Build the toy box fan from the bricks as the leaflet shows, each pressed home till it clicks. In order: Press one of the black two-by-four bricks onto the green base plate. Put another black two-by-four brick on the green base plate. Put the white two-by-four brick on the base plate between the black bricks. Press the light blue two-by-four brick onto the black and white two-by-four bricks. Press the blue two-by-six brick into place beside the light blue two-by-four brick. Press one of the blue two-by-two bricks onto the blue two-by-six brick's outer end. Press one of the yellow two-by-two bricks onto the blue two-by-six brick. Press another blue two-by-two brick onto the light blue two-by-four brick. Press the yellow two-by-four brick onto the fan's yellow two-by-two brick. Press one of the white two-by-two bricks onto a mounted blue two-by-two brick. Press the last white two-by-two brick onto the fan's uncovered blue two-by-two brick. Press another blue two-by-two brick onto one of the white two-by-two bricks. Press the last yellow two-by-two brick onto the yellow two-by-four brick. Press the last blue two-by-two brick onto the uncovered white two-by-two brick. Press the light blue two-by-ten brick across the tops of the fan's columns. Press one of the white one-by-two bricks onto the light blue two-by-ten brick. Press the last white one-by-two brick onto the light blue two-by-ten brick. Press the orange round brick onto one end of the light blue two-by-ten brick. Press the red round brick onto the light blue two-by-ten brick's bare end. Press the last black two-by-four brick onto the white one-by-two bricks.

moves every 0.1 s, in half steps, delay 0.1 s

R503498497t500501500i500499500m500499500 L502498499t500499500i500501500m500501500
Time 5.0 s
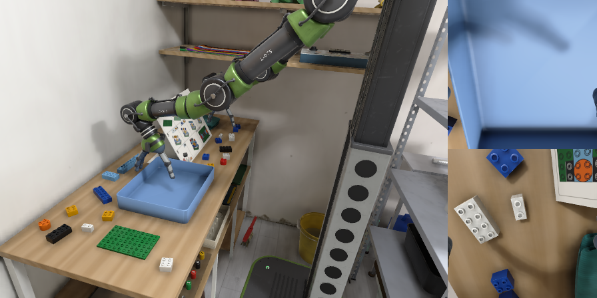C526 R505638629500600500406500535126t500425646i512574647m488574647e553554584 L443638487500600500594500465126t500575645i512426647m488426647e502552464

R507500498500494502500t500509500i500491500m500491500 L500494506500494500500t500491500i500509500m500509500
R515506498501482504500t500512500i500488500m500488500 L497488518500482500500t500488500i500512500m500512500
R528514497500466506500t500511500i500489500m500489500 L497484536500466502500t500489500i500511500m500511500
R539520493501448511500t500510499i500490499m500490499 L499482553500448502500t500489500i500511500m500511500
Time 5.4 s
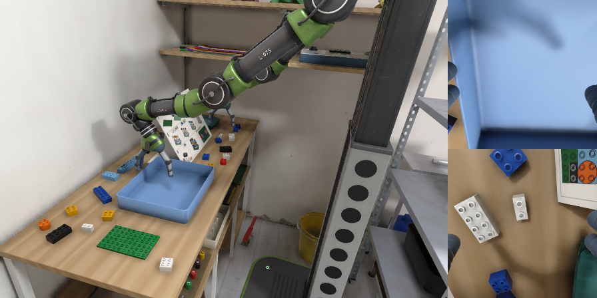C526 R506639629499600500404499530112t500435646i512564647m488564647e554556583 L442638489500600500596500470113t500565646i512436647m488436647e501551465

R547522479501428511500t500511500i500489500m500489500 L513484571501428502500t500489500i500511500m500511500
R549522461503406511500t500511500i500489500m500489500 L539490582502412500500t500489500i500511500m500511500
R538518440504394509500t500512500i500488500m500488500 L571496578504412501500t500489500i500511500m500511500
R526510424504390507500t500511500i500489500m500489500 L600498563506424500500t500489500i500511500m500511500
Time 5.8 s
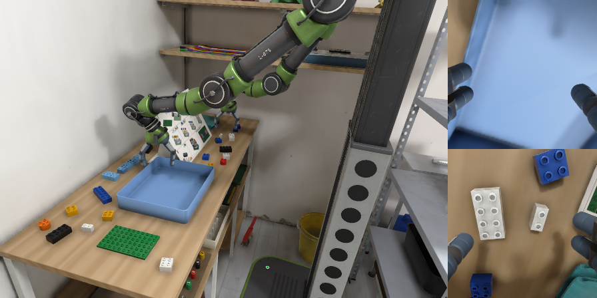C526 R513643625492600498401492485087t500447646i512551647m488551647e566566574 L444636502499600499599501513087t500553646i512449647m488449647e502551467

R511504410503388503500t500511500i500489500m500489500 L623498542508440500500t500489500i500511500m500511500
R501502399504384499500t500511500i500488500m500488500 L642498524506456501500t500489500i500511500m500511500
R495500391505380497500t500512500i500489500m500489500 L654498511504472501500t500489500i500512500m500512500
R492500388505380497500t500506499i500495499m500495499 L661498500504486501500t500495499i500504499m500504499
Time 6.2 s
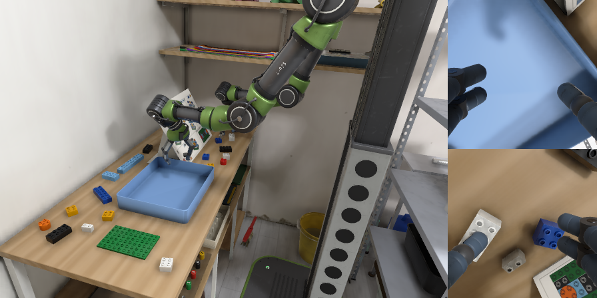C526 R515644610493600495433491427060t500461646i512538647m488538647e580575558 L465636509498600502589501546061t500540646i512461647m488461647e524568461

R490498394505388497500t500501500i500498500m500498500 L663498494i500502500m500502500
R491498405503402497500t500506499i500496499m500496499 L664498490500502498500t500495499i500504499m500504499
R491498421503420497500t500516497i500488498m500488498 L660496487499506498500t500484497i500512498m500512498
R494498443502440499500t500503500i500498500m500498500 L657496485499510498500t500499500i500501500m500501500
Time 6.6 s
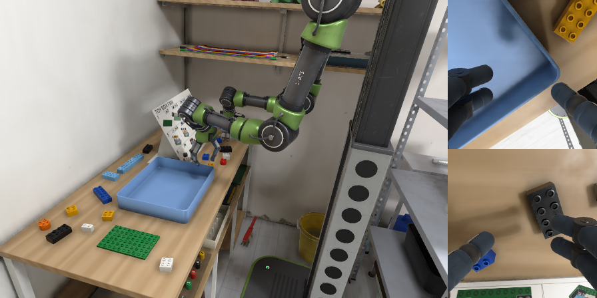C526 R513644592499600495490495401047t500468645i512532646m488532646e592579549 L493635509498600502587501549050t500534645i512467646m488467646e548577452

R495500462502460500500t500497501 L647494484499512498500t500502501i500499501m500499501
R499500479500478500500 L628494485499514496500
L602496487499512496500
L577498489
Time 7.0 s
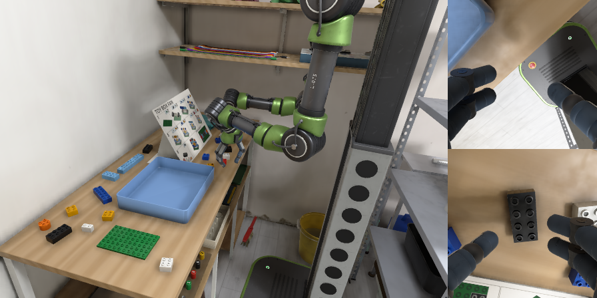C526 R512644586501600496514496401045t500469646i512531646m488531646e597579546 L517634507499600502591500542047t500532645i512468647m488468647e564579441

Rt500499500 L551498493500506498500
L528498495
hold
L504498499
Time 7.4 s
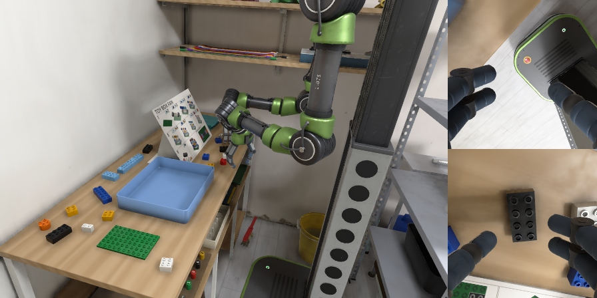C526 R512644586501600496514496401046t500468646i512531646m488531646e597579546 L525634505500600502592500539047t500532646i512468647m488468647e569579436

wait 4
R503498497
L502498499
hold
R502498499
hold
L502500499
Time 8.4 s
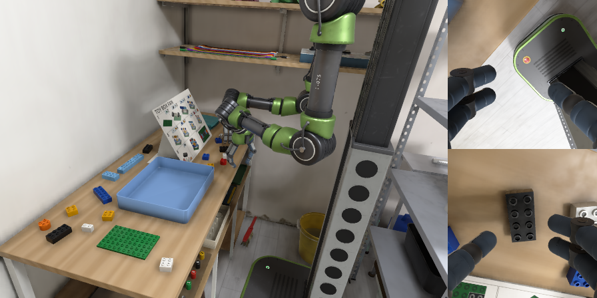C526 R512644586501600496514496401046t500468646i512531646m488531646e597579546 L526634506500600502592499539047t500532646i512468647m488468647e569579436

hold
R502504499
R502518499
R503532497
R501540496
R502542499
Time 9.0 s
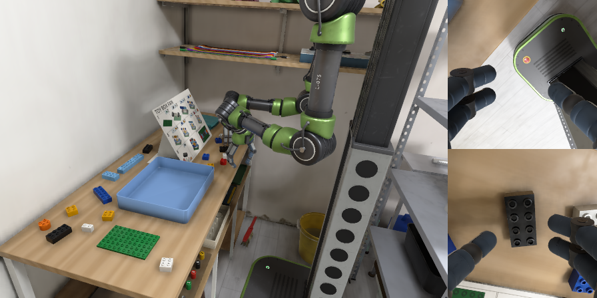C526 R513647585501600495514495401046t500468646i512531646m488531646e597579546 L526634505500600502592499539047t500532646i512468647m488468647e570579436

R500538498
R502532499
R500524498
R502518499
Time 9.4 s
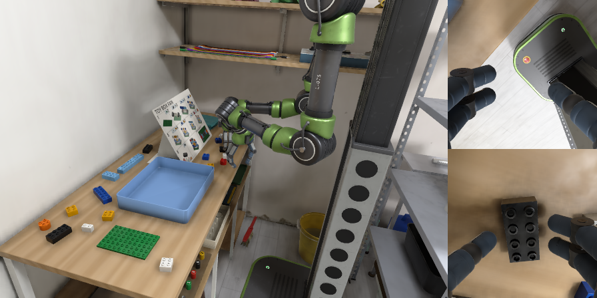C526 R513654585501600496514495401046t500468646i512531646m488531646e596579546 L526634505500600502592499539047t500532646i512468647m488468647e570579436

hold
hold
R500500500500502500500
hold
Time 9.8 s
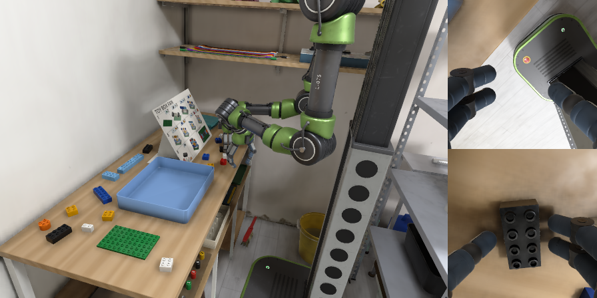C526 R513656585501600496514495401046t500468646i512531646m488531646e595579546 L526634505500600502592499539047t500532646i512468647m488468647e570579436

hold
R502498499t500503500i500498500m500498500 L512498503500504502500
Rt500511500i500489500m500489500 L525498508498510501500
Rt500512500i500488500m500488500 L541496517497518503500
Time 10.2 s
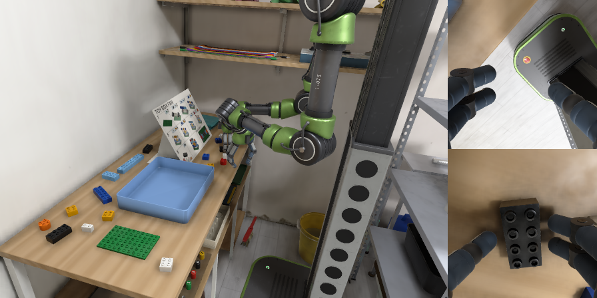C526 R512656585501600495513495401044t500469646i512530646m488530646e595579547 L526634506500600502592500538047t500532646i512468647m488468647e570579435

Rt500505500i500496500m500496500 L554496522497526503500
Rt500508498i500495499m500495499 L562494524497530505500
Rt500518493i500488496m500488496 L562496524497530503500
Rt500527487i500479492m500479492 L553496520497524503500
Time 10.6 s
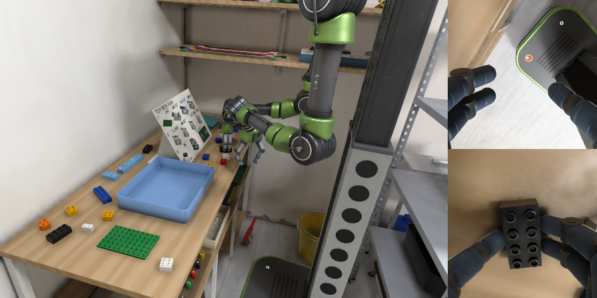C526 R513656585501600495513495401028t500478645i512523646m488523647e595579546 L535633510497600500597503524047t500532646i512468647m488468647e569579435

R500496500i500478492m500478492 L540496514500518502500
R500490500t500525488i500477491m500477491 L523498508
R502482499t500524489m500476491 L512498503500504500500
R505468497502498500500
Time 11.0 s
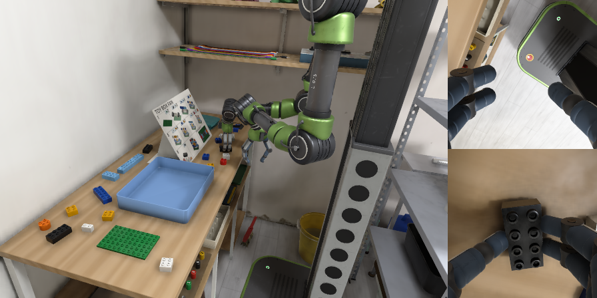C526 R512655585501600495513495401025t500480644i512523646m488523646e595579547 L541633512496600499599504514047t500532646i512468647m488468647e568579435

R510452494502496500500
R526434488500490502500
R547424479500484502500
R569420472500478500500
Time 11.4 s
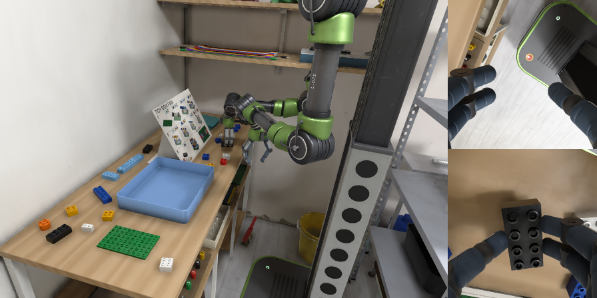C526 R514648585500600496516496401025t500480644i512523646m488523646e599579545 L541633512496600499599504514047t500532646i512468647m488468647e568579435

R579418467500476500500
R574424467500478498500
R563436471500482498500
R547452479500486498500
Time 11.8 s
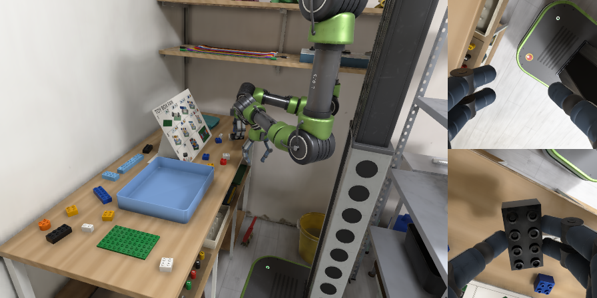C526 R527633579501600496530496405025t500480644i512523646m488523646e613579541 L542633512496600499599504514047t500532646i512468647m488468647e568579435

R535466486498490500500
R521480491
hold
hold
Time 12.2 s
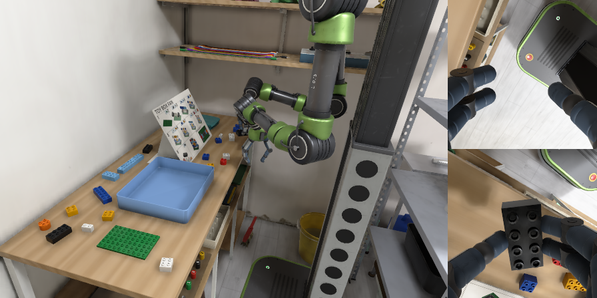C526 R533628577501600496535496406025t500480644i512523646m488523646e621578539 L541633512496600499599504514047t500532646i512468647m488468647e568579435

hold
hold
B501500497
B502500487
B504501474
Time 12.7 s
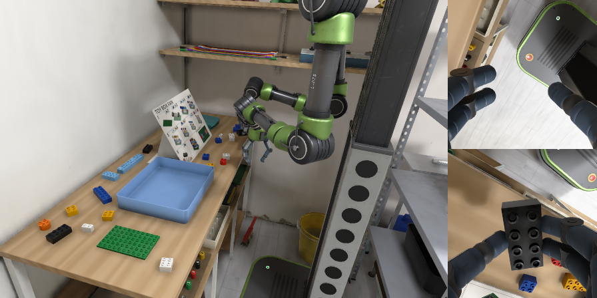C526 R533627577501600496534495406025t500480644i512523646m488523646e621578539 L541633513496600499599504513047t500532646i512468647m488468647e568579435

B506501460
B508501449
B510501439
Rt500523490i500476491 B511502432
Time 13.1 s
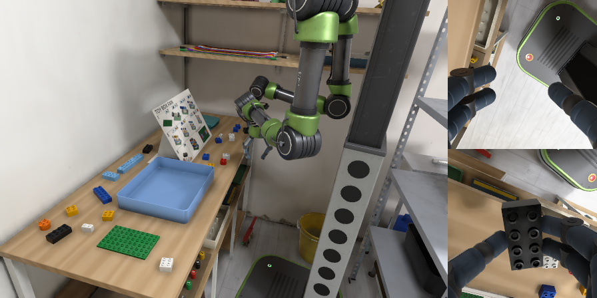C526 R543627586501600496521495402025t500480644i512523646m488523646e625578537 L543633521496600500600504500047t500532646i512468647m488468647e560579440

B511502428
B511501427
B512501429
B511501433
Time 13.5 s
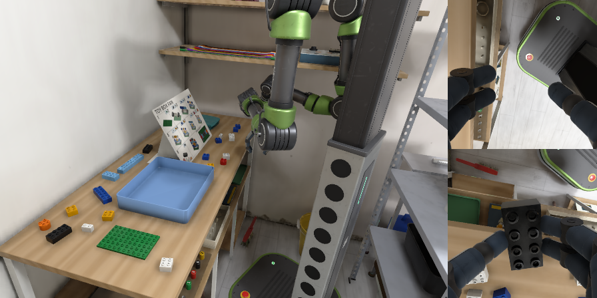C526 R559628597500600495502495400025t500480644i512522646m488522646e630578533 L546633533496600500598504481047t500532646i512468647m488468647e546579451

B509501440
B508501449
B507501460
B504501473
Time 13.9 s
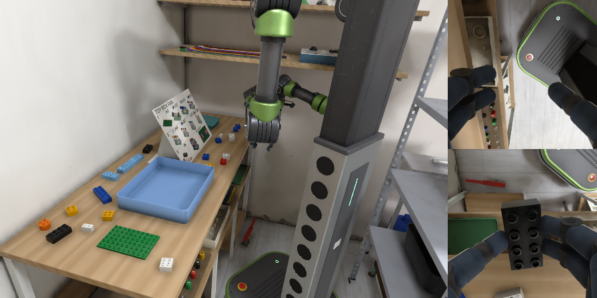C526 R578628605499600495482495402025t500480644i512522646m488522646e635578528 L553633545496600501592504462047t500532646i512468647m488468647e537579464

B502501487
hold
hold
R500498498
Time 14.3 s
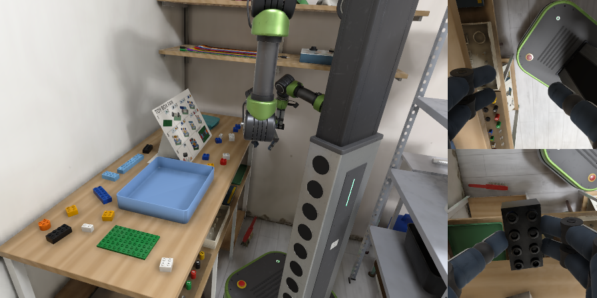C526 R582628606499600496479495402025t500480644i512522646m488522646e635578526 L554633547496600501591504458047t500532646i512468647m488468647e534579467

hold
hold
R500500498 L500500498
R500508498e500510500 L500508498e500510500
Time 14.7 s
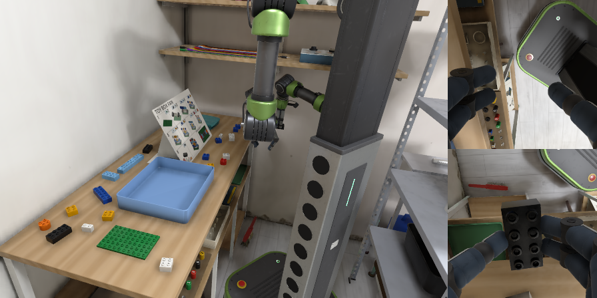C526 R581628606499600496479495402025t500480644i512522646m488522646e635578526 L554633547496600501591504459047t500532646i512468647m488468647e534579467

R500522498e500524500 L500522498e500524500
R500538498e500540500 L500538498e500540500
R500552498e500548500 L500552498e500548500
R500562498e500552500 L500562498e500552500
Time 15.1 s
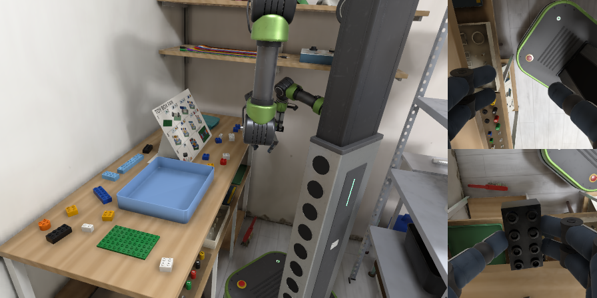C526 R581632606499600496479495402025t500480644i512522646m488522646e635581526 L554637547496600501591504459047t500532646i512468647m488468647e534582467

R500562498e500552498 L500564498e500552500
R500558498e500552500 L500558498e500552500
R500552498e500552500 L500552498e500552500
R500550498e500552500 L500550498e500552500
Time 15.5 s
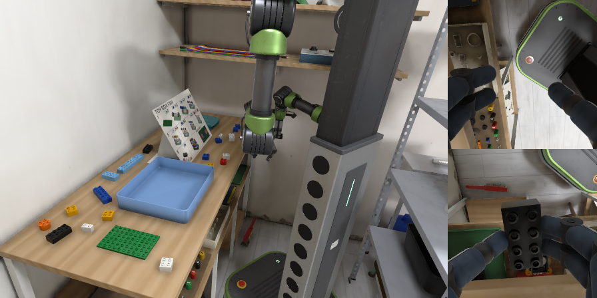C526 R581643606499600496479495402025t500480644i512522646m488522646e635590526 L554648547496600501591504458047t500532646i512468647m488468647e534591467

R500548498e500552500 L500550498e500552500
R500548498e500552500 L500548498e500552500
R500548498e500552500 L500548498e500552500
R500548498e500552500 L500550498e500552500
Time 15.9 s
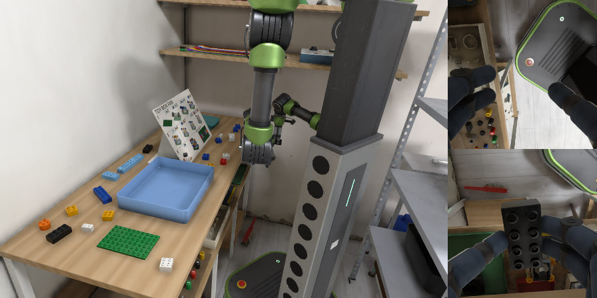C526 R581652606499600496479495402025t500480644i512522646m488522646e635599526 L554657547496600501591504459047t500532646i512468647m488468647e534600467

R500550498e500552500 L500550498e500552500
R500546498t500523491i500476490m500476490e500552500 L500546498e500552500
R500534498e500548500 L500534498e500548500
R500518498
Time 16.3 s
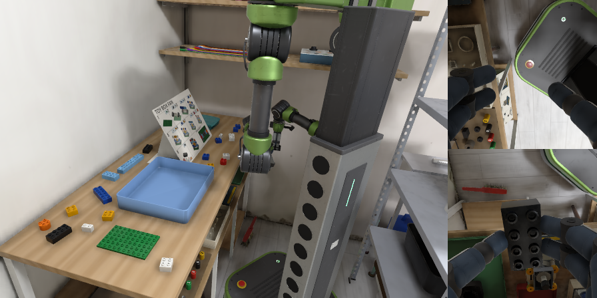C526 R581660606499600496479495402025t500480644i512522646m488522646e635608526 L554665547496600501591504459047t500532646i512468647m488468647e534609467

hold
hold
hold
R500486500500498500500 L501498511508508500500
R498470501 L500494525516518502500
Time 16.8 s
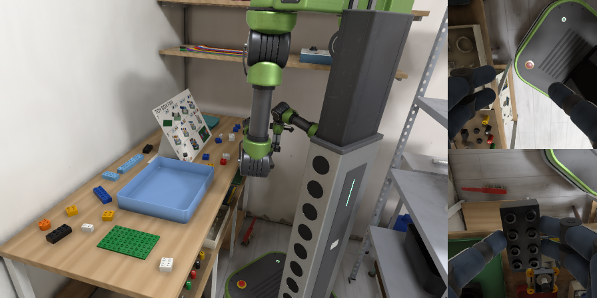C526 R581661606499600496479495402025t500479645i512521646m488521646e635612526 L554667547496600501591504459047t500532646i512468647m488468647e534613467

R493448504500494500500 L499488545528534503500
R490428506500492500500 L499484562538548506500
R488406507500490500500 L496476581549564511500
R486392507500488500500 L494468596554578516500
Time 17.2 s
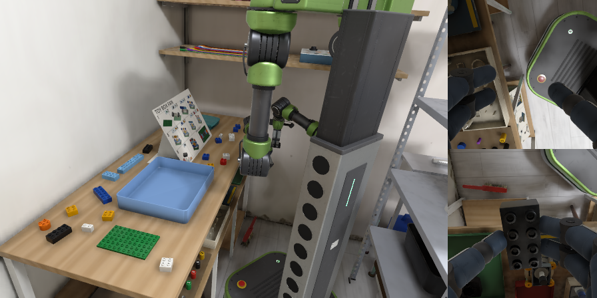C526 R580654607499600496482495402025t500479645i512521646m488521646e634612528 L554665554496599516583512445047t500532646i512468647m488468647e534613469

R486394507500488500500 L492462605554590522500
R488406505500488498500 L489456609553596528500
R491428504 L487454608547598535500
R493448502498494500500 L482450609541600541500
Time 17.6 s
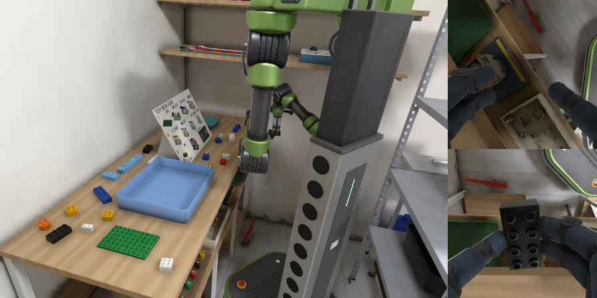C526 R578636608499600496488496401025t500479645i512521646m488521646e629613533 L552659572501588547545541421047t500532646i512468647m488468647e535613475

R496470499 L478448608531600547500
L471448604520600553500
R500496498 L460454601506598555500
L447464600494596556500
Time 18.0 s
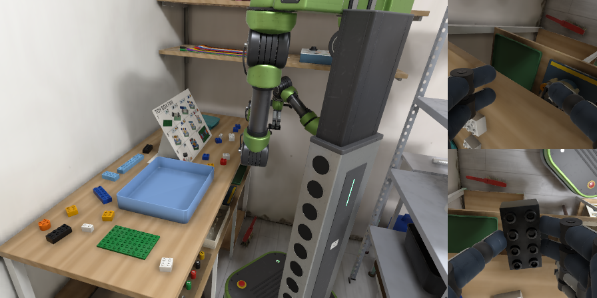C526 R577630608500600495491495401025t500479645i512521646m488521646e626613537 L548650592512579560483561423047t500532646i512468647m488468647e536612487

L435474599480596555500
L428482597468594552500
L425486592459594547500
L422488585454590544500
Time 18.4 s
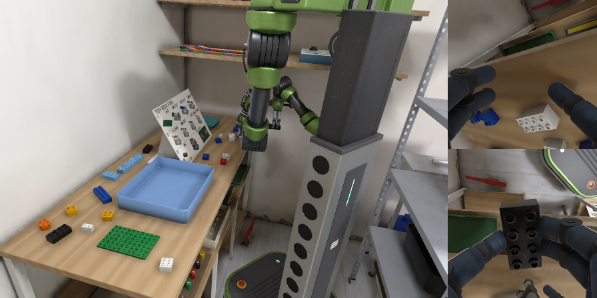C526 R577630609500600495491495401025t500479645i512521646m488521646e626613537 L538646609517588544427541446047t500532646i512468647m488468647e537606509

L430490573456580536500
L439492559460566529500
L454494542468550521500
L468494529478536515500
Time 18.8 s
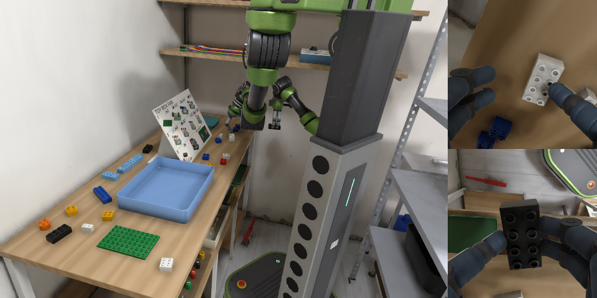C526 R577630609500600495491495401025t500479645i512521646m488521646e627613536 L526645622510599512402512482047t500532646i512468647m488468647e536593532

L482496514488522507500
L493496504
hold
hold
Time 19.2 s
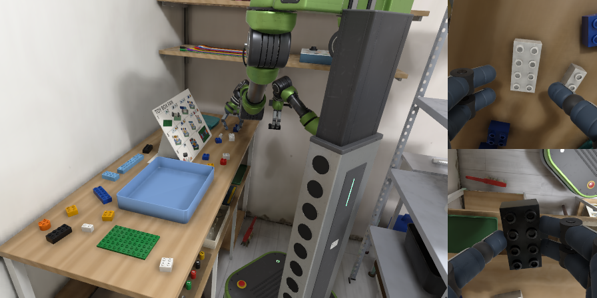C526 R577630609500600495491495401025t500479645i512521646m488521646e627613536 L521644626505600500400505498047t500532646i512468647m488468647e535587539

hold
L500514498
L499530498
L499540496500500502500
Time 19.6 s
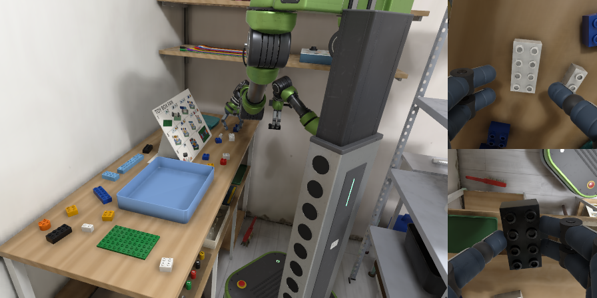C526 R577630609500600495491495401025t500479645i512521646m488521646e627613536 L521645626505600500400505498047t500532646i512468647m488468647e536587539

L499542496
L499540496
L499536498
L500526498
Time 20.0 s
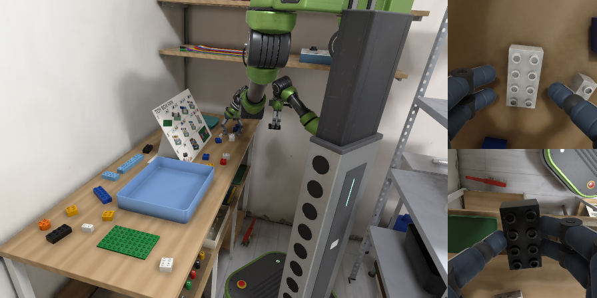C526 R577630609500600495491495401025t500479645i512521646m488521646e627613536 L521652626504600500400504498047t500532646i512468647m488468647e536586540

L500518498
L500510498
hold
hold
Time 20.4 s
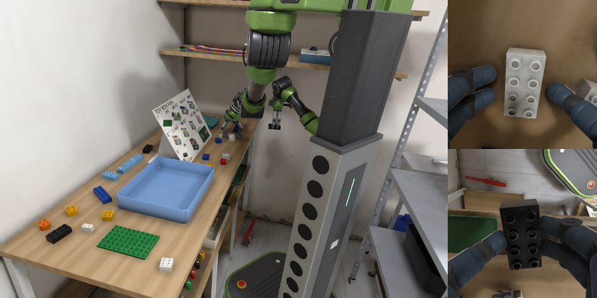C526 R577630609500600495491495401025t500479645i512521646m488521646e627613536 L521656626504600500400504498047t500532646i512468647m488468647e536586541

hold
hold
hold
L499498496
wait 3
Lt500496500i500505500m500505500
Lt500488500i500512500m500512500
Lt500488500i500512500m500512500
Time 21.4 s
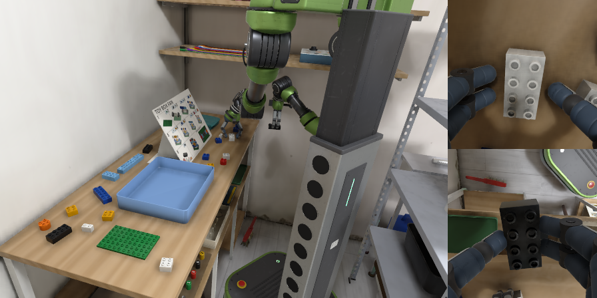C526 R577630609500600495491495401025t500479645i512521646m488521646e627613536 L521656626504600500400504498046t500532646i512469647m488469647e536586540

Lt500497499i500503499m500503499
Lt500489496i500509497m500509497
Lt500479491i500517494m500517494
Lt500472487i500522492m500522492
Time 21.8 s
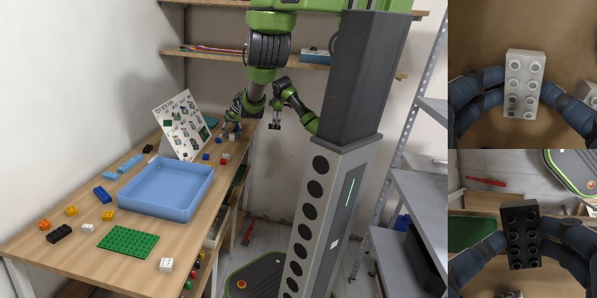C526 R577630609500600495491495401025t500479645i512521646m488521646e627613536 L521656626504600500400504498029t500523645i512477646m488477646e536586540

Lt500474488
L499496496t500475489
hold
hold
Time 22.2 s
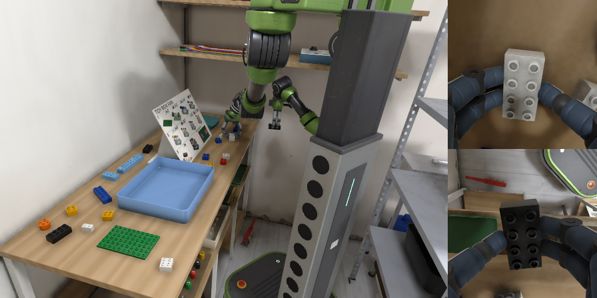C526 R577630609500600495491495401025t500479645i512521646m488521646e627613536 L521656626504600500400504498026t500521644i512478646m488478646e536586540

hold
hold
L500492498
R499498498502498500500 L499482498
R488498497502496500500 L498466493502502499500
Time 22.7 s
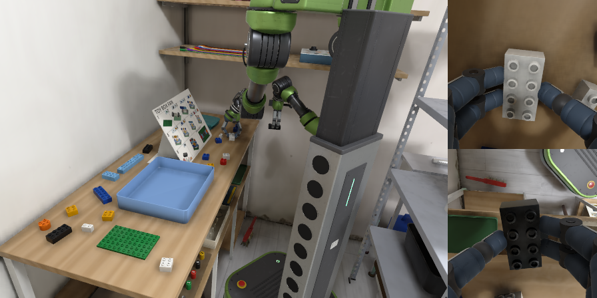C526 R577630609500600495491495401025t500479645i512521646m488521646e627613536 L521655625504600500400504498026t500521644i512478646m488478646e536586540

R476500498502494500500 L491452485502506499500
R457500499500488500500 L479444462500514498500
R442500502500484500500 L460442438500522498500
R423500503500480500500 L446442412500526500500
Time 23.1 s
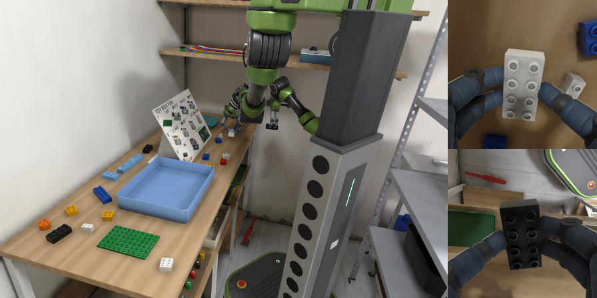C526 R573630609500600495496495400025t500479645i512521646m488521646e626613538 L519647622505600501400505503026t500521644i512478646m488478646e535590536

R411500502500476500500 L436440397500530500500
R411500500502476500500 L432438388498530500500
R421500500502480500500 L431438383498530500500
R442500500502484500500 L432440386498530501500
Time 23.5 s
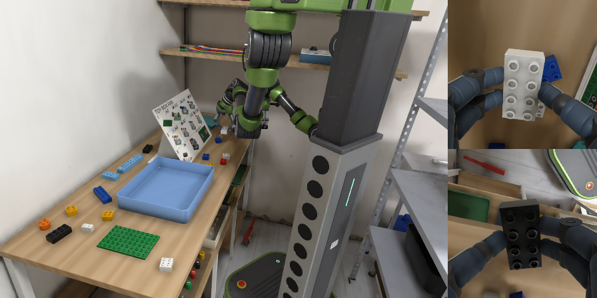C526 R558630610501600496509496401025t500479645i512521646m488521646e619613544 L508637605505600500402505520026t500521644i512478646m488478646e531601520

R459498500500490500500 L437442391500528502500
R478498498500494502500 L446448404500524502500
R490498499 L455456418500520502500
L466468438498516501500
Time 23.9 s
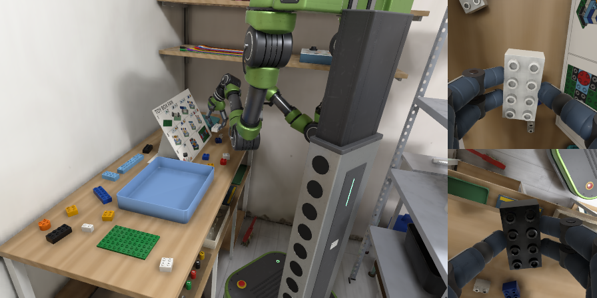C526 R551630610501600496515496401025t500479645i512521646m488521646e614613547 L498628587505600499406505535026t500521644i512478646m488478646e528607506

Rt500525489i500478491m500478491 L476476457498512501500
L486486474
L493492488500502500500
hold
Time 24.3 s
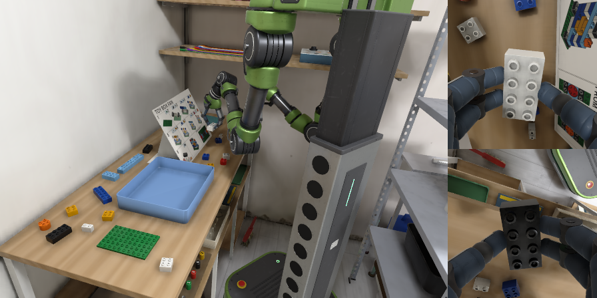C526 R551630610500600496515496401025t500479645i512521646m488521646e614613547 L494624580504600498409504541026t500521644i512478646m488478646e528609501

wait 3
L502500499
hold
L502500500
hold
L502498499
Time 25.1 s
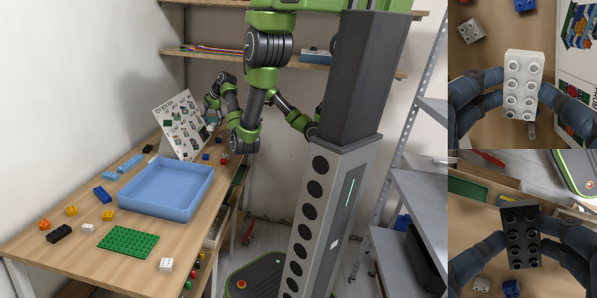C526 R551630610500600496515496401025t500479645i512521646m488521646e614613547 L494624580504600498409504541026t500521644i512478646m488478646e528609501

hold
hold
B499501503
B497503511
B494507524
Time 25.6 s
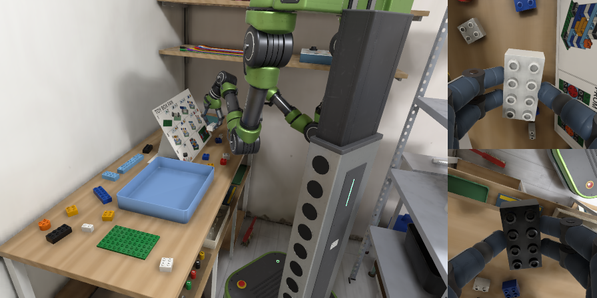C526 R551630610500600496515496401025t500479645i512521646m488521646e614613547 L494624580504600498409504541026t500521644i512478646m488478646e527609501

Lt500476490i500522491m500522491 B491510537
B487513548
B485515557
B483517564
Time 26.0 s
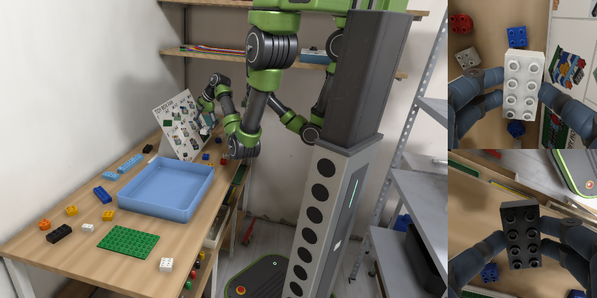C526 R538631600501600496526496403025t500479645i512521646m488521646e607613544 L484624564504600498405504531026t500521644i512479646m488479646e526609488

B481519570
B480520574
B480520575
B480519574
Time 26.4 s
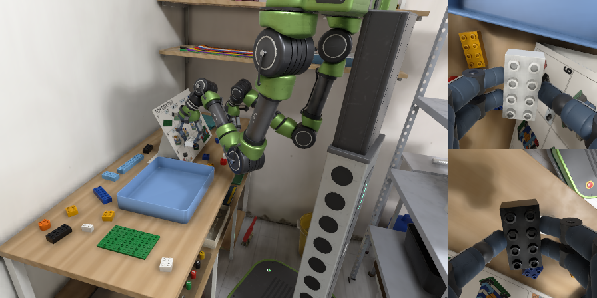C526 R515631574502600496545496411025t500479645i512521646m488521646e595613534 L470624528504600499401505510025t500521644i512479646m488479646e527609463

B481519572
B482517567
B484516559
R502500500500500500500 B487513550
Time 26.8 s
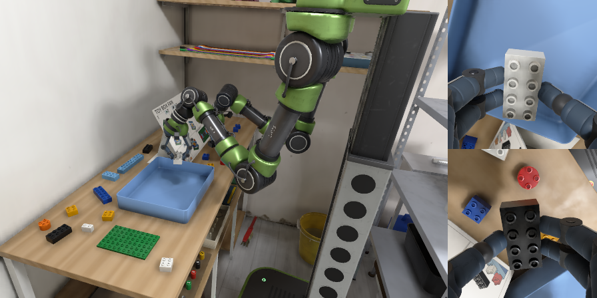C526 R498630543503600497564496423025t500479645i512521646m488521646e584613522 L464624489505600501401505489025t500521644i512479646m488479646e533609438

B490511540
R501500502 B493507528
B496504515
B500502507
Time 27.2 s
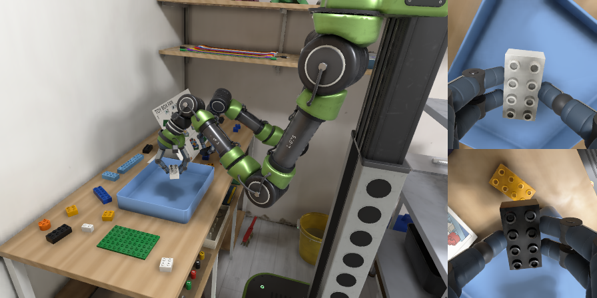C526 R491630524503600497573496432025t500479645i512521646m488521646e579613515 L464624466504600501403505476025t500521644i512479646m488479646e539609425

B503503511
B506506522
B508510535
B511514546
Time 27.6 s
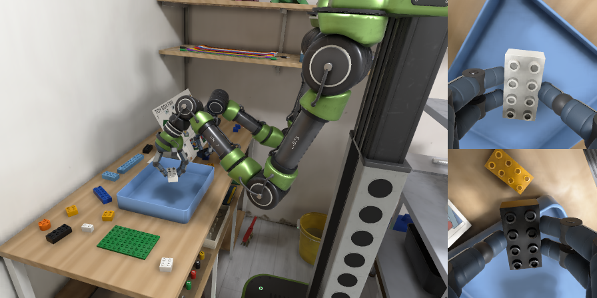C526 R488630521503600497575496434025t500479645i512521646m488521646e575613513 L463624462504600501404504473025t500521644i512479646m488479646e539609421

B513517556
B515519564
B516521570
B517522574
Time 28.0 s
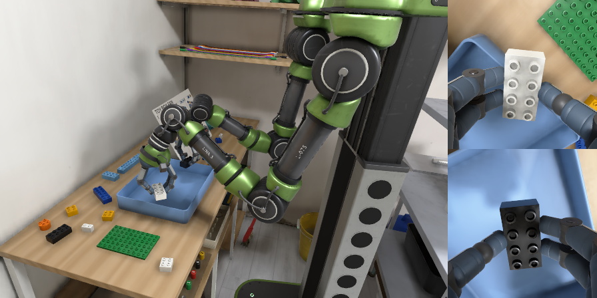C526 R471630495504600498585496448025t500479645i512521646m488521646e559613503 L457624432504600502410504457025t500521644i512479646m488479646e539609407

B517522575
B517521574
B516521571
B515519566
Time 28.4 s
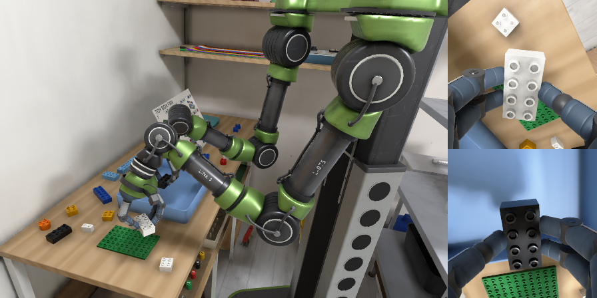C526 R456631458504600499595496469025t500479645i512521646m488521646e540613486 L456624393504600503422505437025t500521644i512479646m488479646e542609387

B514517559
B512514550
B509511539
B506508527
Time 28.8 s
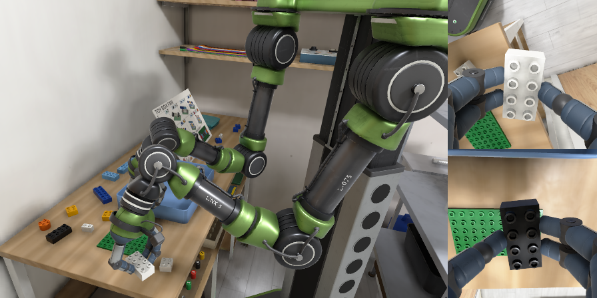C526 R450630426504600500599496487025t500479645i512521646m488521646e528613469 L462624362503600504435505424025t500521644i512479646m488479646e548609373

B503504514
hold
hold
hold
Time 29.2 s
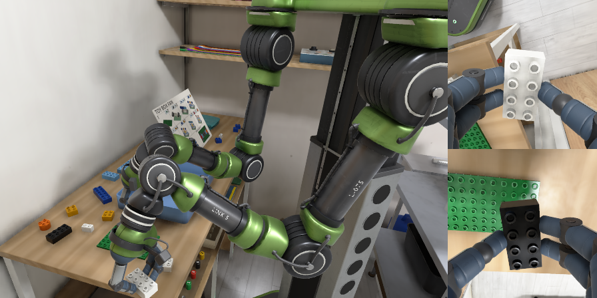C526 R450630416504600500600496492025t500479645i512521646m488521646e526613464 L465624354503600504439505421025t500521644i512479646m488479646e550609369

hold
hold
hold
hold
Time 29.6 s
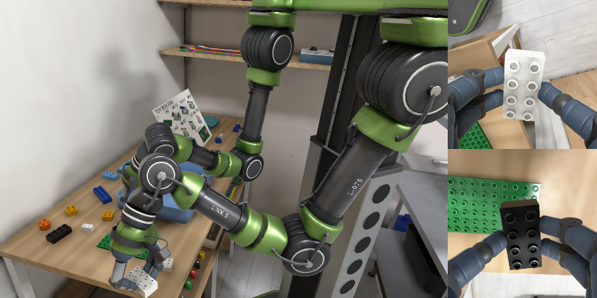C526 R450630417504600500600496492025t500479645i512521646m488521646e525613464 L465624355503600503439504421025t500521644i512479646m488479646e550609369

hold
hold
R491504504500502500500
R476512506500506500500
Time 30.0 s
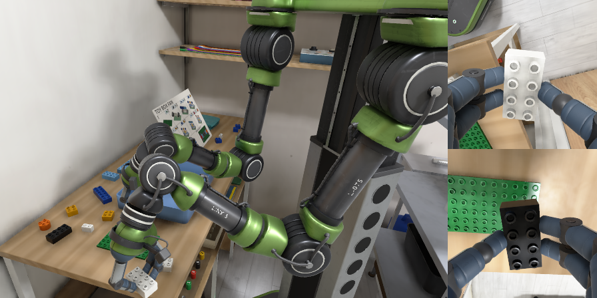C526 R450630417504600500600496492025t500479645i512521646m488521646e525613464 L465624355503600504439504421025t500521644i512479646m488479646e550609369

R456522511500510500500
R440530516500512500500
R422538521500514500500
R411544525500518500500 Lt500477491
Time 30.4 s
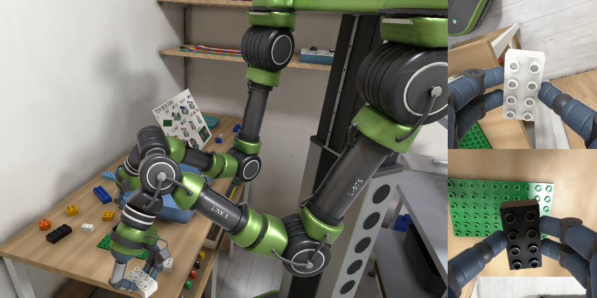C526 R443634418505600499599495487025t500479645i512521646m488521646e522612463 L465624355503600504439504421025t500521644i512479646m488479646e550609369

R413544525500518502500
R422538521500516502500
R442528516501512502500
R460518512
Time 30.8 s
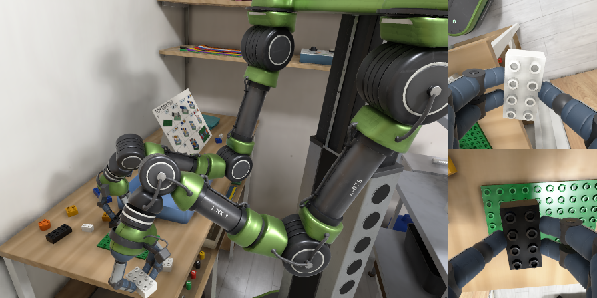C526 R428641422505600499597495477025t500479645i512521646m488521646e515611460 L465624355503600504439504421026t500521644i512479646m488479646e550609369

R478510507500504502500
hold
hold
hold
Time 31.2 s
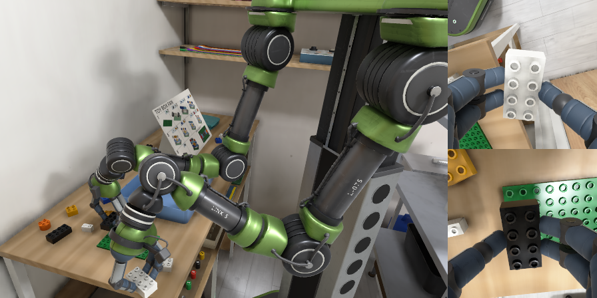C526 R423644424504600499596495474025t500479645i512521646m488521646e511610459 L465624355503600504439504421026t500521644i512479646m488479646e550609369

hold
R499512496
R496524491502500499500
R497534489
R497536489
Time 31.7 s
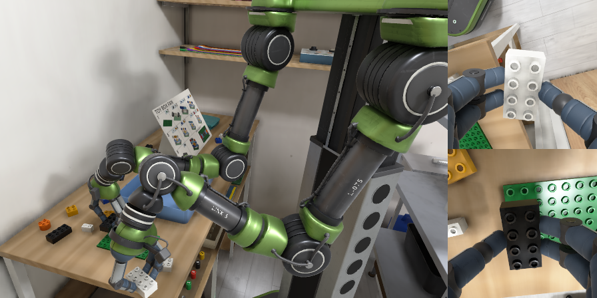C526 R422646423504600499596496474025t500479645i512521646m488521646e511610459 L465624355503600504439504421026t500521644i512479646m488479646e550609369

R500534494
R500528498
R502520500
R502514500
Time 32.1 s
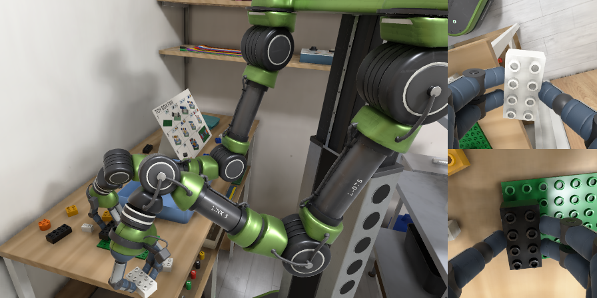C526 R422651422505600500596495474025t500479645i512521646m488521646e511609458 L465624355503600504439504421026t500521644i512479646m488479646e550609369

R502514500
R502514500
R504512501
hold
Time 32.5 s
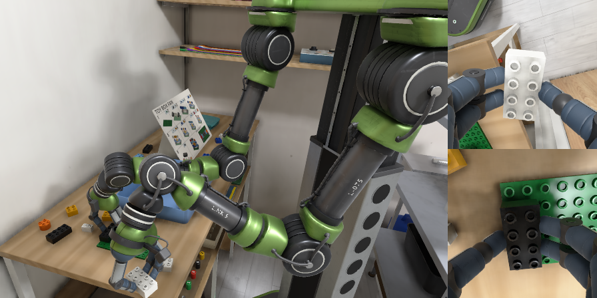C526 R422654422505600500596495474025t500479645i512521645m488521645e511609458 L465624355503600504439504421026t500521644i512479646m488479646e550609369

hold
R502516500
R502522500
R504528501
R504532501t500526487i500479493m500479493
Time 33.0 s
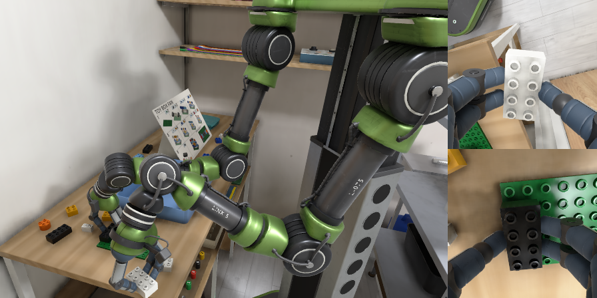C526 R421654422504600499596496474025t500479644i512522645m488522645e511609458 L465624355503600504439504421026t500521644i512479646m488479646e550609369

hold
R504526501
hold
hold
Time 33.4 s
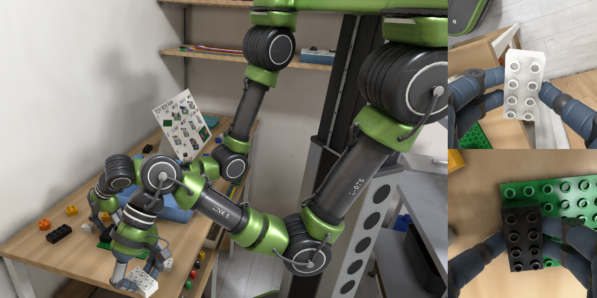C526 R421655422504600499596496474025t500480643i512522645m488522645e511609458 L466624355503600504439504421026t500521644i512479646m488479646e550609369

R504512501t500519493i500483496m500483496 L500504508506492501500
R504502501t500506498i500494499m500494499 L504512517511482505500
R504498501t500499500i500501500m500501500 L507522531518468509500
R504496499t500498500i500501500m500501500 L512528542524454510500
R506494500500500500500t500497500i500502500m500502500 L517536556532440510500
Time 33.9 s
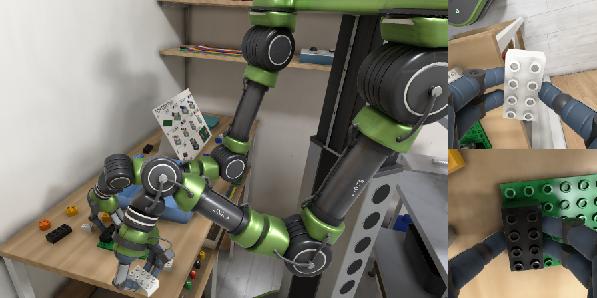C526 R421655422505600499596495474027t500479643i512524646m488524646e511610458 L466626357500600509446508416026t500521644i512479646m488479646e551610369

R506490501t500496500i500503500m500503500 L520544567541428510500
R504482501t500492501i500506500m500506500 L523550572543420509500
R502474500t500492502 L521550571544420505500
R500466500500502500500i500504501m500504501 L519544565541428502500
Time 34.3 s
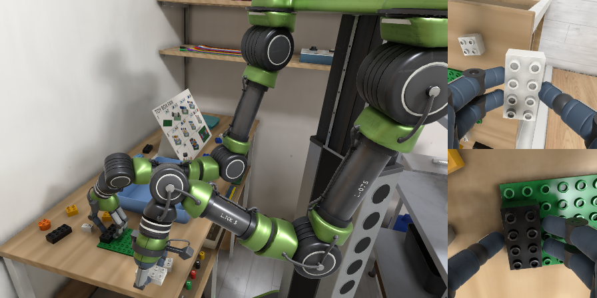C526 R422654422505600499596495474036t500474644i512527646m488527646e511610458 L468633368486595527481525405026t500521644i512479646m488479646e558611370

R496462499t500497501 L515536553535440501500
R486460498500506498500 L512526542527454499500
R474462497499508498500t500499500 L509518529519466497500
R457470497499510498500 L506510518
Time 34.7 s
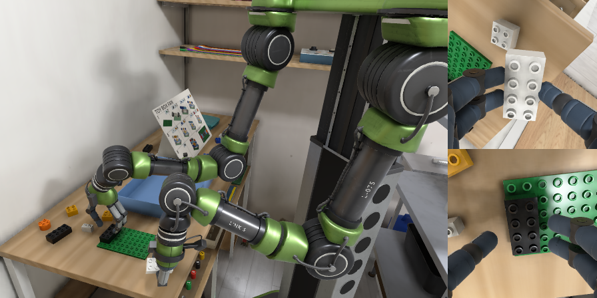C526 R421648421505600499596495472046t500468645i512531647m488531647e509609457 L470640379472588539516544412026t500521644i512479646m488479646e564612370

R445480498500510498500 L504504507504492499500
R428488498500512500500 L503502503502498500500
R416492499501514502500 L502500500
R402494497501514502500
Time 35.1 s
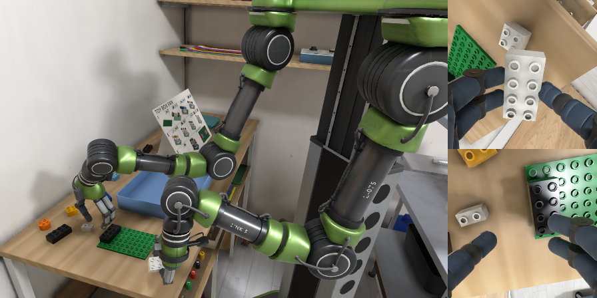C526 R412644421507600499594493467046t500468645i512531647m488531647e500605454 L471641381469586541524548416026t500521644i512479646m488479646e565612370

R395496498501516504500
R397498498499514504500
R409498499499512504500
R428496500499510504500
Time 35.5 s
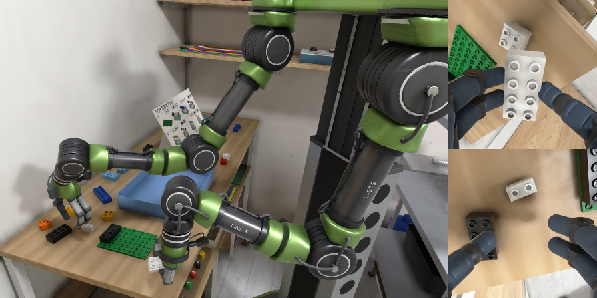C526 R394644420505600499591495458046t500468645i512531647m488531647e486597449 L471641381469586541524549416026t500521644i512479646m488479646e565612370

R449496499
R473498499
R490498499
hold
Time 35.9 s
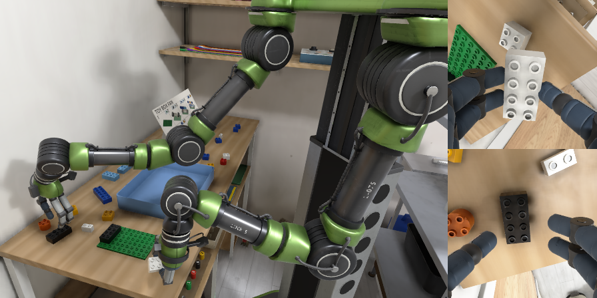C526 R384644420504600498589495454046t500468645i512531647m488531647e477590447 L470641381469586541524549416026t500521644i512479646m488479646e565612370

hold
hold
R502514500500502500500
R500530502
R498540501
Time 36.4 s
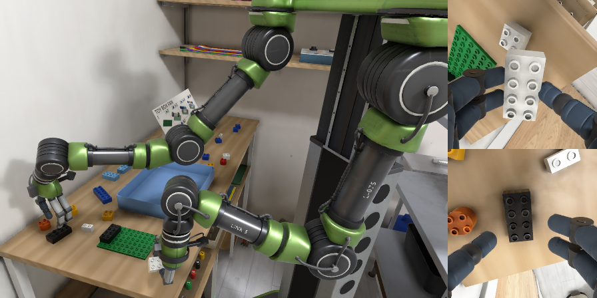C526 R383644420504600498589496454046t500468645i512531647m488531647e477589447 L471641381469586541524549416026t500521644i512479646m488479646e565612370

R497542503
R500538502
R501534502
R502526500
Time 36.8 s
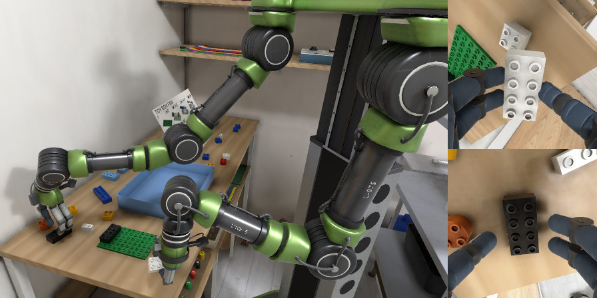C526 R382652421504600498588495454046t500468645i512531647m488531647e476589447 L471641381469586541524549416026t500521644i512479646m488479646e565612370

R502520500
hold
hold
hold
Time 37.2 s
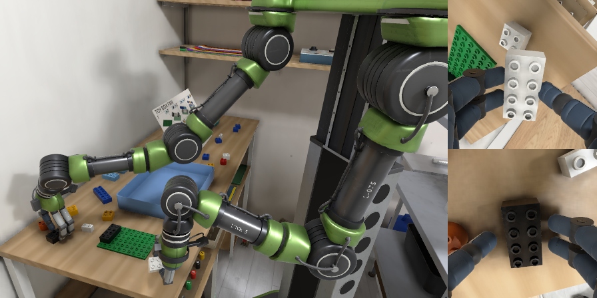C526 R382656421504600498588496454046t500468645i512531647m488531647e475588446 L471641381469586541524549416026t500521644i512479646m488479646e565612370

hold
Rt500508500i500491500m500491500
Rt500512500i500488500m500488500
Rt500512500i500488500m500488500
Rt500504499i500496499m500496499
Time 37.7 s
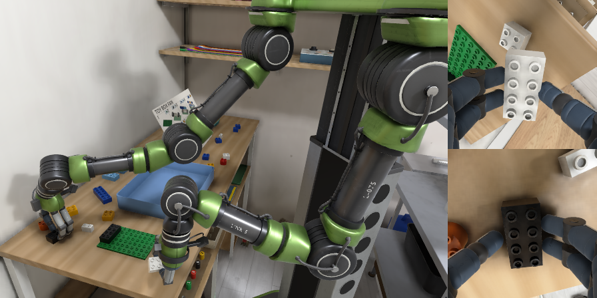C526 R382656421504600498588496454030t500476645i512523647m488523647e475588446 L471641381469586541524549416026t500521644i512479646m488479646e565612370

Rt500511496i500491497m500491497
Rt500521490i500483493m500483493
R502494500t500526488i500479492m500479492
R502486500i500479492m500479492
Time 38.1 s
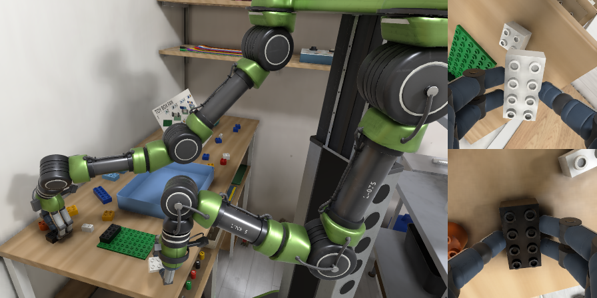C526 R382656421504600498588496454026t500478644i512521646m488521646e475588446 L471641381469586541524549416026t500521644i512479646m488479646e565612370

R506474500t500525489i500478491m500478491
R513458497501498502500
R534450494501496502500
R565450490501494502500
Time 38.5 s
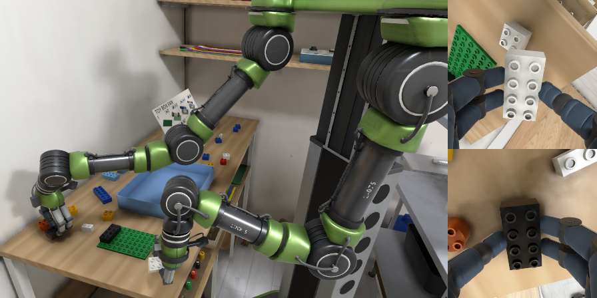C526 R383651420503600498589497454025t500479644i512521646m488521646e476589447 L470641381469586541524549416026t500521644i512479646m488479646e565612370

R598458488502492500500
R623466488502490500500
R639474488500488500500
R645480490500488498500
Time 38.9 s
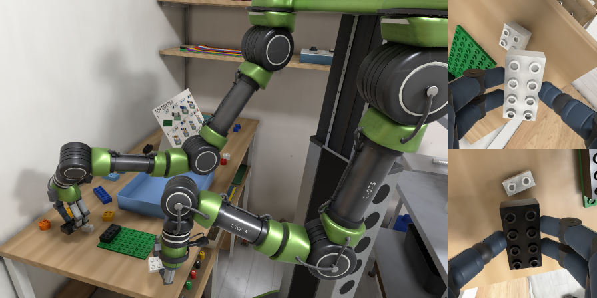C526 R399644418502600499591498458025t500479644i512521646m488521646e489599449 L471641381469586541524549416026t500521644i512479646m488479646e565612370

R649488491500488498500
R649496491500488498500
R648502493500488498500
R645506492499488496500
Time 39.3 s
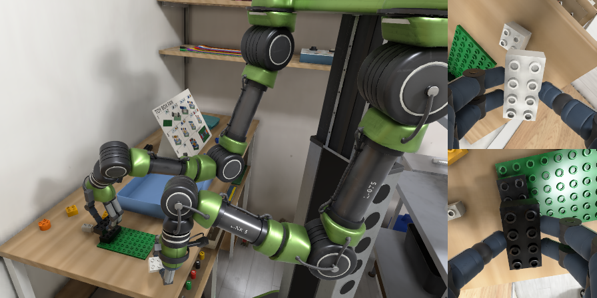C526 R424642417502600499594498465025t500479644i512521646m488521646e508608455 L471641381469586541524549416026t500521644i512479646m488479646e565612370

R632508493499490496500
R615508494499490496500
R592508497500492498500
R569506497500494498500
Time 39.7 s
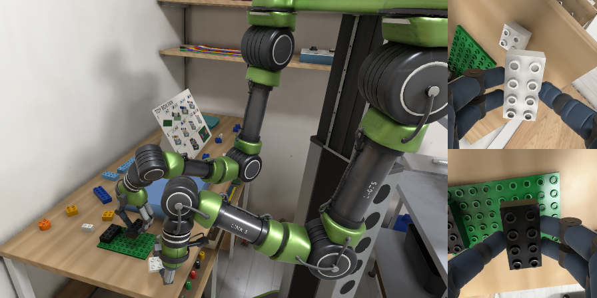C526 R446644416503600499596497471025t500479644i512521646m488521646e524612463 L471641381469586541524549416026t500521644i512479646m488479646e565612370

R544504499500496498500
R523500500
hold
hold
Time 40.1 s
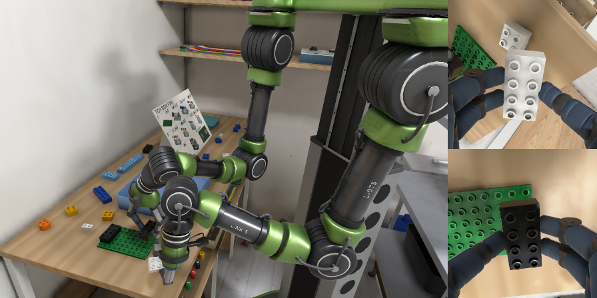C526 R453644415504600500596496473025t500479644i512521646m488521646e529613466 L471641381469586541524549416026t500521644i512479646m488479646e565612370

hold
R500512494499500498500
R499526489497500495500
R497536487497498495500
R497536489497498495500
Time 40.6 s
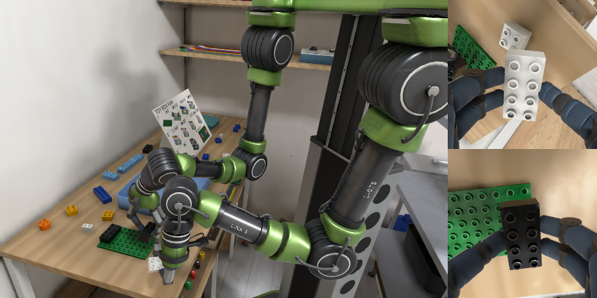C526 R453645415505600499596495473025t500479644i512521646m488521646e529613466 L471641381469586541524549416026t500521644i512479646m488479646e565612370

R498532493
R501526496
R502520499
R502516500
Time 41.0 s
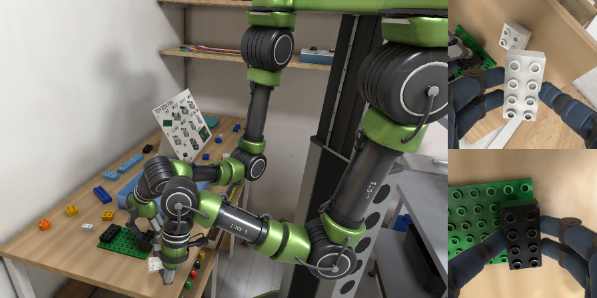C526 R453652413508600498596492474025t500479644i512521646m488521646e528613466 L471641381469586541524549416026t500521644i512479646m488479646e565612370

R502514500
R502514500
R502514500
hold
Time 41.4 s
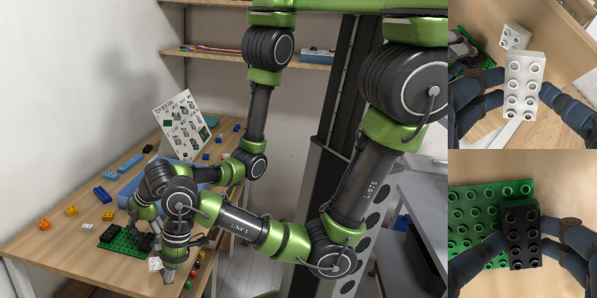C526 R453654413507600498596492474025t500479644i512521646m488521646e529613466 L471641381469586541524549416026t500521644i512479646m488479646e565612370

Rt500523490i500477491m500477491
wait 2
R502506500
R502500500
R502494500
R502490500
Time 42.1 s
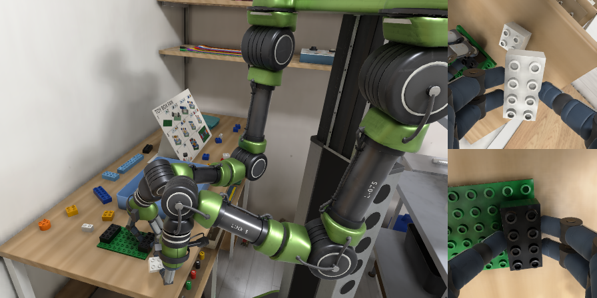C526 R453654413508600498596492474025t500479643i512522646m488522646e529613466 L471641381469586541524549416026t500521644i512479646m488479646e565612370

hold
hold
hold
hold
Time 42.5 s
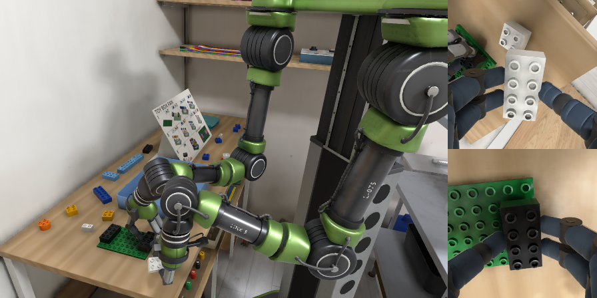C526 R453653413508600498596492474025t500479643i512521646m488521646e529613466 L470641381469586541524549416026t500521644i512479646m488479646e565612370

hold
R501498502499502498500
R500498502
R500500502
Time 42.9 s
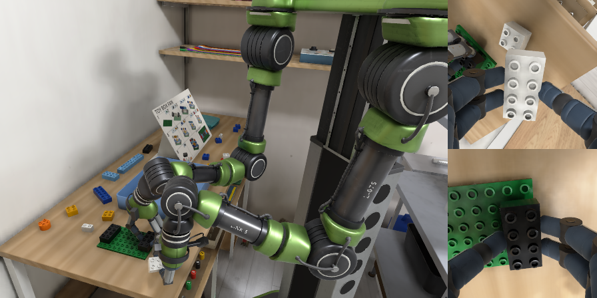C526 R453653413508600498596491474025t500479643i512521646m488521646e528613466 L471641381469586541524549416026t500521644i512479646m488479646e565612370

R502502500
R502506500
R502508500
R502512500
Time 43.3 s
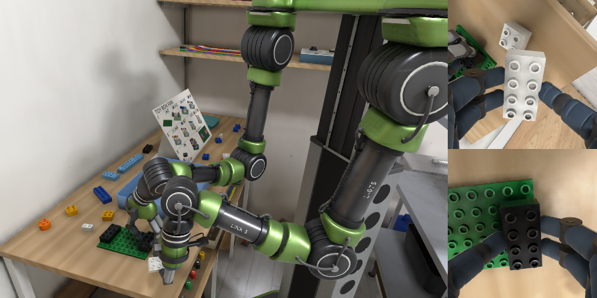C526 R453653413509600497596491474025t500479643i512521646m488521646e528613466 L471641381469586541524549416026t500521644i512479646m488479646e565612370

R502514500
hold
hold
hold
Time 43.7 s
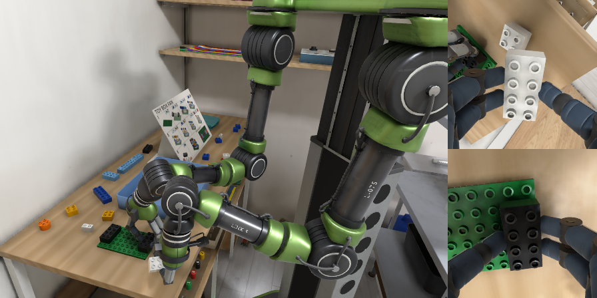C526 R453654413508600497596491474025t500479643i512521646m488521646e528613466 L471641381469586541524549416026t500521644i512479646m488479646e565612370

hold
R502516500
R502520500
R502524500t500523492m500476491
R502528500t500524489i500478492m500478492
hold
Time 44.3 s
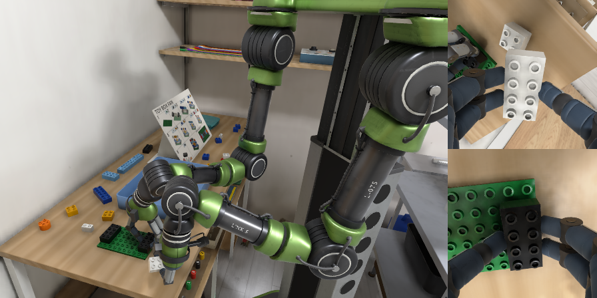C526 R452655413508600497596491474025t500479643i512522646m488522646e528613466 L471641381469586541524549416026t500521644i512479646m488479646e565612370

hold
hold
R504514501t500518494i500483495m500482495
R504506501t500506499i500494499m500494499
R504502501t500499500i500501500m500501500
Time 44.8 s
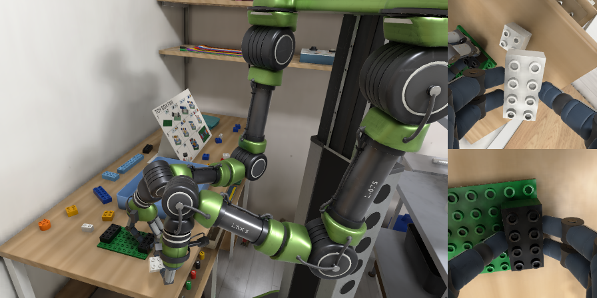C526 R452655413508600497596491474025t500480642i512523646m488523646e528613466 L471641381469586541524549416026t500521644i512479646m488479646e565612370

R504500501t500498500i500502500m500502500
R504492501t500498500
R504482501
R506466501502500509500
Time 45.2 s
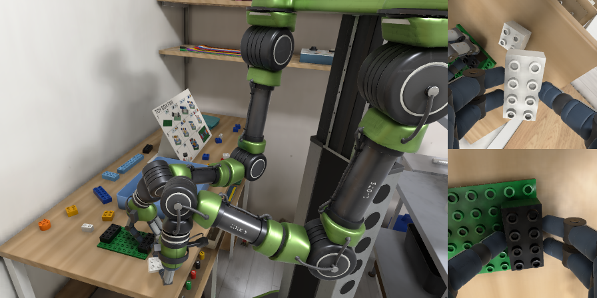C526 R452655413509600497596491474030t500478643i512525646m488525646e528613466 L470641381469586541524549416026t500521644i512479646m488479646e565613370

R506456500506500518500
R506466501506500518500t500499500i500501500m500501500
Rt500497501m500502500
R502494500t500496502i500502500
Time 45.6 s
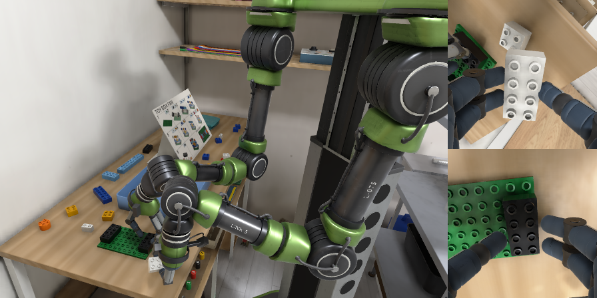C526 R453650413503600499596497473030t500477643i512525646m488525646e530613467 L471641381469586541524549416026t500521644i512479646m488479646e565612370

Rt500496502
hold
hold
Rt500504500i500496500m500495500
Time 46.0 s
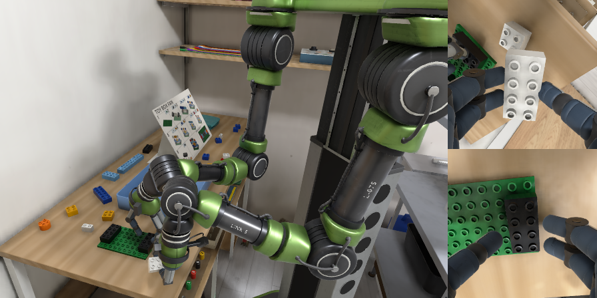C526 R453648413500600500596500473037t500473645i512527646m488527646e530613467 L471641381469586541524549416026t500521644i512479646m488479646e565612370

R502500500
hold
Rt500504500i500496500m500495500
Ri500496500m500495500
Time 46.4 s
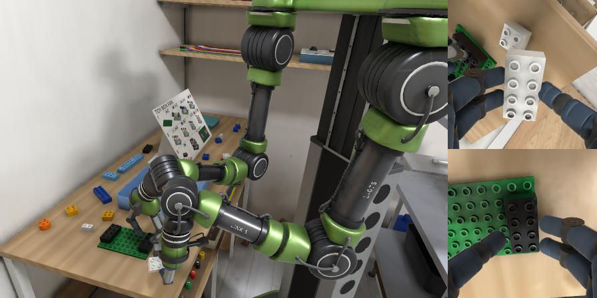C526 R453648413500600500596500473029t500477645i512523646m488522646e530613467 L471641381469586541524549416026t500521644i512479646m488479646e565612370

Rt500504500
Rt500504500i500496500m500495500
Ri500496500m500495500
Rt500504500m500495500
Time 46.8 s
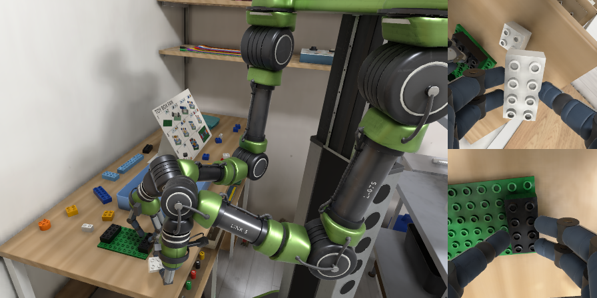C526 R453648413500600500596500473019t500481645i512519646m488517646e530613467 L471641381469586541524549416026t500521644i512479646m488479646e565612370

Rt500504500i500496500m500495500
Ri500496500m500495500
Rt500504500m500495500
Ri500496500m500495500
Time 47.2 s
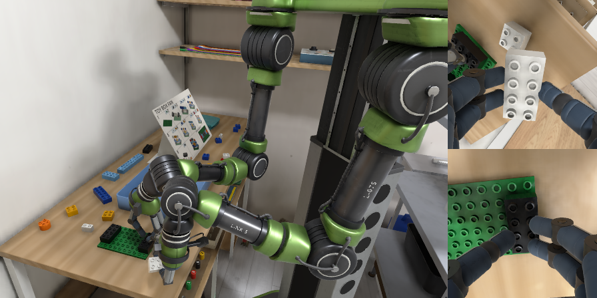C526 R453648413500600500596500473010t500485645i512514646m488511647e530613467 L471641381469586541524549416026t500521644i512479646m488479646e565612370

Rt500504500i500496500m500495500
Rt500504501i500496501m500495500
Ri500496501
Rt500504500i500495500
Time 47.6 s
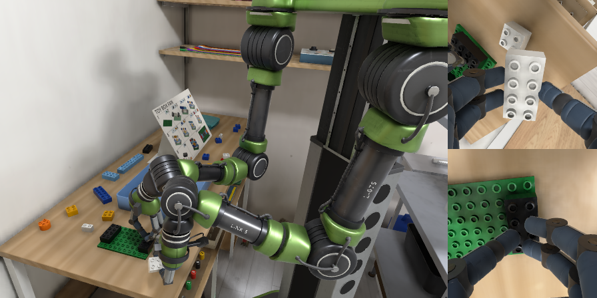C526 R453648413500600500596500473001t500490645i512510647m488506647e530613467 L471641381469586541524549416026t500521644i512479646m488479646e565612370

Rt500505500i500494500
Rt500507497i500494498m500494498
R502500500t500516492i500488494m500487494
Rt500520487i500484491m500483491
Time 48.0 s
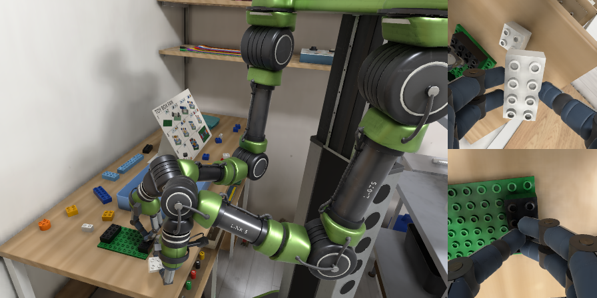C526 R453648413500600500596500473000t500495645i512505646m488503646e530613467 L471641381469586541524549416026t500521644i512479646m488479646e565612370

Rt500518490i500486493m500486492
R502502500t500510495i500492497m500491496
Rt500503499i500498499m500497498
R502502500t500498501i500502501m500501500
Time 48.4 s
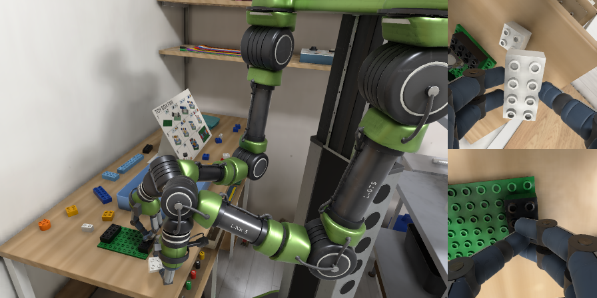C526 R453649413500600500596500473000t500497643i512503645m488502646e530613467 L471641381469586541524549416026t500521644i512479646m488479646e565612370

R502502500m500501500
R502504500t500499500i500501500
hold
R502504500
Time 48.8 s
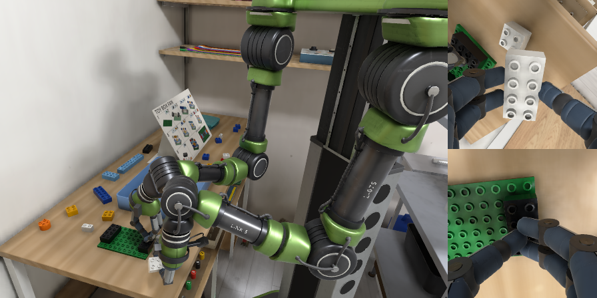C526 R453649413500600500596500473000t500495644i512504646m488503646e530613467 L471641381469586541524549416026t500521644i512479646m488479646e565612370

R502506500
R502508500
R502510500
R502514500t500504498i500496498m500496498
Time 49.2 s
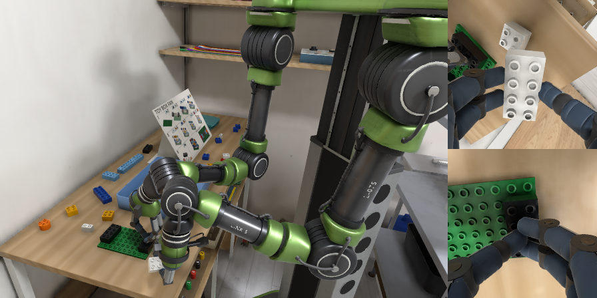C526 R453650413500600500596500473000t500496644i512505646m488504646e530613467 L471641381469586541524549416026t500521644i512479646m488479646e565612370

R502518500t500513493i500488495m500488494
R502522500t500521486i500481490m500481489
R504526499
R504526501t500517489i500485492m500482491
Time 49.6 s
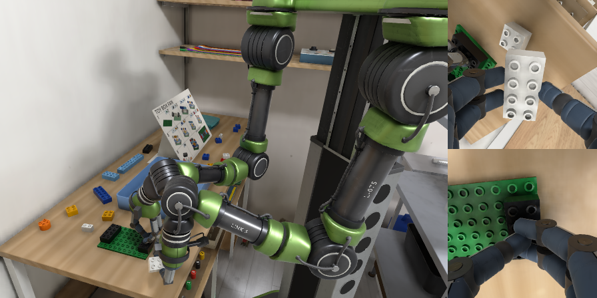C526 R453651413499600500596501474000t500500641i512501644m488501644e530613467 L471641381469586541524549416026t500521644i512479646m488479646e565612370

R501530502t500516490i500487493m500484492
R500532502t500516491i500488494m500484493
Rt500517490i500487494m500484493
Rt500518490i500487494m500483493
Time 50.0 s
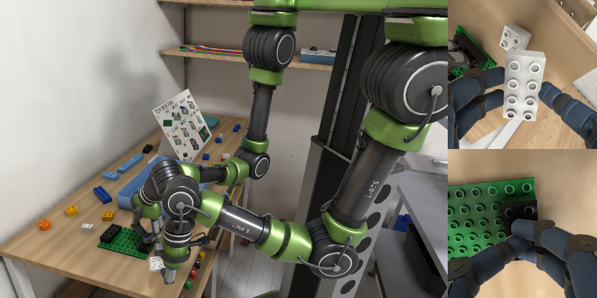C526 R453652413499600499596501474000t500500641i512499643m488499643e531613467 L471641381469586541524549416026t500521644i512479646m488479646e565612370

Rt500519489i500486493m500482492
Rt500517490i500489494m500485493
Rt500511494i500494497m500490496
R498530501t500507496i500497499m500493498
R498520501t500502498i500502500m500499500
R500510502t500492502i500510503m500509503
R500502502t500484503i500516504m500517504
R502494500t500484504i500516504m500517504
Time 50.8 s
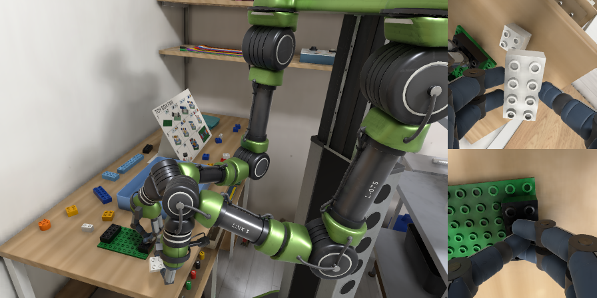C526 R453652413499600499596500474000t500498641i512501643m488500643e531613467 L471641381469586541524549416026t500521644i512479646m488479646e565612370

R504486501t500484505i500515504
R506480501t500488505i500512504
R504482501t500497501m500507502
Ri500501501m500501501
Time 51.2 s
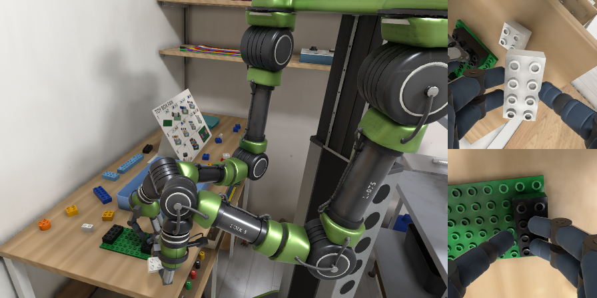C526 R453650413500600500596500473015t500483645i512515646m488515647e530613467 L470641381469586541524549416026t500521644i512479646m488479646e565613370

Rt500502500i500498500m500499500
hold
Ri500498499
Rm500499499
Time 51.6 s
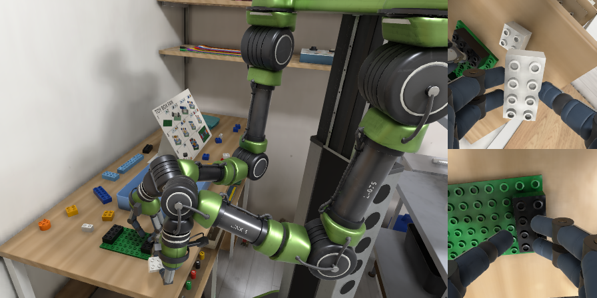C526 R453648413500600500596500473015t500483645i512516647m488516647e530613467 L471641381469586541524549416026t500521644i512479646m488479646e565612370

R501492502t500491500i500509499m500508499 L497500503502494500500
R501478504500502500500t500484500i500517500m500516500 L489504510505484503500
R490468516498512500500t500485500m500515500 L477506517511470505500
R471466540497526497500 L464510526517454506500
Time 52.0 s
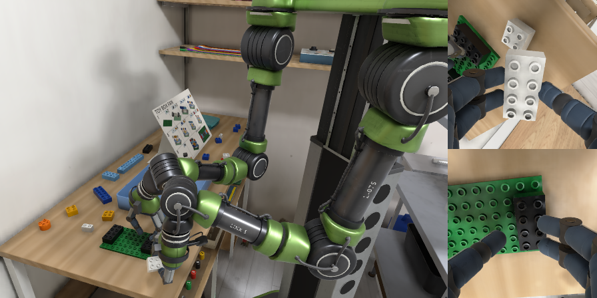C526 R453646413500600500596500473035t500473645i512525647m488525647e530613467 L469641382466585541528550418026t500521644i512479646m488479646e565612370

R452466568497542497500 L452510535524436504500
R434466595499554498500i500501500 L441510545532420502500
R422466610498562500500 L436508550540408498500
R417466621498566500500 L435504551544400491500
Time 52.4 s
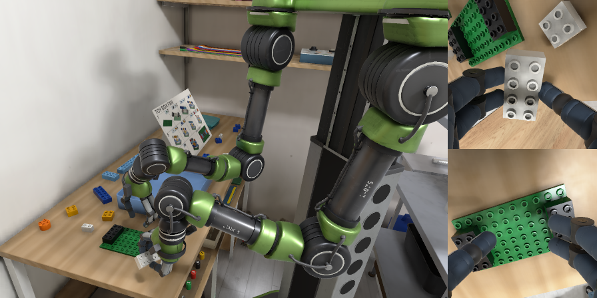C526 R444641425501600498586498450047t500467645i512531647m488531647e526613465 L460643388449578537554562443026t500521644i512479646m488479646e562612371

R414470627500566500500 L435498553546398483500
R415474629500566500500 L439494552545396477500
R415482631500564498500 L443488553543398468500
R417490631500564498500 L449486553539398460500
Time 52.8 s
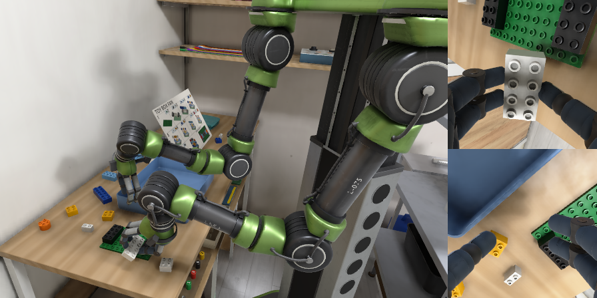C526 R431636444501600496564496424047t500467645i512531647m488531647e516611463 L450643395439575524576564494026t500521644i512479646m488479646e554610373

R416498633500564498500 L455486555535400453500
R419504632500564498500 L463490557528400445500
R419510632500564498500 L469494556523402442500
R421518630500562500500 L475502556518404439500
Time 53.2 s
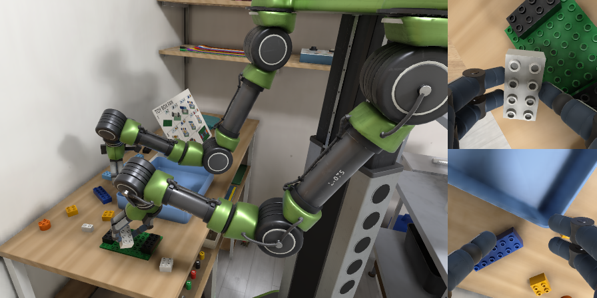C526 R416636466501600495531495405047t500467645i512531647m488531647e501607466 L441642405450587507575539553026t500521644i512479646m488479646e539604377

R423522629502560500500 L482506553513412441500
R428526626502558500500 L490510545509424449500
R435524616502554500500 L495508536505438458500
R445522602502546500500 L497508526502454468500
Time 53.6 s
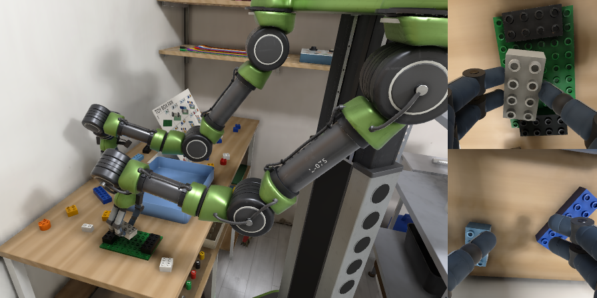C526 R400641491500600495491495401047t500467645i512531647m488531647e486600472 L437643415486599496542509590026t500521644i512479646m488479646e524595382

R459516580502536500500 L500504516501470480500
R471510559502528500500 L502500507501484490500
R482506537501518502500
hold
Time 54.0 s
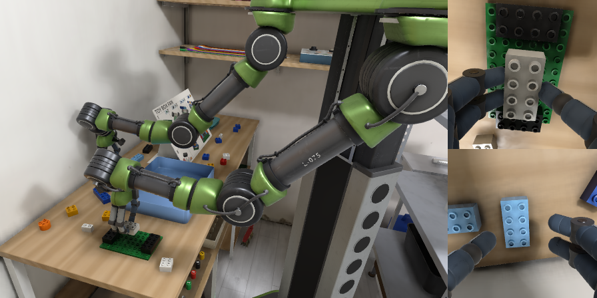C526 R392644505499600495469495405047t500467645i512531647m488531647e474591479 L437644418499600495526505596026t500521644i512479646m488479646e518590384

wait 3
R502498499
hold
R503496497 L503498497
hold
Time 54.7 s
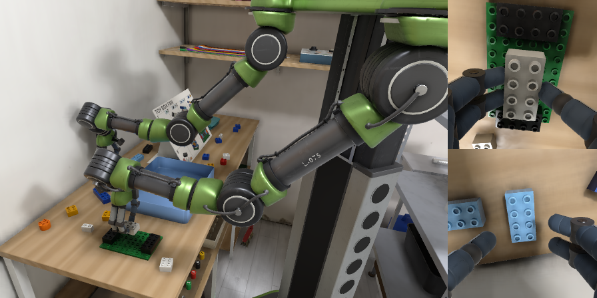C526 R391644506498600496467495406047t500467645i512531647m488531647e473590480 L437644418499600495526505597026t500521644i512479646m488479646e518590384

hold
hold
hold
R502512499 L511512499
R502528499 L517526496500500502500
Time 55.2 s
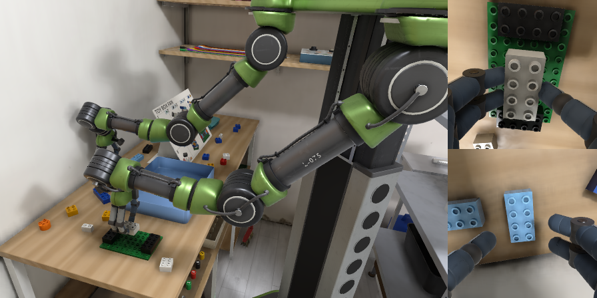C526 R391644506498600496467495406047t500467645i512531647m488531647e473590480 L437644417499600495526505597026t500521644i512479646m488479646e518590383

R502538499500500498500 L520536495
R502540499 L516538496
R502538499 L509534496500500502500
R504534499 L507528498
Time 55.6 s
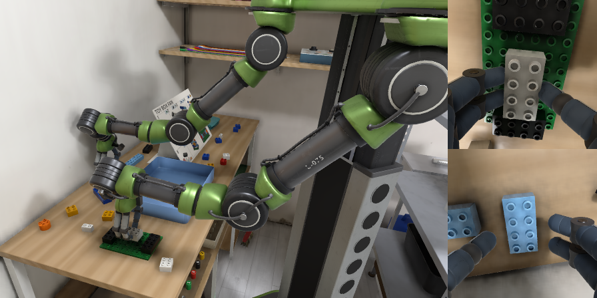C526 R391651506499600496467496406047t500467645i512531647m488531647e472589480 L440650417498600495526505596026t500521644i512479646m488479646e521593383

R504526499 L504520499
R504518499 L504516499
L502514499
L502514499
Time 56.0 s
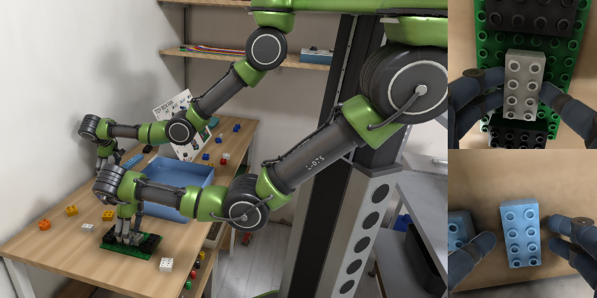C526 R391656506499600496467496406047t500467645i512531647m488531647e472589480 L440654417498600495526506596026t500521644i512479646m488479646e521593383

hold
L502512499
hold
hold
R500498500
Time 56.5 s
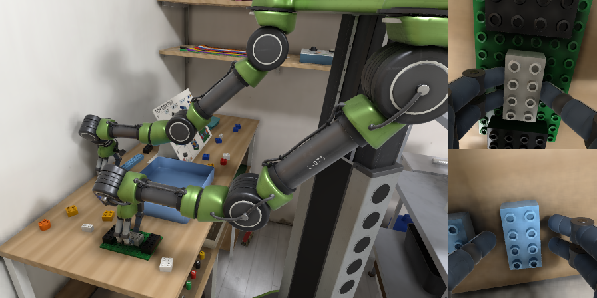C526 R392656506499600496467496406047t500467645i512531647m488531647e471589480 L440654417498600495526505596025t500521644i512479645m488479645e521593383

hold
Rt500508500i500491500m500492500 L502514499
Rt500512500i500488500m500488500 L502518499
Rt500512500i500488500m500488500 L502522499
Rt500504499i500496499m500497499 L502524499t500474488i500520493m500520493
Rt500512496i500491497m500491497 L502526499
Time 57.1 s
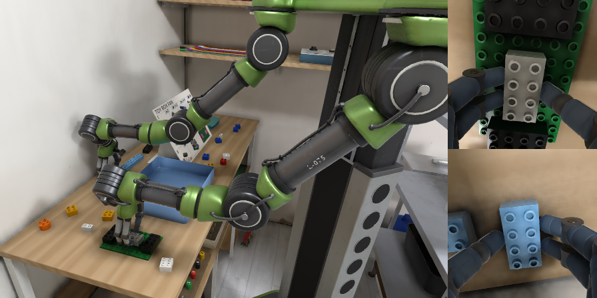C526 R392656506499600496467496406031t500475645i512523647m488524647e471588480 L440655417497600495526505596025t500521644i512479645m488479645e521593383

Rt500522490i500483493m500483494
Rt500527487i500479491m500479492 L503522497
Rt500525488i500479492
Rt500525489i500478492m500478492
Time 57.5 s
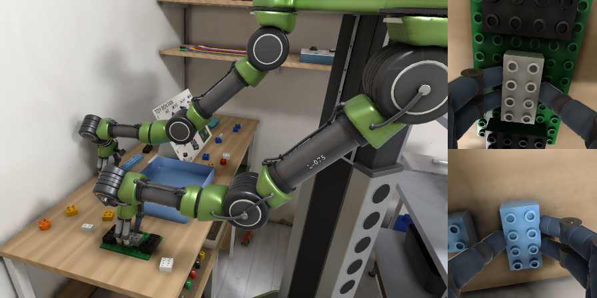C526 R392656506499600496467496406025t500479644i512521646m488522646e471588480 L440655417497600495526505596025t500520643i512478645m488478645e520592383

Ri500477491
hold
hold
hold
R498500500
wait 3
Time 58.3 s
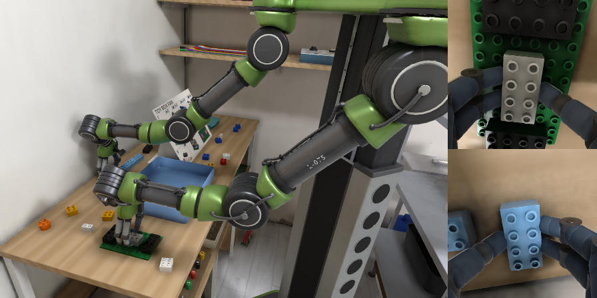C526 R391656506499600496467496406025t500479644i512522646m488522646e471588480 L440655417497600495526505596025t500520643i512478645m488478645e520592383

L503524497
L503526497
L503528497
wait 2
L503516495t500482493i500517495m500517495
L503508495t500494498i500506499m500506499
L503502495t500501500i500499500m500499500
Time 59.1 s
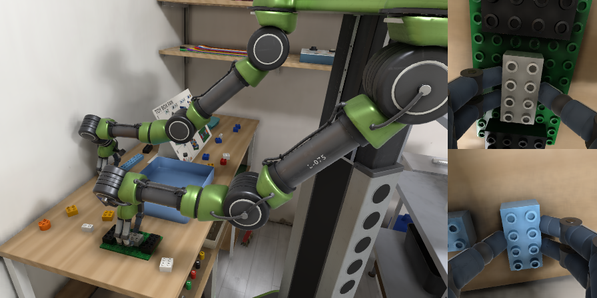C526 R391656506499600496467496406025t500479644i512522646m488522646e471588480 L440655417497600495526505596025t500520643i512478645m488478645e520592383

L503498497t500502500i500498500m500498500
L505490497t500501500
L505480497
L504466499507500498500
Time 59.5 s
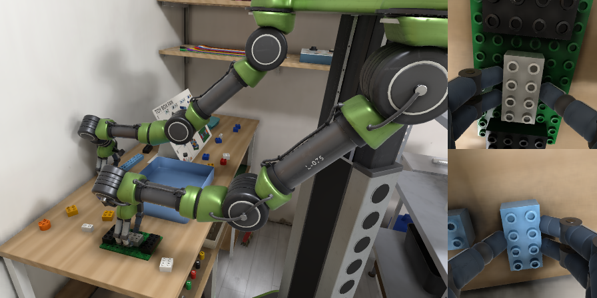C526 R391656506499600496467496406025t500479644i512521646m488522646e471588480 L440655417498600495526505596030t500523643i512475646m488476645e521593383

L502458500511500497500t500499500
L502466499t500500501
L502480499t500503502i500499501m500499501
L502492499502500499500t500504502i500498501m500498501
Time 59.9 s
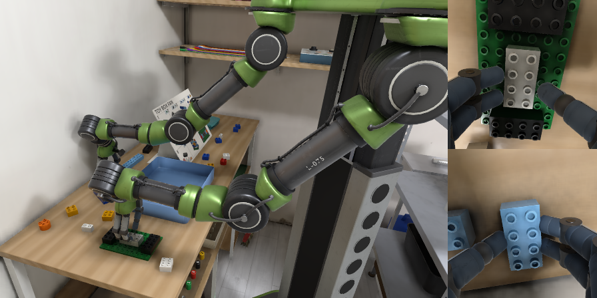C526 R391656506499600496467496406025t500479644i512522646m488522646e471588480 L440649417499600499526501597030t500522643i512475646m488475645e521593382

Lt500504502
Lt500503501
Li500499500
hold
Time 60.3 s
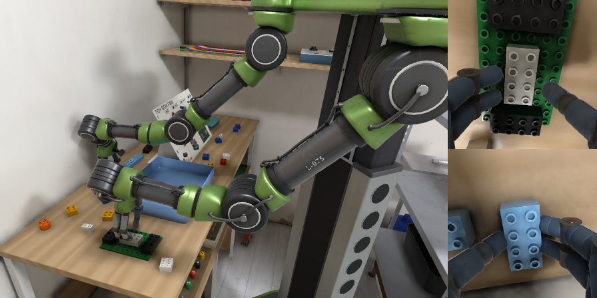C526 R391656506499600496467496406025t500479644i512522646m488522646e471588480 L440648417500600500526500597037t500527645i512473647m488474646e520593382

Lt500501500
R506498500
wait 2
R504496499
hold
Rt500524490m500477491
hold
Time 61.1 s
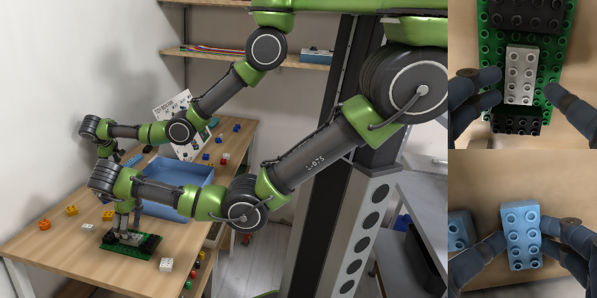C526 R391656506499600496467496406025t500479644i512521646m488522646e472589480 L440648417500600500526500597038t500528645i512473647m488474646e520593382

Lt500495500i500505500m500504500
hold
L502500500t500495500i500505500
R502498499 Lt500495500i500505500m500504500
Lt500495500i500505500m500504500
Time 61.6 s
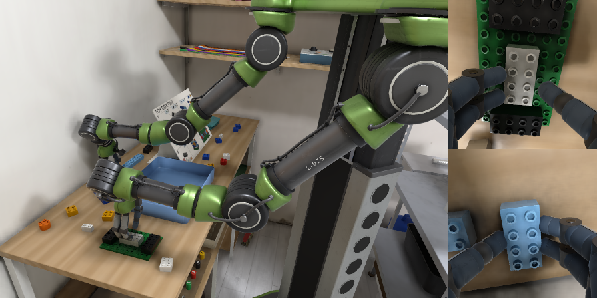C526 R391656506499600496467496406025t500479644i512521646m488522646e472589480 L440648417500600500526500597029t500523645i512477646m488477646e520593382

L504498499t500495500i500505500
Lt500495500i500505500m500504500
Lt500495500i500505500m500504500
Lt500495500i500505500m500504500
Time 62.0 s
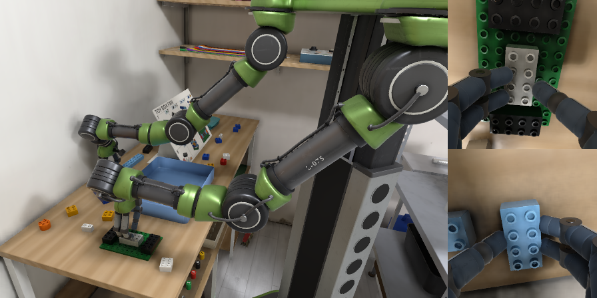C526 R391656506499600496467496406025t500479644i512521646m488522646e472589480 L440649417500600500526500597017t500517645i512484647m488482646e520593382

Lt500495500i500505500m500504500
Lt500495500i500505500m500504500
Lt500495500i500505500m500504500
Lt500495500i500505500m500504500
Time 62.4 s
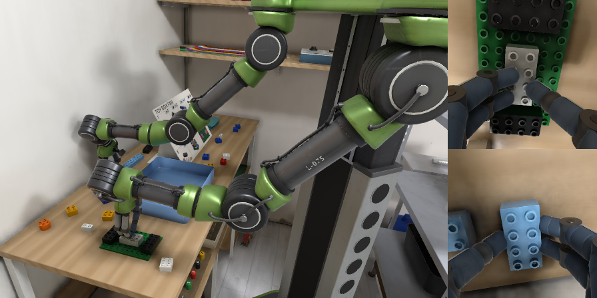C526 R391656506499600496467496406025t500479644i512521646m488522646e472589480 L440649417500600500526500597006t500511645i512489647m488486646e520593382

Lt500495500i500505500m500504500
Li500505500m500504500
Lm500504500
Lm500504500
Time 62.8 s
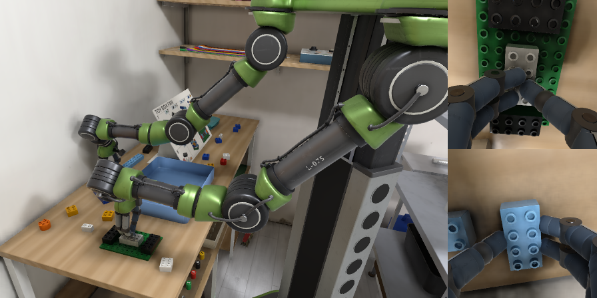C526 R391656506499600496467496406025t500479644i512521646m488522646e472589480 L440649417500600500526500597000t500506645i512495647m488491646e520593382

L502500499m500504501
Lt500497499i500503499m500501500
Lt500488495i500509496m500507497
L502500499t500484491i500513493m500510494
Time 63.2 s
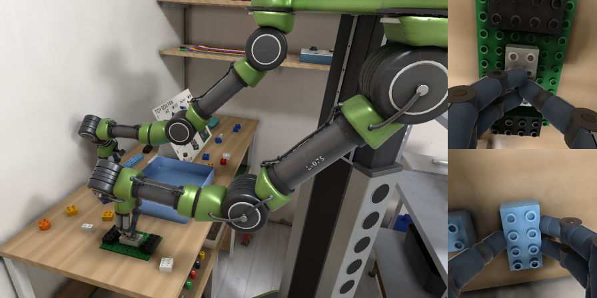C526 R391656506499600496467496406025t500479644i512521646m488522646e472589480 L440649417500600500526500597000t500505645i512496647m488494647e520593382

Lt500485491m500511494
L502502499t500490495i500509496m500507497
L502502499t500492496m500505497
L502504499t500499500i500502499m500499500
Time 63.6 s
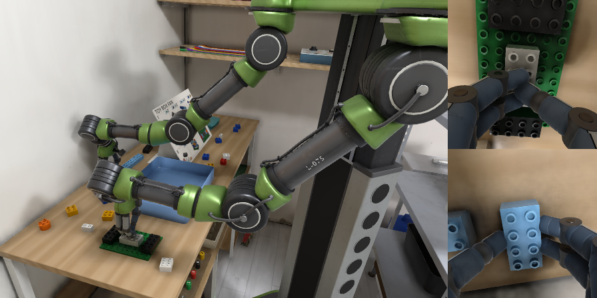C526 R391656506499600496467496406025t500479644i512521646m488522646e472589480 L440649417500600500526500597000t500502644i512497646m488496645e520593382

Lt500502500i500500499m500498500
L502504499t500501500
L504504499i500501499
L504508499
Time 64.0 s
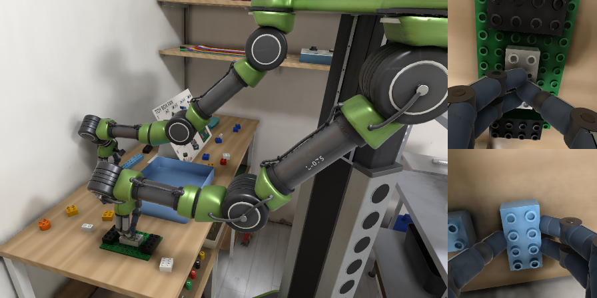C526 R391656506499600496467496406025t500479644i512521646m488522646e472589480 L440650417500600500526500597000t500503644i512496646m488494645e520593382

L504512499m500501500
L502516499t500491495i500509496m500508497
L502522499t500483489i500516492m500516493
L503526497t500479486i500520489m500519490
L503526497i500520489m500517491
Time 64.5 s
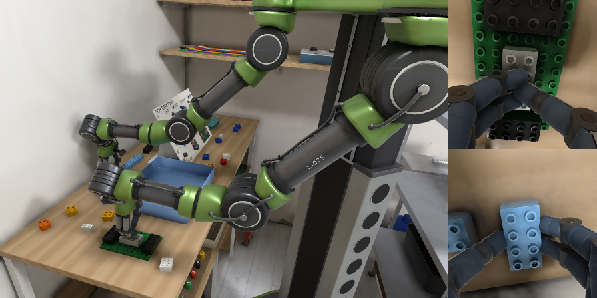C526 R392656506499600496467496406025t500479644i512521646m488522646e471589480 L440651417500600500526500597000t500500642i512497645m488496645e520592382

L504528499t500484491i500516493m500512495
Rt500523491 L504532499t500488494i500512495m500508497
L504534501t500487493i500512495m500508497
Lt500485493i500513495m500509496
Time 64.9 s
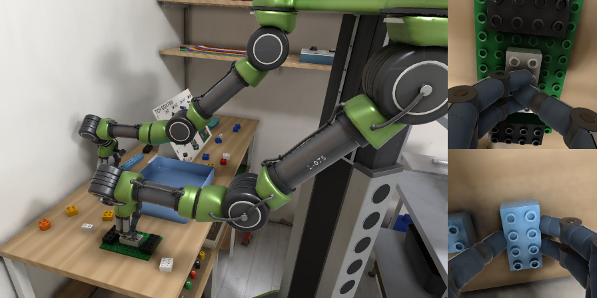C526 R392655506499600496467496406025t500479644i512521646m488522646e471588480 L440652416499600500525500597000t500500641i512500644m488499643e520592382

L504532501t500484492i500514495
Lt500483491i500515494m500510495
Lm500511495
Lt500482490i500516493
Lt500482489m500512494
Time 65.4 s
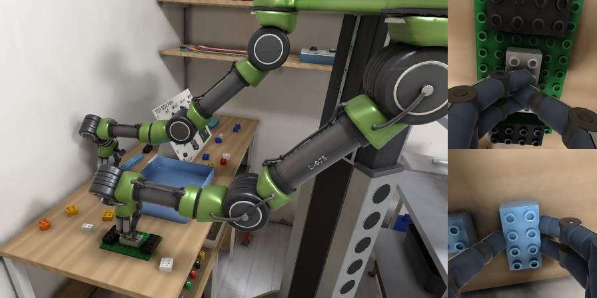C526 R392655506499600496467496406025t500479644i512521646m488521646e471588480 L440652417499600500525500597000t500499642i512500644m488499643e520592382

Lt500481488i500517492
R498502501 Lm500513494
R496504501 L504532501t500480487i500518491m500513493
Lm500513493
R496502501 Lm500513493
Li500517492
hold
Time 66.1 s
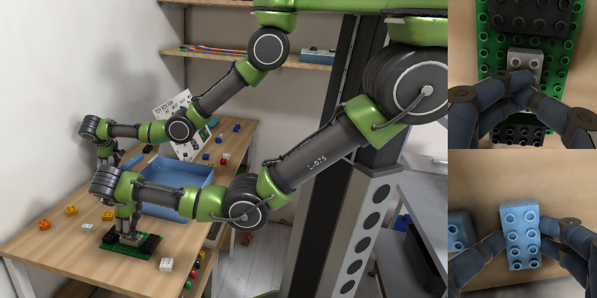C526 R391656506499600496467496406025t500479644i512521646m488521646e470588480 L439652416499600500525500597000t500498641i512501643m488500642e520592382

hold
L506520501t500482489i500516493
L506510501t500491494i500508497m500505498
L506502501t500506501i500495502m500494502
L506494501t500516504i500486503m500487504
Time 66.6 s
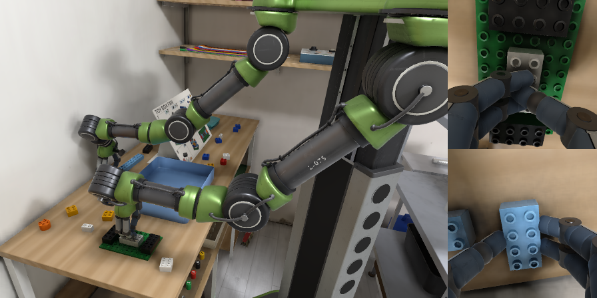C526 R391656506499600496467496406025t500479644i512521646m488521646e470588480 L439652416499600500525500597000t500498641i512500643m488500643e520592382

L504486501t500516504i500486503m500487504
L504478499i500488503
L504482499
hold
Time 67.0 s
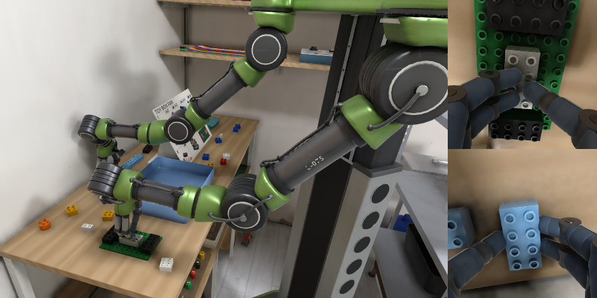C526 R391656507499600496467496406025t500478644i512521646m488521646e471588480 L439650417500600500526500597001t500509644i512491645m488491645e520593382

hold
hold
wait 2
R504492499 L502484499500498500500t500504500i500496500m500496500
R504484499 L504470493500492500500t500512500i500487500m500487500
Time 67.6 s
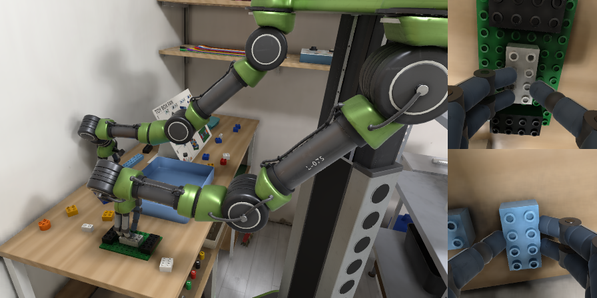C526 R391656506499600496467496406025t500478644i512521646m488521646e471588480 L440649417500600500526500597012t500515645i512486647m488486647e520593382

R502470499500502502500 L507458473498472500500t500517500i500483500m500483500
R502458492498508508500 L514452446498448500500
R500456475496526522500 L520446414496426499500
R501462457492548537500 L526440391496412499500
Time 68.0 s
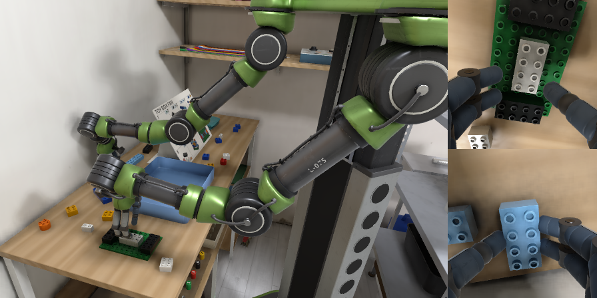C526 R391653506499600496467495406025t500478644i512521646m488521646e472589480 L440644414500600500517500599037t500528646i512474647m488474647e523595380

R500468434485568550500 L527438377495404497500
R499470417479580559500 L527440377496406499500
R500470403470588560500 L526446389496416499500
R503468393462594558500 L524456407498428500500
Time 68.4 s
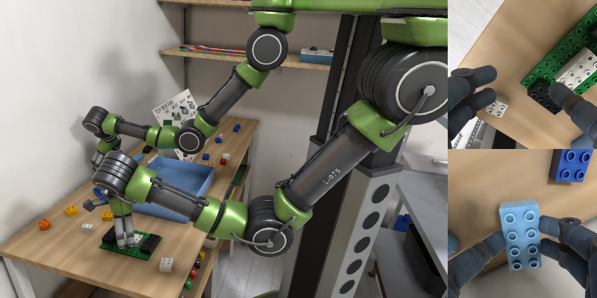C526 R389646496470595494440476424025t500478644i512521646m488521646e482597477 L444633393502600498459503591047t500533646i512469647m488469647e533602373

R510466389454596552500 L518466428498446500500
R517464385447596544500 L513476450498460500500
R532464384443596531500 L510486470
R545464381439594519500 L506492485498490500500
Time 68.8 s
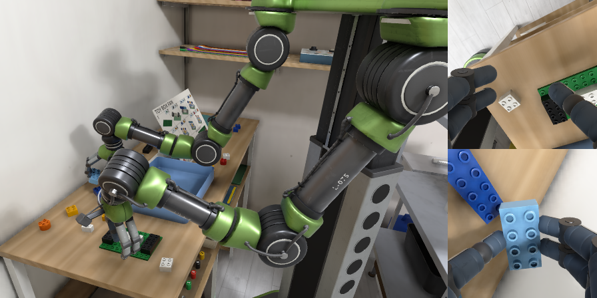C526 R389640478439579499424441474025t500478644i512521646m488521646e495605472 L447626380503600498429504571047t500533646i512469647m488469647e538604369

R561470382440592507500 L503496495
R576478381441588495500
R590486385446586486500
R599494389447584480500
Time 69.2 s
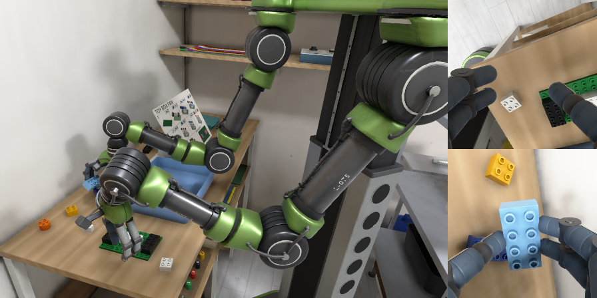C526 R398635458435575509432437537025t500478644i512521646m488521646e505608468 L448625378504600497426505567047t500533646i512469647m488469647e538604369

R605500395453584474500
R610506400456584470500
R616510404459582465500
R617514406462582463500
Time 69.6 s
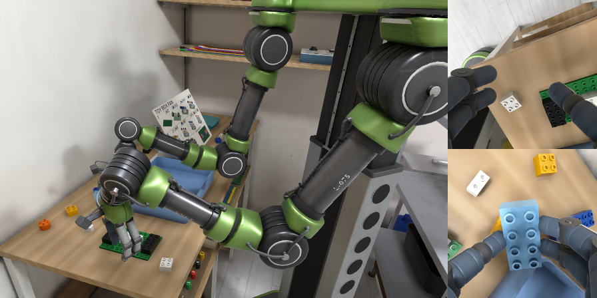C526 R416635440452587515456462581025t500478644i512521646m488521646e513611466 L448625378504600497426505568047t500533646i512469647m488469647e538604369

R618514409465582460500
R613514413469578461500
R602512425475568462500
R586512437479558468500
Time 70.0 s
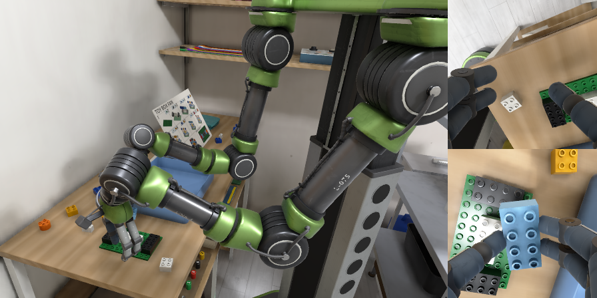C526 R436638424480597512495487599025t500478644i512521646m488521646e521612466 L448625378504600497426505568047t500533646i512469647m488469647e538604369

R565508455484544473500
R547506469488532481500
R527502482
R513500491497508495500
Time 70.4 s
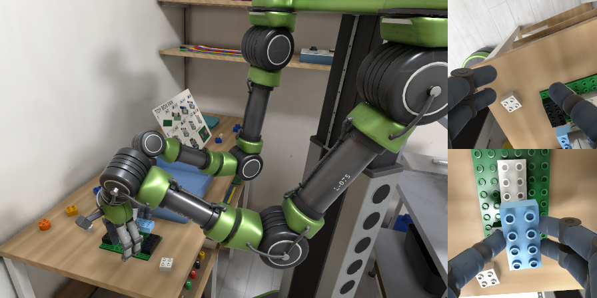C526 R449639415499600505522495597025t500478644i512521646m488521646e526613467 L448625378504600497426505568047t500533646i512469647m488469647e538604369

hold
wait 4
R504498501
R506498501
hold
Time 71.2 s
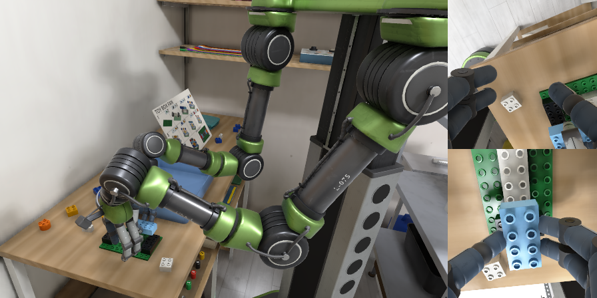C526 R451640414501600504525496597025t500478644i512521646m488521646e526613467 L448625378504600497426505568047t500533646i512469647m488469647e538604369

hold
hold
R500510498502502500500
R499524496
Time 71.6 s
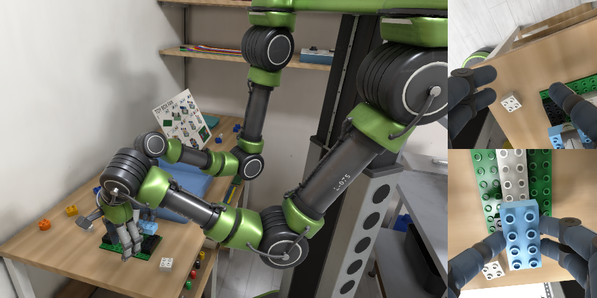C526 R451640414501600504525496597025t500478644i512521646m488521646e527613467 L448625378504600497426505568047t500533646i512469647m488469647e538604369

R499532496
R501534496502502500500
R502532499
R502528500
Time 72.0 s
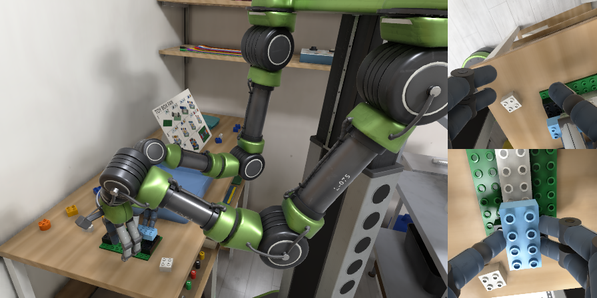C526 R451645413501600505527494596025t500478644i512521646m488521646e527613467 L448625378504600497426505568047t500533646i512469647m488469647e538604369

R502520500
R500514500
R502514500
R502514500
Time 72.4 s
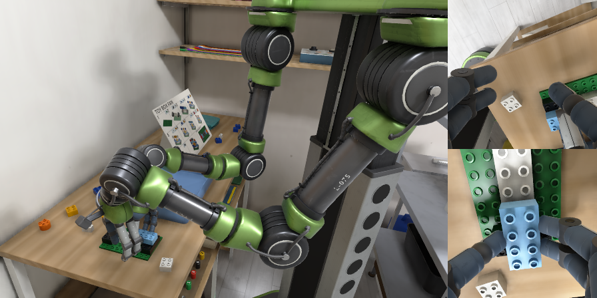C526 R451649413501600506527494596025t500478644i512521646m488521646e528613468 L448625378504600497426505568047t500533646i512469647m488469647e538604369

R502512500
R502512500
hold
hold
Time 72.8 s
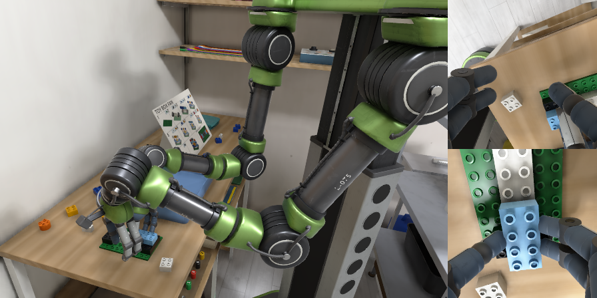C526 R451649413501600505527495596025t500479644i512521646m488521646e528613468 L448625378504600497426505568047t500533646i512469647m488469647e538604369

R502516500
R502522500
hold
R504518501t500526488i500479492m500479493
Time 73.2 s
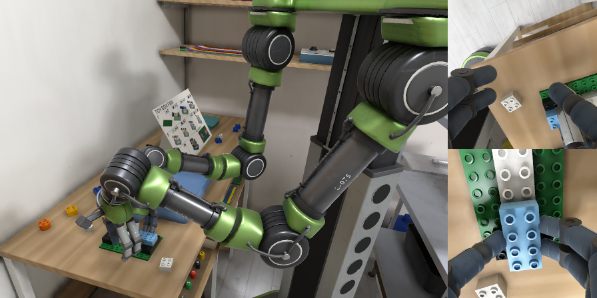C526 R451650413501600505527495596025t500479644i512521646m488521645e528613468 L448625378504600497426505568047t500533646i512469647m488469647e538604369

hold
hold
R504508501t500513496i500488497m500489497
R504500501t500499500i500499500m500499500
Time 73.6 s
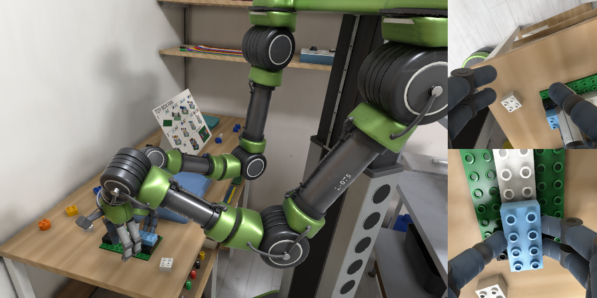C526 R451650413501600505527495596025t500480644i512522646m488522646e528613468 L448625378504600497426504568047t500533646i512469647m488469647e538604369

R504498501t500498500i500501500m500501500
R502496500t500497500i500502500m500502500
R504490501t500497500i500503500m500503500
R502480500t500492501i500507500m500507500
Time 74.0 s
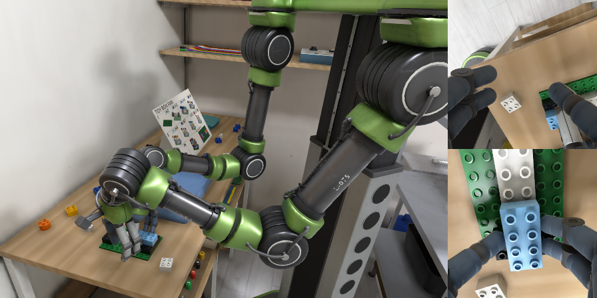C526 R451650413501600506527494596030t500477644i512524646m488524646e528613468 L448625378504600497426505568047t500533646i512469647m488469647e538604369

R499462504i500507500
R490448508498502500500t500494501
R468444527496510499500
R444446550496516499500
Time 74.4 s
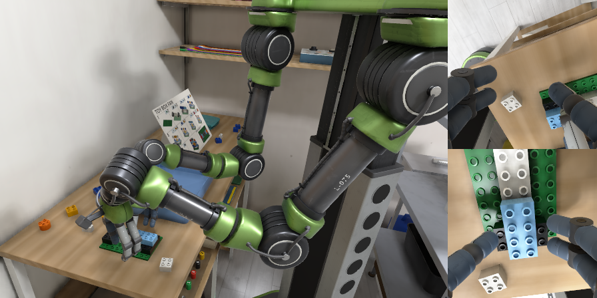C526 R450643414501600505528495596044t500469645i512531646m488530646e527613467 L448625378504600497426505568047t500533646i512469647m488469647e538604369

R421458575496522499500
R408468592498526500500t500499500
R404478601500528500500
R402484607502528500500
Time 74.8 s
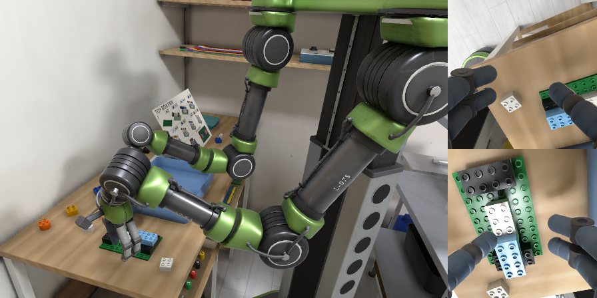C526 R436637426503600502540497592046t500468645i512531646m488531646e519612466 L448625378504600497426505568047t500533646i512469647m488469647e538604369

R404488608504526501500
R404492608504526501500
R404498608504526501500
R406504610502526500500
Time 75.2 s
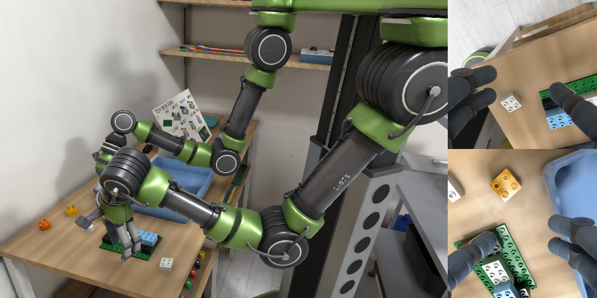C526 R419635445503600503554496584046t500468645i512531646m488531646e508610467 L448625378504600497426505568047t500533646i512469647m488469647e538604369

R412516608501524502500
R420526603501524502500
R432534588501522502500
R446536573501518502500
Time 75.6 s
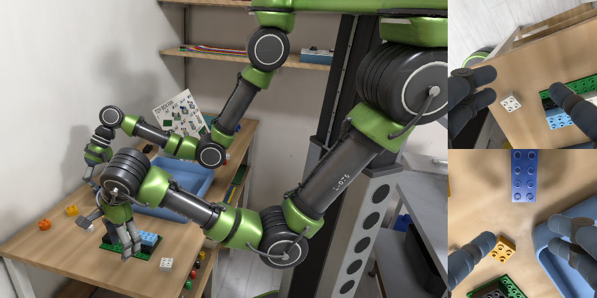C526 R405638461504600503565495576046t500468645i512531646m488531646e497606472 L448625378504600497426505568047t500533646i512469647m488469647e538604369

R461532554501514502500
R474524539501510502500
R486512521501506502500
R496504509
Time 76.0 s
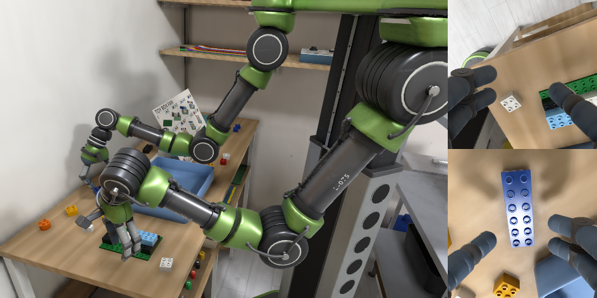C526 R396644472504600503572495569046t500468645i512531646m488531646e492603475 L448625378504600497426505568047t500533646i512469647m488469647e538604369

hold
hold
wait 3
R503496497
hold
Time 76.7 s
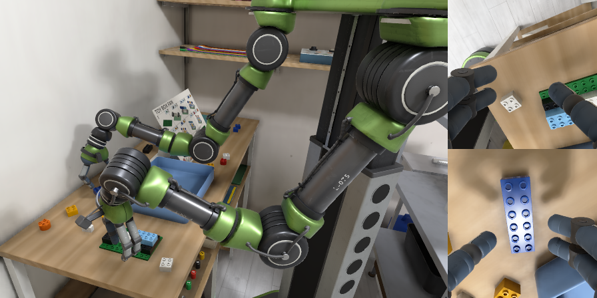C526 R396644473503600503572496569046t500468645i512531646m488531646e492603475 L448625378504600497426505568047t500533646i512469647m488469647e538604369

hold
hold
R502514499
R502530499
R503542497
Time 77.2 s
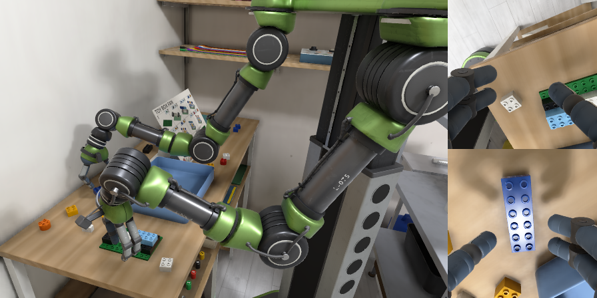C526 R396645473503600503572496569046t500468645i512531646m488531646e492603475 L448625378504600497426505568047t500533646i512469647m488469647e538604369

R501542496
R500540498
R502534499
R504526499
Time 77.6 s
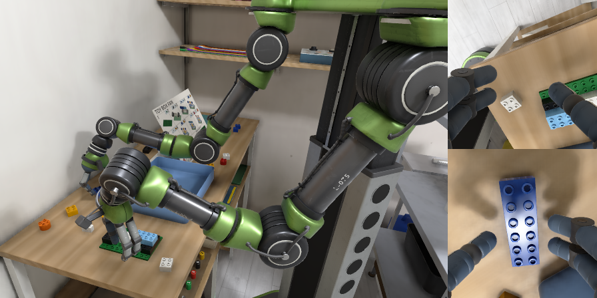C526 R395652472503600503572495569046t500468645i512531646m488531646e492603475 L448625378504600497426505568047t500533646i512469647m488469647e538604369

R502518499
R502510500
hold
hold
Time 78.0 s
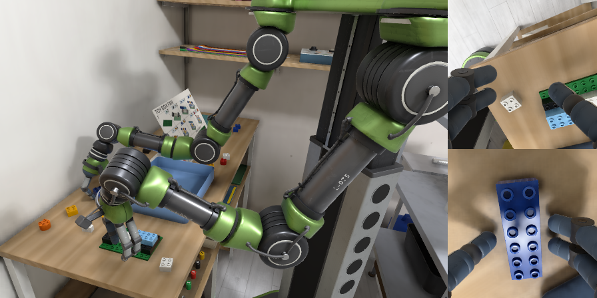C526 R396656472503600503572495569046t500468645i512531646m488531646e493604475 L448625378504600497426505568047t500533646i512469647m488469647e538604369

R502498499
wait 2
Rt500508500i500492500m500493500
Rt500511500i500489500m500489500
Rt500511500i500489500m500489500
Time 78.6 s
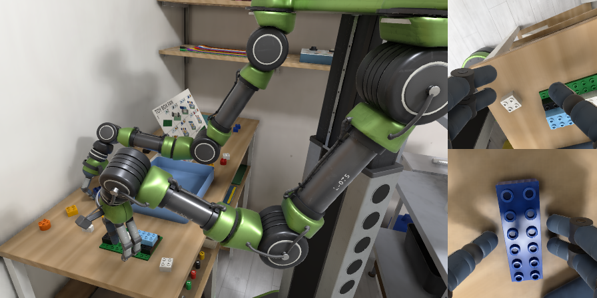C526 R395657472503600503572496569040t500471645i512528646m488528646e493604475 L448625378504600497426505568047t500533646i512469647m488469647e538604369

Rt500503500i500498500m500498500
Rt500511496i500492498m500492498
Rt500521491i500484494m500484494
Rt500526488i500479492m500479492
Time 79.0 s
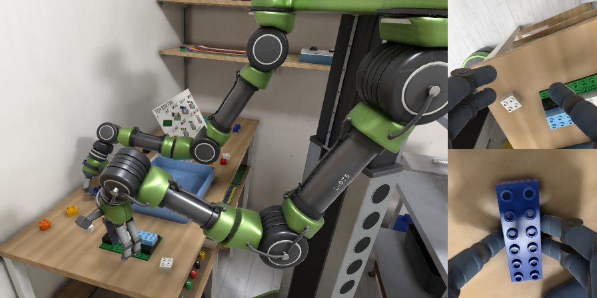C526 R395657472503600503572496569027t500478645i512522646m488522646e493604475 L448625378504600497426505568047t500533646i512469647m488469647e538604369

Ri500479492
R502492499t500525489i500478492m500478492
R502486499
R503474497
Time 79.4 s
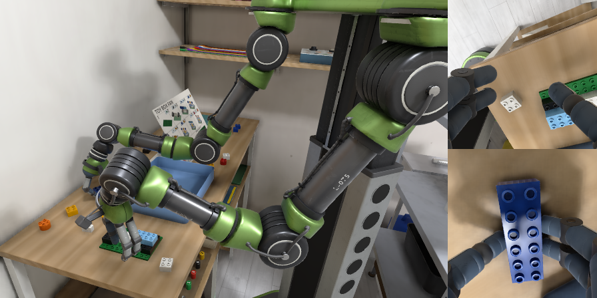C526 R395656472503600503572496569025t500479644i512522646m488522646e493604475 L448625378504600497426505568047t500533646i512469647m488469647e538604369

R502458492500498500500
R501446471501494502500
R503444441501488504500
R511446408501482504500
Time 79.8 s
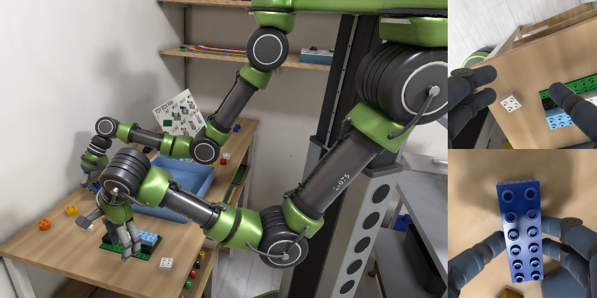C526 R395649470502600503571496570025t500479644i512522646m488522646e492603475 L448625378504600497426505568047t500533646i512469647m488469647e538604369

R525448387501476504500
R543454379500472502500
R566466381500470500500
R583478387499468498500
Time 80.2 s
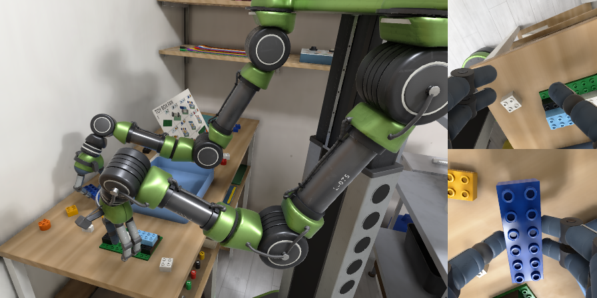C526 R400641451500600504560497580025t500479644i512522646m488522646e494604469 L448625378504600497426505568047t500533646i512469647m488469647e538604369

R595488394499466498500
R600494400499466498500
R601500404501466496500
R593500412501470496500
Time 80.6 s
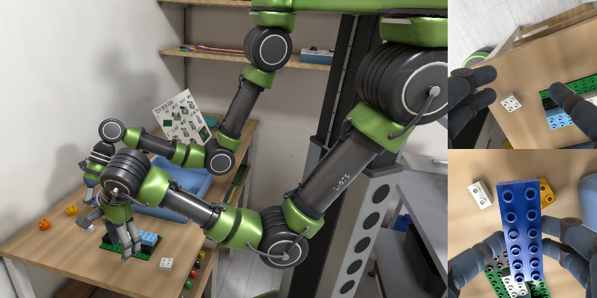C526 R415639433500600504544497590025t500479644i512522646m488522646e503608465 L448625378504600497426505568047t500533646i512469647m488469647e538604369

R581500426499472496500
R567500441499478498500
R550500457499484498500
R534500472499490498500t500524490
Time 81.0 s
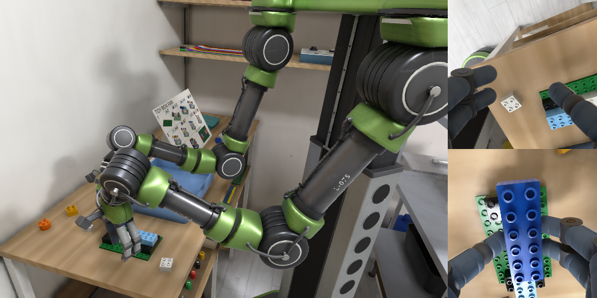C526 R428640422501600504530496595025t500479644i512522646m488522646e510610463 L448625378504600497426505568047t500533646i512469647m488469647e538604369

hold
hold
hold
hold
hold
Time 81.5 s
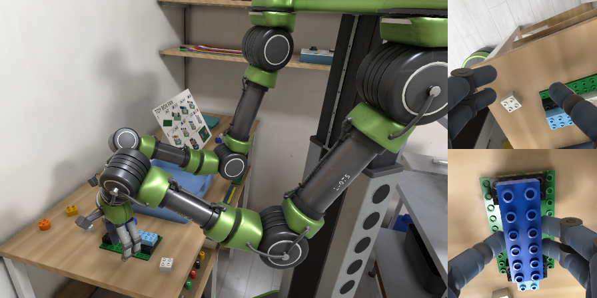C526 R432640418502600504526496597025t500479644i512522646m488522646e512610463 L448625378504600497426505568047t500533646i512469647m488469647e538604369

hold
R501498502
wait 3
R500508498504500501500
R500516498506500500500
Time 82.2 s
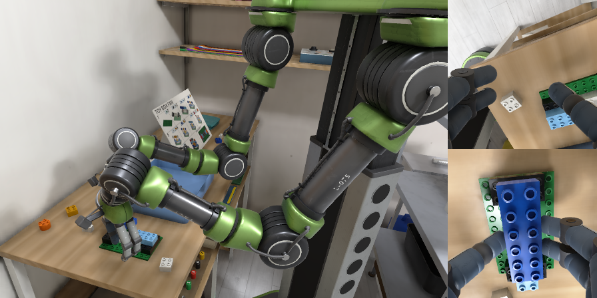C526 R432640418502600504526496597025t500479644i512522646m488522646e512610463 L448625378504600497426505568047t500533646i512469647m488469647e538604369

R500522498508500500500
R502524499506500500500
R502526499
R502528500
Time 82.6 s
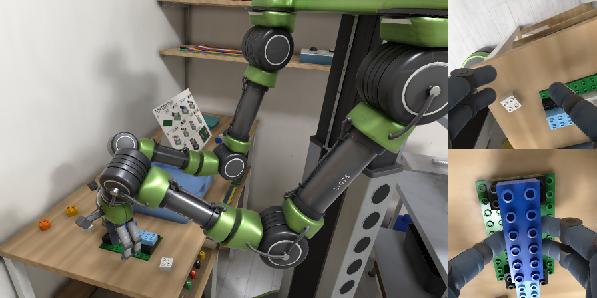C526 R431643418502600508526492596025t500479644i512522646m488522646e512610462 L448625378504600497426505568047t500533646i512469647m488469647e538604369

R504526499
R504522499
R504518499t500523490i500477491m500478491
R502514499
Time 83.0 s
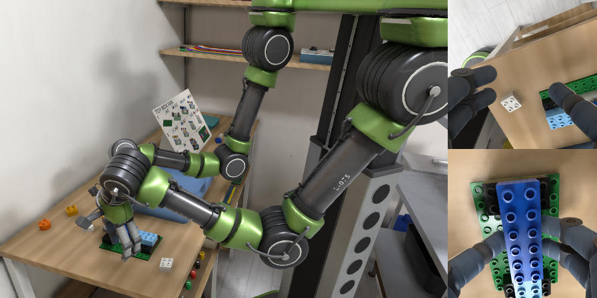C526 R432648418502600508526491596025t500479644i512522646m488522646e513610462 L448625378504600497426505568047t500533646i512469647m488469647e538604369

R502512500
R502514500
hold
hold
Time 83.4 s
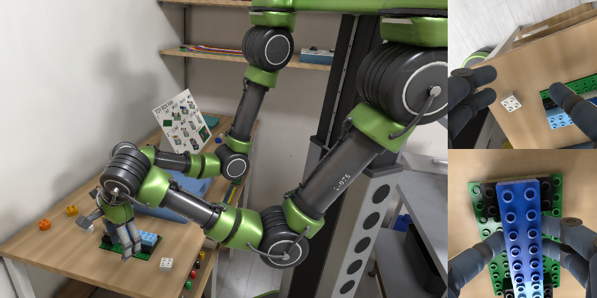C526 R432650418502600508526492596025t500479644i512522646m488522646e514611463 L448625378504600497426505568047t500533646i512469647m488469647e538604369

hold
R502518500
R502524500
R502530500t500525489i500479492m500479493
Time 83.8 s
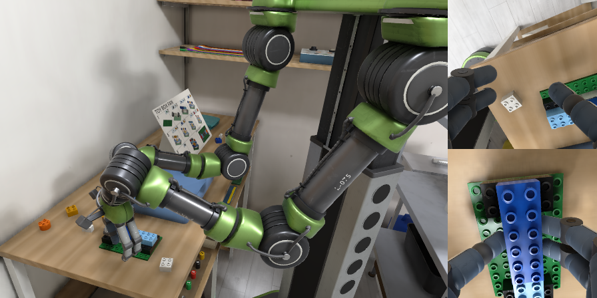C526 R432650418501600508526492596025t500480643i512522646m488522645e514610463 L448625378504600497426504568047t500533646i512469647m488469647e538604369

R504534501
R504532501
hold
hold
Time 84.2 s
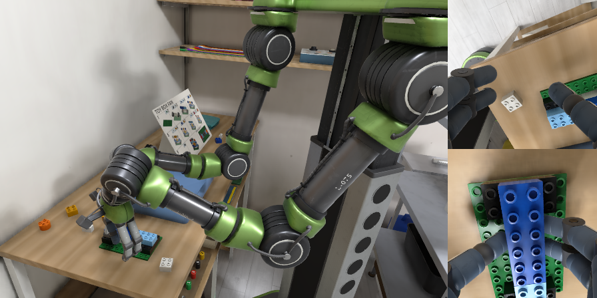C526 R432651418501600508526492596025t500482642i512523646m488523646e514610462 L448625378503600497426504568047t500533646i512469647m488469647e538604369

R503514503t500517494i500482495m500483495
R503502503t500506499i500494499m500494499
R503498503t500499500i500501500m500501500
R503496503t500498500i500502500m500502500
R503492503t500497500i500503500m500503500
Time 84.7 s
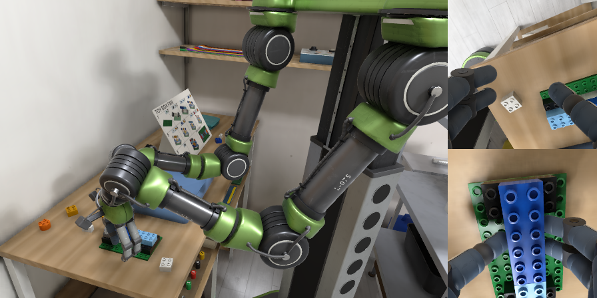C526 R432651418502600508526491596027t500480643i512525646m488525646e513611462 L448625378504600497426505568047t500533646i512469647m488469647e538604369

R503486503t500497500i500503500m500503500
R504474501t500491501i500505500m500505500
R504462501t500491502
R506446508498500501500
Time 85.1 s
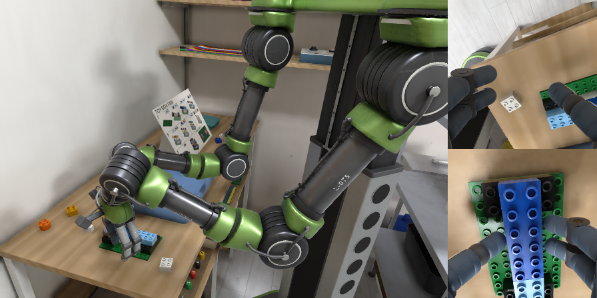C526 R432650418502600508526491596034t500477643i512528646m488528646e514611463 L448625378504600497426505568047t500533646i512469647m488469647e538604369

R508436517496502501500
R516434535496504501500t500498501
R522436549496506501500
R525444554498506501500
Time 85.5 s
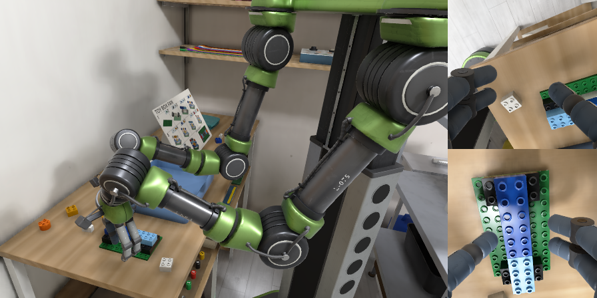C526 R433639421501600506527494596045t500469645i512531646m488531646e513611463 L448625378504600497426505568047t500533646i512469647m488469647e538604369

R524454552498506500500
R519466540
R513474528500502500500
R510484517
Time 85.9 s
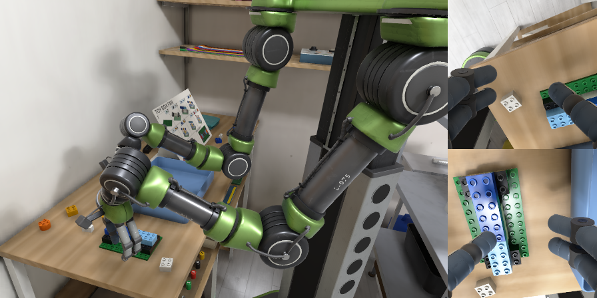C526 R436632428501600505530495595046t500468645i512531646m488531646e516611466 L448625378504600497426505568047t500533646i512469647m488469647e538604369

hold
hold
hold
hold
B499499497
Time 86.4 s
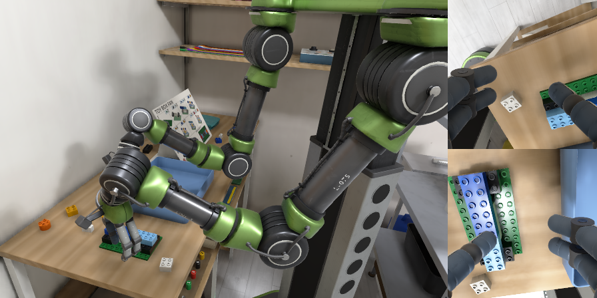C526 R437629431501600505530495595046t500468645i512531646m488531646e517611466 L448625378504600497426505568047t500533646i512469647m488469647e538604369

B497496486
B493492471
B489489457
B485486446
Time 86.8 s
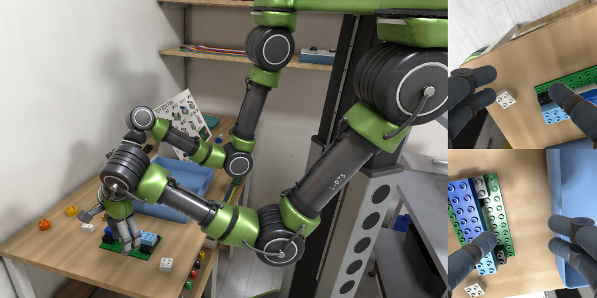C526 R438629439501600505534495594046t500468645i512531646m488531646e519611471 L446625385503600498429504571047t500533646i512469647m488469647e536604373

B483484437
B482482431
B481482429
B482482430
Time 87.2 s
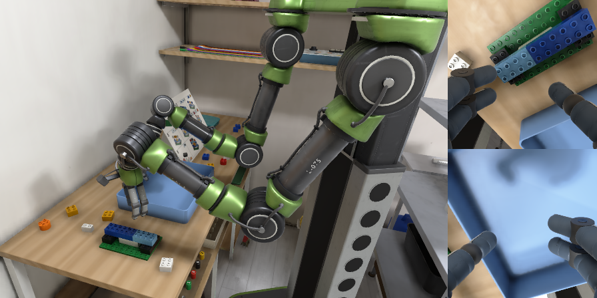C526 R447629474502600504551495586046t500468645i512531646m488531646e532612489 L445625419503600496444505583047t500533646i512469647m488469647e531604390

B483483434
B485485442
B487488452
B491492465
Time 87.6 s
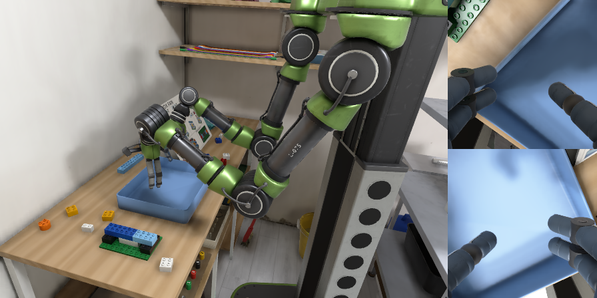C526 R463629508503600504567496574046t500468645i512531646m488531646e550611506 L450625455502600496461505592047t500533646i512469647m488469647e528604409

B495495480
B499498491
B502497489
B504492476
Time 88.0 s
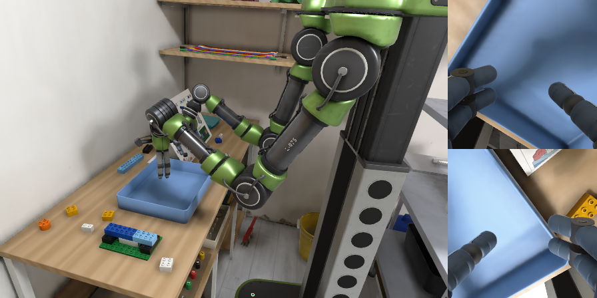C526 R471629519503600503572496569046t500468645i512531646m488531646e557611511 L454625467502600496468505595047t500533646i512469647m488469647e528604416

B505487461
B506483448
B507480439
B508478433
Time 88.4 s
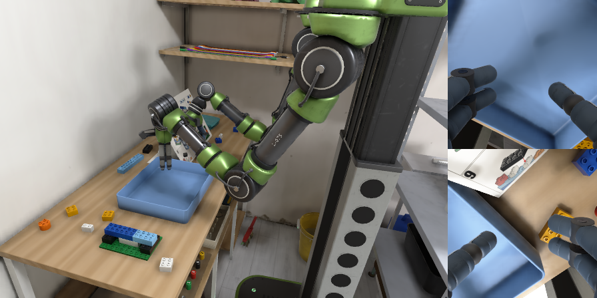C526 R475629532504600504578495562046t500468645i512531646m488531646e562611519 L454625482502600496477504597047t500533646i512469647m488469647e523604428

B508477429
B508477429
B507478432
B507480438
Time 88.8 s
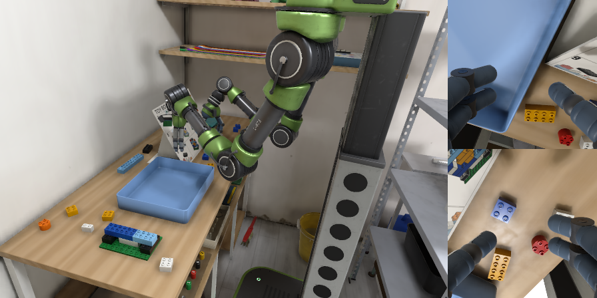C526 R496629569504600502590495542046t500468645i512531646m488531646e575611534 L464625525500600495500505600047t500533646i512469647m488469647e518604453

B506483448
B505487460
B503492473
B501497487
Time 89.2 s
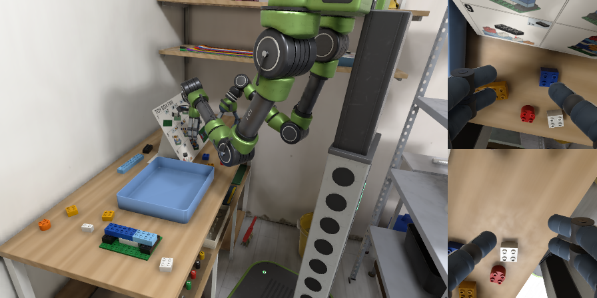C526 R515629591504600501596496527046t500468645i512531646m488531646e587612543 L476625553499600495516505599047t500533646i512469647m488469647e518604472

hold
hold
hold
hold
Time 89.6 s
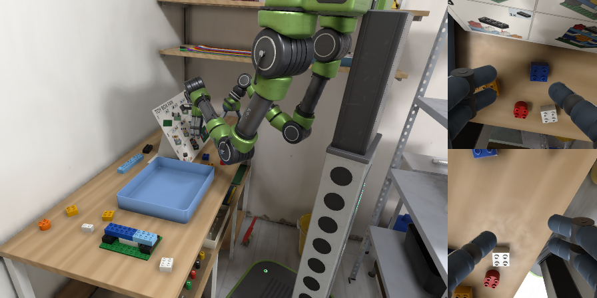C526 R517629592504600502597495525046t500468645i512531646m488531646e589612544 L478625555500600496518505598047t500533646i512469647m488469647e518604474

R501500502
hold
hold
hold
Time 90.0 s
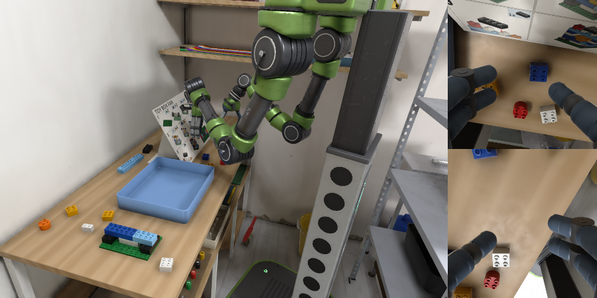C526 R517629593504600502597495525046t500468645i512531646m488531646e589611544 L478625555500600495518505598047t500533646i512469647m488469647e518604474

L506510500
L515526504500498500500
L526546511500496500500
L535562515500494500500
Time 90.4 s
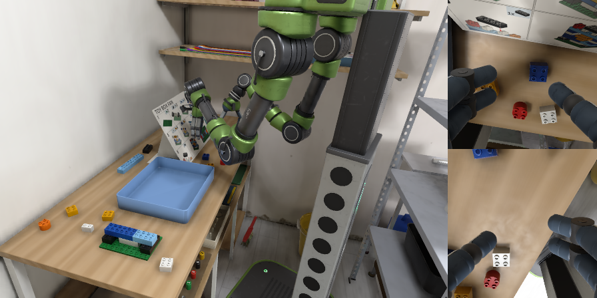C526 R517629593504600502597495525046t500468645i512531646m488531646e589611544 L479627556500600495518505598047t500533646i512469647m488469647e518605474

L539570516500494500500
L539572516502494500500
L534560513
L527544509502496500500
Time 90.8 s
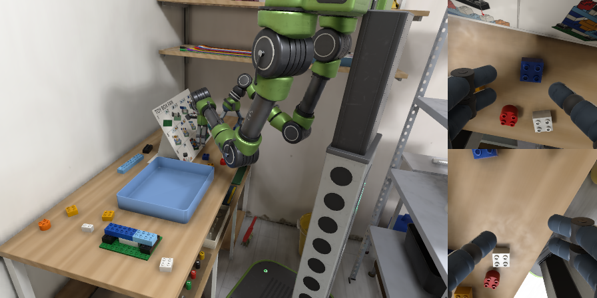C526 R517629593504600502597495525046t500468645i512531646m488531646e589611544 L485638559500600495515505599047t500533646i512469647m488469647e522606472

L515524504
hold
hold
hold
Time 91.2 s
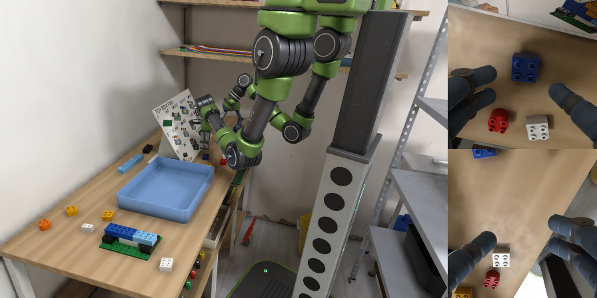C526 R517629593504600502597495525046t500468645i512531646m488531646e589611544 L488644560500600496513504599047t500533646i512469647m488469647e524607470

hold
L502514500
L502530500
L502542500
L500542500
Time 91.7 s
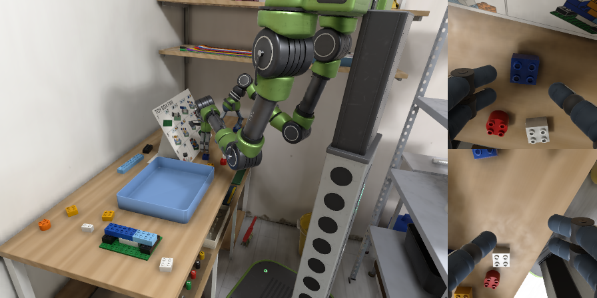C526 R517629593504600502597495525046t500468645i512531646m488531646e589611544 L488646560500600496513504599047t500533646i512469647m488469647e525607470

L500540500500500502500
L500536498
L502528499
L502520499
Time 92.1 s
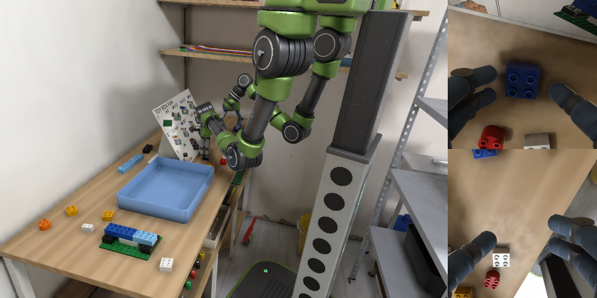C526 R517629593504600502597495525046t500468645i512531646m488531646e589611544 L488653561499600495513505599047t500533646i512469647m488469647e525608469

L500510498
hold
hold
hold
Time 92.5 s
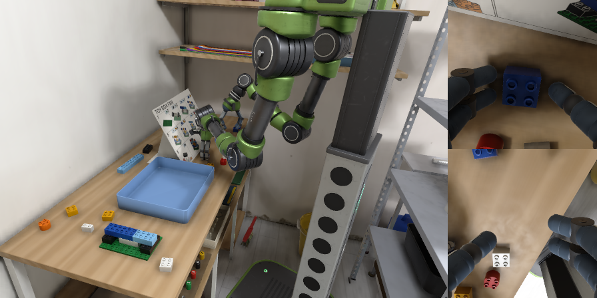C526 R517629593504600502597495525046t500468645i512531646m488531646e589611544 L488656561499600495513505599047t500533646i512469647m488469647e525608469

R503504513500502500500 Lt500496500i500504500m500505500
R507510531 Lt500488500i500512500m500513500
R512518557500506500500 Lt500488500i500512500
R515526578502506500500 Lt500497499i500503499m500503499
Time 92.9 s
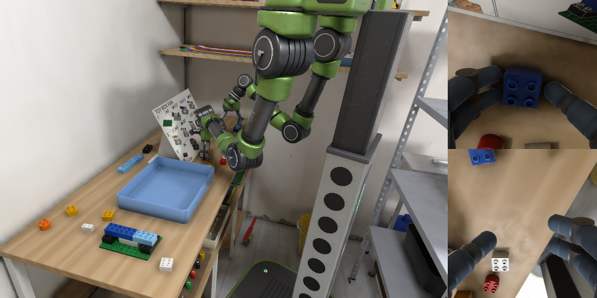C526 R518631596504600501597495524046t500468645i512531646m488531646e589611545 L488656561499600495513505599034t500526646i512475647m488476647e525608469

R520534606502510500500 Lt500488496i500509497m500509497
R523538628502510500500 Lt500478490i500516494m500517493
R527536643501510502500 Lt500472487i500521492m500522491
R530532650500510500500 L502496499t500474488i500521492
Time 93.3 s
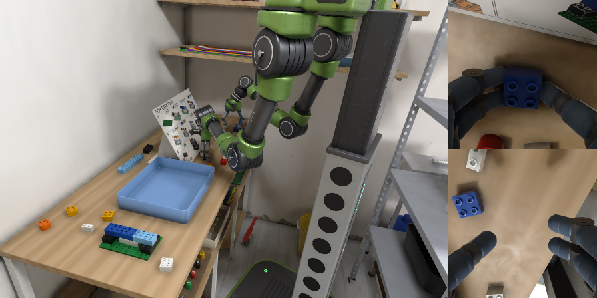C526 R520636611504600501598495519046t500468645i512531646m488531646e586610551 L488656561499600495513505599027t500522644i512478646m488479646e525608469

R533526653500510500500 L502490499t500476489i500522492m500522491
R532520655500510500500 L501480496500502500500
R533518651502510500500 L496464491501506504500
R533514645502510499500 L492452482502516509500
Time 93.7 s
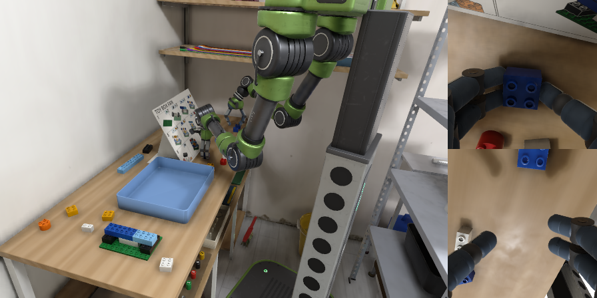C526 R525641638504600500599496514046t500468645i512531646m488531646e582604567 L488655561499600495513505599026t500521644i512478646m488479646e525608469

R529512627502508499500 L480446458500536523500
R524508607502506499500 L468444432499556535500
R519504579502506500500 L456442406496572547500
R513502555 L447440391493580552500
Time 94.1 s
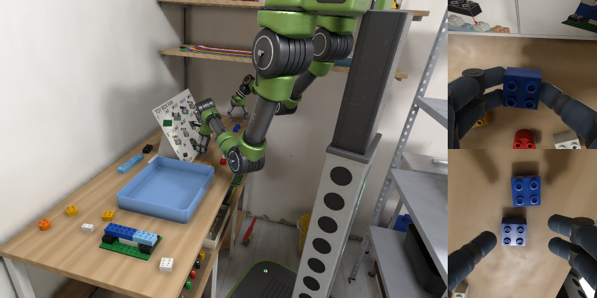C526 R531644663505600500600495508046t500468645i512531646m488531646e580594584 L484646553483599498535508593026t500521644i512478646m488479646e527609465

R507500529 L442442382488584555500
R503498511 L439448377484584554500
L435458374478584552500
L436468372474582551500
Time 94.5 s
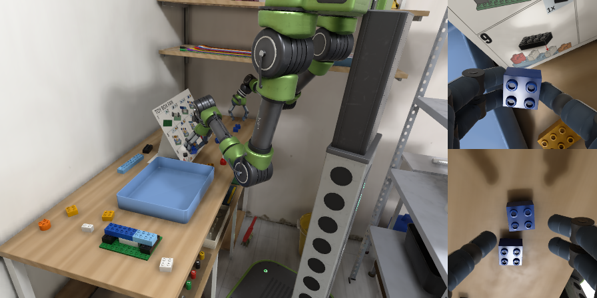C526 R532645669505600500600495507046t500468645i512531646m488531646e579589590 L473636534454589508569530566026t500521644i512478646m488479646e532612453

L434478372471580550500
L434486370467576547500
L434492370461574546500
L436496370458572543500
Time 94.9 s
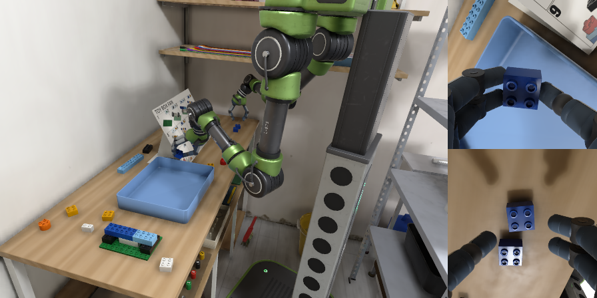C526 R532645669504600500600496507046t500468645i512531646m488531646e579589590 L461632512437574521577560522025t500521644i512478646m488479646e539613442

L436500370455570538500
L436502370452568533500
L439502369448568526500
L439502369446568519500
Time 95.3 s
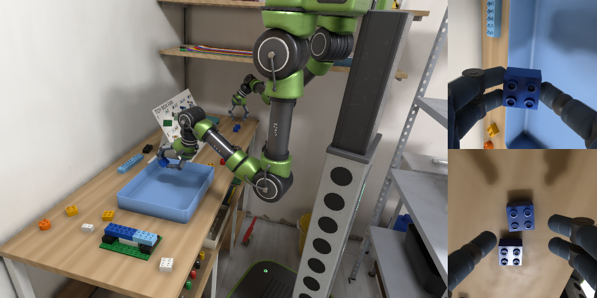C526 R532645669504600500600496507046t500468645i512531646m488531646e579589590 L450631491432566531561575474025t500521644i512478646m488479646e546613437

L441504367442566510500
L442506365441566504500
L442508363440566493500
L443508361440566485500
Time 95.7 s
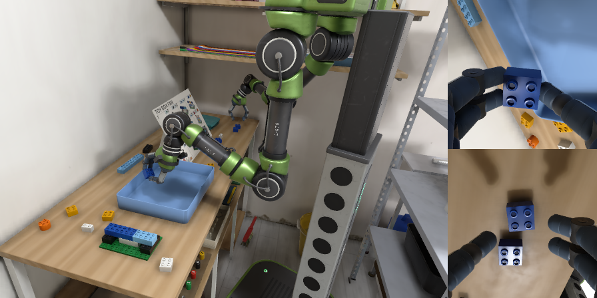C526 R532645669504600500600496507046t500468645i512531646m488531646e579589590 L442632472440572535540565436025t500521644i512478646m488479646e544613439

L443508359442566477500
L443508359443568471500
L447508360447566466500
L448506365450564462500t500477490
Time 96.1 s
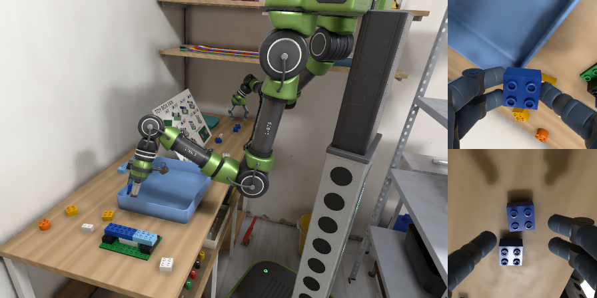C526 R532645669505600500600495507046t500468645i512531646m488531646e579589590 L432634446466590527510532406025t500521644i512478646m488479646e530613442

L455504379456556462500
L462502397463546466500
L471502420474536473500
L480502443481526479500
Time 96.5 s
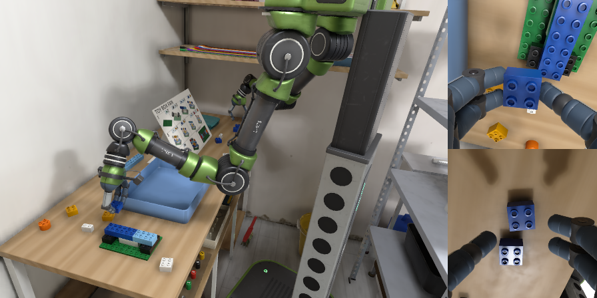C526 R532645669505600500600495507046t500468645i512531646m488531646e579589590 L425635426493599511482509402026t500521644i512478646m488479646e514610440

L490500466
hold
hold
hold
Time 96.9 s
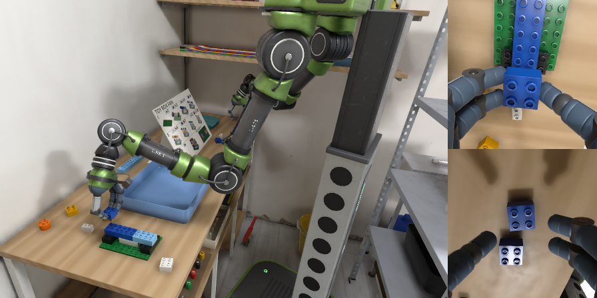C526 R532645669505600500600495507046t500468645i512531646m488531646e579589590 L424635420502600505474505403026t500521644i512478646m488479646e509608439

hold
hold
hold
L500500500
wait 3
L502512499502502499500
L502526499505504497500
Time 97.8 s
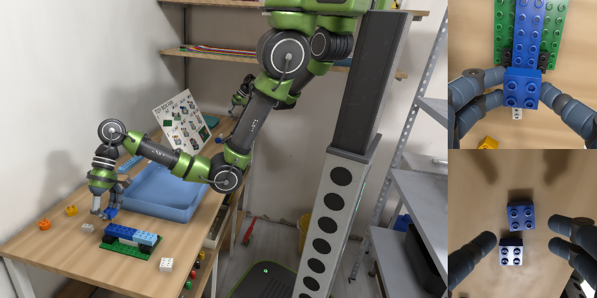C526 R532645669505600500600495507046t500468645i512531646m488531646e579589590 L424635421501600504474505403026t500521644i512478646m488479646e509608439

L502536499505504495500
L502538499505504495500
L502534499
L502530499
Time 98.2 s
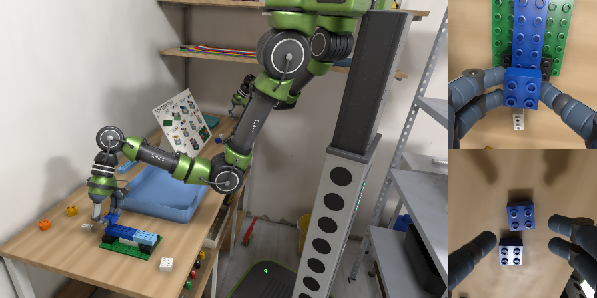C526 R532645669505600500600495507046t500468645i512531646m488531646e579589590 L424641421504600507472508404026t500521644i512478646m488479646e509608439

L502522499
L500516498
L500514498
L502514499t500477491i500523491m500523491
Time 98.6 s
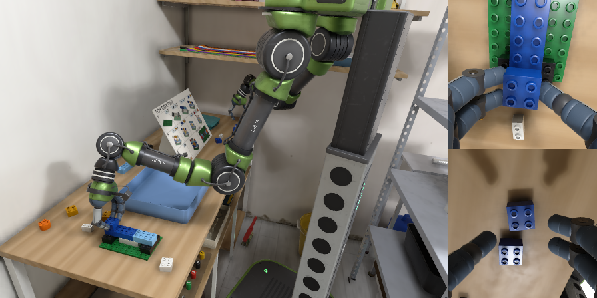C526 R532645669505600500600495507046t500468645i512531646m488531646e579589590 L424645421504600508472509404025t500521644i512478646m488479646e510608439

L502518499
L502522499
L500524498
Lt500475489i500521493m500521492
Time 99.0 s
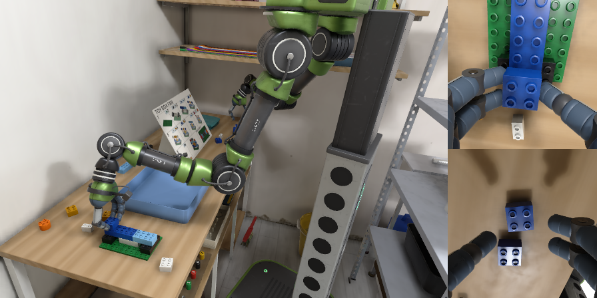C526 R532645669504600500600496507046t500468645i512531646m488531646e579589590 L424645421503600507472508404025t500521644i512478646m488479646e510608439

hold
hold
L502510499
L502500500
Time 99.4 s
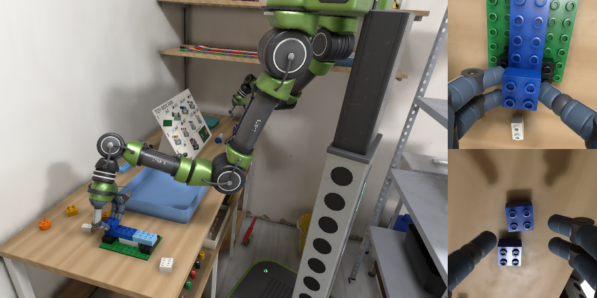C526 R532645669504600500600496507046t500468645i512531646m488531646e579589590 L424645421503600507472508404025t500520643i512478646m488478646e510608439

L502494500
L502490500
L502490499
hold
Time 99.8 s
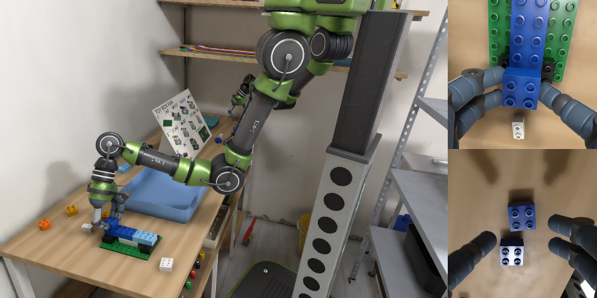C526 R531645669505600500600495507046t500468645i512531646m488531646e579589590 L423645421504600508472509404025t500520643i512478646m488478646e510609439

hold
hold
hold
hold
hold
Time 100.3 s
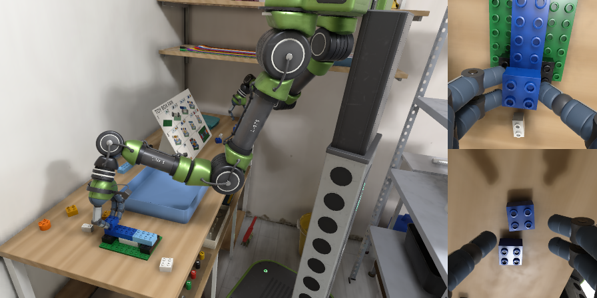C526 R532645669505600500600495507046t500468645i512531646m488531646e579589590 L424644421504600508472509404025t500520643i512478646m488478646e510608439

L501500496502498499500
hold
hold
hold
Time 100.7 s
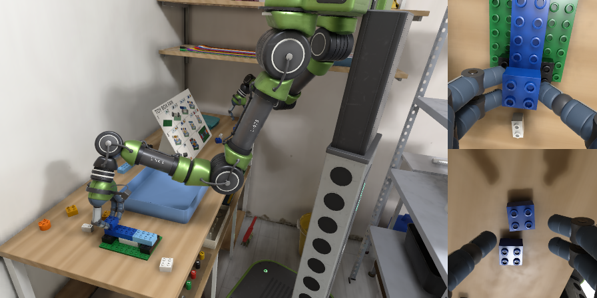C526 R532645669505600500600495507046t500468645i512531646m488531646e579589590 L424644420505600509473510404025t500520643i512478646m488478646e509608438

L500502498
L500506498
L502510499
L502512499
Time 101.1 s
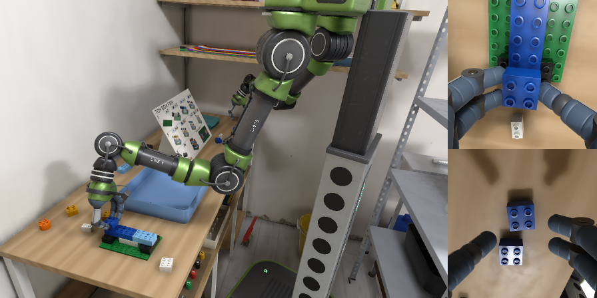C526 R532645669505600500600495507046t500468645i512531646m488531646e579589590 L424645420505599509473510404025t500520643i512478646m488478646e509608438

L502514499
L502516499500500498500
L502520499
hold
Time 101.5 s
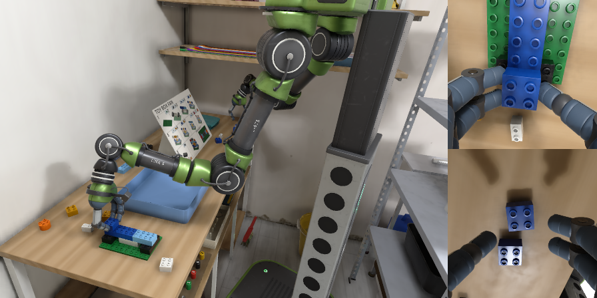C526 R532645669504600500600496507046t500468645i512531646m488531646e579589590 L424646420505600509473510404025t500520643i512478646m488478646e510608438

hold
L502514499
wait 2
R500496500 L502508499t500488496i500512497m500512497
L502502499t500501500i500501500m500501500
R500496500 L502500499t500501500i500499500m500499500
L500498498t500502500i500497500m500497500
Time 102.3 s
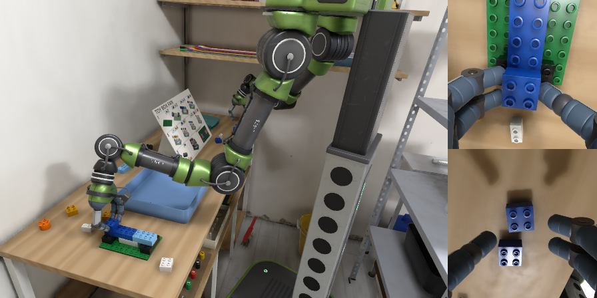C526 R532645669504600500600496507046t500468645i512531646m488531646e579589590 L424646420505599509473510404027t500521643i512477646m488478646e509608438

L502494499t500503500i500496500m500497500
L502488499t500507501i500493500m500493500
L502476499t500509501
L498466500500502500500t500507501
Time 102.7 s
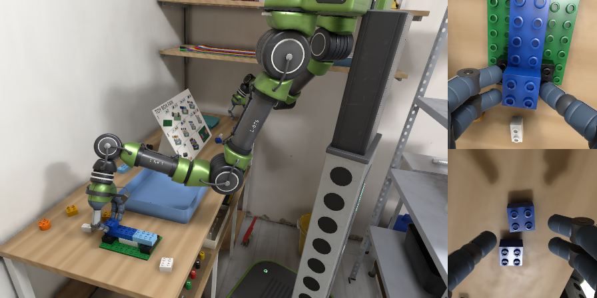C526 R532644669505600500600495507046t500468645i512531646m488531646e579589590 L424645420506599509473510404035t500525644i512473647m488474646e509608438

L487456501500506502500t500504501
L473454508498512501500
L454464519496520501500
L438478532496526501500
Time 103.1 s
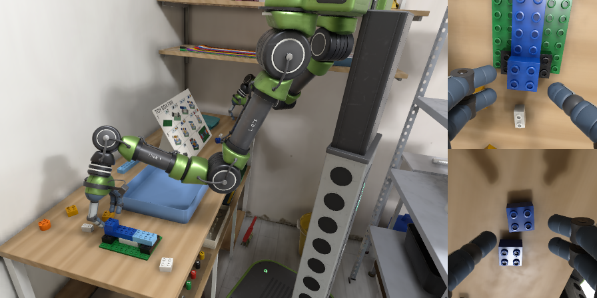C526 R532644669505600500600495507046t500468645i512531646m488531646e579589590 L422639421505600508470509405046t500532645i512469647m488469646e506607438

L425494543498532501500
L417506551500534502500
L408516559499538504500
L401522565501540504500
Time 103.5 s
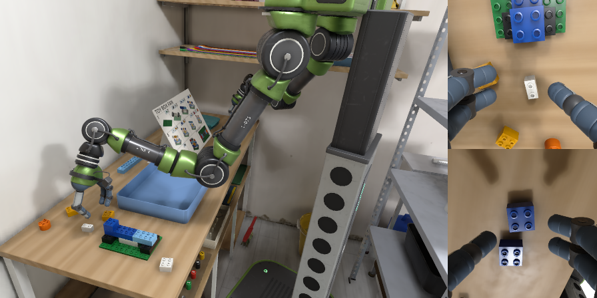C526 R532644669505600500600495507046t500468645i512531646m488531646e579589590 L410637427506600505454508412047t500532645i512469647m488469646e497603440

L398524569500542506500
L400526569500540506500
L409522563500536506500
L422518554500532506500
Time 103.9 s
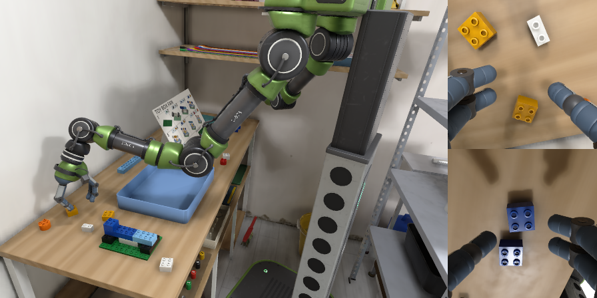C526 R532644669505600500600495507046t500468645i512531646m488531646e579589590 L392641439506600503434506425047t500532645i512469647m488469646e486597444

L442514541501524504500
L460510529501518504500
hold
L492500506
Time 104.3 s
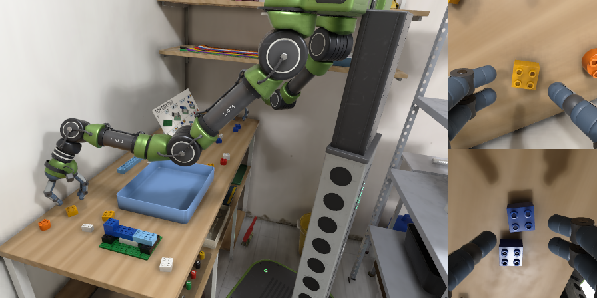C526 R532644669505600500600495507046t500468645i512531646m488531646e579589590 L380644447504600503423505437047t500532645i512469647m488469646e478590447

hold
hold
R502514499500502500500 L500514500500500500500
R502528499 L500530500
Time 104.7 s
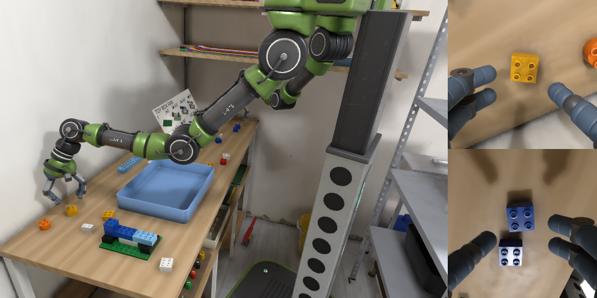C526 R532644669505600500600495507046t500468645i512531646m488531646e579589590 L379644448503600503421504438047t500532645i512469647m488469646e477589447

R502540499500502500500 L500540500
R502542499500502500500 L502542499
R502540499 L502540499
R502534499 L502536499
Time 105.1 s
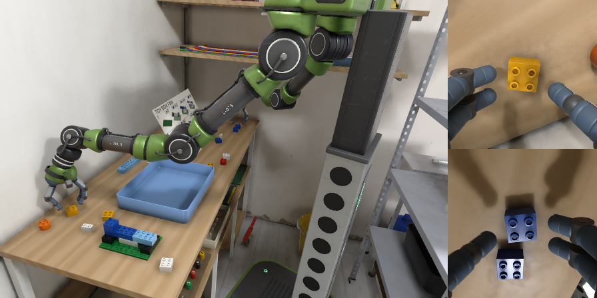C526 R532650669505600500600495506046t500468645i512531646m488531646e579589590 L379650448504600503421505438047t500532645i512469647m488469646e477589447

R500526498 L502528499
R500518498 L502520499
R500510498
hold
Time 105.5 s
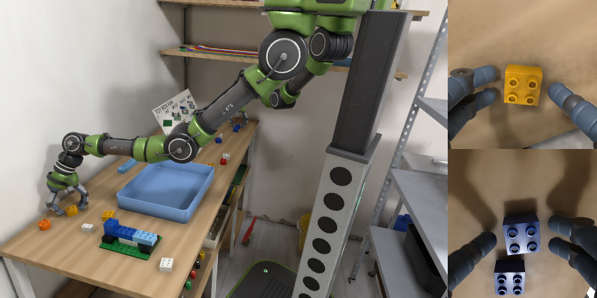C526 R532656669505600500600495505046t500468645i512531646m488531646e579589590 L379656448504600503421505438047t500532645i512469647m488469646e476589447

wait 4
L502498499
hold
hold
Rt500508500i500492500m500492500 Lt500492500i500508500m500508500
Rt500512500i500489500m500489500 Lt500489500i500512500m500511500
Rt500512500i500489500m500489500 Lt500489500i500512500m500512500
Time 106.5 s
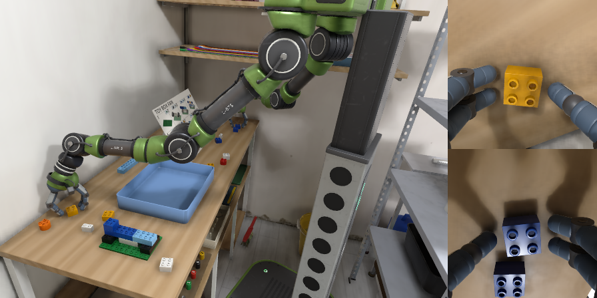C526 R532656669505600500600495505044t500469645i512530646m488530646e579589590 L379656448503600503421504438044t500531645i512470647m488470646e476589447

Rt500503499i500498500m500498500 Lt500497499i500503499m500503499
Rt500511496i500492498m500492498 Lt500489496i500508497m500508497
Rt500522490i500484494m500484494 L502498499t500478491i500516494m500516494
Rt500527488i500479492m500479492 Lt500473488i500520493m500520493
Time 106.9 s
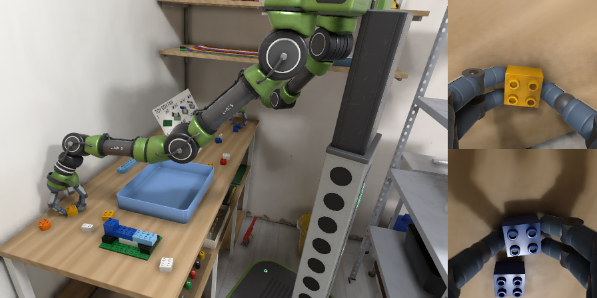C526 R532656669505600500600495505028t500477645i512523646m488523646e579589590 L379656448503600503421504438028t500523645i512478646m488478646e476589447

Rt500525489i500479492m500479492 Lt500475489i500520493m500520493
R502494499i500478492m500478492 L502494499i500522492m500521492
R502486499 L502486499m500522492
R499470496 L505474497
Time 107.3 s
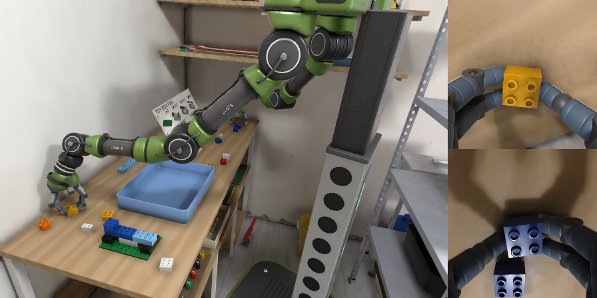C526 R532656669505600500600495505025t500480644i512522646m488522646e579589590 L379656448503600503421504438026t500521644i512478646m488478646e477589447

R495452488502498500500 L510458494500498500500
R481442468502494500500 L529448485500490500500
R465442437504486501500 L555446471500480502500
R446450404502482500500 L582448455500472502500
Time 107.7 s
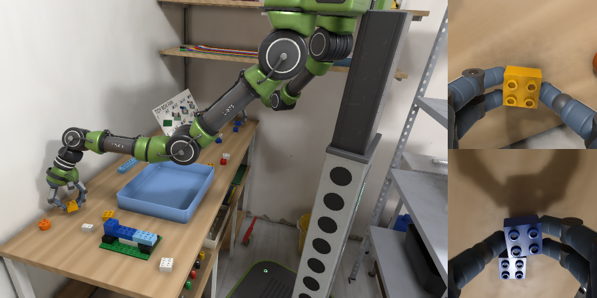C526 R531650668504600501600496506025t500480644i512522646m488522646e579591588 L380650447503600503423504437026t500521644i512478646m488478646e479591447

R434462378502478500500 L603448444500468500500
R428470362500476500500 L615448437500466500500
R426476355500474500500 L620448434500464500500
R426476355500474500500 L622452434500464498500
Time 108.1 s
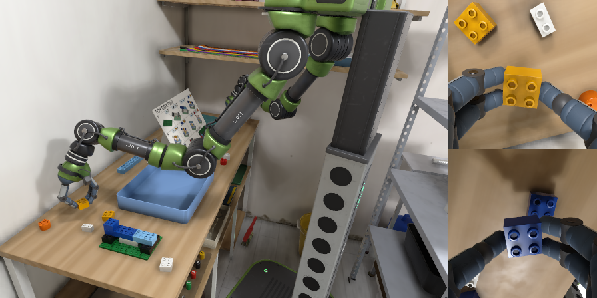C526 R520642649504600503598496518025t500480644i512522646m488522646e578598576 L396641439501600503435503424026t500521644i512478646m488478646e492600444

R428476355498474500500 L624456435500464498500
R431470358498474500500 L626468435500464498500
R434462363496474499500 L626482435500464498500
R439456375496474499500 L616496441501466496500
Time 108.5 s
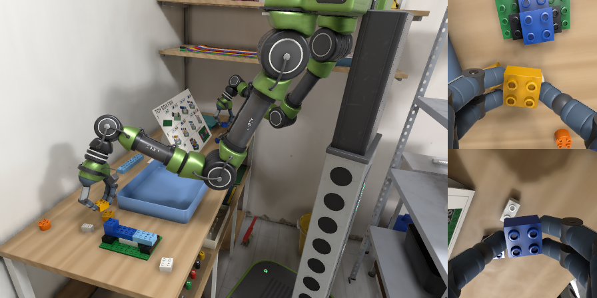C526 R508638624504600504594495533025t500480644i512522646m488522646e576603564 L417634428500600504452503412026t500521644i512478646m488478646e506607441

R449456394496478499500 L602504450499470496500
R460462415496482499500 L580510461499478496500
R472470439496486499500 L561510472499484498500
R483480463 L540506481500488498500
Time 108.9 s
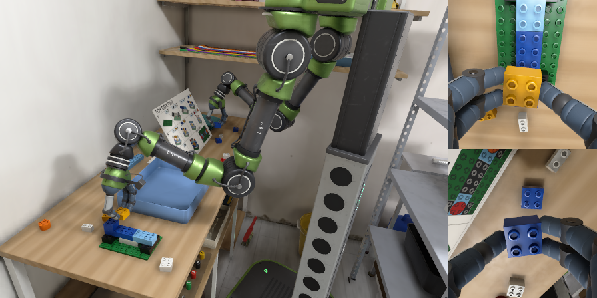C526 R498631605504600503589495546025t500480644i512522646m488522646e572604558 L435634419501600504469504405026t500521644i512478646m488478646e519611439

R492490482 L521502489
hold
R500498498
hold
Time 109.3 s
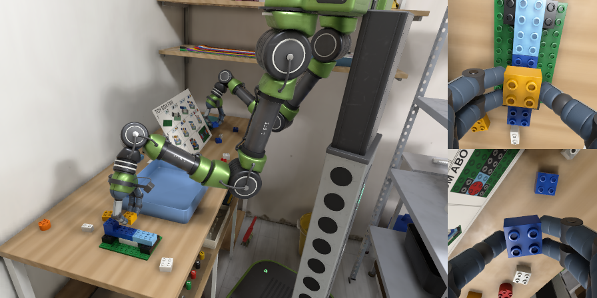C526 R496629600504600502587495549025t500480644i512522646m488522646e571604557 L439635416501600504474505404026t500521644i512478646m488478646e523612439

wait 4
R504500501
Rt500524490i500477491m500477491
hold
hold
L502512500502500500500
L500524500504500499500
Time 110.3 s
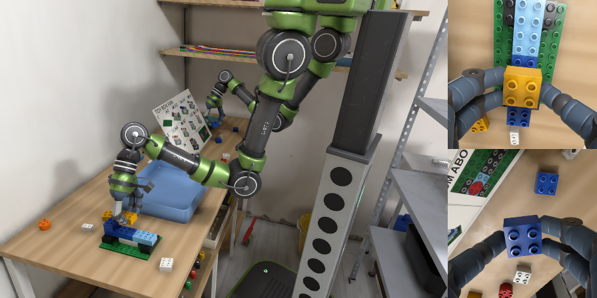C526 R496629600504600502587495549025t500479644i512522646m488522646e571604557 L439635416501600504474505404026t500521644i512478646m488478646e523612439

L500536500
L500536500
L502534500502500500500
L502528500
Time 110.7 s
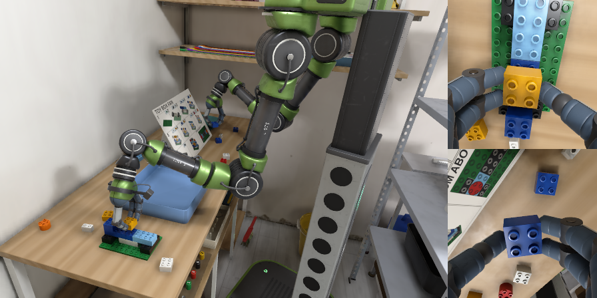C526 R496629600504600502587495549025t500479644i512522646m488522646e571604557 L439641416502600506474507404026t500521644i512478646m488478646e524612439

L502520499
L502514499
L502512499
L502514500
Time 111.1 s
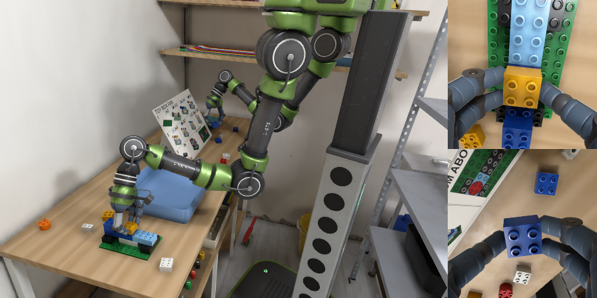C526 R496629600504600502587495549025t500479644i512522646m488522646e571604557 L439645416502600507474507404026t500521644i512478646m488478646e525612439

L502516500
L502518500
L502516500
hold
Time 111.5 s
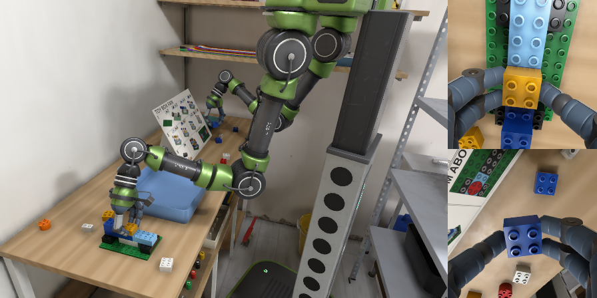C526 R496629600504600502587495549025t500479644i512522646m488522646e571604557 L439646416501600507474507404025t500521644i512478646m488478646e525612439

R500498498
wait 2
L502506500t500488496i500511497m500511497
L502500500t500501500i500501500m500501500
L502498500t500501500i500499500m500499500
Rt500523491 L502496499t500502500i500497500m500497500
L502494499t500503500i500496500m500496500
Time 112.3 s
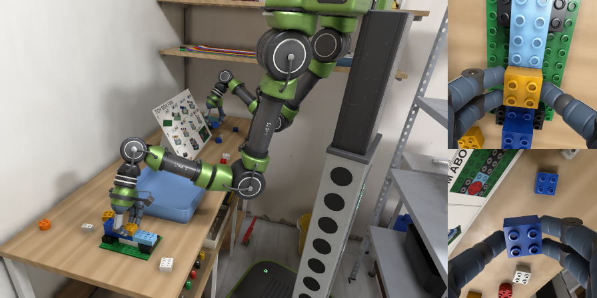C526 R496629600504600502587495549025t500479644i512522646m488522646e571604557 L439646416501600507474507404029t500523644i512477646m488477646e525612439

L502490499t500507500i500493500m500493500
L502482500t500508501i500493500
L502474500
L503466503500502500500m500497500
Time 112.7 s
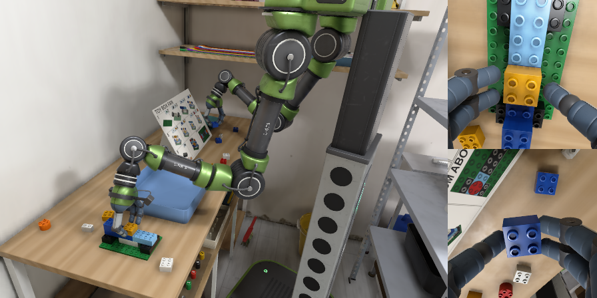C526 R496629600504600502587495549025t500479644i512521646m488521646e571604557 L439644416502600507474507404041t500529644i512471646m488471646e525612439

L506460508500504500500
L512458519498510501500t500501501m500499501
L516458533496514501500
L524462552495518503500
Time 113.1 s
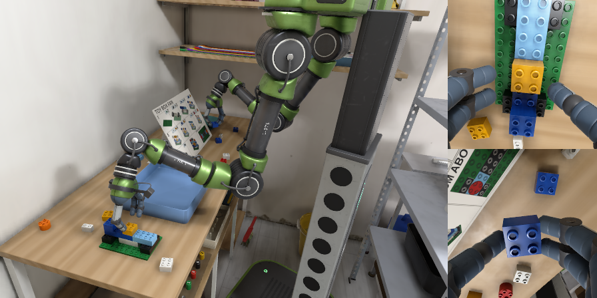C526 R496629600504600502587495549025t500479644i512521646m488521646e571604557 L440638418501600506471507404047t500532645i512469646m488469646e524612439

L530464568495522503500
L540468587497528503500
L548472603498534501500
L556478620498538500500
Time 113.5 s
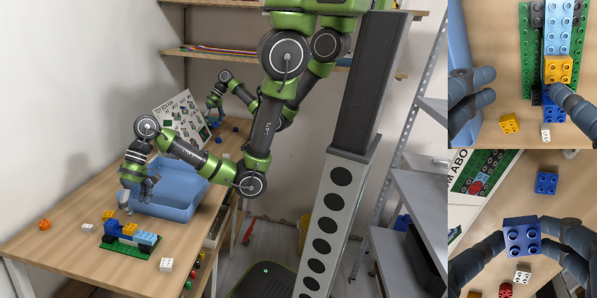C526 R496629600505600502587495549025t500479644i512521646m488521646e571604557 L444632428500600503459503409047t500533646i512469646m488468647e529613441

L561484633500542500500
L565490641500544500500
L568496645502546499500
L571498648502546499500
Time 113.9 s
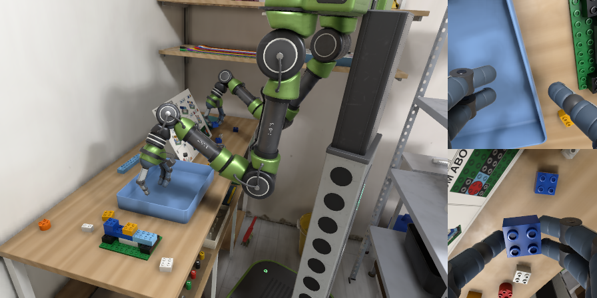C526 R496629600505600502587495549025t500479644i512521646m488521646e571604557 L453629450500600501439501421047t500533646i512469646m488469647e537613441

L571502650504546499500
L573502649504546499500
L571504648504546499500
L573506649504546499500
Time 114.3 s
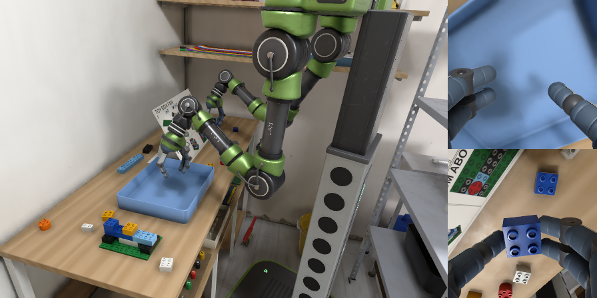C526 R496629600504600502587495549025t500479644i512521646m488521646e571604557 L464629473501600501422502438047t500533646i512468646m488469647e540613440

L573508649504546501500
L575512649504546501500
L576518647504544499500
L575528641502540499500
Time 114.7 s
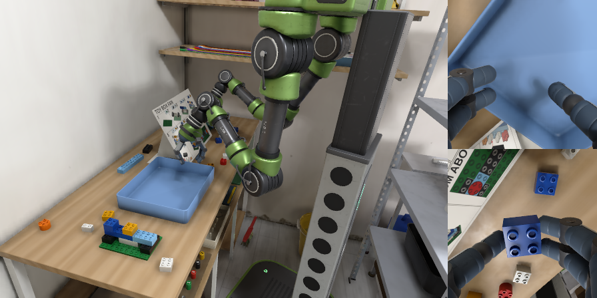C526 R496629600504600502587495549025t500479644i512521646m488521646e571604557 L477630501501600502407501464047t500533646i512468646m488469647e538613443

L574538630500538498500
L567548608501530496500
L555554584499522496500
L539552556499514496500
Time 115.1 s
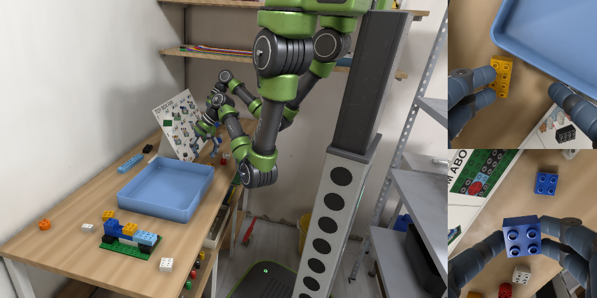C526 R496629600504600502587495549025t500479644i512521646m488521646e571604557 L489636524502600501401502486047t500533646i512468646m488469647e535613451

L526542534
L517526515500504498500
L509512506500502498500
hold
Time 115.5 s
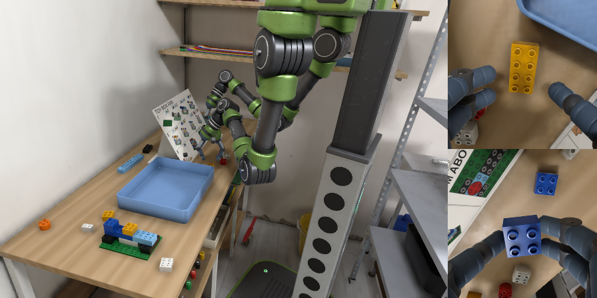C526 R496629600504600502587495549025t500479644i512521646m488521646e571604557 L495644532504600500400504492047t500533646i512468646m488469647e535612454

hold
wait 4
L499500498
hold
hold
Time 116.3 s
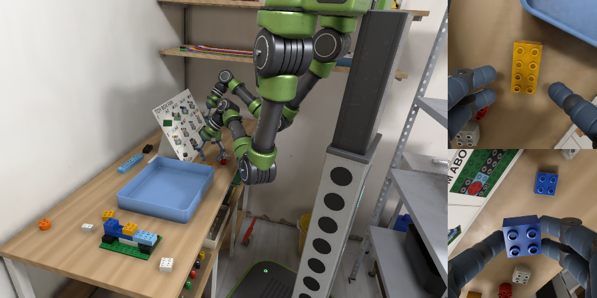C526 R496629600504600502587495549025t500479644i512521646m488521646e571604557 L495645532504600500400504493047t500533646i512468646m488469647e535612454

hold
L501512496
L501526496
L499538496
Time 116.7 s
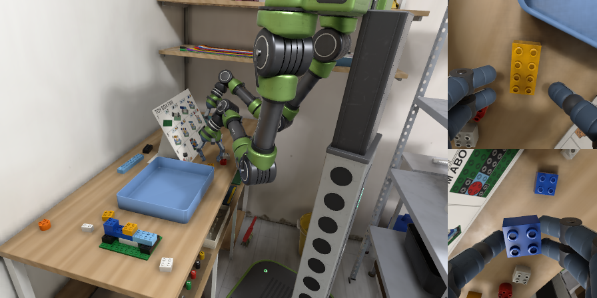C526 R496629600504600502587495549025t500479644i512521646m488521646e571604557 L495646532504600500400504493047t500533646i512468646m488469647e535612454

L499542496
L499540496
L500536498
L502528499
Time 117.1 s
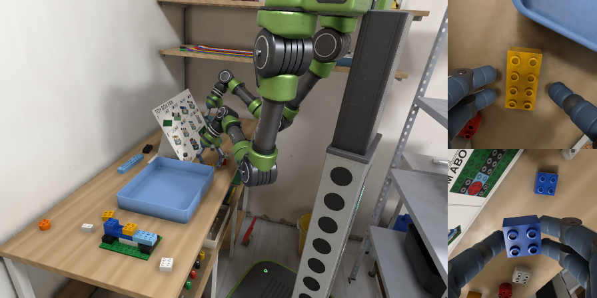C526 R496629600504600502587495549025t500479644i512521646m488521646e571604557 L495653532504600500400504493047t500533646i512468646m488469647e536612452

L502520499
hold
L500504498
hold
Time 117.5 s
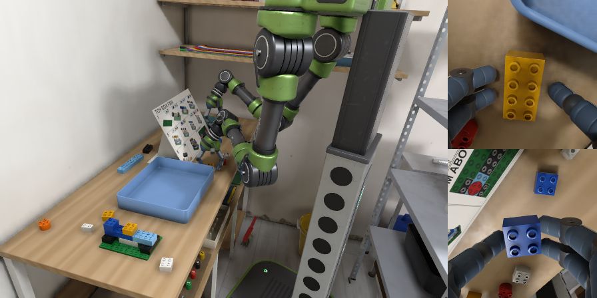C526 R496629600504600502587495549025t500479644i512521646m488521646e571604557 L495656532504600500400504493047t500533646i512468646m488469647e536613452

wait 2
Lt500491500i500508501m500509500
Lt500488500i500511501m500513500
Lt500488500i500511501
Lt500495499i500503499m500504499
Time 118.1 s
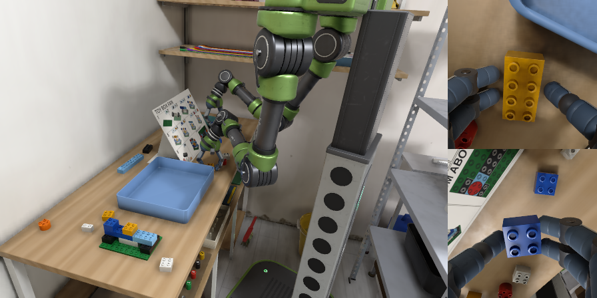C526 R496629600504600502587495549025t500479644i512521646m488521646e571604557 L495656532504600500400504493035t500526646i512474647m488475647e536613451

Lt500488495i500509496m500510496
Lt500478490i500516493m500517493
L500494498t500474488i500520493m500521492
L500488498t500474488i500520493m500522492
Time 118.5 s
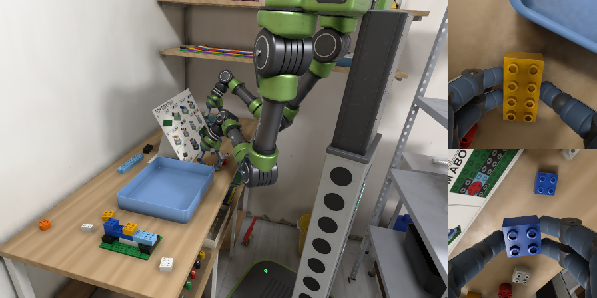C526 R496629600504600502587495549025t500479644i512521646m488521646e571604557 L495656532504600500400504493026t500521645i512478646m488478646e536613452

L502474500i500521492m500523491
L503458505502500500500
L500434508504500499500
L497414512508498500500
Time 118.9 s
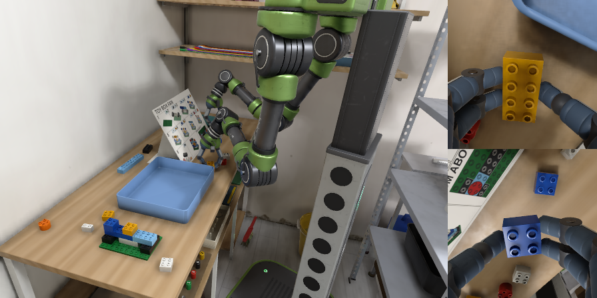C526 R496629600504600502587495549025t500479644i512521646m488521646e571604557 L495653532504600500400504493026t500520644i512478646m488478646e536612452

L485406492508494500500
L471410453504490499500
L458428415498486500500
L454448389496482499500
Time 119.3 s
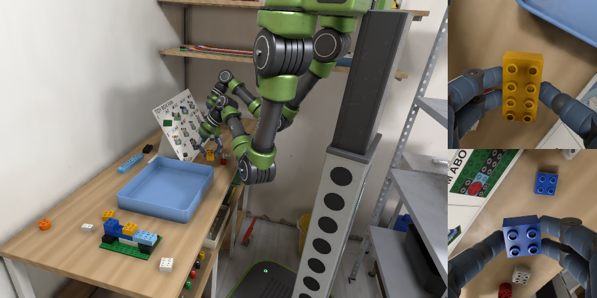C526 R496629600504600502587495549025t500479644i512521646m488521646e571604557 L492638531504600505401505490026t500520644i512478646m488478646e535612454

L457466386494482500500
L462478397494484500500
L469486418494486500500
L476490440496490501500
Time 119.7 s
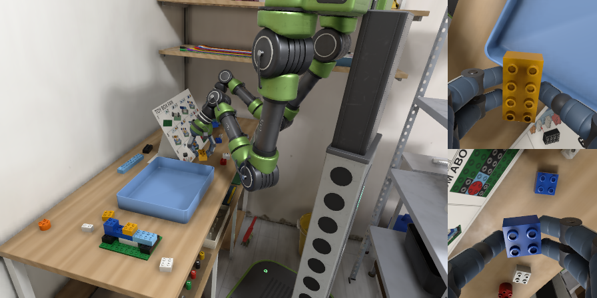C526 R496629600504600502587495549025t500479644i512521646m488521646e571604557 L485631513504600503402505480026t500520644i512478646m488478646e536613447

L485494461
L493496478
L499498489498498500500
hold
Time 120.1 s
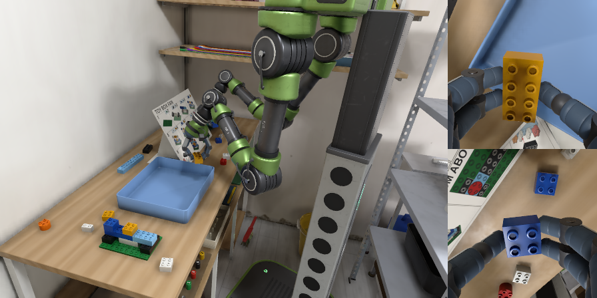C526 R496629600504600502587495549025t500479644i512521646m488521646e571604557 L482629505504600501403504476026t500520644i512478646m488478646e538613444

hold
hold
B499502501
B496509505
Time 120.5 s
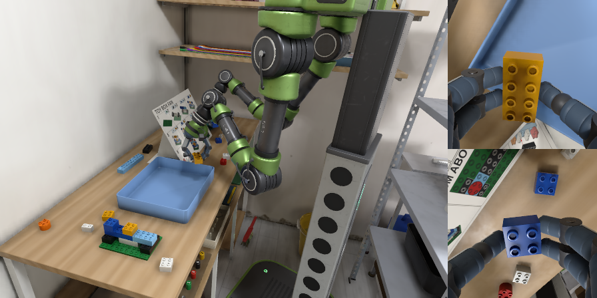C526 R496629600504600502587495549025t500479644i512521646m488521646e571604557 L481629504504600501403505475026t500520644i512478646m488478646e537613444

B491518512
Rt500523491i500477490m500477490 L500498492502500500500 B486528518
B481537523
B477545527
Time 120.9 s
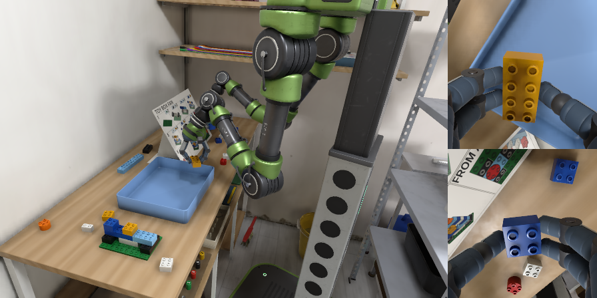C526 R491629590504600502585496552025t500479645i512521646m488521646e567604548 L480629494504600500404504472026t500520644i512478646m488478646e537613434

B474550531
B472554534
B470556536
L502500500 B469558537
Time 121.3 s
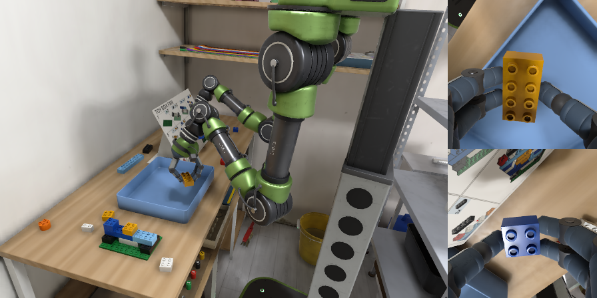C526 R478629556504600503580495560025t500478645i512520645m488520645e558604522 L475629459504600501407504463026t500520644i512478646m488478646e539613406

B470558537
B471556536
B472553534
B475548531
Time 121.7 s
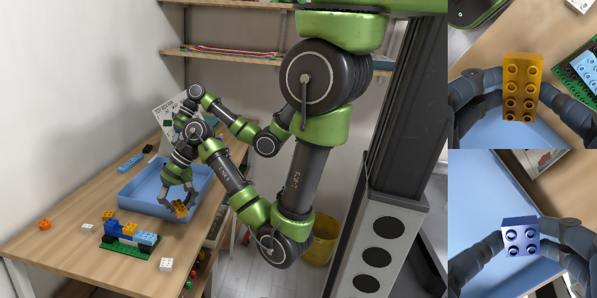C526 R466629514504600503573495568025t500478645i512520645m488520645e550604490 L475629418504600502412504453026t500520644i512478646m488478646e544613372

B479542526
B483534521
B487525516
B492516511
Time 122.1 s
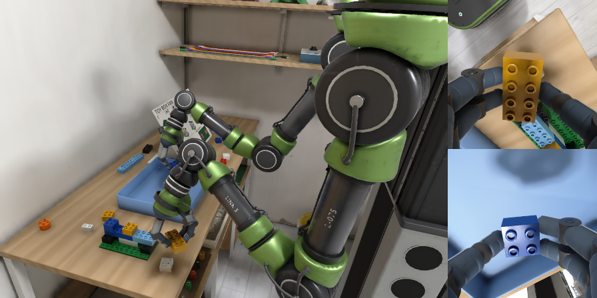C526 R461628482504600504567495574025t500478645i512520645m488520645e546604466 L478629387504600503416505446026t500520644i512478646m488478646e550613348

B497507505
hold
hold
R502500486500496500500 B500500500
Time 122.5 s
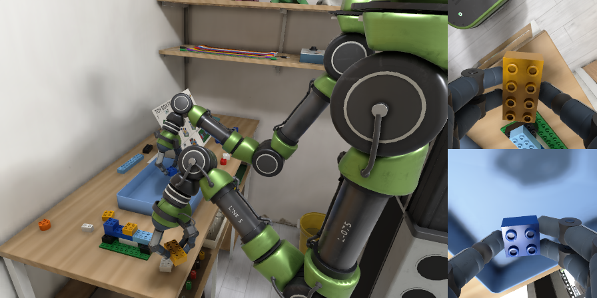C526 R460629476504600504566495575025t500478645i512520645m488520645e545604460 L479629381504600503417504444026t500520644i512478646m488478646e551613343

R499500463500492500500
R498502434500488500500
R493506414500484500500
R491512390500478500500t500525490i500479491m500479491
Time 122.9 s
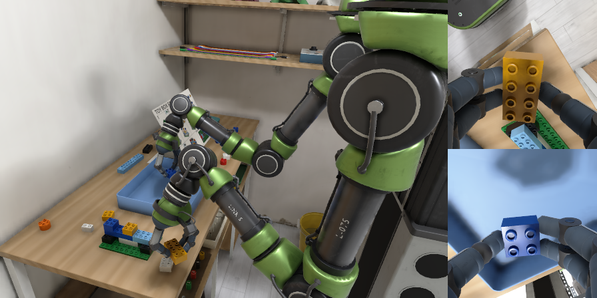C526 R460629473504600503563495577025t500478645i512520645m488520645e546604459 L479629381504600502417504444026t500520644i512478646m488478646e552613343

R488514371500472500500
R487516356498470500500
R487514348498468501500
R489514349498468501500
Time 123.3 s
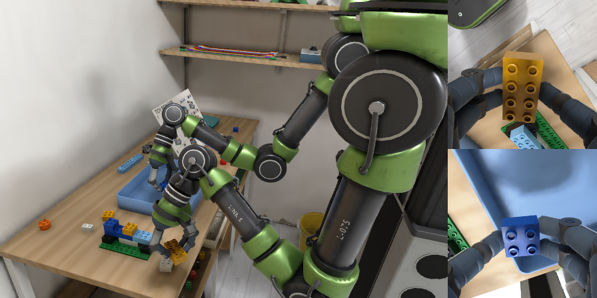C526 R458632451503600504551495586025t500478645i512520645m488520645e545605452 L479629381504600502417504444026t500520644i512478646m488478646e552613343

R490512353500470502500
R492512370500474502500
R493510391498478501500
R496508418498484501500 Lt500475489m500524490
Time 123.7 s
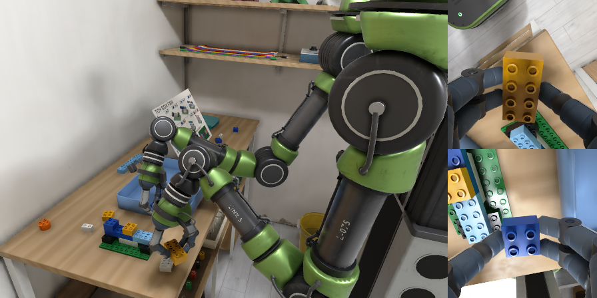C526 R455634425502600505534495594025t500478645i512520645m488520645e543604444 L479629381504600502417504444026t500520644i512478646m488478646e552613343

R498504444498488501500
R500500469
R502500486
hold
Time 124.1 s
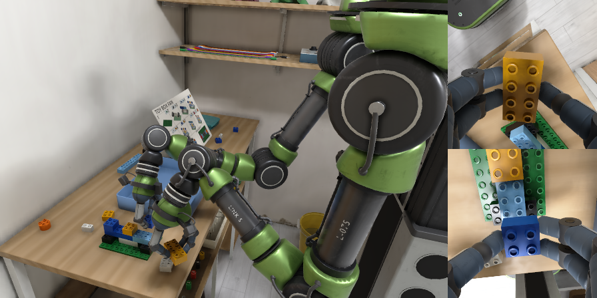C526 R455635414501600504527496596025t500478645i512520645m488520645e541603440 L479629381504600502417504444026t500521644i512478646m488479646e552613343

hold
hold
R502510499
R503522497
R503532495
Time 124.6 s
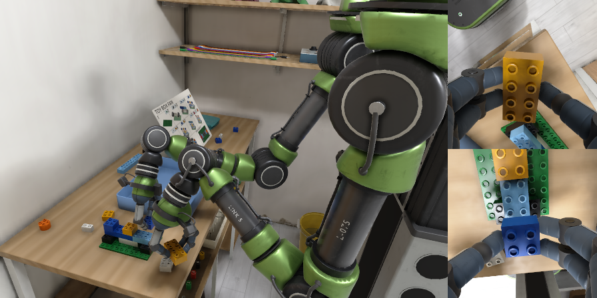C526 R455636413501600504526496596025t500478645i512520645m488520645e541603440 L479629381504600502417504444026t500521644i512478646m488479646e552613343

R503534497
R502530499
R500526500
R502520500
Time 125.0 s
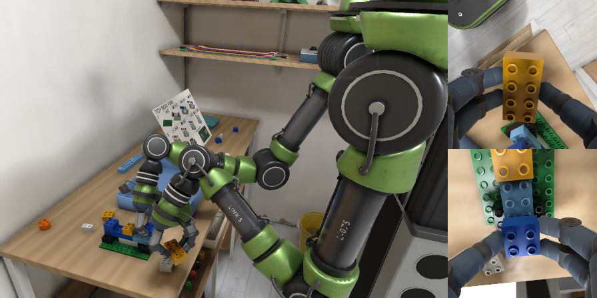C526 R455642413501600504526496596025t500478645i512520645m488520645e542603440 L479629381504600502417504444026t500521644i512478646m488479646e552613343

R502516500
R502512500
R502512500
R502518500
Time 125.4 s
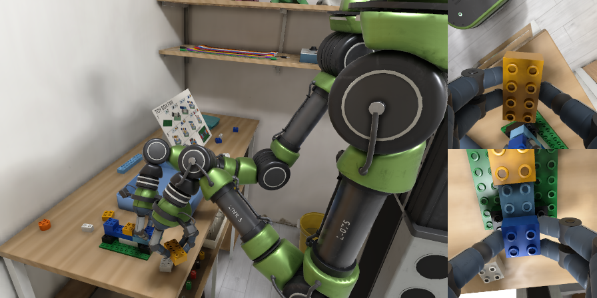C526 R455645413501600504526496596025t500478645i512520645m488520645e543604440 L479629381504600502417504444026t500521644i512478646m488479646e552613343

R502522500
hold
hold
hold
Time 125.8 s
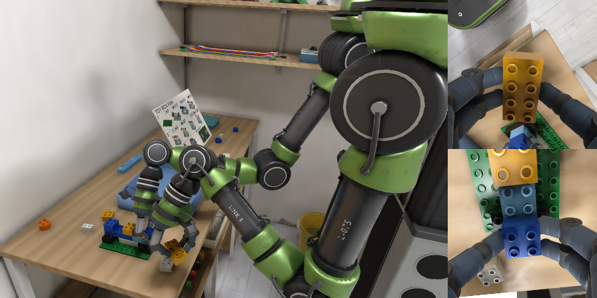C526 R455646413501600503526497596025t500478645i512521645m488521645e543604440 L479629381504600502417504444026t500521644i512478646m488479646e552613343

R502506500t500513496i500489497m500489497
R502500500t500501500i500499500m500499500
R502498500t500499500i500501500m500501500
R502498500t500497500i500502500m500502500
R502494500t500497500i500503500m500503500
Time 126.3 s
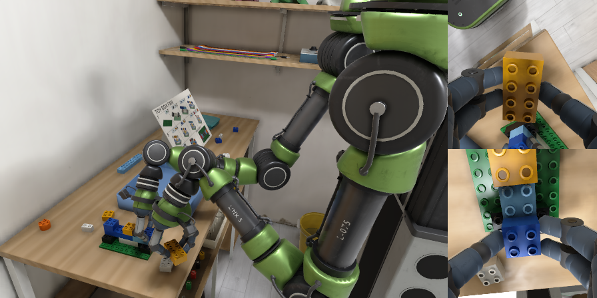C526 R455646413501600504526496596029t500476645i512522645m488522645e543604440 L479630381504600502417504444026t500521644i512478646m488479646e552613343

R504490499t500492500i500507500m500507500 L502498500502498500500
R504484499i500507501m500508501 L497500503505488503500
R504478499i500506501m500506501 L490504506513476507500
R502472500 L481508512522458512500
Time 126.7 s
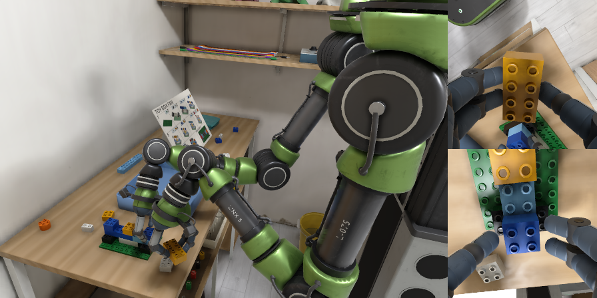C526 R455644413501600504526496596043t500469645i512529646m488529646e543604440 L478630381503600504419505441026t500521644i512478646m488479646e552613343

R501468502 L471512515531442514500
R503466511498502501500 L459514523543422517500
R509466523498506501500i500501500 L452516527553406518500
R513468536496510501500 L445518529560396517500
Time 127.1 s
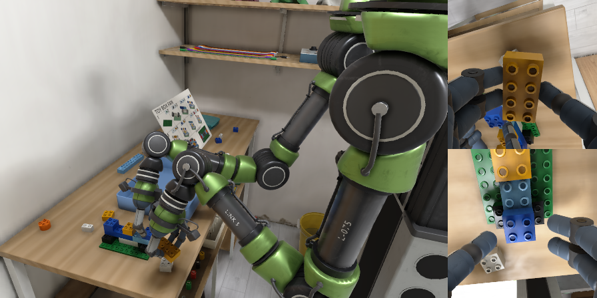C526 R455639413501600503527497596046t500468645i512531646m488531646e542603440 L472632385489597523445513418026t500521644i512478646m488479646e552613342

R519470546496512501500 L443518531562392514500
R525472562496514501500 L442516533564390508500
R530474578496518501500 L444512533565390502500
R537476598496522499500 L446508534567390497500
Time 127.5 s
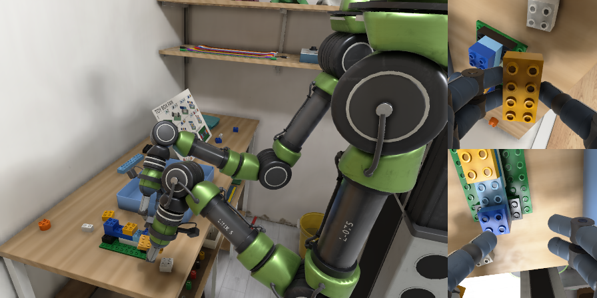C526 R458634422500600500534500594046t500468645i512531646m488531646e545605443 L461635391461583541500544410026t500521644i512478646m488479646e552613342

R543480614496526499500 L448506534567390488500
R549486630499528498500 L452500535567392482500
R552492641499530498500 L454496536565392473500
R557498649500532498500 L458492537560392466500
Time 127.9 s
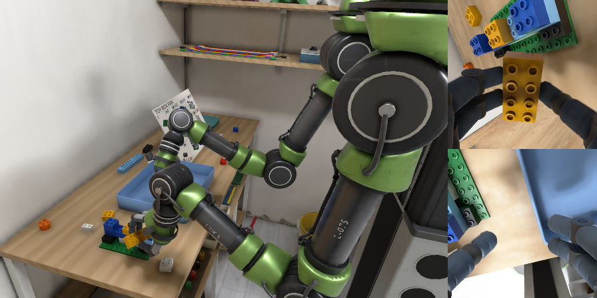C526 R465631442500600498548502588046t500468645i512531646m488531646e552608449 L452635397440570538551571452026t500521644i512478646m488479646e548613344

R558500651500534498500 L459488539556392459500
R558504651501534496500 L465484541550392451500
R558504651501532496500 L469482542543394445500
R559506649503532497500 L472484544536394439500
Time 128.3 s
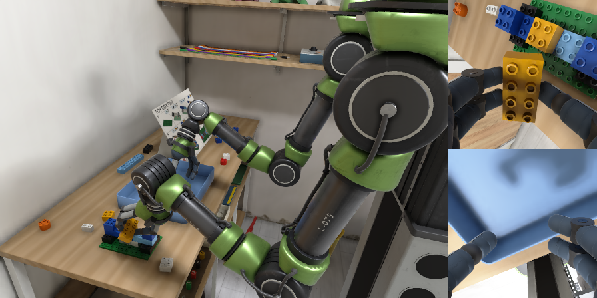C526 R474631468501600497564501576046t500468645i512531646m488531646e559610455 L444634403438576521578559518025t500521644i512478646m488479646e538611349

R561508650503532497500 L476486545529394435500
R561508650503534497500 L480486546521396433500
R561508650502534499500 L484488545515400434500
R561510650504534499500 L490488541510412438500
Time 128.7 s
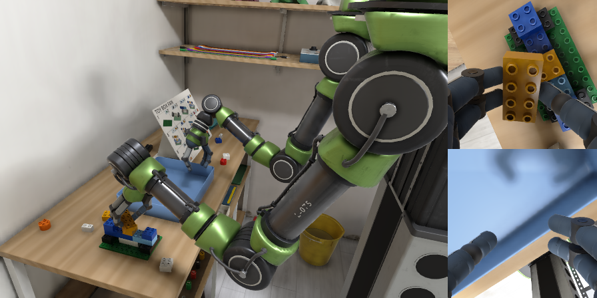C526 R484633494502600497578500562046t500468645i512531646m488531646e562610461 L440632411463593503565524572025t500521644i512478646m488479646e523606357

R561512648504532499500 L492490533505424448500
R564516646505532497500 L494490523502442459500t500476490
R564518646505532497500 L498494516499458471500
R564522646505532497500 L500496508500476484500
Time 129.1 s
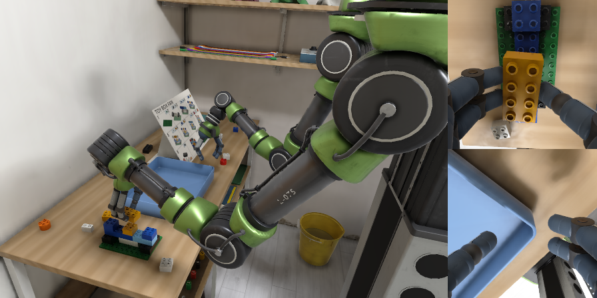C526 R494635520503600498589499546046t500468645i512531646m488531646e563609468 L439631417493600496533506594026t500521644i512478646m488479646e511599363

R564526644505532497500
R563528640504532499500
R561526633504530499500
R552522619504526499500
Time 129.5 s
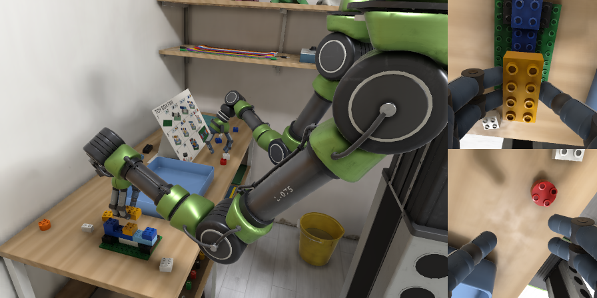C526 R505640545503600499596497528046t500468645i512531646m488531646e564606478 L439631418498600496526505596026t500521644i512478646m488479646e509598364

R544520600505522497500
R535516573504516499500
R524510552504512499500
R513504528
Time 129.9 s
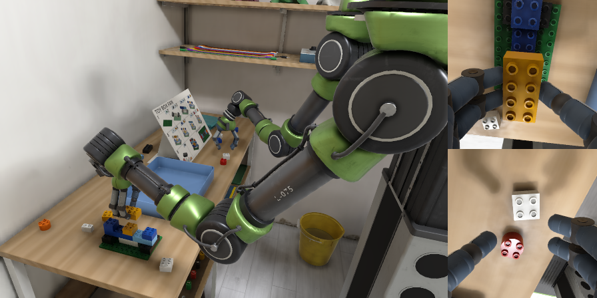C526 R512644562504600500599496516046t500468645i512531646m488531646e564602487 L439631418498600496526505596026t500521644i512478646m488479646e509598364

R508500510
hold
hold
hold
hold
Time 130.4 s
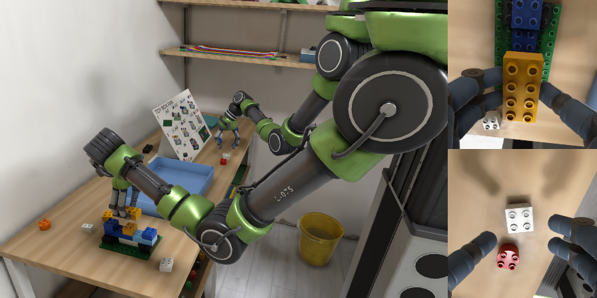C526 R513644565505600501599495514046t500468645i512531646m488531646e564601489 L439631418498600496526505596026t500521644i512478646m488479646e509598364

hold
R500496494
L501498496
Li500521493m500525489
hold
L503498497
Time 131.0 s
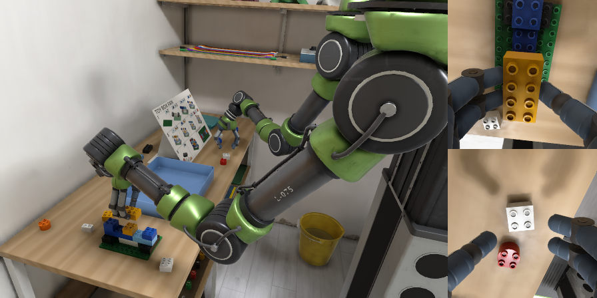C526 R513644565504600501599495514046t500468645i512531646m488531646e564601489 L439631418498600496526505596025t500521644i512478646m488479646e509598364

hold
hold
L501512496499502498500
L501524494
L501534494498504500500
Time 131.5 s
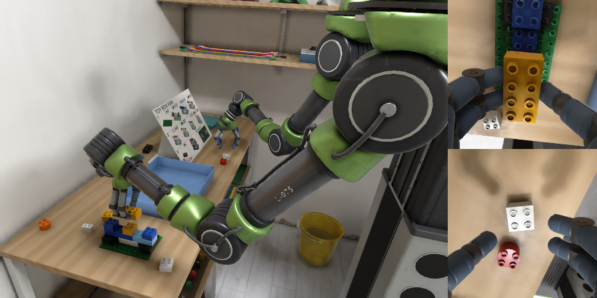C526 R513644565505600501599495514046t500468645i512531646m488531646e564601489 L439631418498600496526505596025t500521645i512478646m488479646e509598364

L501536494
L501532496
L503528497
L503520497500500500500
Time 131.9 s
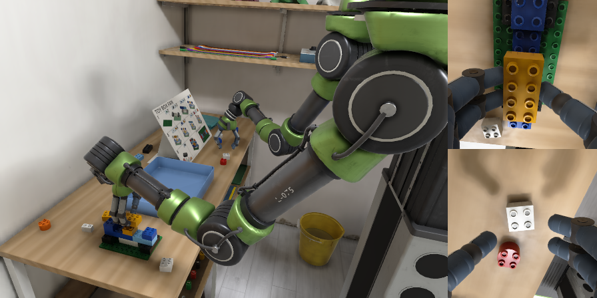C526 R513644565505600501599495514046t500468645i512531646m488531646e564601489 L439637417499600494528506596025t500521645i512478646m488479646e510598364

L503514497
L500512498
L500514498
L500518498
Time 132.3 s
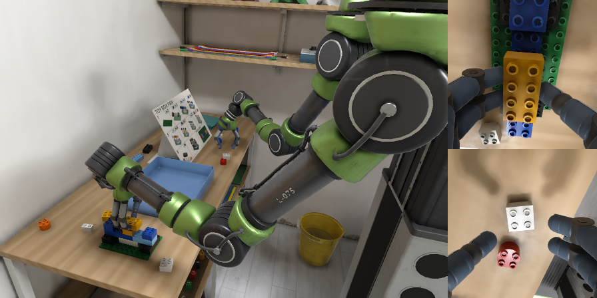C526 R513644564504600501599495514046t500468645i512531646m488531646e564601489 L439640417499600494528506596025t500521644i512478646m488479646e510599363

L500522498
hold
Lt500474488m500521493
hold
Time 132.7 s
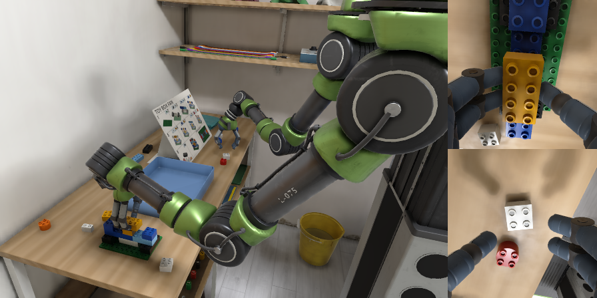C526 R513644564504600501599496514046t500468645i512531646m488531646e564601489 L439640417498600495528506596025t500521644i512478646m488479645e510599363

hold
L501510496
L501500496
L501494496
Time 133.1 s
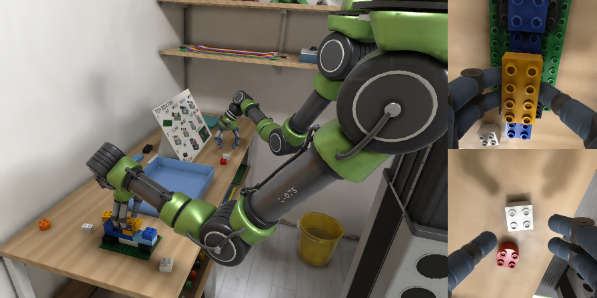C526 R513644564504600501599496514046t500468645i512531646m488531646e564601489 L439640417498600494528506596025t500520644i512477646m488478646e510599364

L501490496
hold
hold
Li500522492m500523492
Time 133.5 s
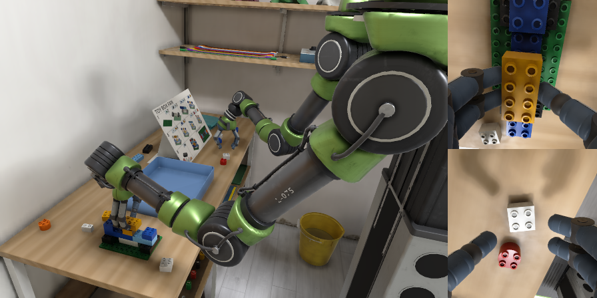C526 R513644565505600501599495514046t500468645i512531646m488531646e564601489 L439639417499600494528506596025t500520644i512477646m488478646e510599364

hold
L500498498
hold
hold
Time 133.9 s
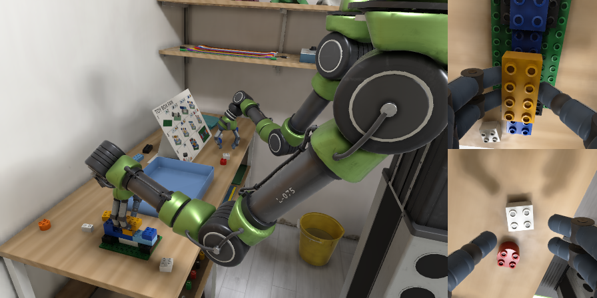C526 R513644565504600501599495514046t500468645i512531646m488531646e564601489 L439639417499600494528506596025t500520644i512477646m488478646e510599363

L500498498498500500500
L500498500496500499500
L500498500494500500500
hold
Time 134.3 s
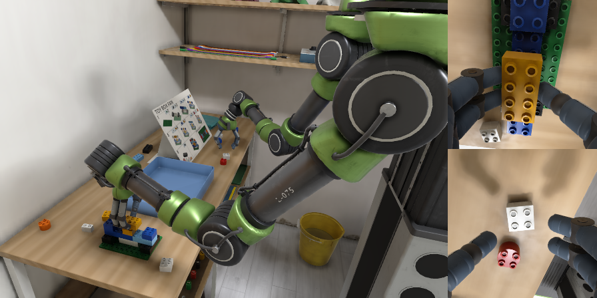C526 R513644564505600501599495514046t500468645i512531646m488531646e564601489 L439639417499600493528507596025t500520644i512477646m488478646e510598364

L502500499
L502502499
L502506499
L500508498
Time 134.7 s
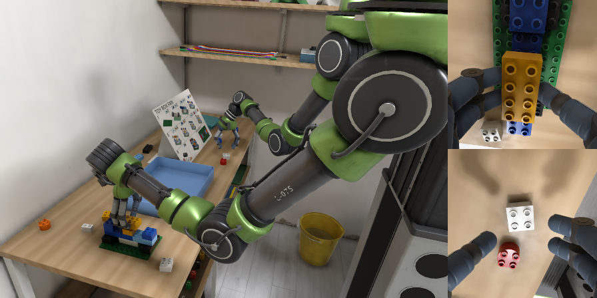C526 R513644565505600501599495514046t500468645i512531646m488531646e564601489 L439639417499600491528509596025t500520644i512477646m488478646e510598365

L500512498
L500514498500500500500
L501516496
L501520496
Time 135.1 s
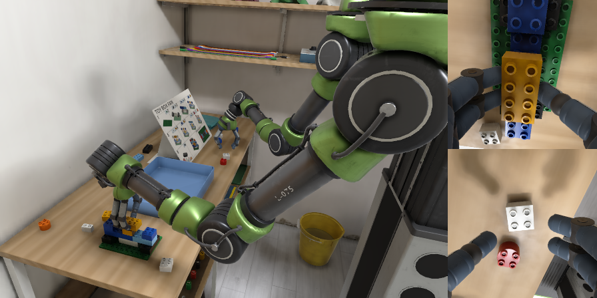C526 R513644564504600501599495514046t500468645i512531646m488531646e564601489 L439640417499600491528509596025t500520644i512477646m488478646e510598365

hold
hold
hold
L501506496t500488496i500512497m500512497
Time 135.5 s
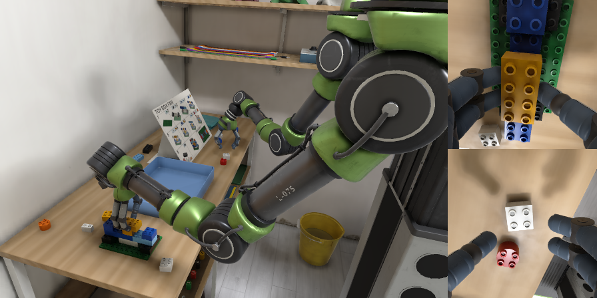C526 R513644564504600501599496514046t500468645i512531646m488531646e564601489 L439641417499600491528509596025t500519643i512477646m488477646e510598365

R499500498 L501500496t500501500i500501500m500501500
R499500498498502500500 L501498496t500501500i500499500m500499500
L500496498t500502500i500497500m500497500
L502492499t500503500i500496500m500496500
L503482497t500508501i500493500m500493500
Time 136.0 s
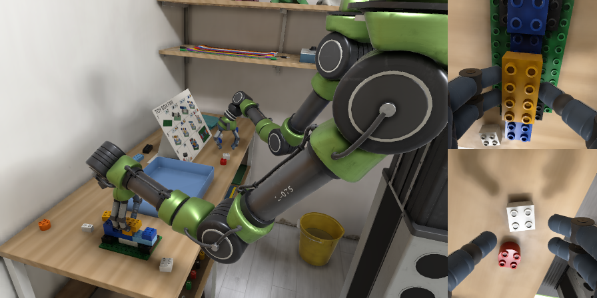C526 R513644564505600500599495513046t500468645i512531646m488531646e564601489 L439641417499600491528509596030t500522644i512475647m488475647e510598365

L505464495t500509501i500495500
L512450493502498500500
L537446485506494500500t500504501
R502498499 L565456471509490498500
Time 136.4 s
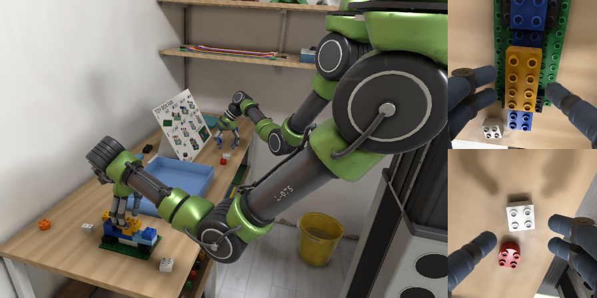C526 R513644564505600500599495513046t500468645i512531646m488531646e564601489 L439636417499600491528509596044t500530645i512469647m488469647e509598365

L591482451509486498500
L601508435507482498500
L602532425502480499500
L592546424500478498500
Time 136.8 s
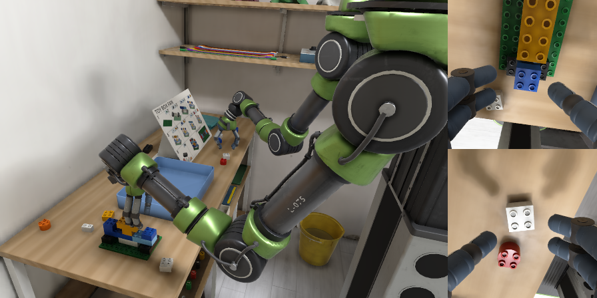C526 R513644565505600500599495513046t500468645i512531646m488531646e564601489 L452632411500600496521504598047t500532646i512469647m488469647e521605358

L576552431498478500500
L559550441498480500500
L542540455498484501500
L529530468498488501500
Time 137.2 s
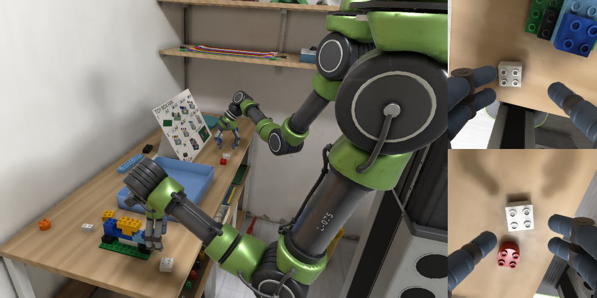C526 R513644564505600500599495513046t500468645i512531646m488531646e564601489 L466640399500600496508504600047t500532646i512469647m488469647e538611348

L517518482
hold
hold
hold
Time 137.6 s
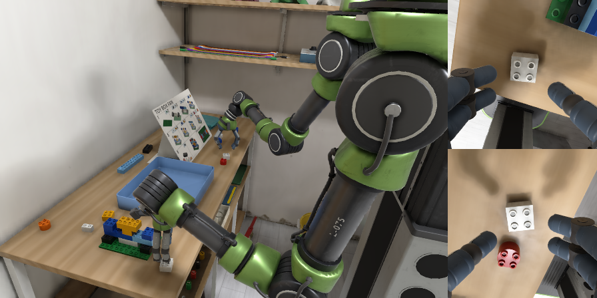C526 R513644565505600500599495513046t500468645i512531646m488531646e564601489 L470644395500600495503505600047t500532646i512469647m488469647e544613345

R500512498 L500514498502500500500
R500528498502500500500 L500530498
R501540496 L502542499
R501542496 L502544499
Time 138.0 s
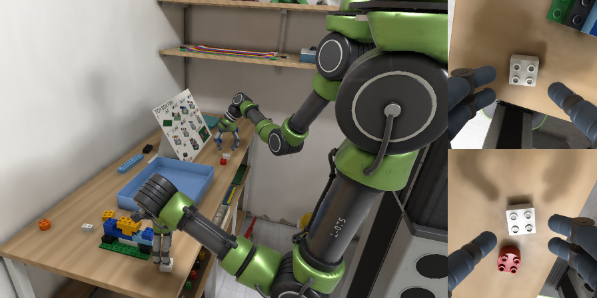C526 R513647565505600500599495513046t500468645i512531646m488531646e564601489 L470647395500600496503504600047t500532646i512469647m488469647e545613345

R500538498 L502542499
R502536499 L501538496
R502528499 L501528496
R503520497 L500520498
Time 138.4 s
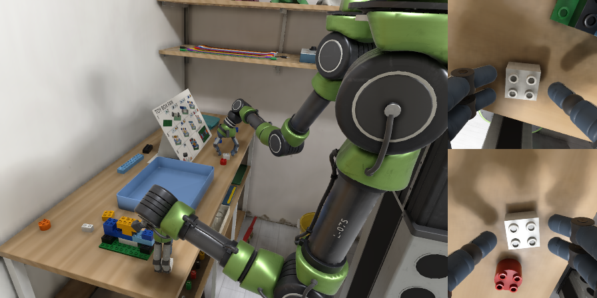C526 R513654565505600501599495513046t500468645i512531646m488531646e564601488 L470654395500600496503504600047t500532646i512469647m488469647e547613344

hold
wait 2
R500498498
hold
hold
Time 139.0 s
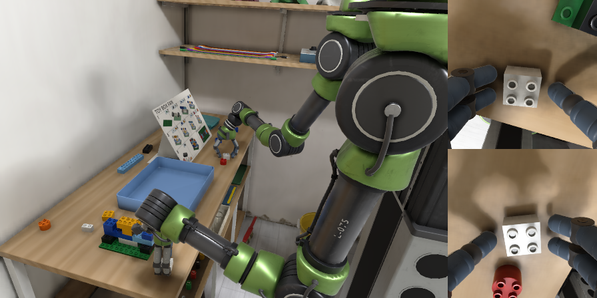C526 R513656565505600501599495513046t500468645i512531646m488531646e565602488 L470656395500600496503504600047t500532646i512469647m488469647e547613344

Rt500508500i500492500m500492500 Lt500492500i500509500m500509500
Rt500511500i500489500m500489500 Lt500488500i500512500m500512500
Rt500511500i500488500m500489500 Lt500488500i500512500m500512500
Rt500503500i500497500m500498500 Lt500493498i500506498m500506498
Rt500511496i500492497m500492497 Lt500484494i500512496m500512496
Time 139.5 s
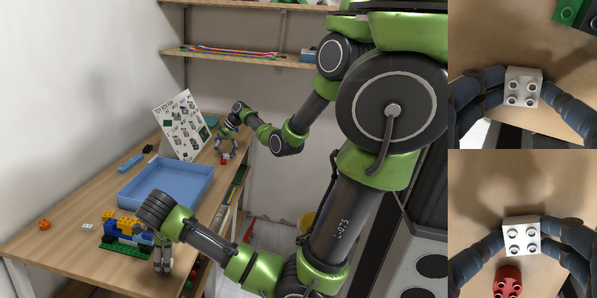C526 R513656565505600501599495513029t500477646i512522647m488522647e564601488 L470656395500600496503504600029t500523646i512478647m488478647e547613344

Rt500522490i500484494m500484494 Lt500475488i500519492m500519492
Rt500527487i500480492m500479492 Lt500474488i500520492m500520492
Rt500525488 Lt500474488i500522492m500522492
R500492498i500478492m500478492 L501496496
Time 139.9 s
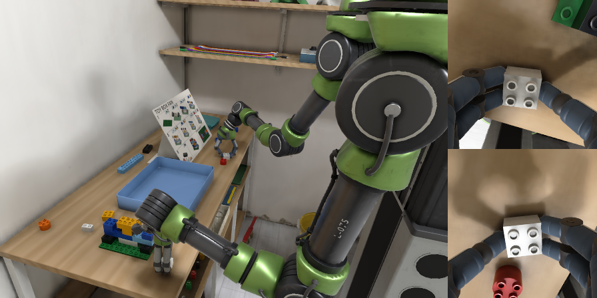C526 R513656565505600501599495513025t500479644i512522646m488522646e564601488 L470656395500600496503504600026t500521644i512478646m488478646e547613344

R500486498t500524489 L503488497i500523491
R500472494 L500472498
R497454487 L498452500500502500500
R488442466502500500500 L482432506500508498500
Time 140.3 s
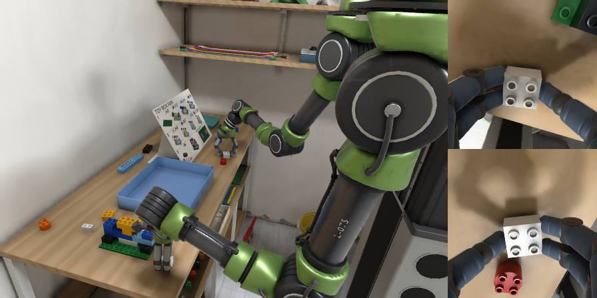C526 R513654564505600501599495513025t500479644i512522646m488522646e564601488 L470654395500600496503504600026t500521644i512478646m488478646e547613344

R473438437502498500500 L464416513501514496500
R458442407502494500500 L438406525501518496500
R447446383500492500500 L414406536500518498500
R443450370498490500500 L397416548500518498500
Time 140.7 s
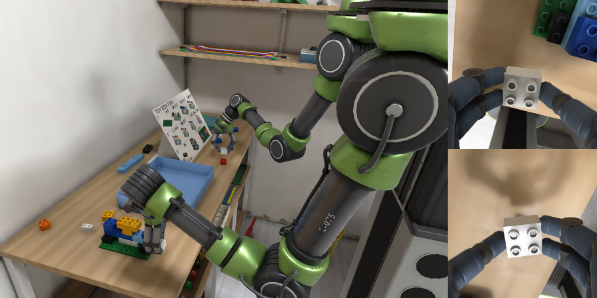C526 R508644553504600502599496515025t500479644i512522646m488522646e564604482 L463640398501600496511504599026t500521644i512478646m488478646e537611348

R440452363498490500500 L384432559500516500500
R443458361498490500500 L380452566501514502500
R445466362498490501500 L381470571501512502500
R450478372498492501500 L391486569501510504500
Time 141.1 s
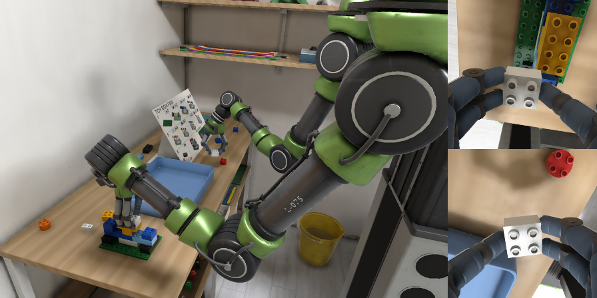C526 R497636530505600502598495521025t500480644i512522646m488522646e564608471 L443629409501600496520504598026t500521644i512478646m488478646e515603358

R457488388498492501500 L406500561501508504500
R465498411498494500500 L428508548501506504500
R476504434498494500500 L448512534501504502500
R484504457 L467512523
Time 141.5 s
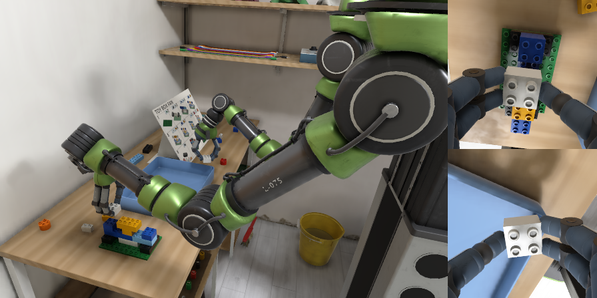C526 R490634512504600502597495525025t500480644i512522646m488522646e565610463 L427629419500600496524504597026t500521644i512478646m488478646e500591366

L485506511500502502500
R499500489 L495502503
hold
hold
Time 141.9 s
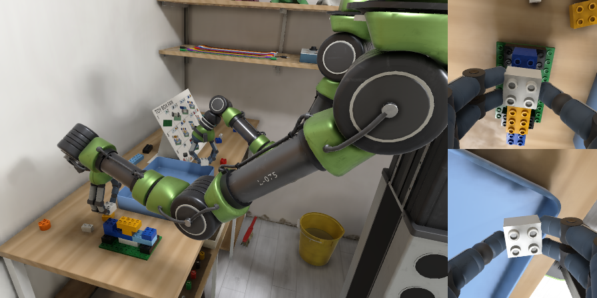C526 R488635508505600501596495526025t500480644i512522646m488522646e566610461 L423630421499600496526504597026t500521644i512478646m488478646e496587369

hold
L502512499500500502500
L502526499495498503500
Rt500523490 L504536499
L502536499496498501500t500475489m500523491
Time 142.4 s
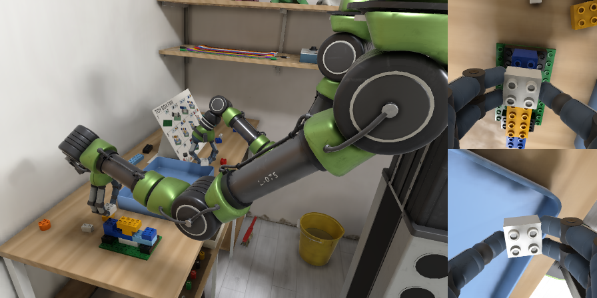C526 R488635508504600501596495526025t500480644i512522646m488522646e566610461 L423632421498600495525506597026t500521644i512478646m488478646e497587369

L503532497498500501500
L500526498
L502520499
L502514499
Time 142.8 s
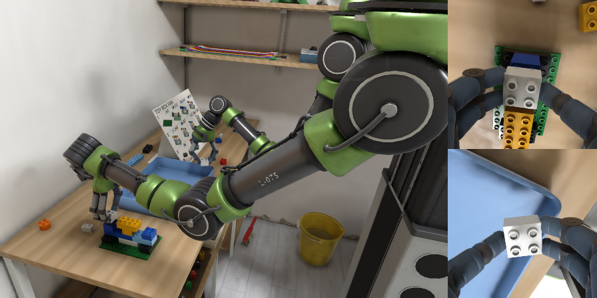C526 R488635508504600501596495526025t500479644i512522646m488522646e566610461 L423638421498600492525508597026t500521644i512478646m488478646e497588369

L502512499
L502512499
L502516499
L502520499
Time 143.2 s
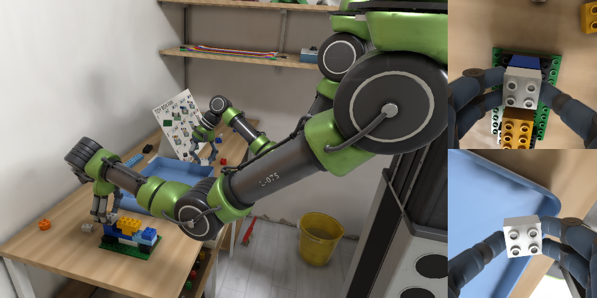C526 R488635508504600501596496526025t500479644i512522646m488522646e566610461 L423640421497600493525508597025t500521644i512478646m488478646e498588369

hold
L502514499
hold
hold
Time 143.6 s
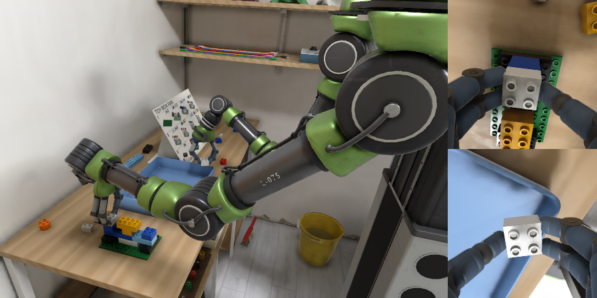C526 R488635508504600501596496526025t500479644i512522646m488522646e565610461 L423641421497600493525508597025t500520644i512478646m488478646e497588369

R495498486500496500500 L503508497t500488496i500512497m500512497
R488494468500490500500 L503502497t500501500i500501500m500501500
R480492443500482500500 L501500496t500502500i500499500m500499500
R472490423500476500500 L502498499t500502500i500498500m500498500
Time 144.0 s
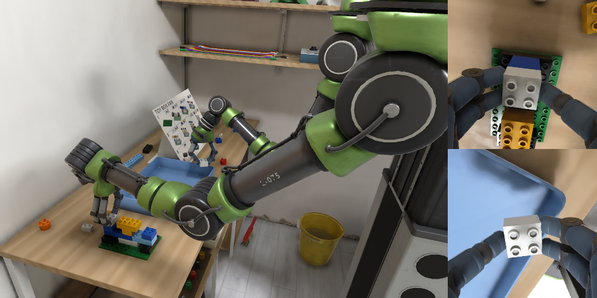C526 R487635505504600501595495529025t500479644i512522646m488522646e565610461 L423641421497600493525508597028t500522644i512477646m488477646e498588369

R462488397500468500500 L502490499t500503500i500497500m500497500
R457488377500460500500 L502478499t500507501i500492500m500493500
R452490364498456500500 L503462497500498500500t500508501m500493500
R450492357498454500500 L500444498m500495500
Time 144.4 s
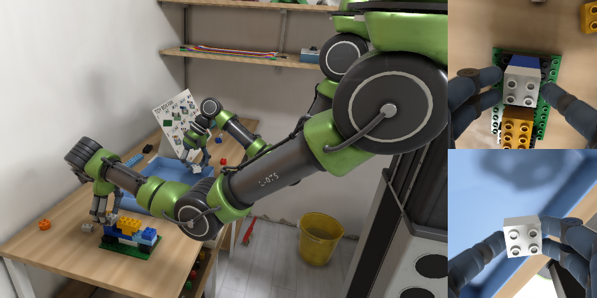C526 R480633488504600502588495547025t500479644i512522646m488522646e564611458 L423639421498600493525508597038t500527645i512472647m488472647e498588369

R449492355498454500500 L498420500500494500500i500498500
R449494355498454500500 L498400501500490498500t500502500
R450494355498454501500 L495382503502486499500
R450494355498454501500 L495370505502482499500
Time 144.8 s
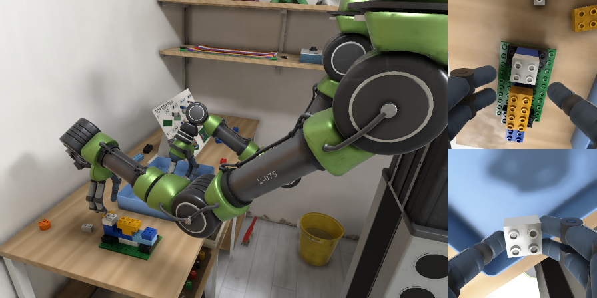C526 R471632463505600503572494570025t500479644i512522646m488522646e560610454 L423626421498600493521508598046t500532645i512469647m488469647e496587370

R452492356500454502500t500523491i500477491m500477491 L493362504502482499500
R452492356500456502500 L493360504502480499500
R454494358500458502500 L493362504502482500500
R455494362498460501500 L495368503502482500500
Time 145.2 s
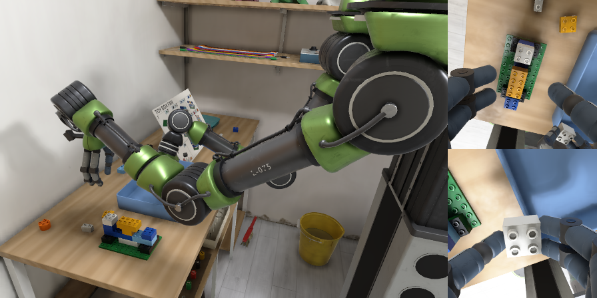C526 R463631438503600505550495586025t500479644i512521646m488521646e552608449 L421602422499600494510506599047t500532645i512469647m488469647e492581372

R461494378498464501500 L497384503502484500500
R469494397498468501500 L498400501502486500500
R476494424500476502500 L500426502502490499500
R485496445500484502500 L500446502502492500500
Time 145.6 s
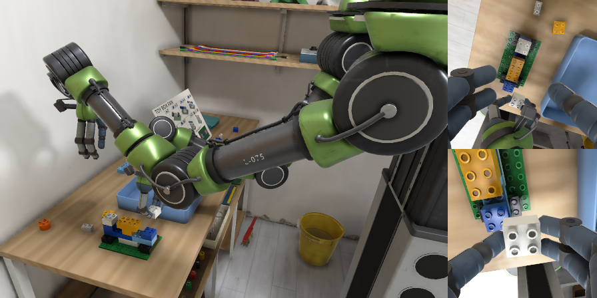C526 R456631418502600505531495595025t500479644i512521646m488521646e543604442 L420583423499600495501505600047t500532645i512469647m488469647e486573375

R491496469 L502468500
R498498485498496500500
hold
hold
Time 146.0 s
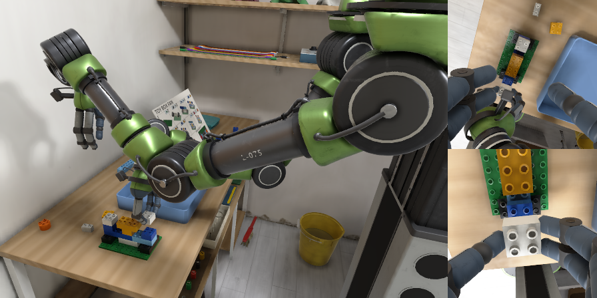C526 R454630412501600504526496596025t500479644i512521646m488521646e539602440 L420578423500600496498504600047t500532645i512469647m488469647e484570376

hold
hold
R504498501
R505500503 L504498501
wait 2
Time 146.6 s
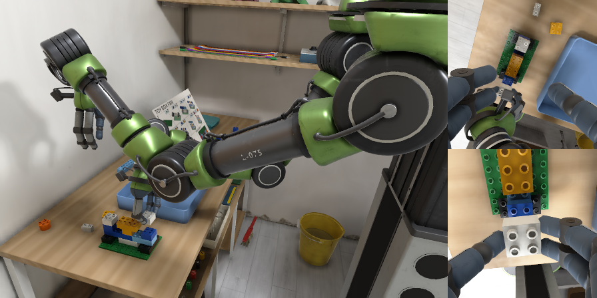C526 R454630412501600504526496597025t500479644i512521646m488521646e539602440 L420578423500600496498504600047t500532645i512469647m488469647e484570376

hold
hold
R500512498504500501500 L502500500
R500524498506498501500
R502534499506498500500
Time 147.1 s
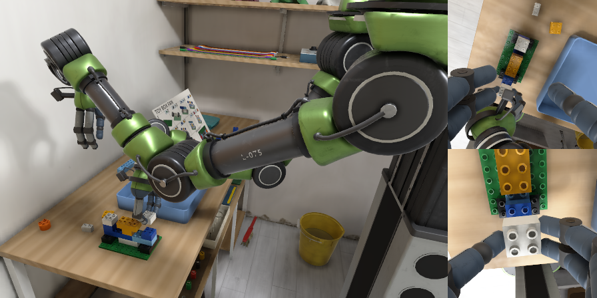C526 R454631413501600504526495597025t500479644i512521646m488521646e540602440 L420578423500600496498504600047t500532645i512469647m488469647e484570376

R502534499
R502532499
R502526499
R502520500
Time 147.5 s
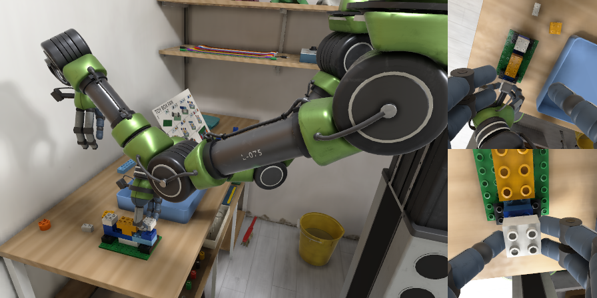C526 R454637413502600507525493597025t500479644i512521646m488521646e541602439 L420578423500600496498504600047t500532645i512469647m488469647e484570376

R502516500
R502514500
R502514499
R502518499
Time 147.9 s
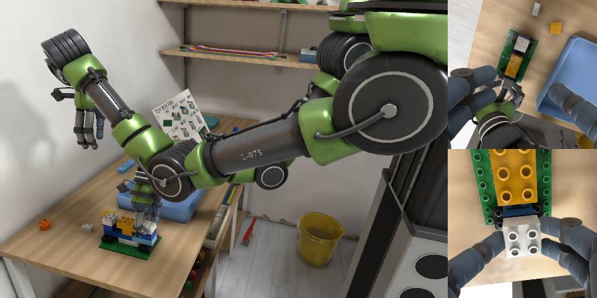C526 R454640413501600507525493597025t500479644i512521646m488521646e541603439 L420578423500600496498504600047t500532645i512469647m488469647e484570376

R502522499
R502522500
Rt500525489i500479493m500479493
hold
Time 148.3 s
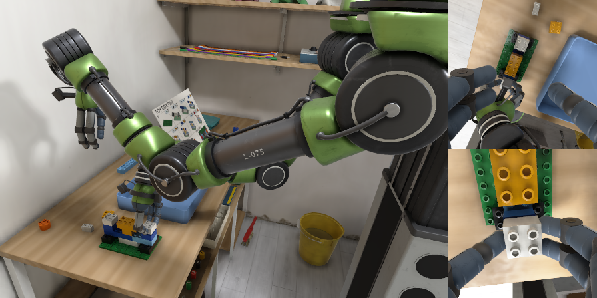C526 R454640413501600507525493597025t500479644i512522646m488521646e541603439 L421578424499600496498504600047t500532645i512469647m488469647e484570376

hold
R502510500
R504498501
R502494500 L500498500
R502490500
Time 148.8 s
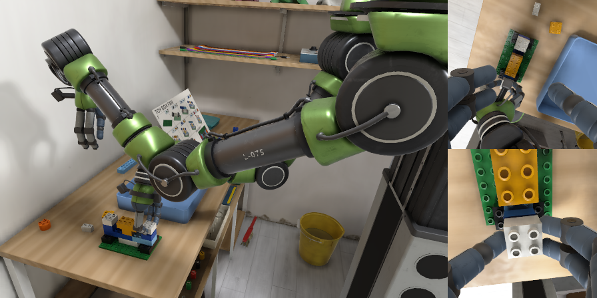C526 R454640412501600507525493597025t500480643i512522646m488522646e541603439 L420578423500600496498504600047t500532645i512469647m488469647e484570376

hold
hold
R504494499
hold
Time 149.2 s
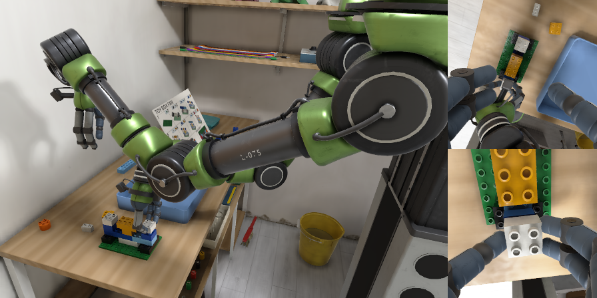C526 R454639413502600507525493597025t500480643i512522646m488522646e541603439 L420578423500600496498504600047t500532645i512469647m488469647e484570376

hold
hold
R502500499502500499500
R503498497504500499500
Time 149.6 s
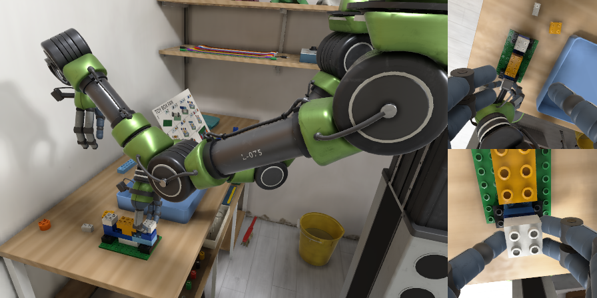C526 R454639413501600507525493597025t500480643i512522646m488522646e541603439 L420578423500600496498504600047t500532645i512469647m488469647e484570376

R503498497506500500500
hold
R502500499
R502502499
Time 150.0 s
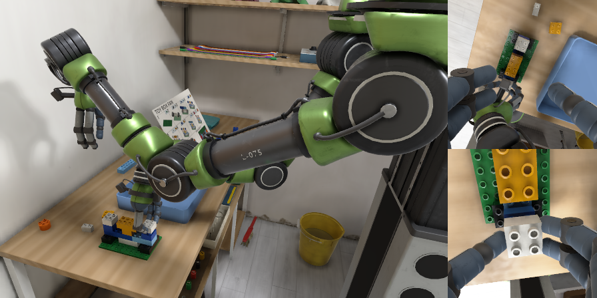C526 R454639412502599510525490596025t500480643i512522646m488522646e540602439 L420578423500600496498504600047t500532645i512469647m488469647e484570376

R502506500
R502508500
R502512500
R502514500
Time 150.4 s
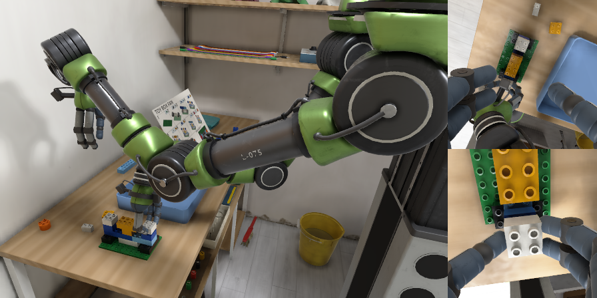C526 R454640412502599510525490596025t500480643i512522646m488522646e541602439 L420578423500600496498504600047t500532645i512469647m488469647e484570376

R502516500
R502518500500500498500
R502518500
hold
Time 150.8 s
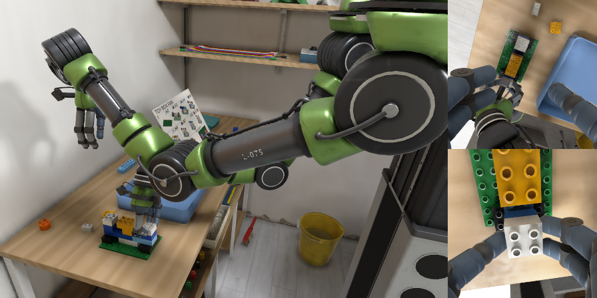C526 R454641412502599510525490596025t500480643i512522646m488522646e541602439 L420578423499600496498504600047t500532645i512469647m488469647e484570376

hold
R502506500t500518493i500483494m500483494
R504500501t500506498i500494498m500494498
R502498500t500499500i500501500m500501500
R502496500t500498500i500502500m500502500
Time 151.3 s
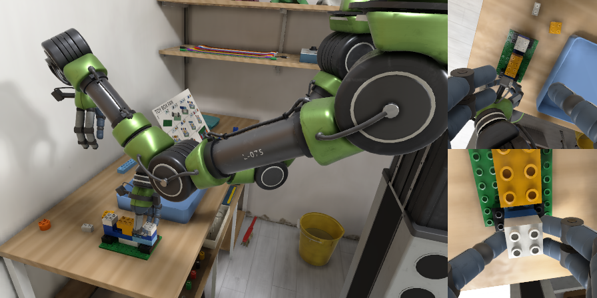C526 R454641412502599510525489596025t500480643i512523646m488523646e540602439 L420578423499600496498504600047t500532645i512469647m488469647e484570376

R502494500t500497500i500503500m500503500
R504490499t500496500i500504500m500504500
R504482499t500491501i500506500m500506500
R504474501
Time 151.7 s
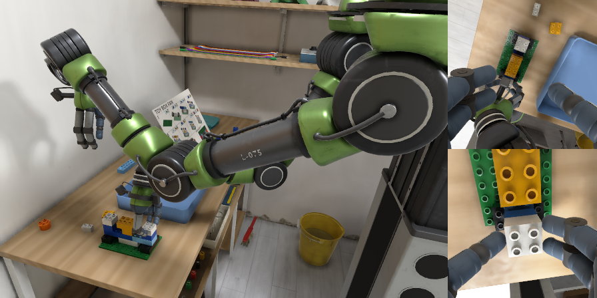C526 R454640412503599510525489596033t500476643i512526646m488526646e540602439 L420578423500600496498504600047t500532645i512469647m488469647e484570376

R503466503500502502500t500494501
R507460506500504502500t500497501m500502500
R514458516498508501500
R524460527495514503500
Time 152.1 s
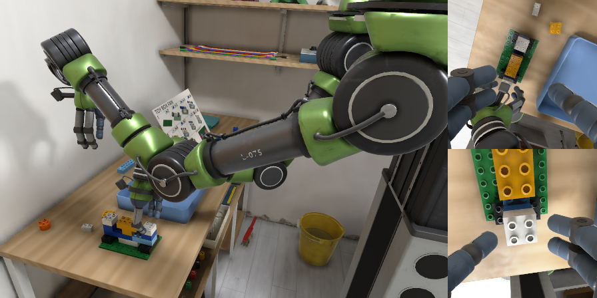C526 R455635412502599510526490596045t500468645i512531646m488531646e540602439 L420578423500600496498504600047t500532645i512469647m488469647e484570376

R533466541493518502500
R542472552493522502500
R551480567495526503500
R563490578496530501500
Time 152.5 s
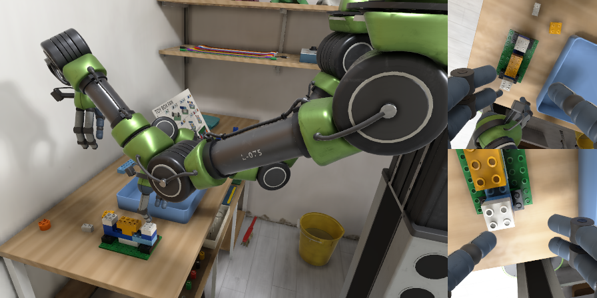C526 R459629419501600506535494593047t500468645i512531646m488531646e545605442 L420578423500600496498504600047t500532645i512469647m488469647e484570376

R573502593496534501500
R582510606498538500500
R590518616498542500500
R595522621500544498500
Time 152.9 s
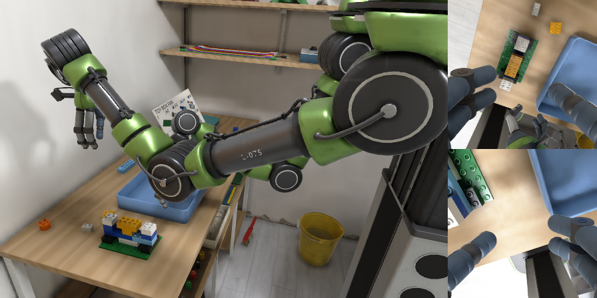C526 R471629434501600503553497585047t500468645i512531646m488531646e557610447 L420578423500600496498504600047t500532645i512469647m488469647e484570376

R598526624500544498500
R598526624500546498500
R599528622500546498500
R599528622500546498500
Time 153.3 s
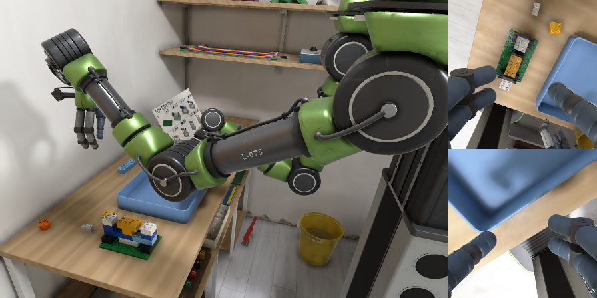C526 R487633455503600502573497568047t500468645i512531646m488531646e575613449 L420578424500600496498504600047t500532645i512469647m488469647e484570376

R601528623502548499500
R600528625502548499500
R599528620502548499500
R594526615502546499500
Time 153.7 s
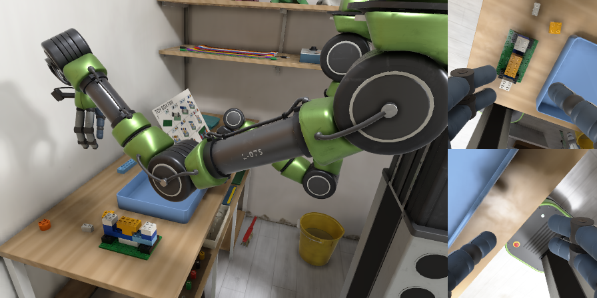C526 R503638477503600500589497545047t500468645i512531646m488531646e587613445 L420578424500600496498504600047t500532645i512469647m488469647e484570376

R583524602502540499500
R571520586504534499500
R553516565504526499500
R539510547502518499500
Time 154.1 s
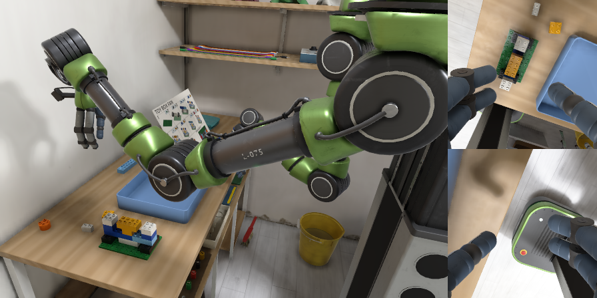C526 R518642495503600500598497522047t500468645i512531646m488531646e590613440 L420578424500600496498504600047t500532645i512469647m488469647e484570376

R522506526502510499500
hold
hold
hold
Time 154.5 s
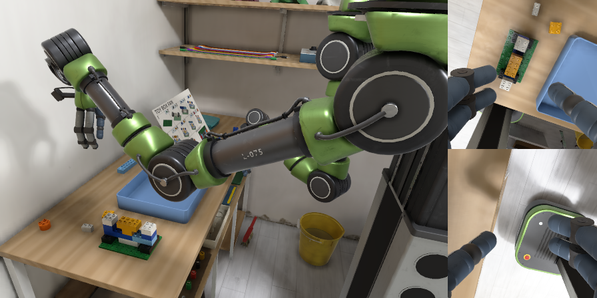C526 R523644501504600500599496513047t500468645i512531646m488531646e590613439 L420578424500600496498504600047t500532645i512469647m488469647e484570376

R502498499
hold
B500499499
B503493497
B506484493
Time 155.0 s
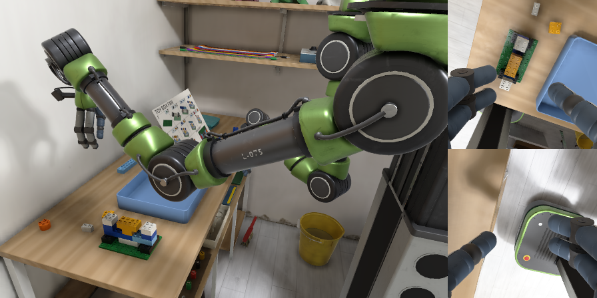C526 R523643501504600501599496513047t500468645i512531646m488531646e590613439 L420578424500600496498504600047t500532645i512469647m488469647e484570376

B510475489
B512468486
B515461483
B517454479
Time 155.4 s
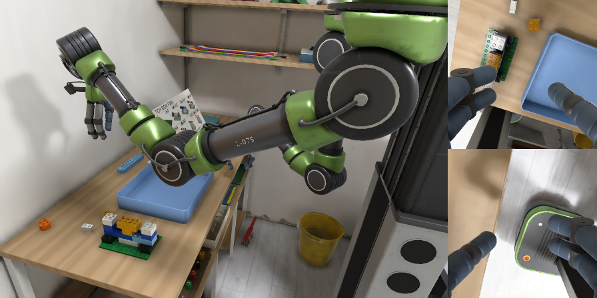C526 R525643513504600501599496510047t500468645i512531646m488531646e591613450 L420578439499600496501504600047t500532645i512469647m488469647e483570390

B519448476
B521444475
B522440474
B523438472
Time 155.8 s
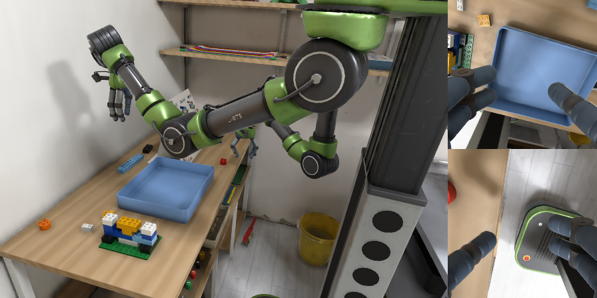C526 R534643545504600501600496502047t500468645i512531646m488531646e593613473 L423578479499600496509504600047t500532645i512469647m488469647e481570421

B523436471
B524435471
B523435471
B523438471
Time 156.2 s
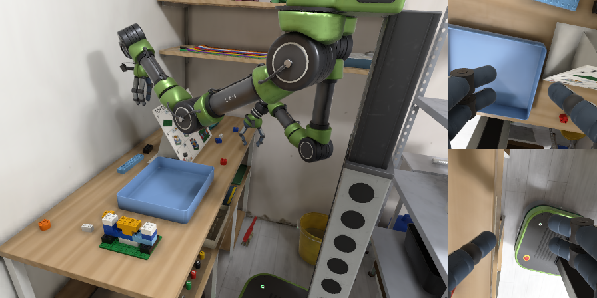C526 R546644580504600500600496494047t500468645i512531646m488531646e599613502 L430578524499600496518504598047t500532645i512469647m488469647e483570460

B522441473
B521444475
B519449477
B516455479
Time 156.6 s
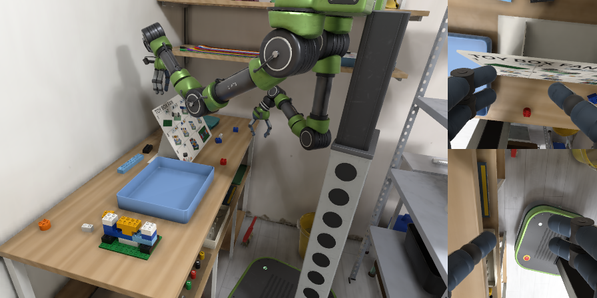C526 R560644611504600499599496486047t500468645i512531646m488531646e606613529 L439578565498600496526504597047t500532645i512469647m488469647e487570497

B514461482
B512468486
B509476490
B506485493
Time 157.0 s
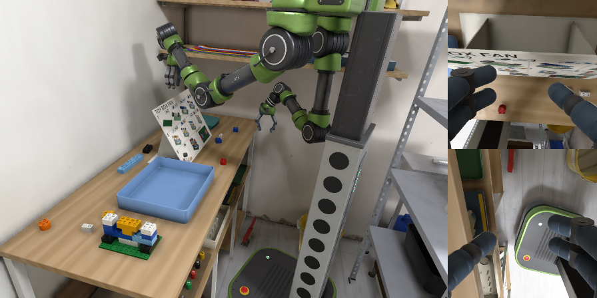C526 R570644629504600499598496481047t500468645i512531646m488531646e612613546 L447578589498600496531504595047t500532645i512469647m488469647e492570521

B503493496
hold
hold
hold
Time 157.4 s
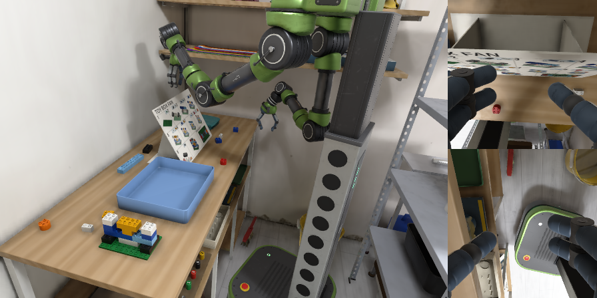C526 R571643632504600499598496480047t500468645i512531646m488531646e614613550 L448578593498600496532504595047t500532645i512469647m488469647e493570527

hold
hold
hold
hold
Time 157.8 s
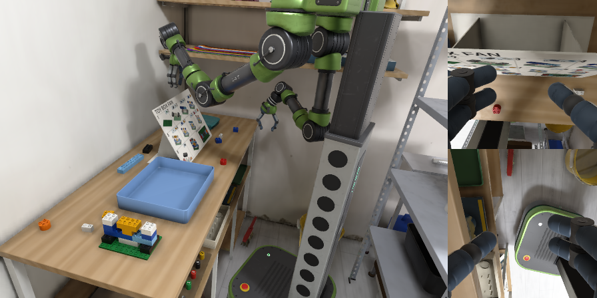C526 R572644632504600499598496480047t500468645i512531646m488531646e614613550 L449578593498600496532504595047t500532645i512469647m488469647e493570527

hold
R514498502500504500500 L513506497500504500500
R530498510500508500500 L528518503498510500500
R555500520500514500500 L549532509498516500500
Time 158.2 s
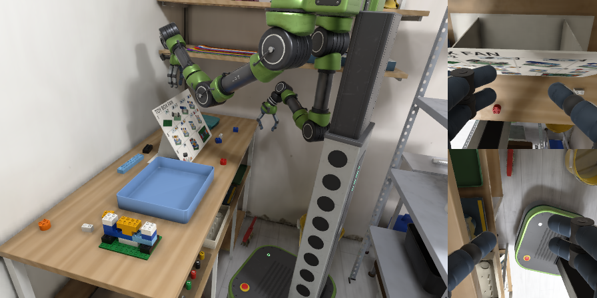C526 R573643632504600499598496478047t500468645i512531646m488531646e614613550 L449578593498600496533504594047t500532645i512469647m488469647e493570527

R575500530500520500500 L567546513499522498500
R600500538498528500500 L582568519499532498500
R619500545499532498500 L593586524499540498500
R632500550500536498500 L596602527498544500500
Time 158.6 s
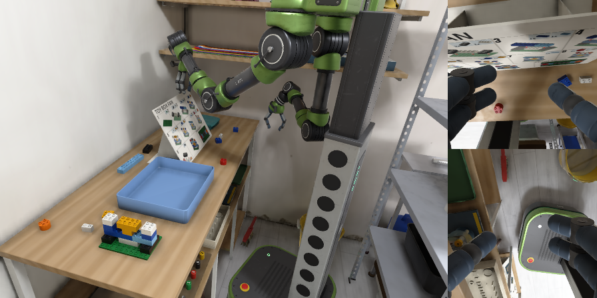C526 R586644638504600498594496466047t500468645i512531646m488531646e612613551 L461587596498600495546505588047t500532645i512469647m488469647e499576527

R637500552500538498500 L595610531498546500500
R641500553500538498500 L593616530498548500500
R641498553500536498500 L591618530500548498500
R641498553500536498500 L590620529500548498500
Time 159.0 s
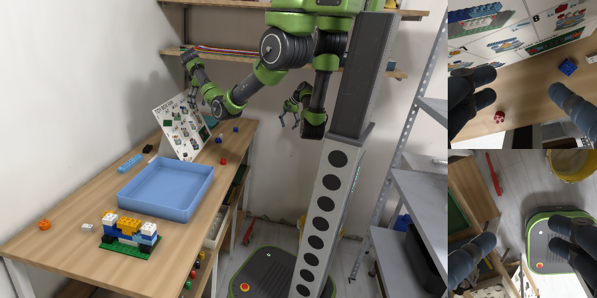C526 R609644647503600497584496446047t500468645i512531646m488531646e610613557 L477607602497600494569506572047t500532645i512469647m488469647e509584526

R642498551500536498500 L588618529502548499500
R638498548500534498500 L586616528502546499500
R633498545500532498500 L582614525504544499500
R618496541500528498500 L571602522504540501500
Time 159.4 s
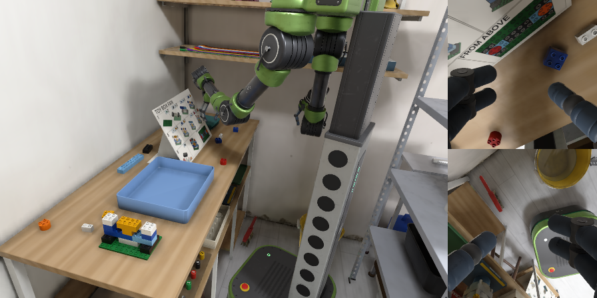C526 R633644656503600496571495430047t500468645i512531646m488531646e613613568 L492627607497600496586505550047t500532645i512469647m488469647e517588526

R601496534502524499500 L555586518504534501500
R576496526502518499500 L540566514502524500500
R554498516502514499500 L527546509502518499500
R529498507500508498500 L514526503
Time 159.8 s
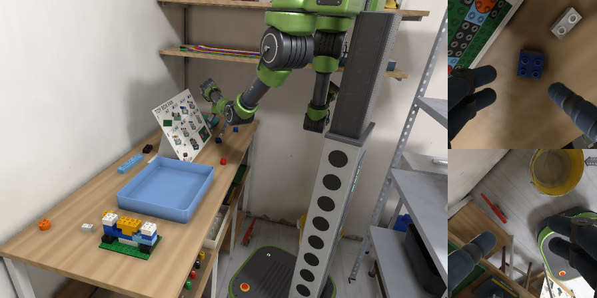C526 R650644663502600496561496421047t500468645i512531646m488531646e620611577 L501642611496600498594505533047t500532645i512469647m488469647e522589527

hold
hold
hold
hold
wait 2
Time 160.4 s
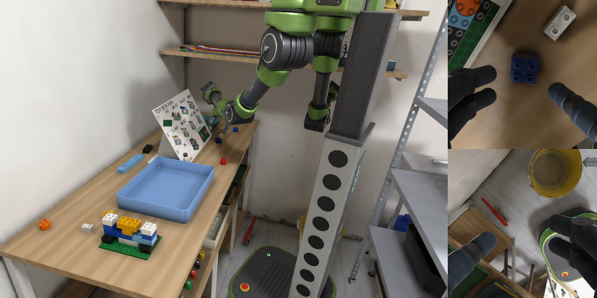C526 R652644663503600496559495419047t500468645i512531646m488531646e621611578 L502644612496600499595504530047t500532645i512469647m488469647e522588528

R499498496
hold
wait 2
L500512498
L500528498
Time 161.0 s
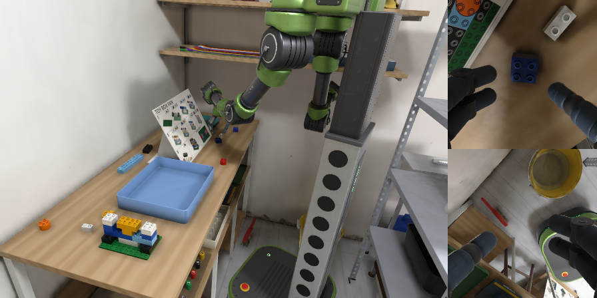C526 R652644663503600496559495420047t500468645i512531646m488531646e621611578 L502644612496600499595504530047t500532645i512469647m488469647e522588528

L502538499
L502542499
L500538498
L500534498
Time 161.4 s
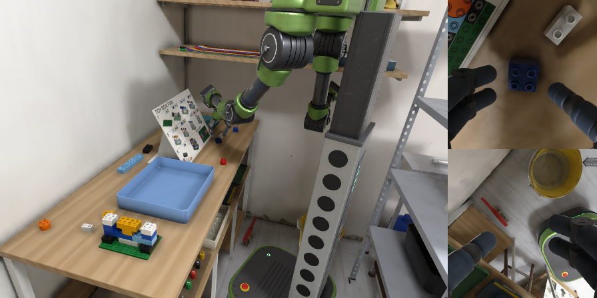C526 R652644663503600496559495420047t500468645i512531646m488531646e621611578 L502650612496600499595504530047t500532645i512469647m488469647e522588528

L500526498
L500520498
hold
L501504496500500502500
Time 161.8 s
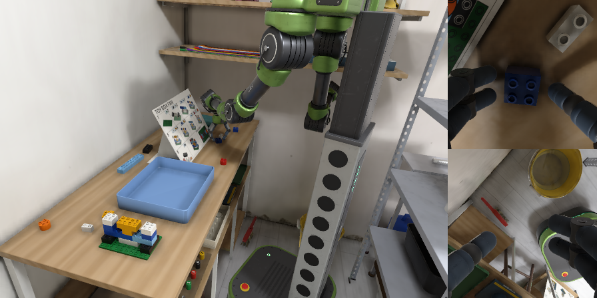C526 R652644663503600496559495420047t500468645i512531646m488531646e621611578 L502655612496600499595504530047t500532645i512469647m488469647e522587529

hold
hold
hold
Lt500492500i500508500m500508500
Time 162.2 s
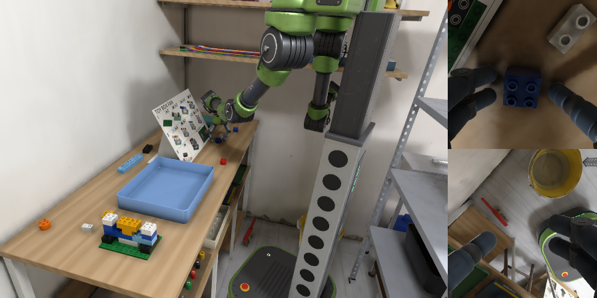C526 R652644663503600496559495420047t500468645i512531646m488531646e621611578 L502656612495600498595505530047t500532645i512469647m488469647e522587529

Lt500489500i500512500m500512500
Lt500489500i500512500m500512500
Lt500497499i500503499m500503499
Lt500489496i500509497m500508497
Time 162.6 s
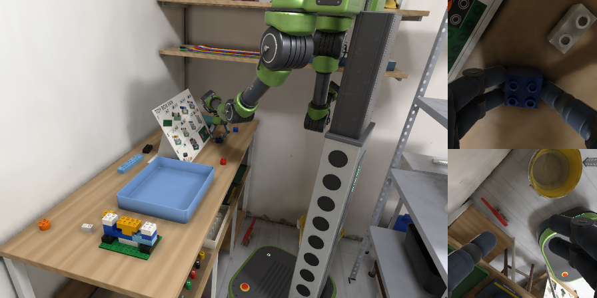C526 R652644663503600496559495420047t500468645i512531646m488531646e621611578 L502656612495600498595505530029t500524645i512478647m488478647e522587529

Lt500478491i500516494m500516494
Lt500473488i500521492m500521492
Lt500475489
L500494498i500522492m500522492
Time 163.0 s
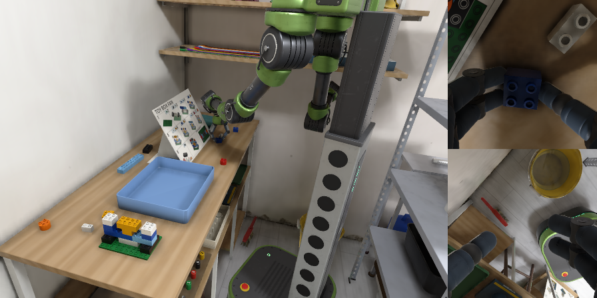C526 R652644663503600496559495420047t500468645i512531646m488531646e621611578 L502656612495600498595505530026t500521644i512478646m488478646e522587529

L500488498
L501478496502502500500
L501464496502504500500
L503462495507518506500
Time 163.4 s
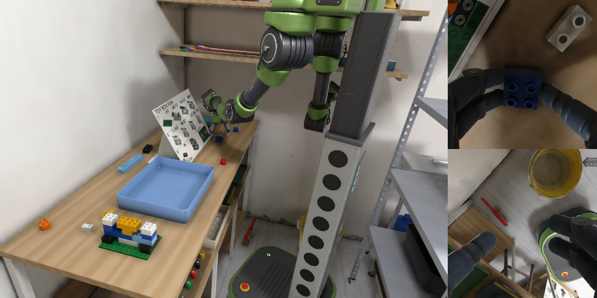C526 R652644663503600496559495420047t500468645i512531646m488531646e621611578 L502654612495600499595505529026t500521644i512478646m488479646e522588529

L506468493517540515500
L507480487525564523500
L506486483529584530500
L503490482532596537500
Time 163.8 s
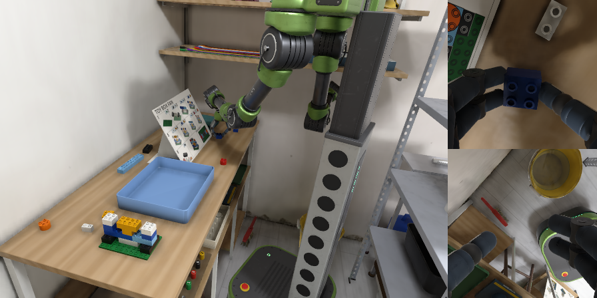C526 R652644663503600496559495420047t500468645i512531646m488531646e621611578 L503649611487599511599512505026t500521644i512478646m488479646e525592525

L496492483530604543500
L490492481527610546500
L485490480522612551500
L479488476515612553500
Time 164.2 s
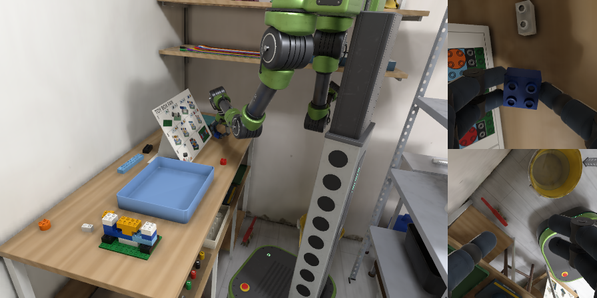C526 R652644663503600496559495420047t500468645i512531646m488531646e621611578 L502648609479589540579540453026t500521644i512479646m488479646e530599516

L474484473506610555500
L469478469498610555500
L466470464488610555500
L463460458480608553500
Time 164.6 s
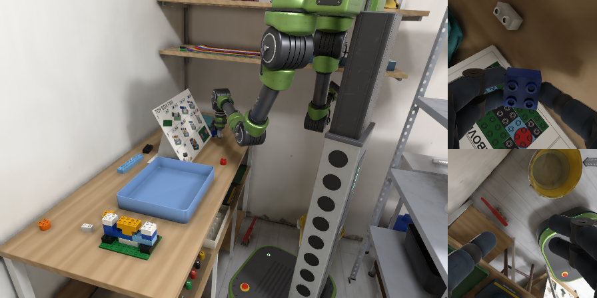C526 R652644663503600496559495420047t500468645i512531646m488531646e621611578 L497645606484581556518558421026t500521644i512479646m488479646e533603509

L463450451471606548500
L463442445462604542500
L463436443456604536500
L466430440451600531500
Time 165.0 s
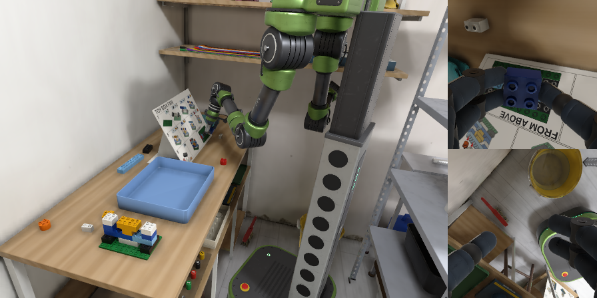C526 R652644663503600496559495420047t500468645i512531646m488531646e621611578 L491636597495587549452541422026t500521644i512479646m488479646e533604506

L468428438448596524500
L472430439448586516500
L477434445452572510500
L483446452457556506500
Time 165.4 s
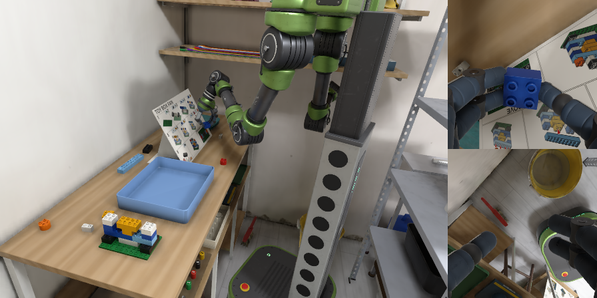C526 R652644663503600496559495420047t500468645i512531646m488531646e621611578 L485625587503598522413513453026t500521644i512479646m488479646e531602510

L489456462467540502500
L494472474477524500500
L498484485
hold
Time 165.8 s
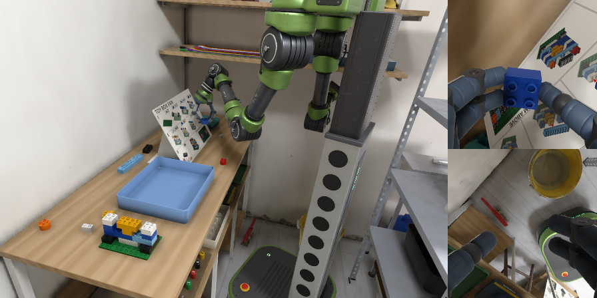C526 R652644663503600496559495420047t500468645i512531646m488531646e621611578 L483618581504600502404505472026t500521644i512479646m488479646e529600513

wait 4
L501500496
hold
hold
B499501504
B498505517
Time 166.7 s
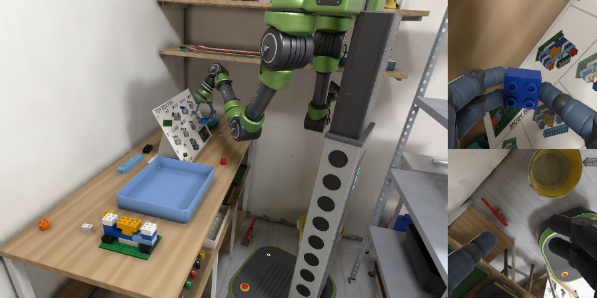C526 R652644663503600496559495420047t500468645i512531646m488531646e621611578 L483617580504600501404504473026t500521644i512479646m488479646e529600514

B495510534
L498500493 B493515549
B491518559
B491520564
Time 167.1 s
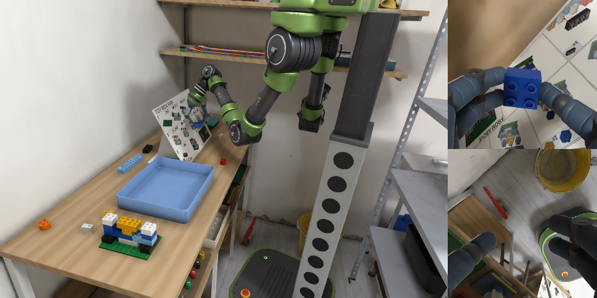C526 R632644664503600496568495427047t500468645i512531646m488531646e613611576 L475618562504600502408504462026t500521644i512479646m488479646e527600503

B491519563
B492517556
B493513545
B495508530
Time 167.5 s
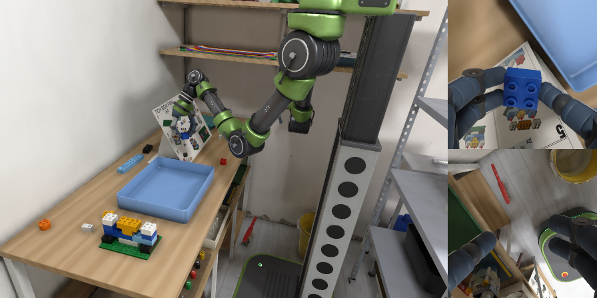C526 R601644658504600497580495440047t500468645i512531646m488531646e598611569 L465618529503600503416504446026t500521644i512479646m488479646e527600481

B498503514
B501503511
L501500502498500500500 B504508523
L499500496 B506513541
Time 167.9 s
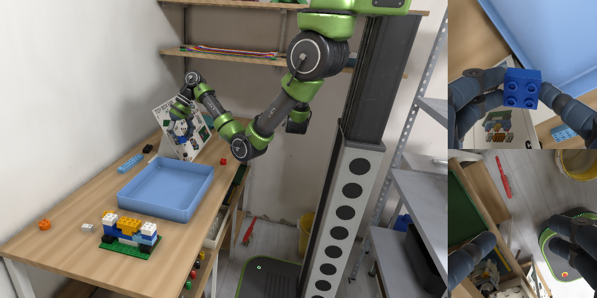C526 R594644657504600497583495444047t500468645i512531646m488531646e593611566 L464617522503600503419504442026t500521644i512479646m488479646e528600474

B507517554
B508520562
B508522564
B507520561
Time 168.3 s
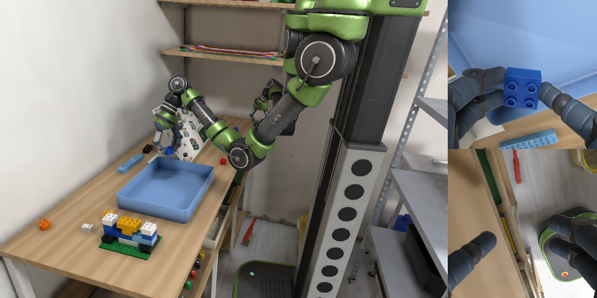C526 R558644646504600498592495460047t500468645i512531646m488531646e577611558 L454618490503600503430504428026t500521644i512479646m488479646e526600458

B506516552
B505512539
B503507522
hold
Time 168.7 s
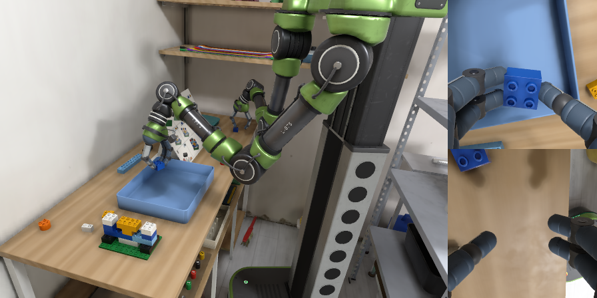C526 R532644633505600499596495473047t500468645i512531646m488531646e561611549 L451618464503600503441504419026t500521644i512479646m488479646e528600441

hold
hold
Lt500477490i500522491
hold
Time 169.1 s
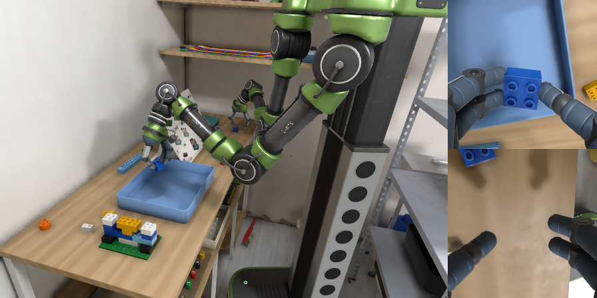C526 R532644634505600499596495474047t500468645i512531646m488531646e560611548 L451618464503600503442504419026t500521644i512479646m488479646e528600440

hold
hold
hold
hold
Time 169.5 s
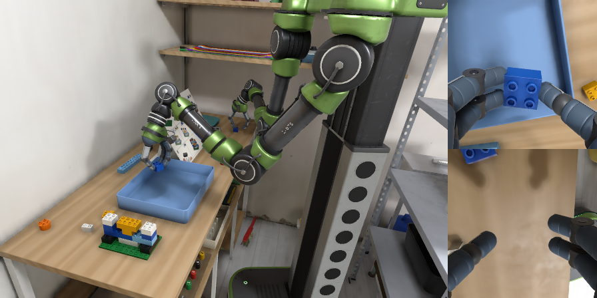C526 R531644633505600499596495474047t500468645i512531646m488531646e560611548 L451618464503600503442504419026t500521644i512479646m488479646e528600440

hold
hold
hold
R499498512500496500500 L494502484500498500500
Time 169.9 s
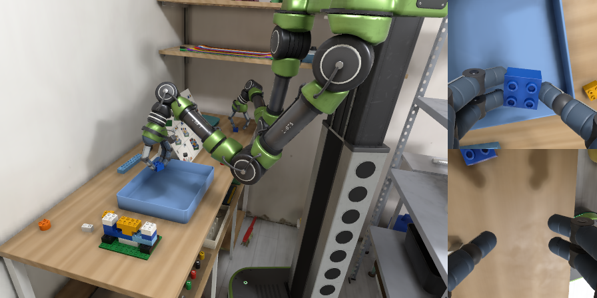C526 R531644634505600499596495474047t500468645i512531646m488531646e560611548 L451618464503600503442504419026t500521644i512479646m488479646e528600440

R498498531500492500500 L483506469500496502500
R494500554500486500500 L466510448500492502500
R492500572500482500500 L454514428500486502500
R489500582500480500500 L440518404500478500500
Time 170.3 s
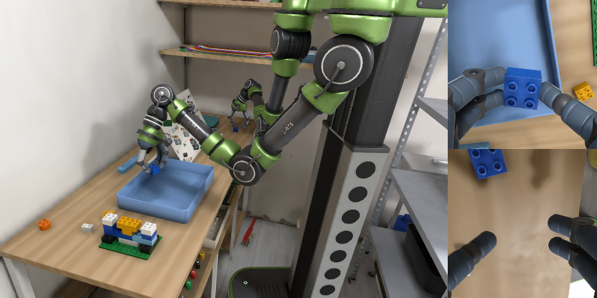C526 R530644640505600499598495479047t500468645i512531646m488531646e559610552 L447619458502600503444504417026t500521644i512479646m488479646e527600438

R489498582500480502500 L429520383500472500500
R493498568501482502500 L424520371500468500500
R495496550501486502500 L424520369500466500500
R499496529502492500500 L435518382500470500500
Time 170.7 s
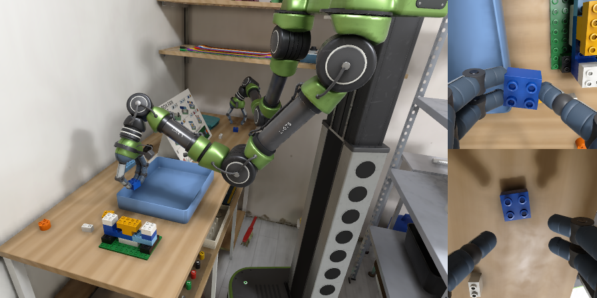C526 R528644653504600499599496490047t500468645i512531646m488531646e557604567 L435623439502600503458504409026t500521644i512479646m488479646e520597432

L445516399500474500500
L459510426500482502500
L472506447500486502500
L485504469
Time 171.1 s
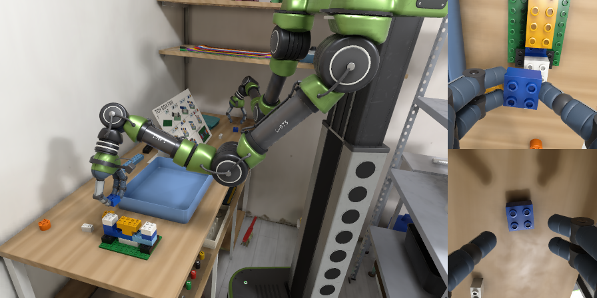C526 R528644656504600500600496493047t500468645i512531646m488531646e557602571 L425625423502600504472504404026t500521644i512479646m488479646e512593426

hold
L500498494
hold
hold
hold
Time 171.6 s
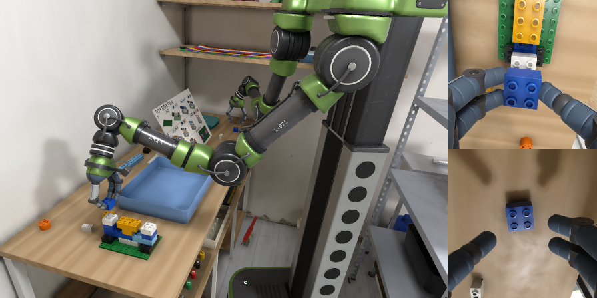C526 R528644656504600500600496493047t500468645i512531646m488531646e557602571 L424626420501600504474504403026t500521644i512479646m488479646e510591424

R500514498 L502512499502500500500
R500530500 L502524499504500499500
R500540498500498500500 L502532499507500498500
R500542498 L502532499
R500540498 L502530499
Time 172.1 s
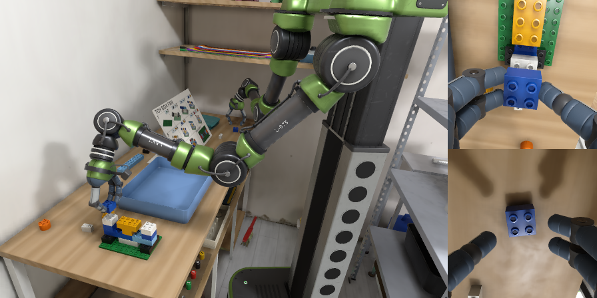C526 R528648656504600500600495493047t500468645i512531646m488531646e557602570 L424629420502600506474506404026t500521644i512479646m488479646e511592424

R502536499 L502526499502500500500
R502526499 L502520499
R502518499 L502514499
R502510499 L502514499
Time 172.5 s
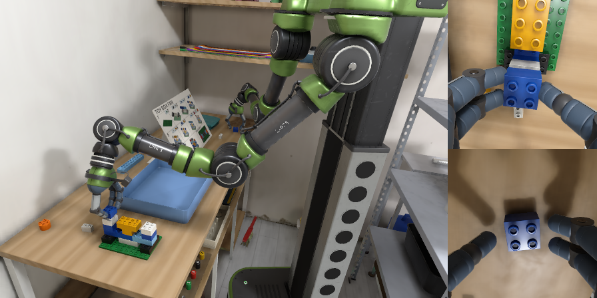C526 R528655656505600500600495494047t500468645i512531646m488531646e557603570 L424634420503600507475508404026t500521644i512479646m488479646e512592423

L502514499
L502516499
L502520499
hold
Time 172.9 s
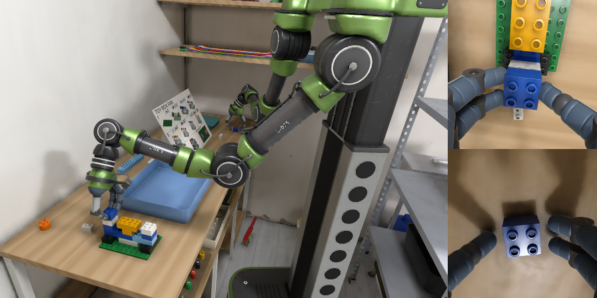C526 R528656656504600500600496493047t500468645i512531646m488531646e557603570 L424635420502600507475507404025t500521644i512479646m488479646e512593423

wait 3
Lt500478491i500523491m500523491
R499496498
hold
R499496498
hold
hold
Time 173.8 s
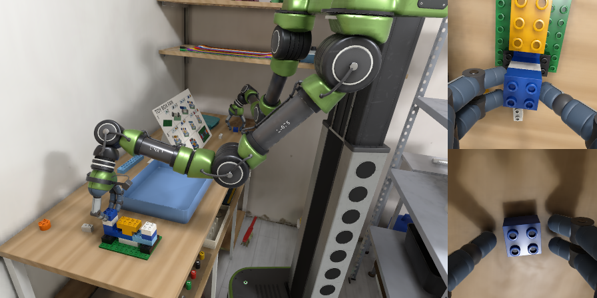C526 R528656656504600500600496493047t500468645i512531646m488531646e557603570 L424636420502600507475507404025t500521644i512479646m488479646e512593423

Rt500508500i500492500m500492500 L502506499t500488496i500512496m500512496
Rt500511500i500488500m500488500 L502500499t500500499i500501500m500501500
Rt500512500i500488500m500488500 L502498499t500501500i500499500m500499500
Rt500503499i500497499m500497499 L502496499t500502500i500497500m500497500
Rt500512496i500492497m500492497 L502492499t500503500i500497500m500496500
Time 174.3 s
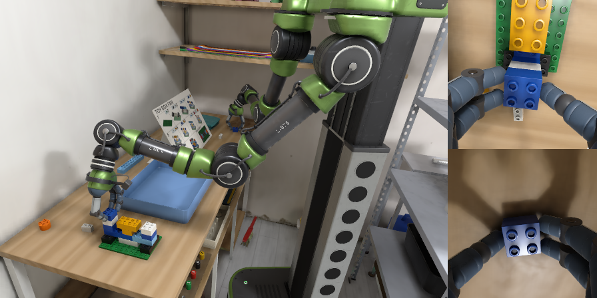C526 R528656656505600500600495493028t500477646i512522647m488522647e557603570 L424636421502600507475508404029t500523644i512477646m488477646e512593423

Rt500522491i500484494m500484494 L504484499t500507501i500493500m500493500
Rt500527487i500479492m500479492 L504470499t500508501i500493500m500493500
R502496499t500525488 L500460498500504500500
R500490498i500478492m500478492 L489454501498522501500t500503501
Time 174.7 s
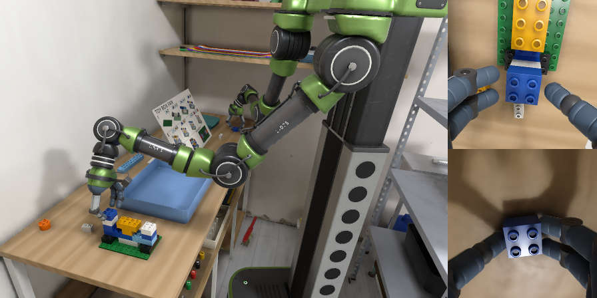C526 R528656656504600500600495493025t500480644i512522646m488522646e557603570 L424633421502600507474508404043t500530644i512470646m488470646e512593423

R501482496t500524490 L479456509495544503500
R498466493 L471472526495564503500t500501501
R492456483500498500500 L467494539497576503500
R474460458500494500500 L470522552500584502500
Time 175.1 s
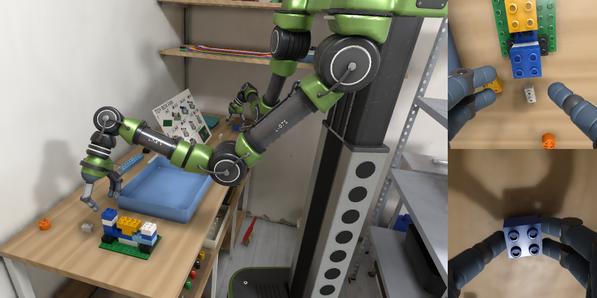C526 R527653655505600500600495493025t500480644i512522646m488522646e557603569 L420627423503600504450505414047t500532645i512469646m488469646e510591424

R456474431500492500500 L474542560500590500500m500500501
R449488417500490500500 L477558564502592500500
R451496419500490500500 L479564565501590502500
R461498436500492502500 L483560558501580502500
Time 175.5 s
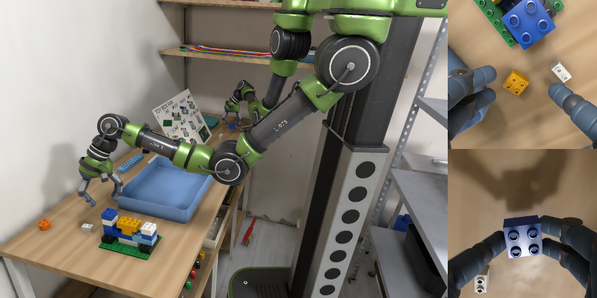C526 R520649645505600500600495498025t500480644i512522646m488522646e555606563 L415634434505600502413506451047t500533646i512469646m488468647e511592426

R473498454498494501500 L487552550501568502500
R484498473 L490540539501552502500
L494528530501538502500
L498516516501522502500
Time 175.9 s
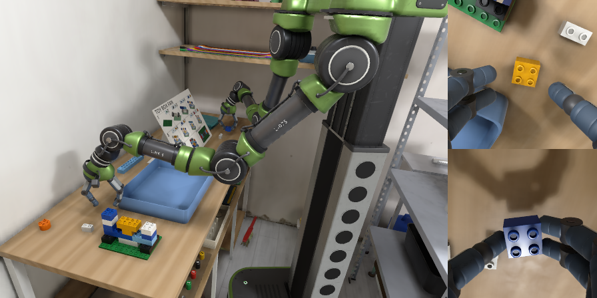C526 R515649637504600500600496502025t500480644i512522646m488522646e555608556 L412643442505600500401505488047t500533646i512469646m488469647e512592428

hold
hold
hold
hold
hold
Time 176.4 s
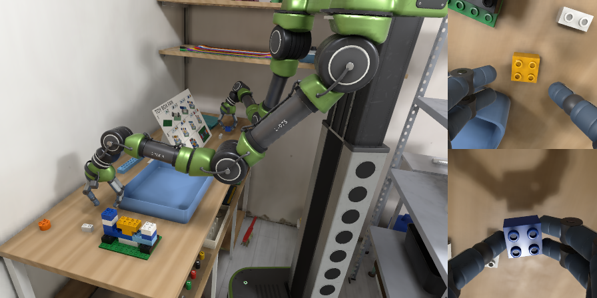C526 R515649637504600500600496502025t500480644i512522646m488522646e555608556 L412644444505600500400505495047t500533646i512469646m488469647e512592428

hold
R504498499
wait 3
L500514498
L500528498
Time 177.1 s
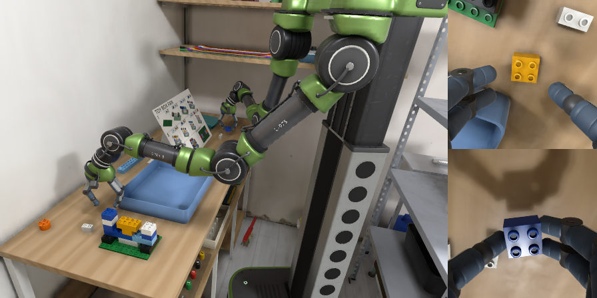C526 R515649637504600499600496502025t500480644i512522646m488522646e555608556 L412644444504600500400504495047t500533646i512469646m488469647e512592428

L501540496
L501542496
L501540496
L502536499
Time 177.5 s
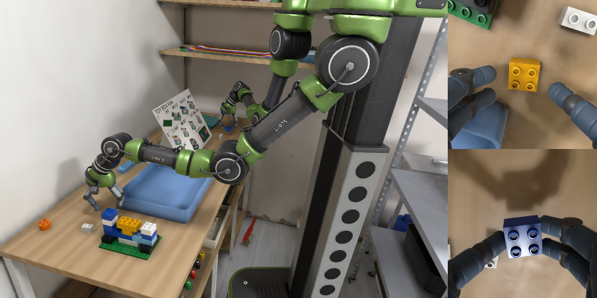C526 R515649637504600499600496502025t500480644i512522646m488522646e555608556 L412650443505600500400505495047t500533646i512469646m488469647e512592428

L502526499
L502520499
hold
hold
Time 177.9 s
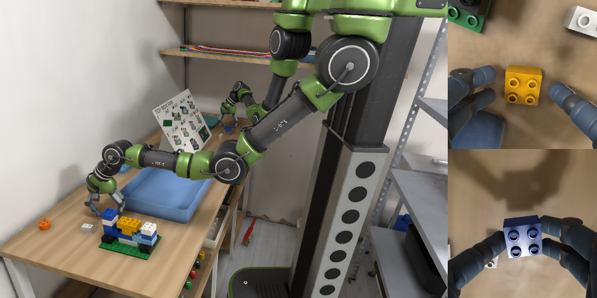C526 R515649637504600499600496502025t500480644i512522646m488522646e555608556 L412656443505600500400505495047t500533646i512469646m488469647e512592428

hold
hold
R498492485 Lt500491500i500508501m500509500
R490486468500498500500 Lt500488500i500511501m500513500
R479478445500496500500 Lt500488500i500511501
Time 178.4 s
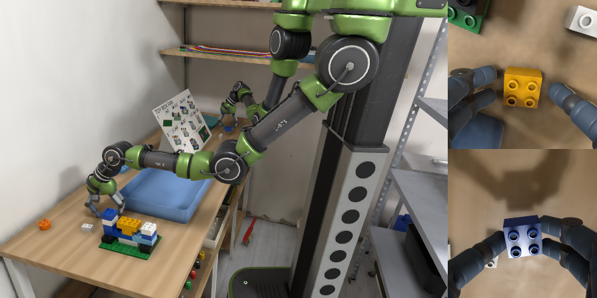C526 R515648637504600500600496502025t500480644i512522646m488522646e555608556 L412656443504600500400504495044t500531646i512470646m488470647e512592428

R470474424500494498500 Lt500495499i500504499m500504499
R459468401500494498500 Lt500487495i500509496m500510496
R450466380500492498500 Lt500477490i500517493m500518493
R442464365500490500500 Lt500474488i500520493m500522492
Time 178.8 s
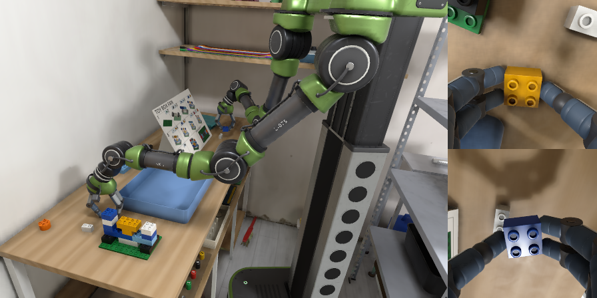C526 R510645625505600500600495505025t500480644i512522646m488522646e555610548 L412656443504600500400504495028t500522645i512477647m488478647e512592428

R439466360498490500500 L502496499i500521492m500522491
R437466358498490500500 L502490499t500474488i500522492m500523491
R437468358498490500500 L502482499
R437468358500488502500 L503466497500498500500
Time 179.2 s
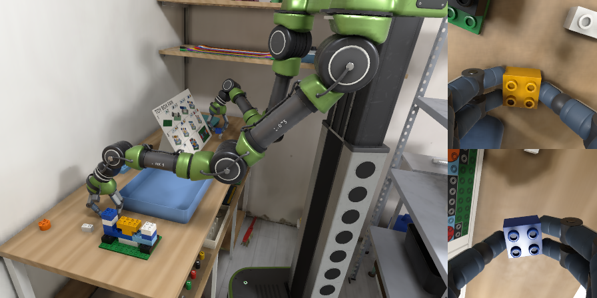C526 R500639602506600501599494510025t500480644i512522646m488522646e558613536 L412656443505600500400505495026t500521644i512478646m488478646e512592428

R438468356500488502500 L506448493500492500500
R438468356498486501500 L515428483502478500500
R438468356498486501500 L528412472502460500500
R439468360498486501500 L546402466502440500500
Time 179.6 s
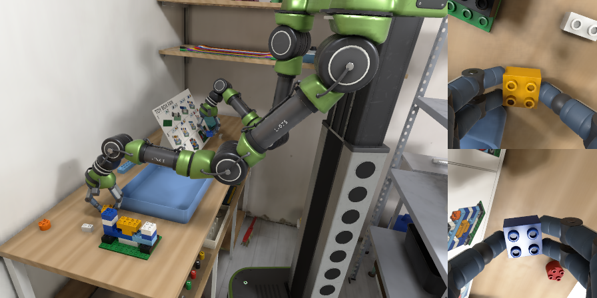C526 R489633578506600501598494517025t500480644i512522646m488522646e562613528 L412648442504600501401504490026t500521644i512478646m488478646e513593428

R442470365500488502500t500523490i500477491m500477491 L561396464502426500500
R450474380500490502500 L573402457502414500500
R458478398499490504500 L578416446502408499500
R468482424 L578444431500406498500
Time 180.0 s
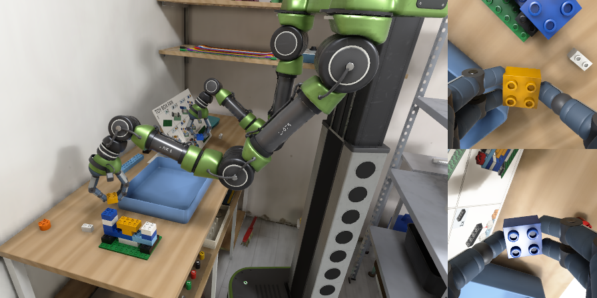C526 R479629555506600502597494525025t500479644i512522646m488522646e562613527 L421632436502600504412504452026t500521644i512478646m488478646e518597427

R477486445498494501500 L574468420499408496500
R488492468 L566490422497416495500
L553502431497428495500
R501498496 L541506446499446498500
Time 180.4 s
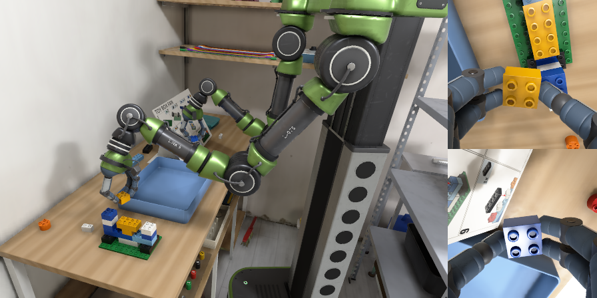C526 R474626544505600501596495528025t500479644i512522646m488522646e560613528 L434624424501600505449505414026t500521644i512478646m488478646e522599424

L530508462499462498500
R502498500 L518504478499478498500
hold
hold
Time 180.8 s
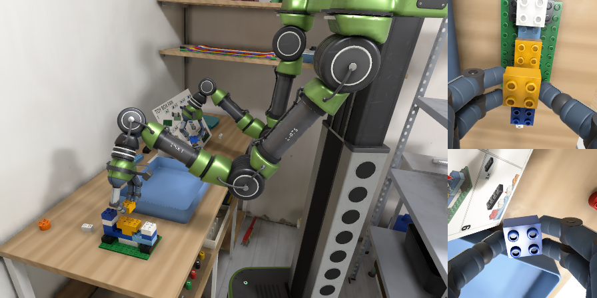C526 R474626543505600501596495529025t500479644i512522646m488522646e560613528 L439626417501600505473505404026t500521644i512478646m488478646e523601422

hold
L500512498
L501524496502502500500
L501534496504502501500
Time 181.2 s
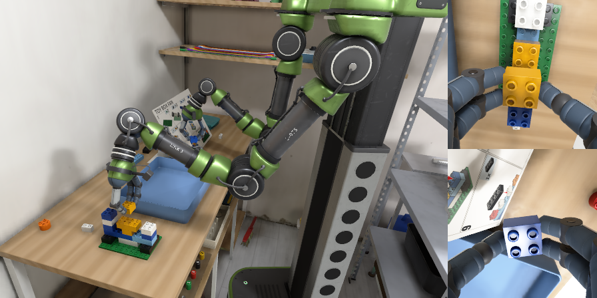C526 R474626543505600501596495529025t500479644i512522646m488522646e560613528 L439626417501600505475505403026t500521644i512478646m488478646e523600422

L501536496504502501500
L500534498
L500528498
L502520499
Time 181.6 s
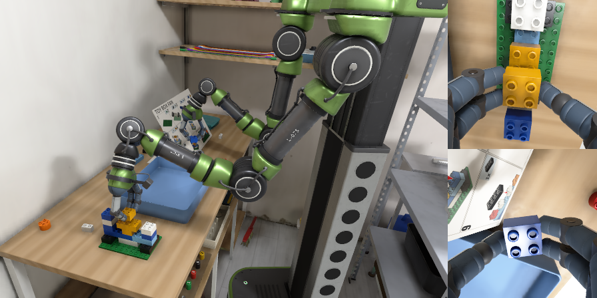C526 R474626543505600501596495529025t500479644i512522646m488522646e560613528 L439632416501600506474506404026t500521644i512478646m488478646e525601421

L502514499
L502512499
L502514499
L502518499
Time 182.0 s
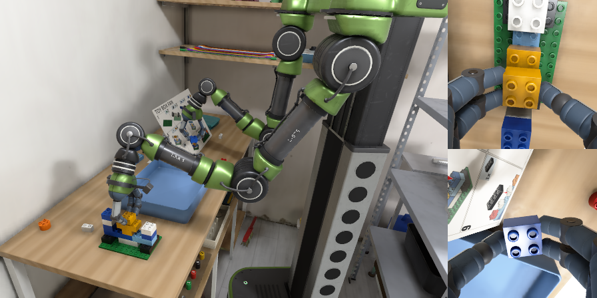C526 R474626543505600501596495529025t500479644i512522646m488522646e560613528 L439635416501600506474507404025t500520644i512478646m488478646e526602421

L502522500
hold
hold
hold
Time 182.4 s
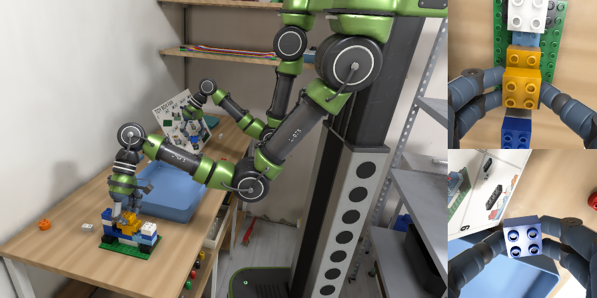C526 R474626543505600501596495529025t500479644i512522646m488522646e560613528 L439635416500600506474506404025t500520644i512478646m488478646e526602421

L502510499
L502498499
L502494499
L502490499
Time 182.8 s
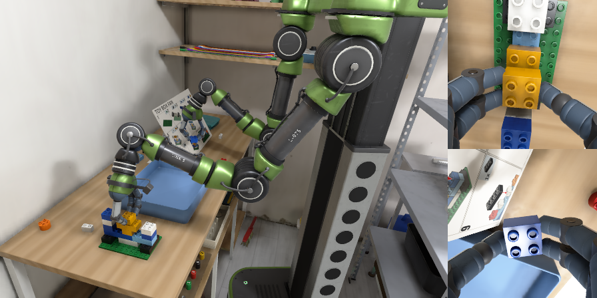C526 R474626543505600501596495529025t500479644i512522646m488522646e560613528 L439635416501600507474507404025t500520644i512478646m488478646e526602421

hold
L504490501
hold
hold
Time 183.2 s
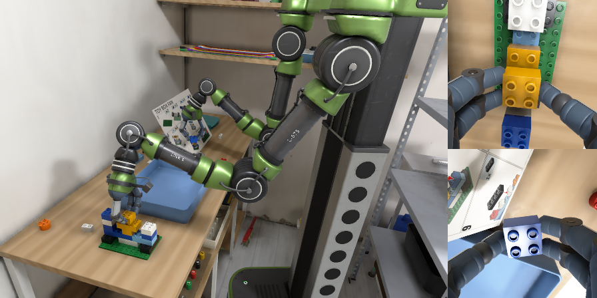C526 R474626543505600501596495529025t500479644i512522646m488522646e560613528 L439634416501600506474507404025t500520644i512478646m488478646e525602421

hold
L500500498
Rt500522491
hold
L502498500502502499500
hold
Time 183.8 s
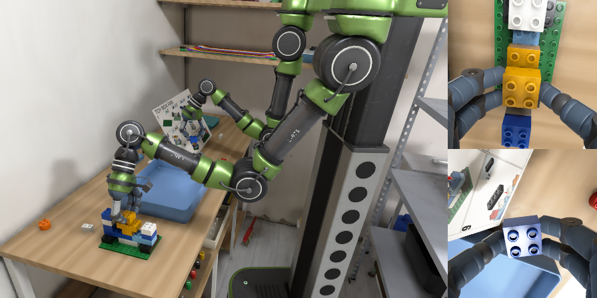C526 R474626543505600501596495529025t500479644i512521646m488522646e560613528 L439634416501600506474507404025t500520644i512478646m488478646e525602421

L500500500
L502504500
L502508500
L502510499
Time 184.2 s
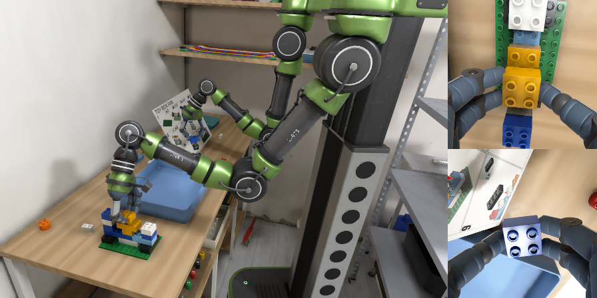C526 R474626543505600501596495529025t500479644i512521646m488522646e560613528 L439634416502600507473508404025t500520644i512478646m488478646e525602421

L502512499
L502514499
L502516500
L502520499
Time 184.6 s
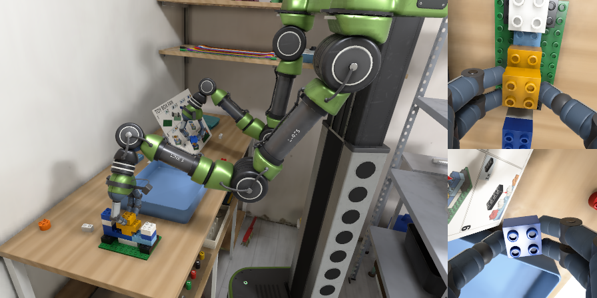C526 R474626543505600501596495529025t500479644i512521646m488522646e560613528 L439635416502600507473508404025t500520644i512478646m488478646e525602421

hold
L502514499
hold
hold
R498500483500496500500 L502508500t500487496i500512497m500512497
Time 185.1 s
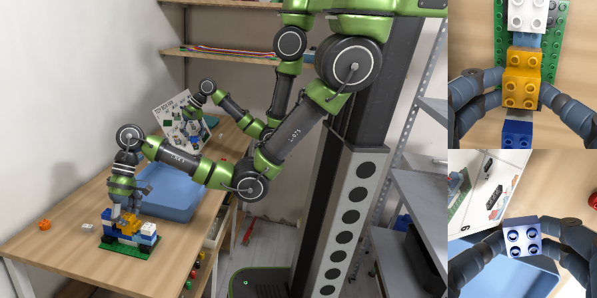C526 R474626543505600501596495529025t500479644i512521646m488522646e560613528 L439636416501600507473507404025t500520644i512478646m488478646e525602421

R495500464500492500500 L502500500t500501500i500501500m500501500
R489500437500486500500 Lt500501500i500499500m500499500
R485498415500480500500 L502498499t500502500i500497500m500497500
R481498390500472500500 L502494499t500503500i500496500m500497500
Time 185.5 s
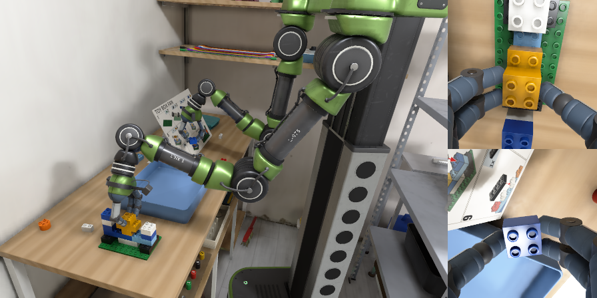C526 R473626538505600501594495532025t500479644i512521646m488522646e560613528 L439636416502600507473508404029t500522644i512476646m488477647e525602421

R480498369498466500500 L504488499t500508500i500493500m500492500
R480498354498462500500 L504478499t500508501
R478498346498462500500 L502470499t500507501m500495500
R476500343498462500500 L500460494502504500500
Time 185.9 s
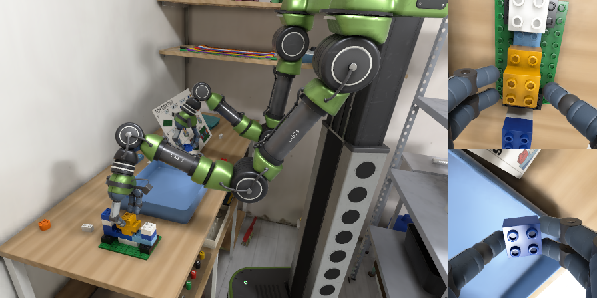C526 R469626518505600502587495549025t500479644i512521646m488522646e556613527 L439635416502600507473508404041t500529644i512470646m488470647e525602421

R477500341498462500500 L498454485504506501500
R477500341498462500500 L494456467505512503500
R479498342498464501500 L488462449507516506500
R479498342498464501500 L483474430506518508500
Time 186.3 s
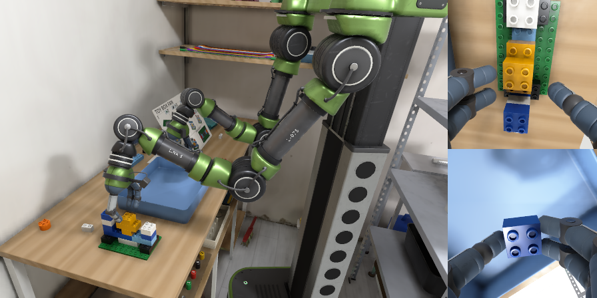C526 R465626494505600504575494565025t500479644i512521646m488522646e547612522 L438629415502600509471509405047t500532645i512469646m488469647e524601420

R479498342498466501500 L479482414506520510500
R479498342498466501500 L475490397503524511500
R479498342498466501500 L470494383503526513500
R479496342498466501500 L469498372502528515500
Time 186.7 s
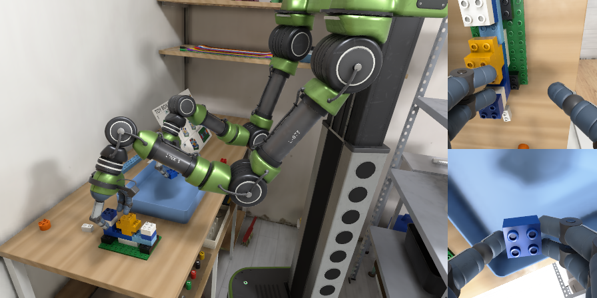C526 R461626464504600504558494581025t500479644i512521646m488522646e537608513 L434624400498599513458511410047t500532645i512469646m488469647e523600414

R478496344498468501500 L468498368502528517500
R480496346498468501500 L471498379502526517500
R482496355498470501500 L477498395500522515500
R485496372498474501500 L483498421499516512500
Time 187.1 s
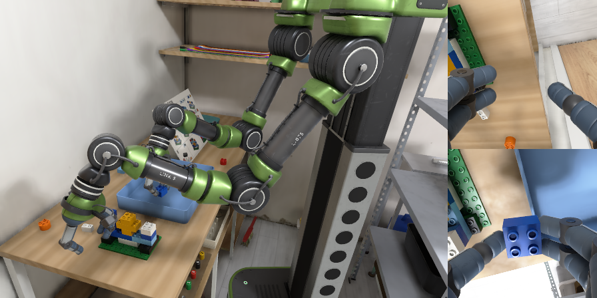C526 R457626437503600505541495591025t500479644i512521646m488522646e527601499 L428624378492598515443508418047t500532645i512469646m488469647e521599404

R488496394500478502500 L489498446500512508500
R491496421500484502500 L493498471
R494496445498490501500
R498496468498494501500 L500496498
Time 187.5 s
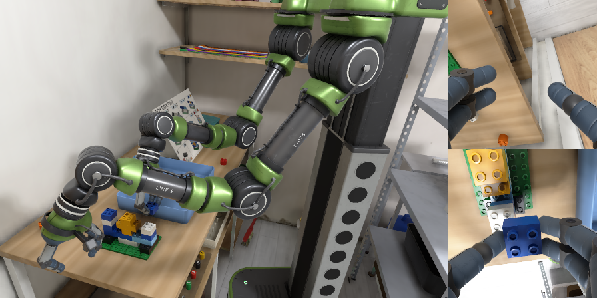C526 R455626417502600506528494596025t500479644i512521646m488522646e520593487 L426624367488598517436505424047t500532645i512469646m488469647e521597399

hold
R500498498
L503498503
hold
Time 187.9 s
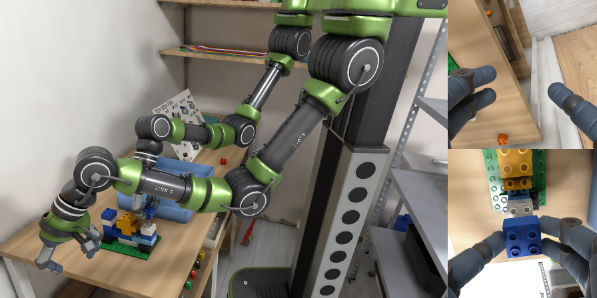C526 R454626412501600505525495597025t500479644i512521646m488522646e519591485 L425624366488598517436505424047t500532645i512469646m488469647e520597399

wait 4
R503498505 L503496505
R502498507
hold
hold
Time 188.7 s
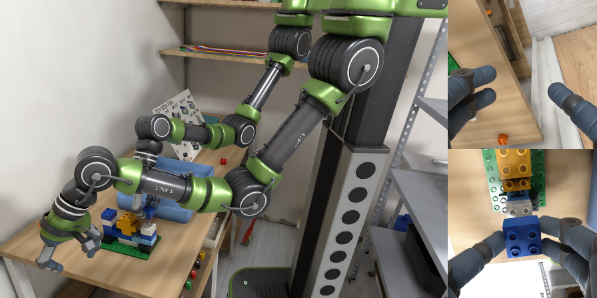C526 R454626413501600505525495597025t500479644i512521646m488522646e519591485 L425624366488598517436505424047t500532645i512469646m488469647e521597399

hold
L501498502
hold
R502500500
R502510500502500500500
R500522500502502499500
R500530500504502499500
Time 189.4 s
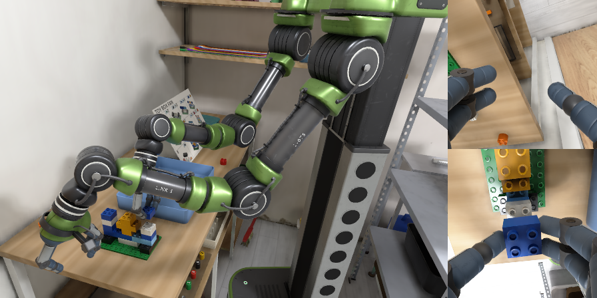C526 R454626413501600505525495597025t500479644i512521646m488522646e519591485 L425624366488598517436505424047t500532645i512469646m488469647e521597399

R500532500
R502530500
R502526500
R501520502
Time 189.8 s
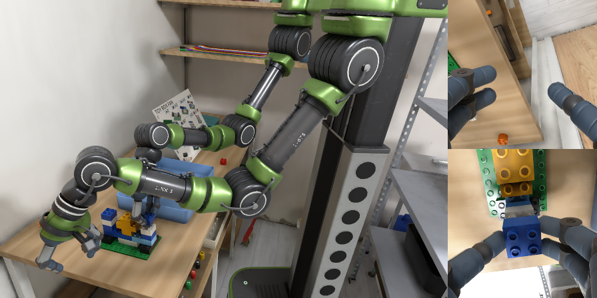C526 R454632412502600507526493596025t500479644i512521646m488522646e519591485 L425624366488598517436505424047t500532645i512469646m488469647e521597399

R503516503
R503514503
R501514502
R501516502
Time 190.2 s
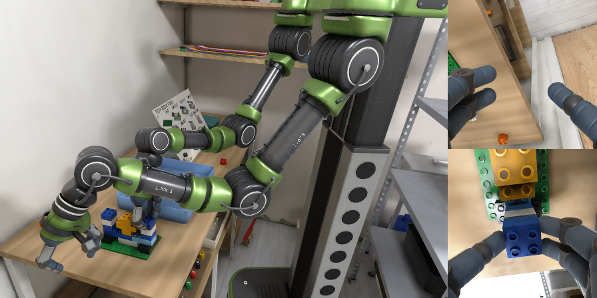C526 R454635412501600507526493596025t500479644i512521646m488522646e520591485 L425624366488598517436505424047t500532645i512469646m488469647e521597399

R501518502
R501516502
R501514502
hold
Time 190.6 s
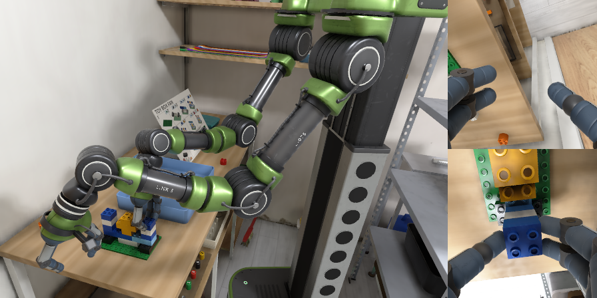C526 R454636412501600507526493596025t500479644i512521646m488522646e520591485 L426624367488598517436505424047t500532645i512469646m488469647e520597399

hold
R501506502t500511497i500488496m500488496
R501500502t500499500i500499500m500499500
R501498502t500498500i500501500m500501500
R503496503t500497500i500502500m500502500
R503492503t500497500i500503500m500503500
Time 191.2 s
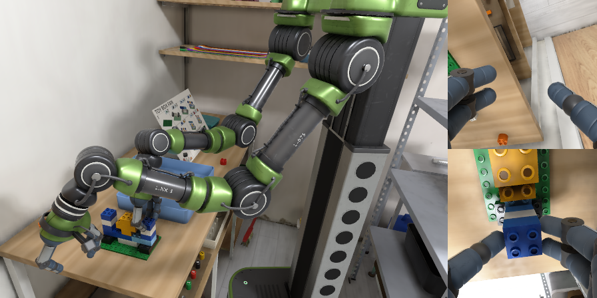C526 R454636412501600507526493596029t500477644i512523646m488523646e520591485 L425624366488598517436505424047t500532645i512469646m488469647e520597399

R503486503t500493500i500507500m500507500
R503478503t500493501i500507500
R503468503t500494501
R504458507498500501500
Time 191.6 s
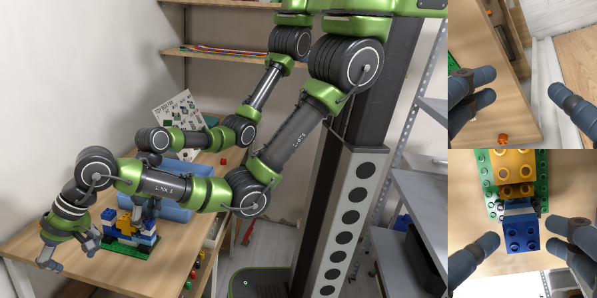C526 R454634412501600507526493596042t500470645i512530646m488530646e520591485 L425624366488598517436505424047t500532645i512469646m488469647e521597399

R505450514496502501500
R508454533493504502500
R514462551493506502500t500499500
R519478569494508500500m500501500
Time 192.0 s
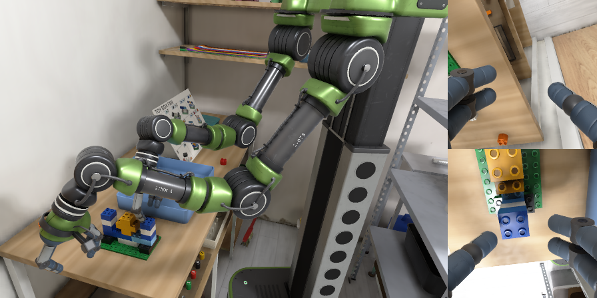C526 R454627414501600505527495596045t500468645i512531646m488531646e520592486 L425624366488598517436505424047t500532645i512469646m488469647e521597399

R523496580496508501500
R523518580498508500500
R521532570500506500500
R517534554500506498500
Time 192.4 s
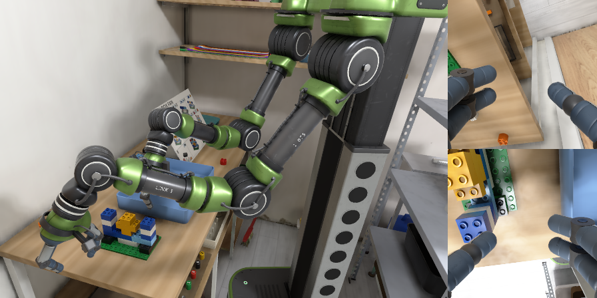C526 R458626428500600501532499595046t500468645i512531646m488531646e525599495 L425624367488598517436505424047t500532645i512469646m488469647e521597399

R513530538
R509518523
hold
hold
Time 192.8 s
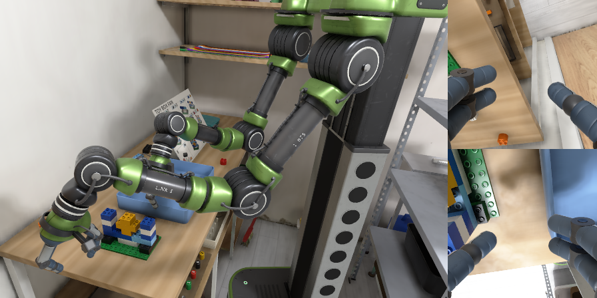C526 R460631434501600501534498594047t500468645i512531646m488531646e530603500 L425624366488598517436505424047t500532645i512469646m488469647e521597399

hold
hold
B500501495
B500501486
B500502476
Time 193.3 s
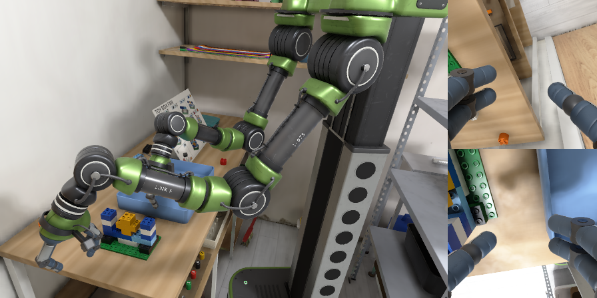C526 R459631435501600502535498594047t500468645i512531646m488531646e530603501 L424624368488598517435505424047t500532645i512469646m488469647e520597399

B499504467
B499505459
B499505450
B499506443
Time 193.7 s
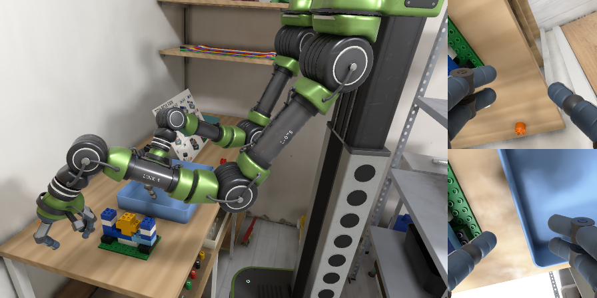C526 R456631448501600501545498589047t500468645i512531646m488531646e533603505 L414624385490598518427505432047t500532645i512469646m488469647e514597404

B499507436
B499507431
B499508426
B499508423
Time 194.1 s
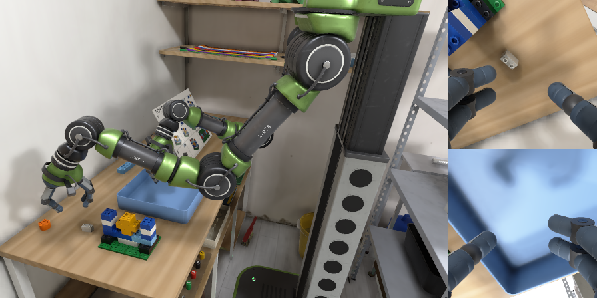C526 R454631468501600501560498580047t500468645i512531646m488531646e541603511 L402624413493598519416505446047t500532645i512469646m488469647e502597417

B499508421
L504498501500500502500 B499508421
B499509421
B499509422
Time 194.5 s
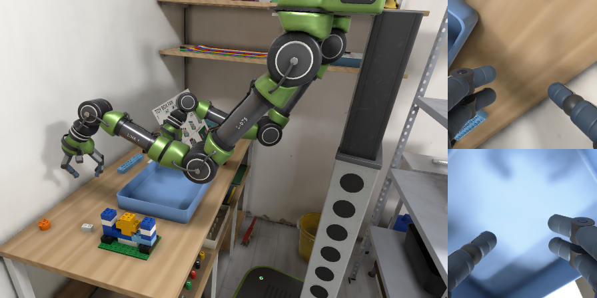C526 R458631500502600501579498561047t500468645i512531646m488531646e552603518 L393624461498598520405505470047t500532645i512469646m488469647e492597435

B499508425
B499507429
B499507434
L504496501 B499507440
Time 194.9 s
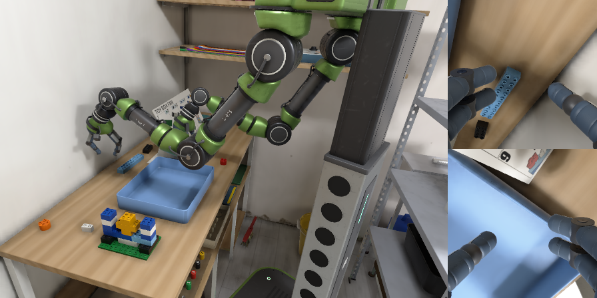C526 R468631524502600500591498542047t500468645i512531646m488531646e563603521 L396624501503598520400504492047t500532645i512469646m488469647e486597454

B499506447
B499504455
B499503464
B500503473
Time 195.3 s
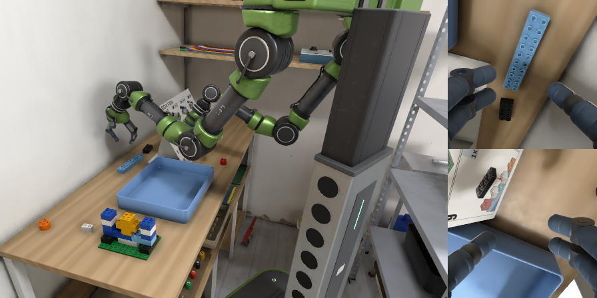C526 R477631538502600500596498529047t500468645i512531646m488531646e572603522 L402624525505598520400504506047t500532645i512469646m488469647e485597468

B500502482
B500501492
hold
hold
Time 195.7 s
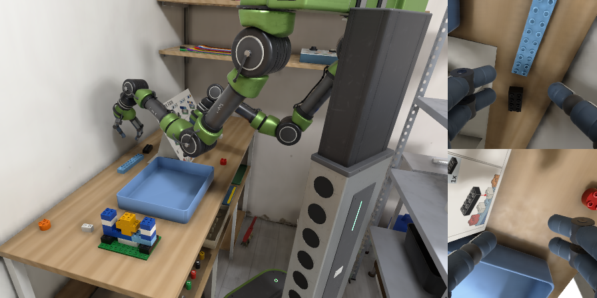C526 R481631544502600500597498523047t500468645i512531646m488531646e575603521 L406624535507598519401504512047t500532645i512469646m488469647e485597473

hold
hold
L502510500500504500500
L500526500500508500500
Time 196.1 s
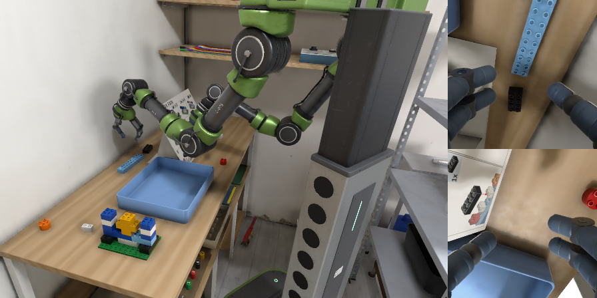C526 R481631544502600500597498523047t500468645i512531646m488531646e575603521 L406624535507598519401504512047t500532645i512469646m488469647e485597473

L498548500500514500500
L496564499500518502500
L496574501500520502500
L494574499500520502500
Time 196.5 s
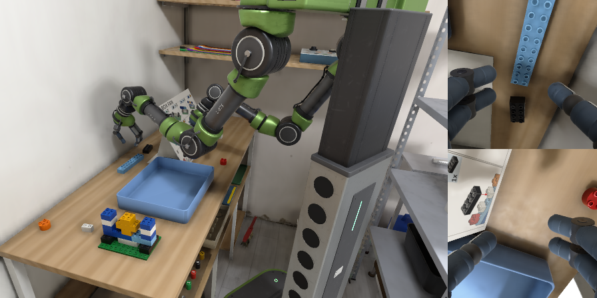C526 R481631544502600500597498523047t500468645i512531646m488531646e575603521 L405633535508598518402504520047t500532645i512469646m488469647e486598472

L496562499502518500500
L498546500502512500500
L500526500
L502510499500504502500
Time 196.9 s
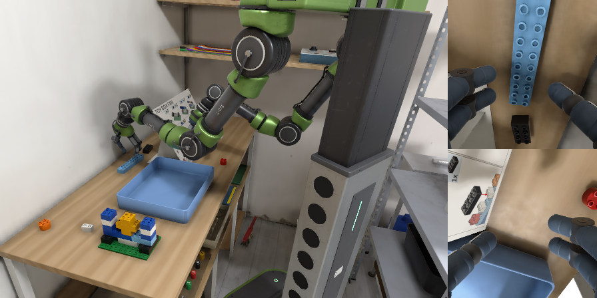C526 R481631544502600500597498523047t500468645i512531646m488531646e575603521 L404643535510598518405504530047t500532645i512469646m488469647e486599471

L502500499500502502500
hold
hold
hold
L502514499
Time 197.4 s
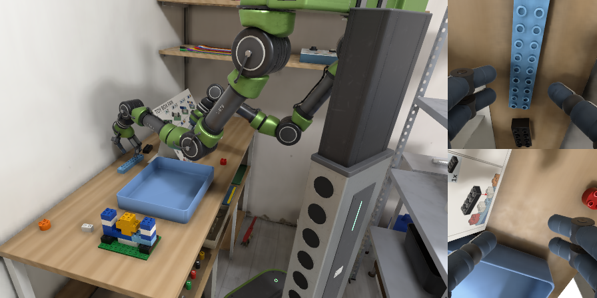C526 R481631544502600500597498523047t500468645i512531646m488531646e575603521 L404644535509598518405504531047t500532645i512469646m488469647e486599471

L502528499500500498500
L502540499
L500540498
L502540499
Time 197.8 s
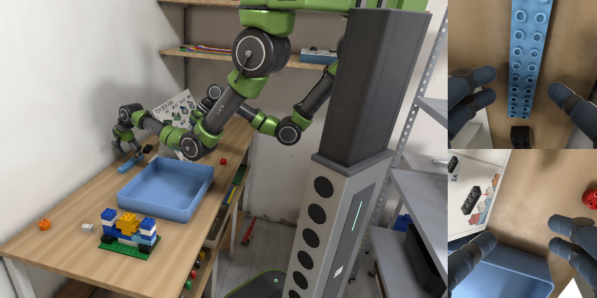C526 R481631544502600500597498523047t500468645i512531646m488531646e575603521 L404649535510598518405505531047t500532645i512469646m488469647e486599470

L504536499
L504526499
L504518499
L502508500
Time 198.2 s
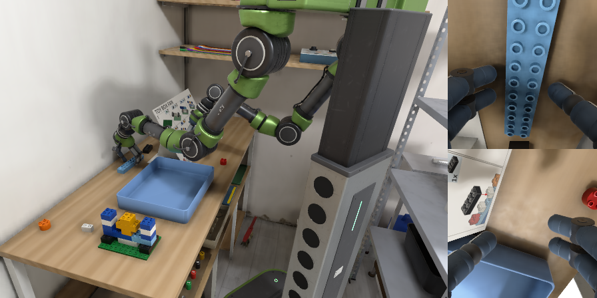C526 R481631544502600500597498523047t500468645i512531646m488531646e575603521 L404655535510598518405505531047t500532645i512469646m488469647e486599470

hold
hold
hold
R507500514500502500500 L502498499t500496500i500504500m500504500
R513504530500506500500 Lt500489500i500512500m500512500
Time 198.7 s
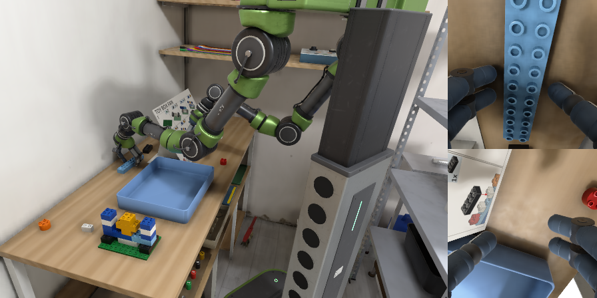C526 R481631544502600500597498523047t500468645i512531646m488531646e575603521 L404656535510598518405504531047t500532645i512469646m488469647e486599470

R521506555500510500500 Lt500488500m500512500
R528510577500512500500 Lt500498500i500502500m500502500
R534514602500516500500 Lt500490497i500508498m500508498
R541516622500520500500 Lt500480491i500515494m500516494
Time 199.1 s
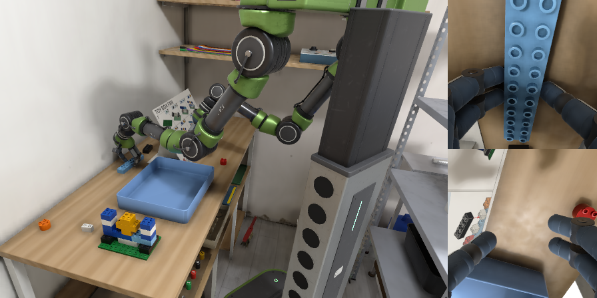C526 R484633554502600500598498517047t500468645i512531646m488531646e576603524 L404656535510598518405504531031t500524645i512477647m488477647e486599470

R546518636500522500500 Lt500473488i500522492m500522492
R548520642500524498500 L502496500
R550520643500524498500 L502490500i500522492m500522491
R550518643500524500500 L502480499
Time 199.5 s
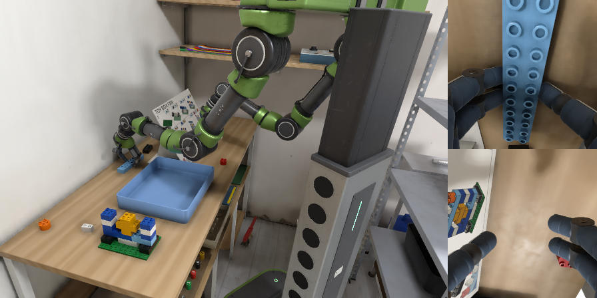C526 R491636577503600499600497504047t500468645i512531646m488531646e578602531 L404656535510598518405504531026t500521644i512478646m488478646e486599470

R550518643502524500500 L504464491500496500500
R550518643502524500500 L508450475500492500500
R549518641502522500500 L512444445498482501500
R546518634502522500500 L519444412496470501500
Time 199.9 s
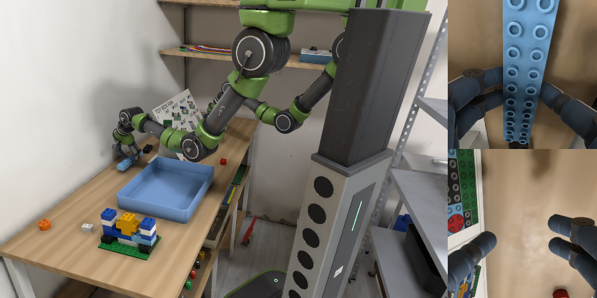C526 R498639599503600499600497492047t500468645i512531646m488531646e578599541 L404652534510598518404504529026t500521644i512478646m488478646e487600469

R540518618502520500500 L522446382494460500500
R530516601502516500500 L527448364494456499500
R520512575502512500500 L529450355492452498500
R513510555502510500500 L532452351492452498500
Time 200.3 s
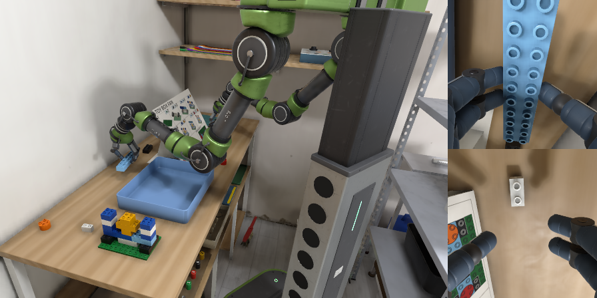C526 R505643622502600498598497479047t500468645i512531646m488531646e577593552 L408641513505598517400504505026t500521644i512478646m488478646e494605461

R507506531 L535456348494450499500
R505502514 L539462347496448499500
L541466347496446499500
R502498499502500500500 L543470348496444499500
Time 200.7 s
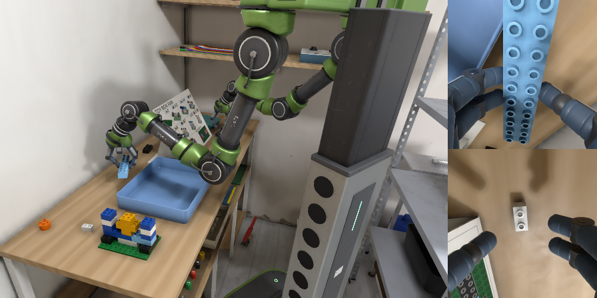C526 R506644627502600499597498476047t500468645i512531646m488531646e576590556 L413634488501599516403505475026t500521644i512478646m488478646e503609452

L545472348498442500500
L547474349500442500500
L547474349500442500500
L548474347500442500500
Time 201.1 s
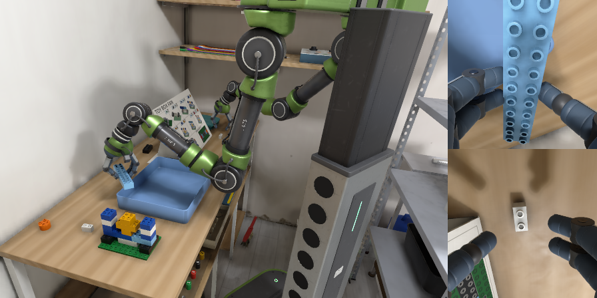C526 R506644627502600499597498476047t500468645i512531646m488531646e576590556 L421629462495599515417505445026t500521644i512478646m488478646e512612446

L549474348500440502500
L551474348500440502500
L550476352501440502500
L548476360501442502500
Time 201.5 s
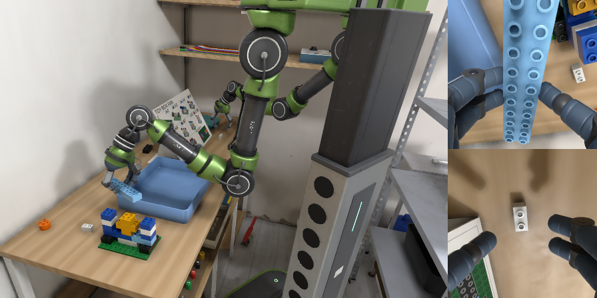C526 R506644627502600499597498476047t500468645i512531646m488531646e576590556 L429625436489599513441504420026t500521644i512478646m488478646e519613442

L543480375501448504500
L538482394501456504500
L529486419500466502500
L521490443500476502500
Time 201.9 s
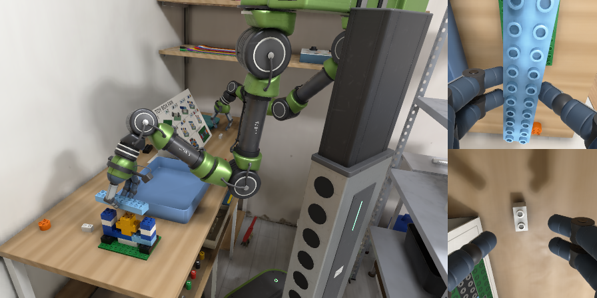C526 R506644627502600499597498476047t500468645i512531646m488531646e576590556 L436622416483598511467505406026t500521644i512478646m488478646e522613441

L510494468
L506498485
hold
L503498497
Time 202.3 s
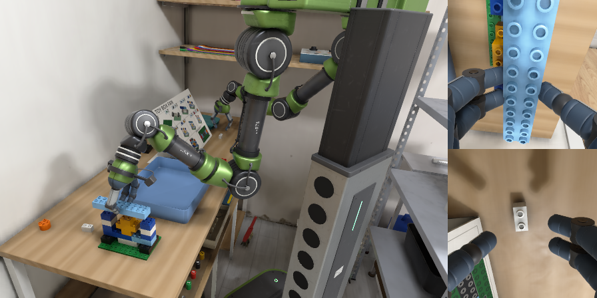C526 R506644627502600499597498476047t500468645i512531646m488531646e576590556 L437621410482598510474505403026t500521644i512478646m488478646e522613440

hold
L502498499
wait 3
L507512514502500499500
L509524529505500497500
L510534534
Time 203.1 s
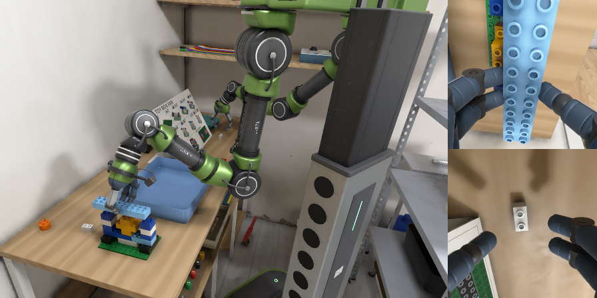C526 R506644627502600499597498476047t500468645i512531646m488531646e576590556 L438621411482598510474505403026t500521644i512478646m488478646e522613440

L509534529504500499500
L508532518
L504526507
L503520503
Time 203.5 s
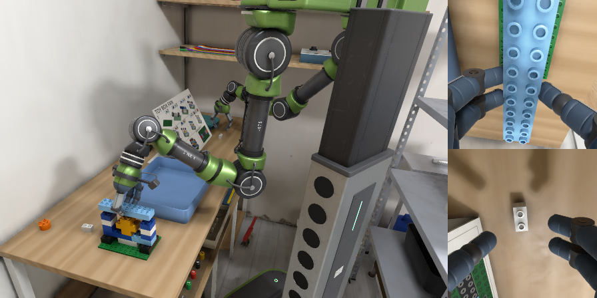C526 R506644627502600499597498476047t500468645i512531646m488531646e576590556 L439627416483598512474507404026t500521644i512478646m488478646e526613442

R502498499 L502516499
L502514499
L502514499
L502512500
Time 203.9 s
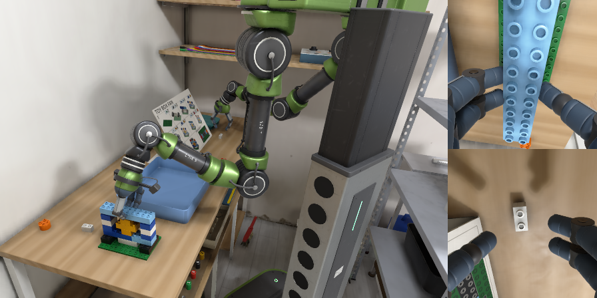C526 R506644627502600499597498476047t500468645i512531646m488531646e576590556 L439630416483598512474508404025t500521644i512478646m488478646e528613442

hold
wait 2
L502506499t500488496i500512497m500512497
L502502499t500501500i500501500m500501500
L502500499t500501500i500499500m500499500
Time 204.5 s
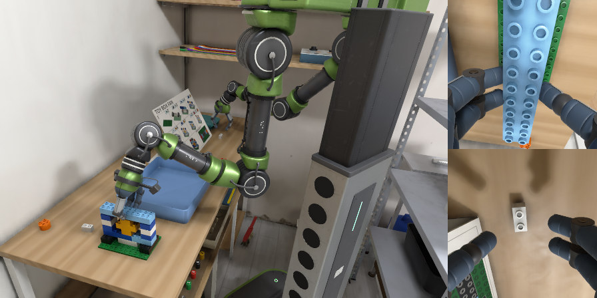C526 R506644627502600499597498476047t500468645i512531646m488531646e576590556 L439631416483598512474507404025t500521644i512478646m488478646e529613442

L502498499t500502500i500497500m500497500
L502490499t500502500
L502482499t500501500
L502478500496500493500
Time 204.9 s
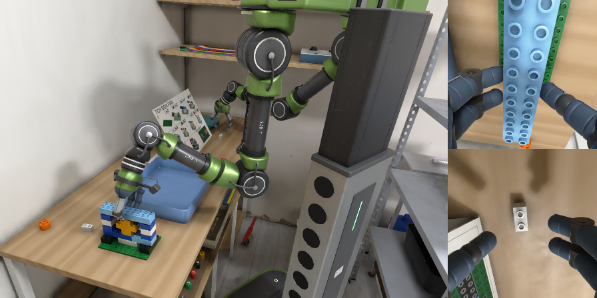C526 R506644627502600499597498476047t500468645i512531646m488531646e576590556 L439630416483598512474508404031t500524644i512476646m488476646e528613442

L500478502491500487500t500501500i500498500m500499500
L500482502488500482500t500502501m500498500
L500484502486500482500t500503501
L500484500486500482500
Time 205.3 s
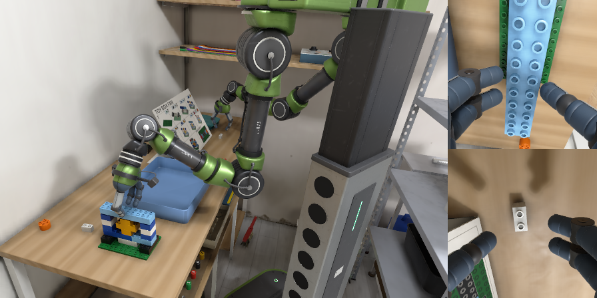C526 R506644627502600499597498476047t500468645i512531646m488531646e576590556 L439627416489599508475505403034t500525644i512474646m488474646e524613441

L500484500488502482500
L502488500491500487500
L502492500
hold
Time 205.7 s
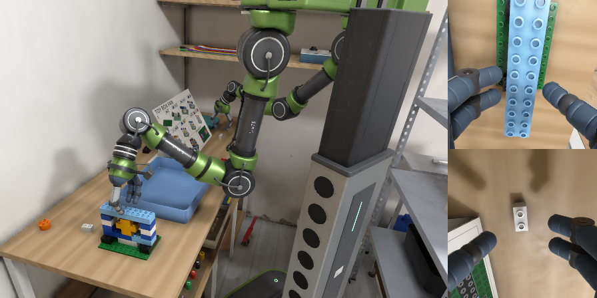C526 R506644627502600499597498476047t500468645i512531646m488531646e576590556 L439625416499600501475501403037t500527645i512474646m488473646e518613441

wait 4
L502500499
hold
L502500499
hold
hold
Lt500496500i500504500m500504500
L502500499
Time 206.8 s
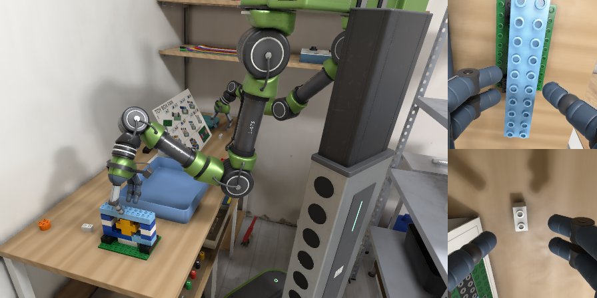C526 R506644627502600499597498476047t500468645i512531646m488531646e576590556 L439625416500600500475500403037t500527645i512474646m488473646e517613441

Li500504500m500504500
Lt500496500i500504500m500504500
Li500504500m500504500
Lt500496500i500504500m500504500
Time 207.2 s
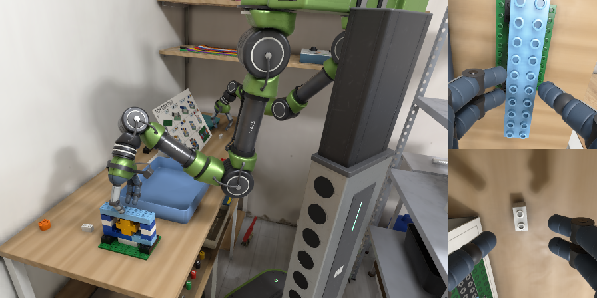C526 R506644627502600499597498476047t500468645i512531646m488531646e576590556 L439625416500600500475500403027t500522645i512479646m488478646e517613441

Lt500496500i500504500m500504500
Li500504500m500504500
Lt500496500i500504500m500504500
Li500504500m500504500
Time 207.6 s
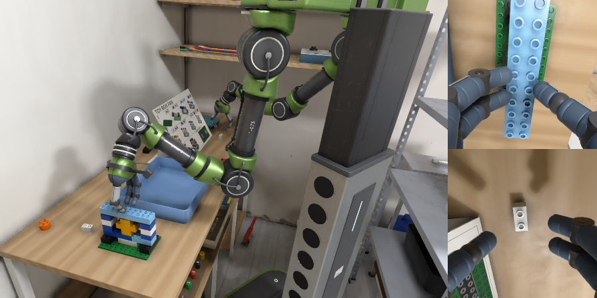C526 R506644627502600499597498476047t500468645i512531646m488531646e576590556 L439625416500600500475500403018t500518645i512483646m488483646e517613441

Lt500496500i500504500m500504500
Lt500496500i500504500m500504500
Li500504500m500504500
Lt500496500i500504500m500504500
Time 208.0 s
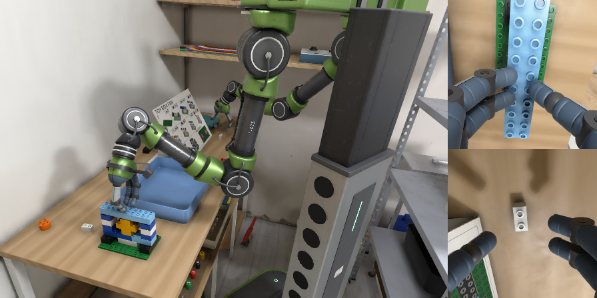C526 R506644627502600499597498476047t500468645i512531646m488531646e576590556 L439625416500600500475500403009t500514645i512488646m488487646e517613441

Li500504500m500504500
Lt500496500i500504500m500504500
Lt500496500i500504500m500505500
Li500504500m500505500
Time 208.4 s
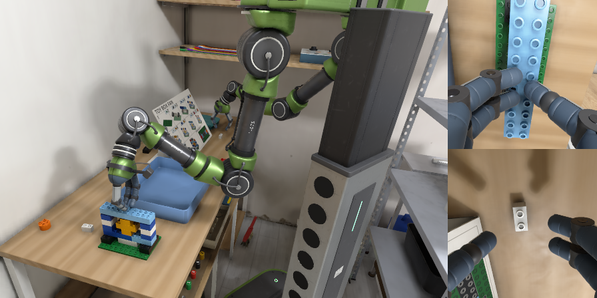C526 R506644627502600499597498476047t500468645i512531646m488531646e576590556 L439625416500600500475500403001t500510645i512492646m488492646e517613441

Lt500496500
Lt500495498i500505498m500505498
L502500499t500485492i500512494m500511494
Lt500477486i500519490m500519490
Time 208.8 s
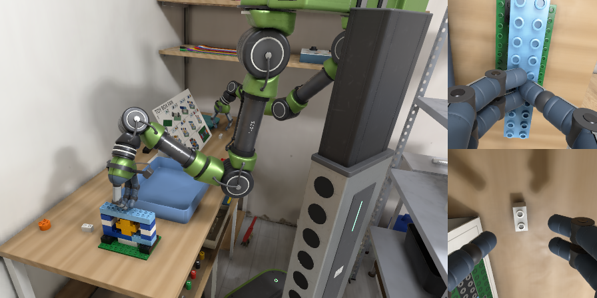C526 R506644627502600499597498476047t500468645i512531646m488531646e576590556 L439625416500600500475500403000t500505644i512496646m488496646e517613441

L502502500t500483490i500514493m500514493
L502502500t500491496i500508497m500508497
L502502500t500498499i500502499m500502499
L502502499t500503502i500498501m500498501
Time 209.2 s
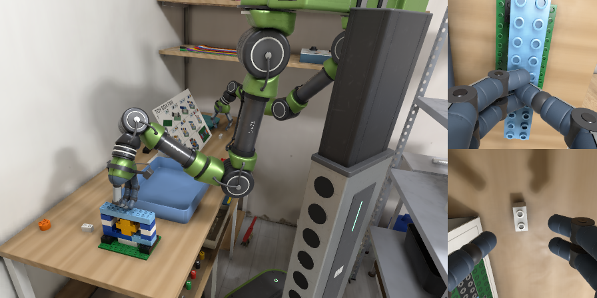C526 R506644627502600499597498476047t500468645i512531646m488531646e576590556 L439625417500600500475500403000t500502643i512498645m488498645e517613441

L502502499t500502501
L502504499
L502504499t500501500
L502506499
L502512499t500492495i500508496m500508496
L502518499t500483490i500515492m500515492
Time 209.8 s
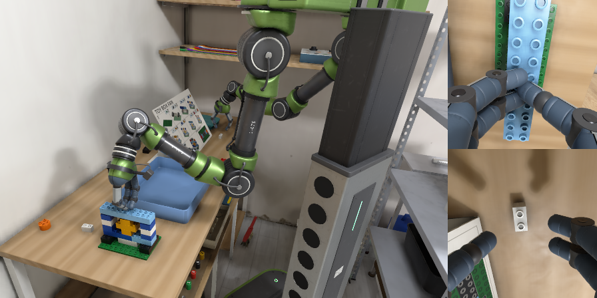C526 R506644627502600499597498476047t500468645i512531646m488531646e576590556 L439626416500600500475500403000t500504644i512496646m488496646e518613441

L502522500t500478486i500519489m500519489
L502524500
L502528499t500483490i500514493m500514493
L502532499t500487494i500510496m500510496
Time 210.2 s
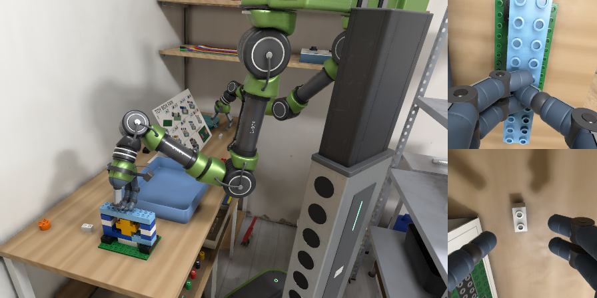C526 R506644627502600499597498476047t500468645i512531646m488531646e576590556 L439627417499600500475500403000t500501641i512500643m488500643e519613441

L501538496t500491496i500507498m500507498
L501540496t500494498i500503499m500504499
L502542499t500498500i500500501m500500501
Lt500501502i500498502m500498502
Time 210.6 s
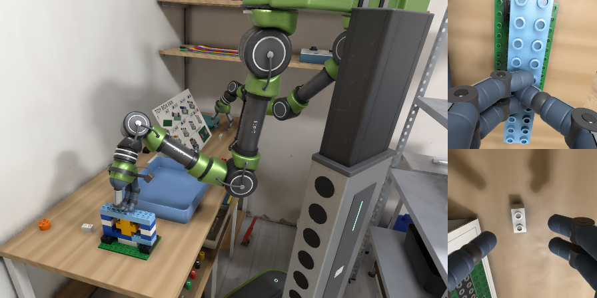C526 R507644628502600499597498476047t500468645i512531646m488531646e576590556 L439628417498600500475499403000t500501642i512501643m488501643e519613441

hold
hold
L500528498t500502502i500497502m500497502
L503512497t500507503i500492503m500492503
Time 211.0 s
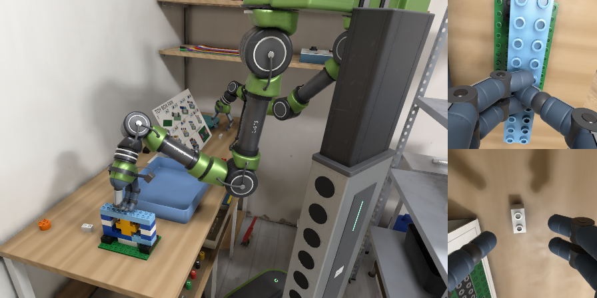C526 R507644628502600499597498476047t500468645i512531646m488531646e576590556 L439628417498600499475499403000t500501641i512501643m488501643e519613441

L503504497t500512504i500487504m500487504
L502496499t500514504i500486504m500486504
L504488499t500516504m500488503
L504482499t500515505
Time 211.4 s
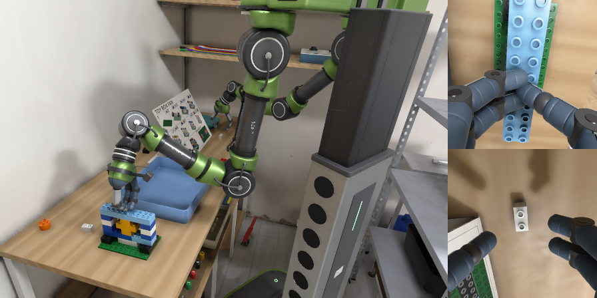C526 R506644627502600499597498476047t500468645i512531646m488531646e576590556 L438627416500600500475500403000t500505642i512495644m488495644e518613441

L504484499t500511503i500492502m500492502
Lt500502501m500497501
Lt500498500i500499500
hold
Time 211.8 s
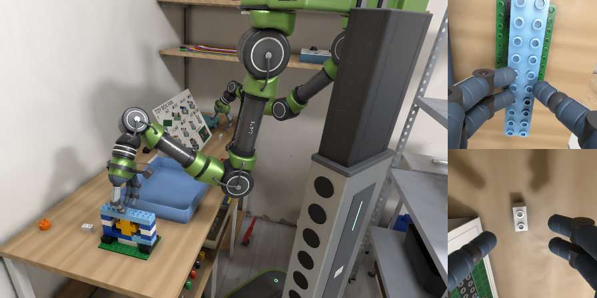C526 R506644627502600499597498476047t500468645i512531646m488531646e576590556 L439625416500600500475500403015t500518646i512485647m488486647e517613441

hold
hold
Rt500504500i500496500m500496500 L502486499t500508500i500492500m500492500
R502498499 L498474500t500516500i500484500m500484500
R502496499t500504500i500496500 L476474506500498500500t500516500i500484500m500484500
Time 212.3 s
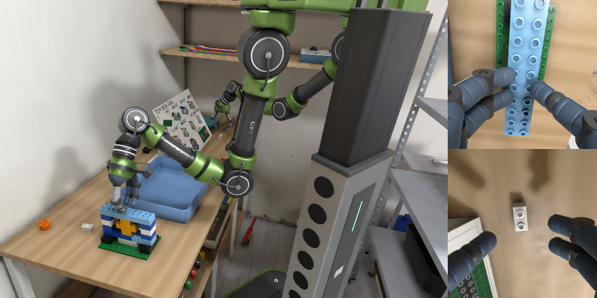C526 R506644627502600499597498476046t500468645i512531646m488531646e576590556 L439624416500600500475500403015t500517646i512484647m488484647e517613441

R500496498t500504500i500496500m500496500 L447482515500496502500
Rt500504500i500496500m500496500 L415492526499496504500
R500498500t500501500i500500501m500500501 L395498533499496504500
R500498500t500507498i500495499m500496499 L387518537501494504500
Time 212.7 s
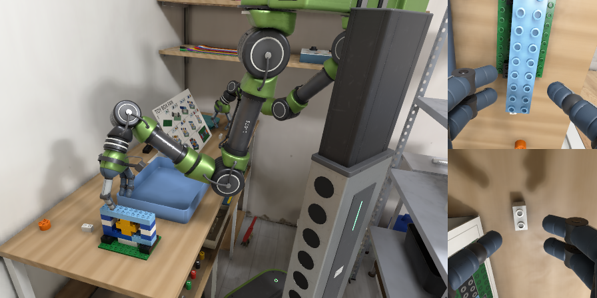C526 R506644627502600499597498476035t500473645i512526646m488526646e576590556 L431621419499600500476499403046t500532646i512469647m488469647e508611440

Rt500501500i500498500m500498500 L391540538503492503500
Rt500506499i500495499m500495499 L407566532504490501500
Rt500498501i500500501m500500501 L424584524502490499500
L442588516502492499500
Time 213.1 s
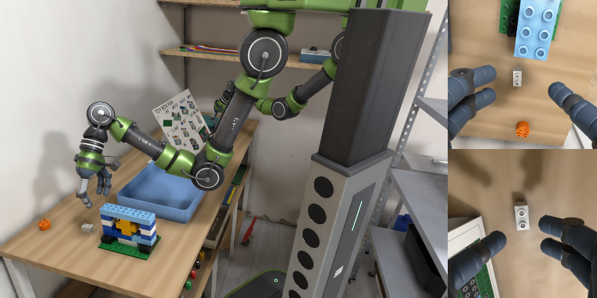C526 R505644627502600499597498476029t500477645i512523646m488523646e576590556 L412627425499600500481500402047t500533646i512468647m488469647e495607442

Rm500501501 L456580511502494499500
Ri500501500 L471562509
L480544505502496500500
L491524504
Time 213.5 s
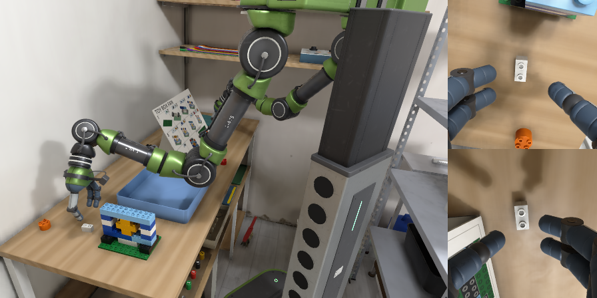C526 R505644627502600499597498476031t500475645i512523647m488524647e576590556 L403641427500600501485502401047t500533646i512468647m488469647e489605442

L498510501500498500500
hold
hold
L502498499
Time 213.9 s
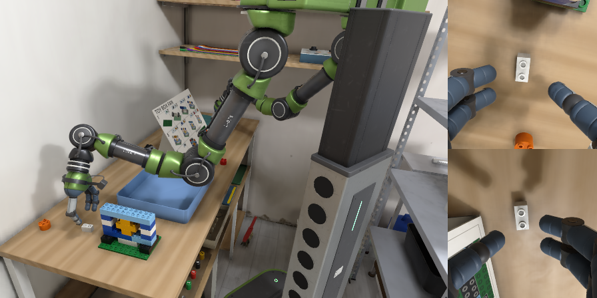C526 R505644627502600499597498476031t500475645i512524647m488524647e576590556 L401644428501600502486502401047t500533646i512468647m488469647e488605442

hold
R502506499 L502506499t500494500i500505500m500506500
R504522501 L504520499
R504534501 L504532499t500494500i500505500
R504542501 L504538501t500498500i500502500m500501500
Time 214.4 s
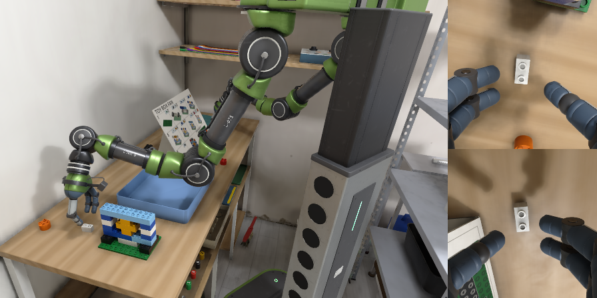C526 R505645627502600499597498476031t500475645i512524647m488524647e576590556 L401645428501600502486502401040t500529646i512471647m488472647e488605442

R502540499501500502500 L504540501t500492498i500505499m500506499
R502538499 L504538501t500498500i500503500m500503500
R502532499 L502530499t500494498i500504499m500505499
R502524499 L502522499t500502500i500501500m500499500
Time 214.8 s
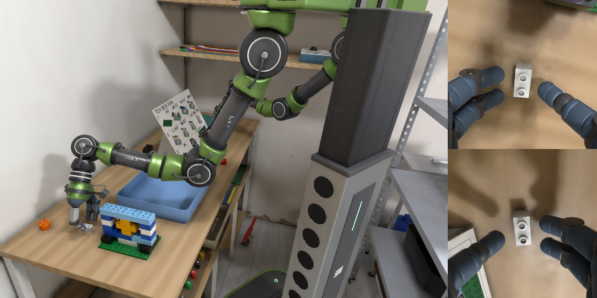C526 R505653627501600500597499476031t500475645i512524647m488524647e576590556 L401653428501600502486502401029t500523645i512476646m488477647e490605442

R502514499 L502514499m500499500
Lt500503501
hold
hold
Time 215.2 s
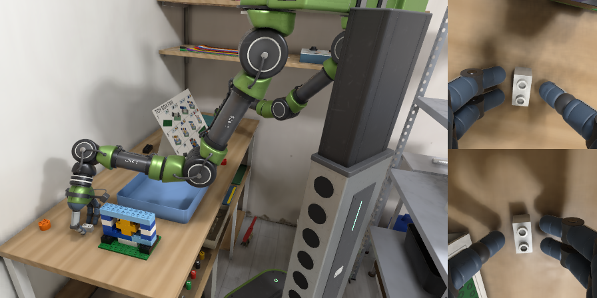C526 R505656627501600500597499476031t500475645i512524647m488524647e576590556 L401656428501600502486502401031t500525645i512477646m488477646e490606442

hold
hold
L502496500
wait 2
Rt500504500i500495500m500494500 Lt500495500i500504500m500505500
hold
Rt500504500i500495500 Lt500495500i500504500
Rt500504500i500495500m500494500 Lt500495500i500504500m500505500
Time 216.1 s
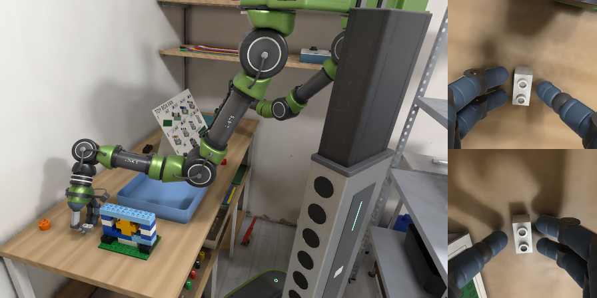C526 R505656627501600500597499476024t500479645i512520647m488519647e576590556 L401656428501600502486502401024t500521646i512480646m488480646e490606442

Rt500504500i500495500m500494500 Lt500495500i500504500m500505500
Rt500504500i500495500m500494500 Lt500495500i500504500
Rt500504500i500495500m500495500 Lt500495500i500504500m500505500
Rt500504500i500495500 Lt500495500i500504500m500505500
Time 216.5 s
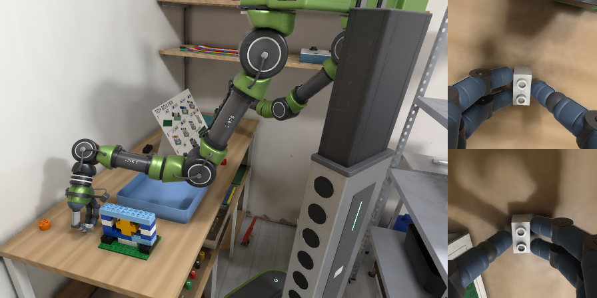C526 R505656627501600500597499476014t500483645i512515647m488513647e576590556 L401656428501600502486502401014t500516646i512484646m488485647e490606442

Rt500505498i500496498m500495498 Lt500495498i500503499m500503499
Rt500515493i500488495m500487494 Lt500485493i500511496m500511495
R502500500t500524487i500481491m500480490 Lt500476487i500518492m500518491
Rt500525486i500480490m500479489 Lt500475486i500520491m500521490
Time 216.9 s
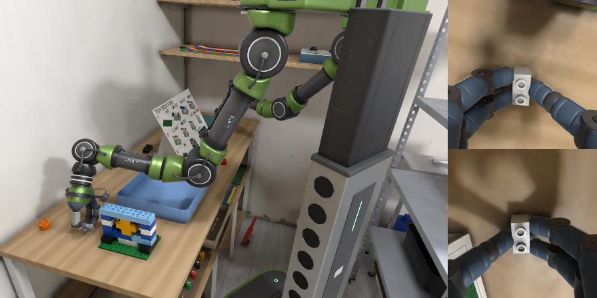C526 R505656627501600500597499476010t500485645i512513646m488512647e576590556 L401656428501600502486502401011t500513645i512485646m488486647e490606442

R504496501t500525487i500479490m500478489 L502496500t500475486i500522490m500522490
R504488499t500524488i500478490 L502492500
R505476497m500477489 L502486499
R503464497500496500500 L504480499
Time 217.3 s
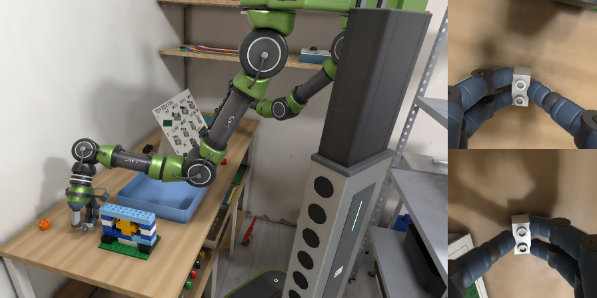C526 R505655628501600500597499476009t500486644i512513646m488512647e576590556 L401655428501600502486502401009t500512644i512485646m488486646e490606442

R502462490506480500500 L504474499
R503470482513456497500 L504470499
R502480469522430495500 L502470500501494504500
R500488459528408495500 L500474502502484509500
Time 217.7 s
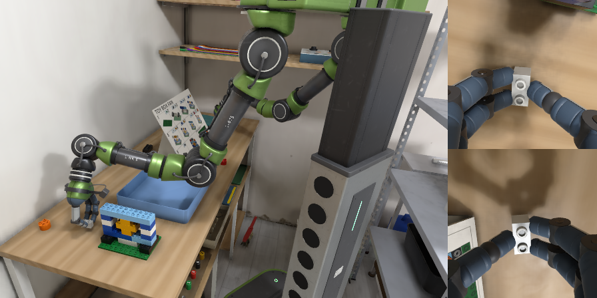C526 R506649626502600505600499491009t500486644i512513646m488512647e577591555 L401651428500600502486502401009t500512644i512485646m488486646e490606442

R500492452533392492500 L497480503504474516500
R497496448535384491500 L497482503505468520500
R494498445535378491500 L495482505509460523500
R492500442536376489500 L492480506511450530500
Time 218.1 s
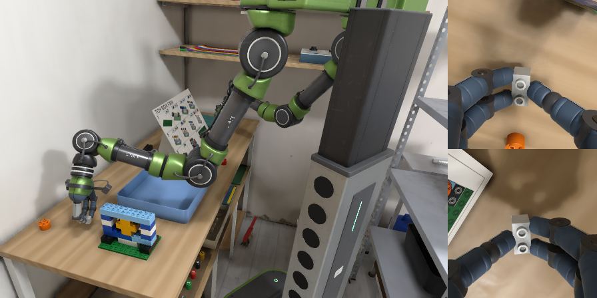C526 R505648618497597525586490551009t500486644i512513646m488512647e579596549 L400648428491600503501503400009t500512644i512485646m488486646e491606442

R493500440538374487500 L490478508516438535500
R493502440539374485500 L487474509520426542500
R493502440539374483500 L485472509527416548500
R490502442540376481500 L485470509532408552500
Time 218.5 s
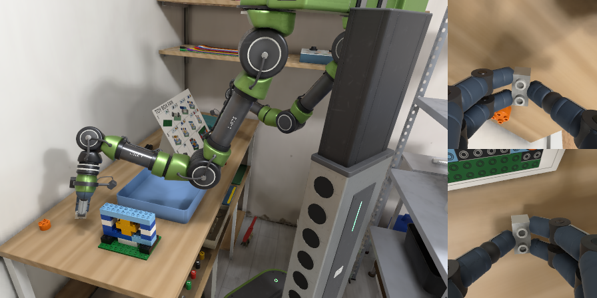C526 R503648608480590539528468590009t500486644i512513646m488512647e581599543 L397644430468595505536517408009t500512644i512485646m488486646e493607442

R490502442540376481500 L488470507538402553500t500476487m500523489
R492498442540378479500 L490470506543398550500
R495498441541378477500 L498470501548396545500
R495494441541378476500 L507472498554396541500
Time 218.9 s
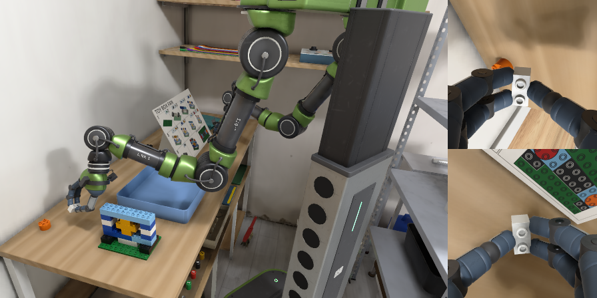C526 R501648599461584538460447574009t500486644i512513646m488512647e582602537 L394639431439579497569550448009t500512644i512485646m488486646e499609442

R495492439539378475500 L518470494559396536500
R496488437538378473500 L525468492562396530500
R498484434537378470500 L534464490564396523500
R499480432535378468500t500523489i500478489m500477488 L538462489566396517500
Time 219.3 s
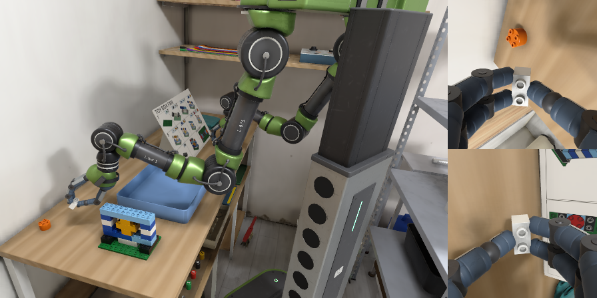C526 R499647588449583525417445514009t500486644i512513646m488512647e584605530 L396634430430569481568572514009t500512644i512485646m488486646e504610441

R501478432534378465500 L543458486565396511500
R499474432531376467500 L547456485564394506500
R501474430529376466500 L550454484564394502500
R502472428529376466500 L554454483564392500500
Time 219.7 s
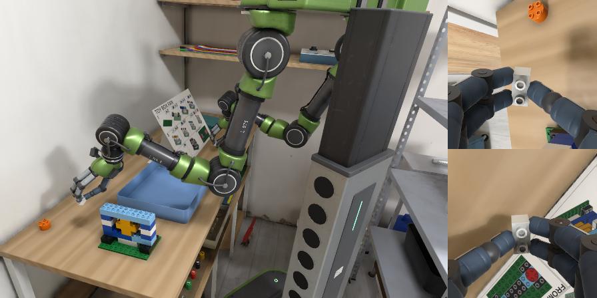C526 R499643576455589506425466444009t500486644i512513646m488511646e585607524 L403627428442575468534558574009t500512644i512485646m488486646e508611440

R500472428527376466500 L556456481563392497500
R500470428527374468500 L559458480559390495500
R500470428525376467500 L561464479558390492500
R500472428523378469500 L564470477556388490500
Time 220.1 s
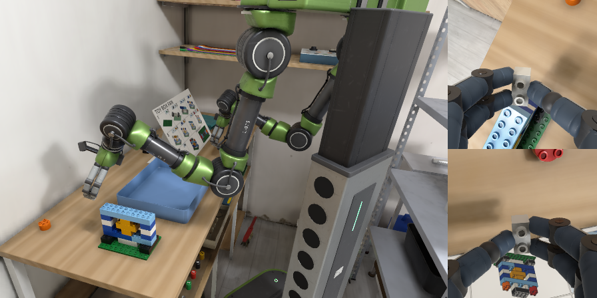C526 R499639563474597494480489403009t500486644i512513646m488511646e587608520 L413620424465588467478527594009t500512644i512485646m488486646e509611439

R500474434520388470500 L566476476554388489500
R500478442515402475500 L568480476551390486500t500477488i500523489
R501482455511422480500 L564484477545398485500
R503488466508442485500 L556488481539410485500
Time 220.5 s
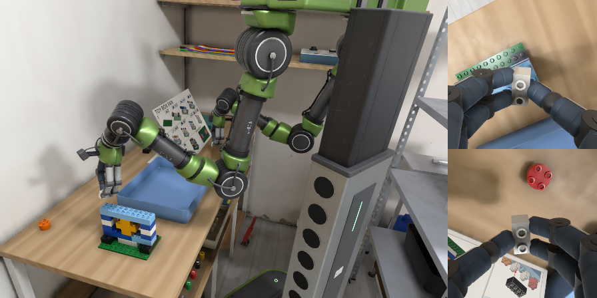C526 R499635552495600496542498409009t500486644i512513646m488511646e587609516 L425616421489598482425503566009t500512644i512485646m488486646e511612437

R504492478506462491500 L545492485530428487500
L536496489521446489500
R503498497 L525496492514466493500
R502498499
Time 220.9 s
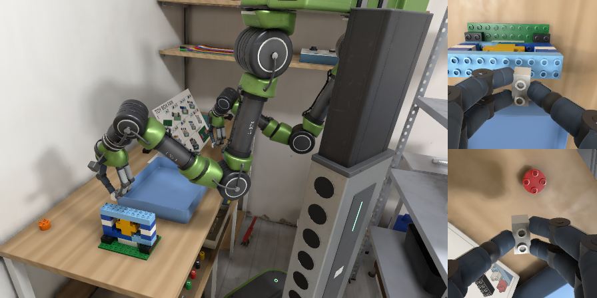C526 R499634549501600499561499421009t500486644i512513646m488511646e587609515 L432615418500600498405501530009t500512644i512485646m488486646e513612437

L506498500500494498500
L504498499498498500500
hold
L502498499
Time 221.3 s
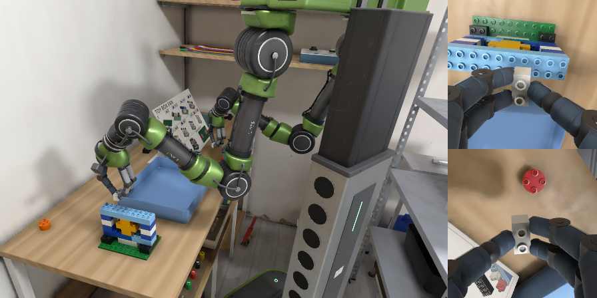C526 R499633549501600499561498421009t500486644i512513646m488511646e587609515 L433615418502600499403502525009t500512644i512485646m488486646e513612437

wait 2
L500512500499504496500
L498524500499506489500
L498534500497508487500
L498536500497506489500
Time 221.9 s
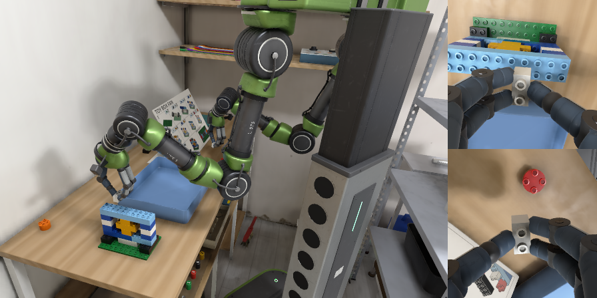C526 R499633549501600499561498421009t500486644i512513646m488511646e587609515 L433617418504600499404504526009t500512644i512485646m488486646e513612437

L500532500
L502526500
L504520501
L502514500
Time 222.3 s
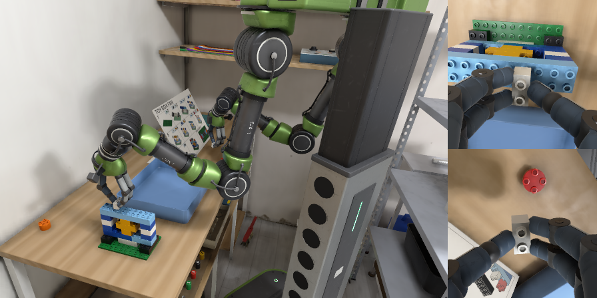C526 R499633549501600499561498421009t500486644i512513646m488511646e587609515 L432623418509600497405510529009t500512644i512485646m488486646e513612437

L502512499
L502512499
L502514499
L502514499
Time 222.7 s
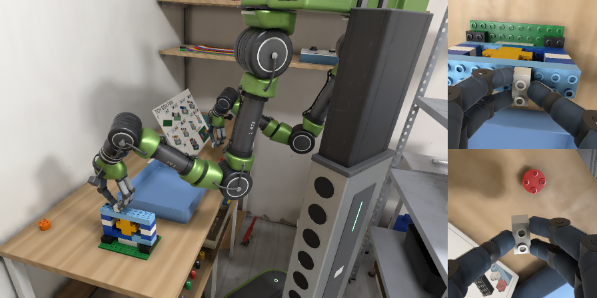C526 R499633549501600499561498421009t500486644i512513646m488511646e587609515 L432625418509600497405509529009t500512644i512485646m488486646e514612437

L502512499t500478489m500524488
hold
hold
L502506499t500483492i500517492m500518492
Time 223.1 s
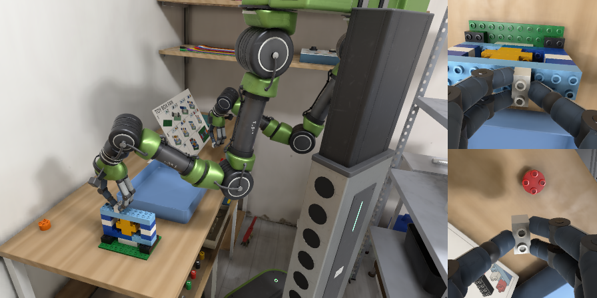C526 R499633549501600499561498421009t500486644i512513646m488511646e587609515 L432626418508600497405509529009t500512644i512485646m488486646e515612438

L502500499t500494498i500506498m500506498
L502498499t500501500i500499500m500499500
L502496499t500502500i500498500m500498500
Rt500522490i500478489m500476488 L502490499t500503500i500497500m500497500
L502482500t500504500i500497500m500497500
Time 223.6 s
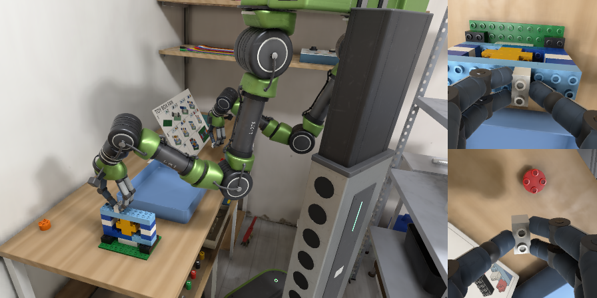C526 R499633549501600499561498421009t500486644i512513646m488511646e587609515 L432626418509600497405510529014t500514645i512483646m488484646e515612438

L500462502500502500500t500514500i500488500m500488500
L493446504500504500500t500516500i500487500m500486500
L470430513501510502500
L446424525501516502500t500507500
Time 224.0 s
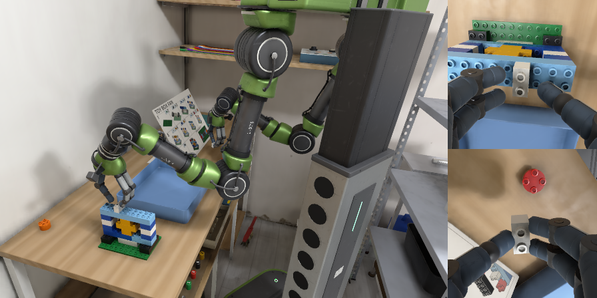C526 R499633549501600499561498421009t500485644i512512646m488511646e587609515 L432621418509600497405510530034t500526645i512474646m488475647e511612437

L425416536503522505500
L410412543505524505500t500501501
L403408547505524505500
L399408548504524507500
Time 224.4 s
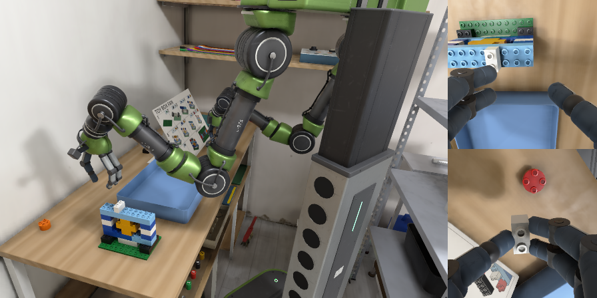C526 R499633549501600499561498421009t500485644i512512646m488511646e587609515 L420607424506600497409507540047t500532645i512469646m488469646e495607434

L401410547504524507500
L406414544504522507500
L420422539502520507500
L431434534502516507500
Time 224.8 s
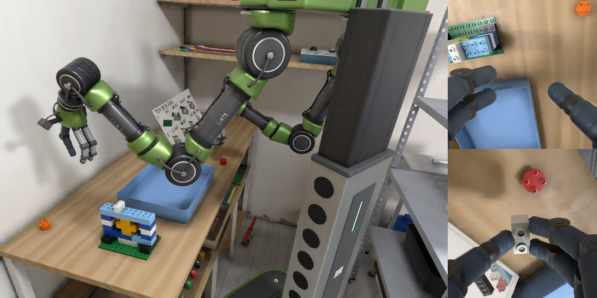C526 R499633549501600499561498421009t500485644i512512646m488511646e587609515 L402592432503600499415503553047t500532646i512469646m488469646e475597433

L450450526503512505500
L464464518503508503500
L481478510501504502500
hold
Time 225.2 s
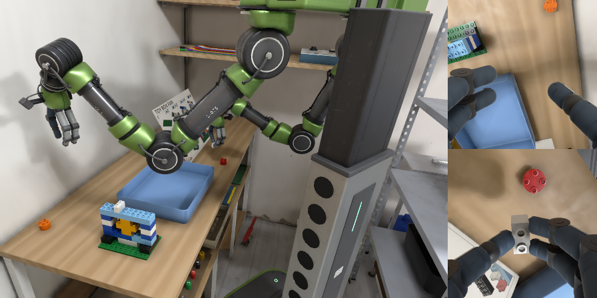C526 R499633549501600499561498421009t500485644i512512646m488511646e587609515 L391583437501600500420500560047t500532646i512469646m488469646e465589433

hold
hold
hold
B499501497
B495503489
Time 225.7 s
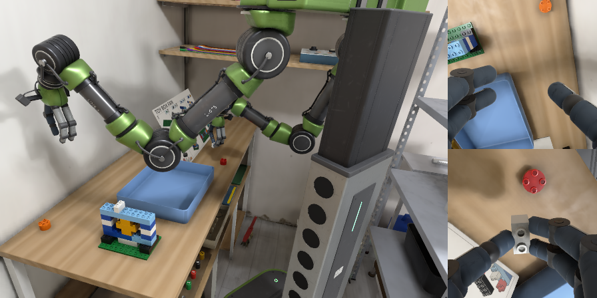C526 R499633549501600499561498421009t500485644i512512646m488511646e587609515 L390582437500600500420500560047t500532646i512469646m488469646e464588434

B490507476
B485511464
B480514453
B476517444
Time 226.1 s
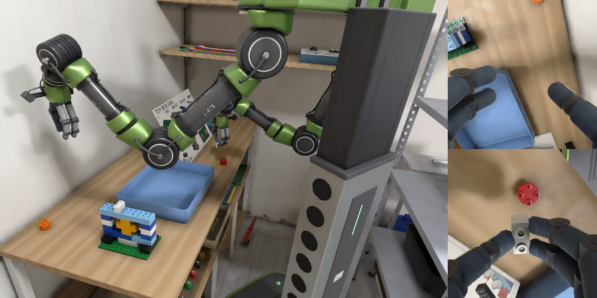C526 R505634550501600499555498417009t500485644i512512646m488511646e591609510 L389582446500600500424500565047t500532646i512469646m488469646e462588437

B473519436
B471521430
B470523426
B470524424
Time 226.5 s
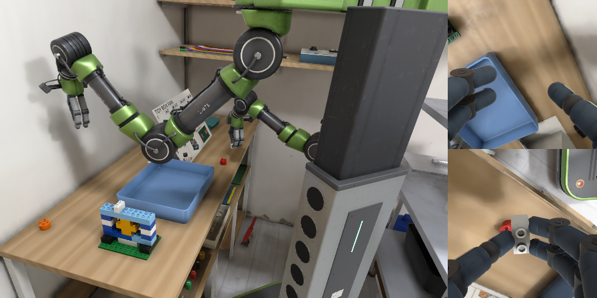C526 R524633548501600499538498408009t500485644i512512646m488511646e601609493 L390582468500600500438500579047t500532646i512469646m488469646e460588446

B470523424
B471522427
B472521432
B475518439
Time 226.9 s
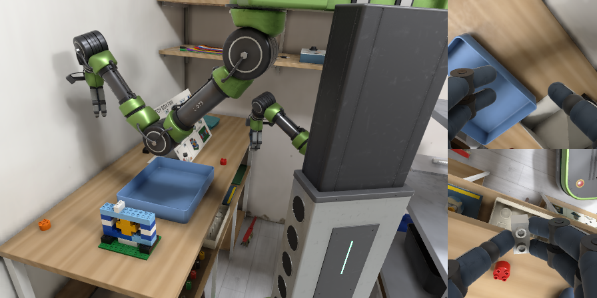C526 R545633543500600498516498401009t500485644i512512646m488511646e607609472 L396582496500600500458500591047t500532646i512469646m488469646e460588458

B479515448
B483512458
B487509469
B492506481
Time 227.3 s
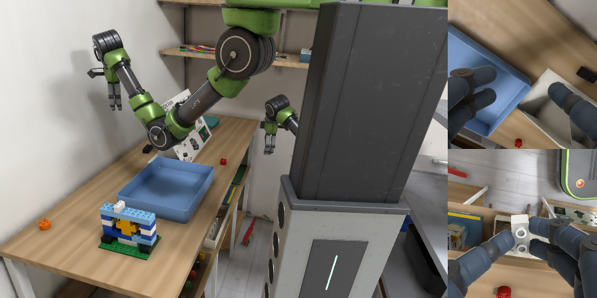C526 R559633536500600498500498400009t500485644i512512646m488511646e609609456 L405582514500600500473500596047t500532646i512469646m488469646e461588466

B497502492
hold
hold
hold
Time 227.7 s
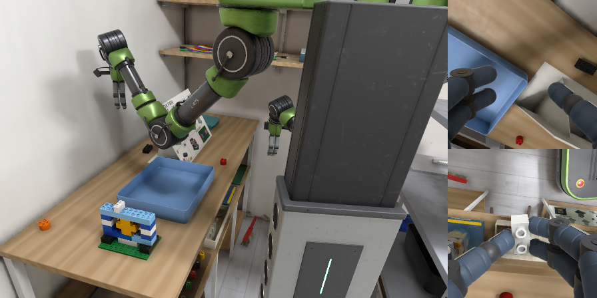C526 R562633534500600498496498400009t500485644i512512646m488511646e609609452 L407582518500600500477500597047t500532646i512469646m488469646e462588468

hold
hold
hold
hold
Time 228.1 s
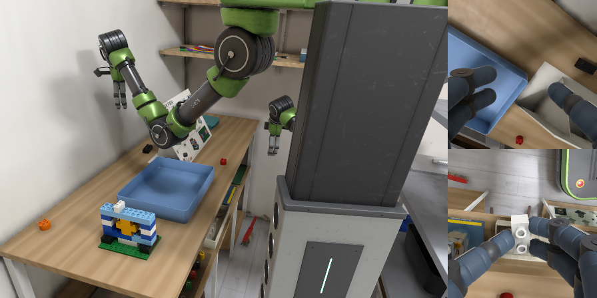C526 R562633534500600498496498400009t500485644i512512646m488511646e609609452 L407582518500600500477500597047t500532646i512469646m488469646e461588468

hold
R502500499 L502498499
R502506499e498508501 L503506497e500508500
R501520496e498522501 L501520496e500522500
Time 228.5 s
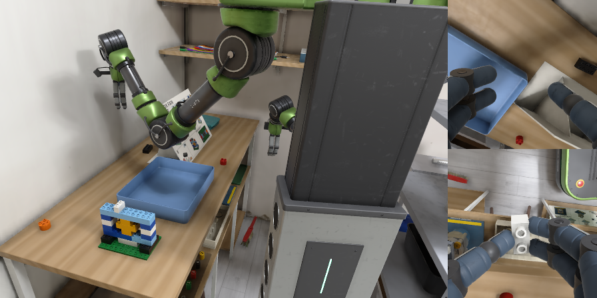C526 R562634534500600498496498400009t500485644i512512646m488511646e609609452 L407582518500600500477500597047t500532646i512469646m488469646e461588468

R501538496e500538502 L501536496e500538500
R500552498e500548500 L502550499e502550500
R502562499e500552500 L502560499e504556499
R502562499e500554498 L502562499e505558497
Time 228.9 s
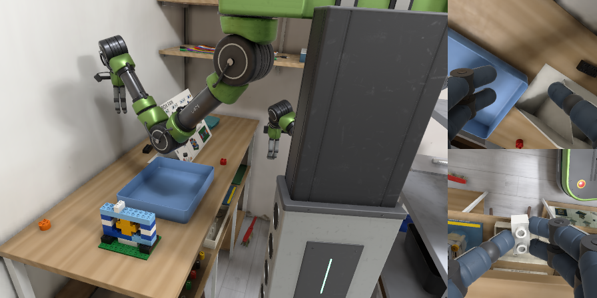C526 R562639534500600498496498400009t500485644i512512646m488511646e609614452 L407587518500600500477500597047t500532646i512469646m488469646e462594468

R502556499e500552500 L503556497e502556499
R502550499e500552502 L503550497e500552500
R502548499e498552501 L503548497e500550502
R500550498e498552501 L502550499e500552502
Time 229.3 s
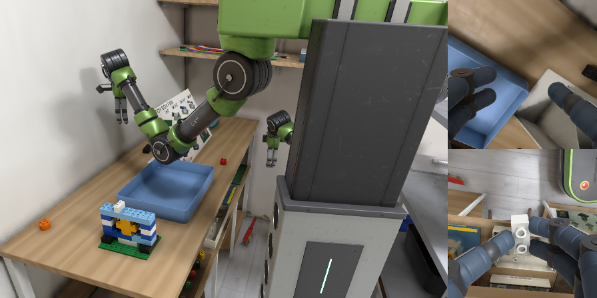C526 R562650534500600498496498400009t500485644i512512646m488511646e609623452 L407598518500600500477500597047t500532646i512469646m488469646e462603468

R500552498m500476487e498552501 L502550499e500552502
R500550498e498552501 L502550499e500552502
R502548499e498552501 L503548497e498550501
R502546499e497552503 L501544496e498550501
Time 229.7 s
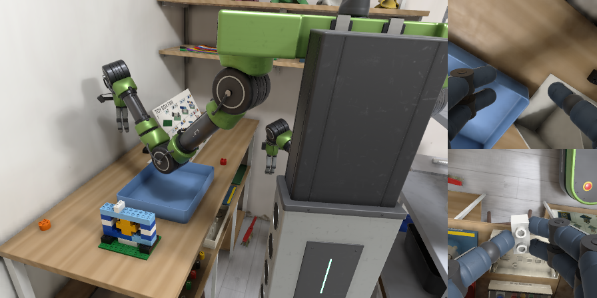C526 R562659534500600498496498400009t500485644i512512646m488511646e609632452 L407607518500600500477500597047t500532646i512469646m488469646e462612468

R502536499e497550505 L501536496e493544504
R500522498e497534505 L500522498e495530505
L502508499
hold
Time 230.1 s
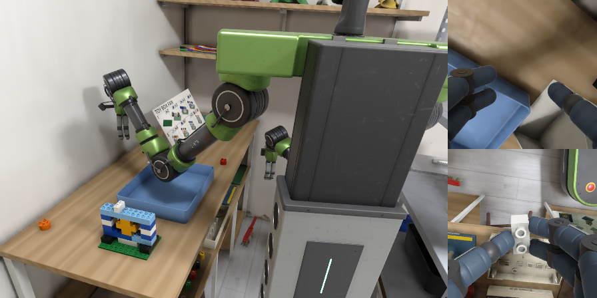C526 R562665534500600498496498400009t500485644i512512646m488511646e609641452 L407614518500600500477500597047t500532646i512469646m488469646e462620468

hold
hold
hold
L500508508502510500500t500499500i500501500m500501500
R502500499 L501518521504522501500t500496499m500502500
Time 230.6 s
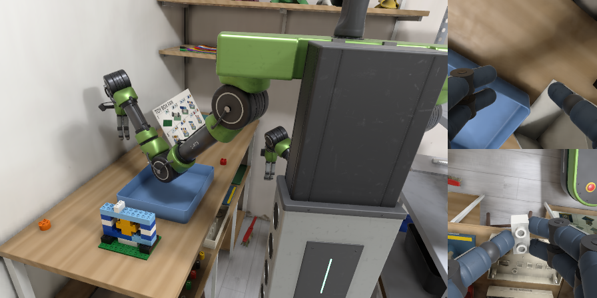C526 R562666534500600498496498400009t500485644i512512646m488511646e609641453 L407614518500600500477500597047t500532646i512469646m488469646e461621468

L501534537505538503500t500499500i500499500m500500501
L499546551509550504500i500501500m500501500
L499562568513566507500
L499574582516580508500
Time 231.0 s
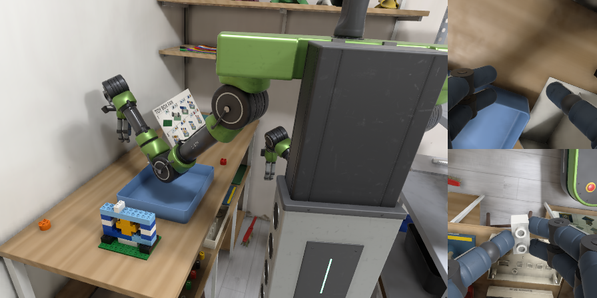C526 R562666534500600498496498400009t500485644i512512646m488511646e609641453 L406620525499600504500496600045t500531646i512469646m488470647e462621469

L501580593519590513500
L503578600521592516500
L510570604523594522500
L520558606524596527500
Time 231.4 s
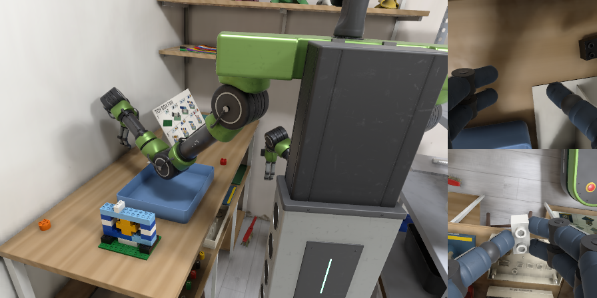C526 R562666534500600498496498400009t500485644i512512646m488511646e609641453 L406634541496599515550489586044t500531646i512470646m488470647e462620472

L528546606524596529500
L531534603521592530500
L530524590518582525500
L524518576513570522500
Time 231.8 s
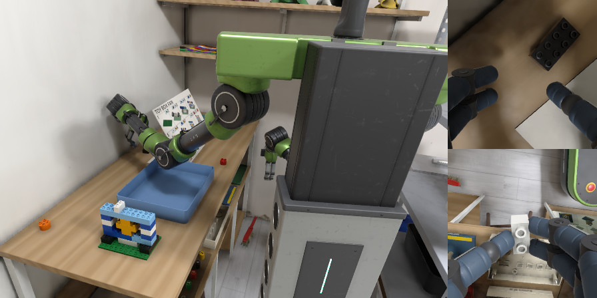C526 R562666534500600498496498400009t500485644i512512646m488511646e609641452 L410643560493595530589492544044t500531646i512470646m488470647e462614479

L517512556509552515500
L512506540503538511500
L509502523502522507500
L506498510
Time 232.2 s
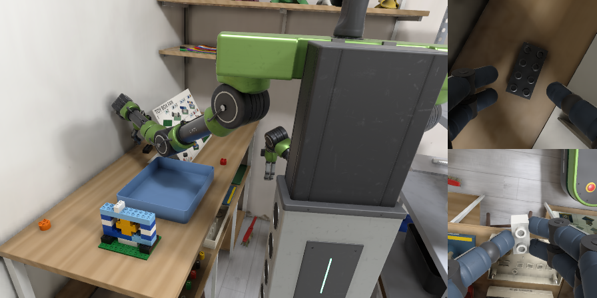C526 R562666534500600498496498400009t500485644i512512646m488511646e609641452 L413645570495593536599499515044t500531646i512470646m488470647e460606487

hold
hold
hold
L502510499
L502522499
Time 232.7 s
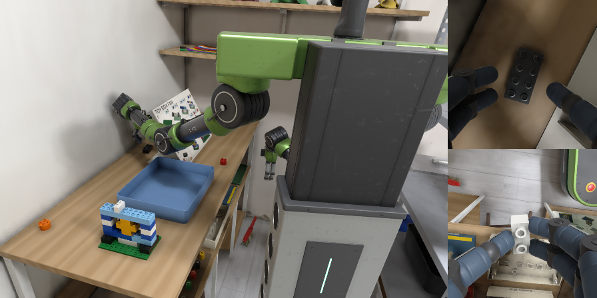C526 R562666534500600498496498400009t500485644i512512646m488511646e609641452 L413645571495593537599500512044t500531646i512470646m488470647e460604488

L504532499
L502534499
L502534499500502500500
L502534499
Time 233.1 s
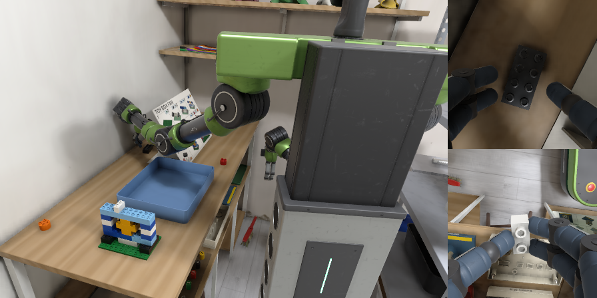C526 R562666534500600498496498400009t500485644i512512646m488511646e609641452 L413651571495593537599500512044t500531646i512470646m488470647e460605488

L502528499500500500500
L502522499
hold
hold
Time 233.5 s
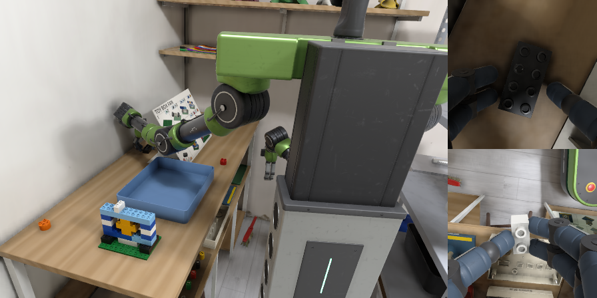C526 R562666534500600498496498400009t500485644i512512646m488511646e609641452 L413656572496593537599500512044t500531646i512470646m488470647e460605488

hold
L503498497t500495500i500503500m500504500
Lt500489500i500511500m500510500
Lt500493498i500505499m500505499
Lt500483494i500513497m500513497
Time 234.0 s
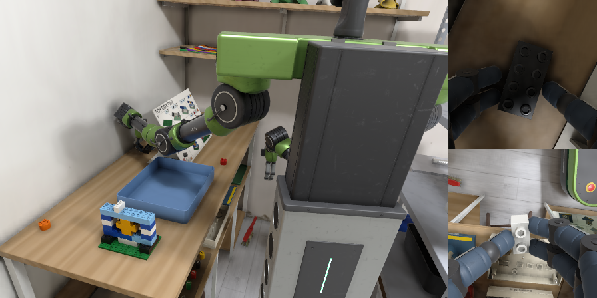C526 R562666534500600498496498400009t500485644i512512646m488511646e609641452 L413656571496593537599500512033t500525646i512475646m488475647e460605488

Lt500480492i500515496m500516495
Lt500485495i500512497m500514496
Lt500484494i500514496m500516495
hold
hold
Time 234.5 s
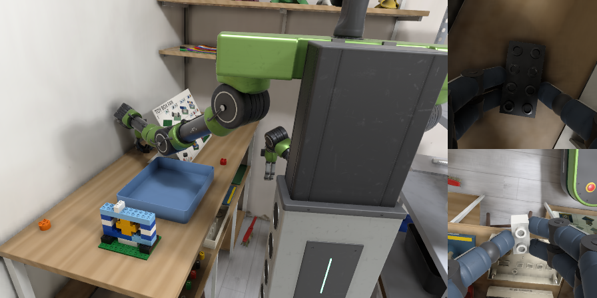C526 R562666534500600498496498400009t500485644i512512646m488511646e609641452 L413656571496593537599500512026t500521644i512478646m488477646e460605488

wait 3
L501496496
L501488496
L501478496
L499458498502494499500
L494436499505486497500
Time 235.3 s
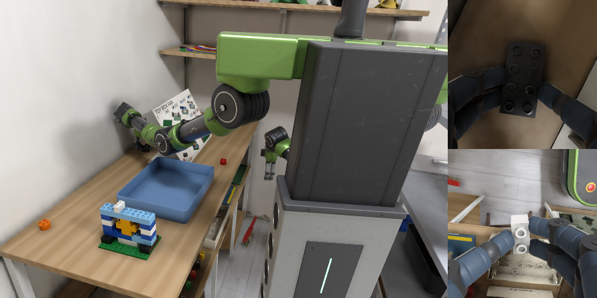C526 R562666534500600498496498400009t500485644i512512646m488511646e609641452 L413655571496593537599500512026t500521644i512478646m488477646e460605488

L486408498510470494500
L478386498514456493500
L473364501517448490500
L476348504518446488500
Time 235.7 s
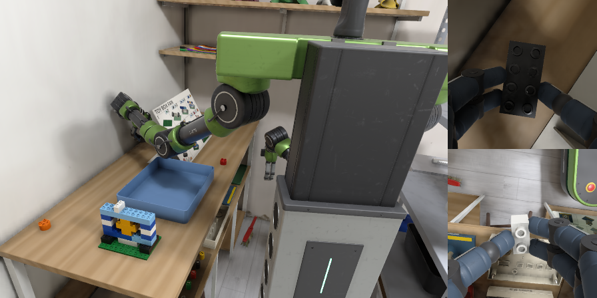C526 R562666534500600498496498400009t500485644i512512646m488511646e609641452 L410639572491591541595496530026t500521644i512478646m488477646e460607486

L490336508515452489500t500483494i500516495m500517495
L512334509514458493500
L537338509513466497500t500482493i500517494m500518494
L560344509512472501500t500480493i500517494m500518494
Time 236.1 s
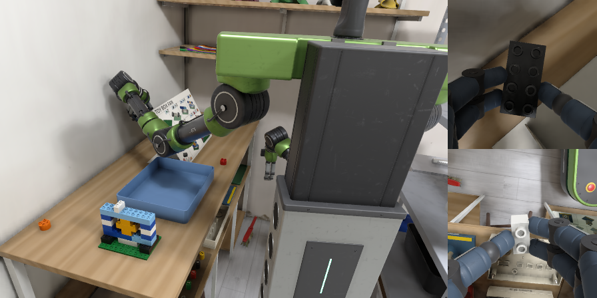C526 R562666534500600498496498400009t500485644i512512646m488511646e609641452 L408612573484588545583487555026t500521644i512478646m488478646e459606486

L579352506511478505500t500478491i500519493m500520493
L598364505508482508500
L620386500506486510500
L637414496504490509500t500477490i500520492m500521492
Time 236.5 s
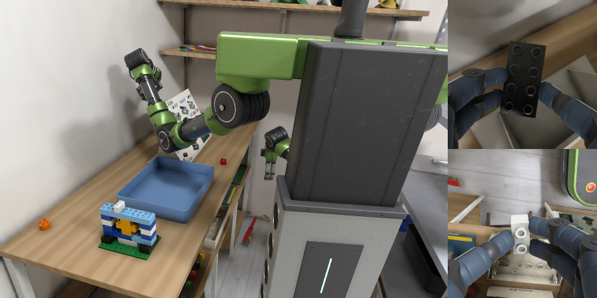C526 R562666534500600498496498400009t500485644i512512646m488511646e609641452 L421587575475584548575486564026t500521644i512478646m488478646e462604491

L652456494500492508500
L657496491496494507500
L653538490491494504500
L644572487489492501500
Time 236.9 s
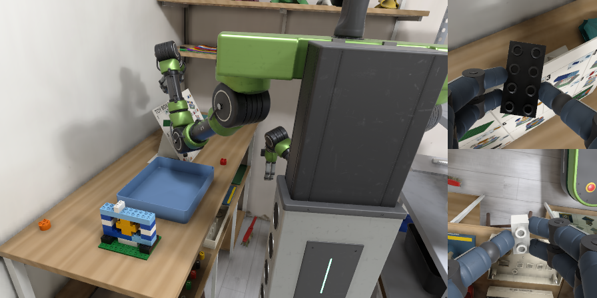C526 R562666534500600498496498400009t500485644i512512646m488511646e609641452 L447580574468583546573490568026t500521644i512479645m488478646e474607497

L629600490486492498500
L616616491486490498500
L604628490485490496500
L596634489486488497500
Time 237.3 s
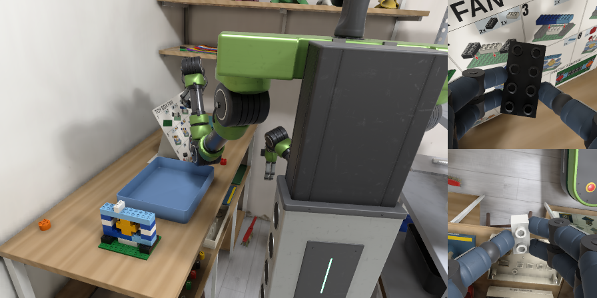C526 R562666534500600498496498400009t500485644i512512646m488511646e609641453 L469598573466586538569495573026t500521644i512479645m488478646e491619494

L587640489487488495500
L582642488489490495500
L574642486489490493500
L566638486492490492500
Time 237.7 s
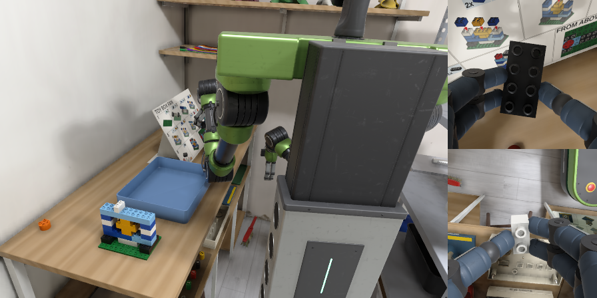C526 R562666534500600498496498400009t500485644i512512646m488511646e609641453 L483622571467590528564499577026t500521644i512479645m488478646e504631483

L555624485494492492500
L547606487496494493500
L535578491497496495500
L525556492497496497500
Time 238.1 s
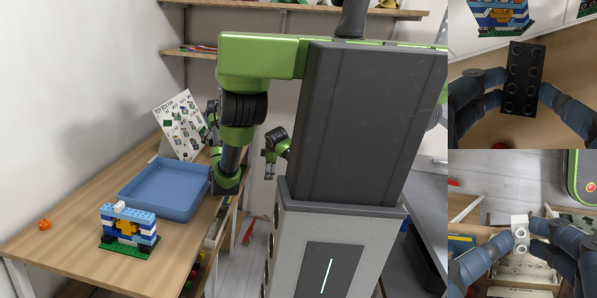C526 R562666534500600498496498400009t500485644i512512646m488511646e609641453 L493643569469592523560500580026t500521644i512479645m488478646e510638471

L514530495
L507514496
hold
hold
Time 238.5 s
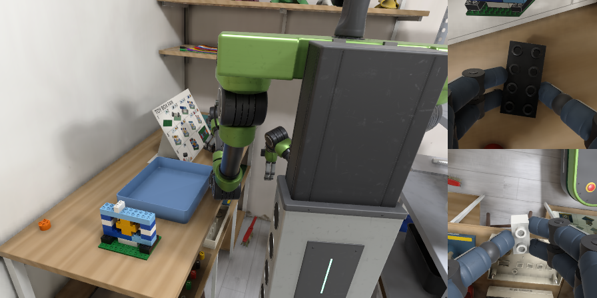C526 R562666534500600498496498400009t500485644i512512646m488511646e609641453 L495649569470593521559500581026t500521644i512479645m488478646e511639468

hold
L500514498
L500530500
L500536500
L500530498
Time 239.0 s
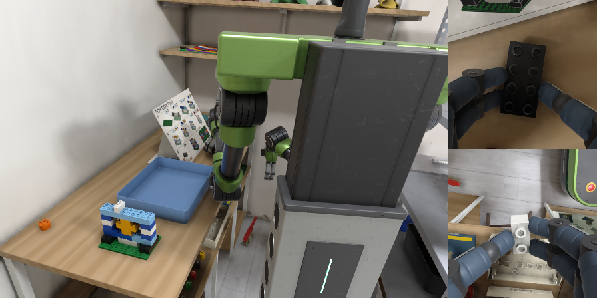C526 R562666534500600498496498400009t500485644i512512646m488511646e609641453 L495652569470593522559500581026t500521644i512479645m488478646e511640467

L500520498
L500514498
L502506499t500478491i500521491
hold
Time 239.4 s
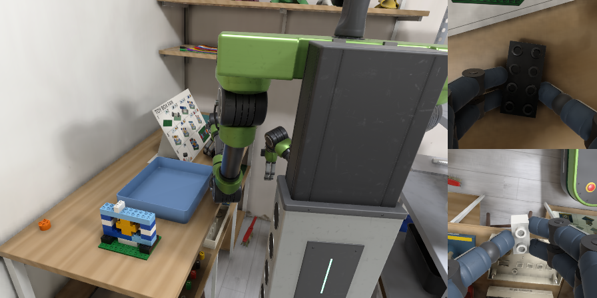C526 R562666534500600498496498400009t500485644i512512646m488511646e609641453 L495656569470593521559500581026t500521644i512479645m488478646e512640465

hold
hold
R517496496 Lt500483494i500516494m500517494
R536494497 L500498498t500494498i500506498m500506498
R563490496 Lt500501500i500499500m500499500
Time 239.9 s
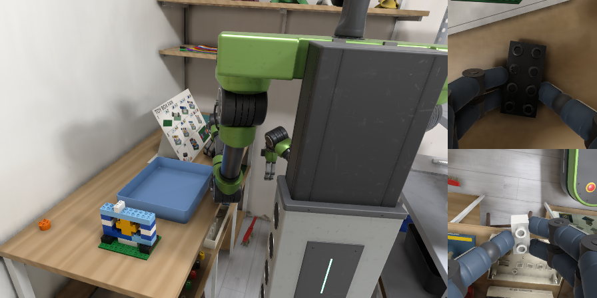C526 R562666534500600498496498400009t500485644i512512646m488511646e609641452 L495656569470593522559500581026t500521644i512479645m488478646e512640465

R578488495 Lt500502500i500498500m500498500
R576488495 L503490497t500503500i500497500m500497500
R559490496 L505480495t500503500i500496500m500496500
R536494497 L505458495t500506500i500494500m500495500
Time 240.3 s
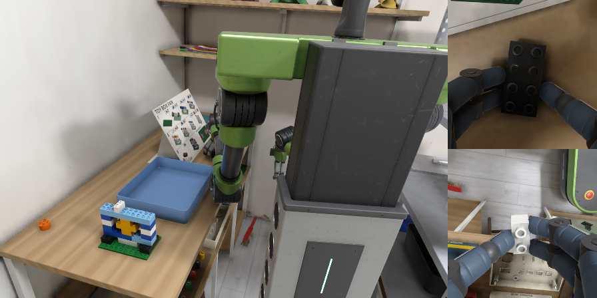C526 R574664534500600498496498400009t500485644i512512646m488511646e614643449 L495656569470593522559500581031t500524644i512476646m488476646e512640465

L504438493501500502500t500505501i500495501
L489410493503506513500t500504501
L469390494503514528500t500503501i500498501
L441370495504522542500m500499500
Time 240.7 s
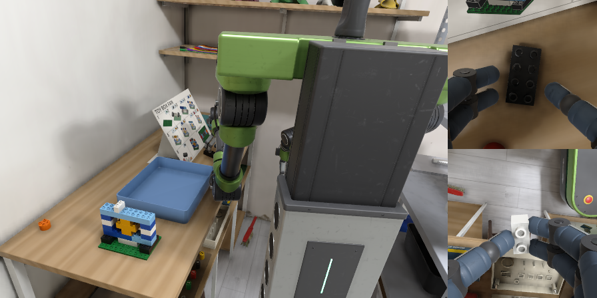C526 R578664534500600498496498400009t500485644i512512646m488511646e615643448 L495647568468592523559501581042t500530645i512471646m488471646e511639468

L423362495504526550500
L411358494504526557500
R500498498 L403358494502526558500
L399360493501526560500
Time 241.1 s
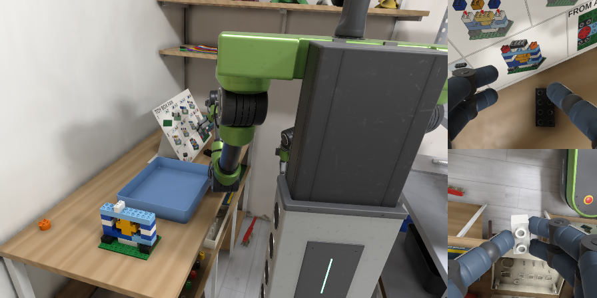C526 R578664534500600498496498400009t500485644i512512646m488511646e615643448 L483624568448580531568516572044t500531645i512470647m488470646e509636476

L395364490499526562500
L394368487496526563500
L389372484494526564500
L384378478491528566500
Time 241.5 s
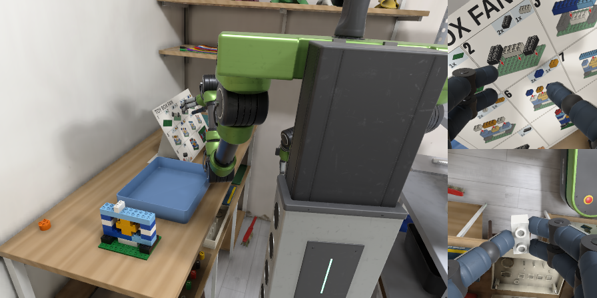C526 R578663534500600498496498400009t500485644i512512646m488511646e615643448 L464600567429558540568541561044t500531646i512470647m488470646e504630484

L377386473488530569500
L371398465484532572500
L364412457476534576500
L359432445466534578500
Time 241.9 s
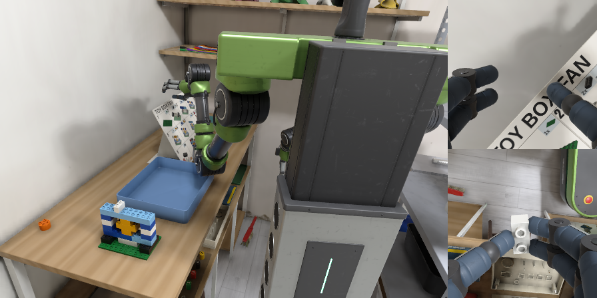C526 R578663534500600498496498400009t500485644i512512646m488511646e615643448 L443580563419530551555570546044t500531646i512470647m488470646e494626487

L358452435457534580500
L361476423445534577500
L367498414435534574500
L376520404425534567500
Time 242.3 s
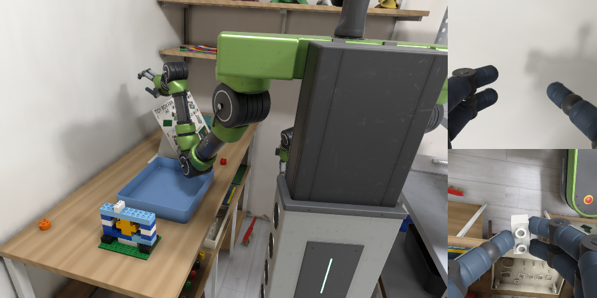C526 R578663534500600498496498400009t500485644i512512646m488511646e615643448 L418570553423507564523596517044t500531646i512470647m488470646e481625482

L384534396420534562500
L397548387416536553500
L410558378414536544500
L422566370415536534500
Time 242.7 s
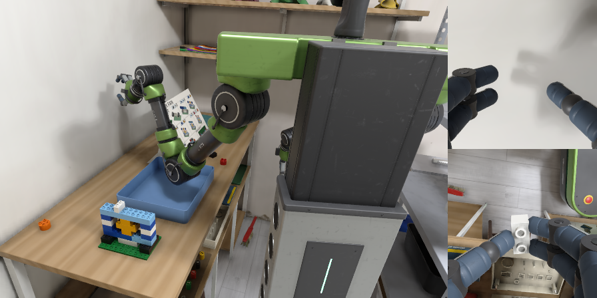C526 R578663534500600498496498400009t500485644i512512646m488511646e615643448 L397575536435512575484595472044t500531646i512470647m488470646e471625471

L433572365417536524500
Rt500522490m500475486 L442578363422534515500
L449582361426532508500
L456586359430528499500
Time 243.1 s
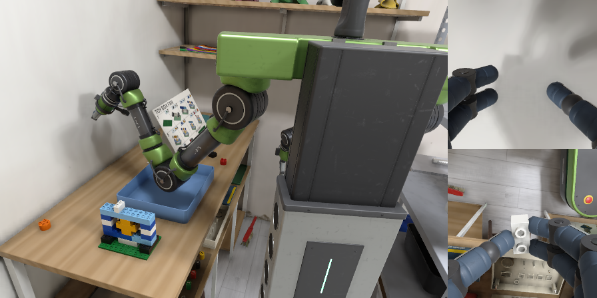C526 R578663534500600498496498400009t500485644i512512646m488511646e616643448 L385588514447539575460567437044t500531646i512470647m488470646e464626461

L460590358436524492500
L464590359442518485500
L466592359445514480500
L468592360448510476500
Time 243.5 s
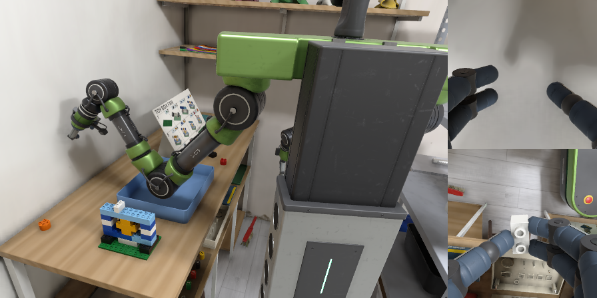C526 R578663534500600498496498400009t500485645i512512646m488510646e616643448 L377604489460568562451541423044t500531646i512470647m488470646e460626452

L470592358451506473500
L474592359454500470500
L477592358457496468500
L478590360457494468500
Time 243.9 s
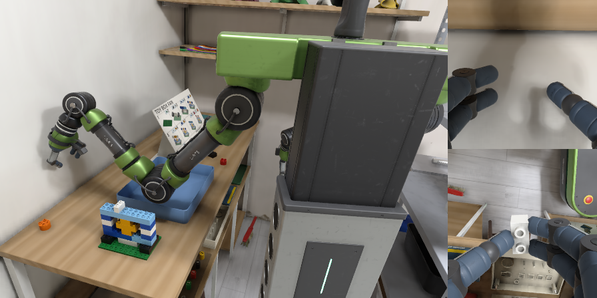C526 R578663534500600498496498400009t500485645i512512646m488510646e615643448 L372621465475588540453525416044t500531646i512470647m488470646e458625445

L480586363458492469500
L482578376464492472500
L487568391469492476500
L490550417476494481500
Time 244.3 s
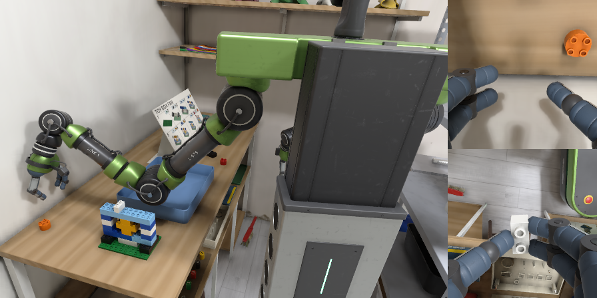C526 R578663534500600498496498400009t500485645i512512646m488510646e615643448 L369637441492598517460513409044t500531646i512470647m488470646e454623440

L495534439481494487500
L499520465
L500508484495498497500
hold
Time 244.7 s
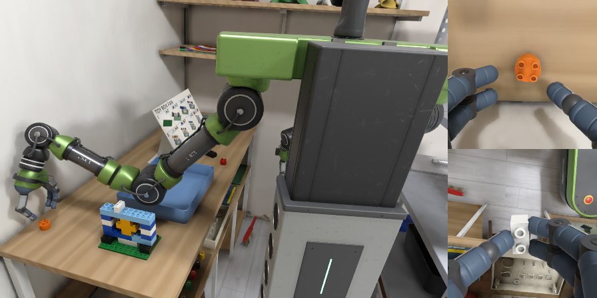C526 R578663534500600498496498400009t500485645i512512646m488510646e616643448 L367644429501600505464505407044t500531646i512470647m488470646e452621438

hold
hold
L502512499
L500526498500502502500
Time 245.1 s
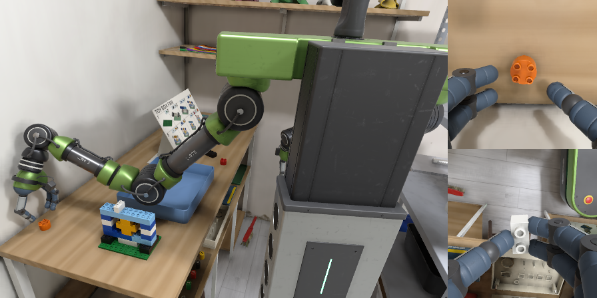C526 R578663534500600498496498400009t500485645i512512646m488510646e615643448 L367645429502600504464505407044t500531646i512470647m488470646e452621438

L500538500
Rt500523489m500477487 L500540500
L502538500
L502534499
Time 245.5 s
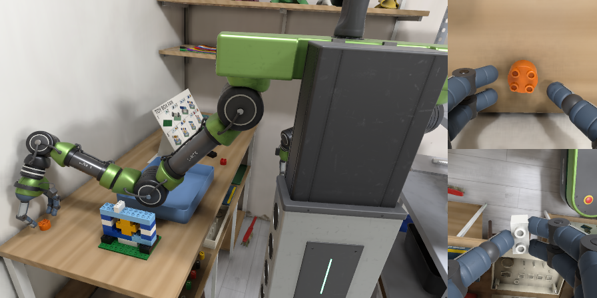C526 R578663534500600498496498400009t500485645i512512646m488510646e615643448 L367651429501600504463504407044t500531646i512470647m488470646e454623438

L502528499
L502520499
hold
hold
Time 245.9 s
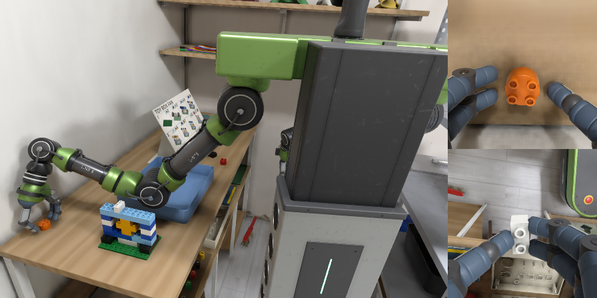C526 R578663534500600498496498400009t500485645i512512646m488510646e615643448 L367656429501600504463504407044t500531646i512470647m488470646e455624438

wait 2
Lt500492500i500508500m500508501
R499498496500498500500 Lt500488500i500512500m500511501
Lt500494500i500504500m500504500
Lt500492497i500507498m500506498
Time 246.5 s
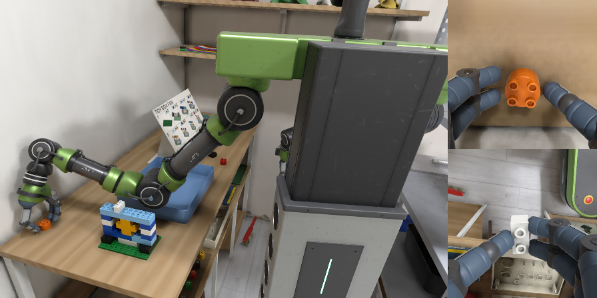C526 R578663534500600498497498400009t500485645i512512646m488510646e615643448 L367656429501600504463504407033t500525646i512476647m488475647e456624438

Lt500483493i500514495m500514495
Lt500474488i500522492m500522492
Lt500474488i500521492m500522492
L500496498m500522492
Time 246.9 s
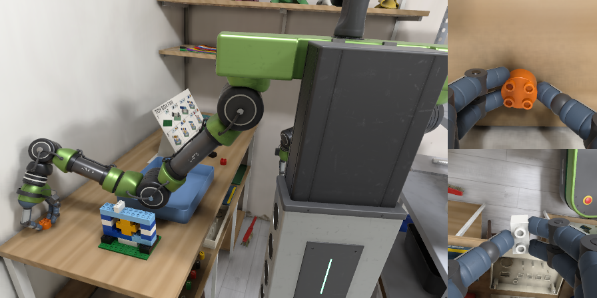C526 R578663533500600498497498400009t500485645i512512646m488510646e615643448 L367656429501600504463504407022t500519644i512481646m488479646e456624438

L500490498t500476489
L502480499
L505462505504502501500
L505444520509504504500
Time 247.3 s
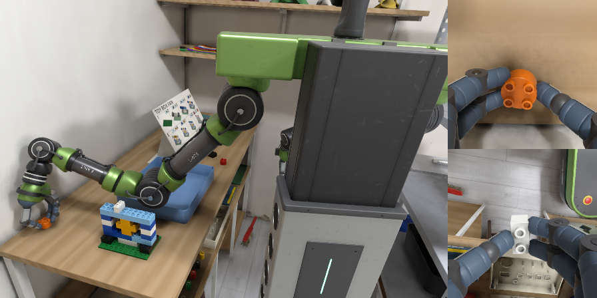C526 R578663533500600498497498400009t500485645i512512646m488510646e615643448 L367655429501600504463504407022t500519644i512481645m488479646e455624438

L511426554524508510500
L515410593539512518500
L524398624550516523500
L527390643558516525500
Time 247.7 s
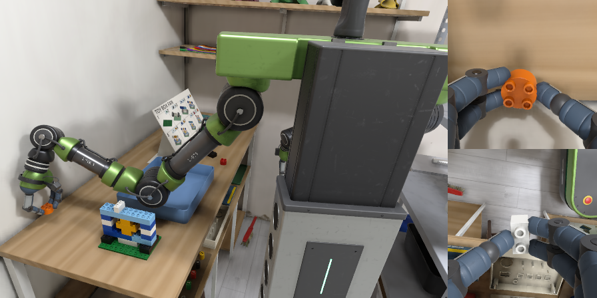C526 R578663533500600498497498400009t500485645i512512646m488510646e615643448 L368646435498599512460510409022t500519644i512481645m488479646e455624438

L532386651560514526500
L532386655562510524500
L537386654562506522500
L539386655563500518500
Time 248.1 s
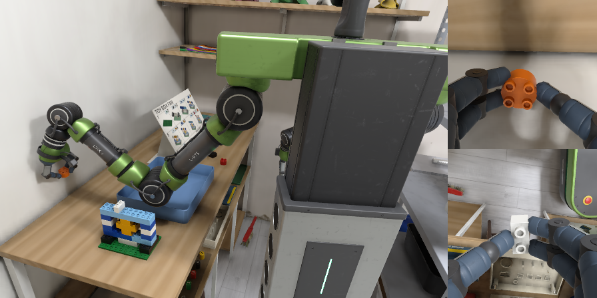C526 R578663533500600498497498400009t500485645i512512646m488510646e615643448 L372625463484586548448534421022t500519644i512481645m488479646e457625442

L543388656565492513500
L545388656567484505500
L548390657571476496500
L553392656574468486500
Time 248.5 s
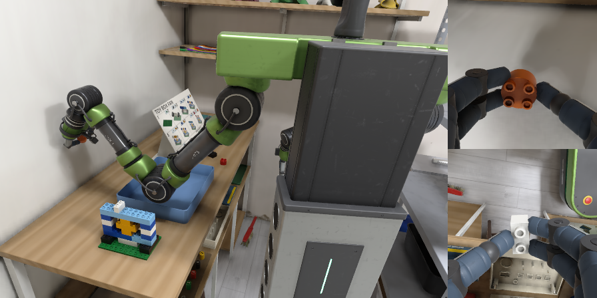C526 R578663533500600498497498400009t500485645i512512646m488510646e615643448 L378606491475562574447555436022t500519644i512481645m488479646e458625447

L559398656577462474500
L566402651578458462500
L578410646579454450500
L590416641579452440500
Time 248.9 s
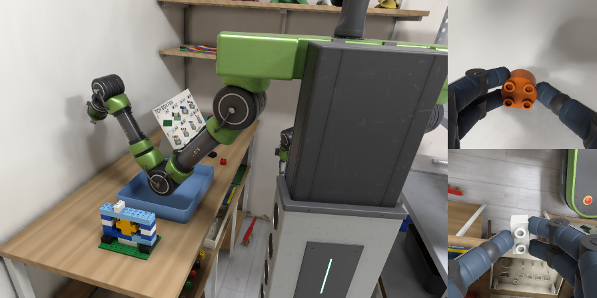C526 R578663533500600498497498400009t500485645i512512646m488510646e615643448 L387587519462529588467584457022t500519644i512481645m488479646e462625457

L604428632578452429500
L619438623574452420500
L635458609566450412500
L649480596557450405500
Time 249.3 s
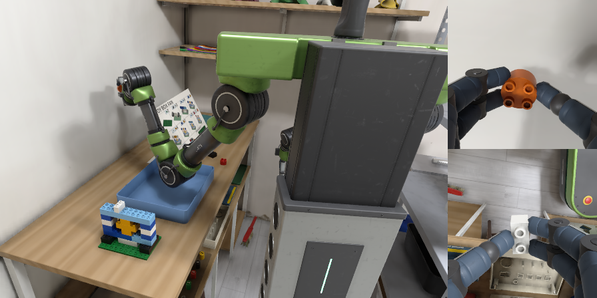C526 R578663533500600498497498400009t500485645i512512646m488510646e615643448 L403574543444508582510599498022t500519644i512481645m488479646e469625470

L661508581547450405500
L666532568537450404500
L668558553524452405500
L667578541513454408500
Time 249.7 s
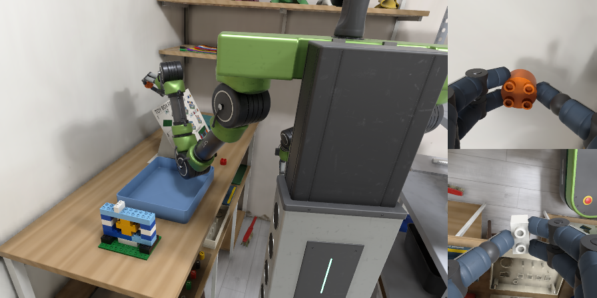C526 R578663533500600498497498400009t500485645i512512646m488510646e615643448 L429574558428521566555575536022t500519644i512481645m488479646e482625482

L663596525502456414500
L658610514492460417500
L649620499486466424500
L644628485479470429500
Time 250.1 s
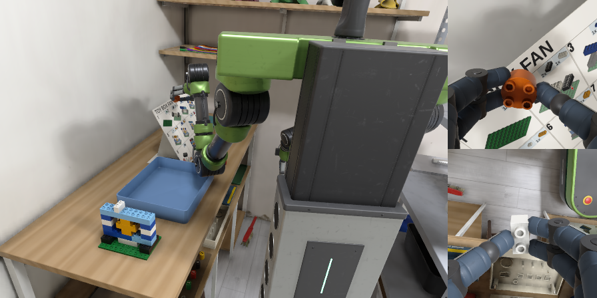C526 R578663533500600498497498400009t500485645i512512646m488510646e615643448 L457590564433556548573539556022t500519644i512481645m488479646e496627487

L637634471474478433500
L632636462469484436500
L627634454464490439500
L621630448459494442500t500477490i500520492m500523491
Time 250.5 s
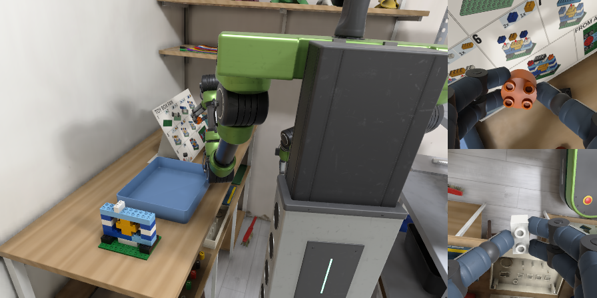C526 R578663533500600498497498400009t500485645i512512646m488510646e615643448 L482614561455584530575517564022t500519644i512481645m488479646e505632482

L611620446460500448500
Rt500524489m500478489 L598604449462504455500
L577580456468506463500
L556558467476504473500
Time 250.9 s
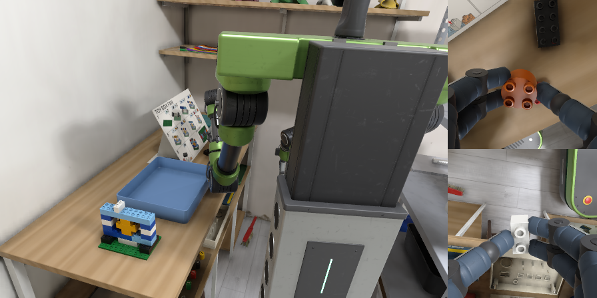C526 R578663533500600498497498400009t500485645i512512646m488510646e615643448 L502635552484598508578508562022t500519644i512481645m488479646e509637473

L532532479486504484500
L515514489494502492500
hold
hold
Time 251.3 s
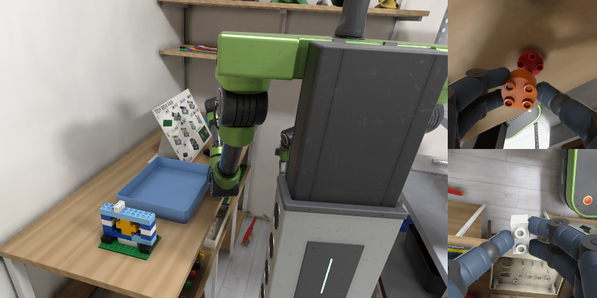C526 R578663533500600498497498400009t500485645i512512646m488511646e615643448 L509643548496600497580505559022t500519644i512481645m488479646e509638470

L500498498
hold
R502496499 L500496498
R502488499e499488504 L500488498e500490502
R500476498e499476504 L500476498e500476502
R500464498e500462502 L502462499e500462500
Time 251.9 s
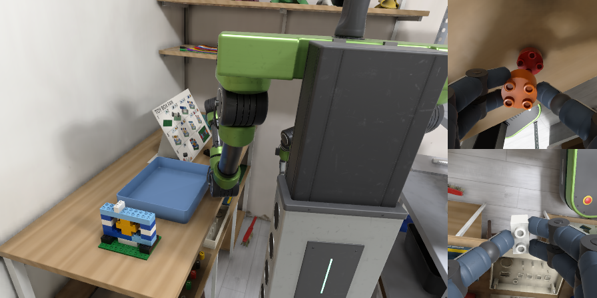C526 R578663533500600498497498400009t500485645i512512646m488511646e615643448 L509643547496600497580505559022t500519644i512481645m488479646e509638470

R500452498e499452504 L502450499e500452502
R500440498e499448506 L502440499e499446506
R500436498e496446507 L500436498e498444508
R500440498e499446506 L500440498e499446506
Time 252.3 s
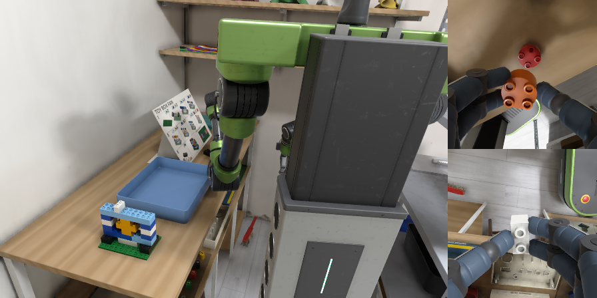C526 R578655533500600498497498400009t500485645i512512646m488511646e615636448 L509635548496600497580505559022t500519644i512481645m488479646e509631471

R502446499e499448504 L501444496e500446502
R502446499e499448504 L501446496e500448502
R502448499e500448502 L501448496e500448500
R500448498e500448502 L500448498e500448500
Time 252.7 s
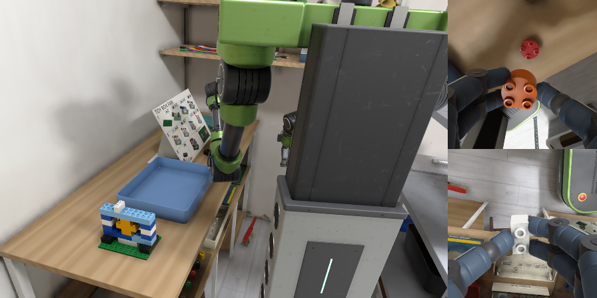C526 R578645534500600498497498400009t500485645i512512646m488511646e615627449 L509625547496600497580505559022t500519644i512481645m488479646e509621471

R500448498e500446502 L502446499e500446502
R500446498e500446502 L502446499e500446502
R500448498e500446502 L502448499e500446500
R500444498e499446504 L500446498e500446502
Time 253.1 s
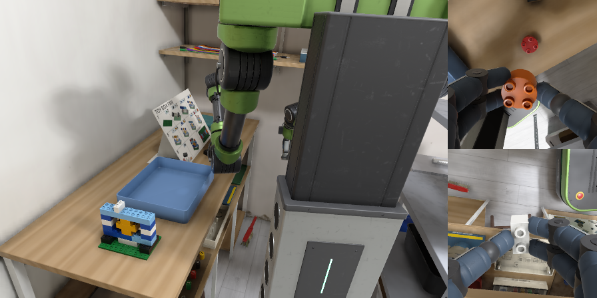C526 R578636534500600498497498400009t500485645i512512646m488511646e615618449 L509616547496600497580505559022t500519644i512481645m488479646e509612471

R503446497e500446502 L500446498e500446502
R503446497e500446502 L500446498e500446502
R502448499e500446502 L501446496e500446500
R500446498e499446504 L501446496e500446502
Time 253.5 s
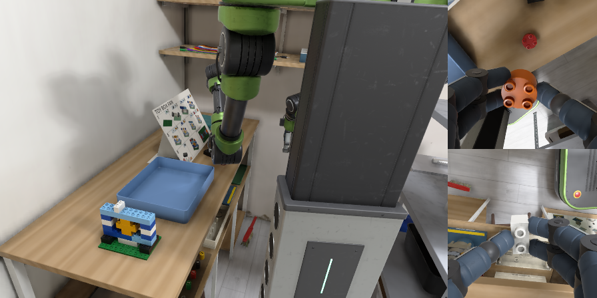C526 R578627533500600498497498400009t500485645i512512646m488511646e615609449 L509607548496600497580505559022t500519644i512481645m488479646e509603471

R500448498e499446504 L503446497e500448502
R500448498e500448502 L502448499e500448502
R500454498e500448500 L502452499e500448498
R500462498e502450499 L500462498e501452494
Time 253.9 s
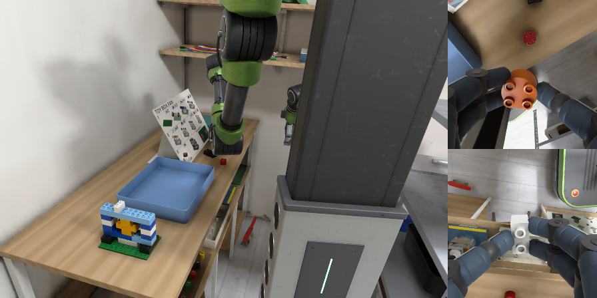C526 R578619534500600498497498400009t500485645i512512646m488511646e615600449 L509599547496600497580505559022t500519644i512481645m488479646e509594471

R503476497e502466499 L500476498e501468496
hold
hold
R500496498 Lt500478491m500523490
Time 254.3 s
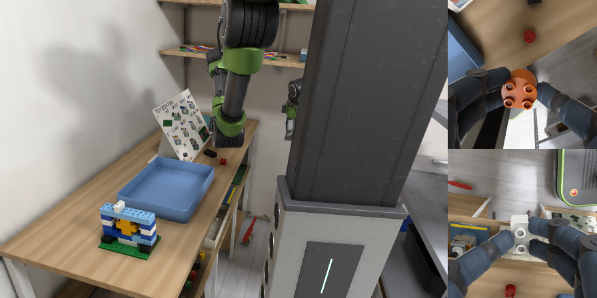C526 R578614533500600498497498400009t500485645i512512646m488511646e615593448 L509594547496600497580505559022t500519644i512481645m488479646e509588470

hold
hold
L501496496
hold
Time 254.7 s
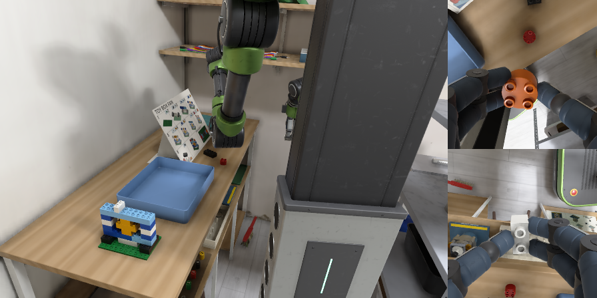C526 R578613534500600498497498400009t500485645i512512646m488511646e615593448 L509594548496600497580505559022t500520644i512482645m488480646e509588470

B499500506
B497500517
B494501529
B492501541
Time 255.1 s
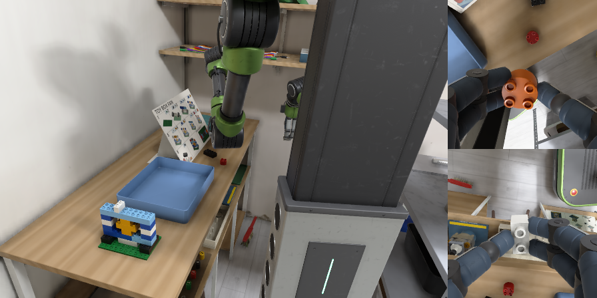C526 R575613533500600498500498400009t500485645i512512646m488511646e615593448 L506594546496600497579505561022t500520644i512482645m488480646e508588468

B490501552
B488501561
B486502567
B485502572
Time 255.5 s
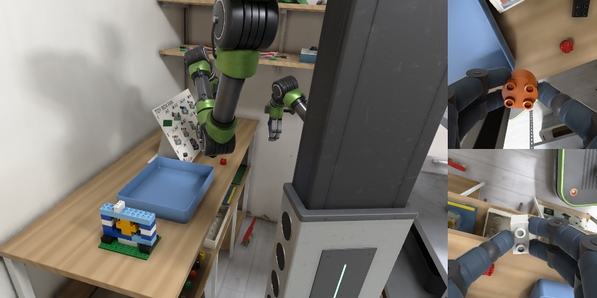C526 R556613528500600498515498401009t500485645i512512646m488511646e608593450 L486593530497600497569505573022t500520644i512482645m488480646e500588454

B485501574
B485501575
B486501574
B487501570
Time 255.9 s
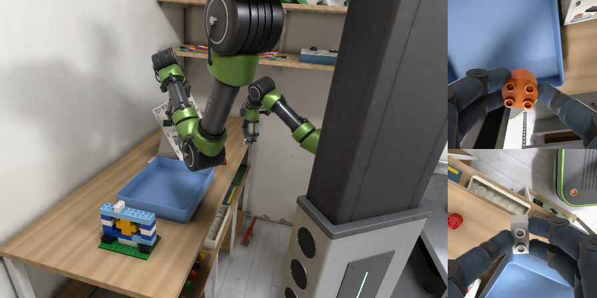C526 R530613515501600499536498407009t500485645i512512646m488511646e598593451 L461593502498600496551504586022t500520644i512482645m488480646e491588430

B488501563
B489501555
B491501545
B493501534
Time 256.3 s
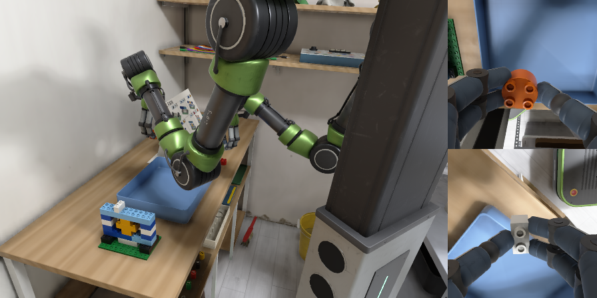C526 R509613500501600499554498416009t500485645i512512646m488511646e589593451 L445593473499600496533504594022t500520644i512482645m488480646e488588409

B496501522
Rt500524488i500480491 B498500510
B500501507
B500503515
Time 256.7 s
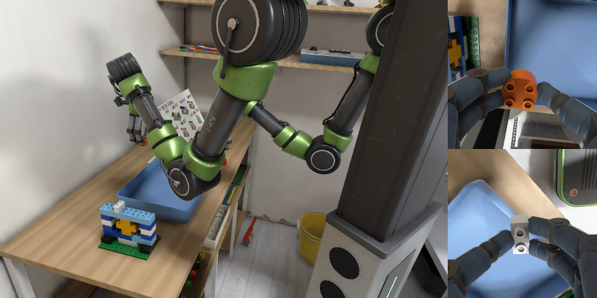C526 R503613493501600499560498420009t500485645i512512646m488511646e585593450 L441593462499600496526504596022t500520644i512482645m488480646e489588401

B500506529
B500508541
B501510552
B500512560
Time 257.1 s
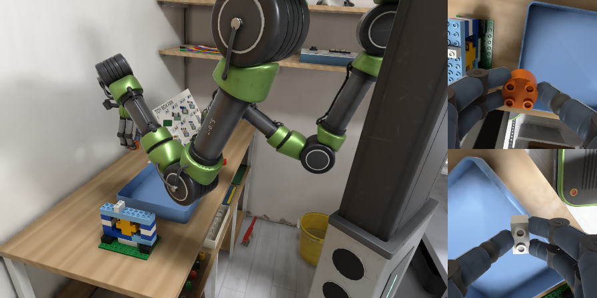C526 R494613487501600499566498425009t500485645i512512646m488511646e579593449 L434593450499600495518505598022t500520644i512482645m488480646e486588393

B500513567
B500514572
B500514575
B500514575
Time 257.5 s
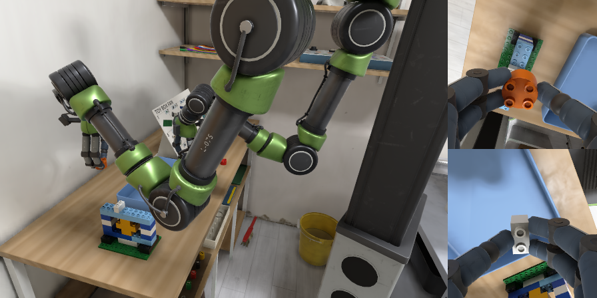C526 R472613465502600499580498440009t500485645i512512646m488511646e563593446 L421593417500600495498505600022t500520644i512482645m488480646e484588373

B500514573
B500514569
B500512563
B500510555
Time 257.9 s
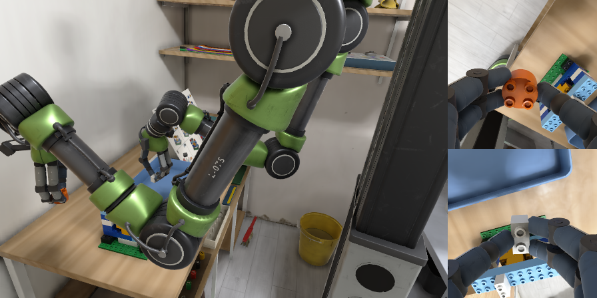C526 R453613437502600500591498459009t500485645i512512646m488511646e547593439 L414593379501600496476504597022t500520644i512482645m488480646e486588349

B500509546
B500507534
B500504522
B500501510
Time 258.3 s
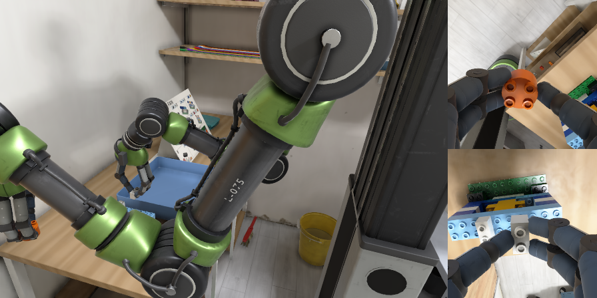C526 R445613417502600500596498473009t500485645i512512646m488511646e537593432 L415593354502600496462504593022t500520644i512482645m488480646e490588335

hold
hold
hold
hold
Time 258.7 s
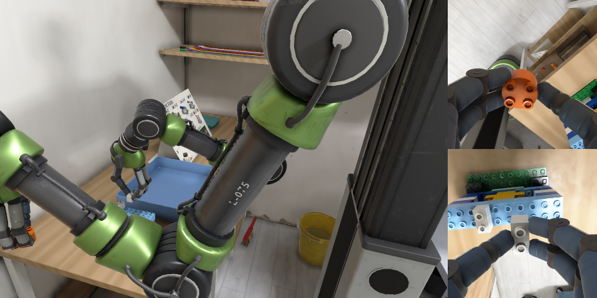C526 R444613415502600500597498474009t500485645i512512646m488511646e536593432 L415593351502600496461505592022t500520644i512482645m488480646e490588334

L502498499
hold
hold
hold
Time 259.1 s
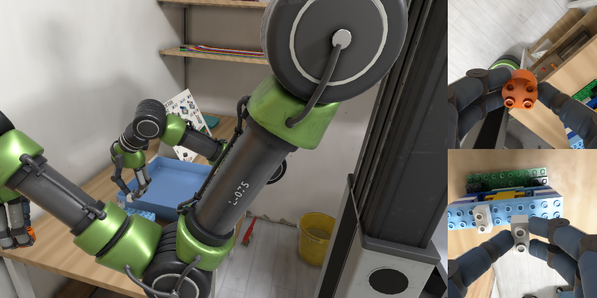C526 R444613415502600500597498474009t500485645i512512646m488511646e536593432 L415593351502600496461505592022t500520644i512482645m488480646e490588334

R504514501500496498500
R504528501500492498500
R504538501501492496500
R504540501499492498500
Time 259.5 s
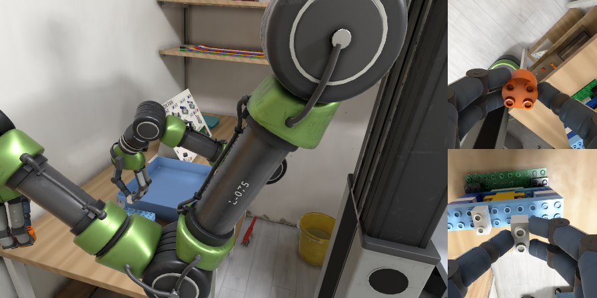C526 R444615415502600500597498476009t500485645i512512646m488511646e537593432 L415593352502600496461505592022t500520644i512482645m488480646e490588334

R502528500
hold
R502502500500500500500
hold
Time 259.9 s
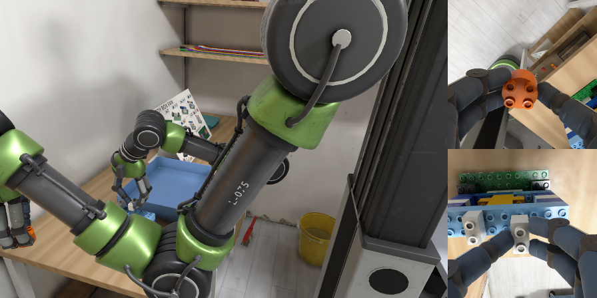C526 R445621415504600500598496480009t500485645i512512646m488511646e538594433 L415593352502600496461505592022t500520644i512482645m488480646e490588334

hold
hold
hold
R502502500
R502508500
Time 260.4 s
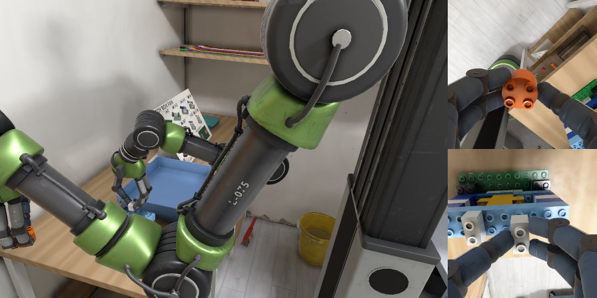C526 R445621415504600500598496479009t500485645i512512646m488511646e538594433 L415593352502600496461505592022t500520644i512482645m488480646e490588334

R504514501
R504518501
R501518502
R501516502
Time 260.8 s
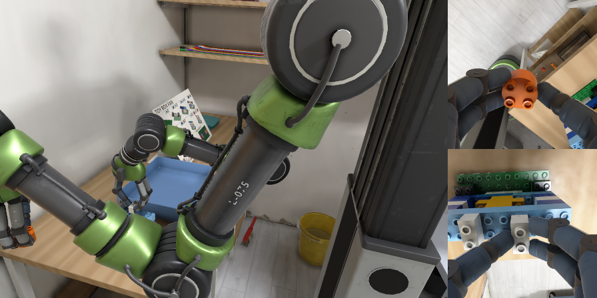C526 R445623415504600500598496479009t500485645i512512646m488511646e539594433 L415593352502600496461505592022t500520644i512482645m488480646e490588334

R502514500
R504512501
R504514501
R502516500
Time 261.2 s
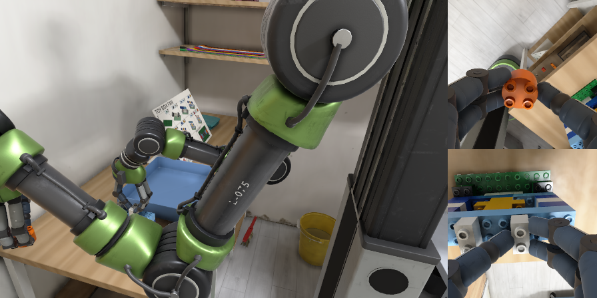C526 R445625415504600500598496479009t500485644i512512646m488511646e540594433 L415593352502600496461505592022t500520644i512482645m488480646e490588334

hold
hold
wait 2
R504506501t500512495i500489496m500488496
R504500501t500499500i500499500m500499500 L501500502i500520491
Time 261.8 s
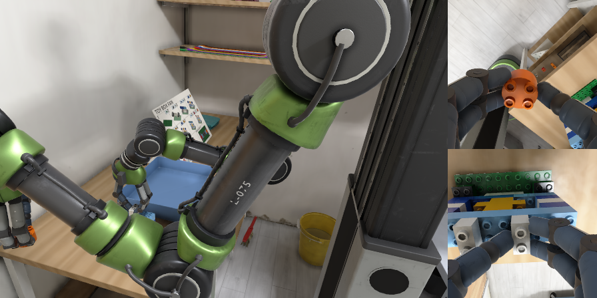C526 R445626415503600500598497479009t500485644i512512646m488511646e540594433 L415593352502600496461505592022t500520644i512482645m488480646e490588334

R504498501t500498500i500501500m500501500 L509504513500504500500
R502496500t500498500i500503500m500503500 L520508528500508500500
R502492500t500497500i500504500m500503500 L533516548500514500500
R504484501t500495500i500506500m500508500 L545522567500520500500
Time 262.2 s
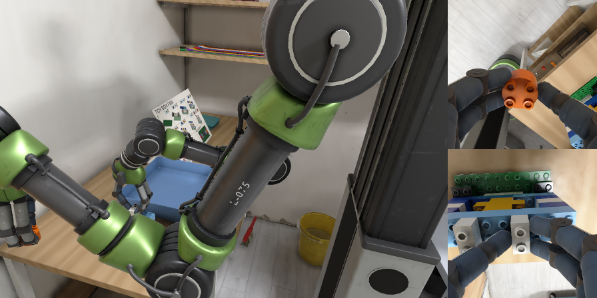C526 R445626415504600500598496479014t500482644i512514646m488513647e540594433 L416594353502600496462505593022t500520644i512482645m488480645e491589334

R505468503t500495501i500506500 L560530590500528500500
R506456510500504500500t500498501i500504500 L570536607500534500500
R514454535498512501500 L577542617500536500500
R523460562498524501500 L580546622500538500500
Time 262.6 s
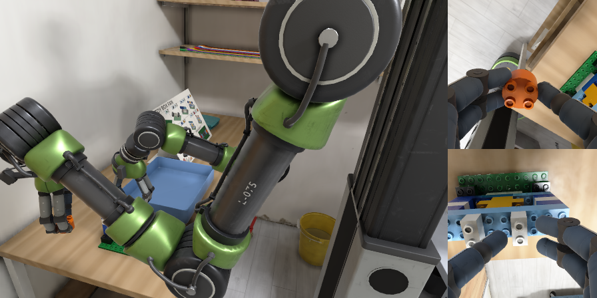C526 R445620416504600500598496478025t500478645i512520646m488520647e539594433 L426600370501600495479505598022t500520644i512482645m488480645e498591338

R537472590498532501500 L582546624500538500500
R546484611498538501500 L584546625502538499500
R554496626498542501500 L582544622502538500500
R559508631498546500500 L580542615502536500500
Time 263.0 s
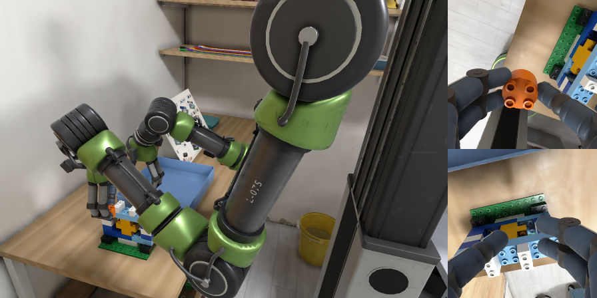C526 R451616431502600497592497460025t500478645i512521646m488521647e543595435 L440608391500600494502506600022t500520644i512482645m488480645e506593342

R562516636499548498500 L571536601502532500500
R566522639500548498500 L561530584502528500500
R568526639501548496500 L546524563502520499500
R569528640501548496500 L532516545502514499500
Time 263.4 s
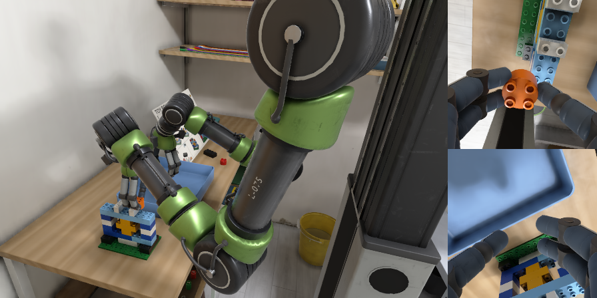C526 R461619455502600495577495436025t500478645i512521646m488521647e552596438 L451614408498600495520505598022t500520644i512482645m488480645e510593345

R570530638501548496500 L518508525
R570532638502548499500 L510504511502504500500
R570532638502548499500
R572532638503548497500
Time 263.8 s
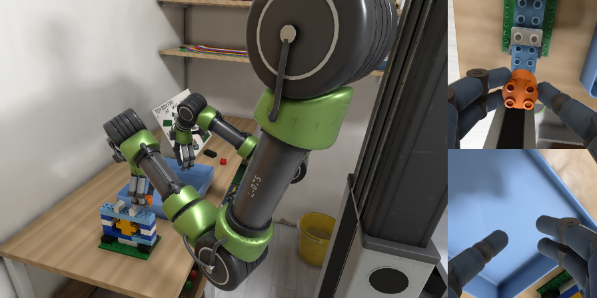C526 R472624479502600494556494417025t500478645i512521646m488521647e557596438 L454616413499600496525505597022t500520644i512482645m488480645e510593346

R572534638503548497500
R572534638503548497500 L500498498
R572534638504548499500
R574534639504546499500
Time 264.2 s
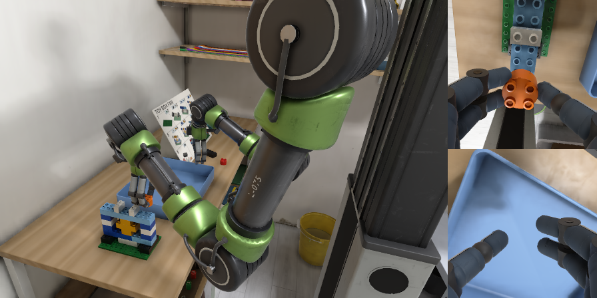C526 R485630503502600493530493405025t500478645i512521646m488521647e556596439 L454616413499600496525504597022t500520644i512482645m488480645e510593346

R574536637504546499500
R575538635502544499500
R571540632502544499500
R569540627504542499500
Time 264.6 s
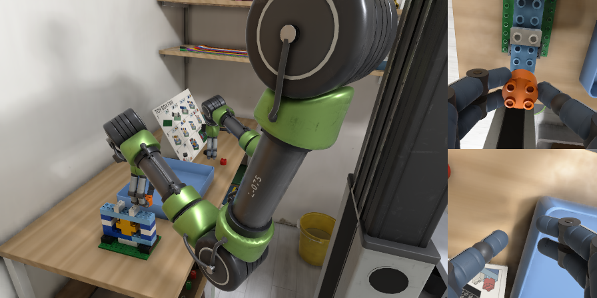C526 R497636526500600494503494400025t500478645i512521646m488521647e551595445 L454616413499600496525504597022t500520644i512482645m488480645e510593346

R560536612504536499500
R552530594504530499500
R540520570502522500500
R529514549502516500500
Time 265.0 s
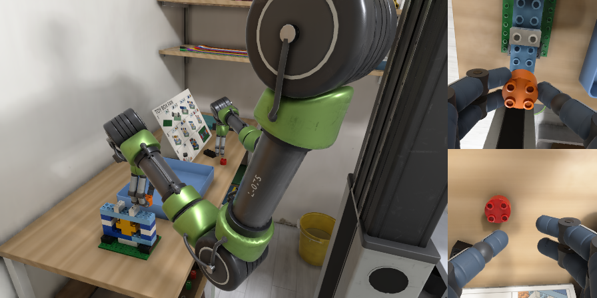C526 R507643545499600495482495402025t500478645i512521646m488521647e547594455 L454616413499600496525504597022t500520644i512482645m488480645e510593346

R516506527
R507502512
hold
hold
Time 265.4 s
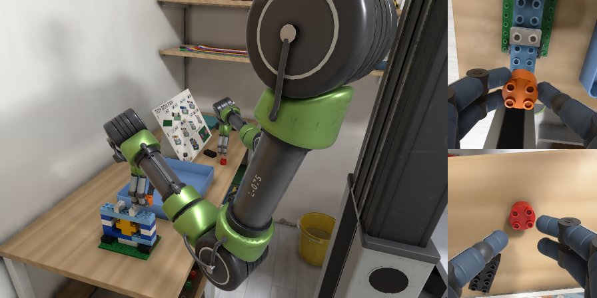C526 R509644551498600495477495403025t500478645i512521646m488521647e546593459 L454616413499600496525504597022t500520644i512482645m488480645e510593346

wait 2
R501498496
R500498494 L501500494
hold
R500498494
hold
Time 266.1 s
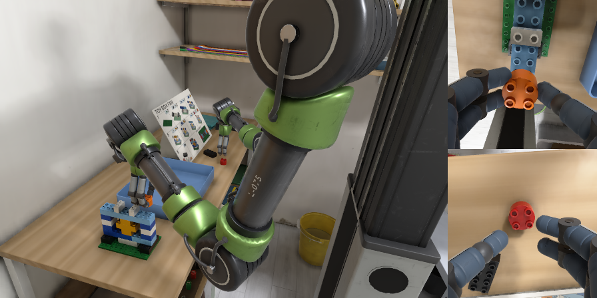C526 R509644550499600496477496403025t500478645i512521646m488521647e546593459 L454616413499600496525504597022t500520644i512482645m488480645e511593346

hold
hold
R502508499t500493500i500507500m500507500 L500512498
R502516499t500489500i500511500m500511500 L500524498498502501500
R503524497 L500534498
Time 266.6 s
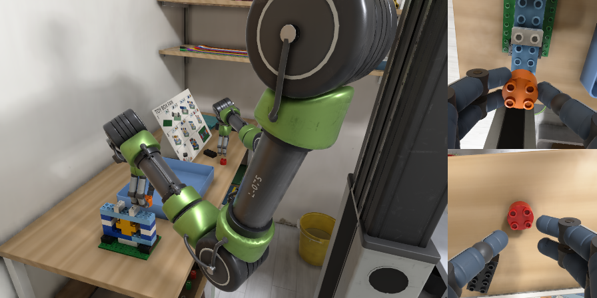C526 R509645550499600496477496403028t500477646i512522646m488522647e546593459 L454617413498600496525504597022t500520644i512482645m488480645e511593346

R502526499 L500536500
R503528497m500502500 L500532500
R502528499 L500526498
R502530499 L500520498
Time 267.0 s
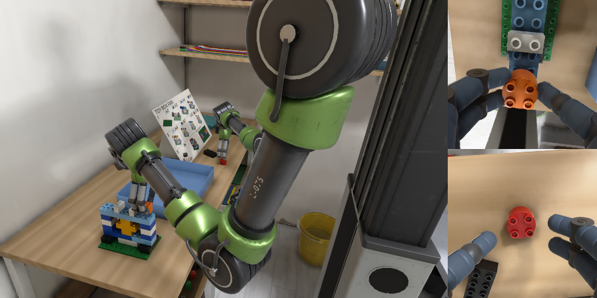C526 R509650550499600496477495403047t500468646i512531646m488531647e546593459 L454623413498600494526506596022t500520644i512482645m488480645e512594345

R500530498500500498500 L500514498
R500524498 L501514496
R501518496 L501514496
L501516496
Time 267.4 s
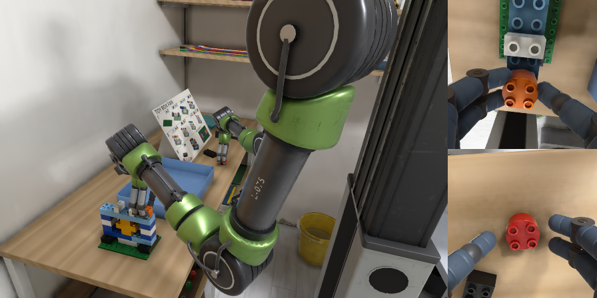C526 R509654550499600496477495403047t500467646i512532646m488531647e546593459 L454626413498600495526506596022t500520644i512482645m488480645e512594344

L501518496
R500500498 L501516496
hold
hold
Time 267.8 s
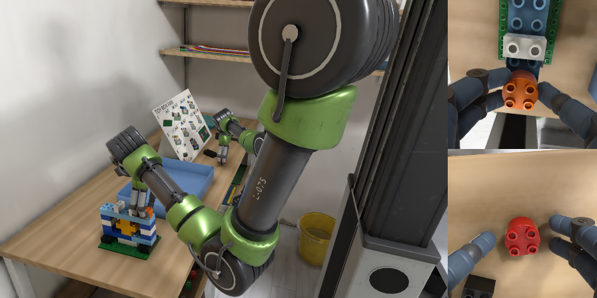C526 R510656550500600496477496403047t500467646i512532646m488531647e546593459 L454627413498600495526505596022t500520644i512482645m488480645e513594344

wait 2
Rt500508500i500492500m500491500 L503506497t500488496i500510497m500512496
Rt500512500i500488500m500488500 L503500497t500501500i500501500m500501500
Rt500512500i500488500m500488500 L501498496t500502500i500499500m500499500
Rt500504499i500497499m500497499 L501496496t500502500i500498500m500498500
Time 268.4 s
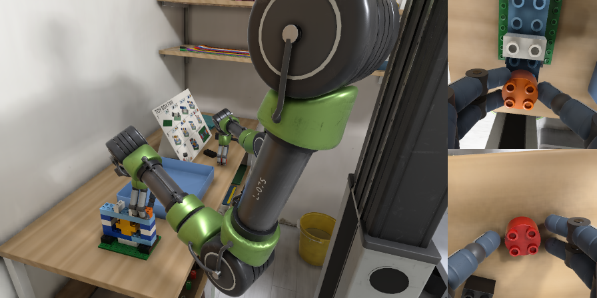C526 R510656550500600496477496403035t500473646i512526647m488525647e546593459 L454627413498600495526505596023t500521644i512481645m488479645e513594344

Rt500512496i500491497m500491497 L502492499t500503500i500497500m500497500
R502496499t500520491i500485494m500484494 L502484499t500508500i500491500m500492500
Rt500525488i500480493m500479492 L502470499t500509501i500490501m500491501
R500496498t500524488i500480492m500479492 L505458495m500493501
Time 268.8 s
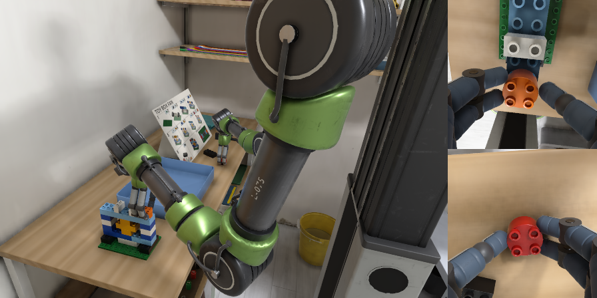C526 R509656550500600496477496403023t500480644i512521646m488520646e546593459 L454626413498600495526506596032t500525644i512478645m488476646e512594344

R500490498t500524489i500479492 L523452489502500499500i500495501
R501480496 L544456480506500500500
R498464493501506504500t500523490m500478492 L560488466505498497500
R490450483500516508500 L566524451502494499500
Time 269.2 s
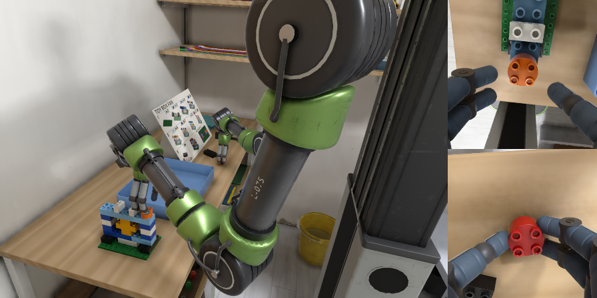C526 R509655550500600496477496403022t500481643i512521646m488520646e546593459 L457618412498600496526504596046t500532645i512469646m488469646e513594344

R472442464501536519500 L561556441498490500500
R453438442501556529500 L550574441498488500500
R433438423498572539500 L539576446496488501500
R422438410495582544500 L531570452496488501500
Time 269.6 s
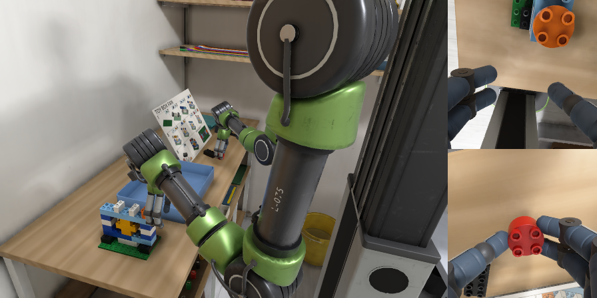C526 R505646545489599497460493408022t500481644i512521646m488520646e547594455 L467625404499600496521504598046t500532645i512469646m488469646e525596333

R414442401490586545500 L522554462498490501500
R411450395487586544500 L518540471
R410460390483584543500 L511522482500496500500
R411470388481582543500
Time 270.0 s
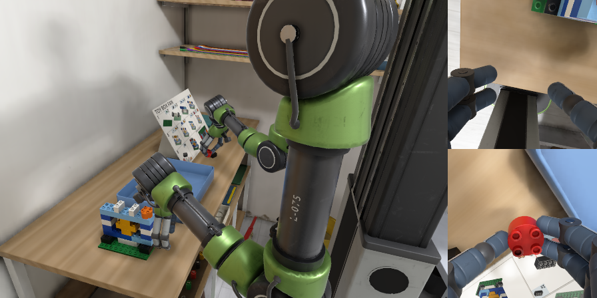C526 R490636529464593506426475438022t500481644i512521646m488520646e549595448 L471636397499600495516505599046t500532645i512469646m488469646e533595326

R411482386477580540500
R412490384474578539500
R411496382470574536500
R411496382469572533500
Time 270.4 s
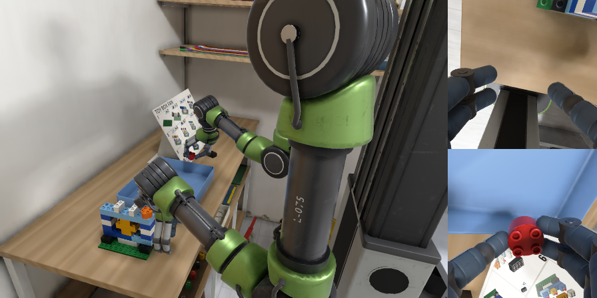C526 R474632511448584517415451482022t500481644i512521646m488520646e552595442 L472637396499600494515506599046t500532645i512469646m488469646e534595325

R413496381465572530500
R415494379462572527500
R418490378458572520500
R418484376455570515500
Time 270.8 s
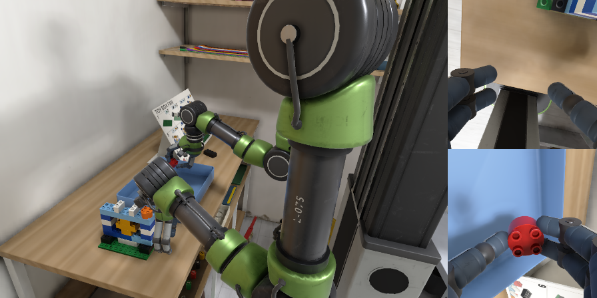C526 R459631491443578526427437528022t500481644i512521646m488520646e552596440 L472637396499600494515506599046t500532645i512469646m488469646e534595325

R419478374455570507500
R421474374454570501500
R423468373454570494500
R426466371454568488500
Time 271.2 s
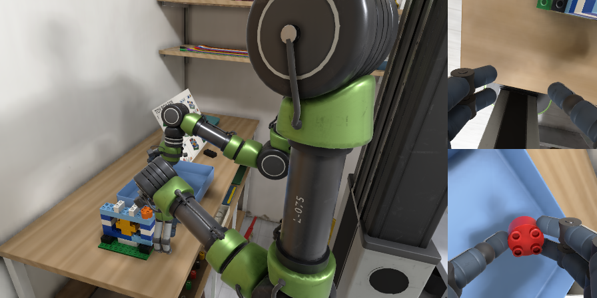C526 R446628470451582530452446569022t500481644i512521646m488520646e545595441 L472637396499600494515506599046t500532645i512469646m488469646e534595325

R426462370455568482500
R429460368456568478500
R435460368457568474500
R440462371460566471500
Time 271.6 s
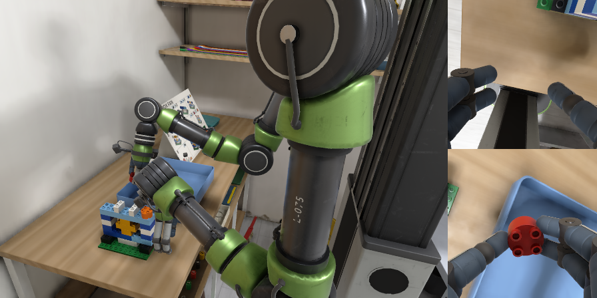C526 R434623448470592524482470594022t500481644i512521646m488520646e529591441 L472637396499600494515506599046t500532645i512469646m488469646e534595325

R451466384466558473500
R461472401472548474500
R476480426478536480500
R485486447484526483500
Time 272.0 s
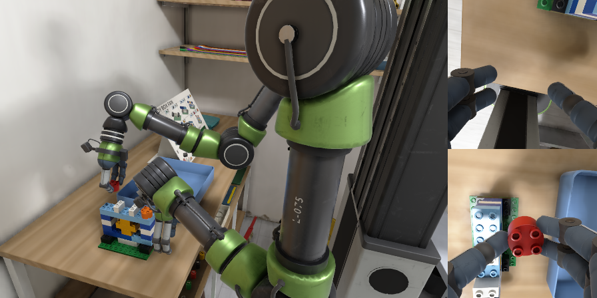C526 R425617428493599511514490598022t500481644i512521646m488520646e514585438 L472637396499600495515506599046t500532645i512469646m488469646e534595325

R493492469t500522491i500478492m500478491
R497496487495508497500
hold
hold
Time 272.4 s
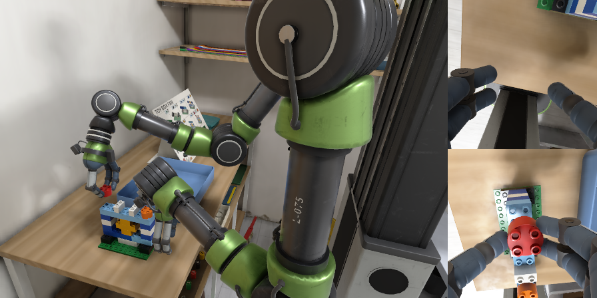C526 R423616421501600505525495597022t500481644i512520646m488519646e510583437 L472637396499600495515506599046t500532645i512469646m488469646e534595325

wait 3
R504500501 L502500500
R503500503 L501500502
hold
hold
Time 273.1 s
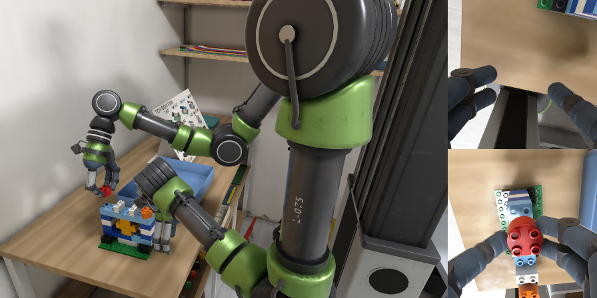C526 R423616421501600504526496597022t500481644i512520646m488519646e510583437 L472637396499600495515506599046t500532645i512469646m488469646e534595325

hold
R502512499504498501500
R503524497506498500500
R503536495
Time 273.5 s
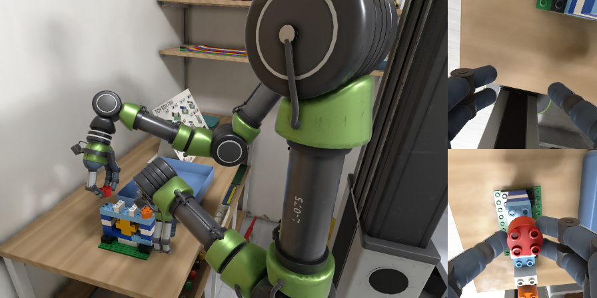C526 R423617421501600505525495597022t500481644i512520646m488519646e510583437 L472637396499600495515506599046t500532645i512469646m488469646e534595325

R503538495504500499500
R503534497
R502528499502500500500
R502520499
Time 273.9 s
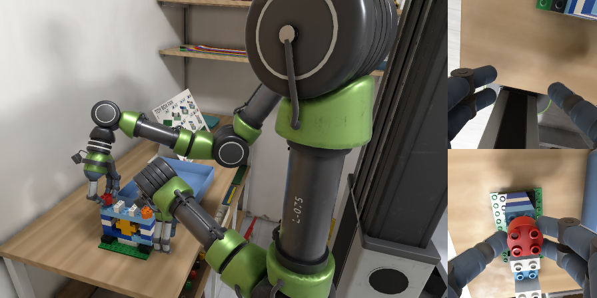C526 R423623420502600508525492597022t500481644i512520646m488519646e511584436 L472637396499600495515506599046t500532645i512469646m488469646e534595325

R502514500
R502514500
R502514500
R504516501
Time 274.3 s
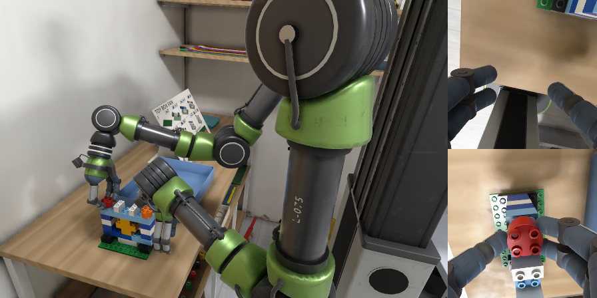C526 R423626420501600508525492597022t500481644i512520646m488519646e512584436 L472637396499600495515506599046t500532645i512469646m488469646e534595325

R504518501
R502518500
hold
hold
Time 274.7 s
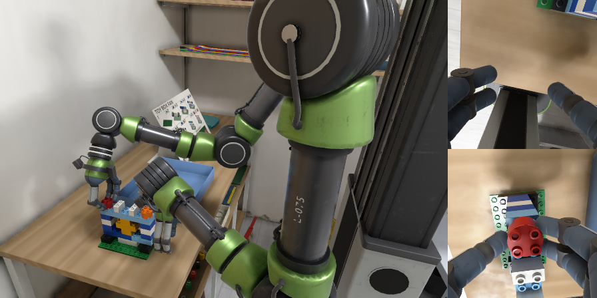C526 R423627420501600508525492597022t500481644i512520646m488519646e512584436 L472637396499600495515506599046t500532645i512469646m488469646e534595326

hold
R504506501t500512496i500489496m500489496
R504500501t500499500i500499500m500499500
R504498501t500499500i500501500m500501500
R504496501t500498500i500502500m500502500
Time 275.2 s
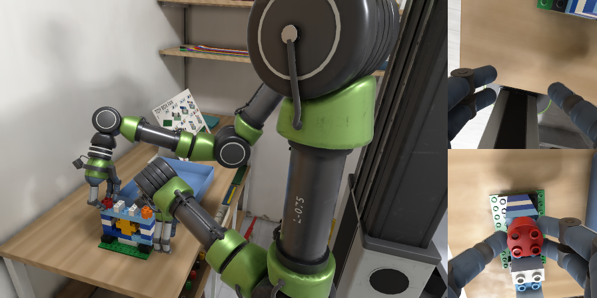C526 R423627420501600508525492597024t500479644i512521646m488520646e512584436 L472637396499600495515506599046t500532645i512469646m488469646e534595326

R502494499t500497500i500504500m500503500
R502488499t500492500i500508500m500509500
R502480499t500489501i500509501m500509501
R504474501t500492501
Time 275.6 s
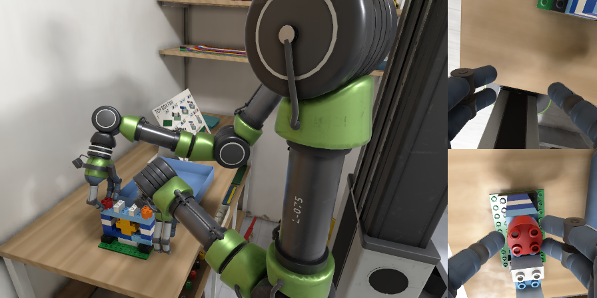C526 R423626420501600508525492597035t500474644i512526646m488526646e512584436 L472637396499600495515506599046t500532645i512469646m488469646e534595325

R503466503501498502500m500504500
R506462510503494505500
R509460521504488509500
R516462535507480514500
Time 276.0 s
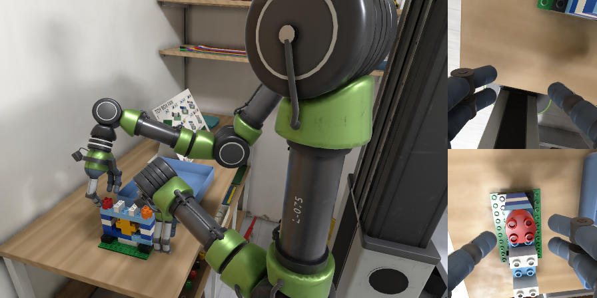C526 R423620421499600509523492597046t500468645i512531647m488531646e512584436 L472637396499600495515506599046t500532645i512469646m488469646e534595325

R522468551510474519500
R527472565515470522500
R533484581518464525500
R538494594524458527500
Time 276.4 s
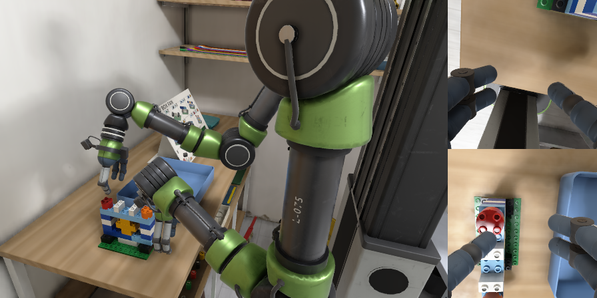C526 R426615430486598514509487599047t500468645i512531647m488531646e516586438 L472637396499600495515505599046t500532645i512469646m488469646e534595325

R546510609530450526500
R552520621537446526500
R557530630541444525500
R560536637544442522500
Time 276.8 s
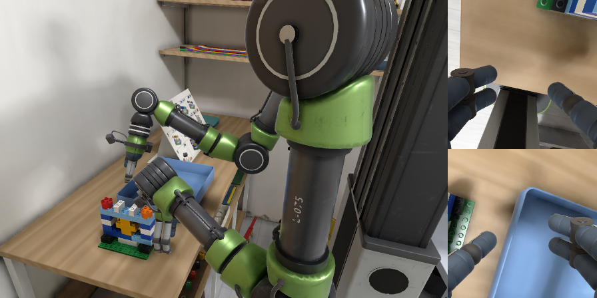C526 R432616447468592522487473595047t500468645i512531647m488531646e528591441 L472637396499600495515505599046t500532645i512469646m488469646e534595325

R564542638545440516500
R566542639546438508500
R568540637547438502500
R570536638547438494500
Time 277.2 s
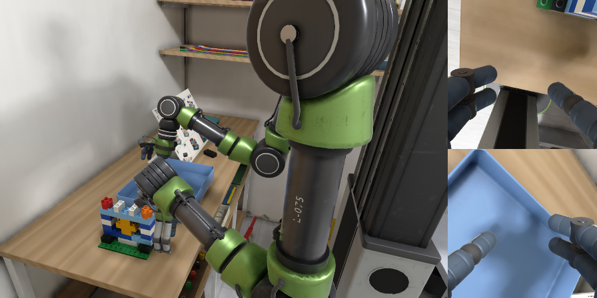C526 R443623474447580529458445572047t500468645i512531647m488531646e542594443 L472637396499600495515506599046t500532645i512469646m488469646e534595326

R572532638545436487500
R574526637542436480500
R576522637538434473500
R578518638533434467500
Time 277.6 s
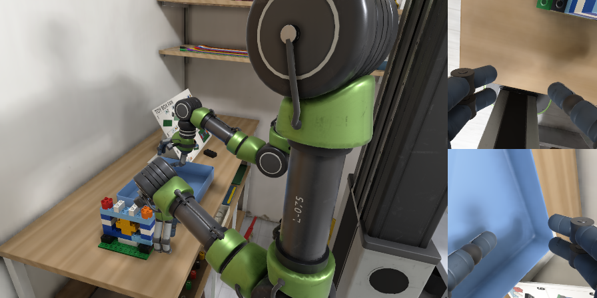C526 R455629498441576527432435535047t500468645i512531647m488531646e547595444 L472637396499600495515506599046t500532645i512469646m488469646e534595326

R578516640528432462500
R578516640525432459500
R575520641522430456500
R573522643518430455500
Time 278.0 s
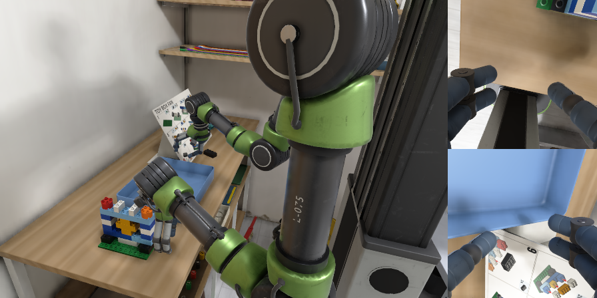C526 R468632521449584518414449494047t500468645i512531647m488531646e543594450 L472637396499600495515506599046t500532645i512469646m488469646e534595326

R570526644514428454500
R568530644510426453500
R565530643506426452500
R560530637504428453500
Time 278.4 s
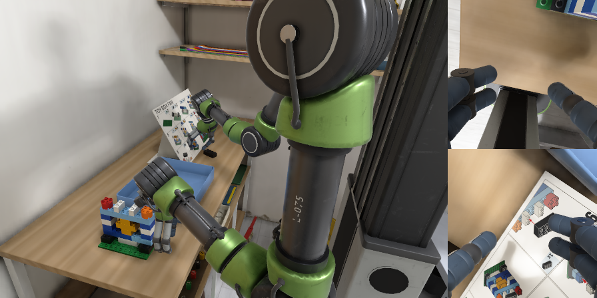C526 R481638546468595505416474453047t500468645i512531647m488531646e537590464 L472637396499600495515506599046t500532645i512469646m488469646e534595326

R552526621502436459500
R544520602501446465500
R532514576501458473500
R521508553501470482500
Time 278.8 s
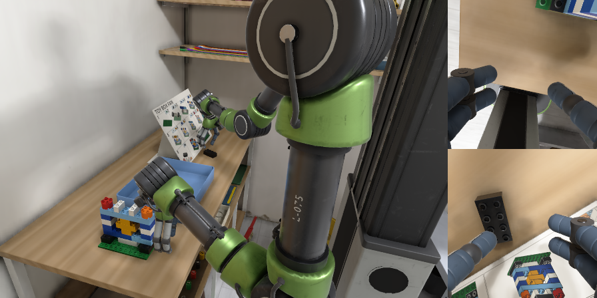C526 R490643566491600497434492425047t500468645i512531647m488531646e530582479 L472637396499600494515506599046t500532645i512469646m488469646e534595326

R511504530501482490500
hold
hold
hold
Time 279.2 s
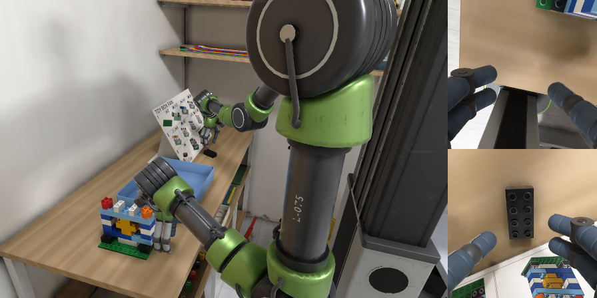C526 R492644571497600496442495418047t500468645i512531647m488531646e528578485 L472637396499600494515506599046t500532645i512469646m488469646e534595325

R500496498
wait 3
R501496496
hold
hold
R501498496
hold
hold
R503512497500504500500
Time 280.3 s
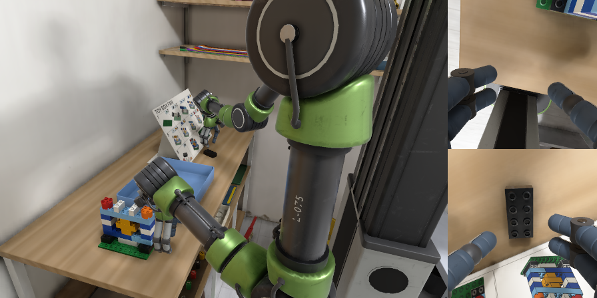C526 R492644571497600497442496418047t500468645i512531647m488531646e528578485 L472637396499600494515506599046t500532645i512469646m488469646e534595325

R505528495500508500500
R508540494500510500500
R506542493500510500500
R505540495
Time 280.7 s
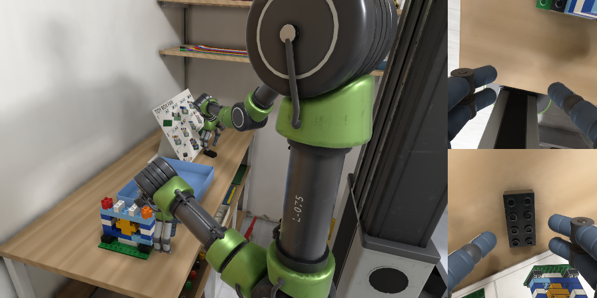C526 R492648571497600497440496420047t500468645i512531647m488531646e528577486 L472637396499600494515506599046t500532645i512469646m488469646e534595325

R503534497
R502526499
R500518498
hold
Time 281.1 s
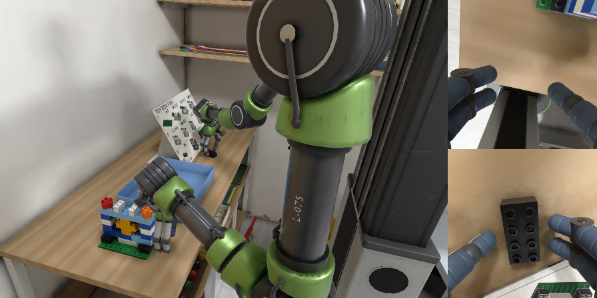C526 R493655571497600497437495422047t500468645i512531647m488531646e527576487 L472637396499600494515506599046t500532645i512469646m488469646e534595325

hold
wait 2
Rt500508500i500491500m500492500 L505498495
Rt500511500i500488500m500488500 L508498492
Rt500512500i500488500m500488500 L508500492
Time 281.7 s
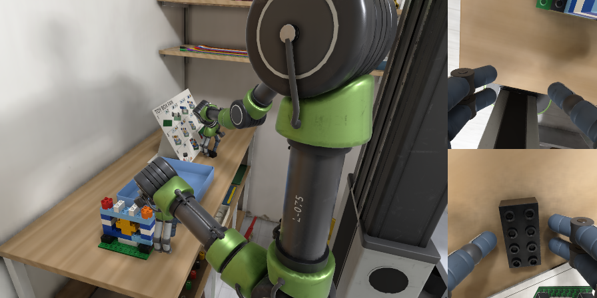C526 R493656570497600497437496422044t500469645i512530647m488530646e527576487 L472637396499600494515506599046t500532645i512469646m488469646e534595325

Rt500503499i500497499m500498499 L506500493
Rt500511496i500491497m500492497
Rt500521491i500483493m500484494
Rt500527488i500478492m500479493
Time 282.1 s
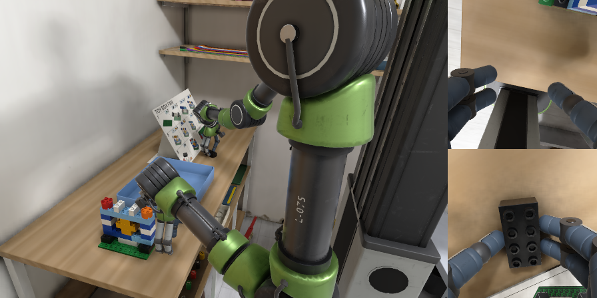C526 R493656570497600497437496422028t500477645i512522647m488522646e527576487 L473637395499600495515506599046t500532645i512469646m488469646e535595325

R502496499t500525489i500479492m500480493
R502488499t500525489i500478492m500479493
R501480496
R501464490501506502500
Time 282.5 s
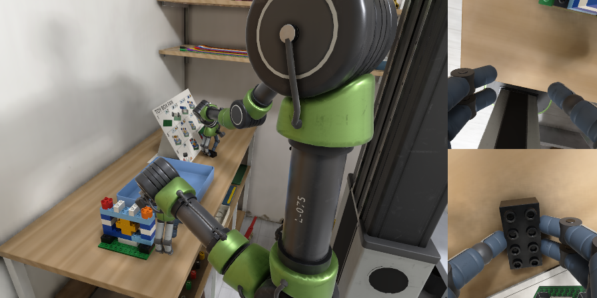C526 R493655571497600497437496422025t500479644i512521646m488522646e527576487 L473637396499600494515506599046t500532645i512469646m488469646e535595325

R497450479502514507500
R488440451506534518500
R479440422507554531500
R465440394508570541500
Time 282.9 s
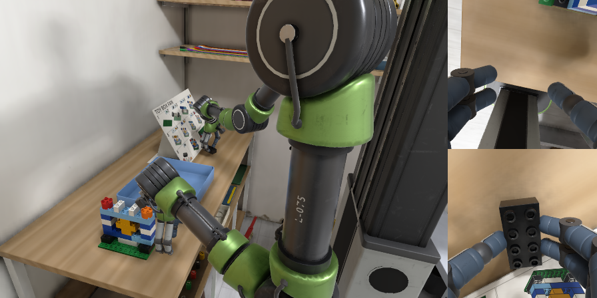C526 R492648568493600499431494428025t500479644i512521646m488521646e529580483 L473637396499600494515506599046t500532645i512469646m488469646e535595325

R453440376505578547500
R446444366502578548500
R441450361498576549500
R439460360494574548500
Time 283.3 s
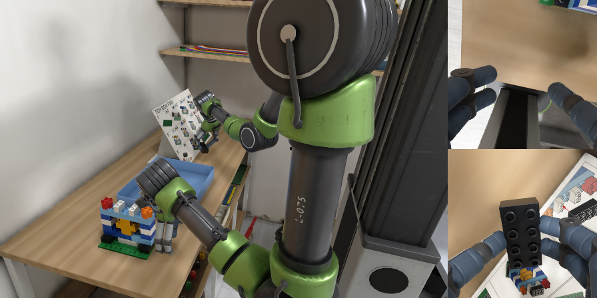C526 R484638549469595511411476462025t500479644i512521646m488521646e536589466 L473637395499600494515506599046t500532645i512469646m488469646e535595325

R439468360490574547500
R437476358484572545500
R438484356481568543500
R440490355477566540500
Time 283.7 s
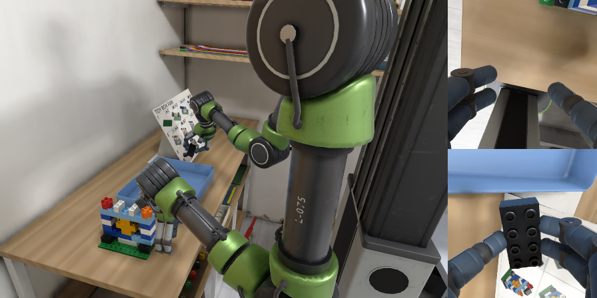C526 R473632526452584525413450503025t500479644i512521646m488521646e544594451 L473637395499600494515506599046t500532645i512469646m488469646e535595325

R442492355475566535500
R442490355469566531500
R444488356464564526500
R447484354460562519500
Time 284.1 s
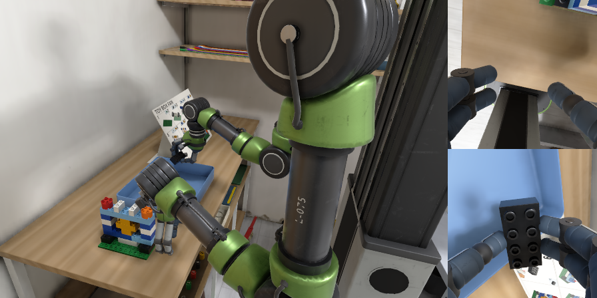C526 R463630501447577535434437541025t500479644i512521646m488521646e550595442 L473637395499600494515506599046t500532645i512469646m488469646e535595325

R451480353458560512500
R453474354458560504500
R453470352457558499500
R455466352456558493500
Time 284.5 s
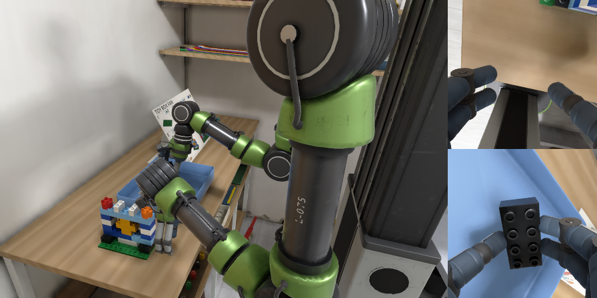C526 R454627477454581536461445574025t500479644i512521646m488521646e551596440 L473637395499600494515506599046t500532645i512469646m488469646e535595325

R455462352458556487500
R457460353459556481500
R460456351460554479500
R461456354461552475500
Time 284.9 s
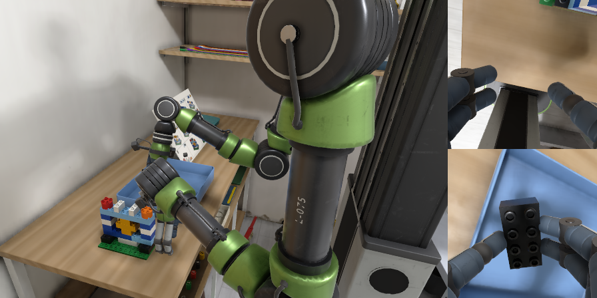C526 R447621452470591528487467593025t500479644i512521646m488521646e541594440 L473637395499600494515506599046t500532645i512469646m488469646e535595325

R464456361461548474500
R470460377467544475500
R475464397472536478500
R481472421480528482500
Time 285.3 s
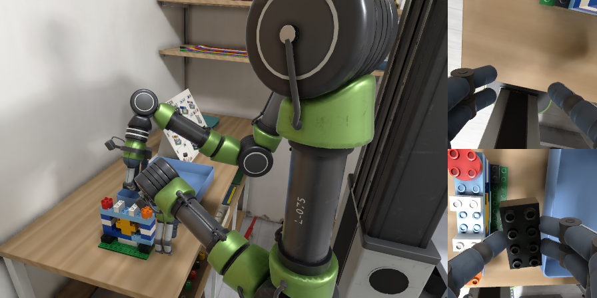C526 R441614428491599514512487598025t500479644i512521646m488521646e528591438 L473637395499600495515506599046t500532645i512469646m488469646e535595325

R487480445485518488500
R494488467491510494500
hold
R501498496498502500500t500524490m500479492
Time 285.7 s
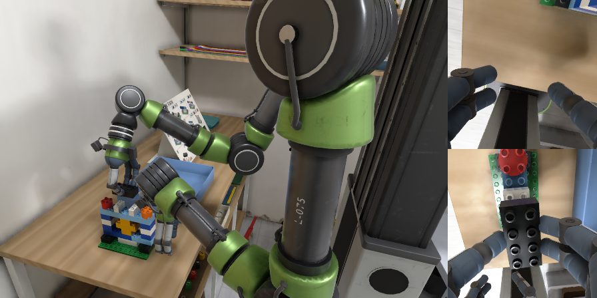C526 R439611417501600505525495597025t500479644i512521646m488521646e522589436 L473637395499600495515506599046t500532645i512469646m488469646e535595325

hold
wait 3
R504500501
hold
hold
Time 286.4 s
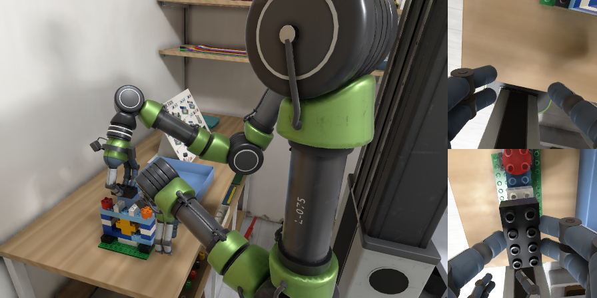C526 R438611416501600504526496597025t500479644i512521646m488521646e521589436 L473637395499600495515506599046t500532645i512469646m488469646e535595325

hold
R501512502502502499500
R501526502504502499500
R501534502505502497500
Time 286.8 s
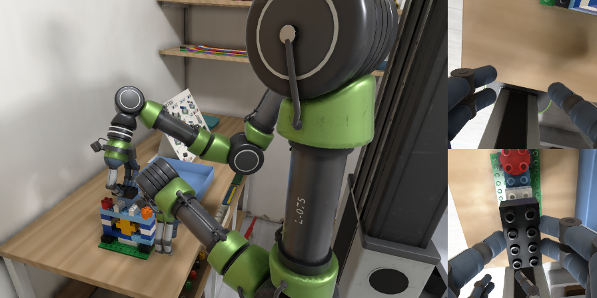C526 R439611417501600504526496597025t500479644i512521646m488521646e522589436 L473637395499600495515506599046t500532645i512469646m488469646e535595325

R502536500504502499500
R502532500
R502528500
R502520500
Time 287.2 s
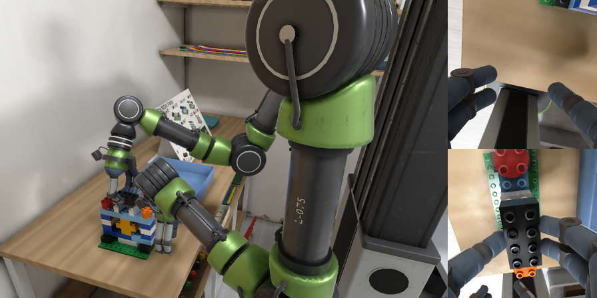C526 R439618417503600507527493596025t500479644i512521646m488521646e523589435 L473637395499600495515506599046t500532645i512469646m488469646e535595325

R502514499
R502512499
R502512499
R502516500
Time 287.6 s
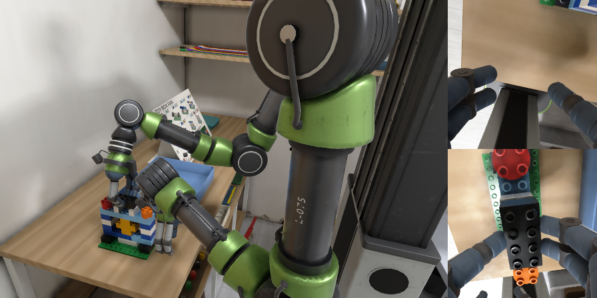C526 R438620417502600507527493596025t500479644i512521646m488522646e524590435 L473637395499600495515506599046t500532645i512469646m488469646e535595325

R502520500
R502524500
R502526500t500524489m500479493
R502526500
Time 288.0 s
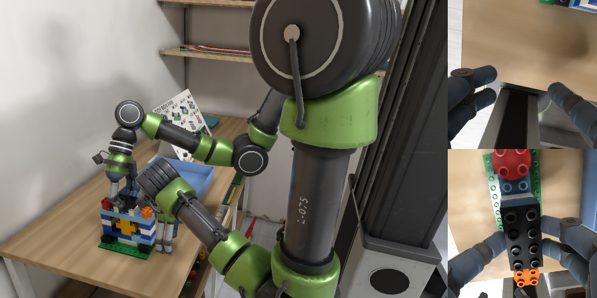C526 R438620417502600507527493596025t500480643i512522646m488522646e524590436 L473637395499600495515506599046t500532645i512469646m488469646e535595325

hold
hold
hold
R503512503
R503500503
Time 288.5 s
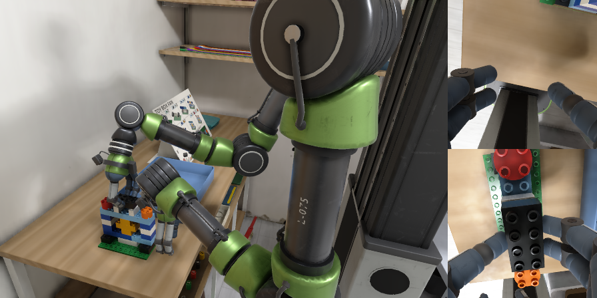C526 R438621417501600507527493596025t500481642i512523646m488523646e524590435 L473637395499600495515506599046t500532645i512469646m488469646e535595325

R503494503
R504490501
hold
hold
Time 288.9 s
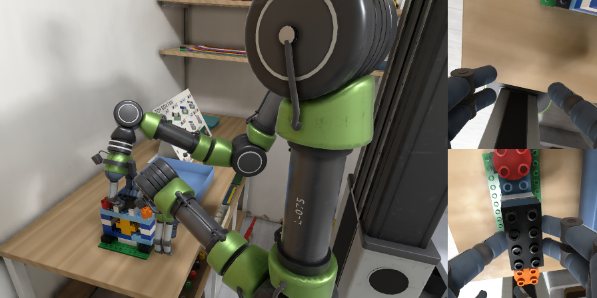C526 R438620417503600507527492596025t500480643i512522646m488523646e524590435 L472637395499600495515505599046t500532645i512469646m488469646e535595325

hold
R502498500
hold
hold
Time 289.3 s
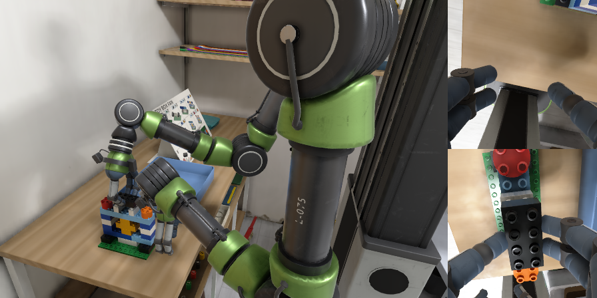C526 R439619417502600507527493596025t500480643i512522646m488523646e524590435 L473637395499600495515506599046t500532645i512469646m488469646e535595325

hold
R500498498502500500500
R500498498504500501500
R501498496
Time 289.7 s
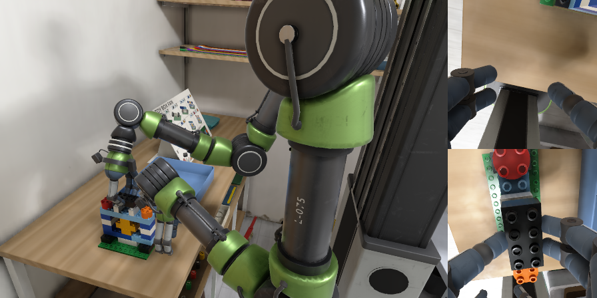C526 R438619417502600507527492596025t500480643i512522646m488523646e524590435 L473637395499600495515506599046t500532645i512469646m488469646e535595325

R500500498
R500500498502500500500
R500502500
R502504500
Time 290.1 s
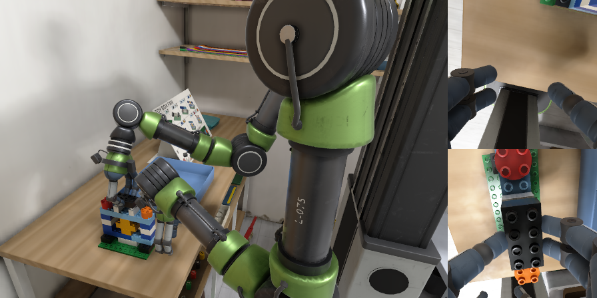C526 R438620417502600509527491596025t500480643i512522646m488523646e523590435 L473637395499600495515506599046t500532645i512469646m488469646e535595325

R502508500
R502510500
R502510500
R502514500
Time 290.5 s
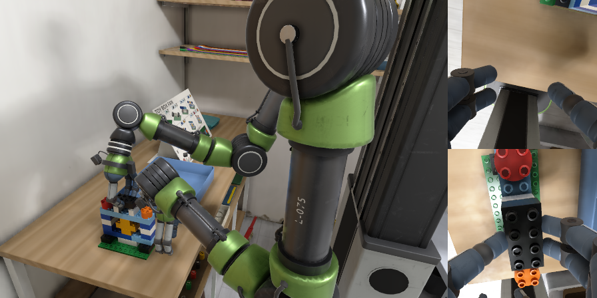C526 R438620417502600509527491596025t500480643i512523646m488523646e524590435 L473637395499600495515506599046t500532645i512469646m488469646e535595325

R502518500
R502522500
R502526500
hold
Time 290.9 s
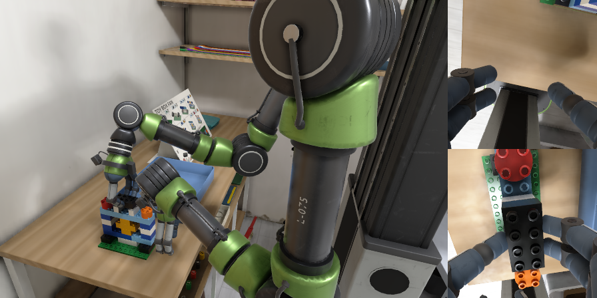C526 R438621417501600509527491596025t500481642i512523646m488523646e524589435 L473637395499600495515506599046t500532645i512469646m488469646e535595325

hold
hold
R502512500
R504500501
R502494500
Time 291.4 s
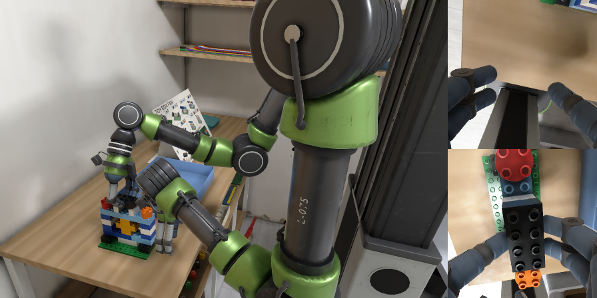C526 R438621417501600509527490596025t500481642i512523646m488523646e524590435 L473637395499600495515506599046t500532645i512469646m488469646e535595325

R502490500
hold
hold
hold
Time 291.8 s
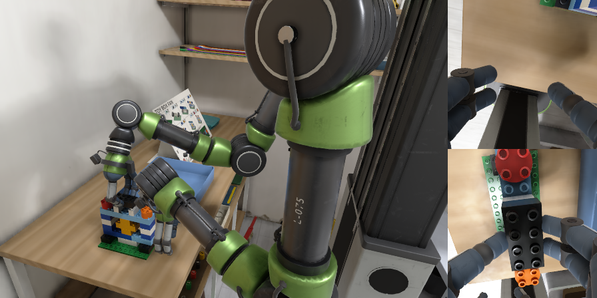C526 R438620417502600509527490596025t500481642i512523647m488523647e523590435 L473637395499600495515505599046t500532645i512469646m488469646e535595325

hold
hold
hold
R502498500
R504498499501498502500
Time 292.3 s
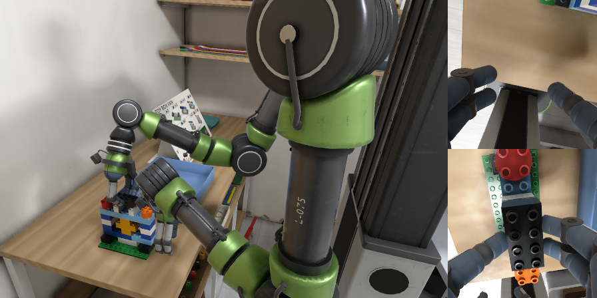C526 R438620417502600509527491596025t500481642i512523647m488523647e523589435 L473637395499600495515506599046t500532645i512469646m488469646e535595325

hold
R504502499
R502504499
R502508499
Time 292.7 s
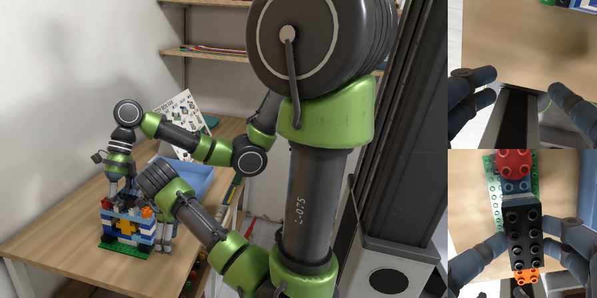C526 R438619417501600510526490596025t500481642i512523647m488523647e524590435 L473637395499600495515506599046t500532645i512469646m488469646e535595325

R502510500
R502512500
R504512501
R504516501
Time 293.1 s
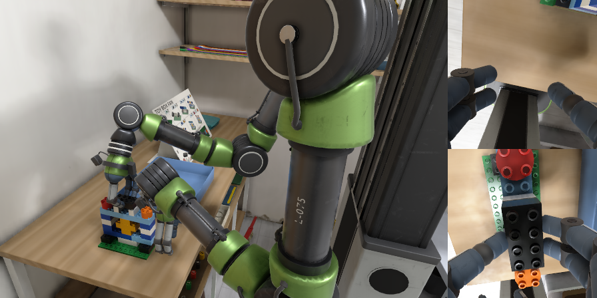C526 R438621416501600510526490596025t500481642i512523647m488523646e524590435 L473637395499600495515506599046t500532645i512469646m488469646e535595325

R504520501
R502520500
hold
hold
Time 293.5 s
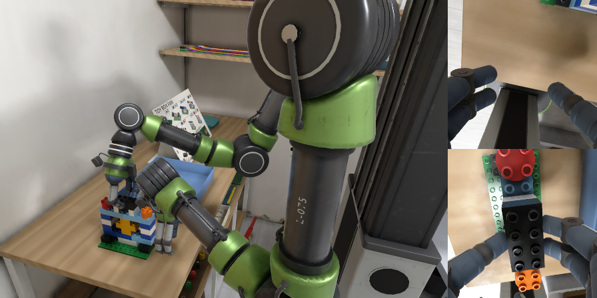C526 R438622416500600510526490596025t500481642i512523646m488523646e525590435 L473637395499600495515506599046t500532645i512469646m488469646e535595325

hold
R504508501t500512497i500488497m500488497 L508490494
R504500501t500500501i500499500m500499500 L516478486
R504498501t500499500i500501500m500501500 L529464476
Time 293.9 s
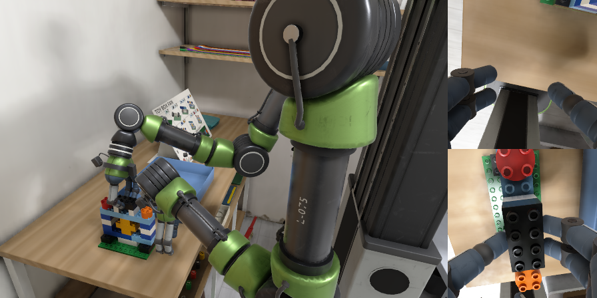C526 R438622416500600510526490596025t500481642i512523647m488523646e524590435 L473637395499600495515506599046t500532645i512469646m488469646e535595325

R504496501t500498500i500502500m500502500 L537454468
R504490501t500497500i500503500m500503500 L537454470
R504478501t500493501i500507500m500507500 L531464475
R500458500500502500500t500490502m500506500 L520478487
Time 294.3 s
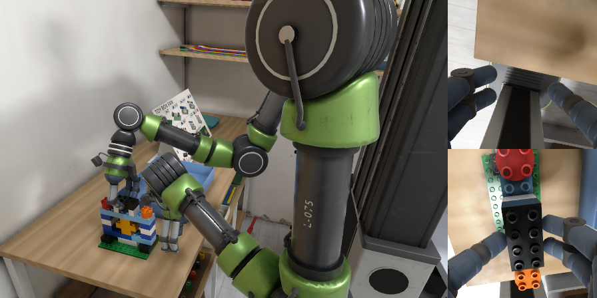C526 R438621416501600510526490596031t500478643i512526647m488526647e524590435 L478630390499600495515505599046t500532645i512469646m488469646e539594321

R494438500500504500500t500492502
R478414498500508500500
R463394499500512500500
R451376498500514500500
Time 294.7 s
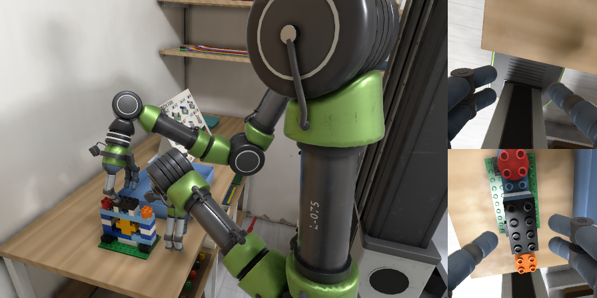C526 R437612417501600510528490595046t500469645i512532647m488531647e520588435 L481627389499600495515505599046t500532645i512469646m488469646e541594319

R445370498500516502500
R449378497500514502500 L502500499
R457396499500512500500
R469420500
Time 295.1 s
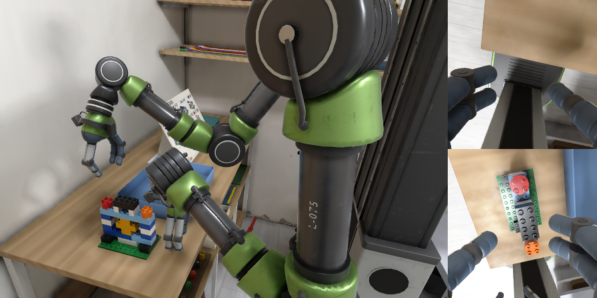C526 R428591416501600509537491593046t500468645i512532647m488532647e506580433 L480627389499600495515506599046t500532645i512469646m488469646e541594319

R481442501500504498500
R492466500
R498484500
hold
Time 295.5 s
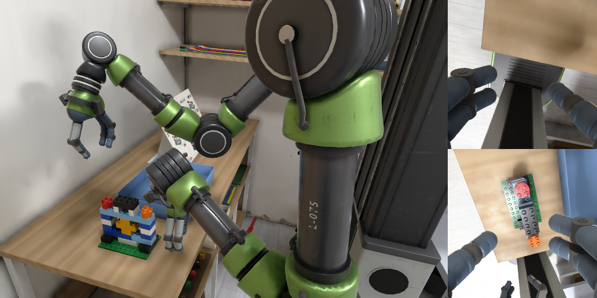C526 R423580416503600510540490591046t500468645i512532647m488532647e498574433 L480627389499600495515505599046t500532645i512469646m488469646e541594319

R502498500
hold
hold
hold
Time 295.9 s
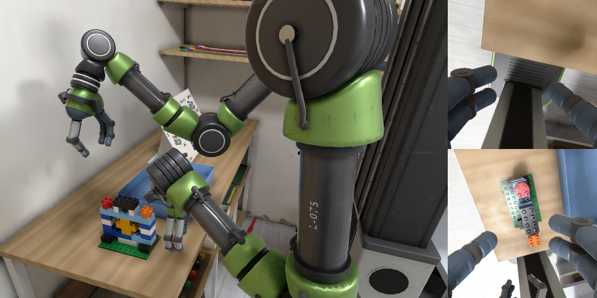C526 R423579416503600510540490591046t500468645i512532647m488532647e497574433 L480627389499600495515505599046t500532645i512469646m488469646e541594319

hold
hold
hold
hold
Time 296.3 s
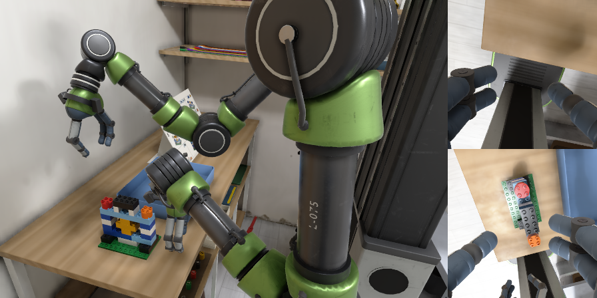C526 R423579416503600510540490591046t500468645i512532647m488532647e497574433 L480628389499600495515505599046t500532645i512469646m488469646e541594319

done
